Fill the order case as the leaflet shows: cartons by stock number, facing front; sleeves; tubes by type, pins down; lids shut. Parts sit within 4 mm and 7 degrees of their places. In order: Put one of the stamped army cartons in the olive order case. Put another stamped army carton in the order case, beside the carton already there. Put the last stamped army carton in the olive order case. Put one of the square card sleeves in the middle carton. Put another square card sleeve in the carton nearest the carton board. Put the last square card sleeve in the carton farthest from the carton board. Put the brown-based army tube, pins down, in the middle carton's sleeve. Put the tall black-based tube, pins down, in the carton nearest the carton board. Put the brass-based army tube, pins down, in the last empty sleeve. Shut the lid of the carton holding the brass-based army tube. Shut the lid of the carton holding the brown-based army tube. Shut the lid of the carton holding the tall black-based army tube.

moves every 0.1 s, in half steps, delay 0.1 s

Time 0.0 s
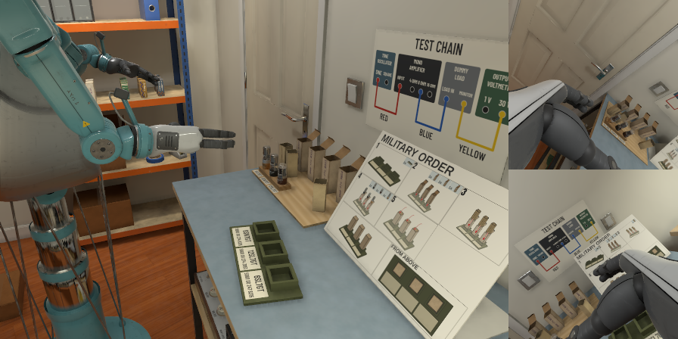C524 R474563441538525589592502460096t515488623i521606624m504606625e411489391 L405557579569524432442463428096t515512623i521394624m504394625e299582590

hold
B503502497
B511507489
B522514478
B533521467
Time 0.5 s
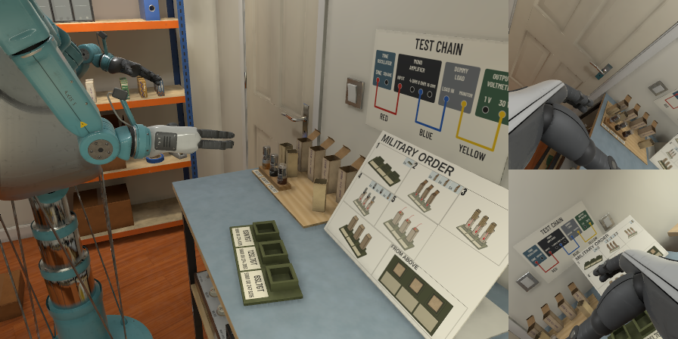C524 R474563441540525588591502458096t515488623i521606624m504606625e410489392 L407557580568524430440463429096t515512623i521394624m504394625e300582593

B542526459
B548530453
B551531449
B552531449
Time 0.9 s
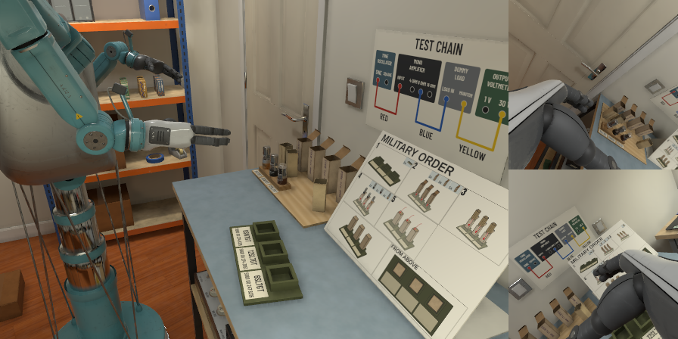C524 R472563447551525582585502447096t515488623i521606624m504606625e403489405 L425557594558524422431463438096t515512623i521394624m504394625e318582618

B550530451
B546528455
B539524461
B529519470
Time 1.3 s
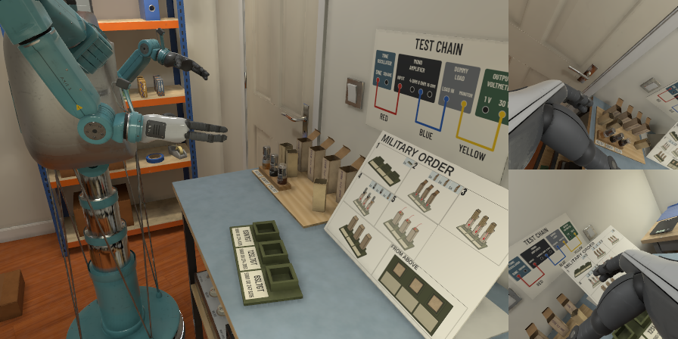C524 R472563454563525574576502435096t515488623i521606624m504606625e397489423 L447558606546523414423463449096t515512623i521394624m504394625e345582646

B519512480
B509505491
hold
hold
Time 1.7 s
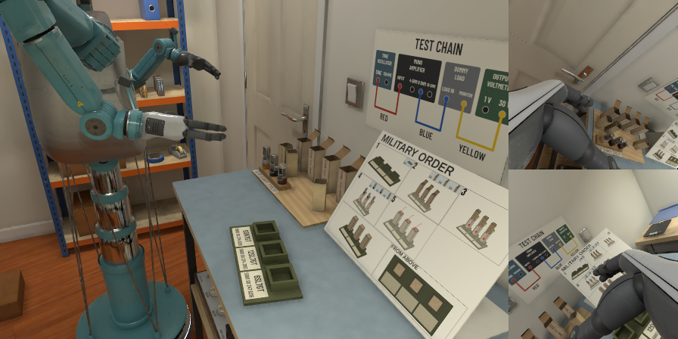C524 R472563456567525570572502431096t515488623i521606624m504606625e395489430 L455558609541523412420463453096t515512623i521394624m504394625e359582656

hold
hold
hold
hold
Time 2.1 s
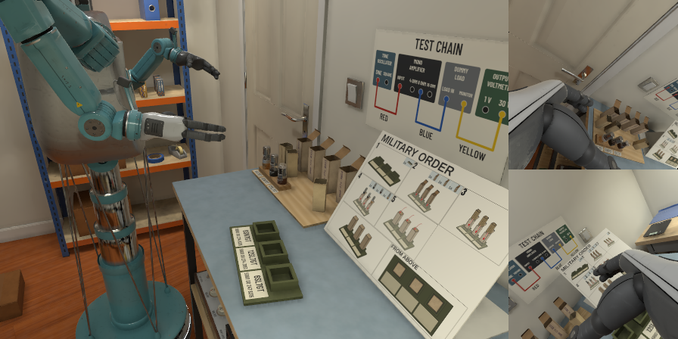C524 R471563455566525570572502431096t515488623i521606624m504606625e395489430 L454557609541524412420463453096t515512623i521394624m504394625e358582656

hold
hold
R503502501498498501500
R506506504497496503500
R509512507493494505500
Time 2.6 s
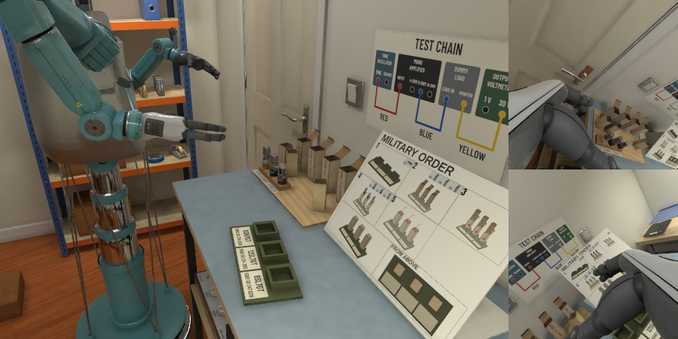C524 R472563455566526571573502431096t515488623i521606624m504606625e395489430 L454557609541524412420463453096t515512623i521394624m504394625e358582656

R513516510490490506500
R516522513487486510500
R519526514484484513500
R524530516480482515500
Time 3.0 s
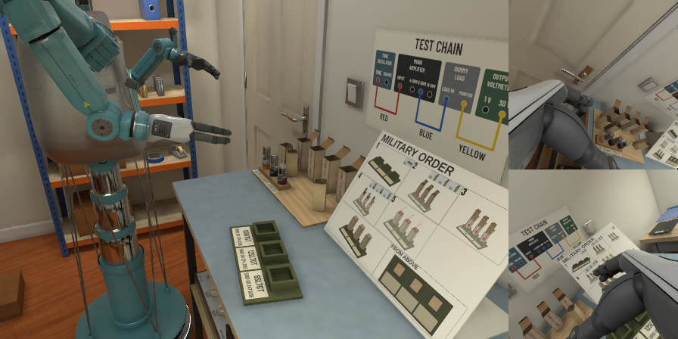C524 R474567457559534573577501437096t515488623i521606624m504606625e398489430 L454557609541524412420463453096t515512623i521394624m504394625e358582656

R527534519478480514500
R528538521476476515500
R528542521473474518500
R530544520469474519500
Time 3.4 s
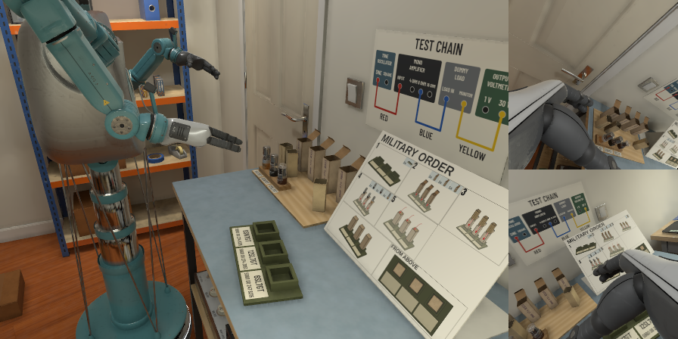C524 R479575462543551574586501449096t515488623i521606624m504606625e405490429 L454557609541524412420463453096t515512623i521394624m504394625e358582656

R533544521468472518500
R533544521467470518500
R534544518465468519500
R534542518464468517500
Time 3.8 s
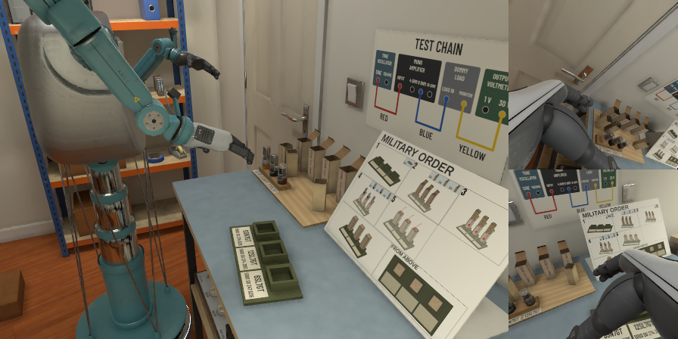C524 R485585466520572567595504468096t515488623i521606624m504606625e414493429 L454557609541524412420463453096t515512623i521394624m504394625e358582656

R536540518464470517500e549522503
R535536516464470517500e550524505
R533530512467470518500e548528506
R535524505467472518500e543532504
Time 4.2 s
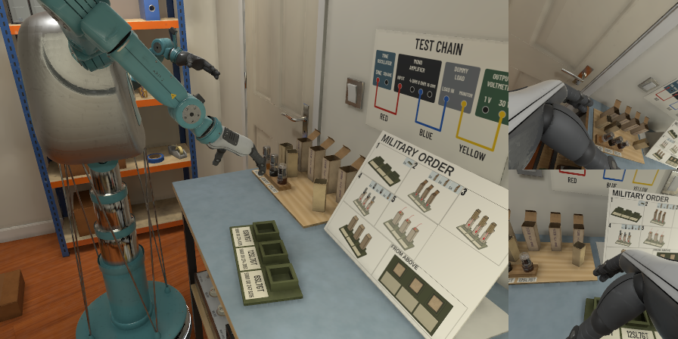C524 R491595469495588548599511489096t515488623i521606624m504606625e424498430 L454557609541524412420463453096t515512623i521394624m504394625e358582656

R530518505469474519500e538536503
R527512502469476519500e534540503
R522504500472478521500e532542504
R515498494474480522500e528542504
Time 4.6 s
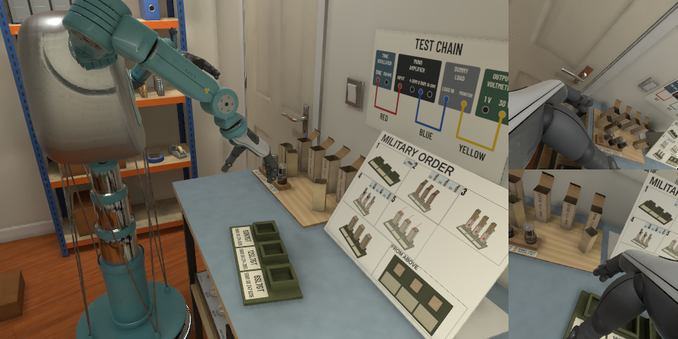C524 R497599470475594524597525504096t515488623i521606624m504606625e432506430 L454558609541524412420463453096t515512623i521394624m504394625e358582656

R508494492480482524500e522550501
R497500525491486519500e514564498
R490510565504492509500e509584496
R490512580509500501500e496596495
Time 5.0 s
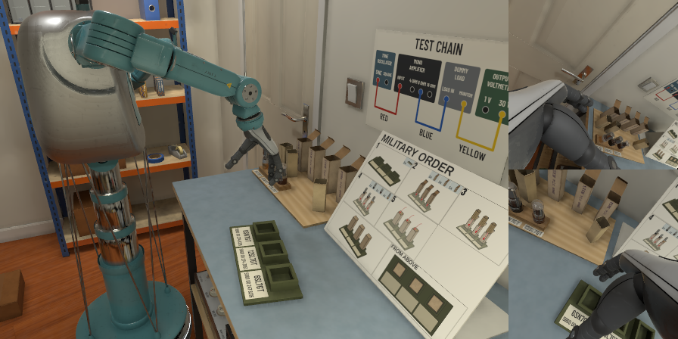C524 R498599470459591507591540512096t515488623i521606624m504606625e437517431 L454557609541524412420463453096t515512623i521394624m504394625e358582656

R496502567510510494500e487600499
R497496538508520492500e474596500
R499492513507528491500e463590500
R524476496508526473500e456586503
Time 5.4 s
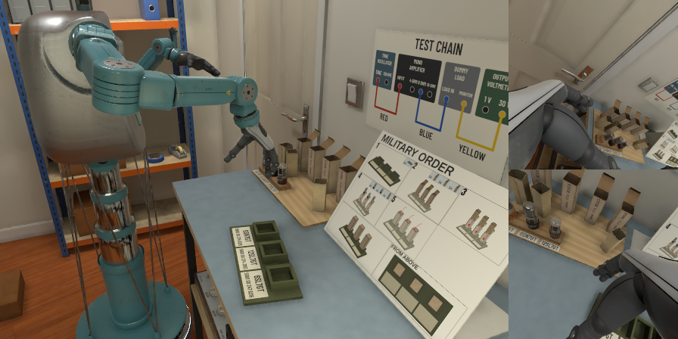C524 R496600484461591515592538509096t515488623i521606624m504606625e434538430 L454557609541524412420463453096t515512623i521394624m504394625e358582656

R570446486506518443500e453580507
R598414474505512420500e453576513
R585422464514512425500e448578520
R557456450525514442500
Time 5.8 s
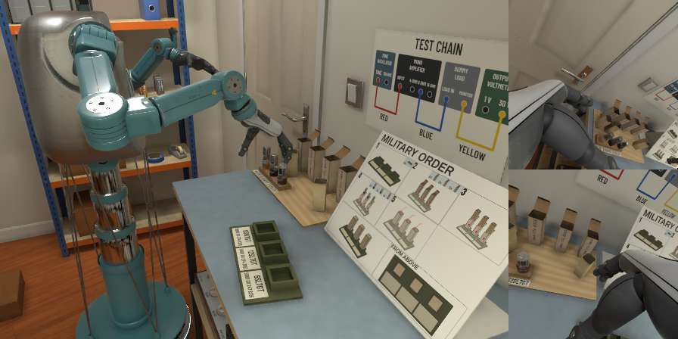C524 R510589481499597524600502496096t515488623i521606624m504606625e425555432 L454557609541524412420463453096t515512623i521394624m504394625e358582656

R537480432529518451500
R516504415527520467500
R490534404528518495500e447538518
R471554406530516514500e459520511
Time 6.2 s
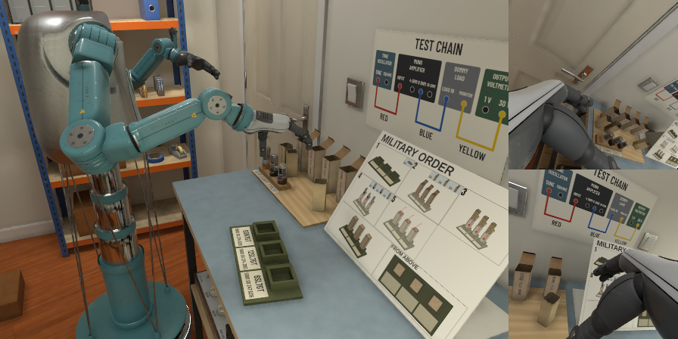C524 R520583468535585538593470480096t515488623i521606624m504606625e412569437 L454557609541524412420463453096t515512623i521394624m504394625e358582656

R463554412532514519500e465508504
R459544418530512515500e468502501
R459534422528512510500e470502500
R459526428526512506500e471500499
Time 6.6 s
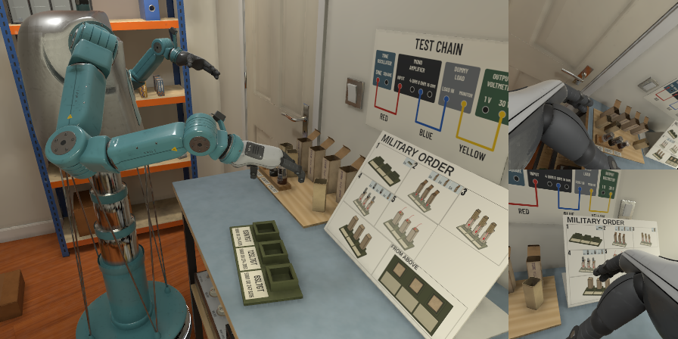C524 R512594449531578554593486466096t515488623i521606624m504606625e403572438 L454557609541524412420463453096t515512623i521394624m504394625e358582656

R461518434526512504500e473498498
R463512438522512501500e476498499
R466508445519512499500e478498500
R468506450516512497500e480498500
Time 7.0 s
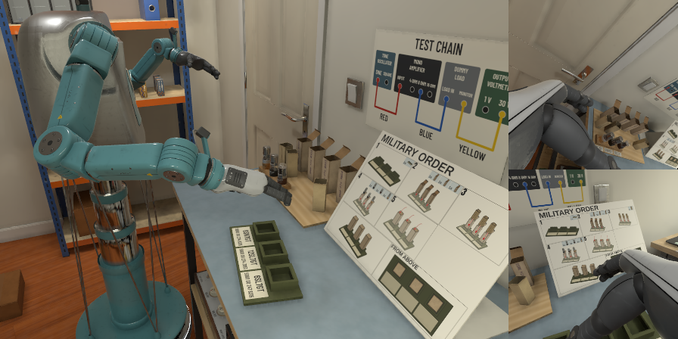C524 R504598435534568565590496456096t515488623i521606624m504606625e398572438 L454557609541524412420463453096t515512623i521394624m504394625e358582656

R471502458514510496500e483498501
R476500464512508497500e487498499
R482500473509506496500e491498499
R487502479506504498500
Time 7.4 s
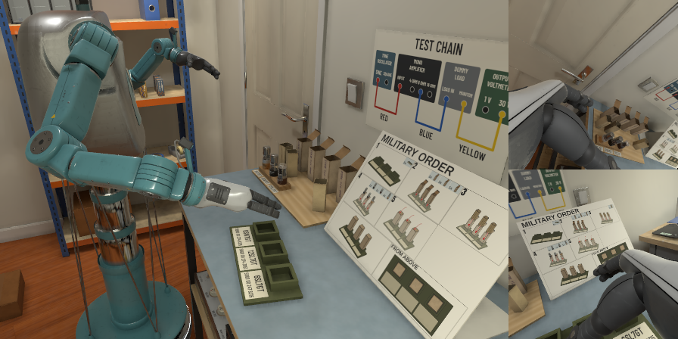C524 R498598426541560569586500449096t515488623i521606624m504606625e394572438 L454557609541524412420463453096t515512623i521394624m504394625e358582656

R493500488504502498500
hold
hold
R510500520500504500500t500501501i500499501m500498500
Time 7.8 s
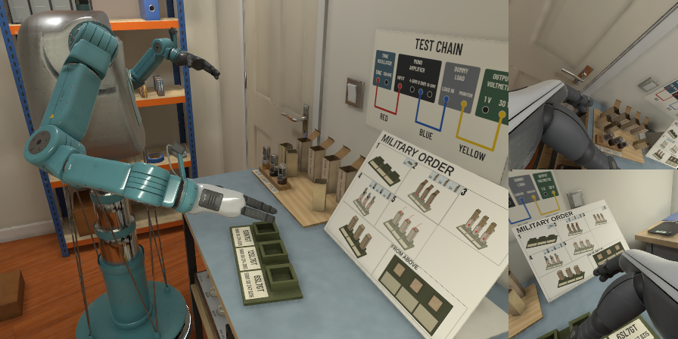C524 R496598423543557570585500448096t515488623i521606624m504606625e393572438 L454557609541524412420463453096t515512623i521394624m504394625e358582656

R523502538500508500500t500507501i500493501m500493500
R534506560498514501500t500511501i500488501m500488500
R543506575498516501500t500514501i500487501m500488500
R547504586500518500500t500506500i500495500m500495500
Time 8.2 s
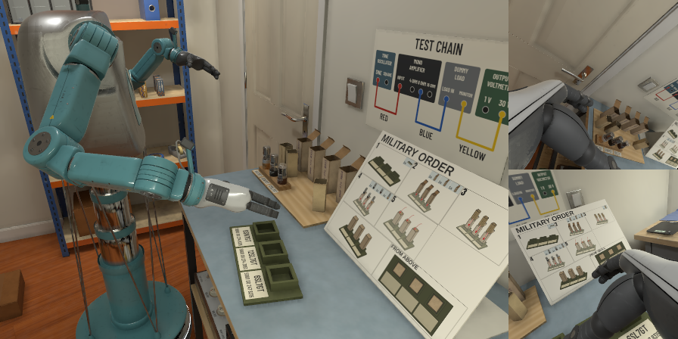C524 R501598430547558567582500443089t515495624i521598625m504599625e392573440 L454557609541524412420463453096t515512623i521394624m504394625e358582656

R551504589500518500500t500505500i500496500m500495500
R551504591500518500500t500504500i500498500m500498500
R551504591500518500500t500510500i500494500m500496500
R552504589500520500500t500502500i500499500m500499500
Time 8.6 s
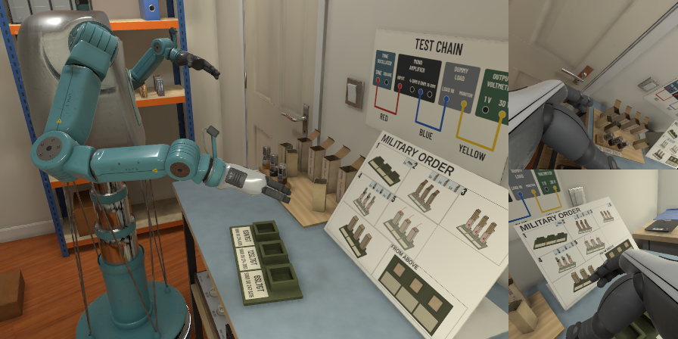C524 R511600448554558561574500433072t515504624i521590626m504591625e395577444 L454557609541524412420463453096t515512623i521394624m504394625e358582656

R552504589500520500500t500498500m500499500
R553504590500520500500
R553506590498518501500
R552506589498518501500
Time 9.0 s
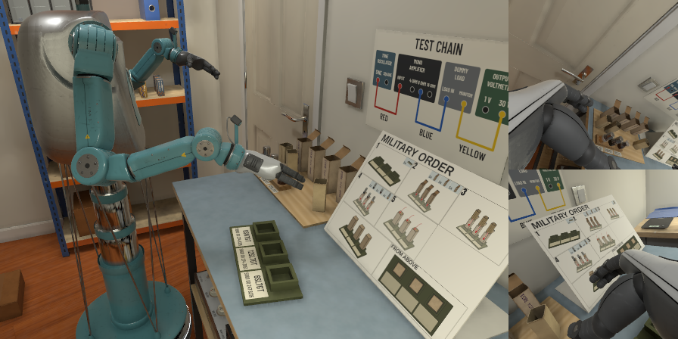C524 R523600467562558553564501423069t515506624i521589626m504590625e406592463 L454557609541524412420463453096t515512623i521394624m504394625e358582656

R551506589498520501500t500499500e557522600
R551504591498520501500e555508574
R551506591498518501500e557496552
R553506590500518500500e561488542
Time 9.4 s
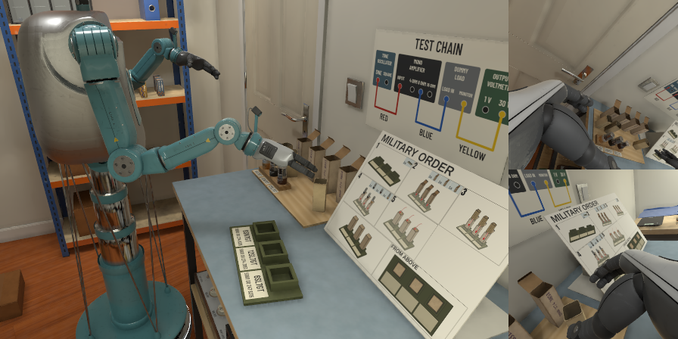C524 R534601486569559543553500415070t515505624i521589626m504590625e418597483 L454557609541524412420463453096t515512623i521394624m504394625e358582656

R552506589500518500500e564484538
R548504582500518500500e565480536
R542502574500516500500e560476533
R532502556500512500500e549476523
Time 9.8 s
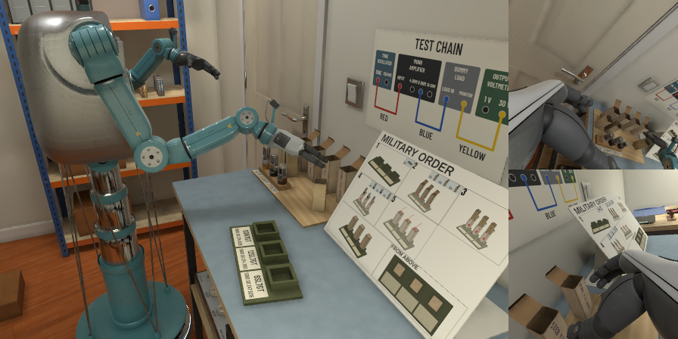C524 R545603505574559534541500409070t515504624i521589626m504590625e431594492 L454557609541524412420463453096t515512623i521394624m504394625e358582656

R523502538498508501500e535480511
R510500520e519490503
R503500507500500500500
R500500500
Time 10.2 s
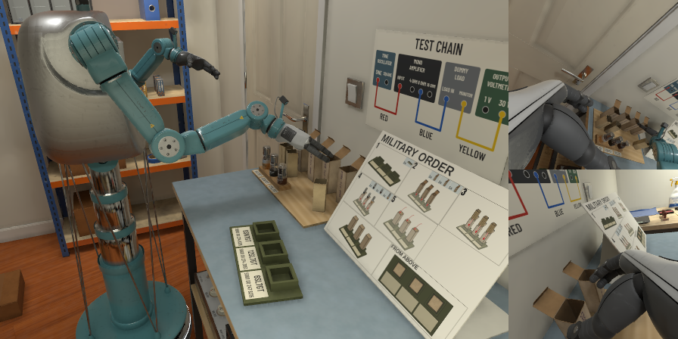C524 R550603514576559528535499406070t515504624i521589626m504590625e440589495 L454557609541524412420463453096t515512623i521394624m504394625e358582656

hold
hold
R515520505t500505500i500496500m500495500
R528538510
R534546514i500496500m500495500
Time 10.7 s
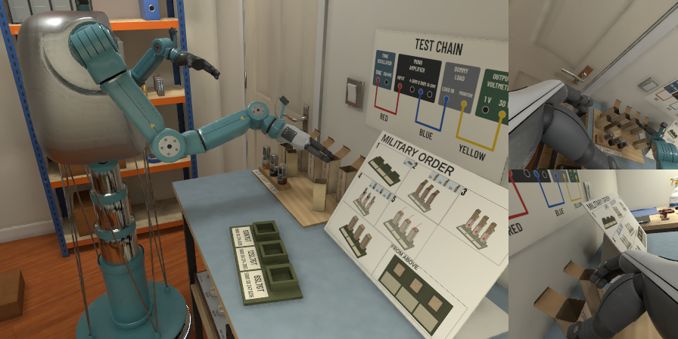C524 R552604514576559528535500406068t515505624i521588626m504589625e440589496 L454557609541524412420463453096t515512623i521394624m504394625e358582656

R532544515502498499500t500504500i500496500m500495500
R524532511t500504500i500496500m500495500e524482510
R516520506t500504500i500496500m500495500e520486500
R507510501t500504500i500495500m500495500
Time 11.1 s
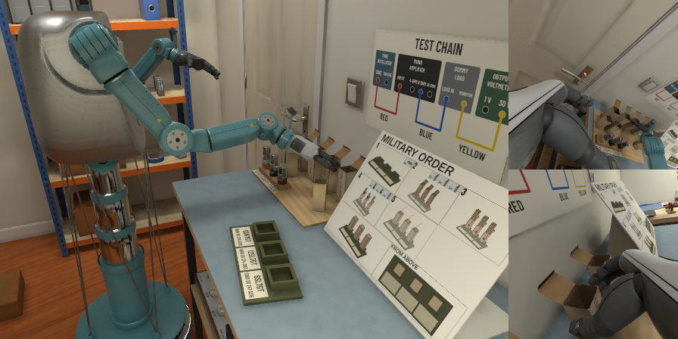C524 R558613517575559529536500407056t515511624i521582626m504582625e445586500 L454557609541524412420463453096t515512623i521394624m504394625e358582656

R503504501t500504500i500495500m500495500
Rt500504500i500495500m500495500
Rt500504500i500494500m500495500
Rt500504500i500494500m500495500
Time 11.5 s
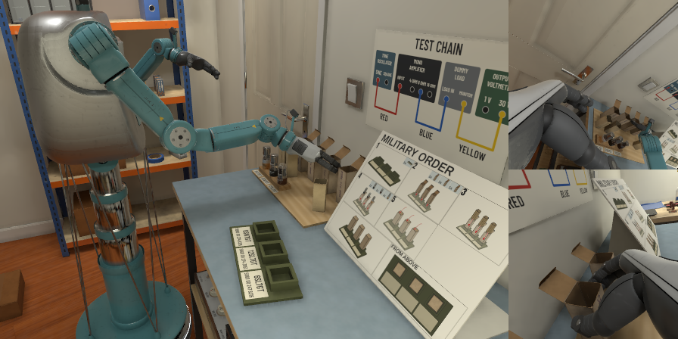C524 R559614517576558529536500407046t515516624i521577626m504575625e447585499 L454557609541524412420463453096t515512623i521394624m504394625e358582656

Rt500504500i500494500m500495500
Rt500499500i500494500m500499500
Rt500503499i500498499
Rt500509499i500497499m500499499
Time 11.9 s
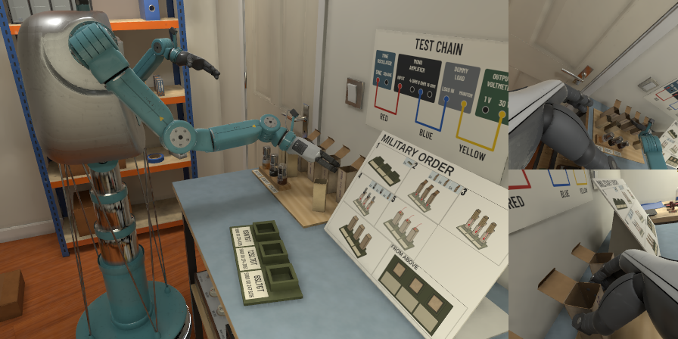C524 R559614517576558529536500407039t515517625i521571626m504571626e446585499 L454557609541524412420463453096t515512623i521394624m504394625e358582656

Rt501514498i500495499m500497499
Rt501511499i500494499
R500490500t501511498i500492498m500495499
R500468500
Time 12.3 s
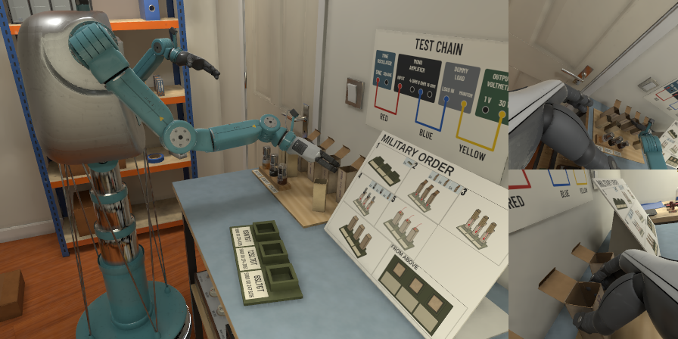C524 R559614517576559530536500407037t515520624i521571626m504572625e446585499 L454557609541524412420463453096t515512623i521394624m504394625e358582656

R500440500
R502416499
R498402496
R495396493e516488491
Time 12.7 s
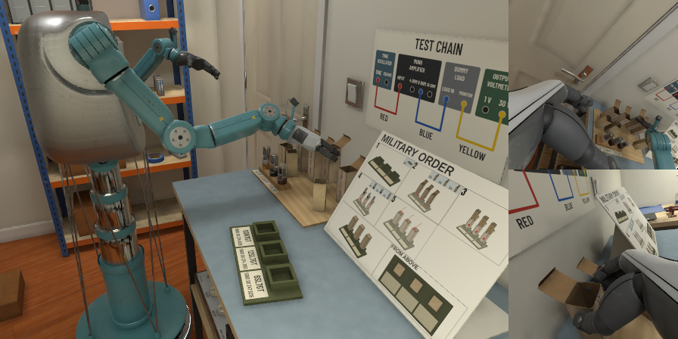C524 R559603517576558530536500407037t515519624i521570625m504571625e447584499 L454557609541524412420463453096t515512623i521394624m504394625e358582656

R479408476500504500500e509494479
R459430454500506500500
R442458433501506502500
R433480424501508502500
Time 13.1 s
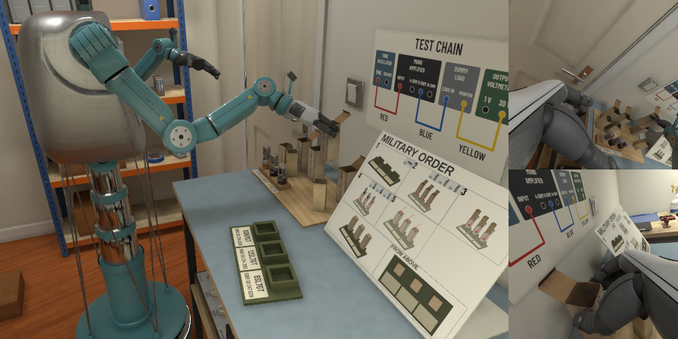C524 R555584512576558528534500406037t515519624i521570625m504571625e448584495 L454557609541523412420463453096t515512623i521394624m504394625e358582656

R429494419500508500500
R429500419500508500500e441524442
R428500417500510500500e440520441
R426500418500510500500e437516444
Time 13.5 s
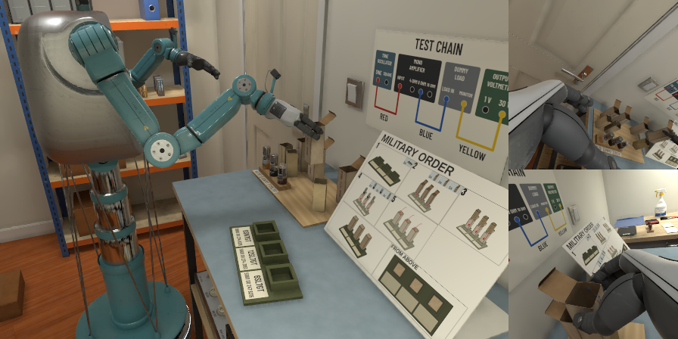C524 R540581496577559524529501404037t515519624i521570625m504571625e437590484 L454557609541523412420463453096t515512623i521394624m504394625e358582656

R426500418500510500500e434514447
R428500417500510500500e432510451
R428500417501508502500e430506453
R429500419501508502500e428502457
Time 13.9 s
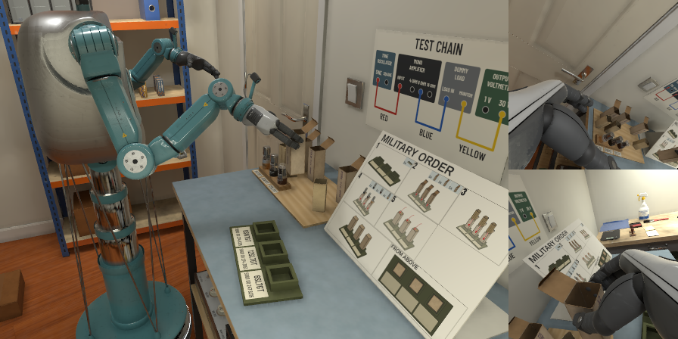C524 R525580478579558519523501403037t515519624i521570625m504571625e423592472 L454557609541523412420463453096t515512623i521394624m504394625e358582656

R430506421500510500500e422500463
R434520426500510500500e417500472
R447542442
R470568465500504500500
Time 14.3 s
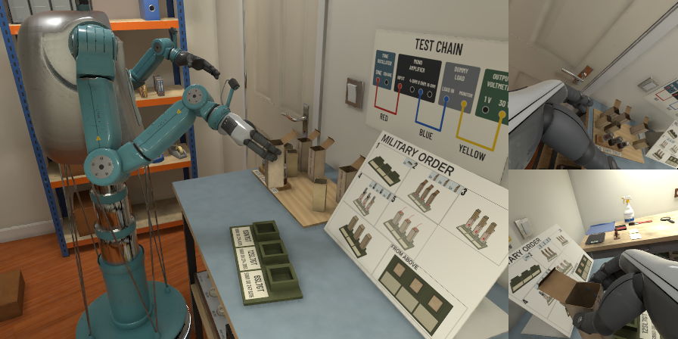C524 R510582461580559515517502401037t515519624i521570625m504571625e407592464 L454557609541523412420463453096t515512623i521394624m504394625e358582656

R487584484
R497588497e461506521
R498576501
R500556500
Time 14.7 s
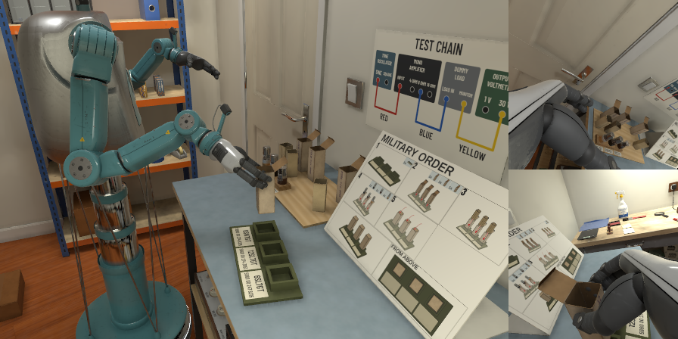C524 R506598457580559513515502401037t515519624i521570625m504571625e395594467 L454557609541524412420463453096t515512623i521394624m504394625e358582656

R500536500
R500516500
hold
hold
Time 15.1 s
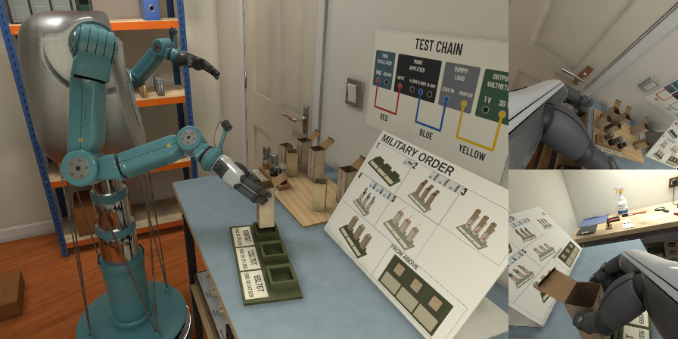C524 R506606457580558513515502401037t515519624i521570625m504571625e392594470 L454557609541524412420463453096t515512623i521394624m504394625e358582656

R498508501
R497518503500498500500
R497522503
R498520501
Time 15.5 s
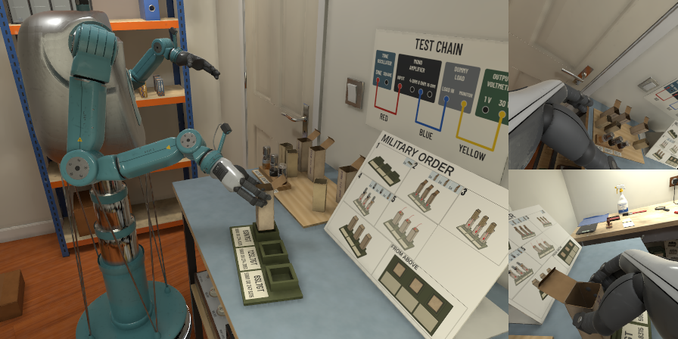C524 R505609457580559514516502401037t515519624i521570625m504571625e392595470 L454557609541524412420463453096t515512623i521394624m504394625e358582656

R500520500
R500524500
R500522500e497500499
R500510500
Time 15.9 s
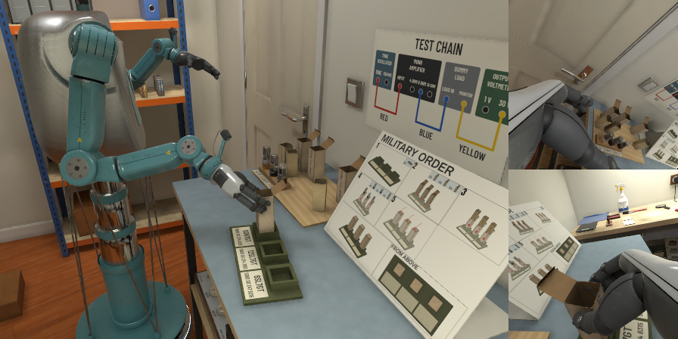C524 R505613457580558514516502401037t516519624i522570625m504571625e391595472 L454557609541524412420463453096t515512623i521394624m504394625e358582656

R498506501
hold
R500500500
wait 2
R500498500t500506499i499496499m500498499
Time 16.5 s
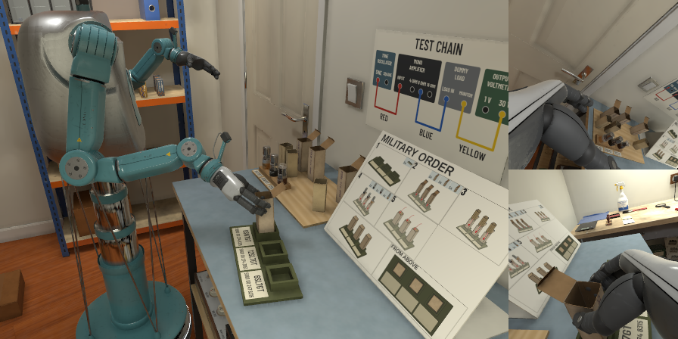C524 R505614457580559514516502401037t516519624i521570625m504571625e390595472 L454557609541524412420463453096t515512623i521394624m504394625e358582656

Rt500501500i500499500m500499500
R500498500t500499500i500501500m500501500
Rt500499500i500502500m500502500
Rt500498500i500502500m500503500
Rt500498500i500503500m500503500
Rt500495500i500507500m500507500
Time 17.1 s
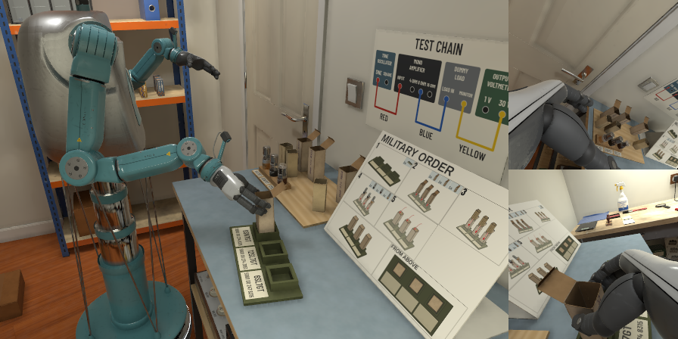C524 R505614457580559514516502401042t515516624i521573625m504574626e390595471 L454557609541524412420463453096t515512623i521394624m504394625e358582656

Rt500497500
Rt500499500
Rm500501500
R500488500t500496500i500505500m500504500
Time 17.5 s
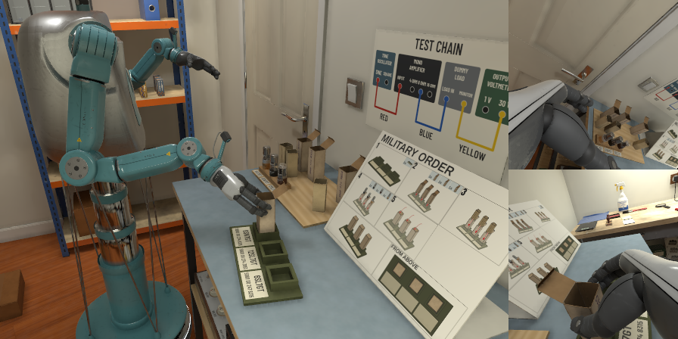C524 R505614457580559514516502401052t515513624i521579625m504580626e390595471 L454557609541524412420463453096t515512623i521394624m504394625e358582656

R496468500t500491500i500510500m500509500
R493444499
R492422501e509490475
R510418513500498500500e532492473
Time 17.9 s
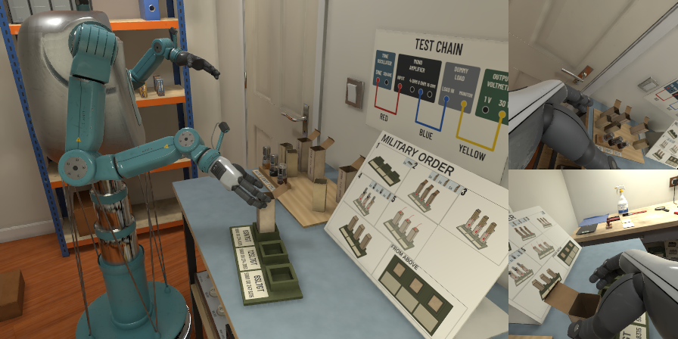C524 R504605457580558514516502401068t515506624i521588625m504588626e391594470 L454557609541524412420463453096t515512623i521394624m504394625e358582656

R544430532500494500500
R571448546500492500500
R585462553500490500500e598502511
R589478556499490498500e595496514
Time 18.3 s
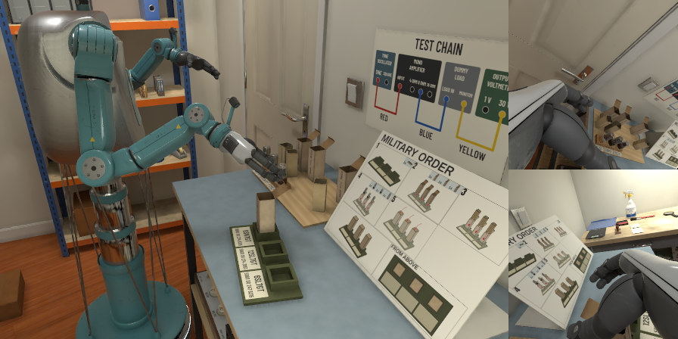C524 R514592464579558517520502402069t515505624i521589625m504589626e403594468 L454558609541524412420463453096t515512623i521394624m504394625e358582656

R589490556499490498500e587494522
R589502556499490498500e580492531
R589512556500490500500e573488534
R586524555499490498500e566486537
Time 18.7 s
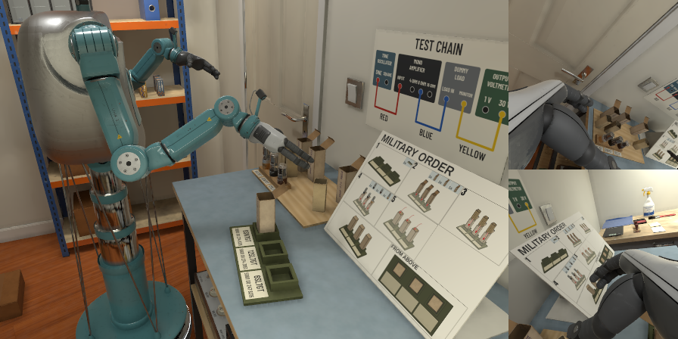C524 R533590476578558523527501404069t515505624i521589625m504589626e422593472 L454557609541524412420463453096t515512623i521394624m504394625e358582656

R583534554499490498500e559486538
R578544552499492498500e553486538
R570548547500492500500
R555542538500494500500
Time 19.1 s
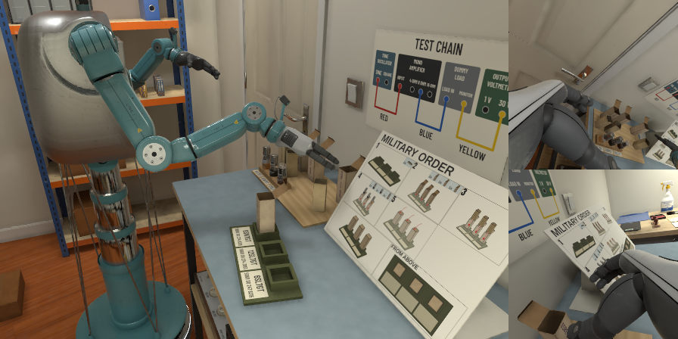C524 R551597488577558527533500406069t515505624i521589625m504589626e435590480 L454557609541524412420463453096t515512623i521394624m504394625e358582656

R539532527500496500500
R522520517
R508510508502498499500
R501504502
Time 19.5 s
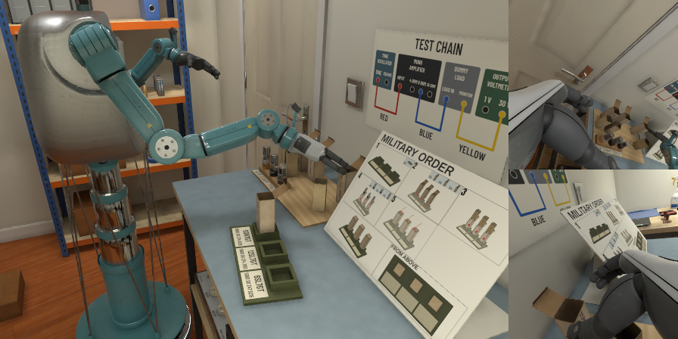C524 R558603493576558529535500406069t515505624i521589625m504589626e442587486 L454557609541524412420463453096t515512623i521394624m504394625e358582656

hold
hold
R516518506t500506500i500494500m500495500
R531536511499500498500
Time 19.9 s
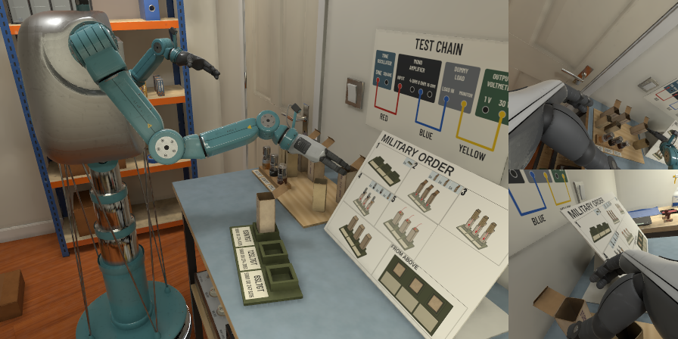C524 R558604493576558529536500407069t515505624i521589625m504589626e442587486 L454557609541524412420463453096t515512623i521394624m504394625e358582656

R537544515t500506500i500495500m500495500
R534540514t500505500i500495500m500495500
R526530511t500504500i500495500m500495500
R516520508t500504500i500495500m500494500
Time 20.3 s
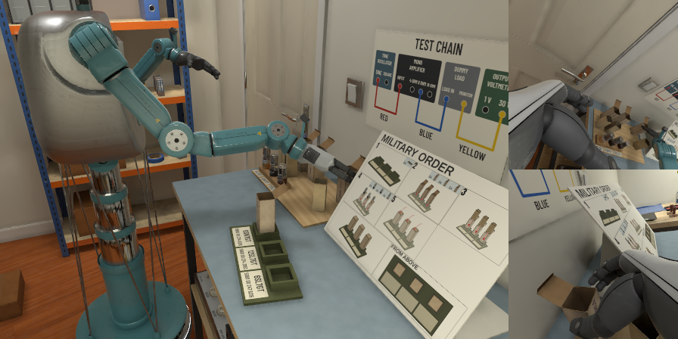C524 R566612496577557529536500407054t516512624i521581625m504582626e448584491 L454557609541524412420463453096t515512623i521394624m504394625e358582656

R506510504t500504500i500495500m500494500
Rt500504500i500495500m500494500
R500500500t500504500i500495500m500494500
Rt500504500i500495500m500494500
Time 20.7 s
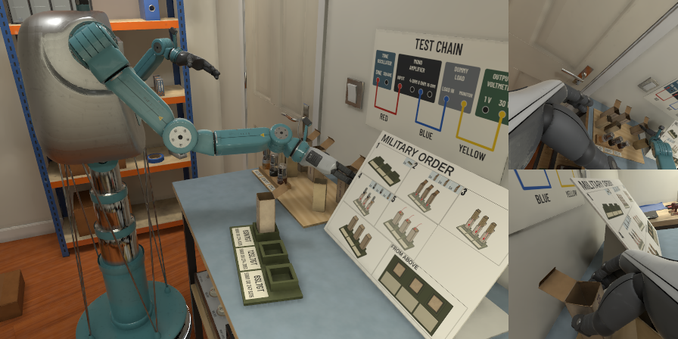C524 R567614496577557529536500407043t516517624i521575625m504574626e450582493 L454557609541524412420463453096t515512623i521394624m504394625e358582656

Rt500504500i500495500m500494500
Rt500499500i500495500m500500499
Rt500503500i500499500m500498499
Rt500508499i500498499m500497499
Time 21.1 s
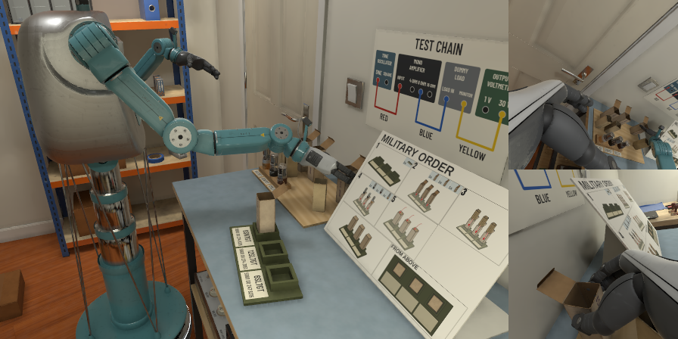C524 R567614496577557529536500407039t516517625i521570626m504571626e450582493 L454557609541524412420463453096t515512623i521394624m504394625e358582656

Rt500513498i499496499m500496499
Ri499495499m500496499
Rt500512498i500493499m500494499
R500488500
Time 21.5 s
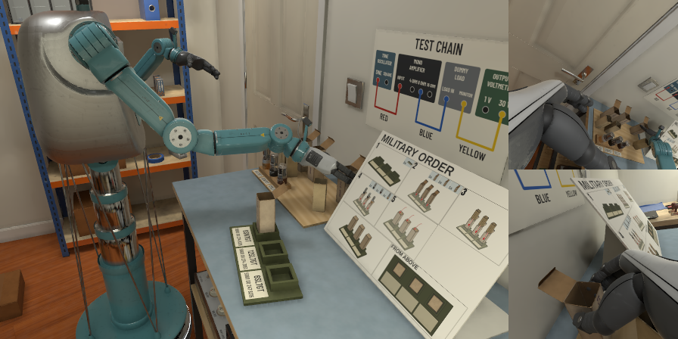C524 R567614496577557529536500407037t515519624i521571625m504571626e450582493 L454557609541524412420463453096t515512623i521394624m504394625e358582656

R500470500
R500444500
R500422500e504496483
R499406498
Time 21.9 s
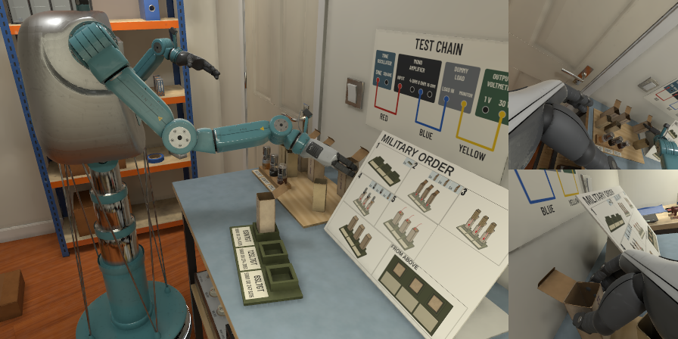C524 R567606496577557529536500407036t515519624i521570625m504571626e450582493 L454557609541524412420463453096t515512623i521394624m504394625e358582656

R496400495
R484404483
R466416465500502500500
R448438444500506500500
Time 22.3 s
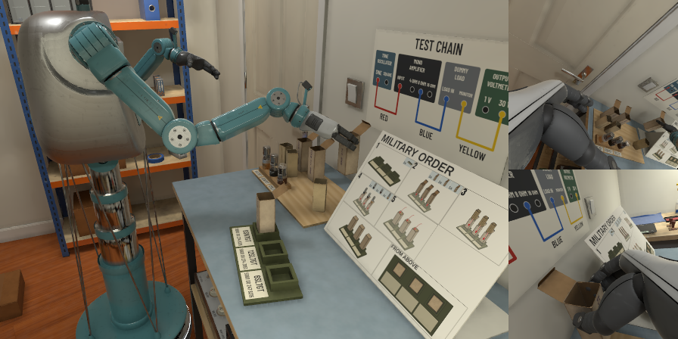C524 R565585494577557529536500407036t515519624i521570625m504571626e451581489 L454557609541523412420463453096t515512623i521394624m504394625e358582656

R436460431500506500500e462518446
R431476425500506500500e453520440
R429484424500508500500e448520444
R428488422500508500500e444518450
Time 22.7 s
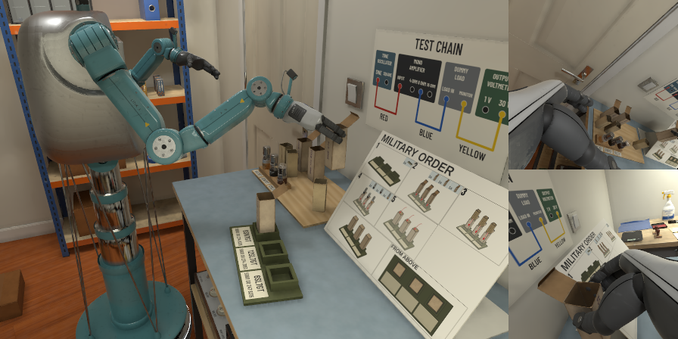C524 R551577479578557526531500405036t515519624i521570625m504571626e444584479 L454557609541523412420463453096t515512623i521394624m504394625e358582656

R428490422499508498500e440516451
R428496422499508498500e437514453
R428502422500508500500e435512458
R428504422500508500500e432508463
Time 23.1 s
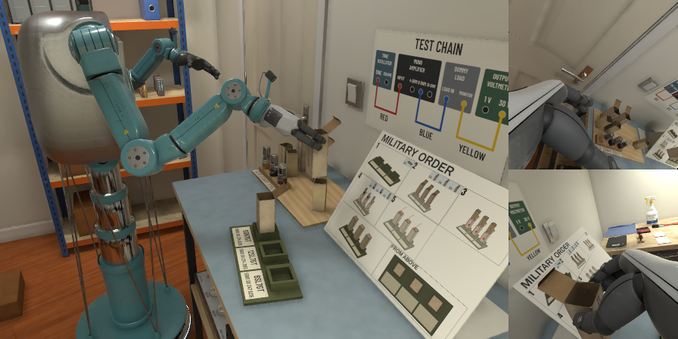C524 R536575463580556521526499403036t515519624i521570625m504571626e431588468 L454557609541523412420463453096t515512623i521394624m504394625e358582656

R429510424500508500500e428508467
R430514425500508500500e426506473
R430516425500508500500e426504479
R433524428500508500500e425504486
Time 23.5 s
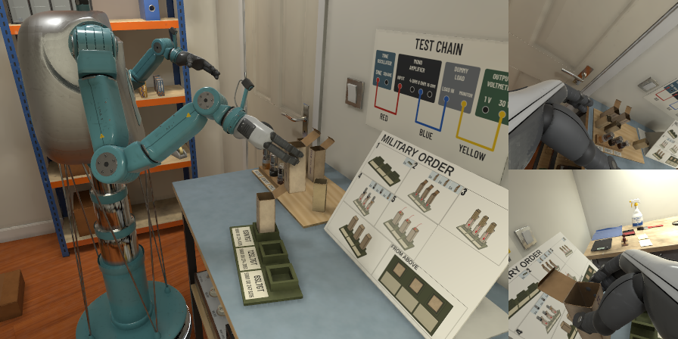C524 R521577447581556517521500402036t515519624i521570625m504571626e416589461 L454557609541524412420463453096t515512623i521394624m504394625e358582656

R441542436500506500500e427506496
R456558453500504500500e438508509
R476576473e455512521
R491584489500502500500e469514530
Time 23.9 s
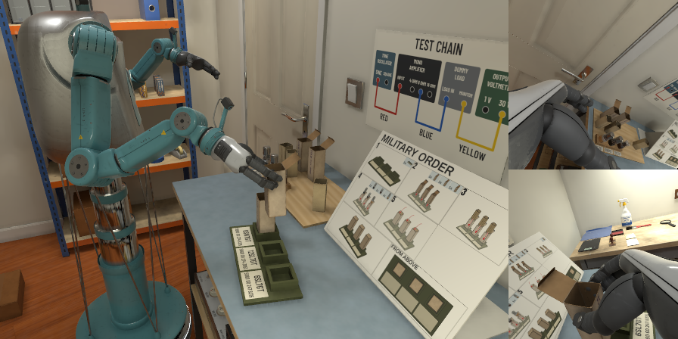C524 R510587435582556514517500402036t515519624i521570625m504571626e401591460 L454557609541524412420463453096t515512623i521394624m504394625e358582656

R499584498e480514530
R500572500e487510527
R498556501e493508520
R500534500
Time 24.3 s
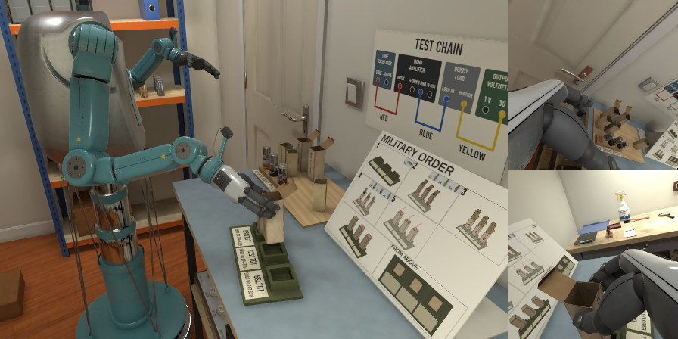C524 R509603434582556514517500401036t515519624i521570625m504571626e396593466 L454557609541524412420463453096t515512623i521394624m504394625e358582656

hold
Rt501511499m500494498
hold
hold
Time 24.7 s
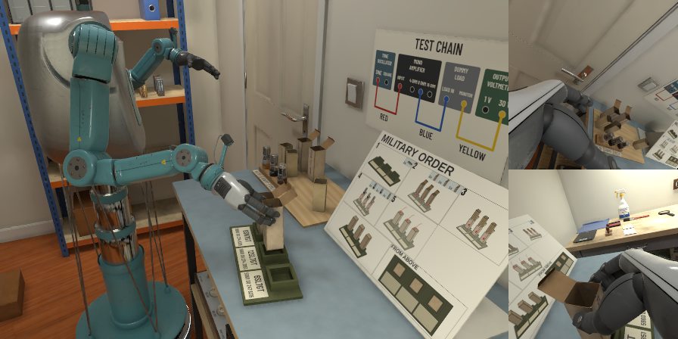C524 R509607434582556514517500401037t515519625i521570625m504570626e395594468 L454557609541524412420463453096t515512623i521394624m504394625e358582656

R499508503501502502500
R498518505501504502500
R498522505
R499522503
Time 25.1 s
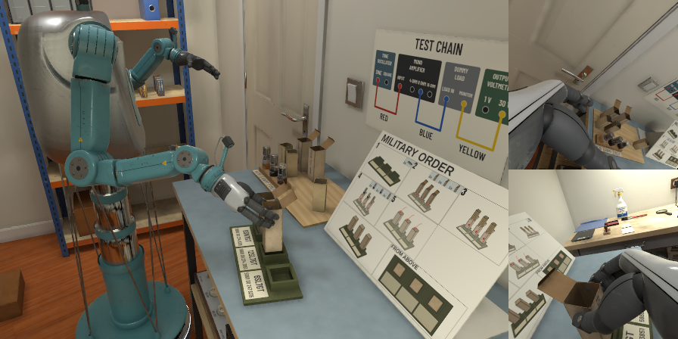C524 R509609434582557513515500401037t516519625i521570625m504570626e396594469 L454557609541524412420463453096t515512623i521394624m504394625e358582656

R500522500
R500526500
R500518500501500502500
R500512500
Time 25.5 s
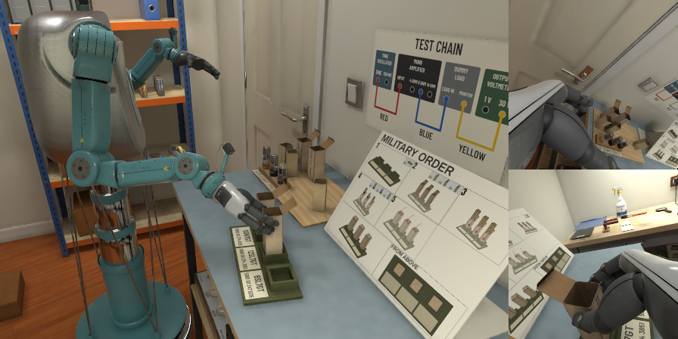C524 R509613434582557513515500401037t516519625i522570625m504570626e396595471 L454557609541524412420463453096t515512623i521394624m504394625e358582656

hold
hold
hold
Rt500506499i499497499m500497499
R498498501t499500500i500499500m500499500
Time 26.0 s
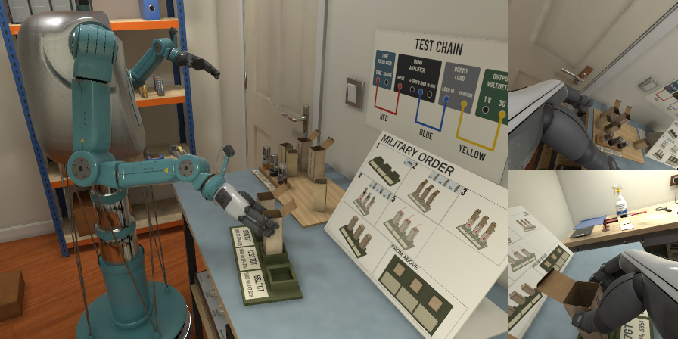C524 R509614434581557513515500401037t516519625i522570625m504570626e396595472 L454557609541524412420463453096t515512623i521394624m504394625e358582656

Rt500499500i500501500m500501500
R500498500t500499500i500502500m500502500
Rt501499500i500503500m500502500
Rt501498500i500503500m500503500
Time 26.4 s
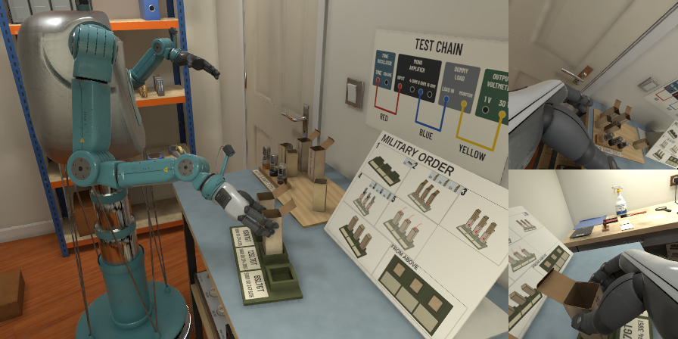C524 R509614435581557513515501401041t515517625i521572625m504572626e396595472 L454557609541524412420463453096t515512623i521394624m504394625e358582656

Rt500494500i500507500m500508500
Rt499497500
Rt499499499m500504499
hold
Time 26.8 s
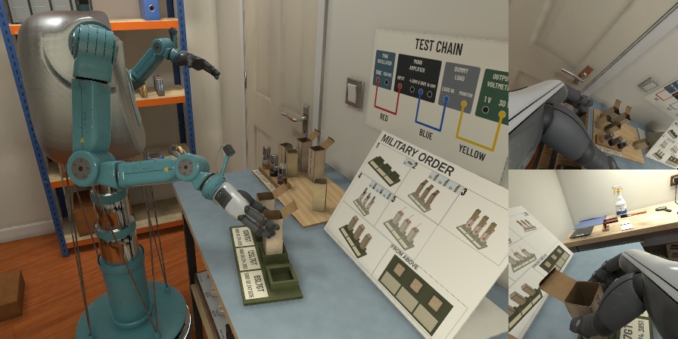C524 R509614435581557513515501401052t515513625i521579625m504580626e396595472 L454557609541524412420463453096t515512623i521394624m504394625e358582656

R498490501t500496500i500505500m500504500
R496470500t500491500i500510500m500509500
R491444499e493490477
R488422503e492488471
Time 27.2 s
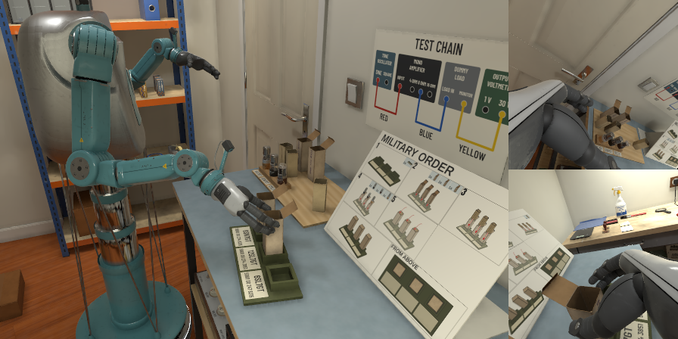C524 R508610435581557513515501401064t515508625i521586626m504586625e396595471 L454557609541524412420463453096t515512623i521394624m504394625e358582656

R494422526500498500500e502494484
R507440562500496500500e515506509
R518458588500496500500e526514530
R522474599498496501500e531516543
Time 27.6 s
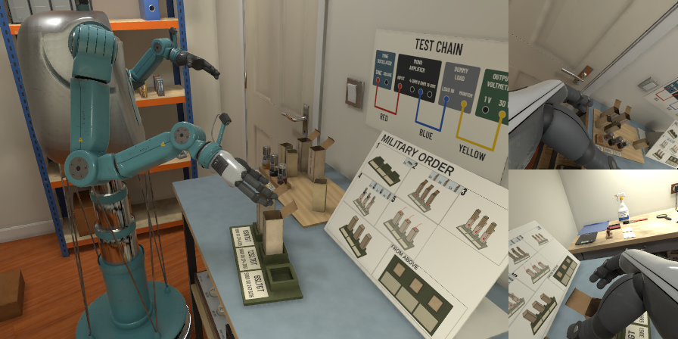C524 R508595443581557514516500401069t515505624i521589625m504589625e396594468 L454557609541524412420463453096t515512623i521394624m504394625e358582656

R524482603500494500500e533514543
R526484604500494500500e533508523
R525488605500494500500e533506523
R524492603500494500500e537504521
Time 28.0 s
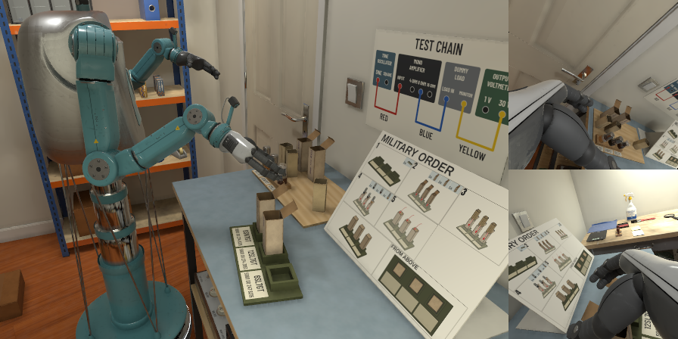C524 R513591465580557516520500402069t515505624i521589625m504589625e403597476 L454557609541524412420463453096t515512623i521394624m504394625e358582656

R525496605500494500500e539502520
R526498604500494500500e540502529
R526500602500494500500e543498525
R524504603500494500500e544498527
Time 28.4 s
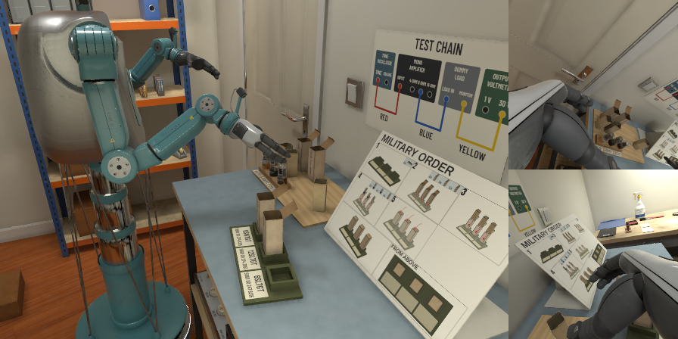C524 R518590487580557519523500403069t515505624i521589625m504589625e411598482 L454557609541524412420463453096t515512623i521394624m504394625e358582656

R524506603500494500500e546494522
R524510603502494499500e547492530
R524512603502494499500e549490529
R524516603501494502500e548490536
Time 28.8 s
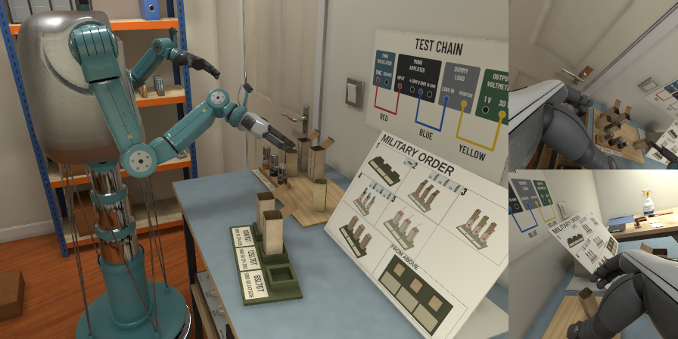C524 R523592509579557522527500404069t515505624i521589625m504589625e421597487 L454557609541524412420463453096t515512623i521394624m504394625e358582656

R525518600501494502500e550484536
R523520601500494500500e551480533
R522524599500494500500e557474528
R522528599501494502500e554472536
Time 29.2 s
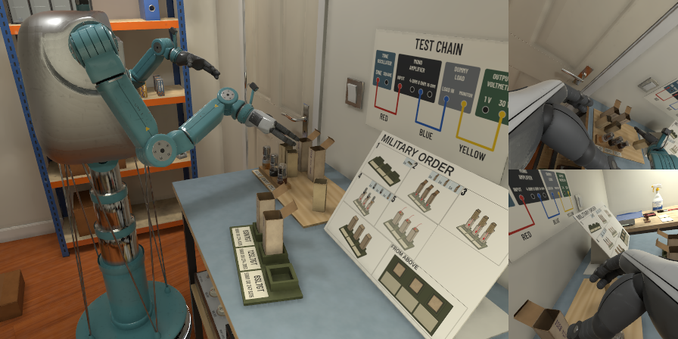C524 R528596531578557525530499405069t515505624i521589625m504589625e432593495 L454557609541524412420463453096t515512623i521394624m504394625e358582656

R522528593501494502500e550472542
R519526587500494500500e536476550
R517522571e520482548
R511516552502496499500e511486541
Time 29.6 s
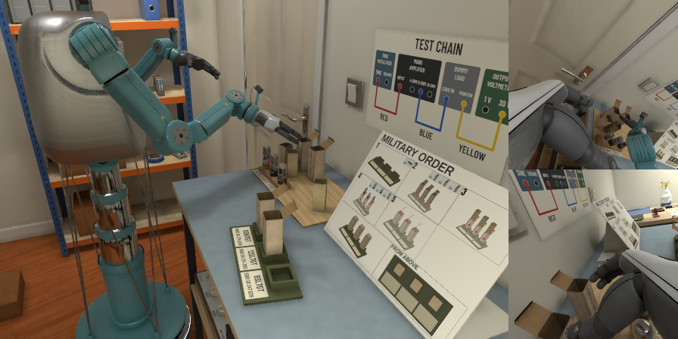C524 R533602550577557527533499406069t515505624i521589625m504589625e442588504 L454557609541524412420463453096t515512623i521394624m504394625e358582656

R506510530
R503504512501498502500
hold
R500500500
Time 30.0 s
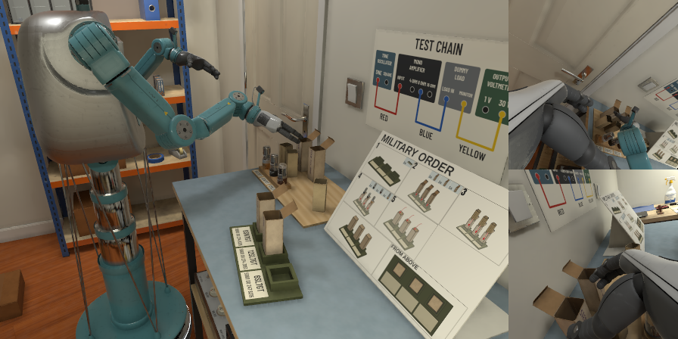C524 R534604556577557528535500406069t515505624i521589625m504589625e443586510 L454557609541524412420463453096t515512623i521394624m504394625e358582656

hold
R503504501t500503500i500498500m500497500
R515518505500498500500t500505500i500495500m500495500
R530532509t500505500
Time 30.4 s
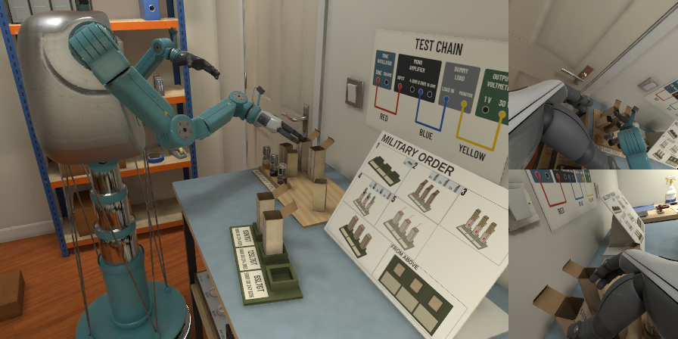C524 R534604556577557529535500406067t515506624i521588625m504587625e443585510 L454557609541524412420463453096t515512623i521394624m504394625e358582656

R538540512500496500500t500505500i500495500m500495500
R536540513t500504500i500495500m500495500
R525530509t500504500i500495500m500495500
R516520506500498500500t500504500i500495500m500495500
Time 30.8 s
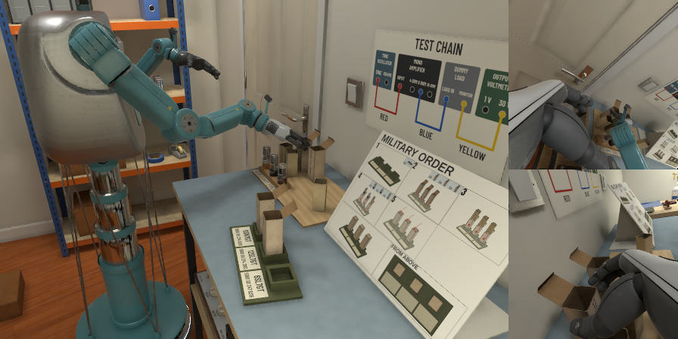C524 R542612559576557530537500407054t515512624i521581625m504581625e446582515 L454557609541524412420463453096t515512623i521394624m504394625e358582656

R508510503t500504500i500495500m500495500
Rt500504500i500495500m500495500
Rt500504500i500495500m500495500
Rt500504500i500495500m500495500
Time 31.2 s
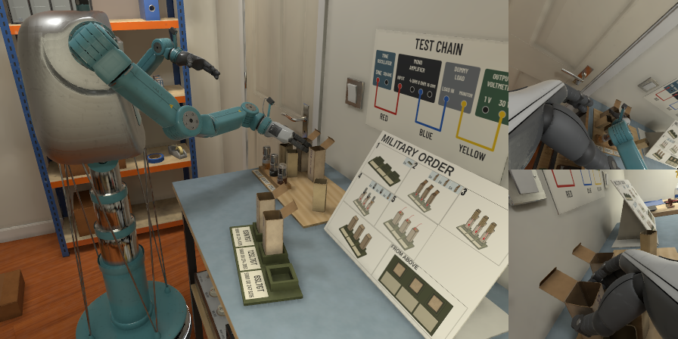C524 R543614559576557531538500407044t515516624i521575626m504574625e447581517 L454557609541524412420463453096t515512623i521394624m504394625e358582656

Rt500504500i500495500m500495500
Rt500499500i500494500m501500500
Rt500503499i500498499m500500499
R500502500t500508499i500497499m500499499
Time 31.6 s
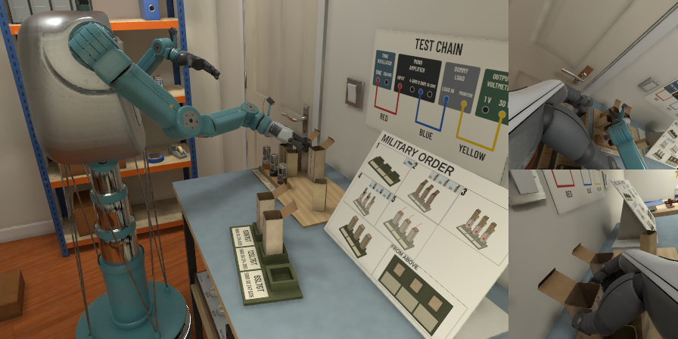C524 R543614559576557531538500407040t515516625i521570626m504572625e447581517 L454557609541524412420463453096t515512623i521394624m504394625e358582656

Rt501513498i499495499m500497499
hold
Ri499493498m500496499
R500488500i500492498m500495499
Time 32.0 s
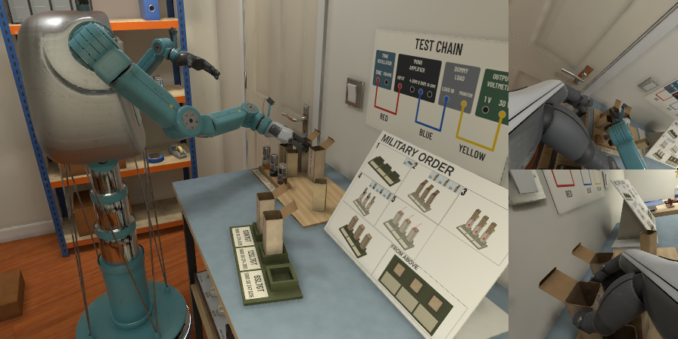C524 R543614559576557531538500407037t516520624i521571626m504572625e447581517 L454557609541524412420463453096t515512623i521394624m504394625e358582656

R500466500
R500438500
R500416500
R498400496e516490487
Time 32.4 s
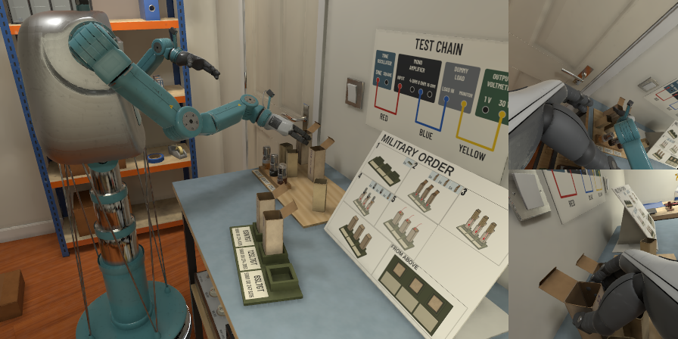C524 R543605559576558531538500407037t516519624i521571625m504571625e448581516 L454557609541524412420463453096t515512623i521394624m504394625e358582656

R498394490e522486484
R494402470500502500500e520490474
R490418441e517498452
R484440416500504500500e506506432
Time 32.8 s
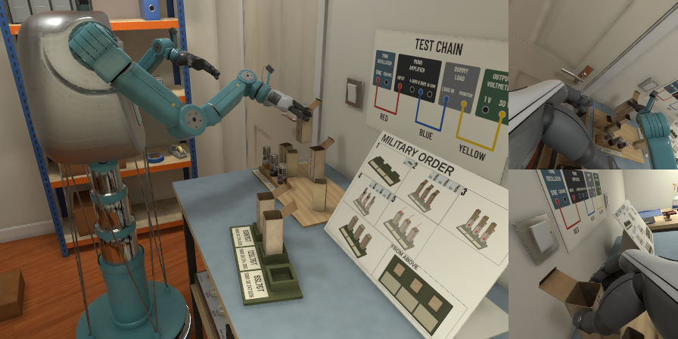C524 R542584555576557530537500407037t516519624i521571625m504571625e451579512 L454557609541523412420463453096t515512623i521394624m504394625e358582656

R480460400500504500500e495514422
R477472395500506500500e487516419
R477476395499506498500e486512419
R479474394499506498500t499510498e481506419
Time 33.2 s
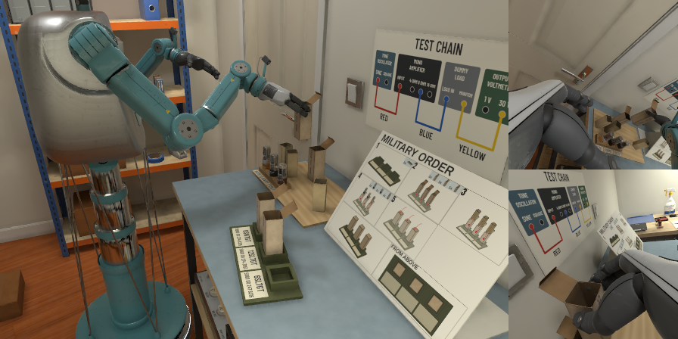C524 R538575534577557528534500406037t516519624i521571625m504571625e451581496 L454557609541523412420463453096t515512623i521394624m504394625e358582656

R478476392500504500500e479502420
R478478392500504500500e477500419
R478482392500506500500e473496420
R478484392500506500500e467492421
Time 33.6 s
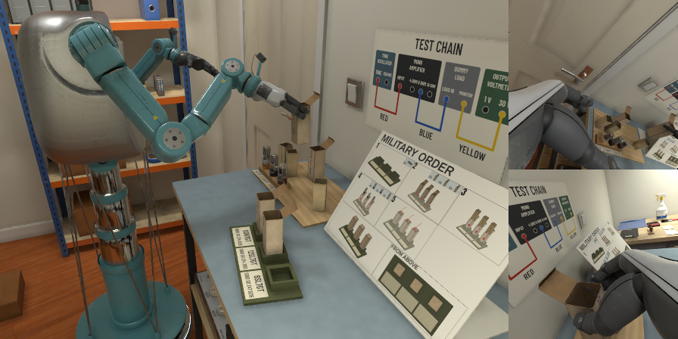C524 R533570511578557526531500405037t515519624i521570625m504571625e447582479 L454557609541523412420463453096t515512623i521394624m504394625e358582656

R477488393500506500500e460490421
R477492393500506500500e455488424
R478496392500506500500e447488427
R478500390500506500500e441488432
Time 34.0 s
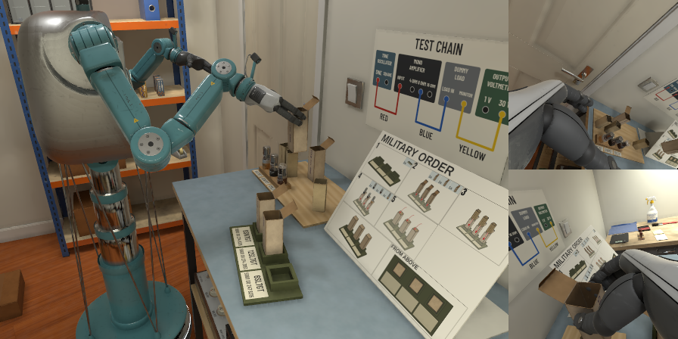C524 R528568488579557523528500404037t515519624i521570625m504571625e438580462 L454557609541523412420463453096t515512623i521394624m504394625e358582656

R478506392t501511499i500494499e435488438
R477508393500504500500e433490448
R477512393500506500500e433492459
R477516393500506500500e433496470
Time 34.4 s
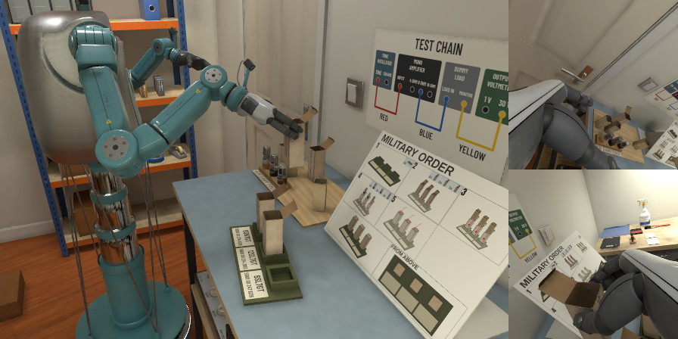C524 R523569465580557521525501403037t515519624i522570625m504571625e425577448 L454557609541523412420463453096t515512623i521394624m504394625e358582656

R479522394500506500500e437498479
R477524395498506501500e441498484
R477524395498506501500e445496488
R477524395500506500500e452494490
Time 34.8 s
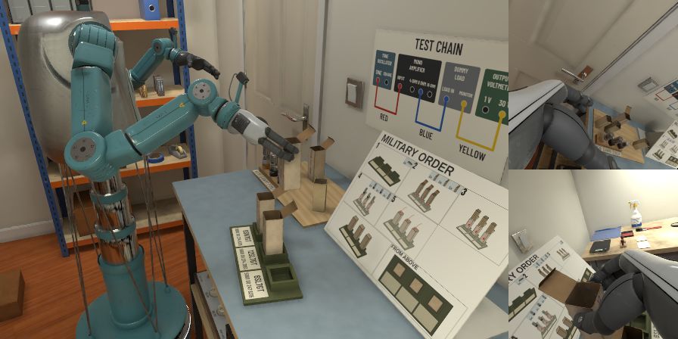C524 R519574442580557518521500402037t515519624i522570625m504571625e411577443 L454557609541523412420463453096t515512623i521394624m504394625e358582656

R477526395499506498500e457492490
R480532400499506498500e464494491
R480542406500506500500
R485558428t502511498
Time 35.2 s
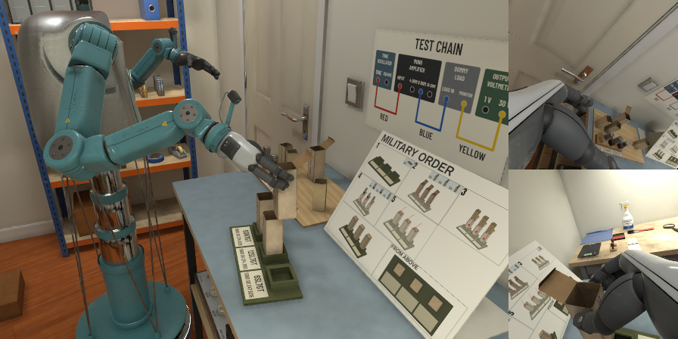C524 R514580420581556515518500402037t515519624i522570625m504571625e402575441 L454557609541524412420463453096t515512623i521394624m504394625e358582656

R491576458
R497586482e493524525
R498588494e496528528
R498578501e501526528
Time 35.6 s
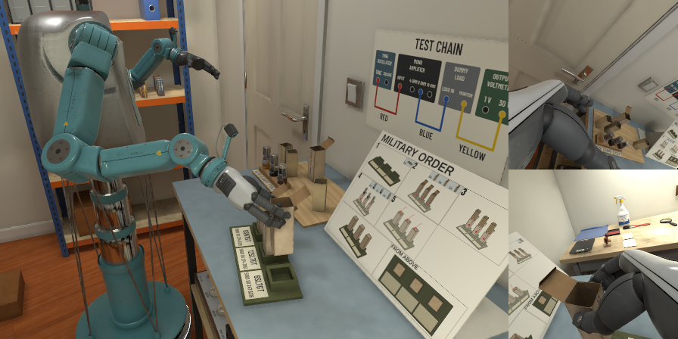C524 R513596412581557514517500401037t516519624i522571625m504571625e398578443 L454557609541524412420463453096t515512623i521394624m504394625e358582656

R501560502e503520523
R500536500e504512514
R500516500e502506506
Re501502502
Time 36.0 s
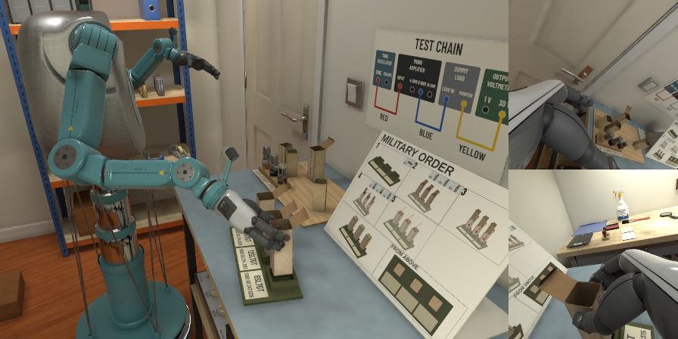C524 R513607412581556514517500401037t516519624i522571625m504571625e399582448 L454557609541524412420463453096t515512623i521394624m504394625e358582656

hold
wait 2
R498506501
R498512501498500501500
R500518500
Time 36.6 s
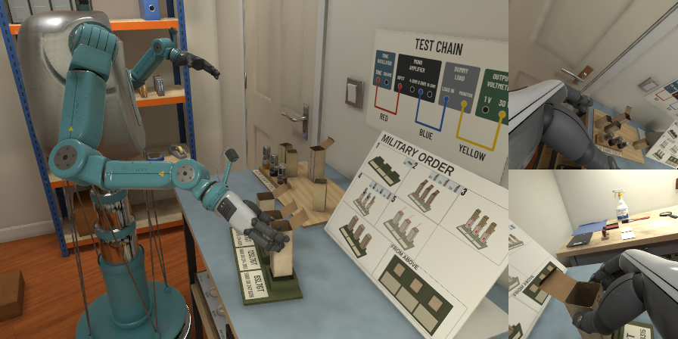C524 R512608412581557514517500401037t516519624i522571625m504571625e399582448 L454557609541524412420463453096t515512623i521394624m504394625e358582656

R500520500
R501520502
R498524501
R500522500
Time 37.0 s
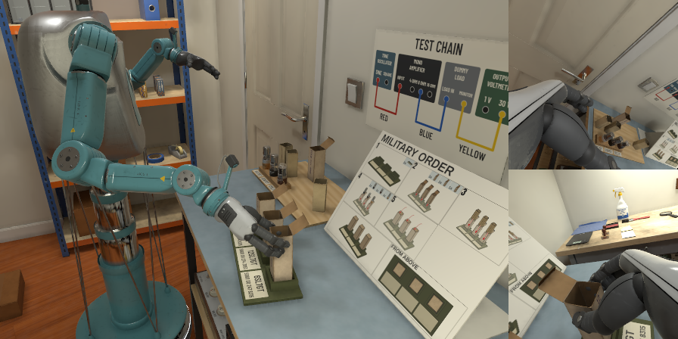C524 R512612412581557513517500401037t516520624i522571625m504571625e399584450 L454557609541524412420463453096t515512623i521394624m504394625e358582656

R500512500
hold
Rt499510499i499493499
R500500500
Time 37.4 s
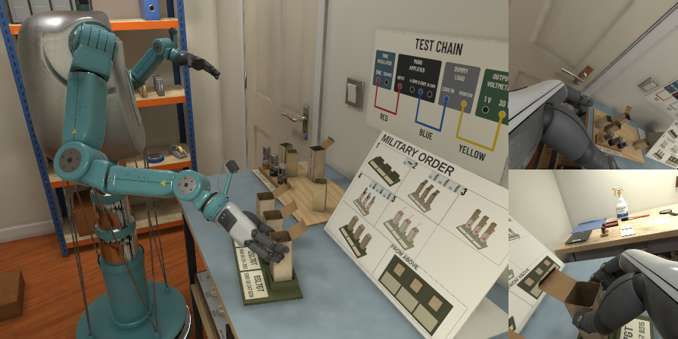C524 R512614412581557513517500401037t516520624i522571625m504571625e400584451 L454557609541524412420463453096t515512623i521394624m504394625e358582656

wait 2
R500500500t500505499i500497499m500498499
Rt501500500i501500500m500499500
R500498500t500499500i500501500m500501500
Rt500499500i500502500m500502500
Rt500498500i499502500m500503500
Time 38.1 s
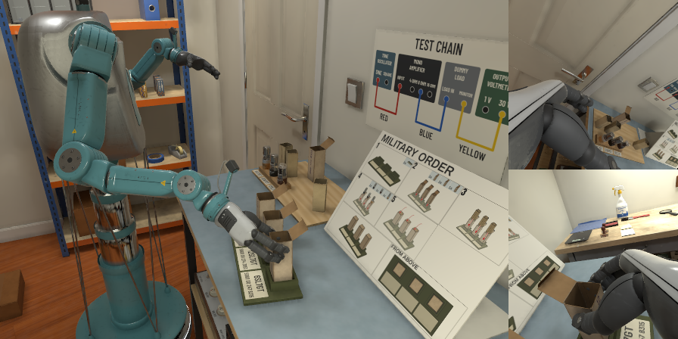C524 R512614412581557514517500401039t516517625i522571626m504572625e400584451 L454557609541524412420463453096t515512623i521394624m504394625e358582656

Rt500497500i500503500m500503500
Rt500495500i500507500m500506500
Rt500497500
Rt500499500
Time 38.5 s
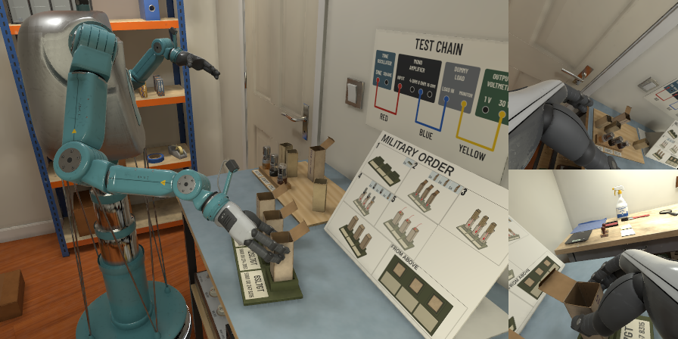C524 R512614412581557514517500401047t515514625i521576626m504576625e400584451 L454557609541524412420463453096t515512623i521394624m504394625e358582656

hold
R498490501t500496500i500505500m500505500
R496470500t500494500i500507500m500507500e489488485
R491446499e484480477
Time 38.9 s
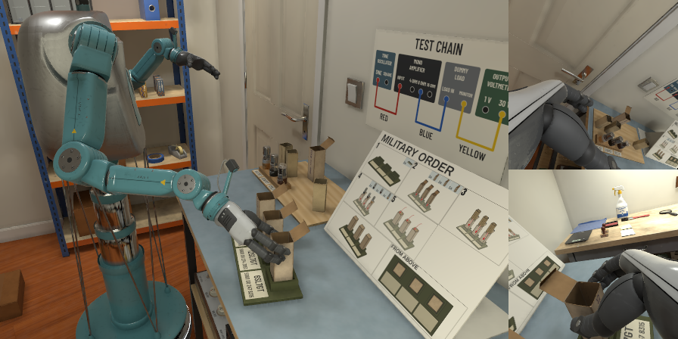C524 R512613412581557514517500401053t515512625i521581626m504580625e399584451 L454557609541524412420463453096t515512623i521394624m504394625e358582656

R487426501e482476473
R496424521500504500500e492488486
R511436556500510500500e516512513
R524454583501514502500e539530536
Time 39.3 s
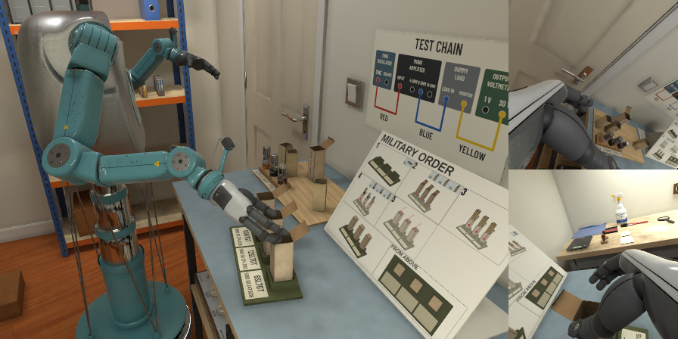C524 R511599413581557512516500401064t515507625i521586626m504586625e397581446 L454557609541524412420463453096t515512623i521394624m504394625e358582656

R531470595501518502500e553536549
R533482599500518500500e562536554
R534488601500518500500e564532560
R534494601501518502500
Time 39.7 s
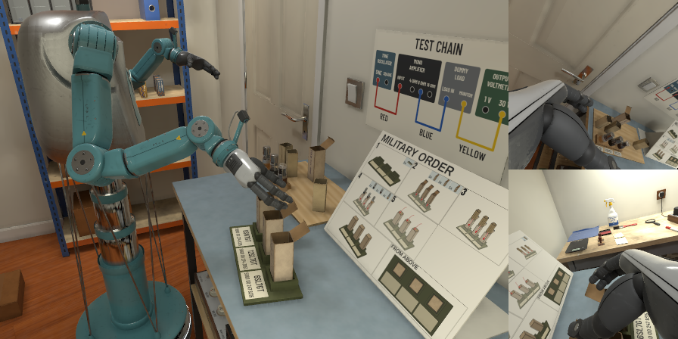C524 R516592432582558503503500400064t515507625i521586626m504586625e406588456 L454557609541524412420463453096t515512623i521394624m504394625e358582656

R536500600501518502500
R536508600501516502500
R536514600499516503500e562510576
R533520599501518502500e559504577
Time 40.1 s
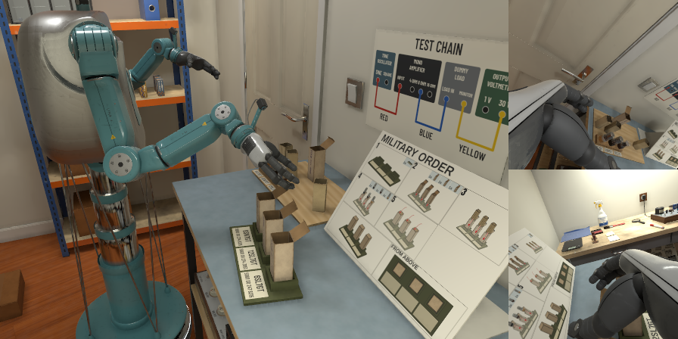C524 R523592453581558492490500400064t515507625i521586626m504586625e421593471 L454557609541524412420463453096t515512623i521394624m504394625e358582656

R532526597501518502500
R531532595501516502500
R533536595500516500500
R531538589500514500500e548480558
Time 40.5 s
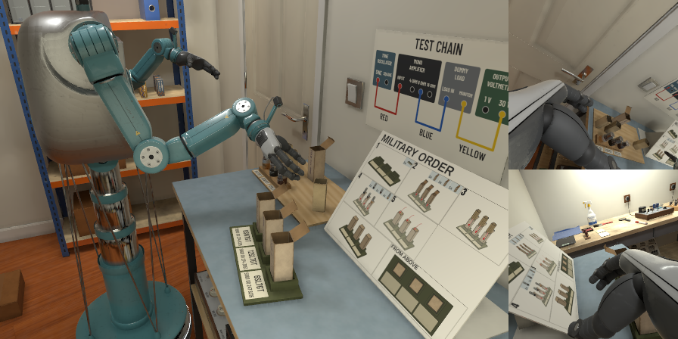C524 R530597473578560482477500403064t515507625i521586626m504586625e432593489 L454557609541524412420463453096t515512623i521394624m504394625e358582656

R526540578501512502500e547476545
R521534561501510502500e536478544
R515524546501508502500
R508514529
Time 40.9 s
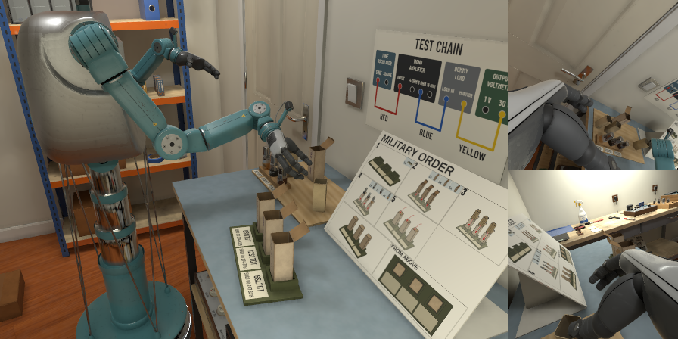C524 R536605489576560474468500405064t515507625i521586626m504586625e442588500 L454557609541524412420463453096t515512623i521394624m504394625e358582656

R503508512
R501502502502500499500
hold
R500500500500500500500
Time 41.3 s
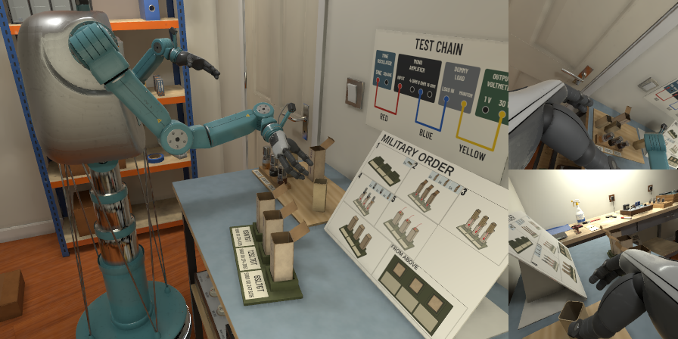C524 R537607493575560472466500406064t515507625i521586626m504586625e443587504 L454557609541524412420463453096t515512623i521394624m504394625e358582656

hold
R502504499t500502500i500498500m500497500
R515518494500496500500t500504500i500496500m500495500
R528534488500492500500i500496500m500495500
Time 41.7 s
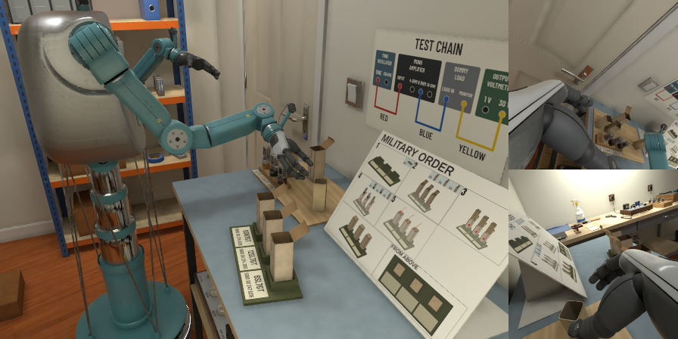C524 R538608493575560473466500406062t515508625i521585626m504585625e443587504 L454557609541524412420463453096t515512623i521394624m504394625e358582656

R532544484500488500500t500503500i500495500m500495500
R533544486500488500500t500503500i500495500m500495500
R526532489500492500500t500503500i500495500m500495500
R517520493502494499500t500504500i500495500m500495500
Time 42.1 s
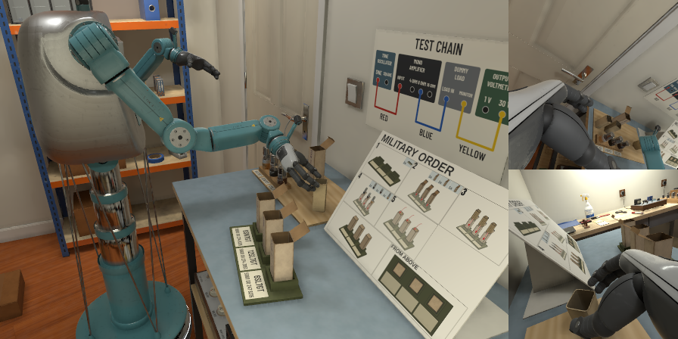C524 R544616490577560478473499404052t515512625i521579626m504578625e446585502 L454557609541524412420463453096t515512623i521394624m504394625e358582656

Rt500504500i500495500m500495500
R502504499t500504500i500495500m500495500
Rt500504500i500494500m500495500
Rt500505500i500494500m500495500
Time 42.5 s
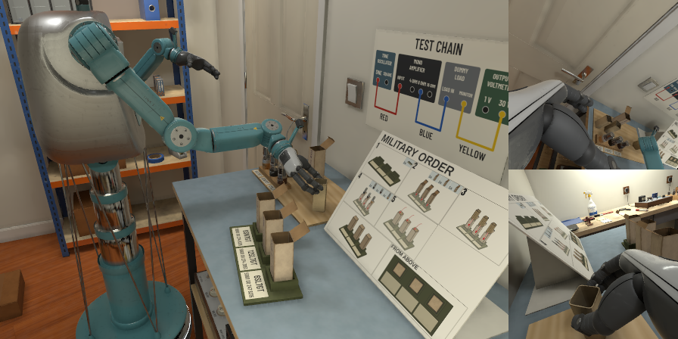C524 R546618490578560480475500403041t516517625i521573626m504572625e447584502 L454557609541524412420463453096t515512623i521394624m504394625e358582656

Rt500505500i500494500m500495500
Rt500506500i500494500m500495500
Rt500503499i500498499m500499499
Rt500507498i500497499m500499499
Rt500512497i499495498m500498498
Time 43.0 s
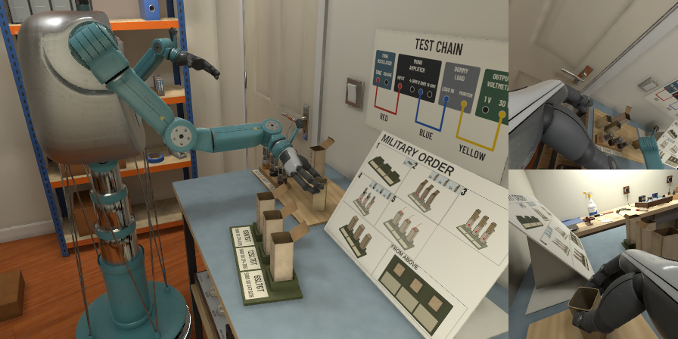C524 R546618490578560480475500403033t516519625i521567626m504567626e447584502 L454557609541524412420463453096t515512623i521394624m504394625e358582656

Ri499493498m500497499
Rt501511498m500496499
R500488500
R500466500
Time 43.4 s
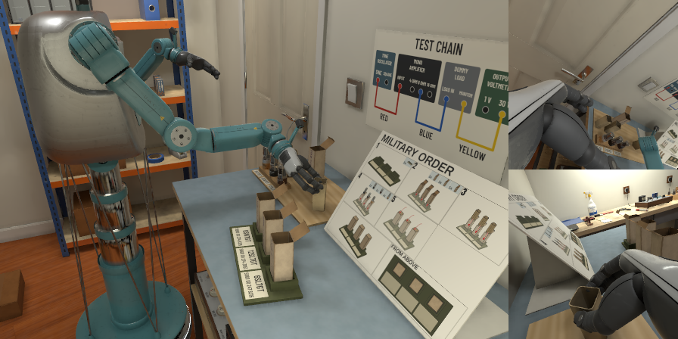C524 R546618490578560480475500403032t515521624i521568625m504568625e447584502 L454557609541524412420463453096t515512623i521394624m504394625e358582656

R500440500
R500416500
R499400498
R498392496e515488489
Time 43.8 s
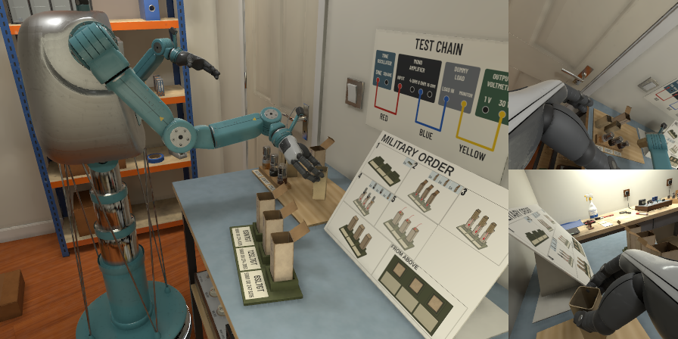C524 R546606490577560480475500403032t515521624i521568625m504568625e447584501 L454557609541524412420463453096t515512623i521394624m504394625e358582656

R487396486502496504500e510492476
R469404467504488505500
R450424447508482508500
R435444432510478509500
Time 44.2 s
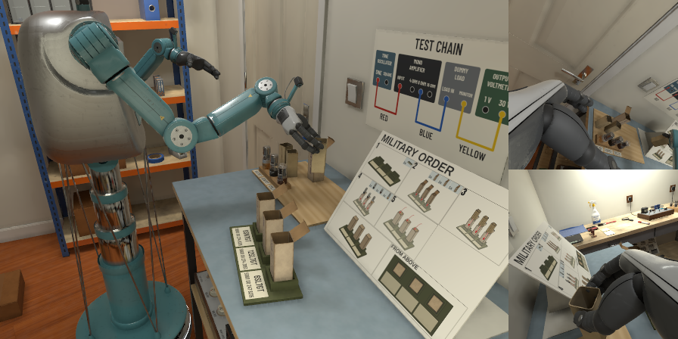C524 R543585487577562484479501402032t515521624i521568625m504568625e448584497 L454557609541523412420463453096t515512623i521394624m504394625e358582656

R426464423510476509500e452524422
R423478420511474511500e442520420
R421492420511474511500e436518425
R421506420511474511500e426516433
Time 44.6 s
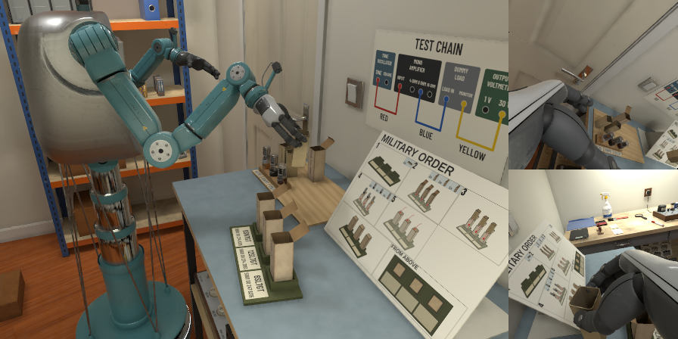C524 R528576472574568503496508400032t515521624i521568625m504568625e438588481 L454557609541523412420463453096t515512623i521394624m504394625e358582656

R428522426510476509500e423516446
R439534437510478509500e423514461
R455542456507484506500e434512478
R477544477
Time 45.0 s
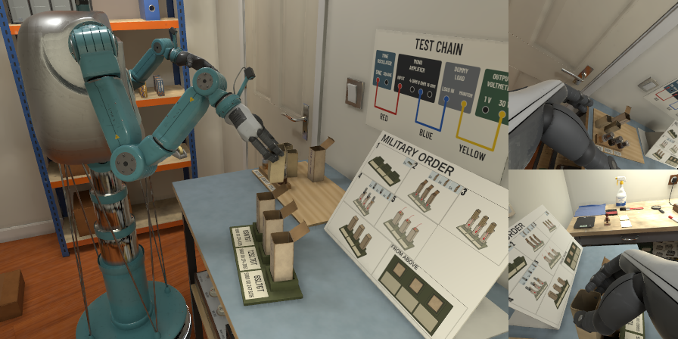C524 R512580457567571521514516402032t516521624i521568625m504568625e422592469 L454557609541523412420463453096t515512623i521394624m504394625e358582656

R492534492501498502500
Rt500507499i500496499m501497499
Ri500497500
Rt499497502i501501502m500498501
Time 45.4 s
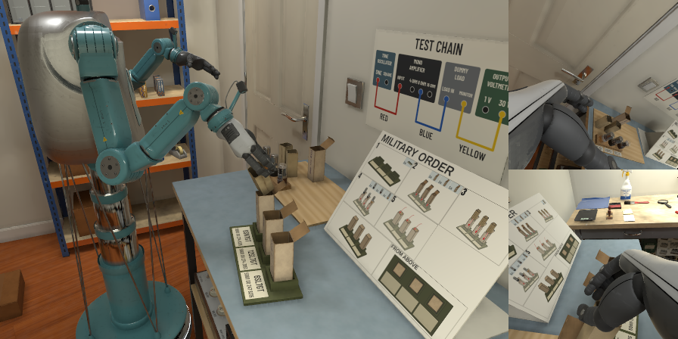C524 R509587454565572525517518403016t516531622i520561623m504564624e415593469 L454557609541524412420463453096t515512623i521394624m504394625e358582656

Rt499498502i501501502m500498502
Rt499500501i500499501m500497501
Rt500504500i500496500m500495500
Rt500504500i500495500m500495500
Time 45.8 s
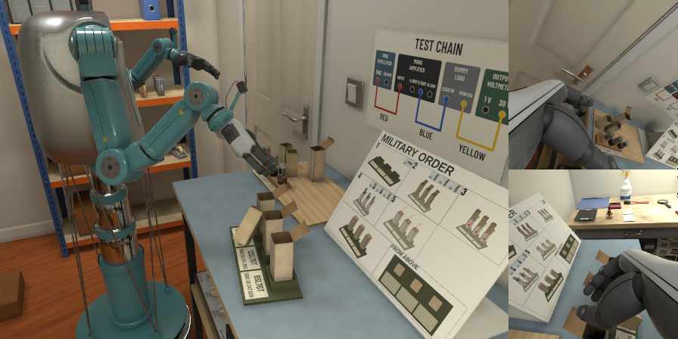C524 R509587454565572525517518403016t515530624i521561625m504562625e415593469 L454557609541524412420463453096t515512623i521394624m504394625e358582656

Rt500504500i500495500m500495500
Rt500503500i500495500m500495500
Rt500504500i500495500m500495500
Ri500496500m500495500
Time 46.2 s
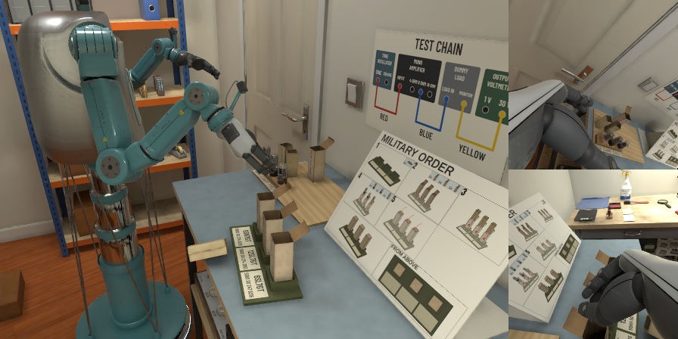C524 R509587454565572525517518403005t515535624i521555626m504555625e415593469 L454557609541524412420463453096t515512623i521394624m504394625e358582656

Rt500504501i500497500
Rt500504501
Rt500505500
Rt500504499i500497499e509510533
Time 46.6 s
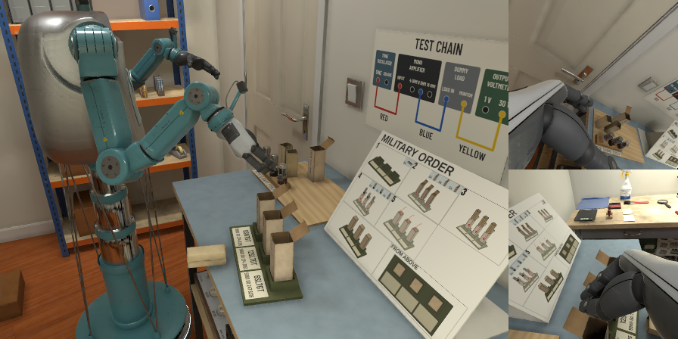C524 R509587454565572525517518403000t516539625i521551626m504550625e415593469 L454557609541524412420463453096t515512623i521394624m504394625e358582656

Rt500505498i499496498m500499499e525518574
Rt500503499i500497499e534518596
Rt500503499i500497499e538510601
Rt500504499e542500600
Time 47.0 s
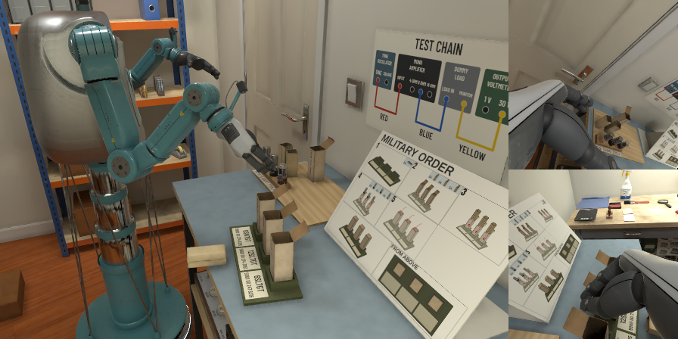C524 R509587454565572525517518403000t515541625i521551626m504550625e420596481 L454557609541524412420463453096t515512623i521394624m504394625e358582656

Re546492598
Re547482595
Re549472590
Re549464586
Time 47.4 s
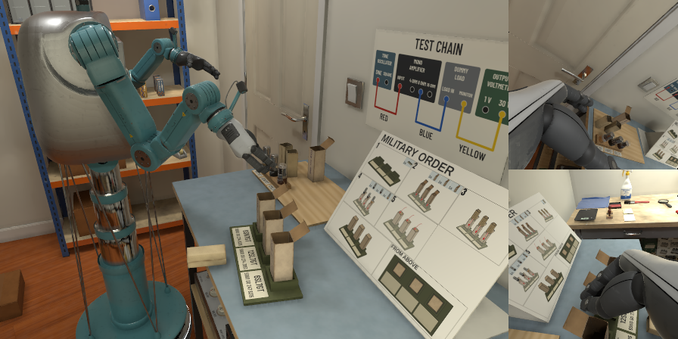C524 R509587454565572525517518403000t515541625i522551626m504550625e429595502 L454557609541524412420463453096t515512623i521394624m504394625e358582656

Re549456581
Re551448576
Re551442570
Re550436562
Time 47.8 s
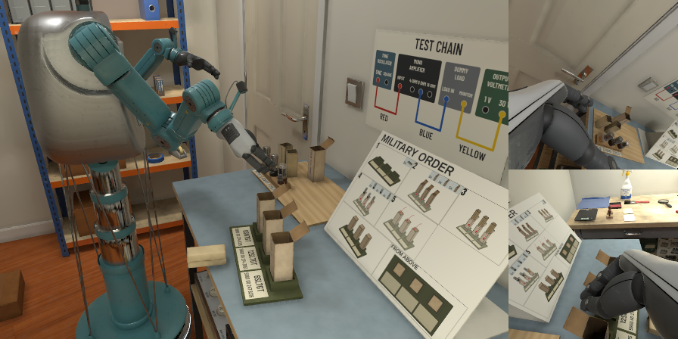C524 R509587454565572525517518403000t515541625i522551626m504550625e440586519 L454557609541524412420463453096t515512623i521394624m504394625e358582656

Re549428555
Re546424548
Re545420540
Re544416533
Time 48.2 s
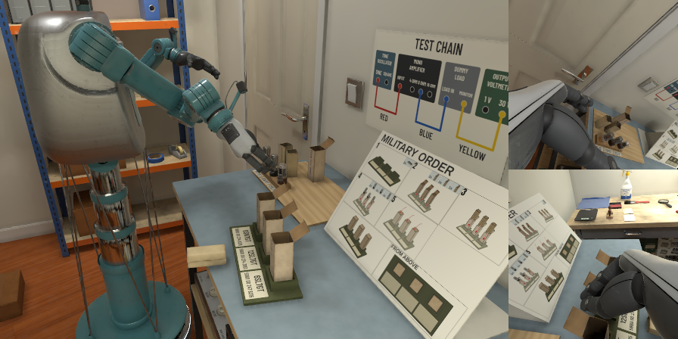C524 R509587454565572525517518403000t515541625i522551626m504550625e450571531 L454557609541524412420463453096t515512623i521394624m504394625e358582656

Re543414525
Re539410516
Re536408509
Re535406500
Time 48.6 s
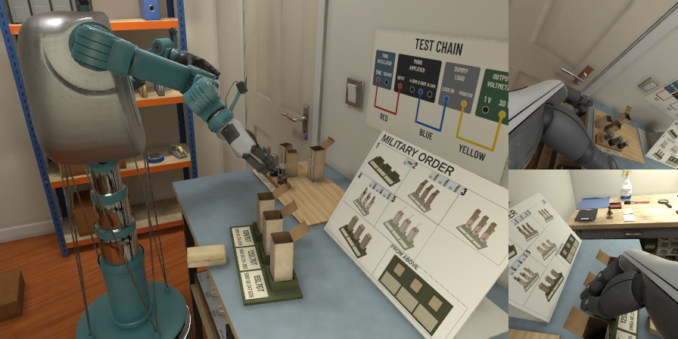C524 R509587454565572525517518403000t515541625i522551626m504550625e459553537 L454557609541523412420463453096t515512623i521394624m504394625e358582656

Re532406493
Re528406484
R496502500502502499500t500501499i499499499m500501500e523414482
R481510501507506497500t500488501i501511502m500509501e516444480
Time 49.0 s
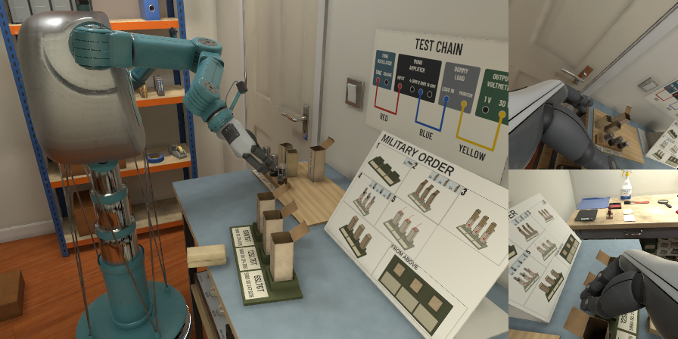C524 R509587454565572524517518403000t515541625i522551626m504550625e466533535 L454557609541523412420463453096t515512623i521394624m504394625e358582656

R466518501512510493500t500473501i501526502m499528503e513464479
R451524501518516490500t501468501i500532501m500536501e514472472
R440530501522520486500t500474499i499522499e520472459
R432536503524522485500i499516497m500514498e524474444
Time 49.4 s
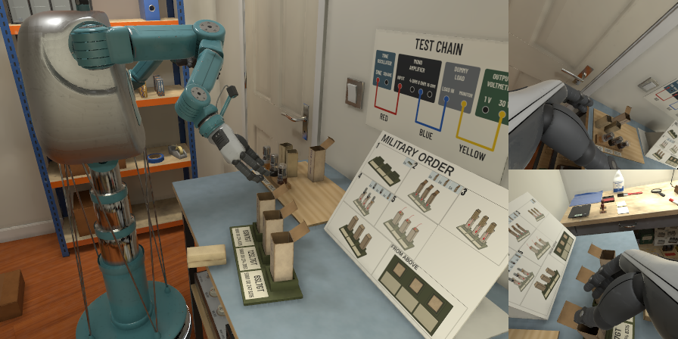C524 R502590455570567525511525404042t515518626i522574628m504575627e469524531 L454557609541524412420463453096t515512623i521394624m504394625e358582656

R430536503526524485500m500506499e525484440
R431538505526524485500i500505499e520512444
R434538502526524485500
R435538501526522485500
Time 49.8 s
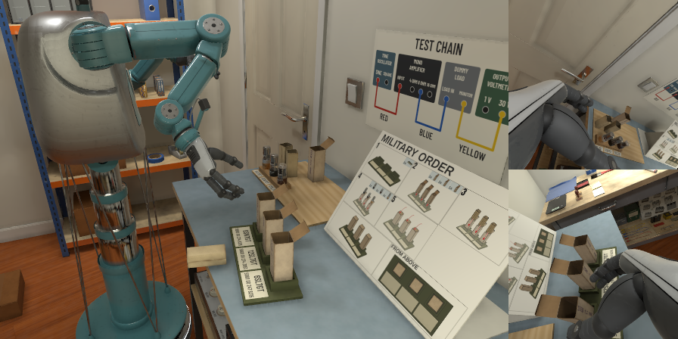C524 R488597455582553523498542409071t515504625i521590625m504590626e473522519 L454557609541524412420463453096t515512623i521394624m504394625e358582656

R441536499526522485500
R444536495527524487500e502556449
R448538494526524485500e487590499
R449538493526522485500e465624545
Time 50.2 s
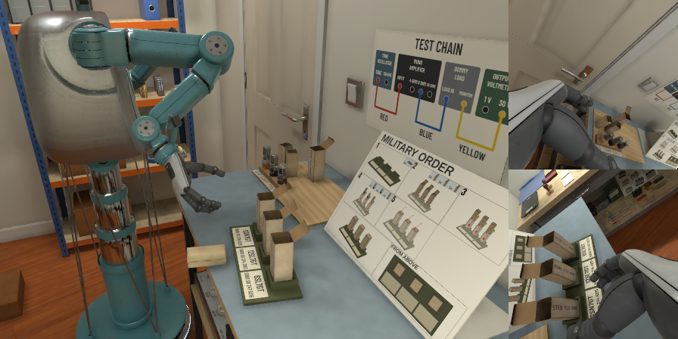C524 R476605455590540517489559420072t515504625i521590625m504590626e475532508 L454557609541524412420463453096t515512623i521394624m504394625e358582656

R452538494526522485500e447628559
R455536491526524485500e439612552
R458536487526524485500e436596540
R461536486526524485500e439582530
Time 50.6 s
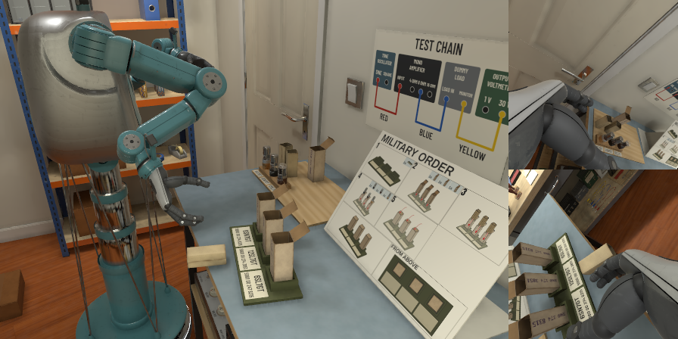C524 R466612453596526507484574435072t515504625i521590625m504590626e466557518 L454557609541524412420463453096t515512623i521394624m504394625e358582656

R464538487526524485500e442568522
R466538486526524485500e445558514
R465536484526524485500e449550508
R469536483524524485500e454542504
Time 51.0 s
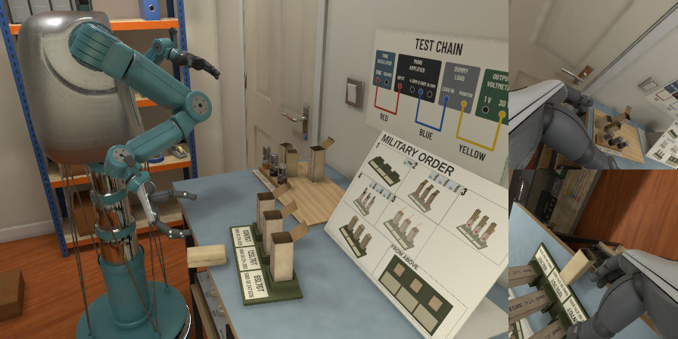C524 R458619449599515495484587453072t515504625i521590625m504590626e453573523 L454557609541524412420463453096t515512623i521394624m504394625e358582656

R471536482524524485500e459536500
R473534481526524485500e462532497
R474534480527524487500e466528492
R478536479525524487500e470524491
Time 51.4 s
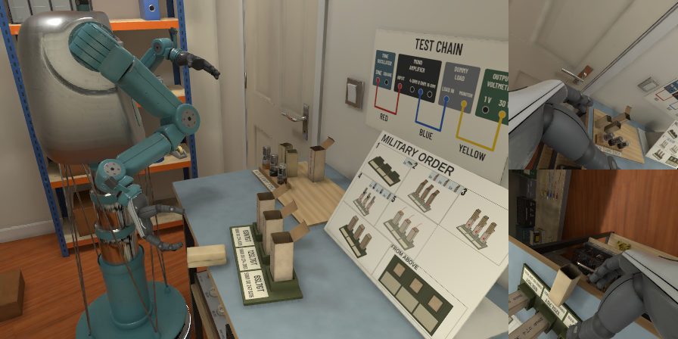C524 R452626445598506479488596473072t515504625i521590625m504590626e444581523 L454557609541524412420463453096t515512623i521394624m504394625e358582656

R480534478524522485500e474522489
R481530480522522486500e477520486
R483526481520518490500e484516487
R487520486514514492500e489510489
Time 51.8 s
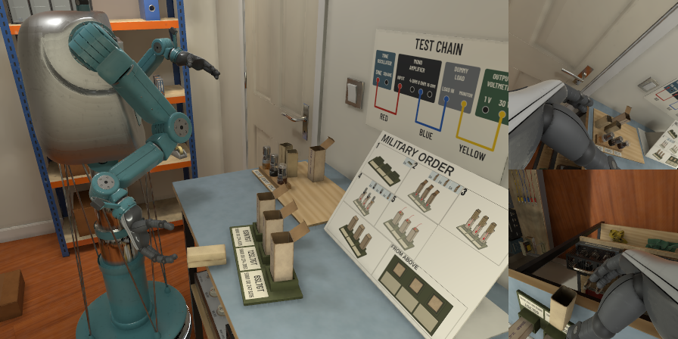C524 R447633440593501464496600492072t515504625i521590625m504590626e438586520 L454557609541524412420463453096t515512623i521394624m504394625e358582656

R492514492508510494500e493506494
R497506497506504498500e497502497
hold
hold
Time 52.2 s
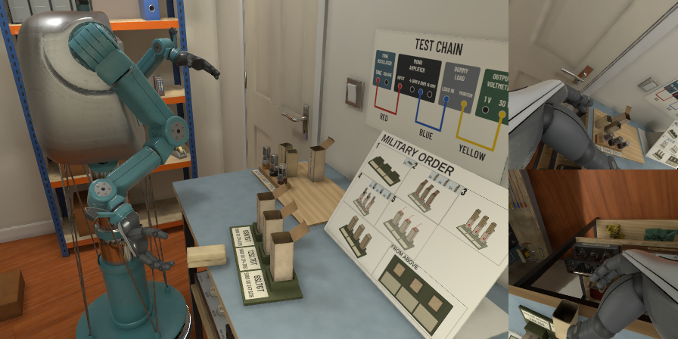C524 R445637438591500458500600500072t515504625i521590625m504590626e436588519 L454557609541524412420463453096t515512623i521394624m504394625e358582656

hold
R518500492498502501500t500503500i500495500m500496500e520492491
R537500484t500504500m500495500e539482484
R551500481500504500500i500495500m500495500e549476477
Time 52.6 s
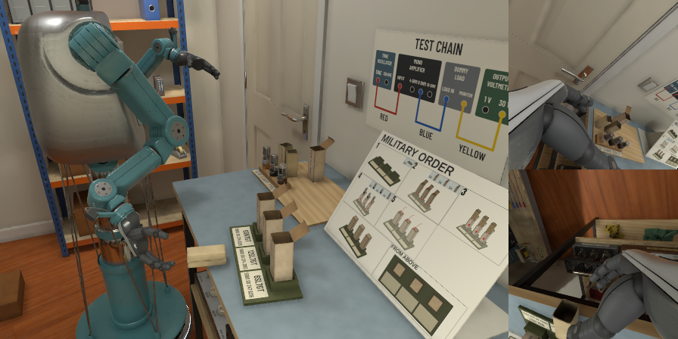C524 R446636437590500457500600500070t515504625i521589625m504590626e438587518 L454557609541524412420463453096t515512623i521394624m504394625e358582656

R552498480t500504500i500496500m500495500e549472477
R549498482500504500500
R541498483t500503500e516488497
R528500488i500498500e506496504
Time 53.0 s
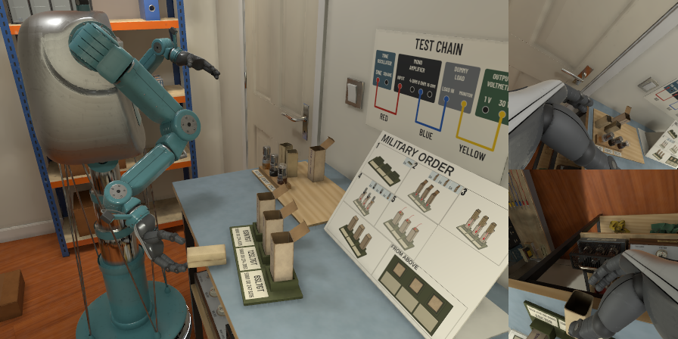C524 R457636433589500455500600499059t515509625i521583625m504583626e447582514 L454557609541524412420463453096t515512623i521394624m504394625e358582656

R517500493t500506500i500495500m500497500e503498503
R507500497t500499500i500499500m500499500
Rt500500499i500502500m500501500
Rt500499500
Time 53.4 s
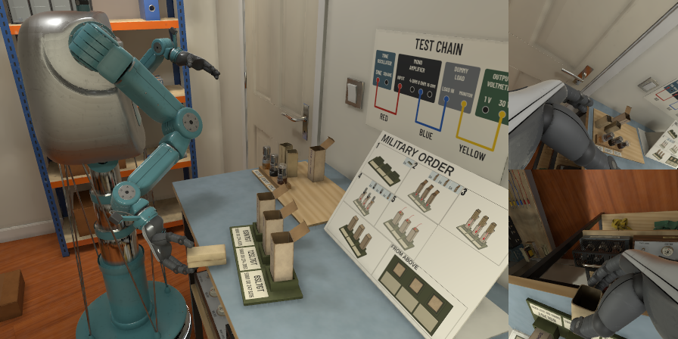C524 R461636431589500455500600499053t515512625i521580625m504581626e448582514 L454557609541524412420463453096t515512623i521394624m504394625e358582656

hold
hold
R500500500501502502500t500505500i500495500m500495500
R501500502503502501500
Rt500505500i500495500m500495500
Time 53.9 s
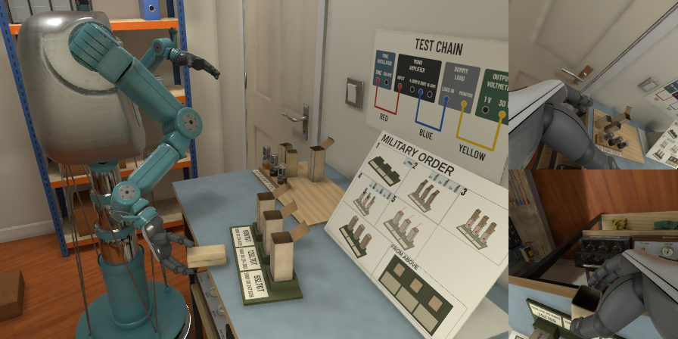C524 R461636431589500454500600500054t515512625i521581625m504581626e448581514 L454557609541524412420463453096t515512623i521394624m504394625e358582656

Rt500504500i500495500m500494500
Rt500504500i500495500m500494500
Rt500504500i500495500m500494500
Rt500504500i500495500m500494500
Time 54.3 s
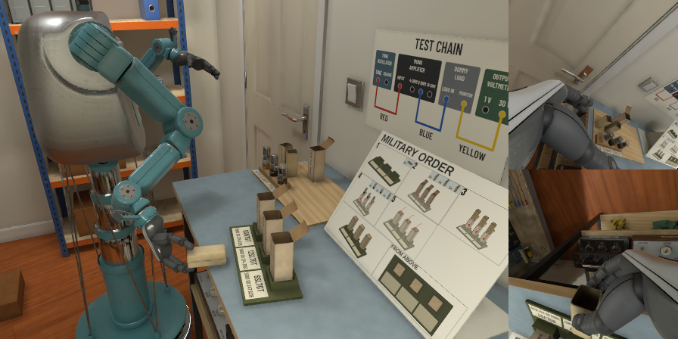C524 R461636431589501454500600501041t515518625i521574625m504574626e448581514 L454557609541524412420463453096t515512623i521394624m504394625e358582656

Rt500504500i500495500m500494500
Rt500501500i500495500m500499500
R500488500i500497500
R500466500t500505499m500497499
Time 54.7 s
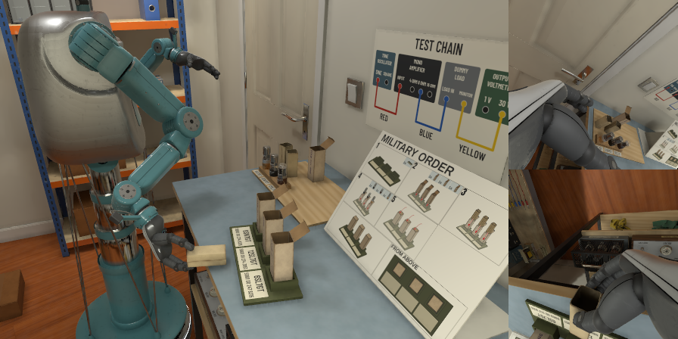C524 R461636431589501454500600501034t515520625i521569626m504569626e448581514 L454557609541524412420463453096t515512623i521394624m504394625e358582656

R500440500t501510498i500496499m500496499
R500418500t501513497i500494498m500495498
R502402499498500501500
R503394501496498502500i499493498m500494498
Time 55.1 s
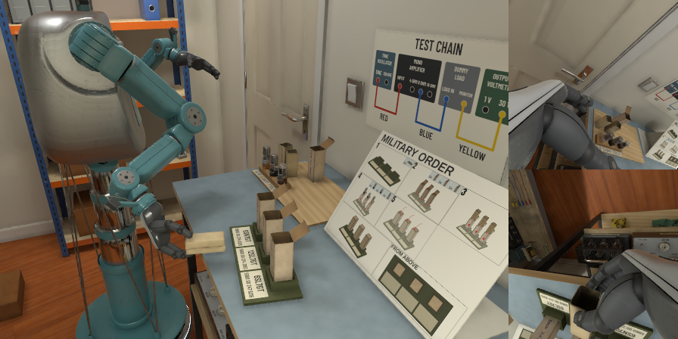C524 R461624431589501454499600501032t516522624i521569626m504569626e451578516 L454557609541524412420463453096t515512623i521394624m504394625e358582656

R511402500493490505500t500511498e522476501
R521420498486482513500e526474489
R529440497481476517500e521480489
R531458496479474517500e507494495
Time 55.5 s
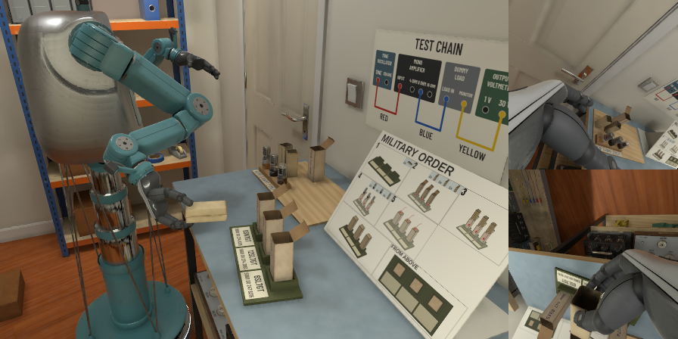C524 R463604431591503459494600495031t516522624i521568625m504568625e457572516 L454557609541523412420463453096t515512623i521394624m504394625e358582656

R531470496479474517500
R530476498479474517500
R532480498479474517500
R532484498479474517500e494508496
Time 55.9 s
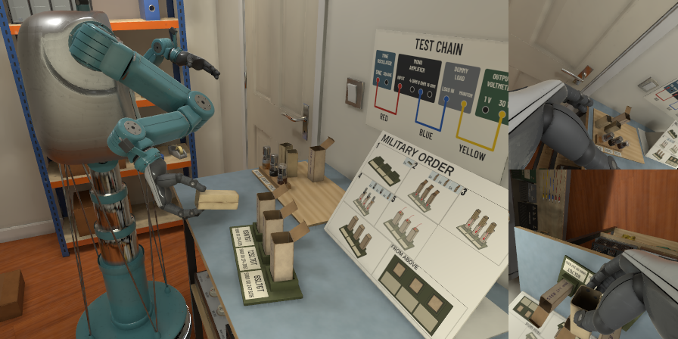C524 R470597431596511476483596478032t516522624i521568625m504568625e457572516 L454557609541524412420463453096t515512623i521394624m504394625e358582656

R532486498479474517500e506496493
R531484496479474517500e510494492
R533484495480474519500
R533484497480476519500
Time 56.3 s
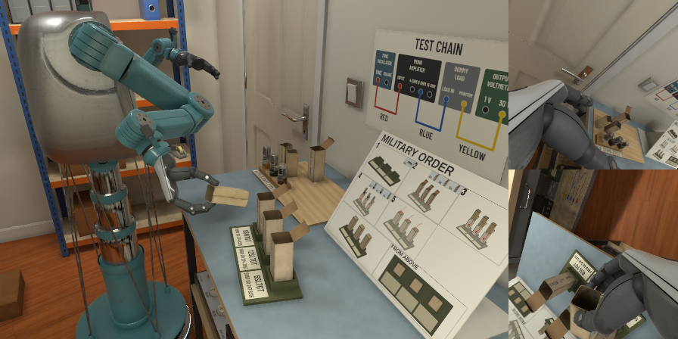C524 R477594431597522493477589460032t516522624i521568625m504568625e457572515 L454557609541524412420463453096t515512623i521394624m504394625e358582656

R532484498479476517500
R532484499479474517500
R532484498479474517500
R534484499480476519500
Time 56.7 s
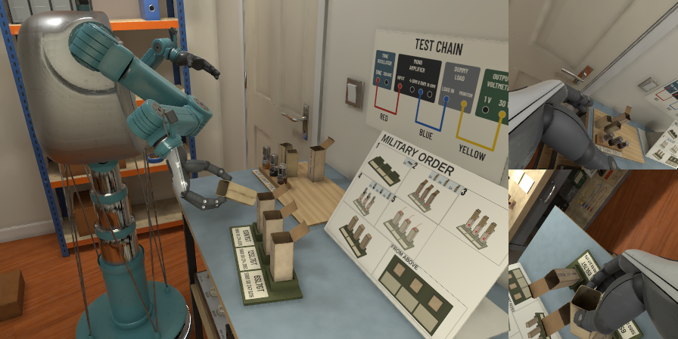C524 R484591431593535506474578443032t516522624i521568625m504568625e456574513 L454557609541524412420463453096t515512623i521394624m504394625e358582656

R534484499480476519500
R534482499479474517500
R532484498479474517500
R534484499479474517500
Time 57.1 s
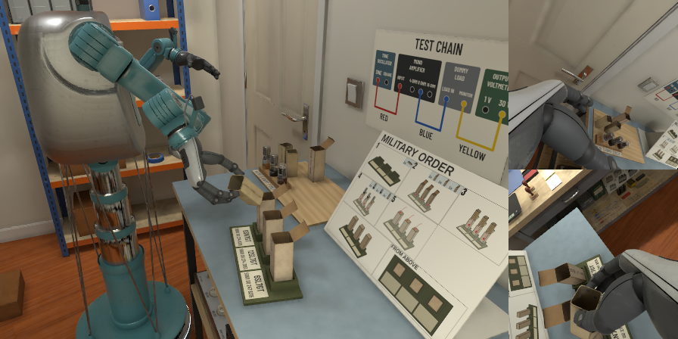C524 R491588431585550516476564427032t516522624i521568625m504568625e455576510 L454557609541524412420463453096t515512623i521394624m504394625e358582656

R534484499479474517500
R534484499479476517500
R535484500480476519500
R535484500480474519500
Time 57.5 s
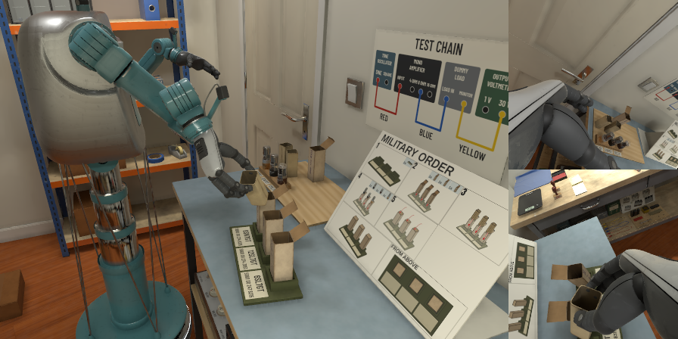C524 R497586431574564523484549415032t516522624i521568625m504568625e454578505 L454557609541524412420463453096t515512623i521394624m504394625e358582656

R535484500479474517500
R534484499479476517500t499511498m500495499
R535484500479476517500
R533486501481474517500
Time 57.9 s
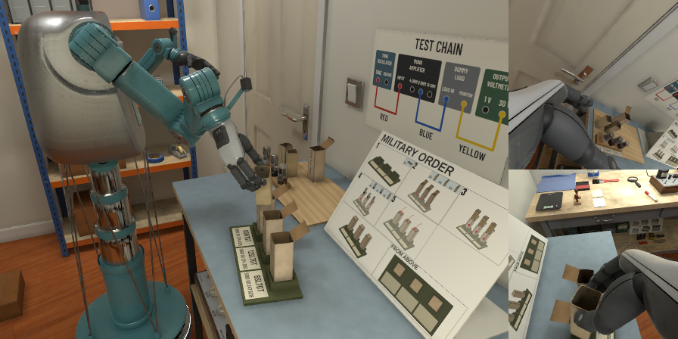C524 R504583432559577524494534406032t515522624i521568625m504568625e455578500 L454557609541524412420463453096t515512623i521394624m504394625e358582656

R533494501481476517500
R530506500483478516500
R524516501486482513500
R516528502492488508500
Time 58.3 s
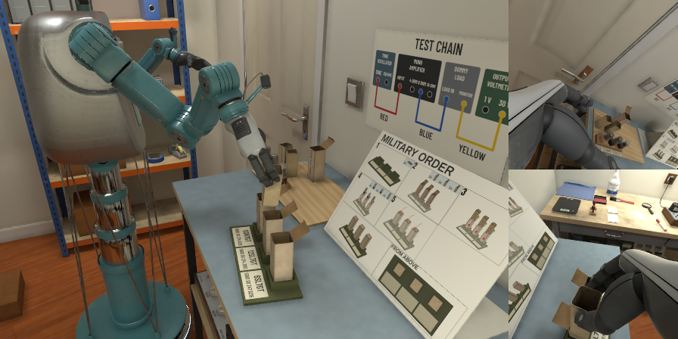C524 R511582432544587522508521402032t515522624i521568625m504568626e455577496 L454557609541524412420463453096t515512623i521394624m504394625e358582656

R507526501
R502514499498498501500
R500504500
hold
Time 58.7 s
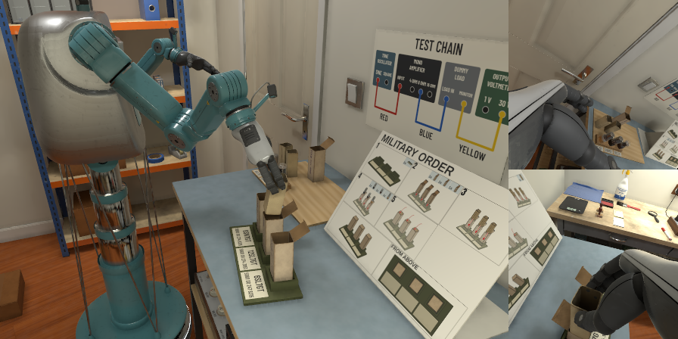C524 R513587432540589521513517402032t515522624i521568625m504568626e454579495 L454557609541524412420463453096t515512623i521394624m504394625e358582656

hold
R501510497502498504500
R504518494503496507500
R507514491
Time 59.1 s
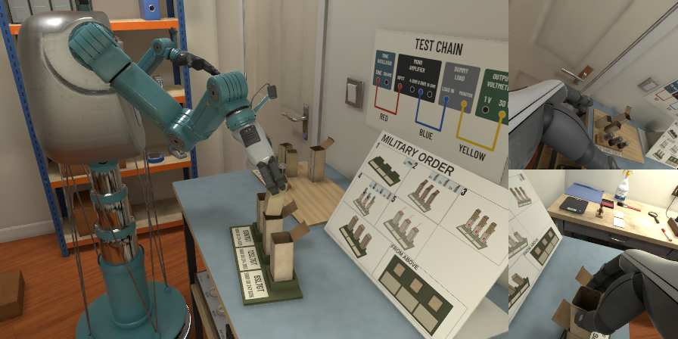C524 R513588432539590521513517402032t515522624i521568625m504568626e453579495 L454557609541524412420463453096t515512623i521394624m504394625e358582656

R510506492
R510502494
R508502494
R502506499499500498500
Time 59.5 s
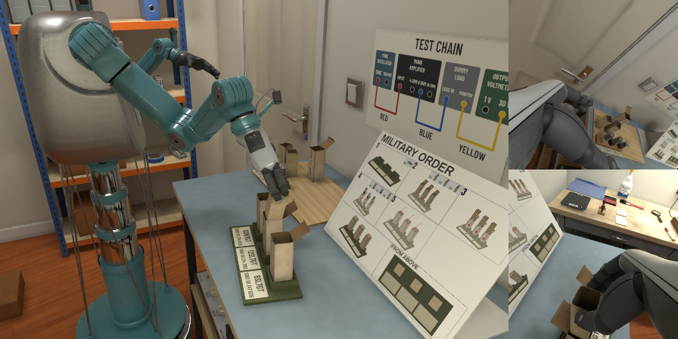C524 R514590430536590522514519403032t515522624i521568625m504568626e454578493 L454557609541524412420463453096t515512623i521394624m504394625e358582656

R495514504495500493500
R486522513489500485500
R475526517484500478500
R473530518484500477500
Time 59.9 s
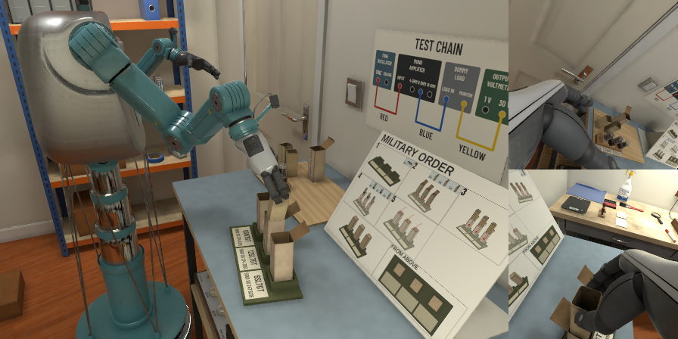C524 R514592431541589519515514402032t515522624i521568625m504568626e451581496 L454557609541524412420463453096t515512623i521394624m504394625e358582656

R478534516484500478500
R487538510490500487500
R495538504
R500534500
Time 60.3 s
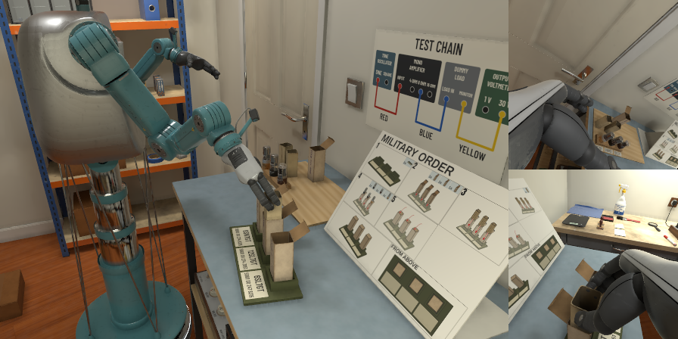C524 R510599434553584510516502401032t514522624i521568625m504568626e439590505 L454557609541524412420463453096t515512623i521394624m504394625e358582656

R500528500
R500516500
R500506500
hold
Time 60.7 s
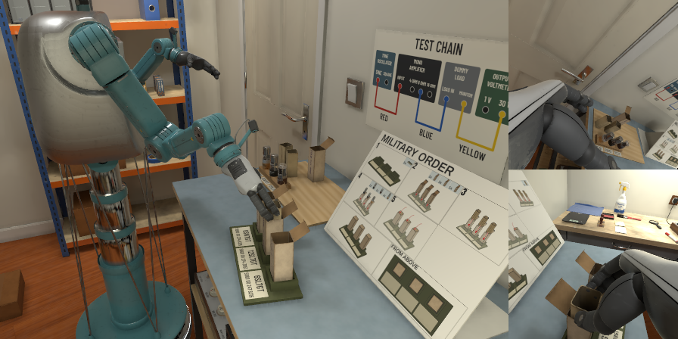C524 R510605434554584510516502401032t514522624i521568625m504568626e436591506 L454557609541524412420463453096t515512623i521394624m504394625e358582656

hold
R500498500t500506499i500497499m500497499
Rt500499500i500499500m500499500
Ri500501500m500501500
Rt500499500i500502500m500502500
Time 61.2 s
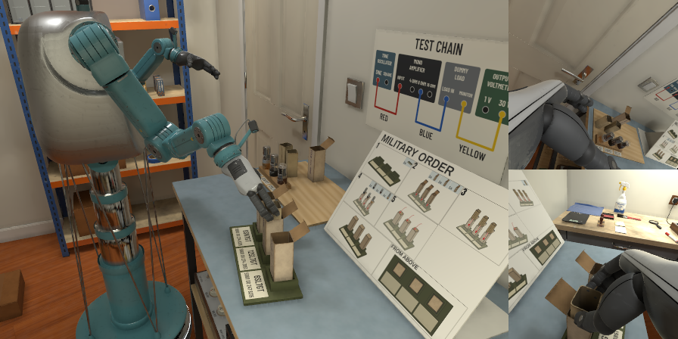C524 R509605434554584510516502401033t514521624i521568625m504568626e436591506 L454557609541524412420463453096t515512623i521394624m504394625e358582656

Rt500499500i500503500m500503500
Rt500498500i500503500m500503500
Rt500497500i500503500m500503500
Rt500499500i500503500m500504500
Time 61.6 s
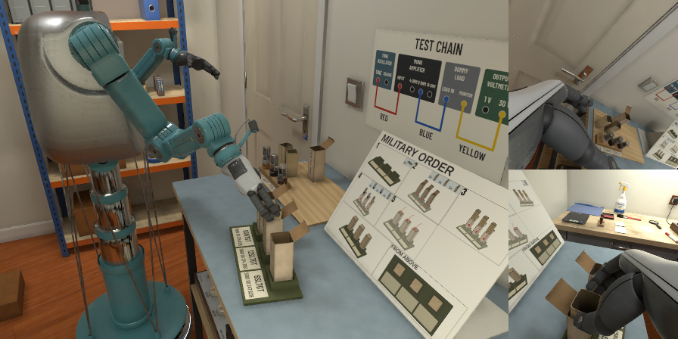C524 R510605434554584510516502401038t514519624i521572625m503571626e436591505 L454557609541524412420463453096t515512623i521394624m504394625e358582656

Rt501500500
R498488501t501497500i500505500m501505499
R497468499t501492500i500510500m501510499
R496442500t500490500i500511500m500510500
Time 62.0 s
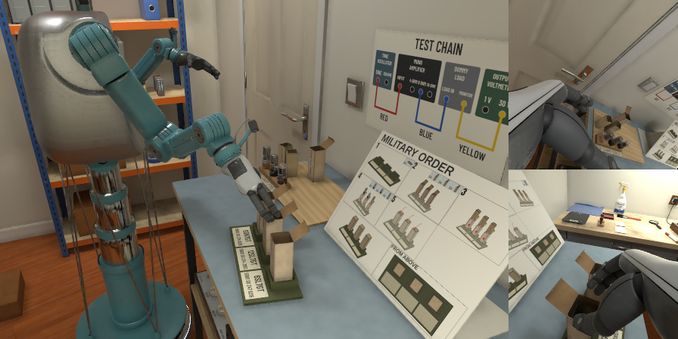C524 R509604434554584510516502401044t515517624i521575625m504576626e437591505 L454557609541524412420463453096t515512623i521394624m504394625e358582656

R491420504m500507500
R495426528
R506458565500502500500e496498528
R514490594501504502500e462518529
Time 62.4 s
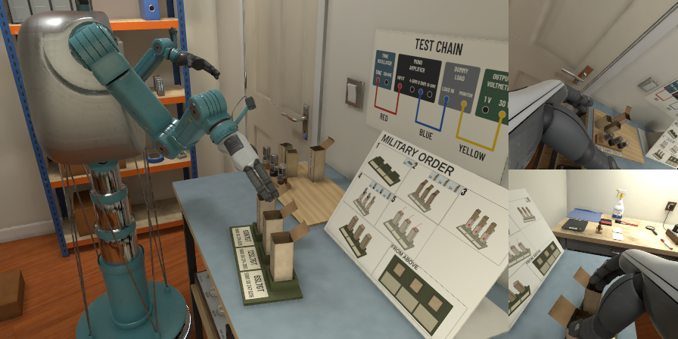C524 R508590436554584510516501401063t515508624i521586625m504586625e442588505 L454557609541524412420463453096t515512623i521394624m504394625e358582656

R516508604499506503500e447526518
R516514606e447526509
R518516605500504500500e455520502
R518516605500504500500e465516495
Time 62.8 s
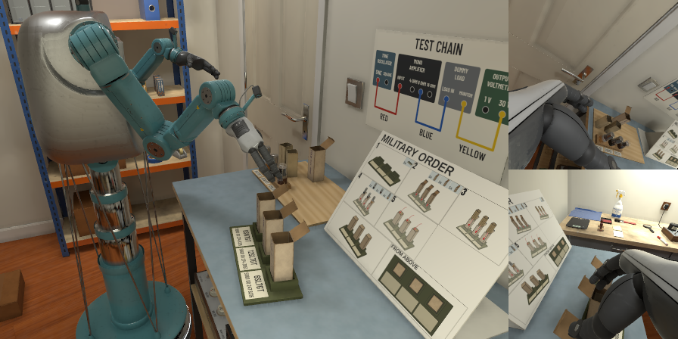C524 R511589457553584507512501401064t515507624i521586625m504586625e432592510 L454557609541524412420463453096t515512623i521394624m504394625e358582656

R516516606501504502500e478512490
R516516606503504501500e491506484
R518516605503504501500e502502484
R518516605500504500500e511496495
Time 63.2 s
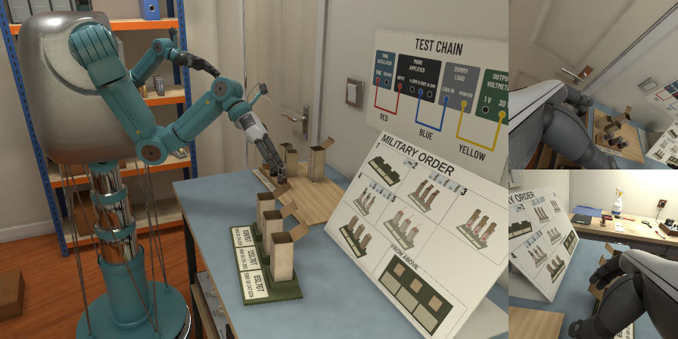C524 R515593479553585505509501400064t515507624i521586625m504586625e427595508 L454557609541524412420463453096t515512623i521394624m504394625e358582656

R518516605500504500500e519492505
R518514605501504502500e523486523
R516514604e529482527
R516514606501502502500e532480525
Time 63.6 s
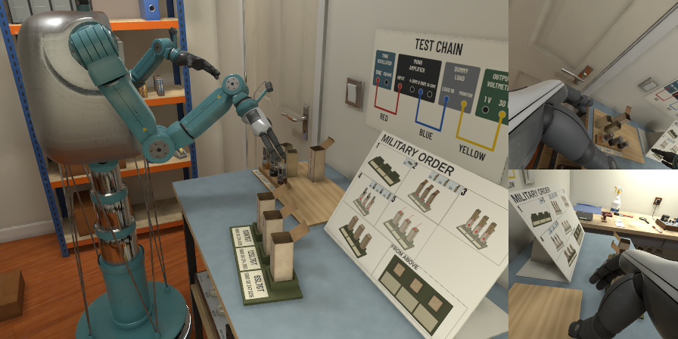C524 R518596501553585503505500400064t515507624i521586625m504586625e431593510 L454557609541524412420463453096t515512623i521394624m504394625e358582656

R518514605500504500500e538474528
R518514605500504500500e543468530
R516514606501504502500e547462530
R517514601501504502500e549458529
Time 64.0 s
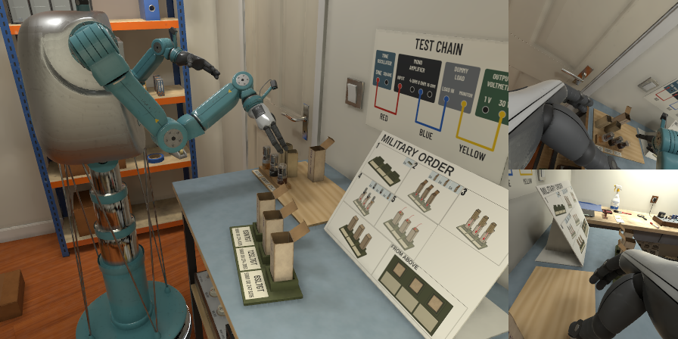C524 R522599524553585501502500400064t515507624i521586625m504586625e438588516 L454557609541524412420463453096t515512623i521394624m504394625e358582656

R515512593e548454532
R513510577503502501500e538456529
R509508557503502501500e528462525
R504504535e518476516
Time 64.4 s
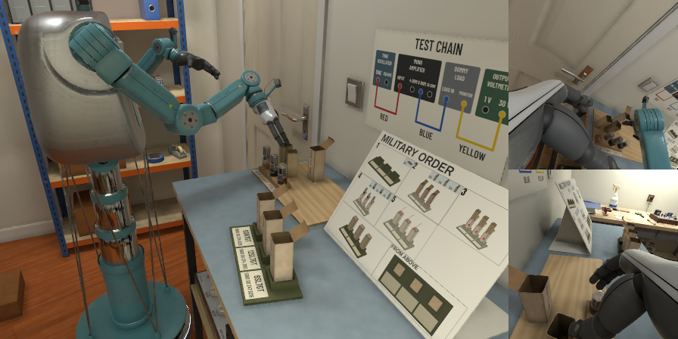C524 R525602543552585499499499400064t515507624i521586625m504586625e448578522 L454557609541524412420463453096t515512623i521394624m504394625e358582656

hold
R501500502
hold
hold
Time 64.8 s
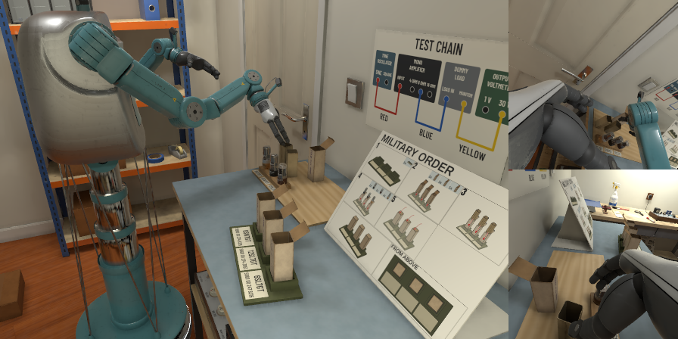C524 R526602548552586499499500400064t515507624i521586625m504586625e450575524 L454557609541524412420463453096t515512623i521394624m504394625e358582656

R511524500500498500500t500504500i500497500m500497500e508496492
R519548499500496500500t500507500i500495500m500495500e511494491
R523558499500494500500i500495500m500495500
R523556499500492500500t500505500i500495500m500495500
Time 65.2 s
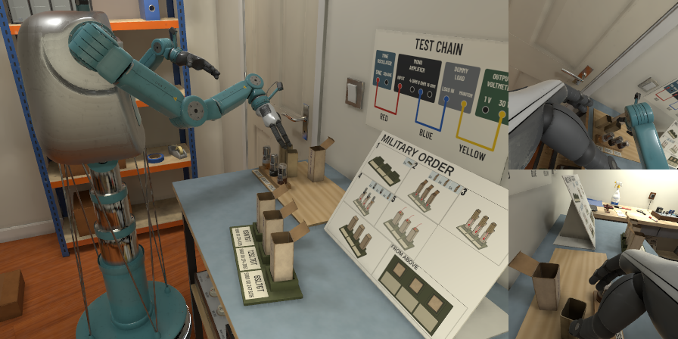C524 R528607548552586500500500400058t515511624i521583625m504584625e451574523 L454557609541524412420463453096t515512623i521394624m504394625e358582656

R517542499t500504500i500495500m500495500
R511528500500496500500t500504500i500495500m500495500
R504514500t500504500i500495500m500495500
Rt500504500i500495500m500495500
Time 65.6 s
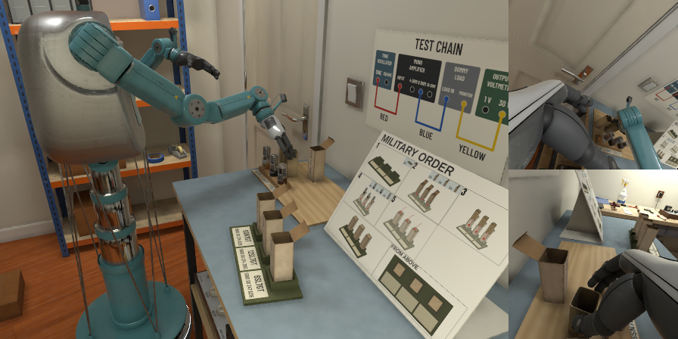C524 R532617548552586502504500400046t515516624i521577625m504577625e452573524 L454557609541524412420463453096t515512623i521394624m504394625e358582656

R500500500t500504500i500495500m500495500
Rt500504500i500495500m500495500
Rt500504500i500495500m500495500
Rt500499500i500495500m500495500
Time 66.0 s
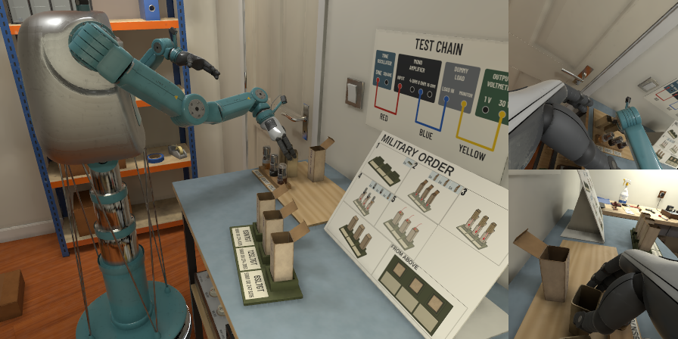C524 R532617548551586502505500400036t515521624i521571625m504571625e452573524 L454557609541524412420463453096t515512623i521394624m504394625e358582656

Rt500503500i500499500m500500499
Rt500508498i500498499m500500499
Rt501513498i500496499m500499499
Rt501511498m500497499
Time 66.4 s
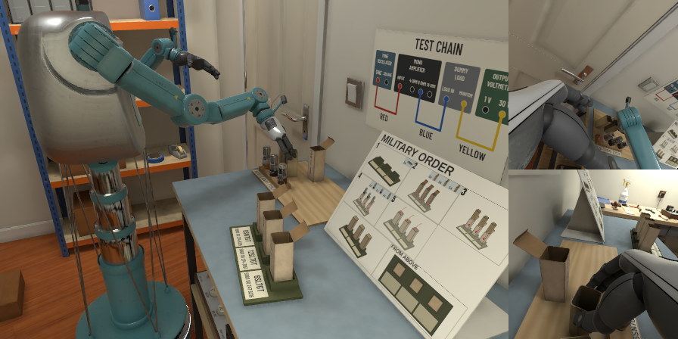C524 R532617548551586502505500400034t515521624i521569625m504570625e452573524 L454557609541524412420463453096t515512623i521394624m504394625e358582656

Ri500493498m500495499
R500488500i500492498
R500468500
R500442500
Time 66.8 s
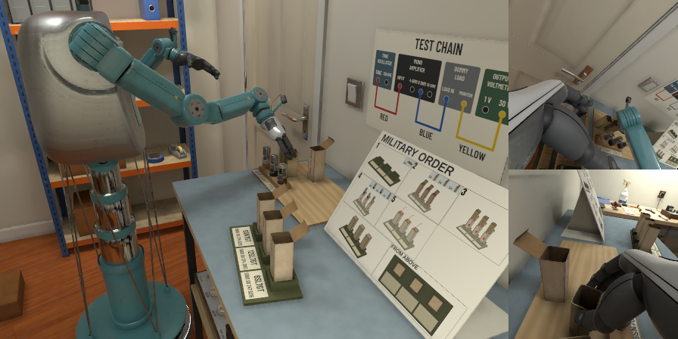C524 R532616548551586502505500400032t515523624i521569625m504570625e452573524 L454557609541524412420463453096t515512623i521394624m504394625e358582656

R502420499
R501406497
R498398496
R495402483501500502500
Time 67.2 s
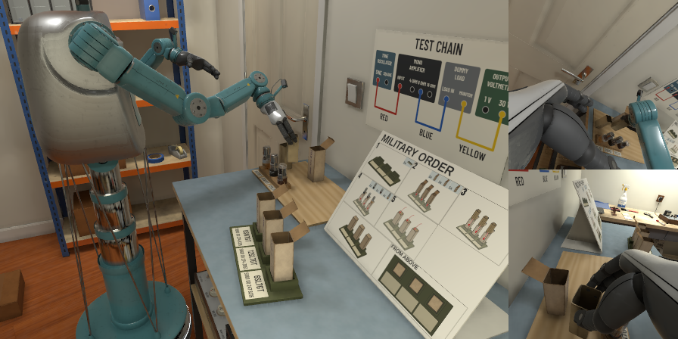C524 R532601547552586502505500400032t515523624i521569625m504569625e454572523 L454557609541523412420463453096t515512623i521394624m504394625e358582656

R491414458503498503500e497508493
R486440430504496505500e474532496
R478470407504498505500e464544482
R475490395502498506500e468546466
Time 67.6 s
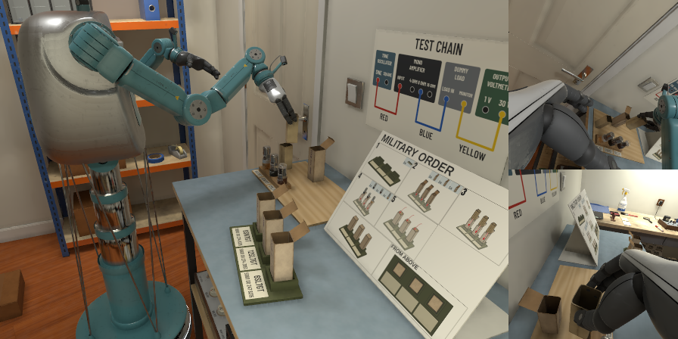C524 R530583539550587505507502400032t515523624i521569625m504569625e454573521 L454557609541523412420463453096t515512623i521394624m504394625e358582656

R475496393502496506500e472540460
R477498395504496505500e476534458
R475498395504498505500e480528458
R475498395503498507500e484524457
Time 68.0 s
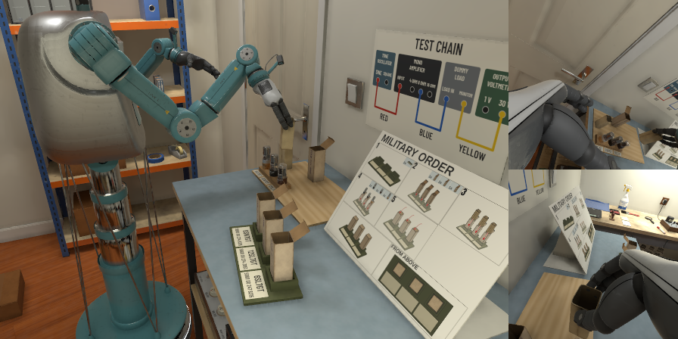C524 R525581517546588510509506401032t515523624i521569625m504569625e447582513 L454557609541524412420463453096t515512623i521394624m504394625e358582656

R475496395503496507500e488518457
R476496397505496507500e488514457
R476498397504496505500e490510456
R475496395504496505500e494508455
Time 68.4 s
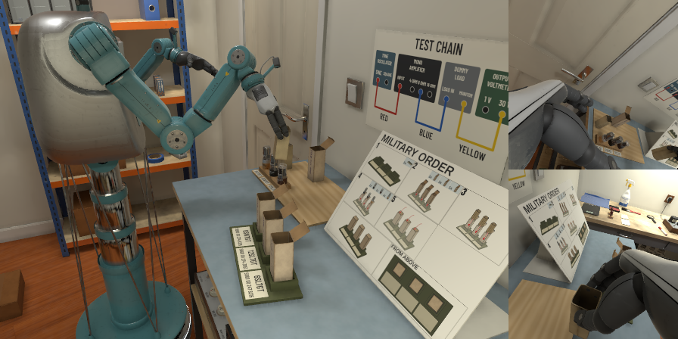C524 R519580495542590514512510401032t515523624i521569625m504569625e444586504 L454557609541524412420463453096t515512623i521394624m504394625e358582656

R475496395505496507500e497504456
R476496397505496507500e499500457
R476496397505498507500e504496468
R476504402504498505500e504498479
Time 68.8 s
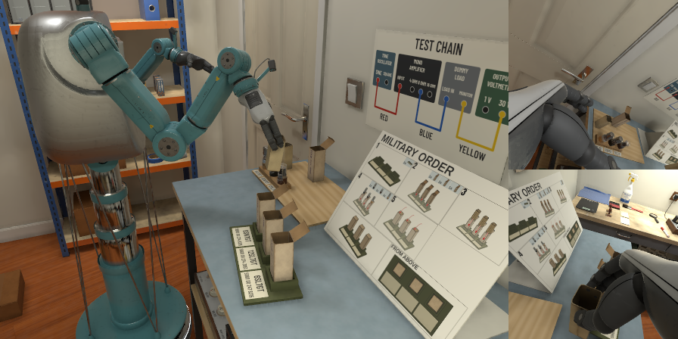C524 R514580473538591519515515402032t515523624i521569625m504569625e444587495 L454557609541524412420463453096t515512623i521394624m504394625e358582656

R480516415502496506500e499500487
R485530439502498504500
R493536468
R498530490
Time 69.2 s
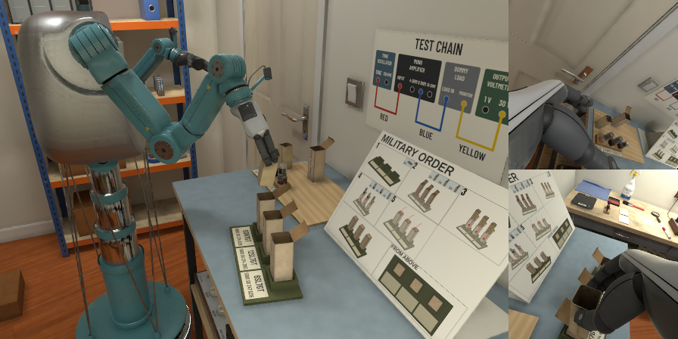C524 R509583456534591523516518403032t515523624i521569625m504569625e443587491 L454557609541524412420463453096t515512623i521394624m504394625e358582656

hold
hold
hold
R501510502498498501500
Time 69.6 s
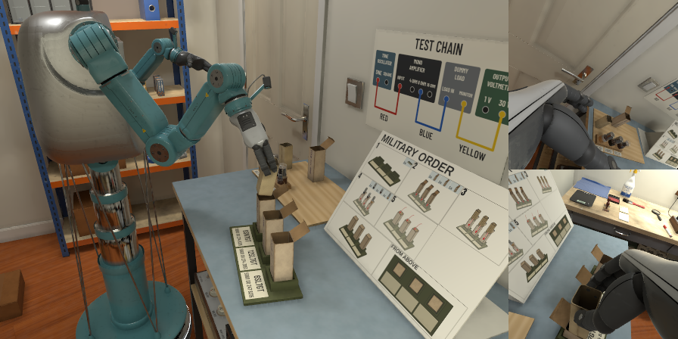C524 R509587454534591523516518403032t515523624i521569625m504569625e441588491 L454557609541524412420463453096t515512623i521394624m504394625e358582656

R503518501497496503500
R508516499
R510506494
R510502494
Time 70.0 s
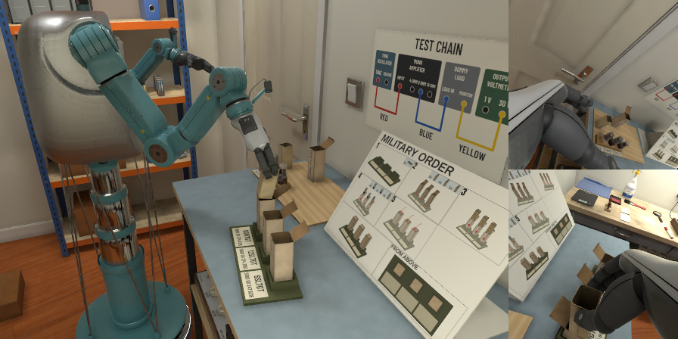C524 R510589454532592522517517403032t515523624i521569625m504569625e440589491 L454557609541524412420463453096t515512623i521394624m504394625e358582656

R508502494
R504508498498500496500
R494514502497500493500
R483522511489500485500
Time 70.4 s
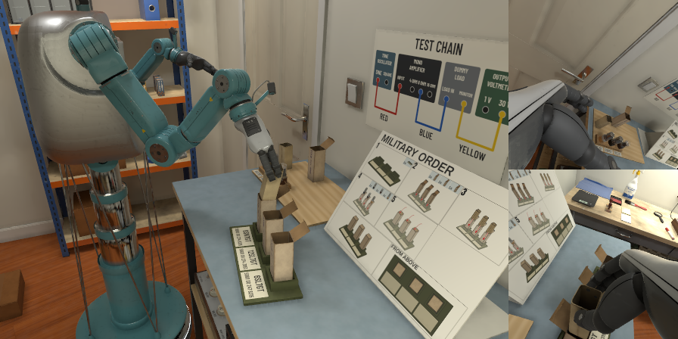C524 R512590453533592522517516403032t515523624i521569625m504569625e440589491 L454557609541524412420463453096t515512623i521394624m504394625e358582656

R475526517484500478500
R473530518484500477500e408540513
R476534515486500478500e404532495
R486540508492500486500e424520480
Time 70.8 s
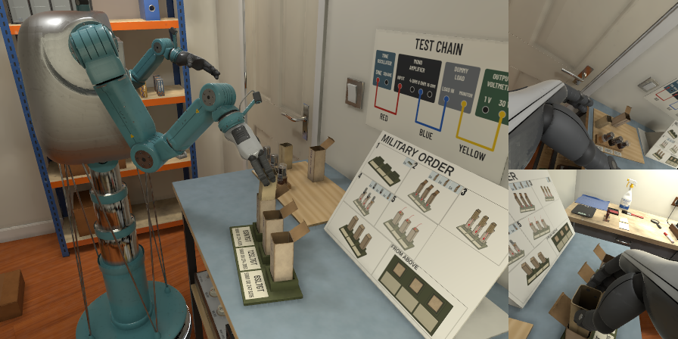C524 R508595456545588513519505402032t515523624i521569625m504569625e426596495 L454557609541523412420463453096t515512623i521394624m504394625e358582656

R497542503e452510473
R501538502e469504474
R500530500e479502481
R500518500t500510498
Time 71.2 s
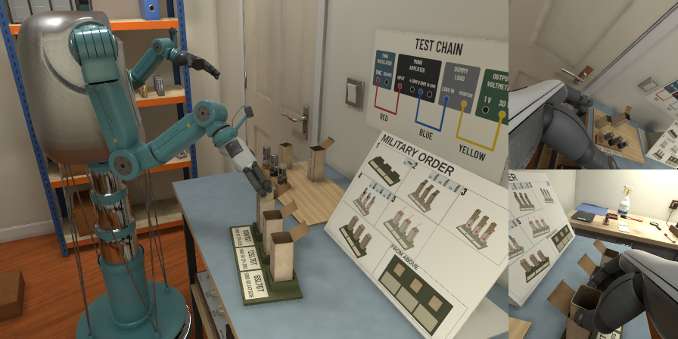C524 R506603457551586510519500402032t515523624i521569625m504569625e414599490 L454557609541524412420463453096t515512623i521394624m504394625e358582656

hold
hold
R500500500t500508498i500495499m500497499e496500491
R500498500t500503500i500498500m500499500e496500484
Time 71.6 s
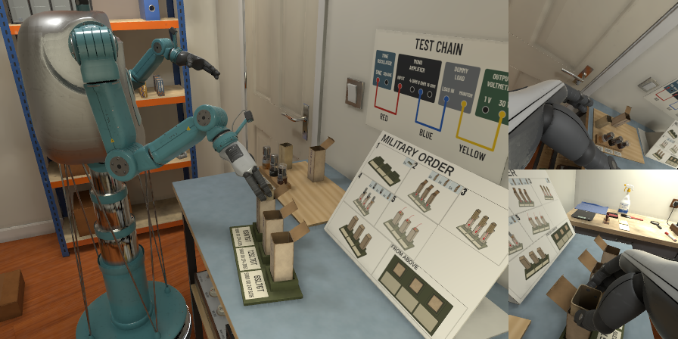C524 R506605457551586510519500402032t515522624i521569625m504569625e413599489 L454557609541524412420463453096t515512623i521394624m504394625e358582656

Rt500499500i500501500m500501500
Rt500499500i500501500m500501500
Rt500499500i500502500m500502500
Rt500498500i500503500m500503500
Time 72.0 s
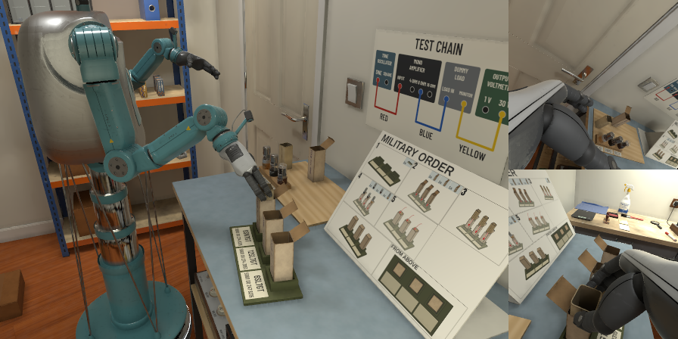C524 R506605457551586510519500402035t515520624i521570625m504571625e413599487 L454557609541524412420463453096t515512623i521394624m504394625e358582656

Rt500497500i500503500m500503500
Rt500498500i500503500m500503500
hold
R499488498t500496500i500505500m500505500e502498488
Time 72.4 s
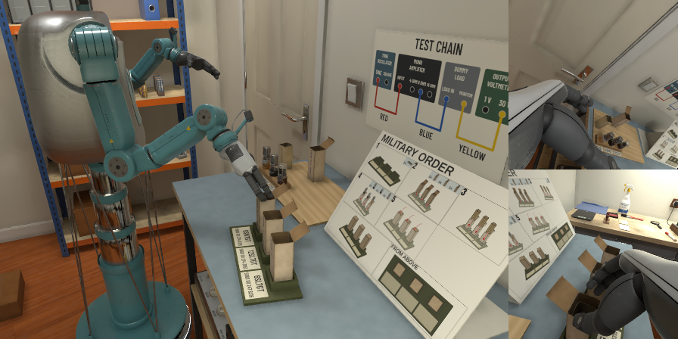C524 R506605457551586510519500402041t515518624i521574625m504574625e413599487 L454557609541524412420463453096t515512623i521394624m504394625e358582656

R497468499t500491500i500510500m500510500e507494469
R494444500t500490500i500511500m500510500e517492463
R493422503500498500500m500507500e534488473
R496428528501496497500i500503500e537492495
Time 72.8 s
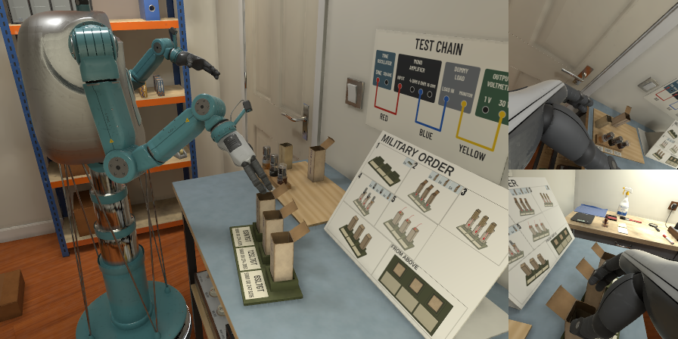C524 R505597457551586510519500402060t515509625i521585625m504584625e414597482 L454557609541524412420463453096t515512623i521394624m504394625e358582656

R506460565502492495500e522500521
R513494592502490495500e502504521
R514510600501490493500e492502508
R514518600503490492500e493500494
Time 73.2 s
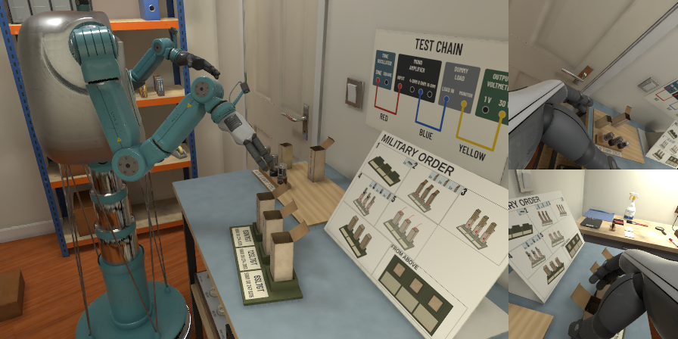C524 R507590472553584514525500403064t515508624i521586625m504586625e419597484 L454557609541524412420463453096t515512623i521394624m504394625e358582656

R515522602505488491500e496502506
R517522603504488494500e503502512
R516520604503488492500e508500514
R515520602503488492500e508500518
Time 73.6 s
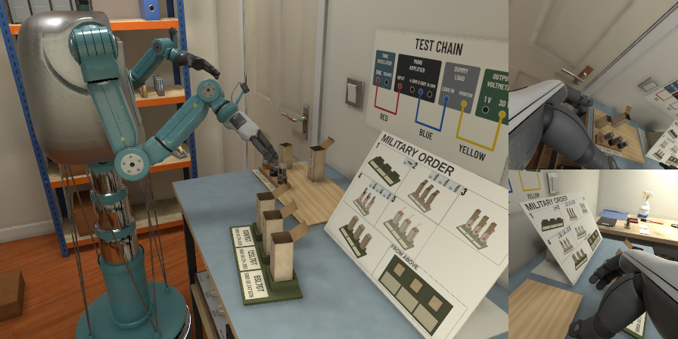C524 R510594494556580519532500405064t515507624i521586625m504586625e418597485 L454557609541524412420463453096t515512623i521394624m504394625e358582656

R515520602506488493500e515498515
R517520601506488493500e520496517
R517520601503488492500e527494513
R515520602503488492500e527494519
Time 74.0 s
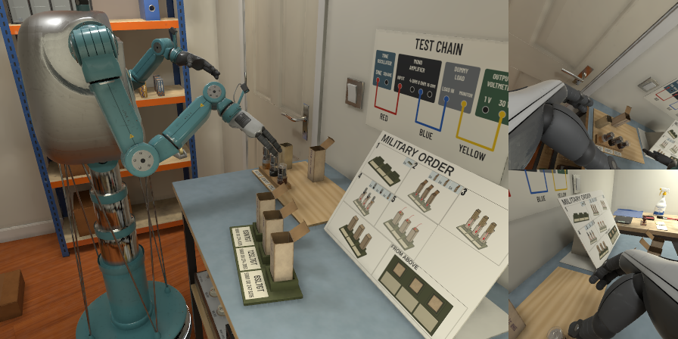C524 R513598515559577526540501408064t515507624i521586625m504586625e422597489 L454557609541524412420463453096t515512623i521394624m504394625e358582656

R515520602503488492500e533492521
R515520602503488492500e531490528
R517518601503488492500e536486528
R515518598506488493500e541482526
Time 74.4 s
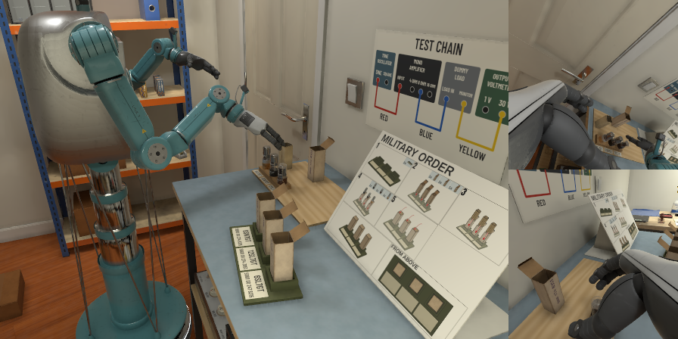C524 R517602538561572532547500412064t515507624i521586625m504586625e428595494 L454557609541524412420463453096t515512623i521394624m504394625e358582656

R514518590504488494500e541482524
R511514573502490495500e539482520
R508510555503494497500e529484516
R505506533
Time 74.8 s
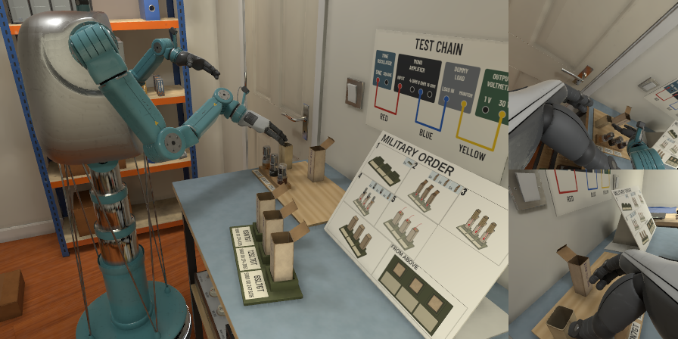C524 R520605556562569538553499415064t515507624i521586625m504586625e437591499 L454557609541524412420463453096t515512623i521394624m504394625e358582656

R502504514502498499500
hold
R499500498
hold
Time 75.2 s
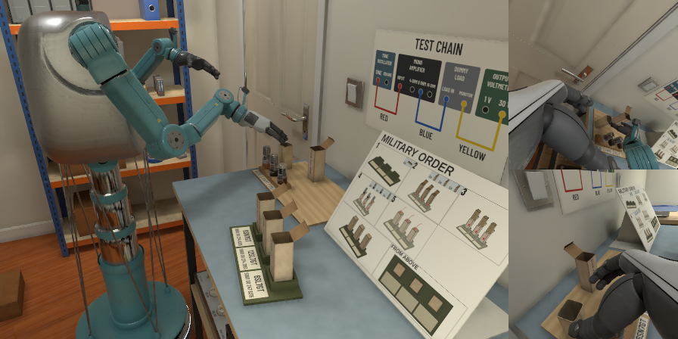C524 R520606559562568539554500416064t515507624i521586625m504586625e438590501 L454557609541524412420463453096t515512623i521394624m504394625e358582656

R503502501t500503500i500497500m500497500
R512520508500502500500t500505500i500495500m500495500e518490501
R524536516500504500500t500505500i500495500m500495500e524484511
R531546517500504500500t500504500i500495500m500495500e519486525
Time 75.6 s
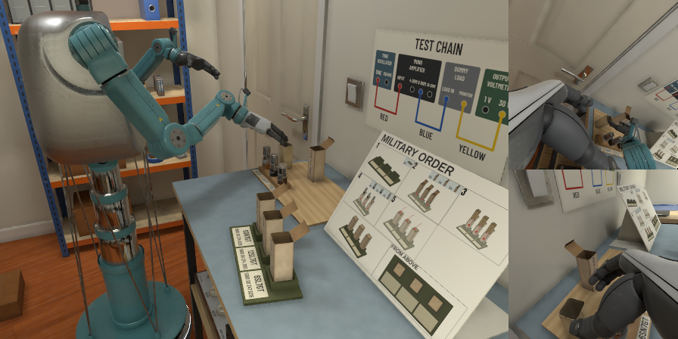C524 R522609560562568539553500415057t515511624i521583625m504583625e440589501 L454557609541524412420463453096t515512623i521394624m504394625e358582656

R529546518501504502500t500504500i500495500m500495500
R521534515500504500500t500504500i500495500m500495500
R513522510t500504500i500495500m500495500
R507510506t500504500i500495500m500495500
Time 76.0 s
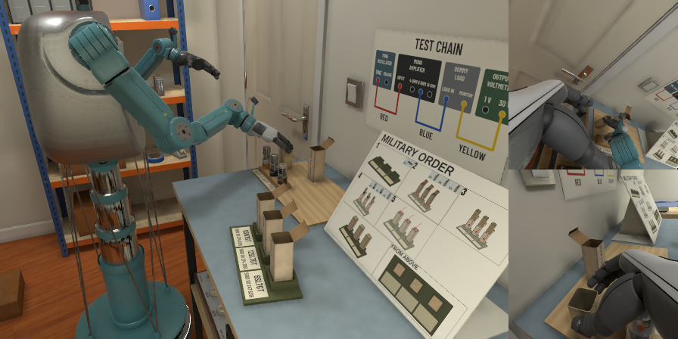C524 R527617563563568537551500414046t515515624i521577625m504576625e443587507 L454557609541524412420463453096t515512623i521394624m504394625e358582656

Rt500504500i500495500m500495500
Rt500504500i500495500m500495500
Rt500504500i500495500m500495500
Rt500505500i500495500m500495500
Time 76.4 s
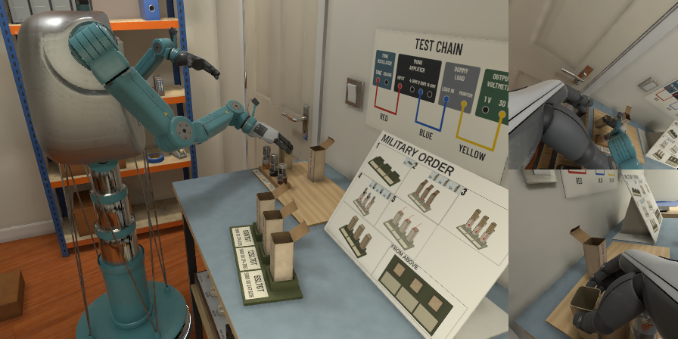C524 R528618563563568537551500414036t515520625i521570625m504570625e443586508 L454557609541524412420463453096t515512623i521394624m504394625e358582656

Rt500501500i500499500m500499500
Rt500505499i500498499m500499499
Rt500509498i500495498m500498498
Rt501512498i500493499m500496499
Rt501510498i500494499m500496499
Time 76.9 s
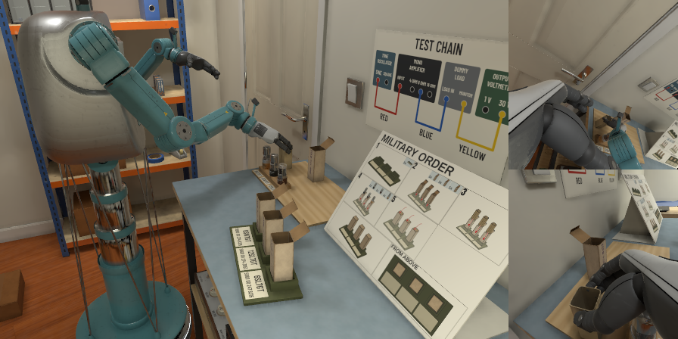C524 R528618563563568537551500414033t515521624i521568625m504569625e443586508 L454557609541524412420463453096t515512623i521394624m504394625e358582656

Rt501511498i499493499
R500488500m500496499
R500468500
R500442500
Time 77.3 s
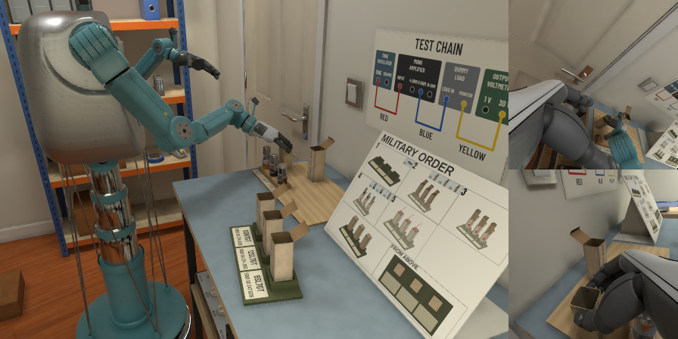C524 R528616563563568537551500414032t515522624i521568626m504569625e443586508 L454557609541524412420463453096t515512623i521394624m504394625e358582656

R502418499
R502402499e526482500
R501396497e531478502
R499402481501502502500e526480495
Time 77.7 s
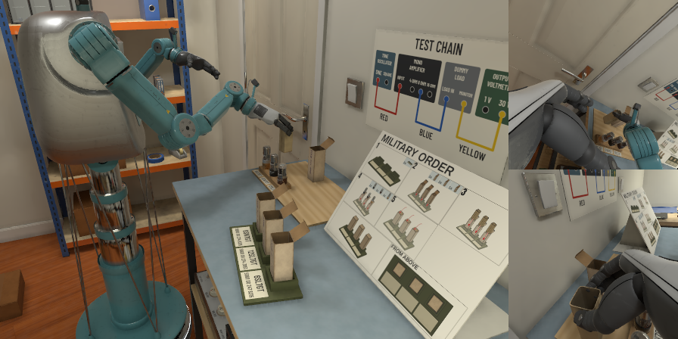C524 R528598563563568537551500414032t515522624i521568626m504569625e446584508 L454557609541523412420463453096t515512623i521394624m504394625e358582656

R498412453502504504500e521486478
R495434426502506504500e514494457
R493460405502506504500
R493480396502506504500
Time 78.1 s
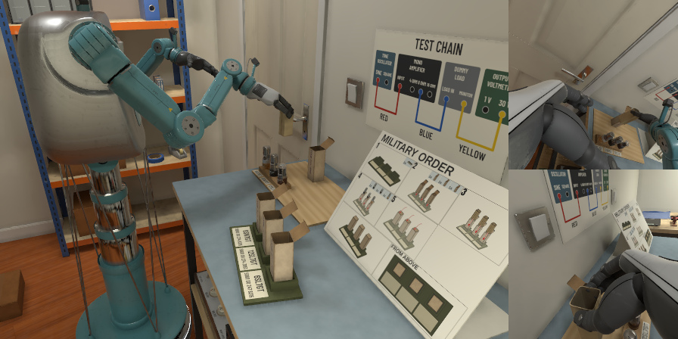C524 R527582552563569536548502412032t515522624i521568626m504569625e450581503 L454557609541523412420463453096t515512623i521394624m504394625e358582656

R494486392500508504500
R492488393500508506500e488500425
R492486393502508506500e487496423
R491488391502508506500e483496425
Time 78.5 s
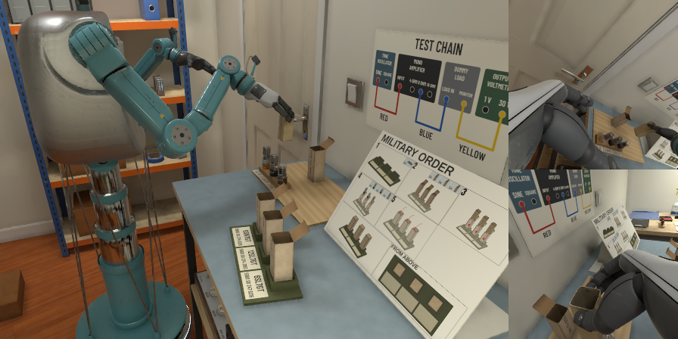C524 R525578529562571534544505410032t515522624i521568626m504569625e448583488 L454557609541523412420463453096t515512623i521394624m504394625e358582656

R491490391502508504500e479496429
R494490392502508504500e475492430
R494490392502508506500e473488431
R492492393500508506500
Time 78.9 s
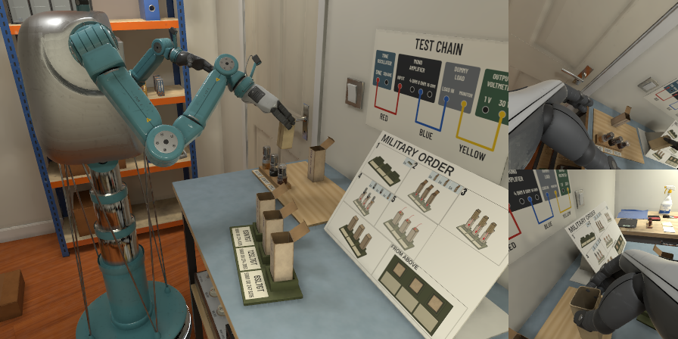C524 R524576506561572532538508408032t515522624i521568626m504569625e444582472 L454557609541523412420463453096t515512623i521394624m504394625e358582656

R492494393500508506500
R492496393502508504500t500510498i500493498
R492498393502508504500
R492500393502508506500e461486449
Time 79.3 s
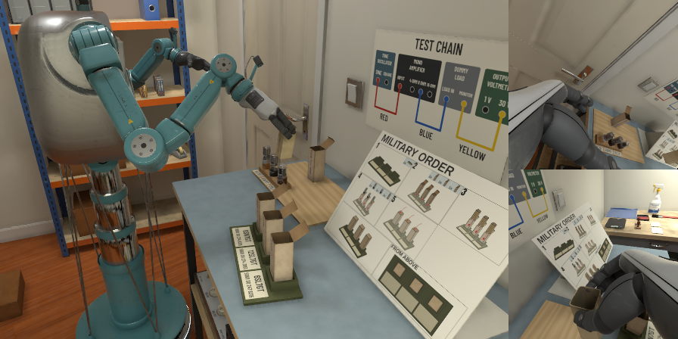C524 R522575483560574529533510406032t515522624i521568625m504569625e436579459 L454557609541523412420463453096t515512623i521394624m504394625e358582656

R492500393500508506500
R492502393500506504500
R492504393502508504500
R492506393502508504500
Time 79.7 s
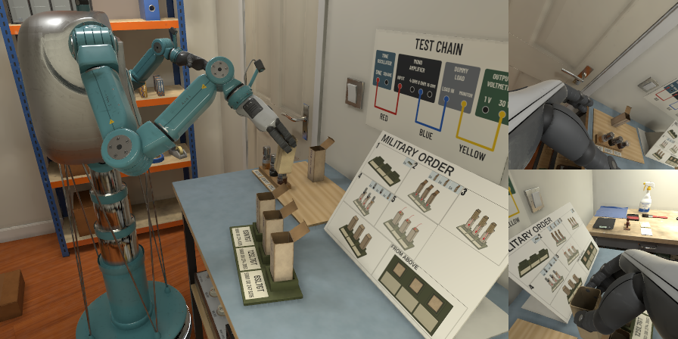C524 R520576460559576528528512405032t515522624i521568625m504569625e428577450 L454557609541523412420463453096t515512623i521394624m504394625e358582656

R492506393500508506500e474488474
R492508393500508506500e478484474
R492508393502508504500e483486479
R490508394502508504500
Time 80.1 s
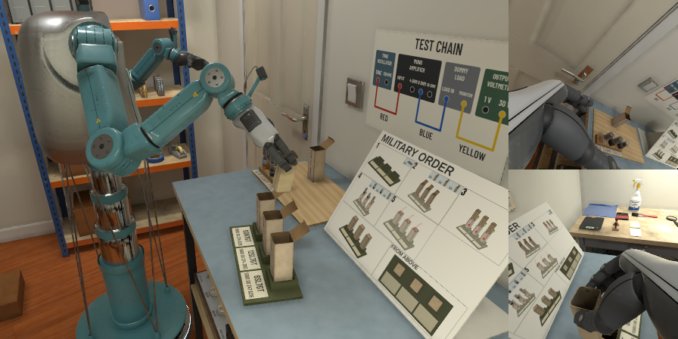C524 R518577437557578526523515404032t515522624i521568625m504569625e423575445 L454557609541523412420463453096t515512623i521394624m504394625e358582656

R491506395502508504500
R493514401500508504500
R494526414500506504500
R496536439501504502500
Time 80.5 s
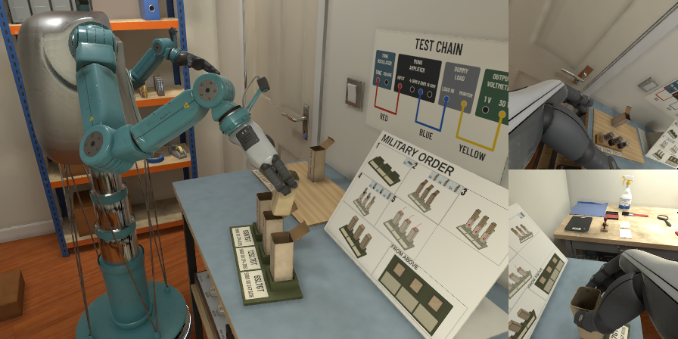C524 R516580415556579524517517403032t515522624i521568625m504569625e421572441 L454557609541523412420463453096t515512623i521394624m504394625e358582656

R498538468
R498530490498502501500
R500516500
hold
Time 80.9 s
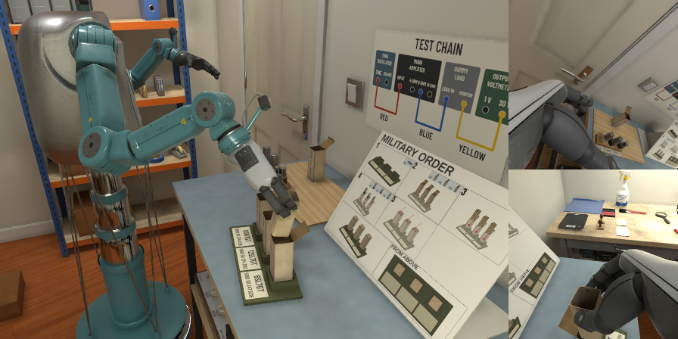C524 R516586409556580523516517403032t515522624i521568625m504569625e420573442 L454557609541524412420463453096t515512623i521394624m504394625e358582656

hold
hold
R501510502502502499500
R501518502501504497500e493506503
R506516498
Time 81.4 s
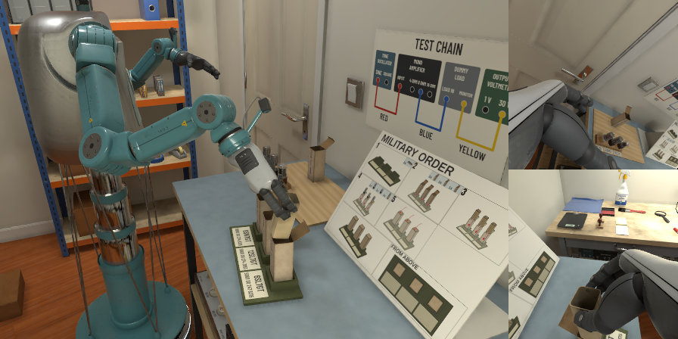C524 R516588409556579523515518403032t515522624i521568625m504569625e420573442 L454557609541524412420463453096t515512623i521394624m504394625e358582656

R508506492
R510502492
R508502494
R502508499499500498500
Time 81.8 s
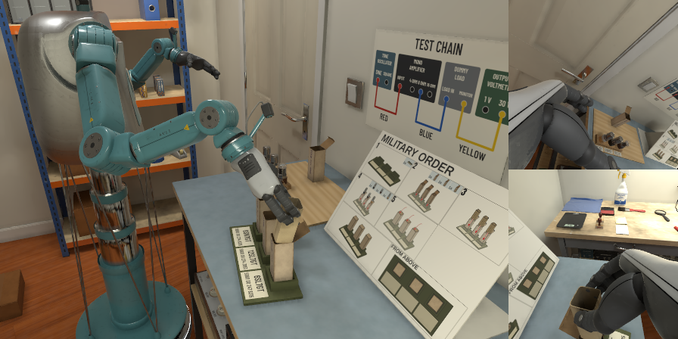C524 R518590408557579522514517403032t515522624i521568625m504569625e420573442 L454557609541524412420463453096t515512623i521394624m504394625e358582656

R495514504496500495500
R485522511489500485500
R477526518484500478500
R474532520484500477500
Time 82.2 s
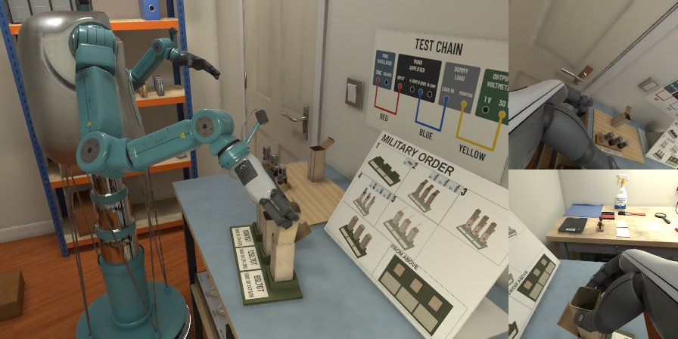C524 R516593409563576518515511402032t515522624i521568625m504569625e417576444 L454557609541524412420463453096t515512623i521394624m504394625e358582656

R478534516484500478500
R486538508490500487500
R495538504
R500534500499500498500
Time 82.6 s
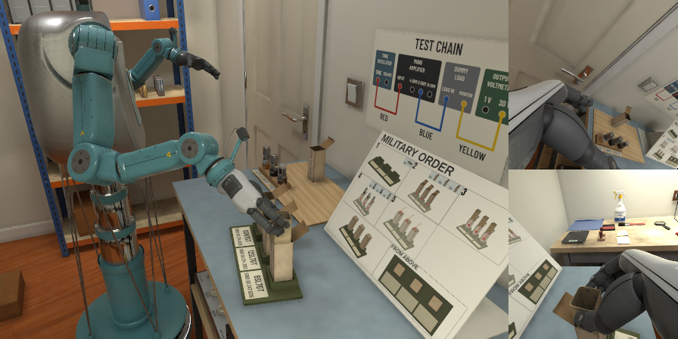C524 R513600411571569512516500401032t515522624i521568625m504569625e407585452 L454557609541524412420463453096t515512623i521394624m504394625e358582656

R500526500
R500514500
R500506500
hold
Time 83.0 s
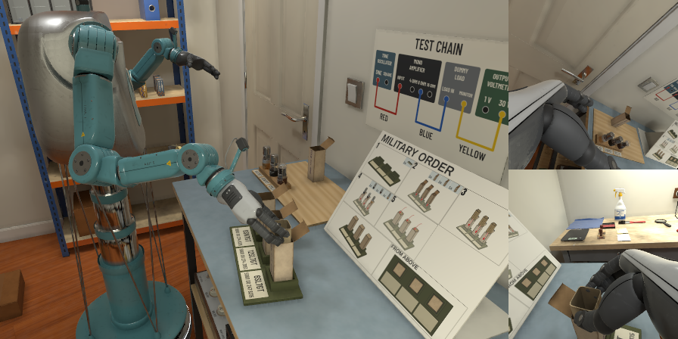C524 R513604411572569512516500401032t515522624i521568625m504569625e406587454 L454557609541524412420463453096t515512623i521394624m504394625e358582656

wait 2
R500498500t500505499i500497499m500498499
Rt501500500i500499500m500499500
Rt500499500i500501500m500501500
Rt500499500i500502500m500502500
Rt500499500i500502500m500503500
Rt500498500i500503500m500503500
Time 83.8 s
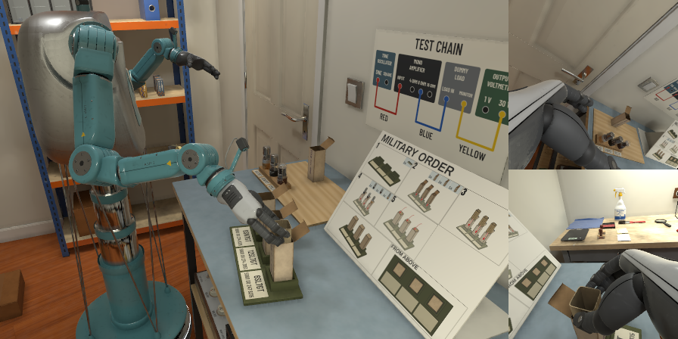C524 R513604411572569512516500401035t515519624i521570625m504570625e406587454 L454557609541524412420463453096t515512623i521394624m504394625e358582656

Rt500497500i500503500m500503500
Rt500498500i500504500m500504500
Rt500501500
Rt500501500
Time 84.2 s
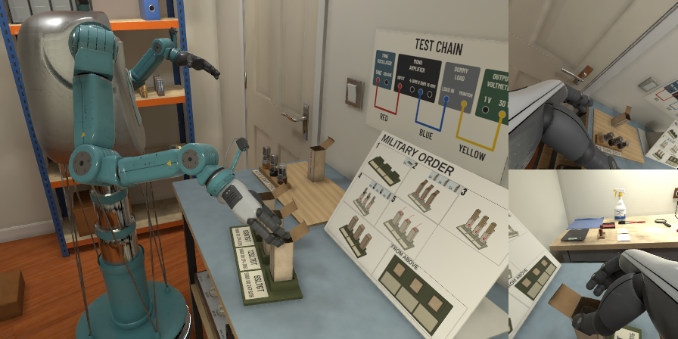C524 R513604411572569512516500401042t515517624i521573625m504574625e406587454 L454557609541524412420463453096t515512623i521394624m504394625e358582656

R498488501t500496500i500505500m500505500
R496466500t500493500i500508500m500507500
R492440501e494482476
R488416507502498499500
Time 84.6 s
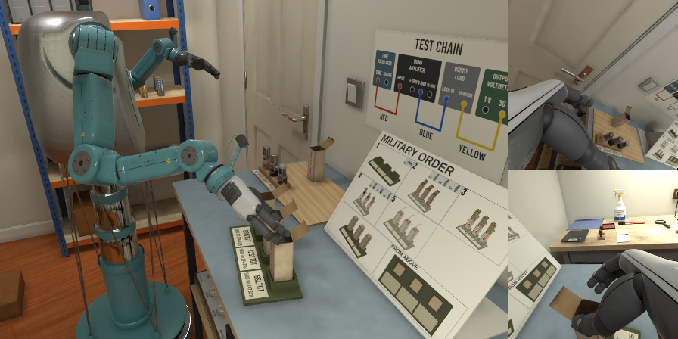C524 R512601411572569512516500401050t515514624i521579625m504580626e406586454 L454557609541524412420463453096t515512623i521394624m504394625e358582656

R490420532502494499500
R497448571502488499500
R502476599501484497500
R505490609501482497500e491516519
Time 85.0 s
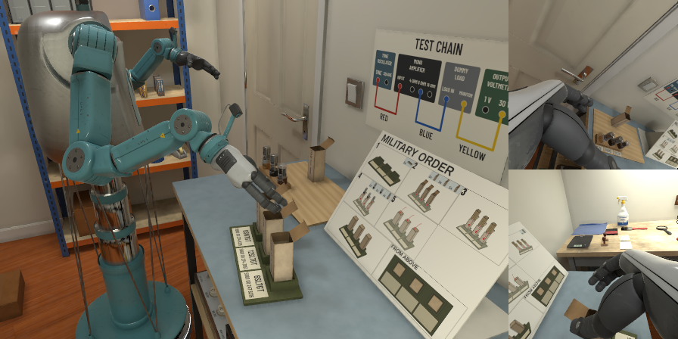C524 R510586419572568515520501402056t515511624i521583625m504582626e405584450 L454557609541524412420463453096t515512623i521394624m504394625e358582656

R506498612501480497500e493514518
R505502611503480497500e496516521
R507508610503480497500e498518527
R507512610503482497500e499518529
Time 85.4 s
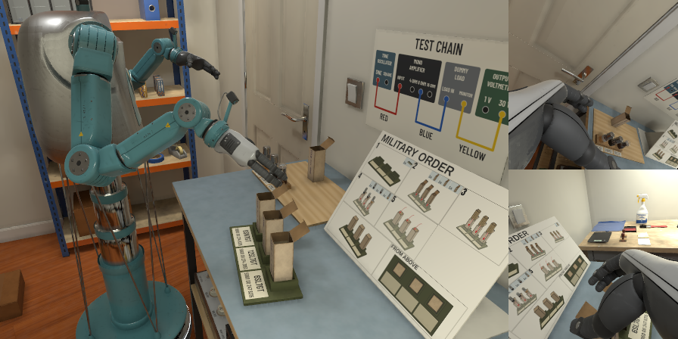C524 R511585443571566525533501406056t515511624i521583625m504582626e404587455 L454557609541524412420463453096t515512623i521394624m504394625e358582656

R507516610503482497500
R505522609501482497500
R506526608501480497500
R506530606503480497500
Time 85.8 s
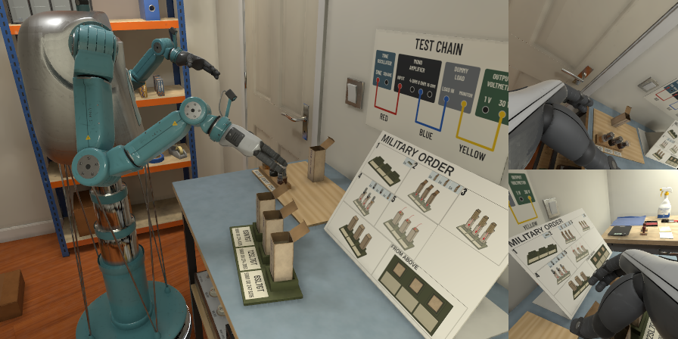C524 R513589466568564535545501411056t515511624i521583625m504582626e404592462 L454557609541524412420463453096t515512623i521394624m504394625e358582656

R505534604503482497500e498516538
R506540602501484497500e498514538
R506544602501482497500e497514540
R505546600503482497500e496514543
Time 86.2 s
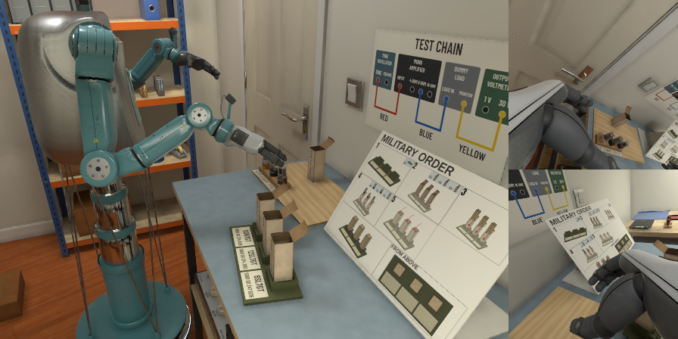C524 R514596489564563544556501417056t515511624i521583625m504582626e404595471 L454557609541524412420463453096t515512623i521394624m504394625e358582656

R505548595503484497500e496512543
R504546587501486497500e504506524
R502540573502488499500e509502507
R502530551502490499500e509502505
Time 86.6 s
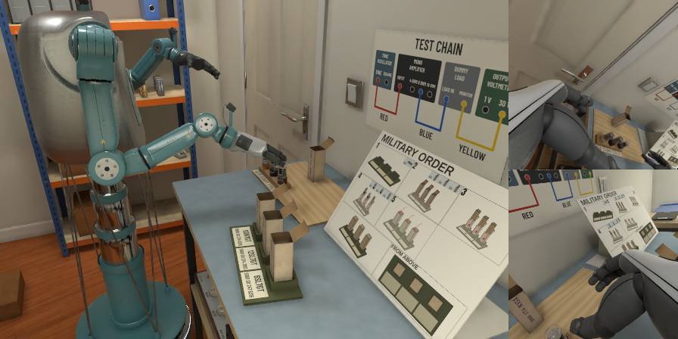C524 R515605510560561552565500424056t515511624i521583625m504582626e404598479 L454557609541524412420463453096t515512623i521394624m504394625e358582656

R502518532e503502507
hold
R499502503
hold
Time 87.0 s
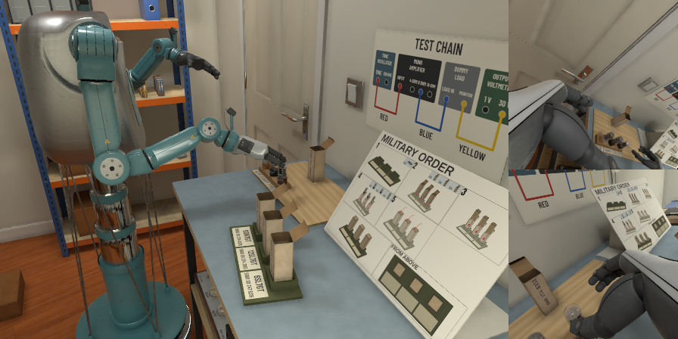C524 R515610518558560555569500427056t515511624i521583625m504582626e405598480 L454557609541524412420463453096t515512623i521394624m504394625e358582656

R500500500
R503502501t500505500i500497500m500497500
R513518510t500507500i500495500m500495500e512500503
R522536521i500495500m500495500e524498501
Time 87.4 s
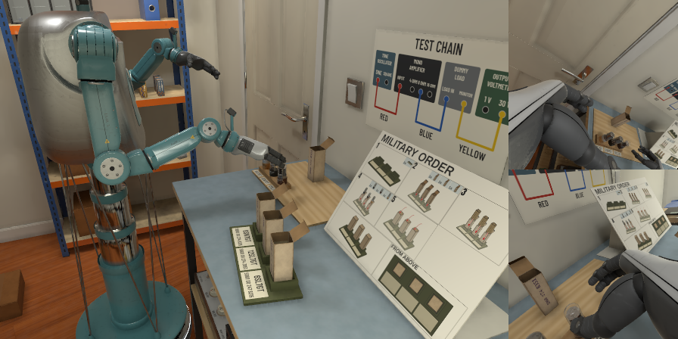C524 R515610518558560555569500427052t515514624i521581625m504581626e405598480 L454557609541524412420463453096t515512623i521394624m504394625e358582656

R528546525t500504500i500495500m500495500e527500508
R528544525t500504500i500495500m500494500
R521534519i500495500m500494500
R513522514500498500500t500504500i500495500m500494500e515498505
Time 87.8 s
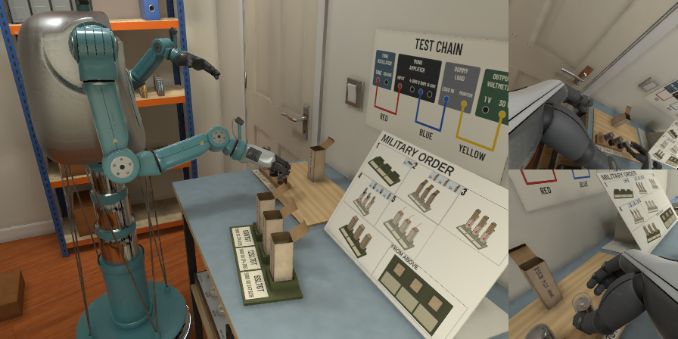C524 R521619523558560555569500427040t515519624i521574625m504574626e410598483 L454557609541524412420463453096t515512623i521394624m504394625e358582656

R505510507t500504500i500495500m500494500e510496494
Rt500504500i500495500m500494500
R500500500t500504500i500495500m500494500
Rt500505500i500495500m500494500
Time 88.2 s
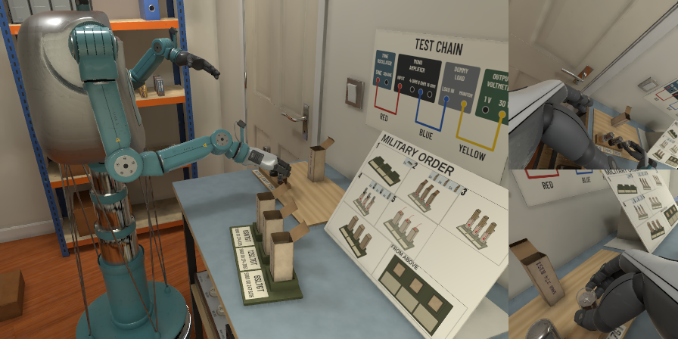C524 R522621524558560555569500428028t515524625i521568625m504566626e412598483 L454557609541524412420463453096t515512623i521394624m504394625e358582656

Rt500502500i500495500m500499500
Rt500500499i500495500m500500499
Rt500505499i500498499m500497499
Rt500509498i500497498m500495498
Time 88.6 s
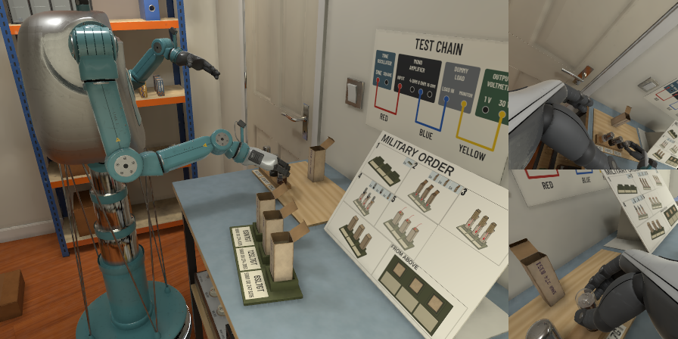C524 R522621524558560555569500428026t515524624i521564626m504565626e412598483 L454557609541524412420463453096t515512623i521394624m504394625e358582656

Rt501512498i500496499
Ri500495499
hold
R500488500i499494498m501495499
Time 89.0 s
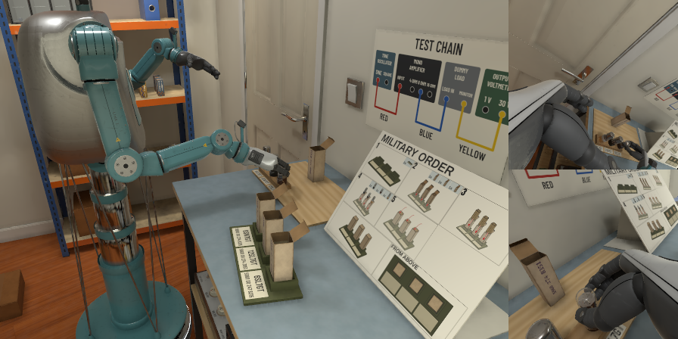C524 R522621524558560555569500428023t515526624i521564626m504564625e412598483 L454557609541524412420463453096t515512623i521394624m504394625e358582656

R500468500
R500444500
R500422500
R500406500e528492488
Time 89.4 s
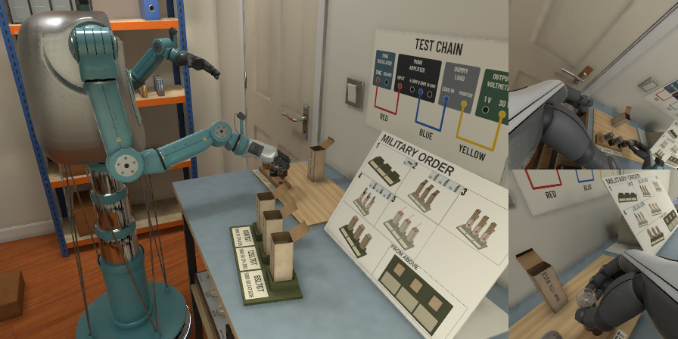C524 R522613524558560555569500428023t516526625i521564625m504564626e413598483 L454557609541524412420463453096t515512623i521394624m504394625e358582656

R501398497e537490489
R499400483500502500500e537488484
R496408460501504502500t500511498m500495498e533486475
R493428436502504506500t500512497
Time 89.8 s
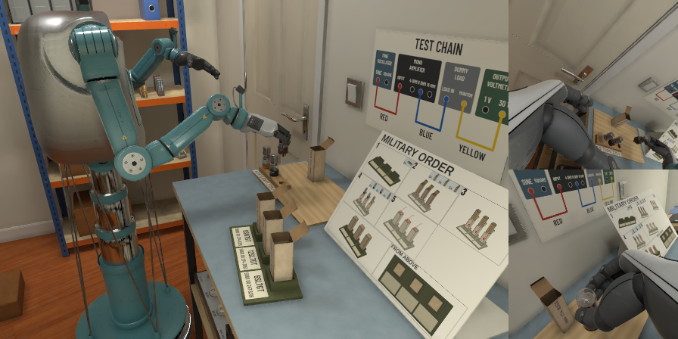C524 R522592522558560555568500427023t516526625i521564625m504564626e419596480 L454557609541523412420463453096t515512623i521394624m504394625e358582656

R490452413505504507500
R489470401505506507500
R489478396504506509500
R488484394504506509500e483476438
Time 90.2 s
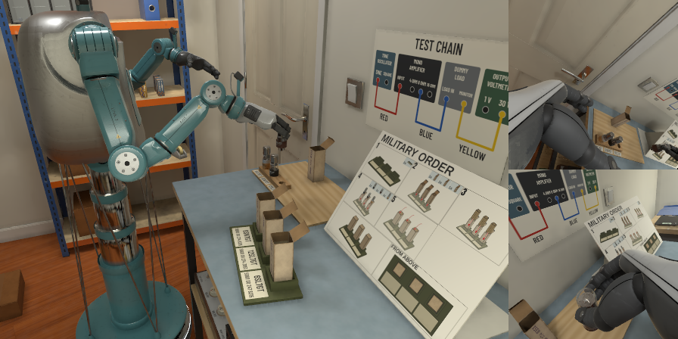C524 R520582503557561555565506425023t516526624i521564625m504564626e421593470 L454557609541523412420463453096t515512623i521394624m504394625e358582656

R490486394505508507500e477476440
R490490394505508507500
R488494394504508509500
R488500394504506509500
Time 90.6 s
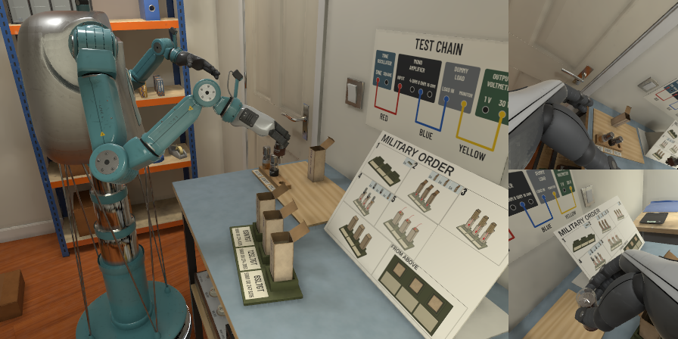C524 R517580481556563554561513422023t516526624i521564625m504564626e416588458 L454557609541523412420463453096t515512623i521394624m504394625e358582656

R489502396503506507500
R489506396503508507500
R489510396504508509500
R489514396504508509500
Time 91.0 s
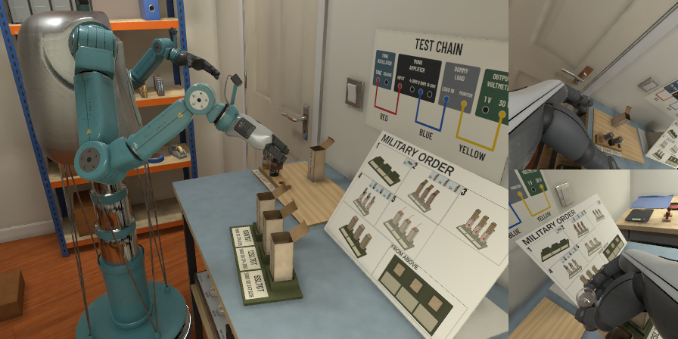C524 R515581458555564553556519420023t516526624i521564625m504564626e411584451 L454557609541523412420463453096t515512623i521394624m504394625e358582656

R489514396503508507500e488478472
R490520404503506507500
R491532417502506506500
R493540442502504504500
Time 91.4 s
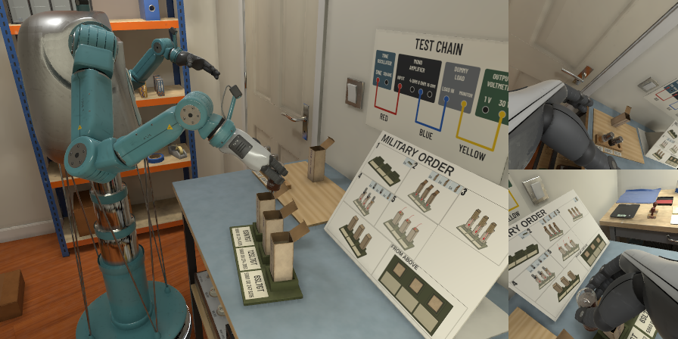C524 R512585437553566553552524418023t516526624i521564625m504564626e409580446 L454557609541523412420463453096t515512623i521394624m504394625e358582656

R497540471
R499530492501502502500
hold
R501504502
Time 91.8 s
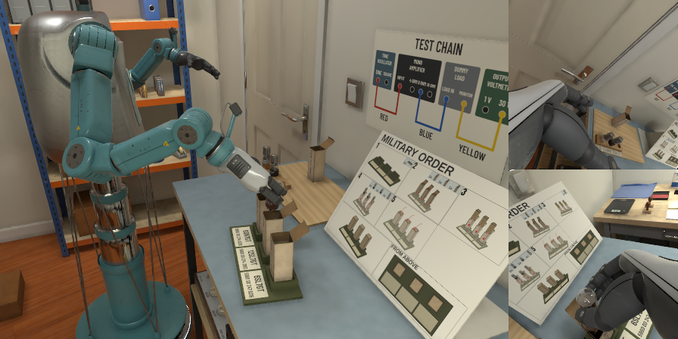C524 R512592432553566553550526417023t516526624i521564625m504564626e408580446 L454557609541524412420463453096t515512623i521394624m504394625e358582656

hold
Rt500511497m500494497
R500502500
R504514498
R506528498
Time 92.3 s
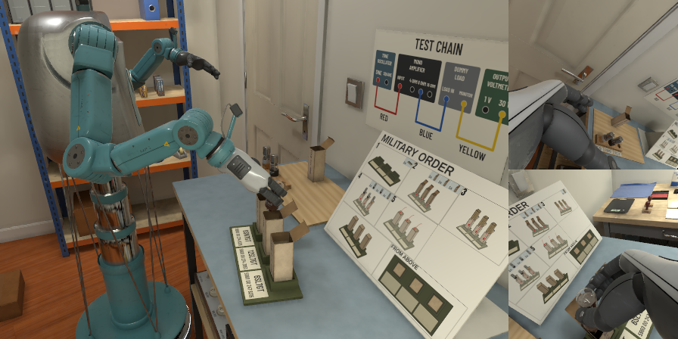C524 R512592432553566553550526417023t516526624i521564625m504563625e408580446 L454557609541524412420463453096t515512623i521394624m504394625e358582656

R504532498
R502528499
R504524498
R506520498
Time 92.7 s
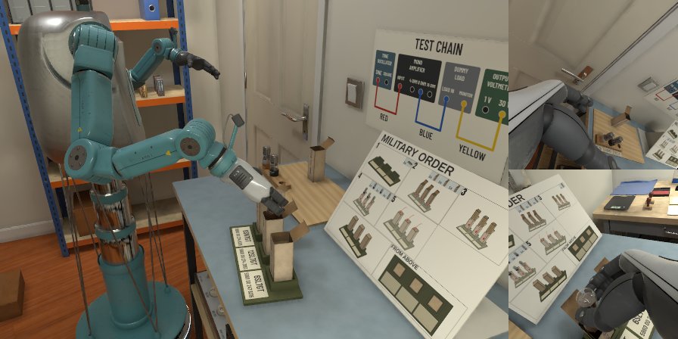C524 R513598431553566553550526417023t516526624i521564625m504563625e408582448 L454557609541524412420463453096t515512623i521394624m504394625e358582656

R504518498
R498518501
R494510502494500492500
R492502506487500484500
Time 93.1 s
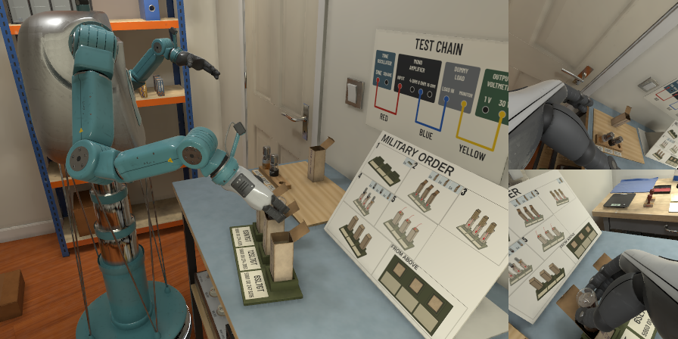C524 R513602431553566553550526417023t516526624i521564625m504563625e408583449 L454557609541524412420463453096t515512623i521394624m504394625e358582656

R492498506486500482500
R493500505489500483500
R496506502494500490500
R496510502496500495500
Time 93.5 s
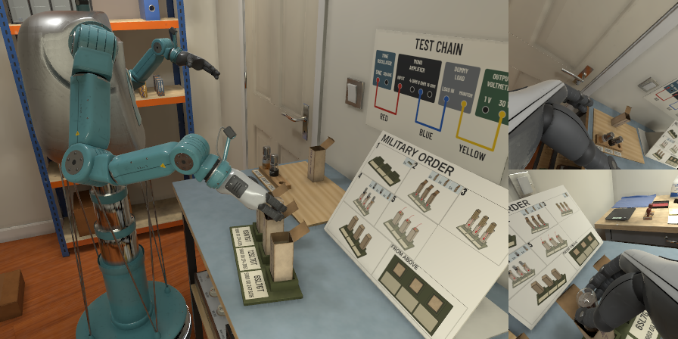C524 R512603432561564547552513415023t516526624i521564625m504563625e402586453 L454557609541524412420463453096t515512623i521394624m504394625e358582656

R490512508494500490500
R484510513488500481500
R487504510
R494500502496500495500t499511497
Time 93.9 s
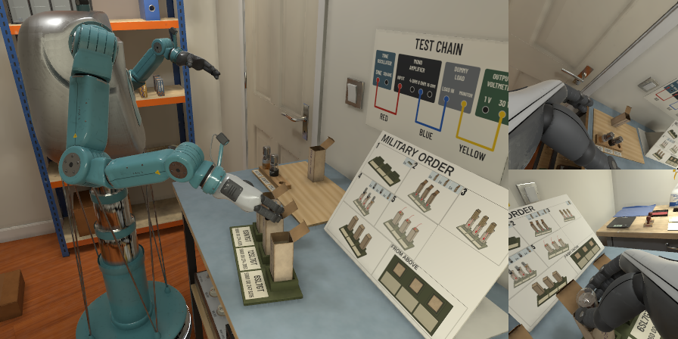C524 R510605433566561543553503415023t516526624i521564625m504563625e398589458 L454557609541524412420463453096t515512623i521394624m504394625e358582656

hold
R502502499
hold
Rt500506499i500497499m500497499
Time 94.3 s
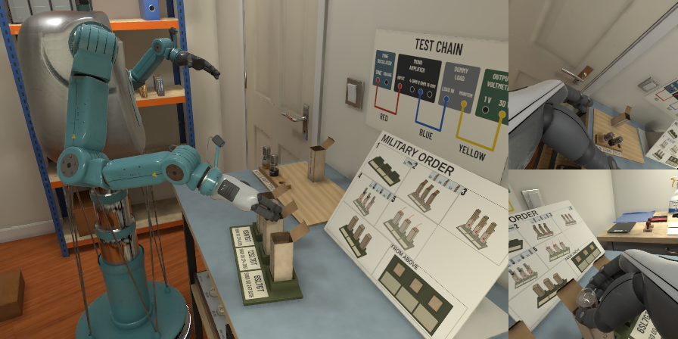C524 R510605434567561542553501415023t515526624i521564625m504563625e397590459 L454557609541524412420463453096t515512623i521394624m504394625e358582656

R500498500t501500500i500500501m500499500
Rt500499500i500501500m500501500
Rt500499500i500502500m500502500
Rt500498500m500503500
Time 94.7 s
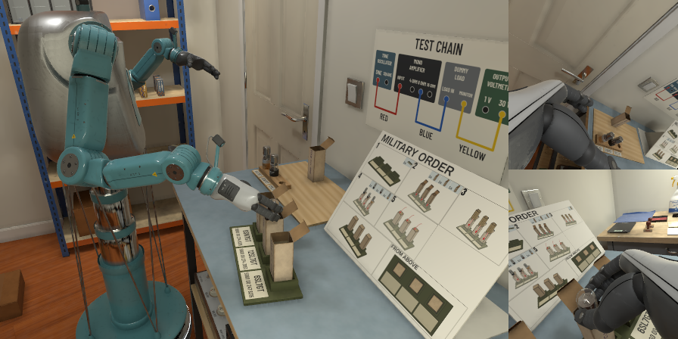C524 R510605434567561542553501415026t515524624i521565626m504565626e397590459 L454557609541524412420463453096t515512623i521394624m504394625e358582656

Rt500497500i500503500m500503500
Rt500497500i500505500m500505500
Rt500499500m500505500
Ri500503500
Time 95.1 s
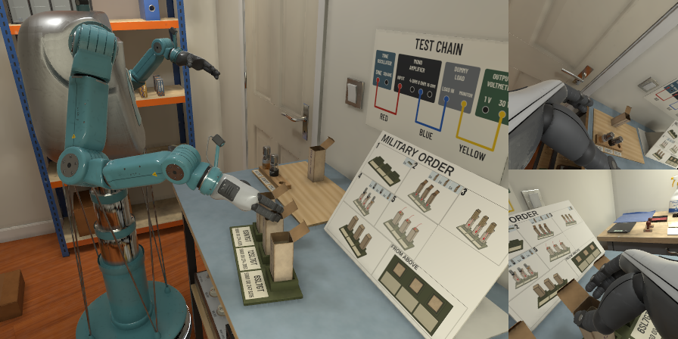C524 R510604434567561542553501415033t515521624i521569625m504569625e397590459 L454557609541524412420463453096t515512623i521394624m504394625e358582656

hold
hold
hold
R496478500t500498500i500503500m501502500
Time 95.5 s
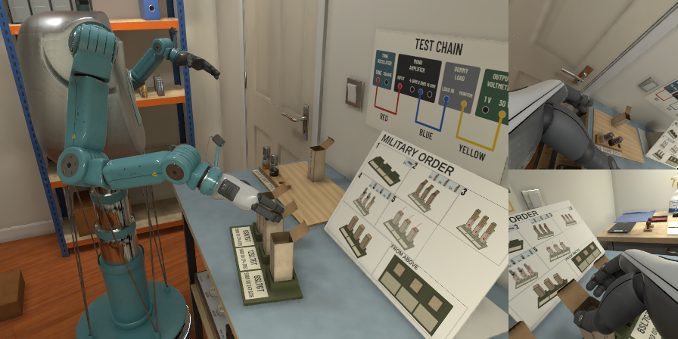C524 R510604434567561542553501415035t515521624i521571625m503572626e397590459 L454557609541524412420463453096t515512623i521394624m504394625e358582656

R493452499t500492500i500508500m501508500
R490426502500498500500t500490500i500511500m500511500
R489416515500496500500t500492500e497482473
R496442552500490500500
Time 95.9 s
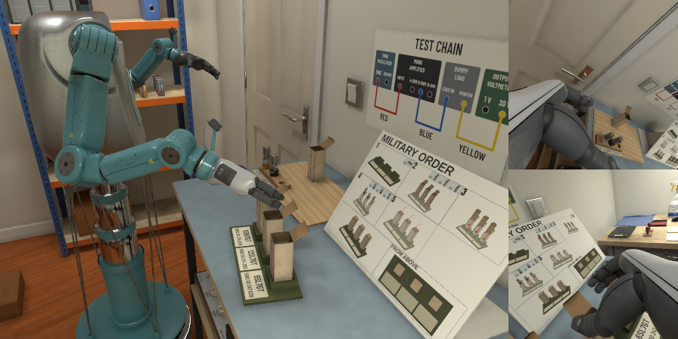C524 R508593434567561543553501415052t515514624i521581625m504581626e397588456 L454557609541524412420463453096t515512623i521394624m504394625e358582656

R502478588500484500500
R506502608500480500500
R508510612500478500500
R508514612500478500500
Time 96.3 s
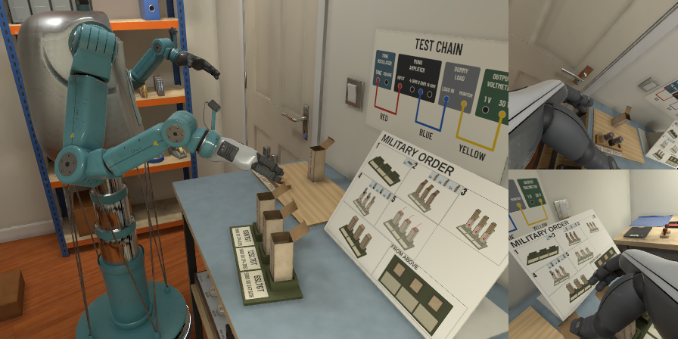C524 R508589453562561550563500422057t515511624i521583625m504583626e396589457 L454557609541524412420463453096t515512623i521394624m504394625e358582656

R508514612500480500500
R508518612500480500500
R509520609500480500500
R508522607500480500500
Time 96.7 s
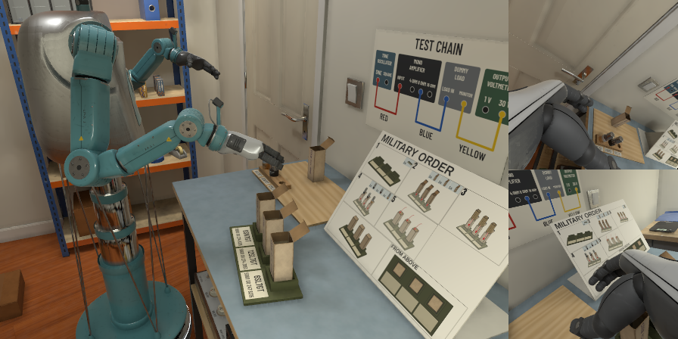C524 R510592477554561558573500432057t515511624i521583625m504583626e398592464 L454557609541524412420463453096t515512623i521394624m504394625e358582656

R506524608500480500500
R506526608500480500500e515512531
R508528607500480500500
R508530607500480500500
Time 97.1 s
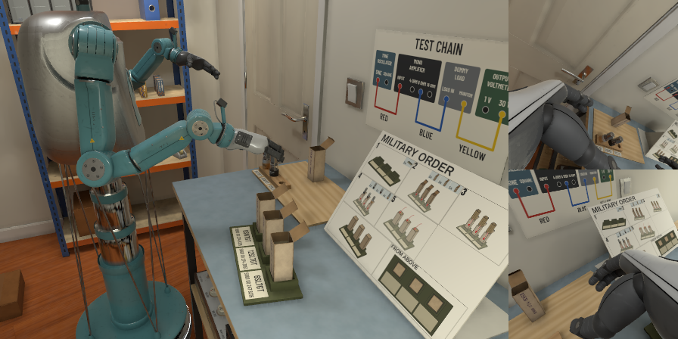C524 R511597500545561565582500443057t515511624i521583625m504583626e401596471 L454557609541524412420463453096t515512623i521394624m504394625e358582656

R507532605500482500500
R506534597500482500500
R507530588500484500500e524502510
R505524568500488500500e523498497
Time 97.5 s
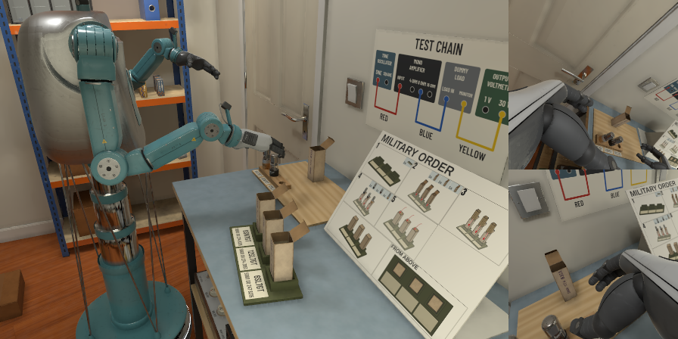C524 R512604522536562570589500455057t515511624i521583625m504583626e405598480 L454557609541524412420463453096t515512623i521394624m504394625e358582656

R503516544500492500500
R501508523
hold
hold
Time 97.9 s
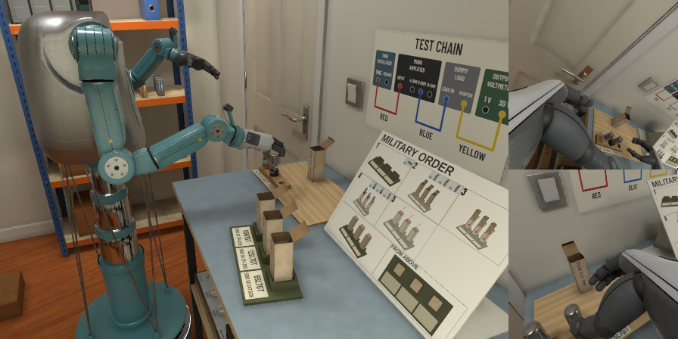C524 R513607531533562572591499459057t515511624i521583625m504583626e409598481 L454557609541524412420463453096t515512623i521394624m504394625e358582656

hold
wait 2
R507520512t500506500i500495500m500495500
R513538527e511500511
R517546534i500495500m500495500e518500506
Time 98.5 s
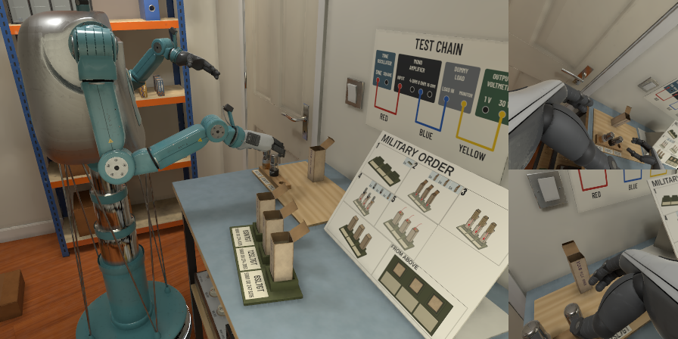C524 R513609531532562572591500459055t515512624i521582625m504582626e409598481 L454557609541524412420463453096t515512623i521394624m504394625e358582656

R516542532501500502500t500504500i500495500m500494500e517500510
R511534526t500504500i500495500m500494500e514500512
R507520517t500504500i500495500m500494500e509500505
R503512507t500504500i500495500m500494500
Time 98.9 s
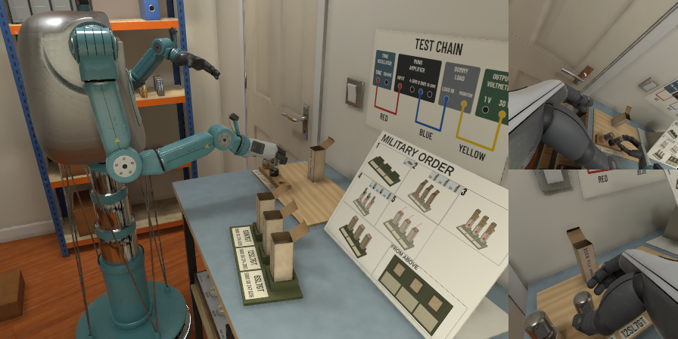C524 R516617538532562572591501459041t515518624i521575625m504574626e412598484 L454557609541524412420463453096t515512623i521394624m504394625e358582656

Rt500504500i500495500m500494500
Rt500504500i500495500m500494500
Rt500504500i500495500m500494500
Rt500505500i500495500m500494500
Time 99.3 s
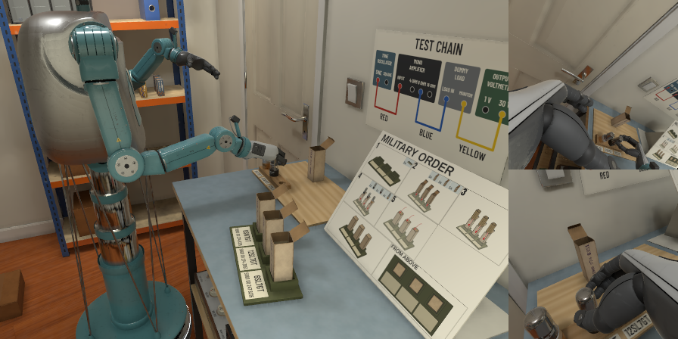C524 R517619539532562572591501459030t515523624i521569625m504567626e413598484 L454557609541524412420463453096t515512623i521394624m504394625e358582656

Rt500505500i500495500m500497500
Rt499500500i500494500m500500499
Rt500505499i500498499m500497499
Rt500509497i500496498m500495498
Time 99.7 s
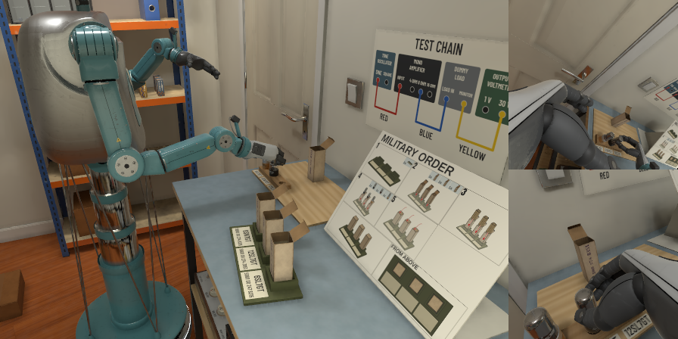C524 R517619539532562572591501459025t515524625i521564626m504564626e413598484 L454557609541524412420463453096t515512623i521394624m504394625e358582656

Rt501514497i500495498
Rt501512497i500494498
R500488500m501495498
R500468500
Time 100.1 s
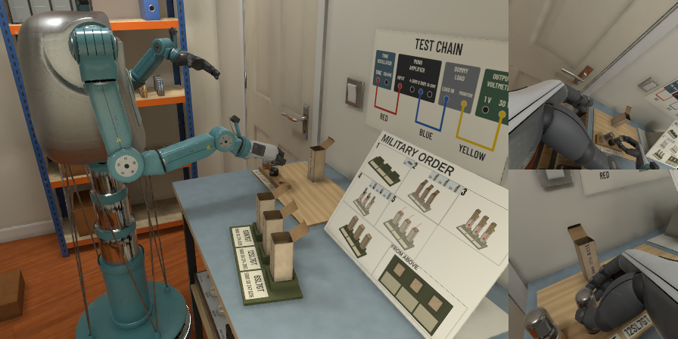C524 R517619539532562572591501459023t515526624i521564625m504563626e413598484 L454557609541524412420463453096t515512623i521394624m504394625e358582656

R500440500
R500418500
R499402498
R500396496
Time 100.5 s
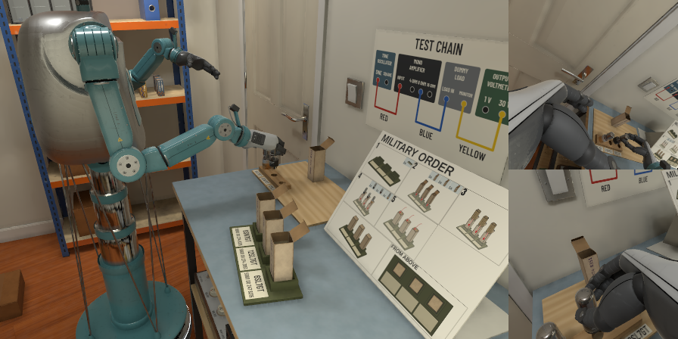C524 R517607539532562572591501459023t516526624i521564625m504563626e415598484 L454557609541524412420463453096t515512623i521394624m504394625e358582656

R500402480501500502500
R498416453503502503500e532482463
R494442424505502507500e517480443
R492470404504502509500
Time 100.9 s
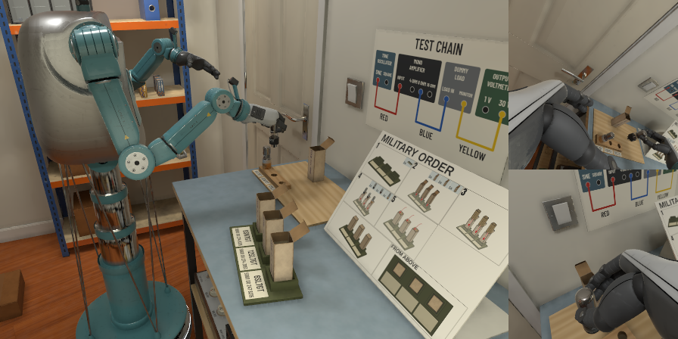C524 R516587534532561572591502458023t516526624i521564625m504563626e422595480 L454557609541523412420463453096t515512623i521394624m504394625e358582656

R493490395505504511500
R494498392506504510500
R494498394506504508500
R494498392504506509500
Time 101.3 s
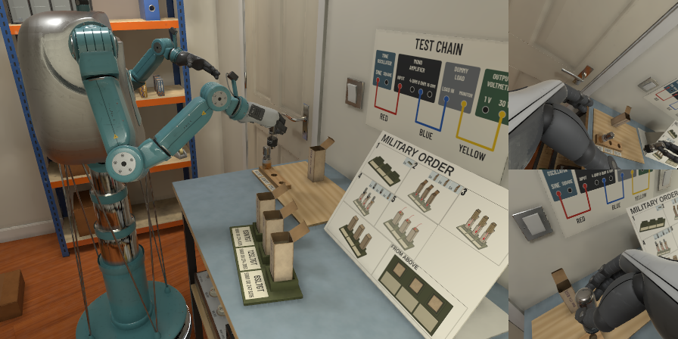C524 R515583513529561574589510456023t516526624i521564625m504563626e420591467 L454557609541523412420463453096t515512623i521394624m504394625e358582656

R494500392505506511500
R492500393505504511500
R493498395505504511500
R494498392506506508500
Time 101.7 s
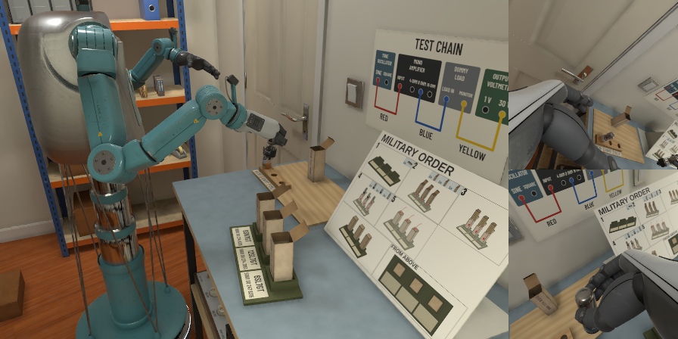C524 R513583490527560575587518454023t516526624i521564625m504563626e415587456 L454557609541523412420463453096t515512623i521394624m504394625e358582656

R494498392506506508500
R492500393505504511500
R493506401505504511500
R495518411504504509500
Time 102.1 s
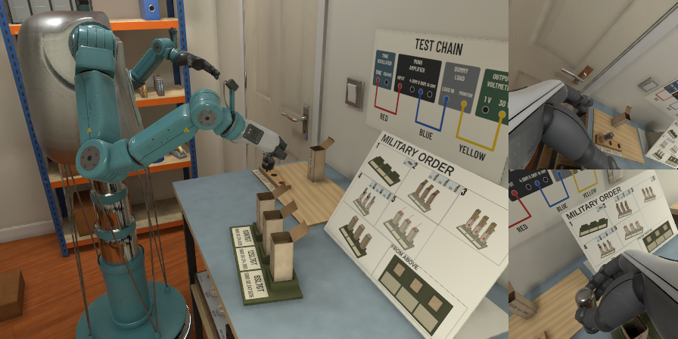C524 R511583467526559577584526452023t516526624i521564625m504563626e413582449 L454557609541523412420463453096t515512623i521394624m504394625e358582656

R497530436502504506500
R498536468
R499530492
R500516500
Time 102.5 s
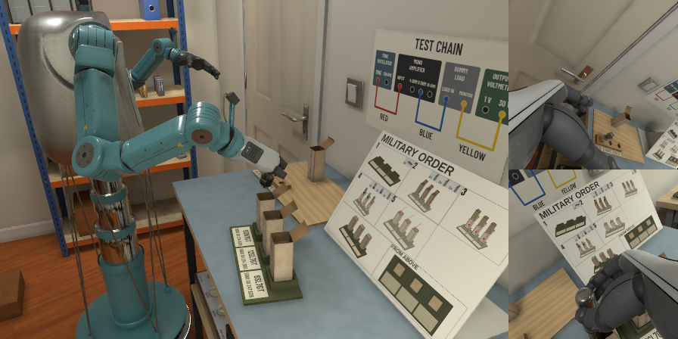C524 R511588453525558578581531451023t516526624i521564625m504563626e413580446 L454557609541524412420463453096t515512623i521394624m504394625e358582656

R500504500
hold
hold
R498514501497502499500
R496528502497502497500
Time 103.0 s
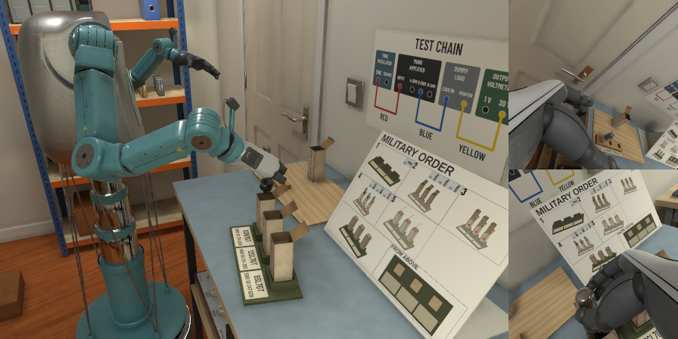C524 R511590453525558578581531451023t516526624i521564625m504563626e413580447 L454557609541524412420463453096t515512623i521394624m504394625e358582656

R498532501498502496500
R499530498
R503524497
R505520496
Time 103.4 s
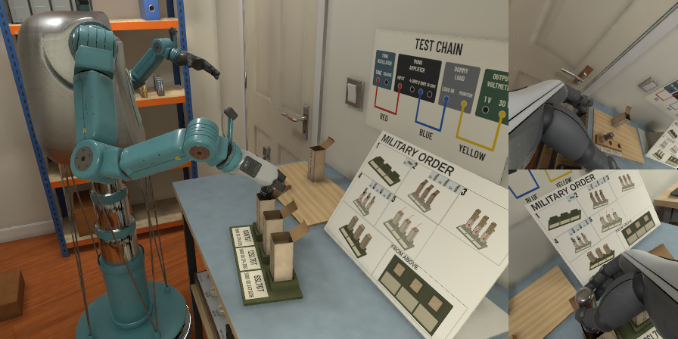C524 R510596453527558576581529449023t516526624i521564625m504563626e410583449 L454557609541524412420463453096t515512623i521394624m504394625e358582656

R504518498
R498516501499500498500
R493508505494500492500
R492502506489500483500
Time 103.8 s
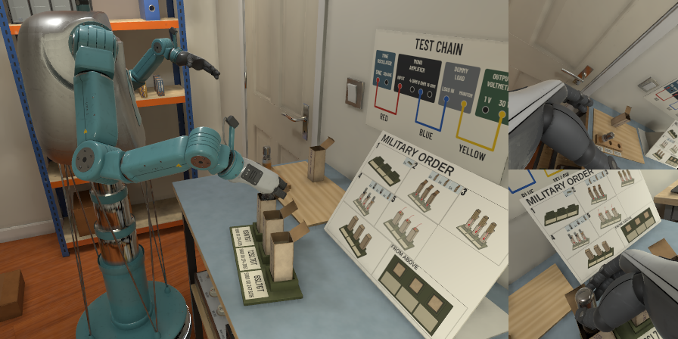C524 R511600453527558576581529449023t516526624i521564625m504563626e410584450 L454557609541524412420463453096t515512623i521394624m504394625e358582656

R492498506488500481500
R493498503490500482500
R494504502
R495510504498500494500t502511498
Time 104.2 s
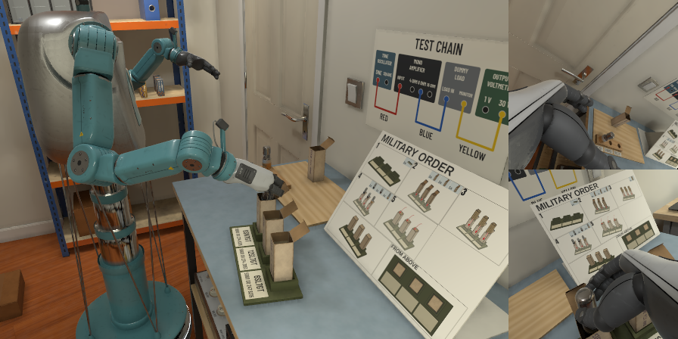C524 R509600454535560572584514447023t516526624i521564625m504563626e405587454 L454557609541524412420463453096t515512623i521394624m504394625e358582656

R490512506494500492500
R485514511492500486500
R484516509492500486500
R490516506494500490500
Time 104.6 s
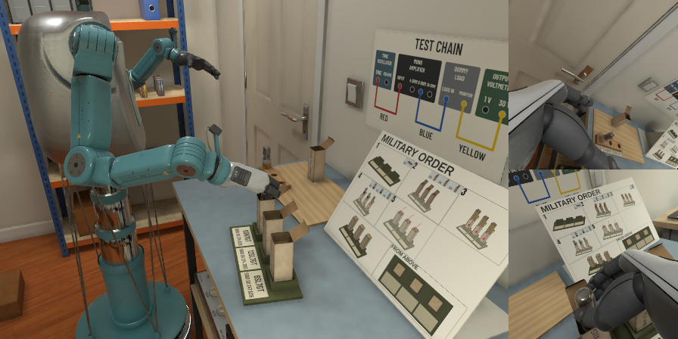C524 R507603455539561569584506447023t517526625i521564625m504563625e401589457 L454557609541524412420463453096t515512623i521394624m504394625e358582656

R496512502496500495500
hold
hold
hold
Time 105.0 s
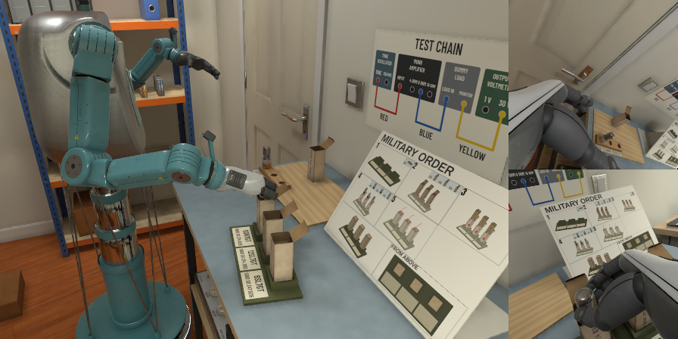C524 R506605455542561567585500447023t517526625i521564625m504563625e399590460 L454557609541524412420463453096t515512623i521394624m504394625e358582656

Rt500508498i500495499m500496499
R500498500t500503500i500498500m500499500
Rt500499500i500501500m500501500
Rt500499500i500501500m500501500
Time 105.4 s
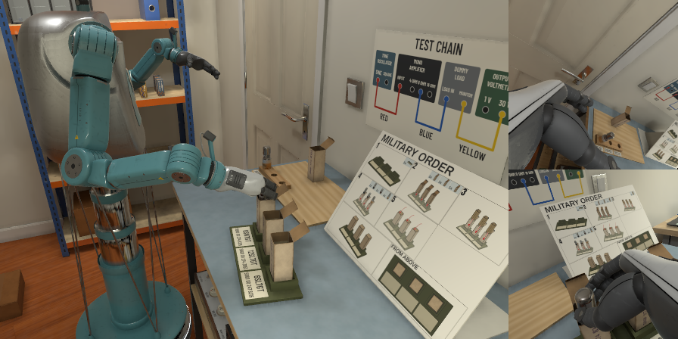C524 R506605455542561567585501447024t517525625i521565626m504563626e399590460 L454557609541524412420463453096t515512623i521394624m504394625e358582656

Rt500498500i500502500m500502500
Rt500498500i500503500m500503500
Rt500496500i500505500m500507500
Rt499498500
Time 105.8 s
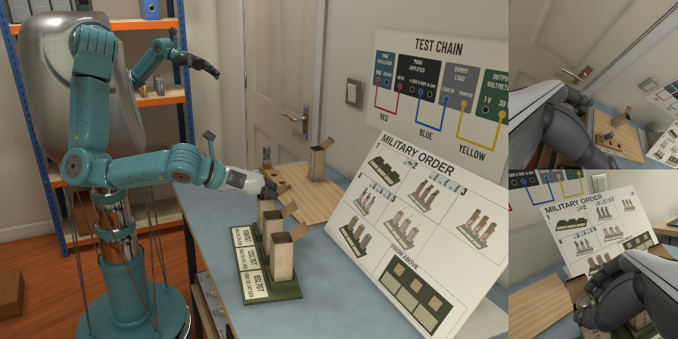C524 R506605455542561567585501447028t516523625i521567626m504566626e399590460 L454557609541524412420463453096t515512623i521394624m504394625e358582656

Ri500503500
hold
Rt499501500
hold
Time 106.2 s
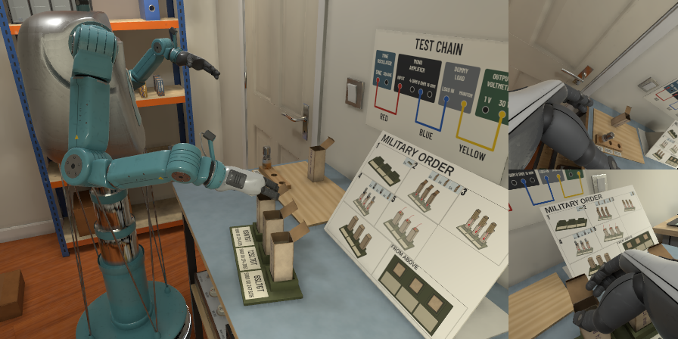C524 R506605455542561567585501447036t516521625i521571626m504571626e399590460 L454557609541524412420463453096t515512623i521394624m504394625e358582656

hold
hold
hold
R497478499t500496500i500504500m500504500
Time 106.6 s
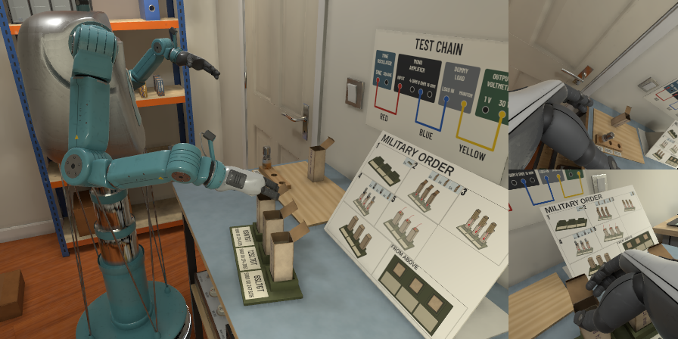C524 R506605455542561567585501447035t515522625i521571626m504572626e399590460 L454557609541524412420463453096t515512623i521394624m504394625e358582656

R496454495t500490500i500510500m500510500
R494428496t500490500i500510500m500510500
R492420508
R493450546502504499500
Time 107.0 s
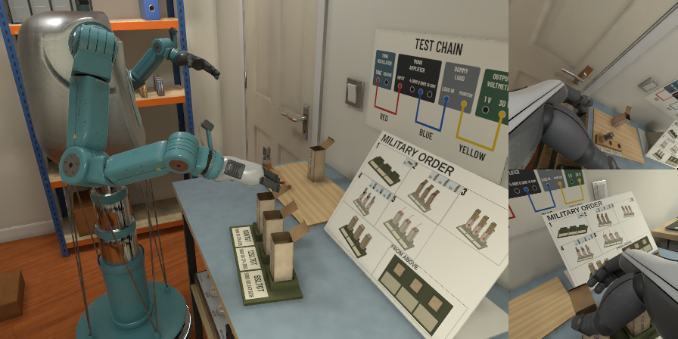C524 R505596455542561567585501447051t515514625i521580626m504580626e399589457 L454557609541524412420463453096t515512623i521394624m504394625e358582656

R494490585502506499500
R497512606499508498500
R497518607499508498500
R497520607502508499500e487528568
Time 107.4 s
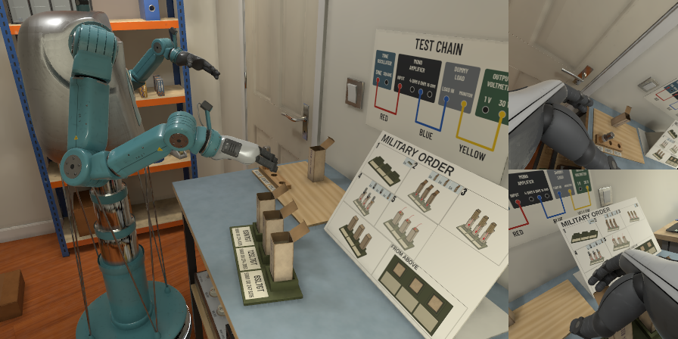C524 R504591470545561565582500443056t515511625i521582626m504582626e397592463 L454557609541524412420463453096t515512623i521394624m504394625e358582656

R497522607502508499500e483516546
R497522607502508499500e484508529
R497522606502508499500e489506524
R499522605500508500500e497508529
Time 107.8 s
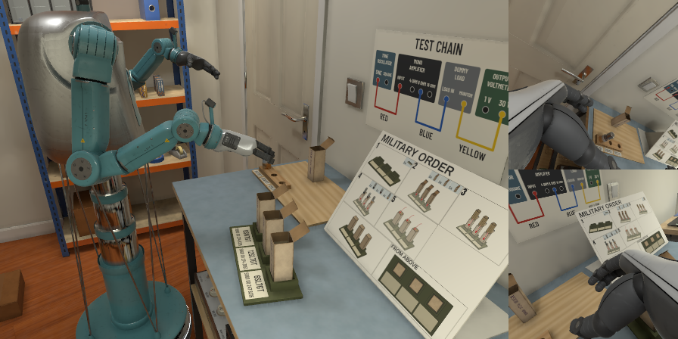C524 R504595492549560563579500438056t515511625i521582626m504582626e394596474 L454557609541524412420463453096t515512623i521394624m504394625e358582656

R499522605499506498500e504510535
R497522607499506498500e507510538
R497522606502508499500e514508538
R499520605502508499500e520508537
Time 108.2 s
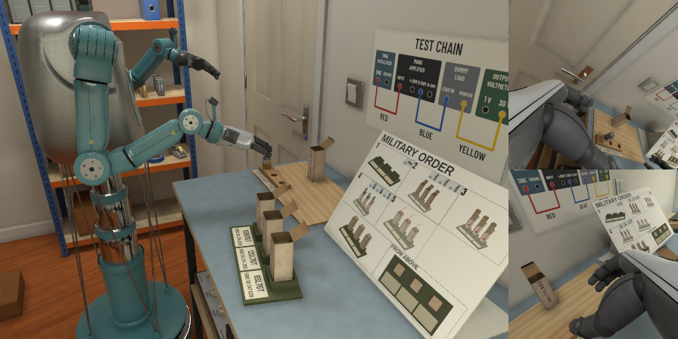C524 R504600515553560560575500434056t515511625i521582626m504582626e394598482 L454558609541524412420463453096t515512623i521394624m504394625e358582656

R499522605500508500500e528506536
R496520599500508500500e534504529
R497518590500506500500e540504522
R498514568500504500500e537502515
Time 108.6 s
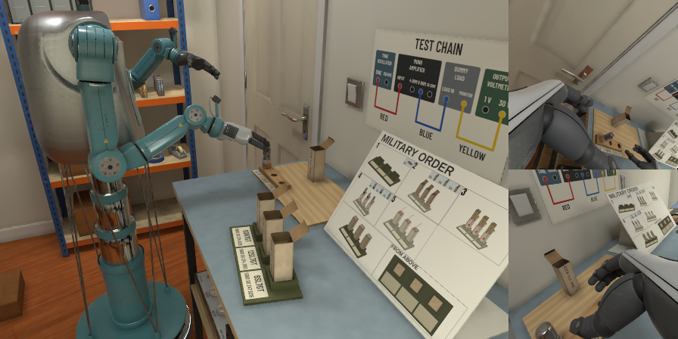C524 R503604537557559557571500429056t515511625i521582626m504582626e399600490 L454557609541524412420463453096t515512623i521394624m504394625e358582656

R500508546e529500507
R500504522502502499500e516498502
R500502506
R500500500500500500500
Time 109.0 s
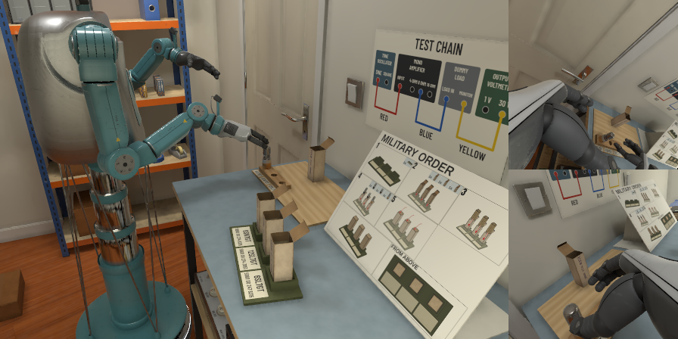C524 R503606548559559556569500427056t515511625i521582626m504582626e405600492 L454557609541524412420463453096t515512623i521394624m504394625e358582656

hold
hold
R511518511t500505500i500495500m500494500e524498490
R524538520e547496482
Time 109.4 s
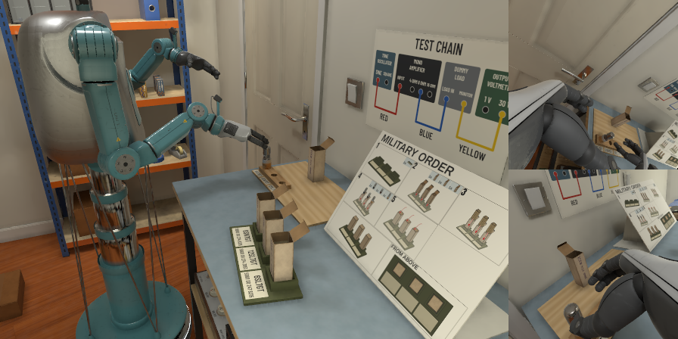C524 R503606548559558556569500427056t515511625i521582626m504582626e406600492 L454557609541524412420463453096t515512623i521394624m504394625e358582656

R531546526t500505500i500495500m500494500e557492485
R528542525t500505500i500494500m500494500e554490490
R521532519m500494500e536492498
R514522512t500505500i500494500m500494500
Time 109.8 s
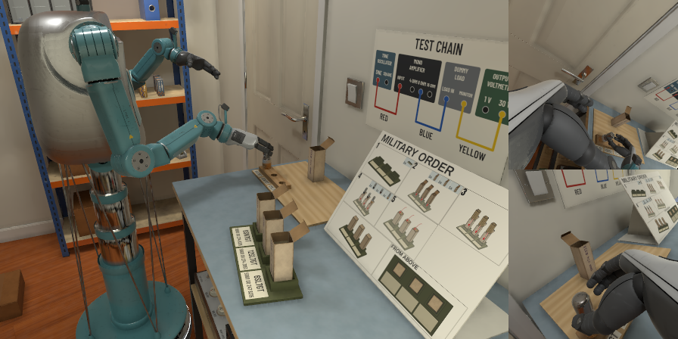C524 R509616553559559555569500427042t515518625i521575626m504574626e416598489 L454557609541524412420463453096t515512623i521394624m504394625e358582656

Rt500505500i500494500m500494500
Rt500506500i500494500m500494500
Rt500506499i500494499m500493499
Rt500506499i500494499m500493499
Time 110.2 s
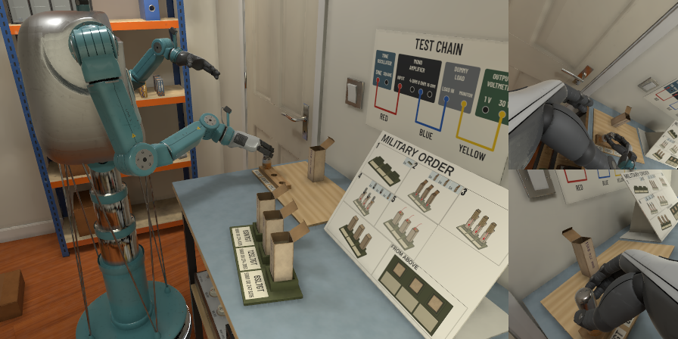C524 R510617554559559556569500427028t515524625i521567626m504566626e418598490 L454557609541524412420463453096t515512623i521394624m504394625e358582656

Rt500501500i500495500m500499500
Rt500503499i499500500m500499499
Rt500508498i499498499m500498499
Rt501512497i500496498m500496498
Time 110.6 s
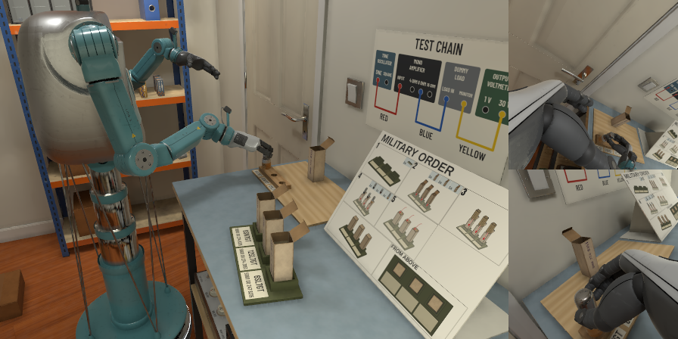C524 R510617554559559556569500427025t515525625i521565625m504564626e418598490 L454557609541524412420463453096t515512623i521394624m504394625e358582656

Ri500494498
hold
hold
R501478502m500496499
R501454502
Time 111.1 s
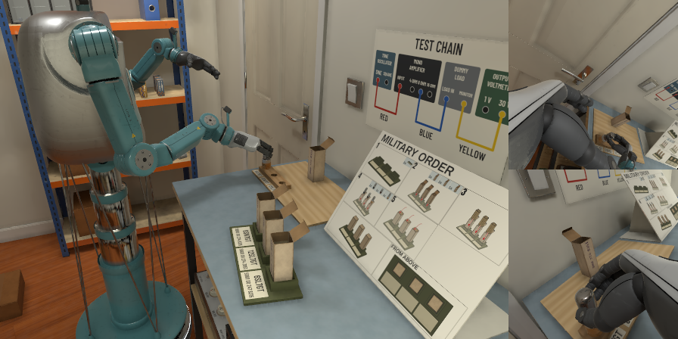C524 R510617554559559556569500427023t515526624i521565625m504564625e418598490 L454557609541524412420463453096t515512623i521394624m504394625e358582656

R500426500
R502408499e526494504
R501396497e536490509
R502394490e537490510
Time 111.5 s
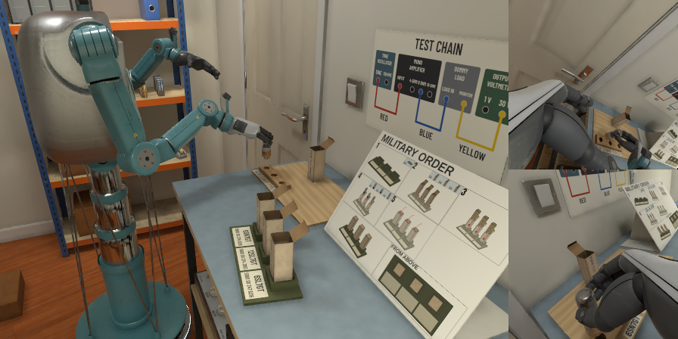C524 R510603554559559556569500427023t515526624i521565625m504564626e421597491 L454557609541523412420463453096t515512623i521394624m504394625e358582656

R502406464501500502500e531490496
R503424436502502504500e524488475
R506450411502504506500e510490450
R506472396502504506500e498490434
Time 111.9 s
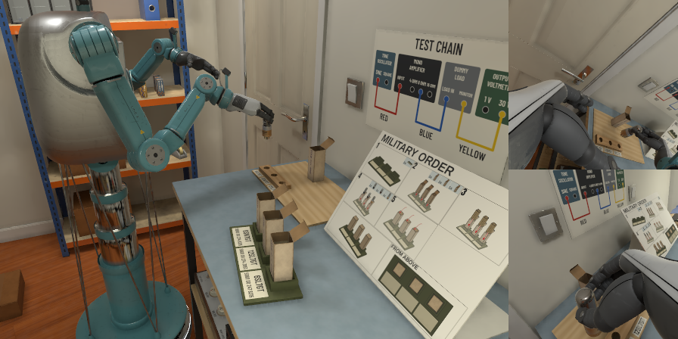C524 R511584547558559556568501427023t515526624i521565625m504564626e427595490 L454557609541523412420463453096t515512623i521394624m504394625e358582656

R505484389502504506500e487490423
R505486389502506506500e483486423
R506488391502506506500e480482426
R506488391502504506500e476480428
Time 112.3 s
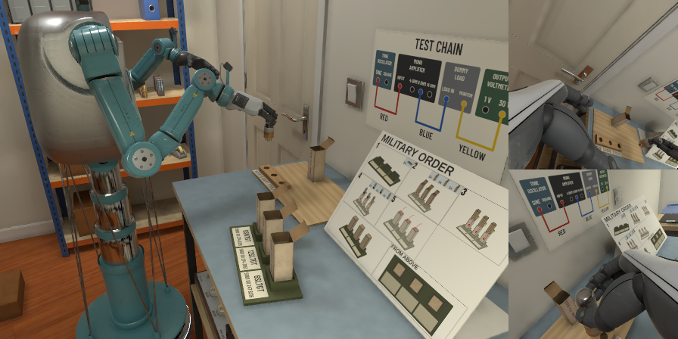C524 R512579524557560555566506425023t515526624i521565625m504564626e426592475 L454557609541523412420463453096t515512623i521394624m504394625e358582656

R505490389502504506500e473478431
R505490389502506506500e471476436
R505492389502506506500e470476443
R505494389502506504500e468478450
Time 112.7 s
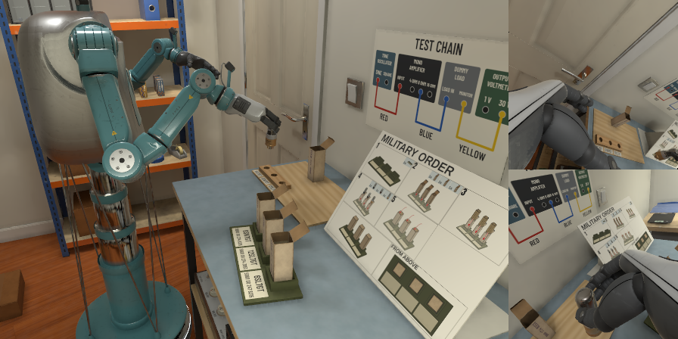C524 R513577501557562555563510423023t515526624i521565625m504564626e420588460 L454557609541523412420463453096t515512623i521394624m504394625e358582656

R505498389502506504500e469478457
R505498389502506506500
R505500389502506506500
R506502391502506506500
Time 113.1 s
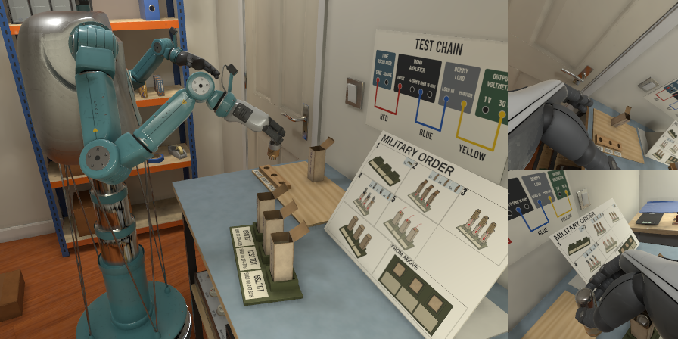C524 R514576477556563554560514421023t515526624i521565625m504564626e414583450 L454557609541523412420463453096t515512623i521394624m504394625e358582656

R506504391502506506500
R506504391502504506500
R504508392502504506500e493476473
R504508392502506506500e497474473
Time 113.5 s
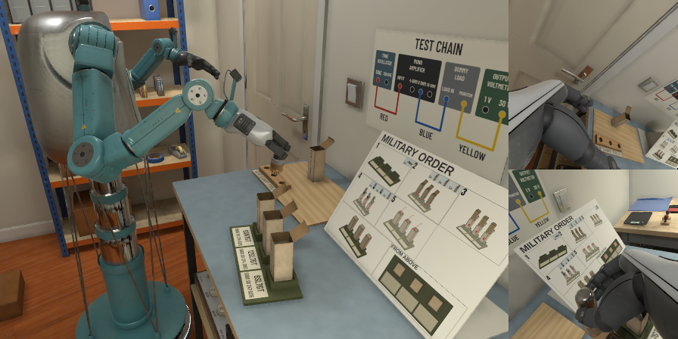C524 R515577454555564554557518420023t515526624i521565625m504564626e411579445 L454557609541523412420463453096t515512623i521394624m504394625e358582656

R504510392502506506500
R506510391502506504500
R506510391500506504500
R505512394500506506500
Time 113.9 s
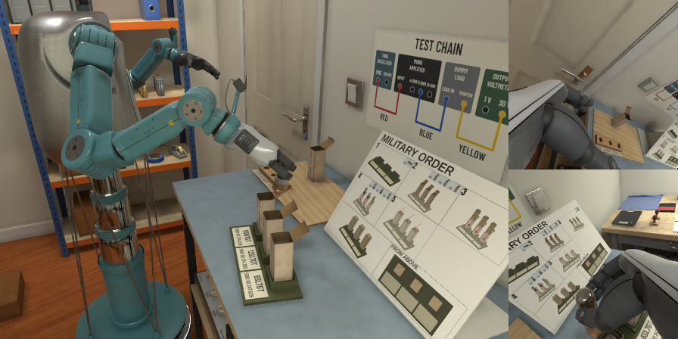C524 R516579431555565553553522418023t515526624i521565625m504564626e411574440 L454557609541523412420463453096t515512623i521394624m504394625e358582656

R504520405502504506500
R502532423502504504500t500510498m500495498
R502538454
R500536480
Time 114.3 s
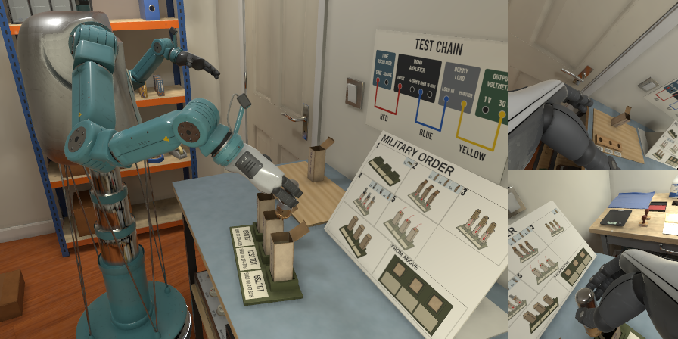C524 R517583411554566553550525417023t515526624i521565625m504564625e416568437 L454557609541524412420463453096t515512623i521394624m504394625e358582656

R500524496
hold
hold
hold
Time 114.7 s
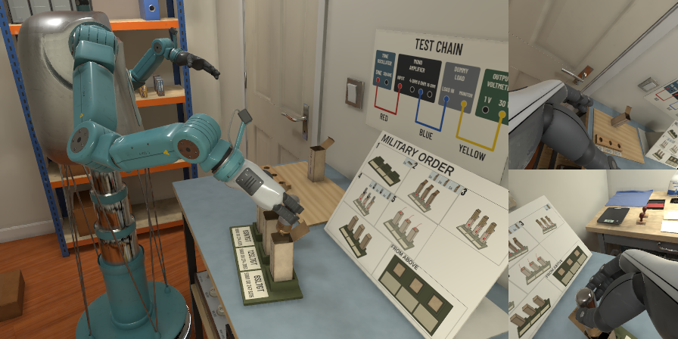C524 R517589408554566552550525417023t515526624i521565625m504564625e417569437 L454557609541524412420463453096t515512623i521394624m504394625e358582656

R498514501
R496528502
R496532502
R500528500
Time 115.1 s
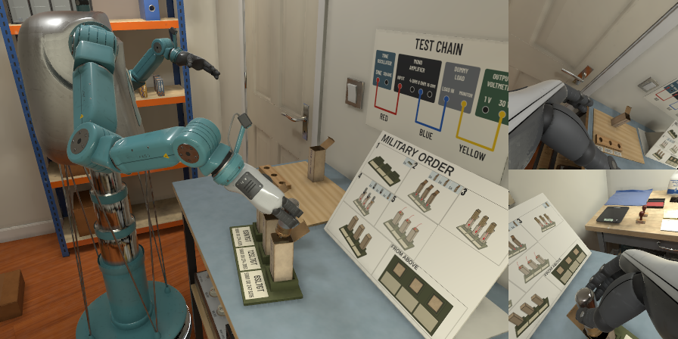C524 R517592408554566552550525417023t515526624i521565625m504564625e416570438 L454557609541524412420463453096t515512623i521394624m504394625e358582656

R503524497
R505520496
R503518497
R498516501497500499500
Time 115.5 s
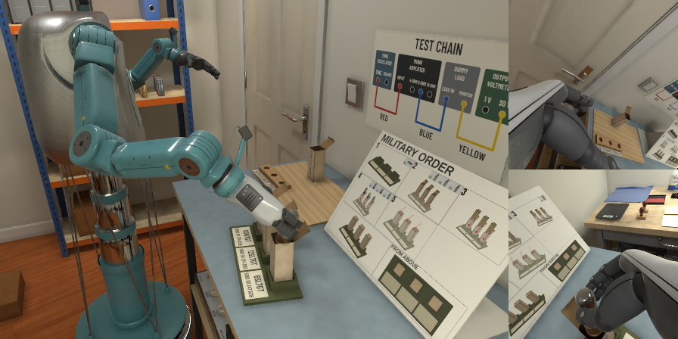C524 R518597408554566552550525417023t515526624i521565625m504564625e417571439 L454557609541524412420463453096t515512623i521394624m504394625e358582656

R493510505494500492500
R490502508489500483500e469522513
R490498508486500482500
R492500506489502483500
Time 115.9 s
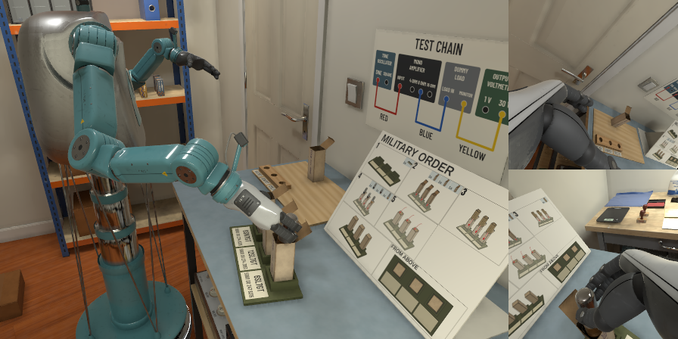C524 R517599409558565549551518416023t515526624i521565625m504564625e413574441 L454557609541524412420463453096t515512623i521394624m504394625e358582656

R494504502494500490500
R495510504496500495500
R490512508494500492500
R483516511490500487500
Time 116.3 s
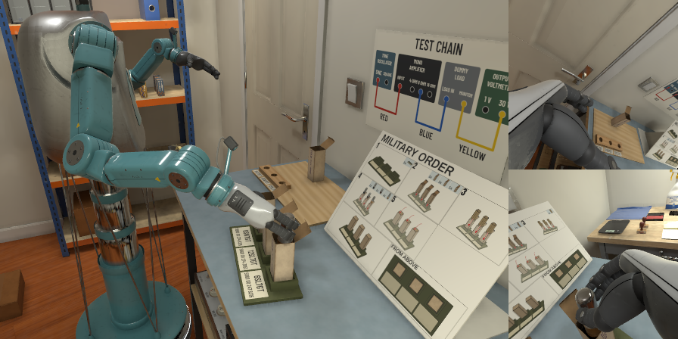C524 R516600409563563545552508415023t515526624i521565625m504564625e409578444 L454557609541524412420463453096t515512623i521394624m504394625e358582656

R485522511490500487500
R490526506494500490500
R497518503
R500508500499500498500
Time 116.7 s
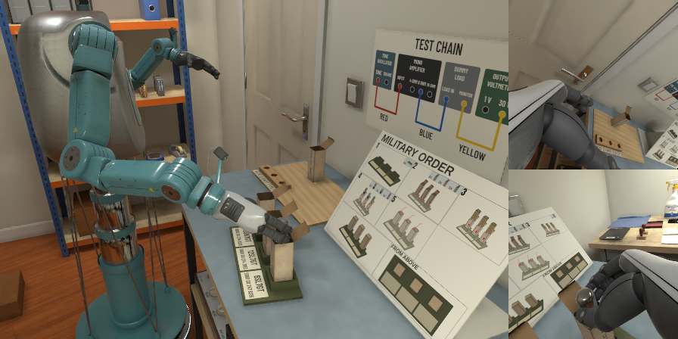C524 R513604411569560541552499415023t515526624i521565625m504564625e404583449 L454557609541524412420463453096t515512623i521394624m504394625e358582656

hold
hold
hold
Rt500505499i500497499m500498499
R501498502t499500500i500499500m500499500
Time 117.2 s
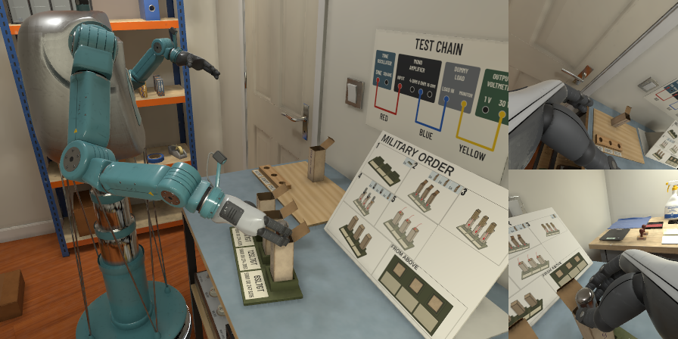C524 R513605411569560541552498415023t515526624i521565625m504564625e404583449 L454557609541524412420463453096t515512623i521394624m504394625e358582656

Rt500499500i500501500m500501500
Rt500499500i500502500m500502500
Rt500498500i500503500m500503500
Rt500498500i500503500m500503500
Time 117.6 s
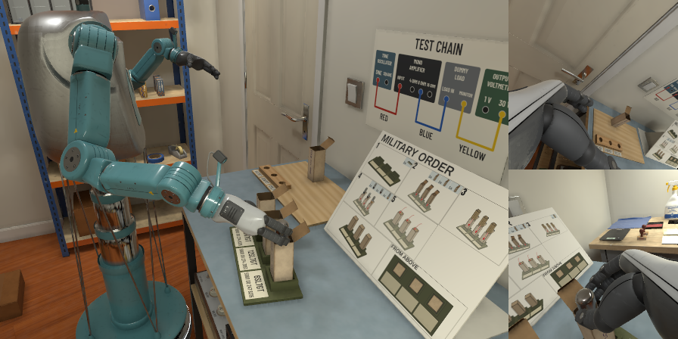C524 R513605411569560541552498415027t514524624i521566625m504565626e404583449 L454557609541524412420463453096t515512623i521394624m504394625e358582656

Rt501497500i500503500m500506500
Rt501498500i500503500
hold
hold
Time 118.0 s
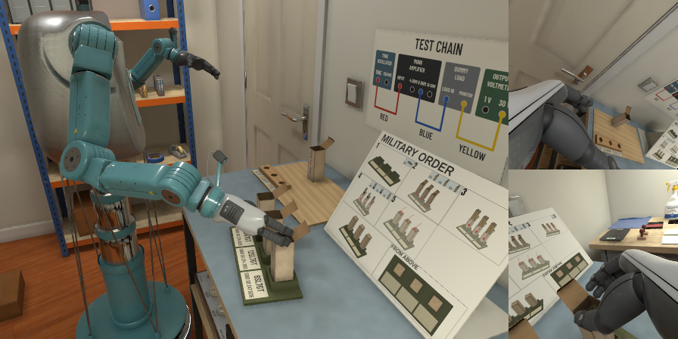C524 R513605411569560541552498415034t515522624i521570625m504571626e404583449 L454557609541524412420463453096t515512623i521394624m504394625e358582656

Ri500501500
hold
R497488499t500495500i500506500m501505500
R495470498t500490500i500511500m501511500
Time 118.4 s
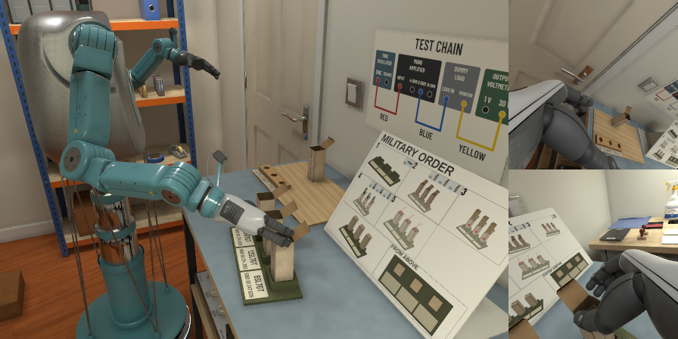C524 R513605411569560541552498415035t515521624i521571625m504572626e404583449 L454557609541524412420463453096t515512623i521394624m504394625e358582656

R494448496500498500500t500485500i500515500m500515500
R492430492499496503500t500487500i500512500m500512500
R501434493499488507500t500492500
R516460496498478512500
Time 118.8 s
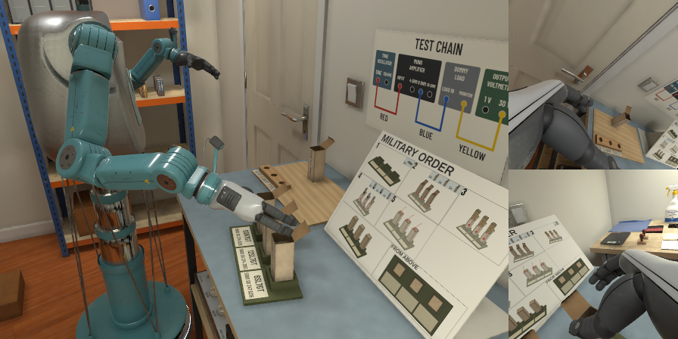C524 R512595410568560541553498415064t515507625i521587625m504586626e403581446 L454557609541524412420463453096t515512623i521394624m504394625e358582656

R525488498498470516500
R530504500499468518500
R534510503499468518500
R532514504496468517500
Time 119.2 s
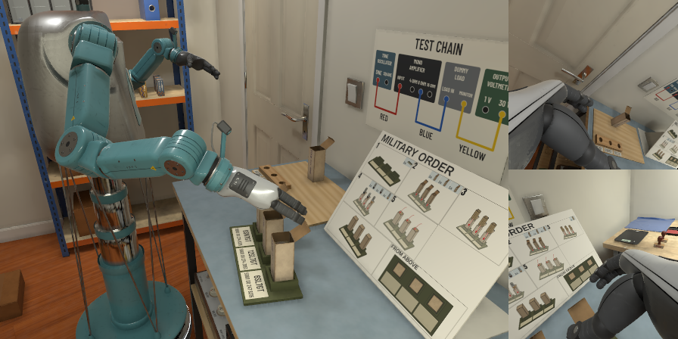C524 R516591411552567553568504427070t515504624i521589625m504589626e411570438 L454557609541524412420463453096t515512623i521394624m504394625e358582656

R529522503496470517500
R529534501498472516500
R522546501498478512500
R511558500
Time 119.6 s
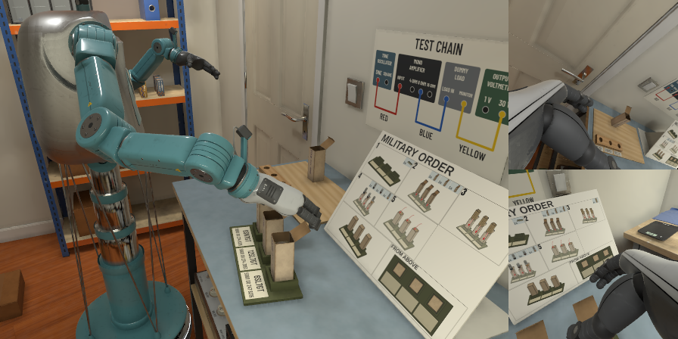C524 R521596412531573561582512444070t515504624i521589625m504589626e426560435 L454557609541524412420463453096t515512623i521394624m504394625e358582656

R501554513499498503500
R493534531
R490508532
R491488519
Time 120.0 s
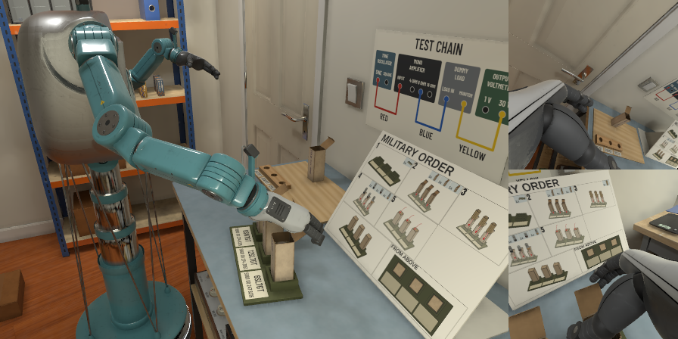C524 R522606415526574562584514448070t515504624i521589625m504589626e430562438 L454557609541524412420463453096t515512623i521394624m504394625e358582656

R492478506
R489478500
R487480499
R485482500
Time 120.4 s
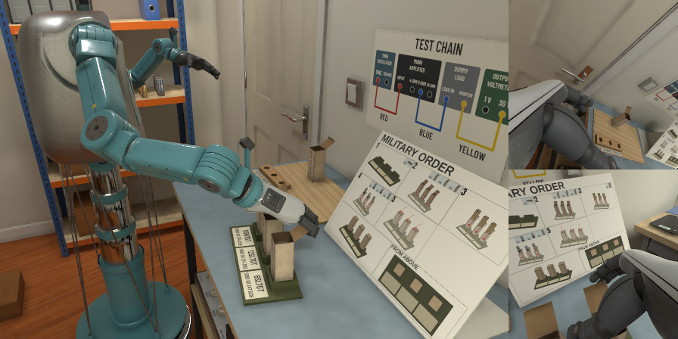C524 R520602417526574562584514448070t515504624i521589625m504589626e425563436 L454557609541524412420463453096t515512623i521394624m504394625e358582656

R483482501
R482484503
R481484501
R480486500e478496490
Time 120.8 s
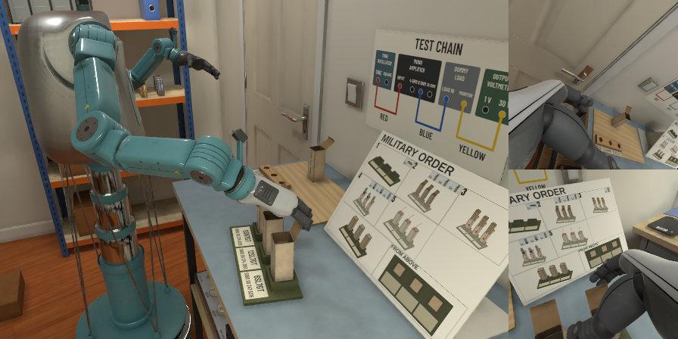C524 R517598417526574562584514448070t515504624i521589625m504589626e420564435 L454557609541524412420463453096t515512623i521394624m504394625e358582656

R481488495
R481490491
R480494493
R480502498
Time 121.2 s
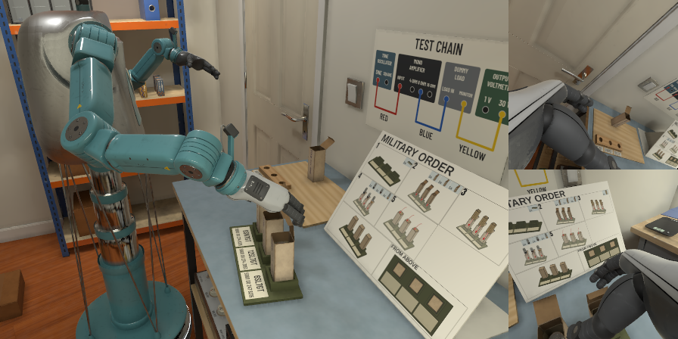C524 R512596416526574562584514448070t515504624i521589625m504589626e416563434 L454557609541524412420463453096t515512623i521394624m504394625e358582656

R479508502
R480512504
R481514501
R480514500
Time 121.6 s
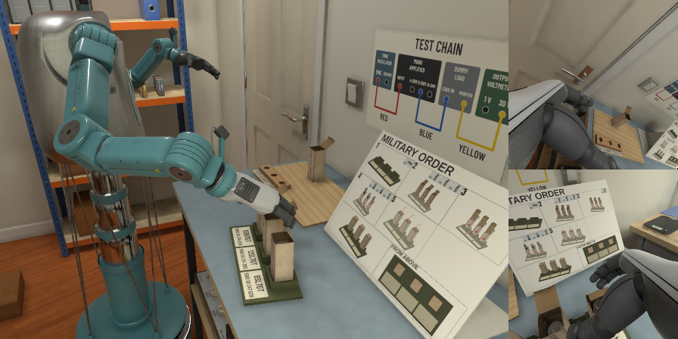C524 R508597417526574562584514448070t515504624i521589625m504589626e412565434 L454557609541524412420463453096t515512623i521394624m504394625e358582656

R482516499
R484518498
R488522498
R491522499
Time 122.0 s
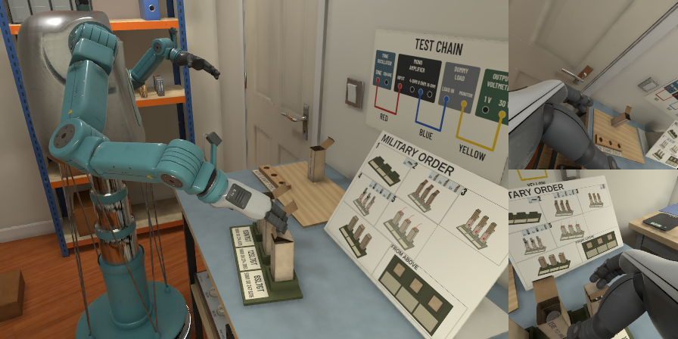C524 R504600416526574562584514448070t515504624i521589625m504589626e409567435 L454557609541524412420463453096t515512623i521394624m504394625e358582656

R494516500
R497508499
hold
R500502500
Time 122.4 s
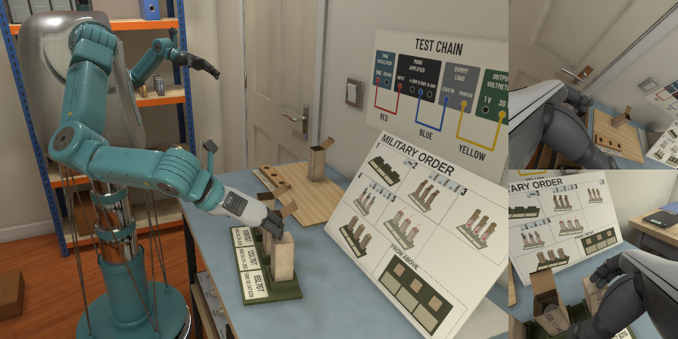C524 R503603416526574562584514448070t515504624i521589625m504589626e408569436 L454557609541524412420463453096t515512623i521394624m504394625e358582656

hold
Rm499501500
hold
R505492502503498501500t500506500i500494500m500495500
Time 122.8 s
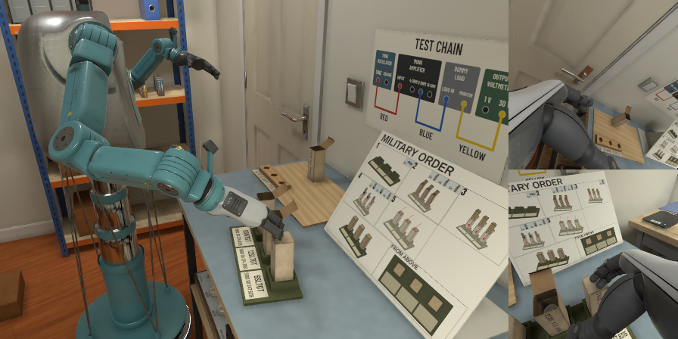C524 R503604416526574562584514448070t515504624i521589625m504589625e408569436 L454557609541524412420463453096t515512623i521394624m504394625e358582656

R511478506505496502500t500510500m500495500
R529470516512494503500t500504500i500494500m500495500
R546478526520492507500t500504500i500495500m500495500
R556502531525490509500t500501500i500499500m500499500
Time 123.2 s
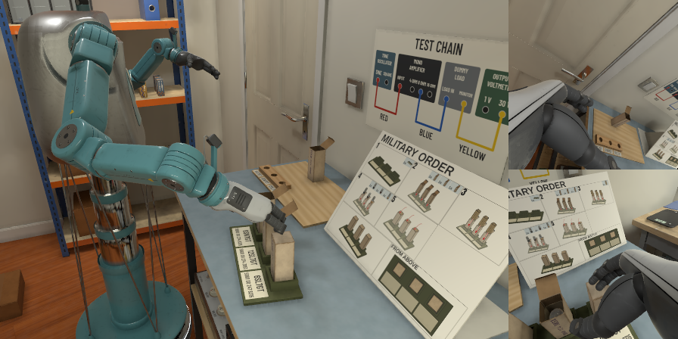C524 R505600418523572566585517451058t515511625i521583625m504584625e412566435 L454557609541524412420463453096t515512623i521394624m504394625e358582656

R559532532526488511500t500505500i500497500m500499500
R547546534523490508500t500502500i500499500m500498500
R524542542513496505500t500503500i500497500e536502518
R505528548505498502500t500500499i500499500
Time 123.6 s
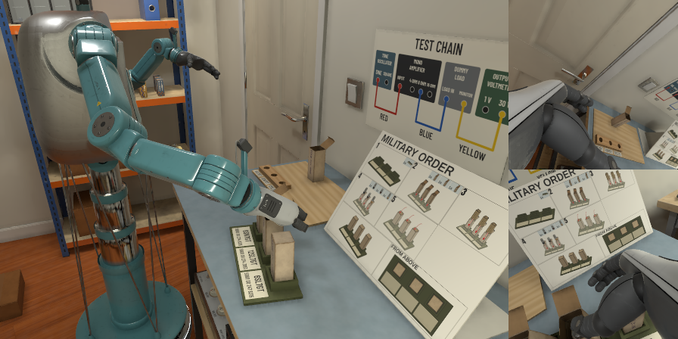C524 R516604425513559579587531463052t515514625i521580625m504582626e431561438 L454557609541524412420463453096t515512623i521394624m504394625e358582656

R495510545t500500499
R492492534t500499500i500501500
R492484516501500497500
R492482506500498496500
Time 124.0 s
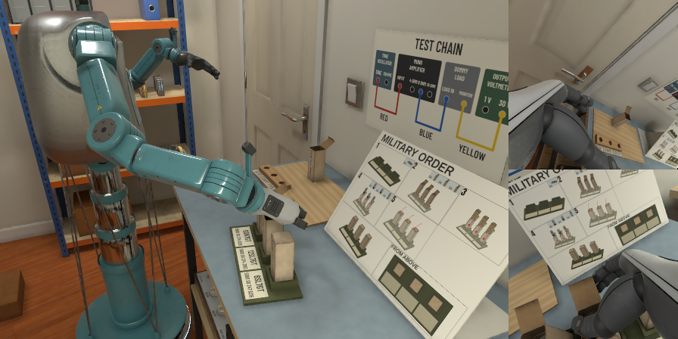C524 R516607435512558581587533464050t515514624i521579625m504580626e426565439 L454557609541524412420463453096t515512623i521394624m504394625e358582656

R492488501500496494500
R492492501500494494500
R492494501500494494500
R490494502500496494500
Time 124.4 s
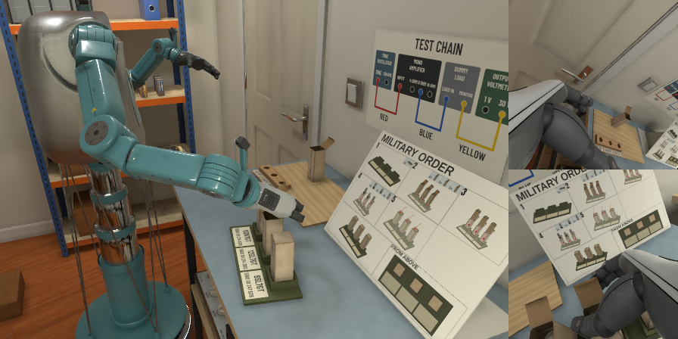C524 R515604435512558581589529466051t515514624i521579625m504580626e423566438 L454557609541524412420463453096t515512623i521394624m504394625e358582656

R490494502500496494500
R492490501499494492500
R493486503499494492500
R494484502500496494500
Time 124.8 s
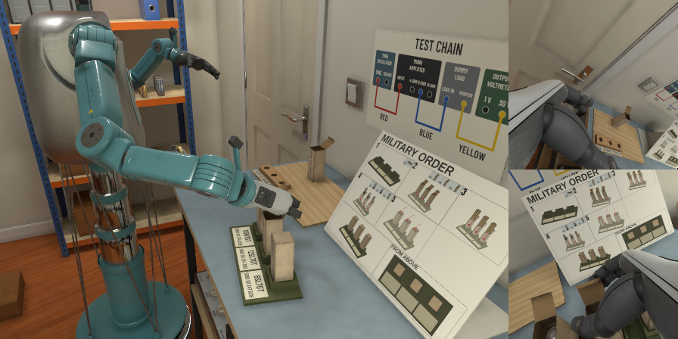C524 R513602436512558581592524469051t515514624i521579625m504580626e421567438 L454557609541524412420463453096t515512623i521394624m504394625e358582656

R493482503500494494500
R492482501500494494500
R488484497500496494500
R484488494500496494500
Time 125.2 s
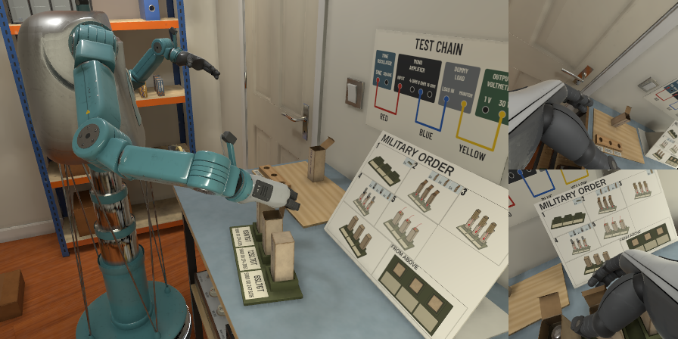C524 R511599436512558581594519473051t515514624i521579625m504580626e419568438 L454557609541524412420463453096t515512623i521394624m504394625e358582656

R481492491500494494500
R480498493500496494500
R480506500
R480512504
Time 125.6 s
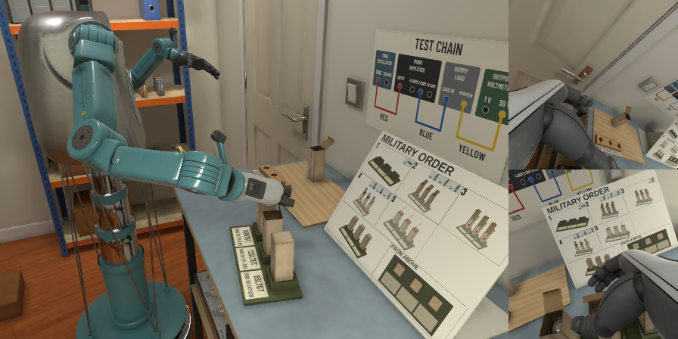C524 R507597435512558581596515475051t515514624i521579625m504580626e417568437 L454557609541524412420463453096t515512623i521394624m504394625e358582656

R479516502
R480516500
R482518499
R484520498
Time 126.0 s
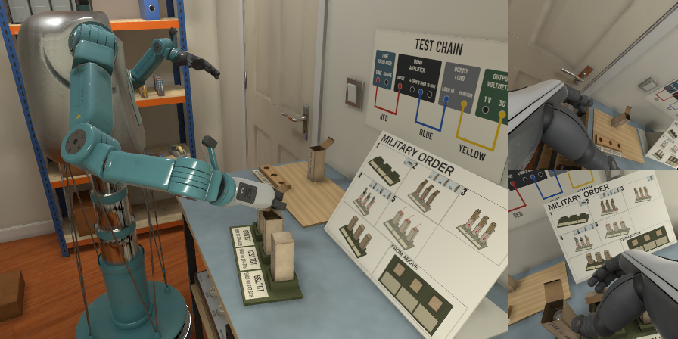C524 R503600435512558581596514475051t515514624i521579625m504580626e413571438 L454557609541524412420463453096t515512623i521394624m504394625e358582656

R488520498
R493518499
hold
hold
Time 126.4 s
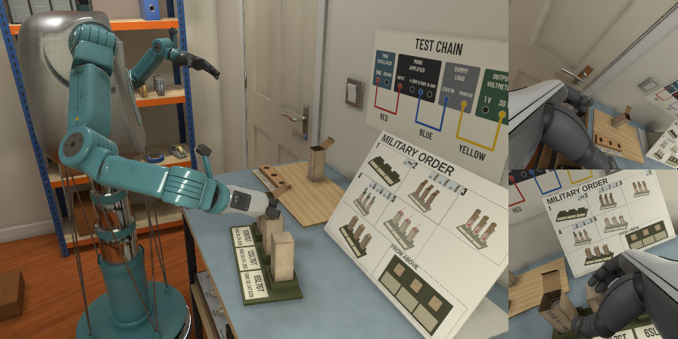C524 R501604435512557581596514475051t515514624i521579625m504580626e411572439 L454557609541524412420463453096t515512623i521394624m504394625e358582656

hold
hold
R506484508502500504500
R516470517501502508500
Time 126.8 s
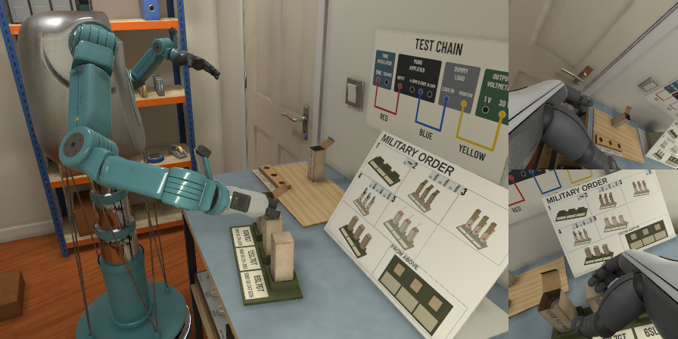C524 R501604435512557581596514475051t515514624i521579625m504579625e411572439 L454557609541524412420463453096t515512623i521394624m504394625e358582656

R536472535501508513500
R552488552501512519500e520486491
R556516557502512521500e530490498
R548542552504512520500
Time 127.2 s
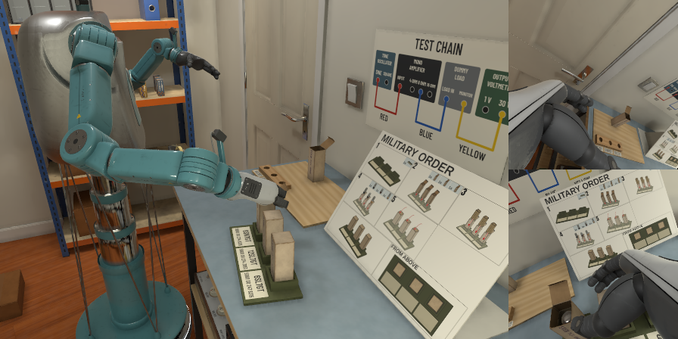C524 R507599442511558581593523471051t515514624i521579625m504580625e413570438 L454557609541524412420463453096t515512623i521394624m504394625e358582656

R528544551503508512500
R507532553500504506500
R495512550
R490496539500502500500
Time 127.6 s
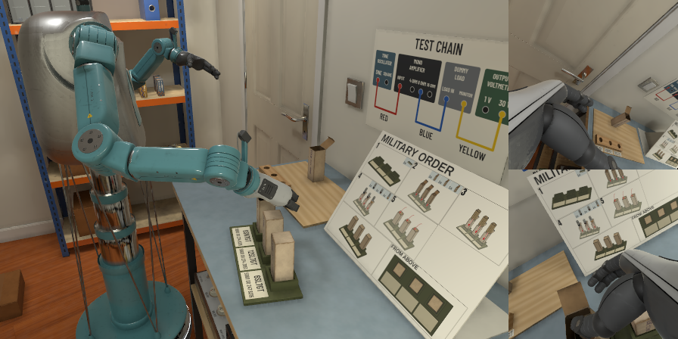C524 R514607453509557581588533467051t515514624i521579625m504580625e417572440 L454557609541524412420463453096t515512623i521394624m504394625e358582656

R491486521501500497500
R492482508500498496500
R492486501500496494500
R492490501500496494500
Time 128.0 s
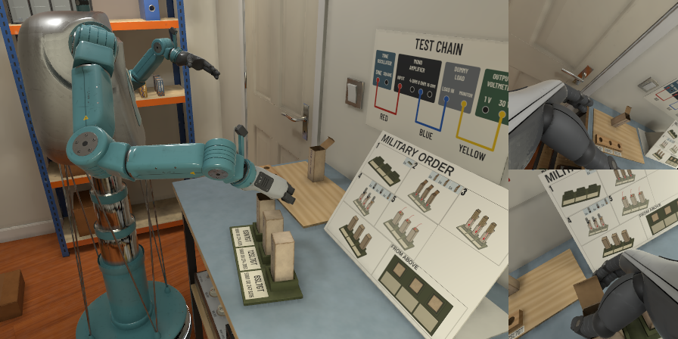C524 R512605458510557581589532466051t515514624i521579625m504580625e414573440 L454557609541524412420463453096t515512623i521394624m504394625e358582656

R492494501500494494500
R490496502500494494500
R490494502500494494500
R492492501500496494500
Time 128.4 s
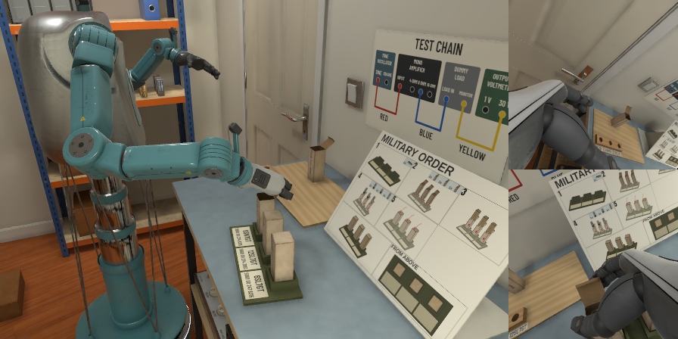C524 R510603459510557581591527470051t515514624i521579625m504580625e412574440 L454557609541524412420463453096t515512623i521394624m504394625e358582656

R494488502499496492500
R493484503499494492500
R493480503500494494500
R492482501500494494500
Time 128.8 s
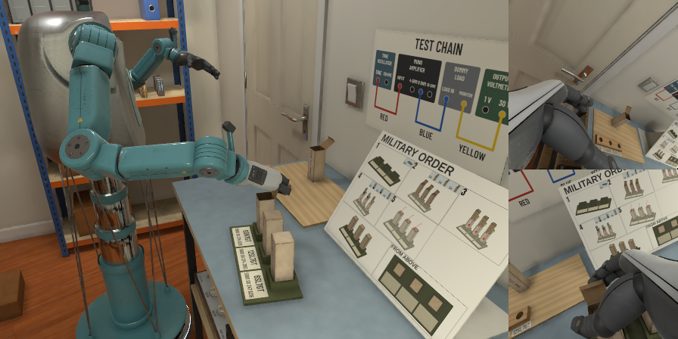C524 R509601459510558581594522473051t515514624i521579625m504580625e410574441 L454557609541524412420463453096t515512623i521394624m504394625e358582656

R490484498500496494500
R486486493500496494500
R481490491500494494500
R479496491500496494500
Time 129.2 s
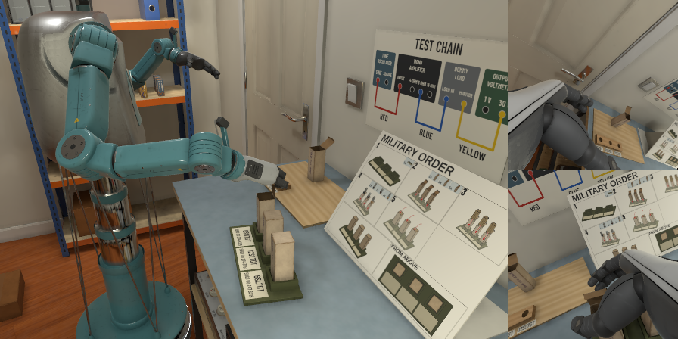C524 R506597459510558581595518476051t515514624i521579625m504580625e408574440 L454557609541524412420463453096t515512623i521394624m504394625e358582656

R481504497500498496500
R482510503
R480514504
R480516500
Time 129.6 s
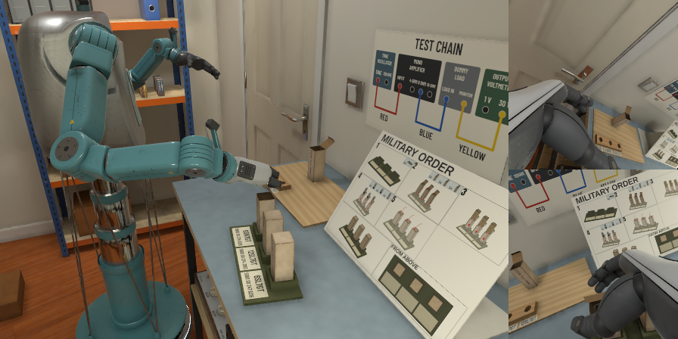C524 R502598458510557581596514478051t515514624i521579625m504580625e404576441 L454557609541524412420463453096t515512623i521394624m504394625e358582656

R482516499
R484518498
R486522497
R488520498
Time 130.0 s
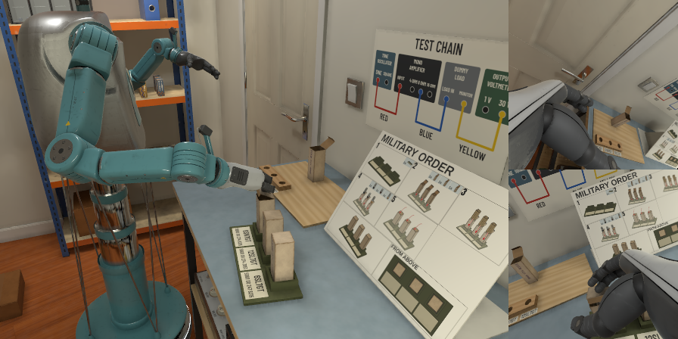C524 R498601458510557581596514478051t515514624i521579625m504580625e400577443 L454557609541524412420463453096t515512623i521394624m504394625e358582656

R494512500
hold
R500502500
hold
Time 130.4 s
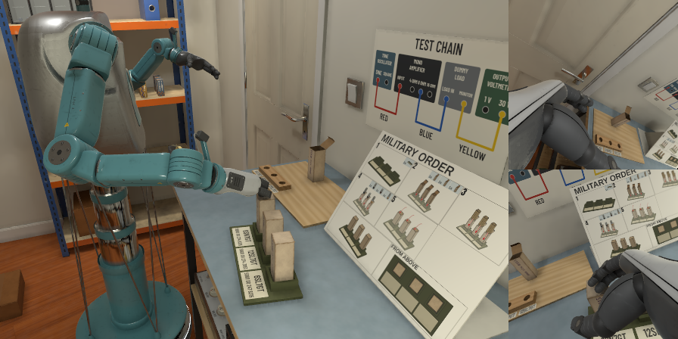C524 R497604458510557581596514478051t515514624i521579625m504580625e399578444 L454557609541524412420463453096t515512623i521394624m504394625e358582656

hold
R503482501t500495500i500505500m499506500
R507460506m499507500
R520438517m500504500
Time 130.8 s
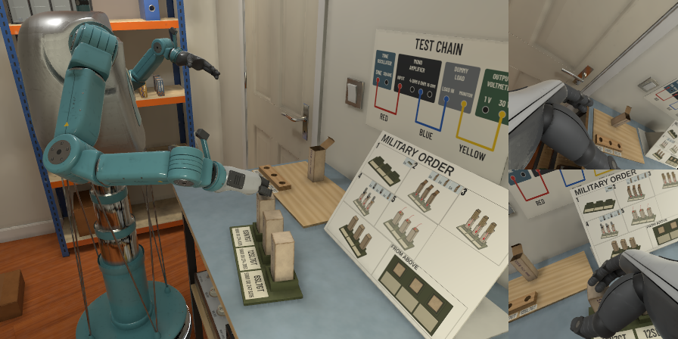C524 R497601458510557581596514478056t515512624i521582625m504583625e399578443 L454557609541524412420463453096t515512623i521394624m504394625e358582656

R532430530
R540430538
R540438538m500499500
R532452530
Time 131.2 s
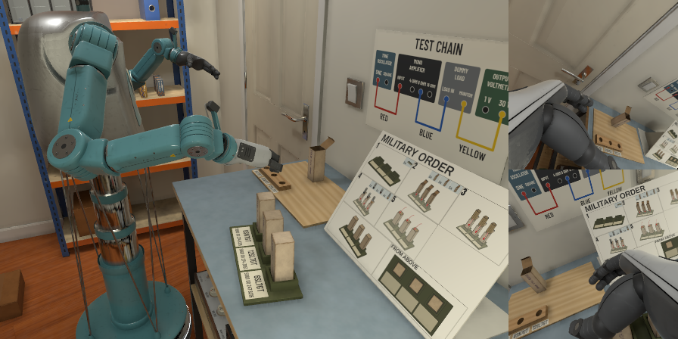C524 R504587464510557581596515478061t515509624i521584625m504585625e404574440 L454557609541524412420463453096t515512623i521394624m504394625e358582656

R521466519e521482489
R510484509
R503496503
hold
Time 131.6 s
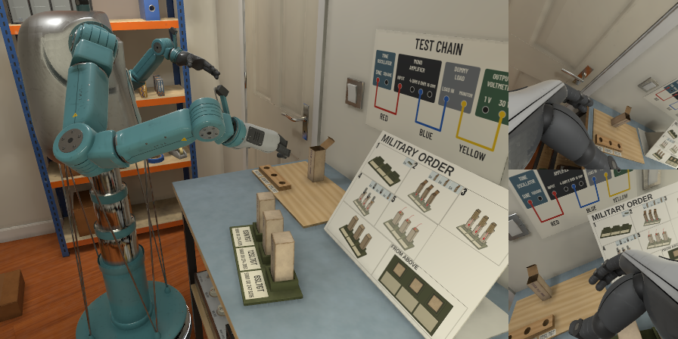C524 R508582468510557581596515478060t515509624i521584625m504584625e409570437 L454557609541524412420463453096t515512623i521394624m504394625e358582656

hold
hold
hold
hold
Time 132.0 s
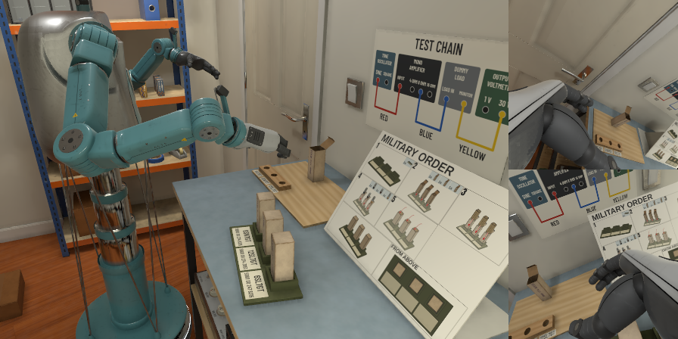C524 R508582468510557581596515478060t515509624i521584625m504584625e409570437 L454557609541524412420463453096t515512623i521394624m504394625e358582656

hold
hold
hold
hold
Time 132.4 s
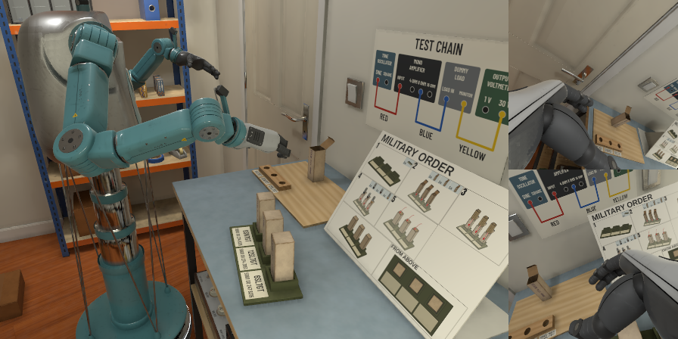C524 R508582468510557581596515478060t515509624i521584625m504584625e409571437 L454557609541524412420463453096t515512623i521394624m504394625e358582656

done
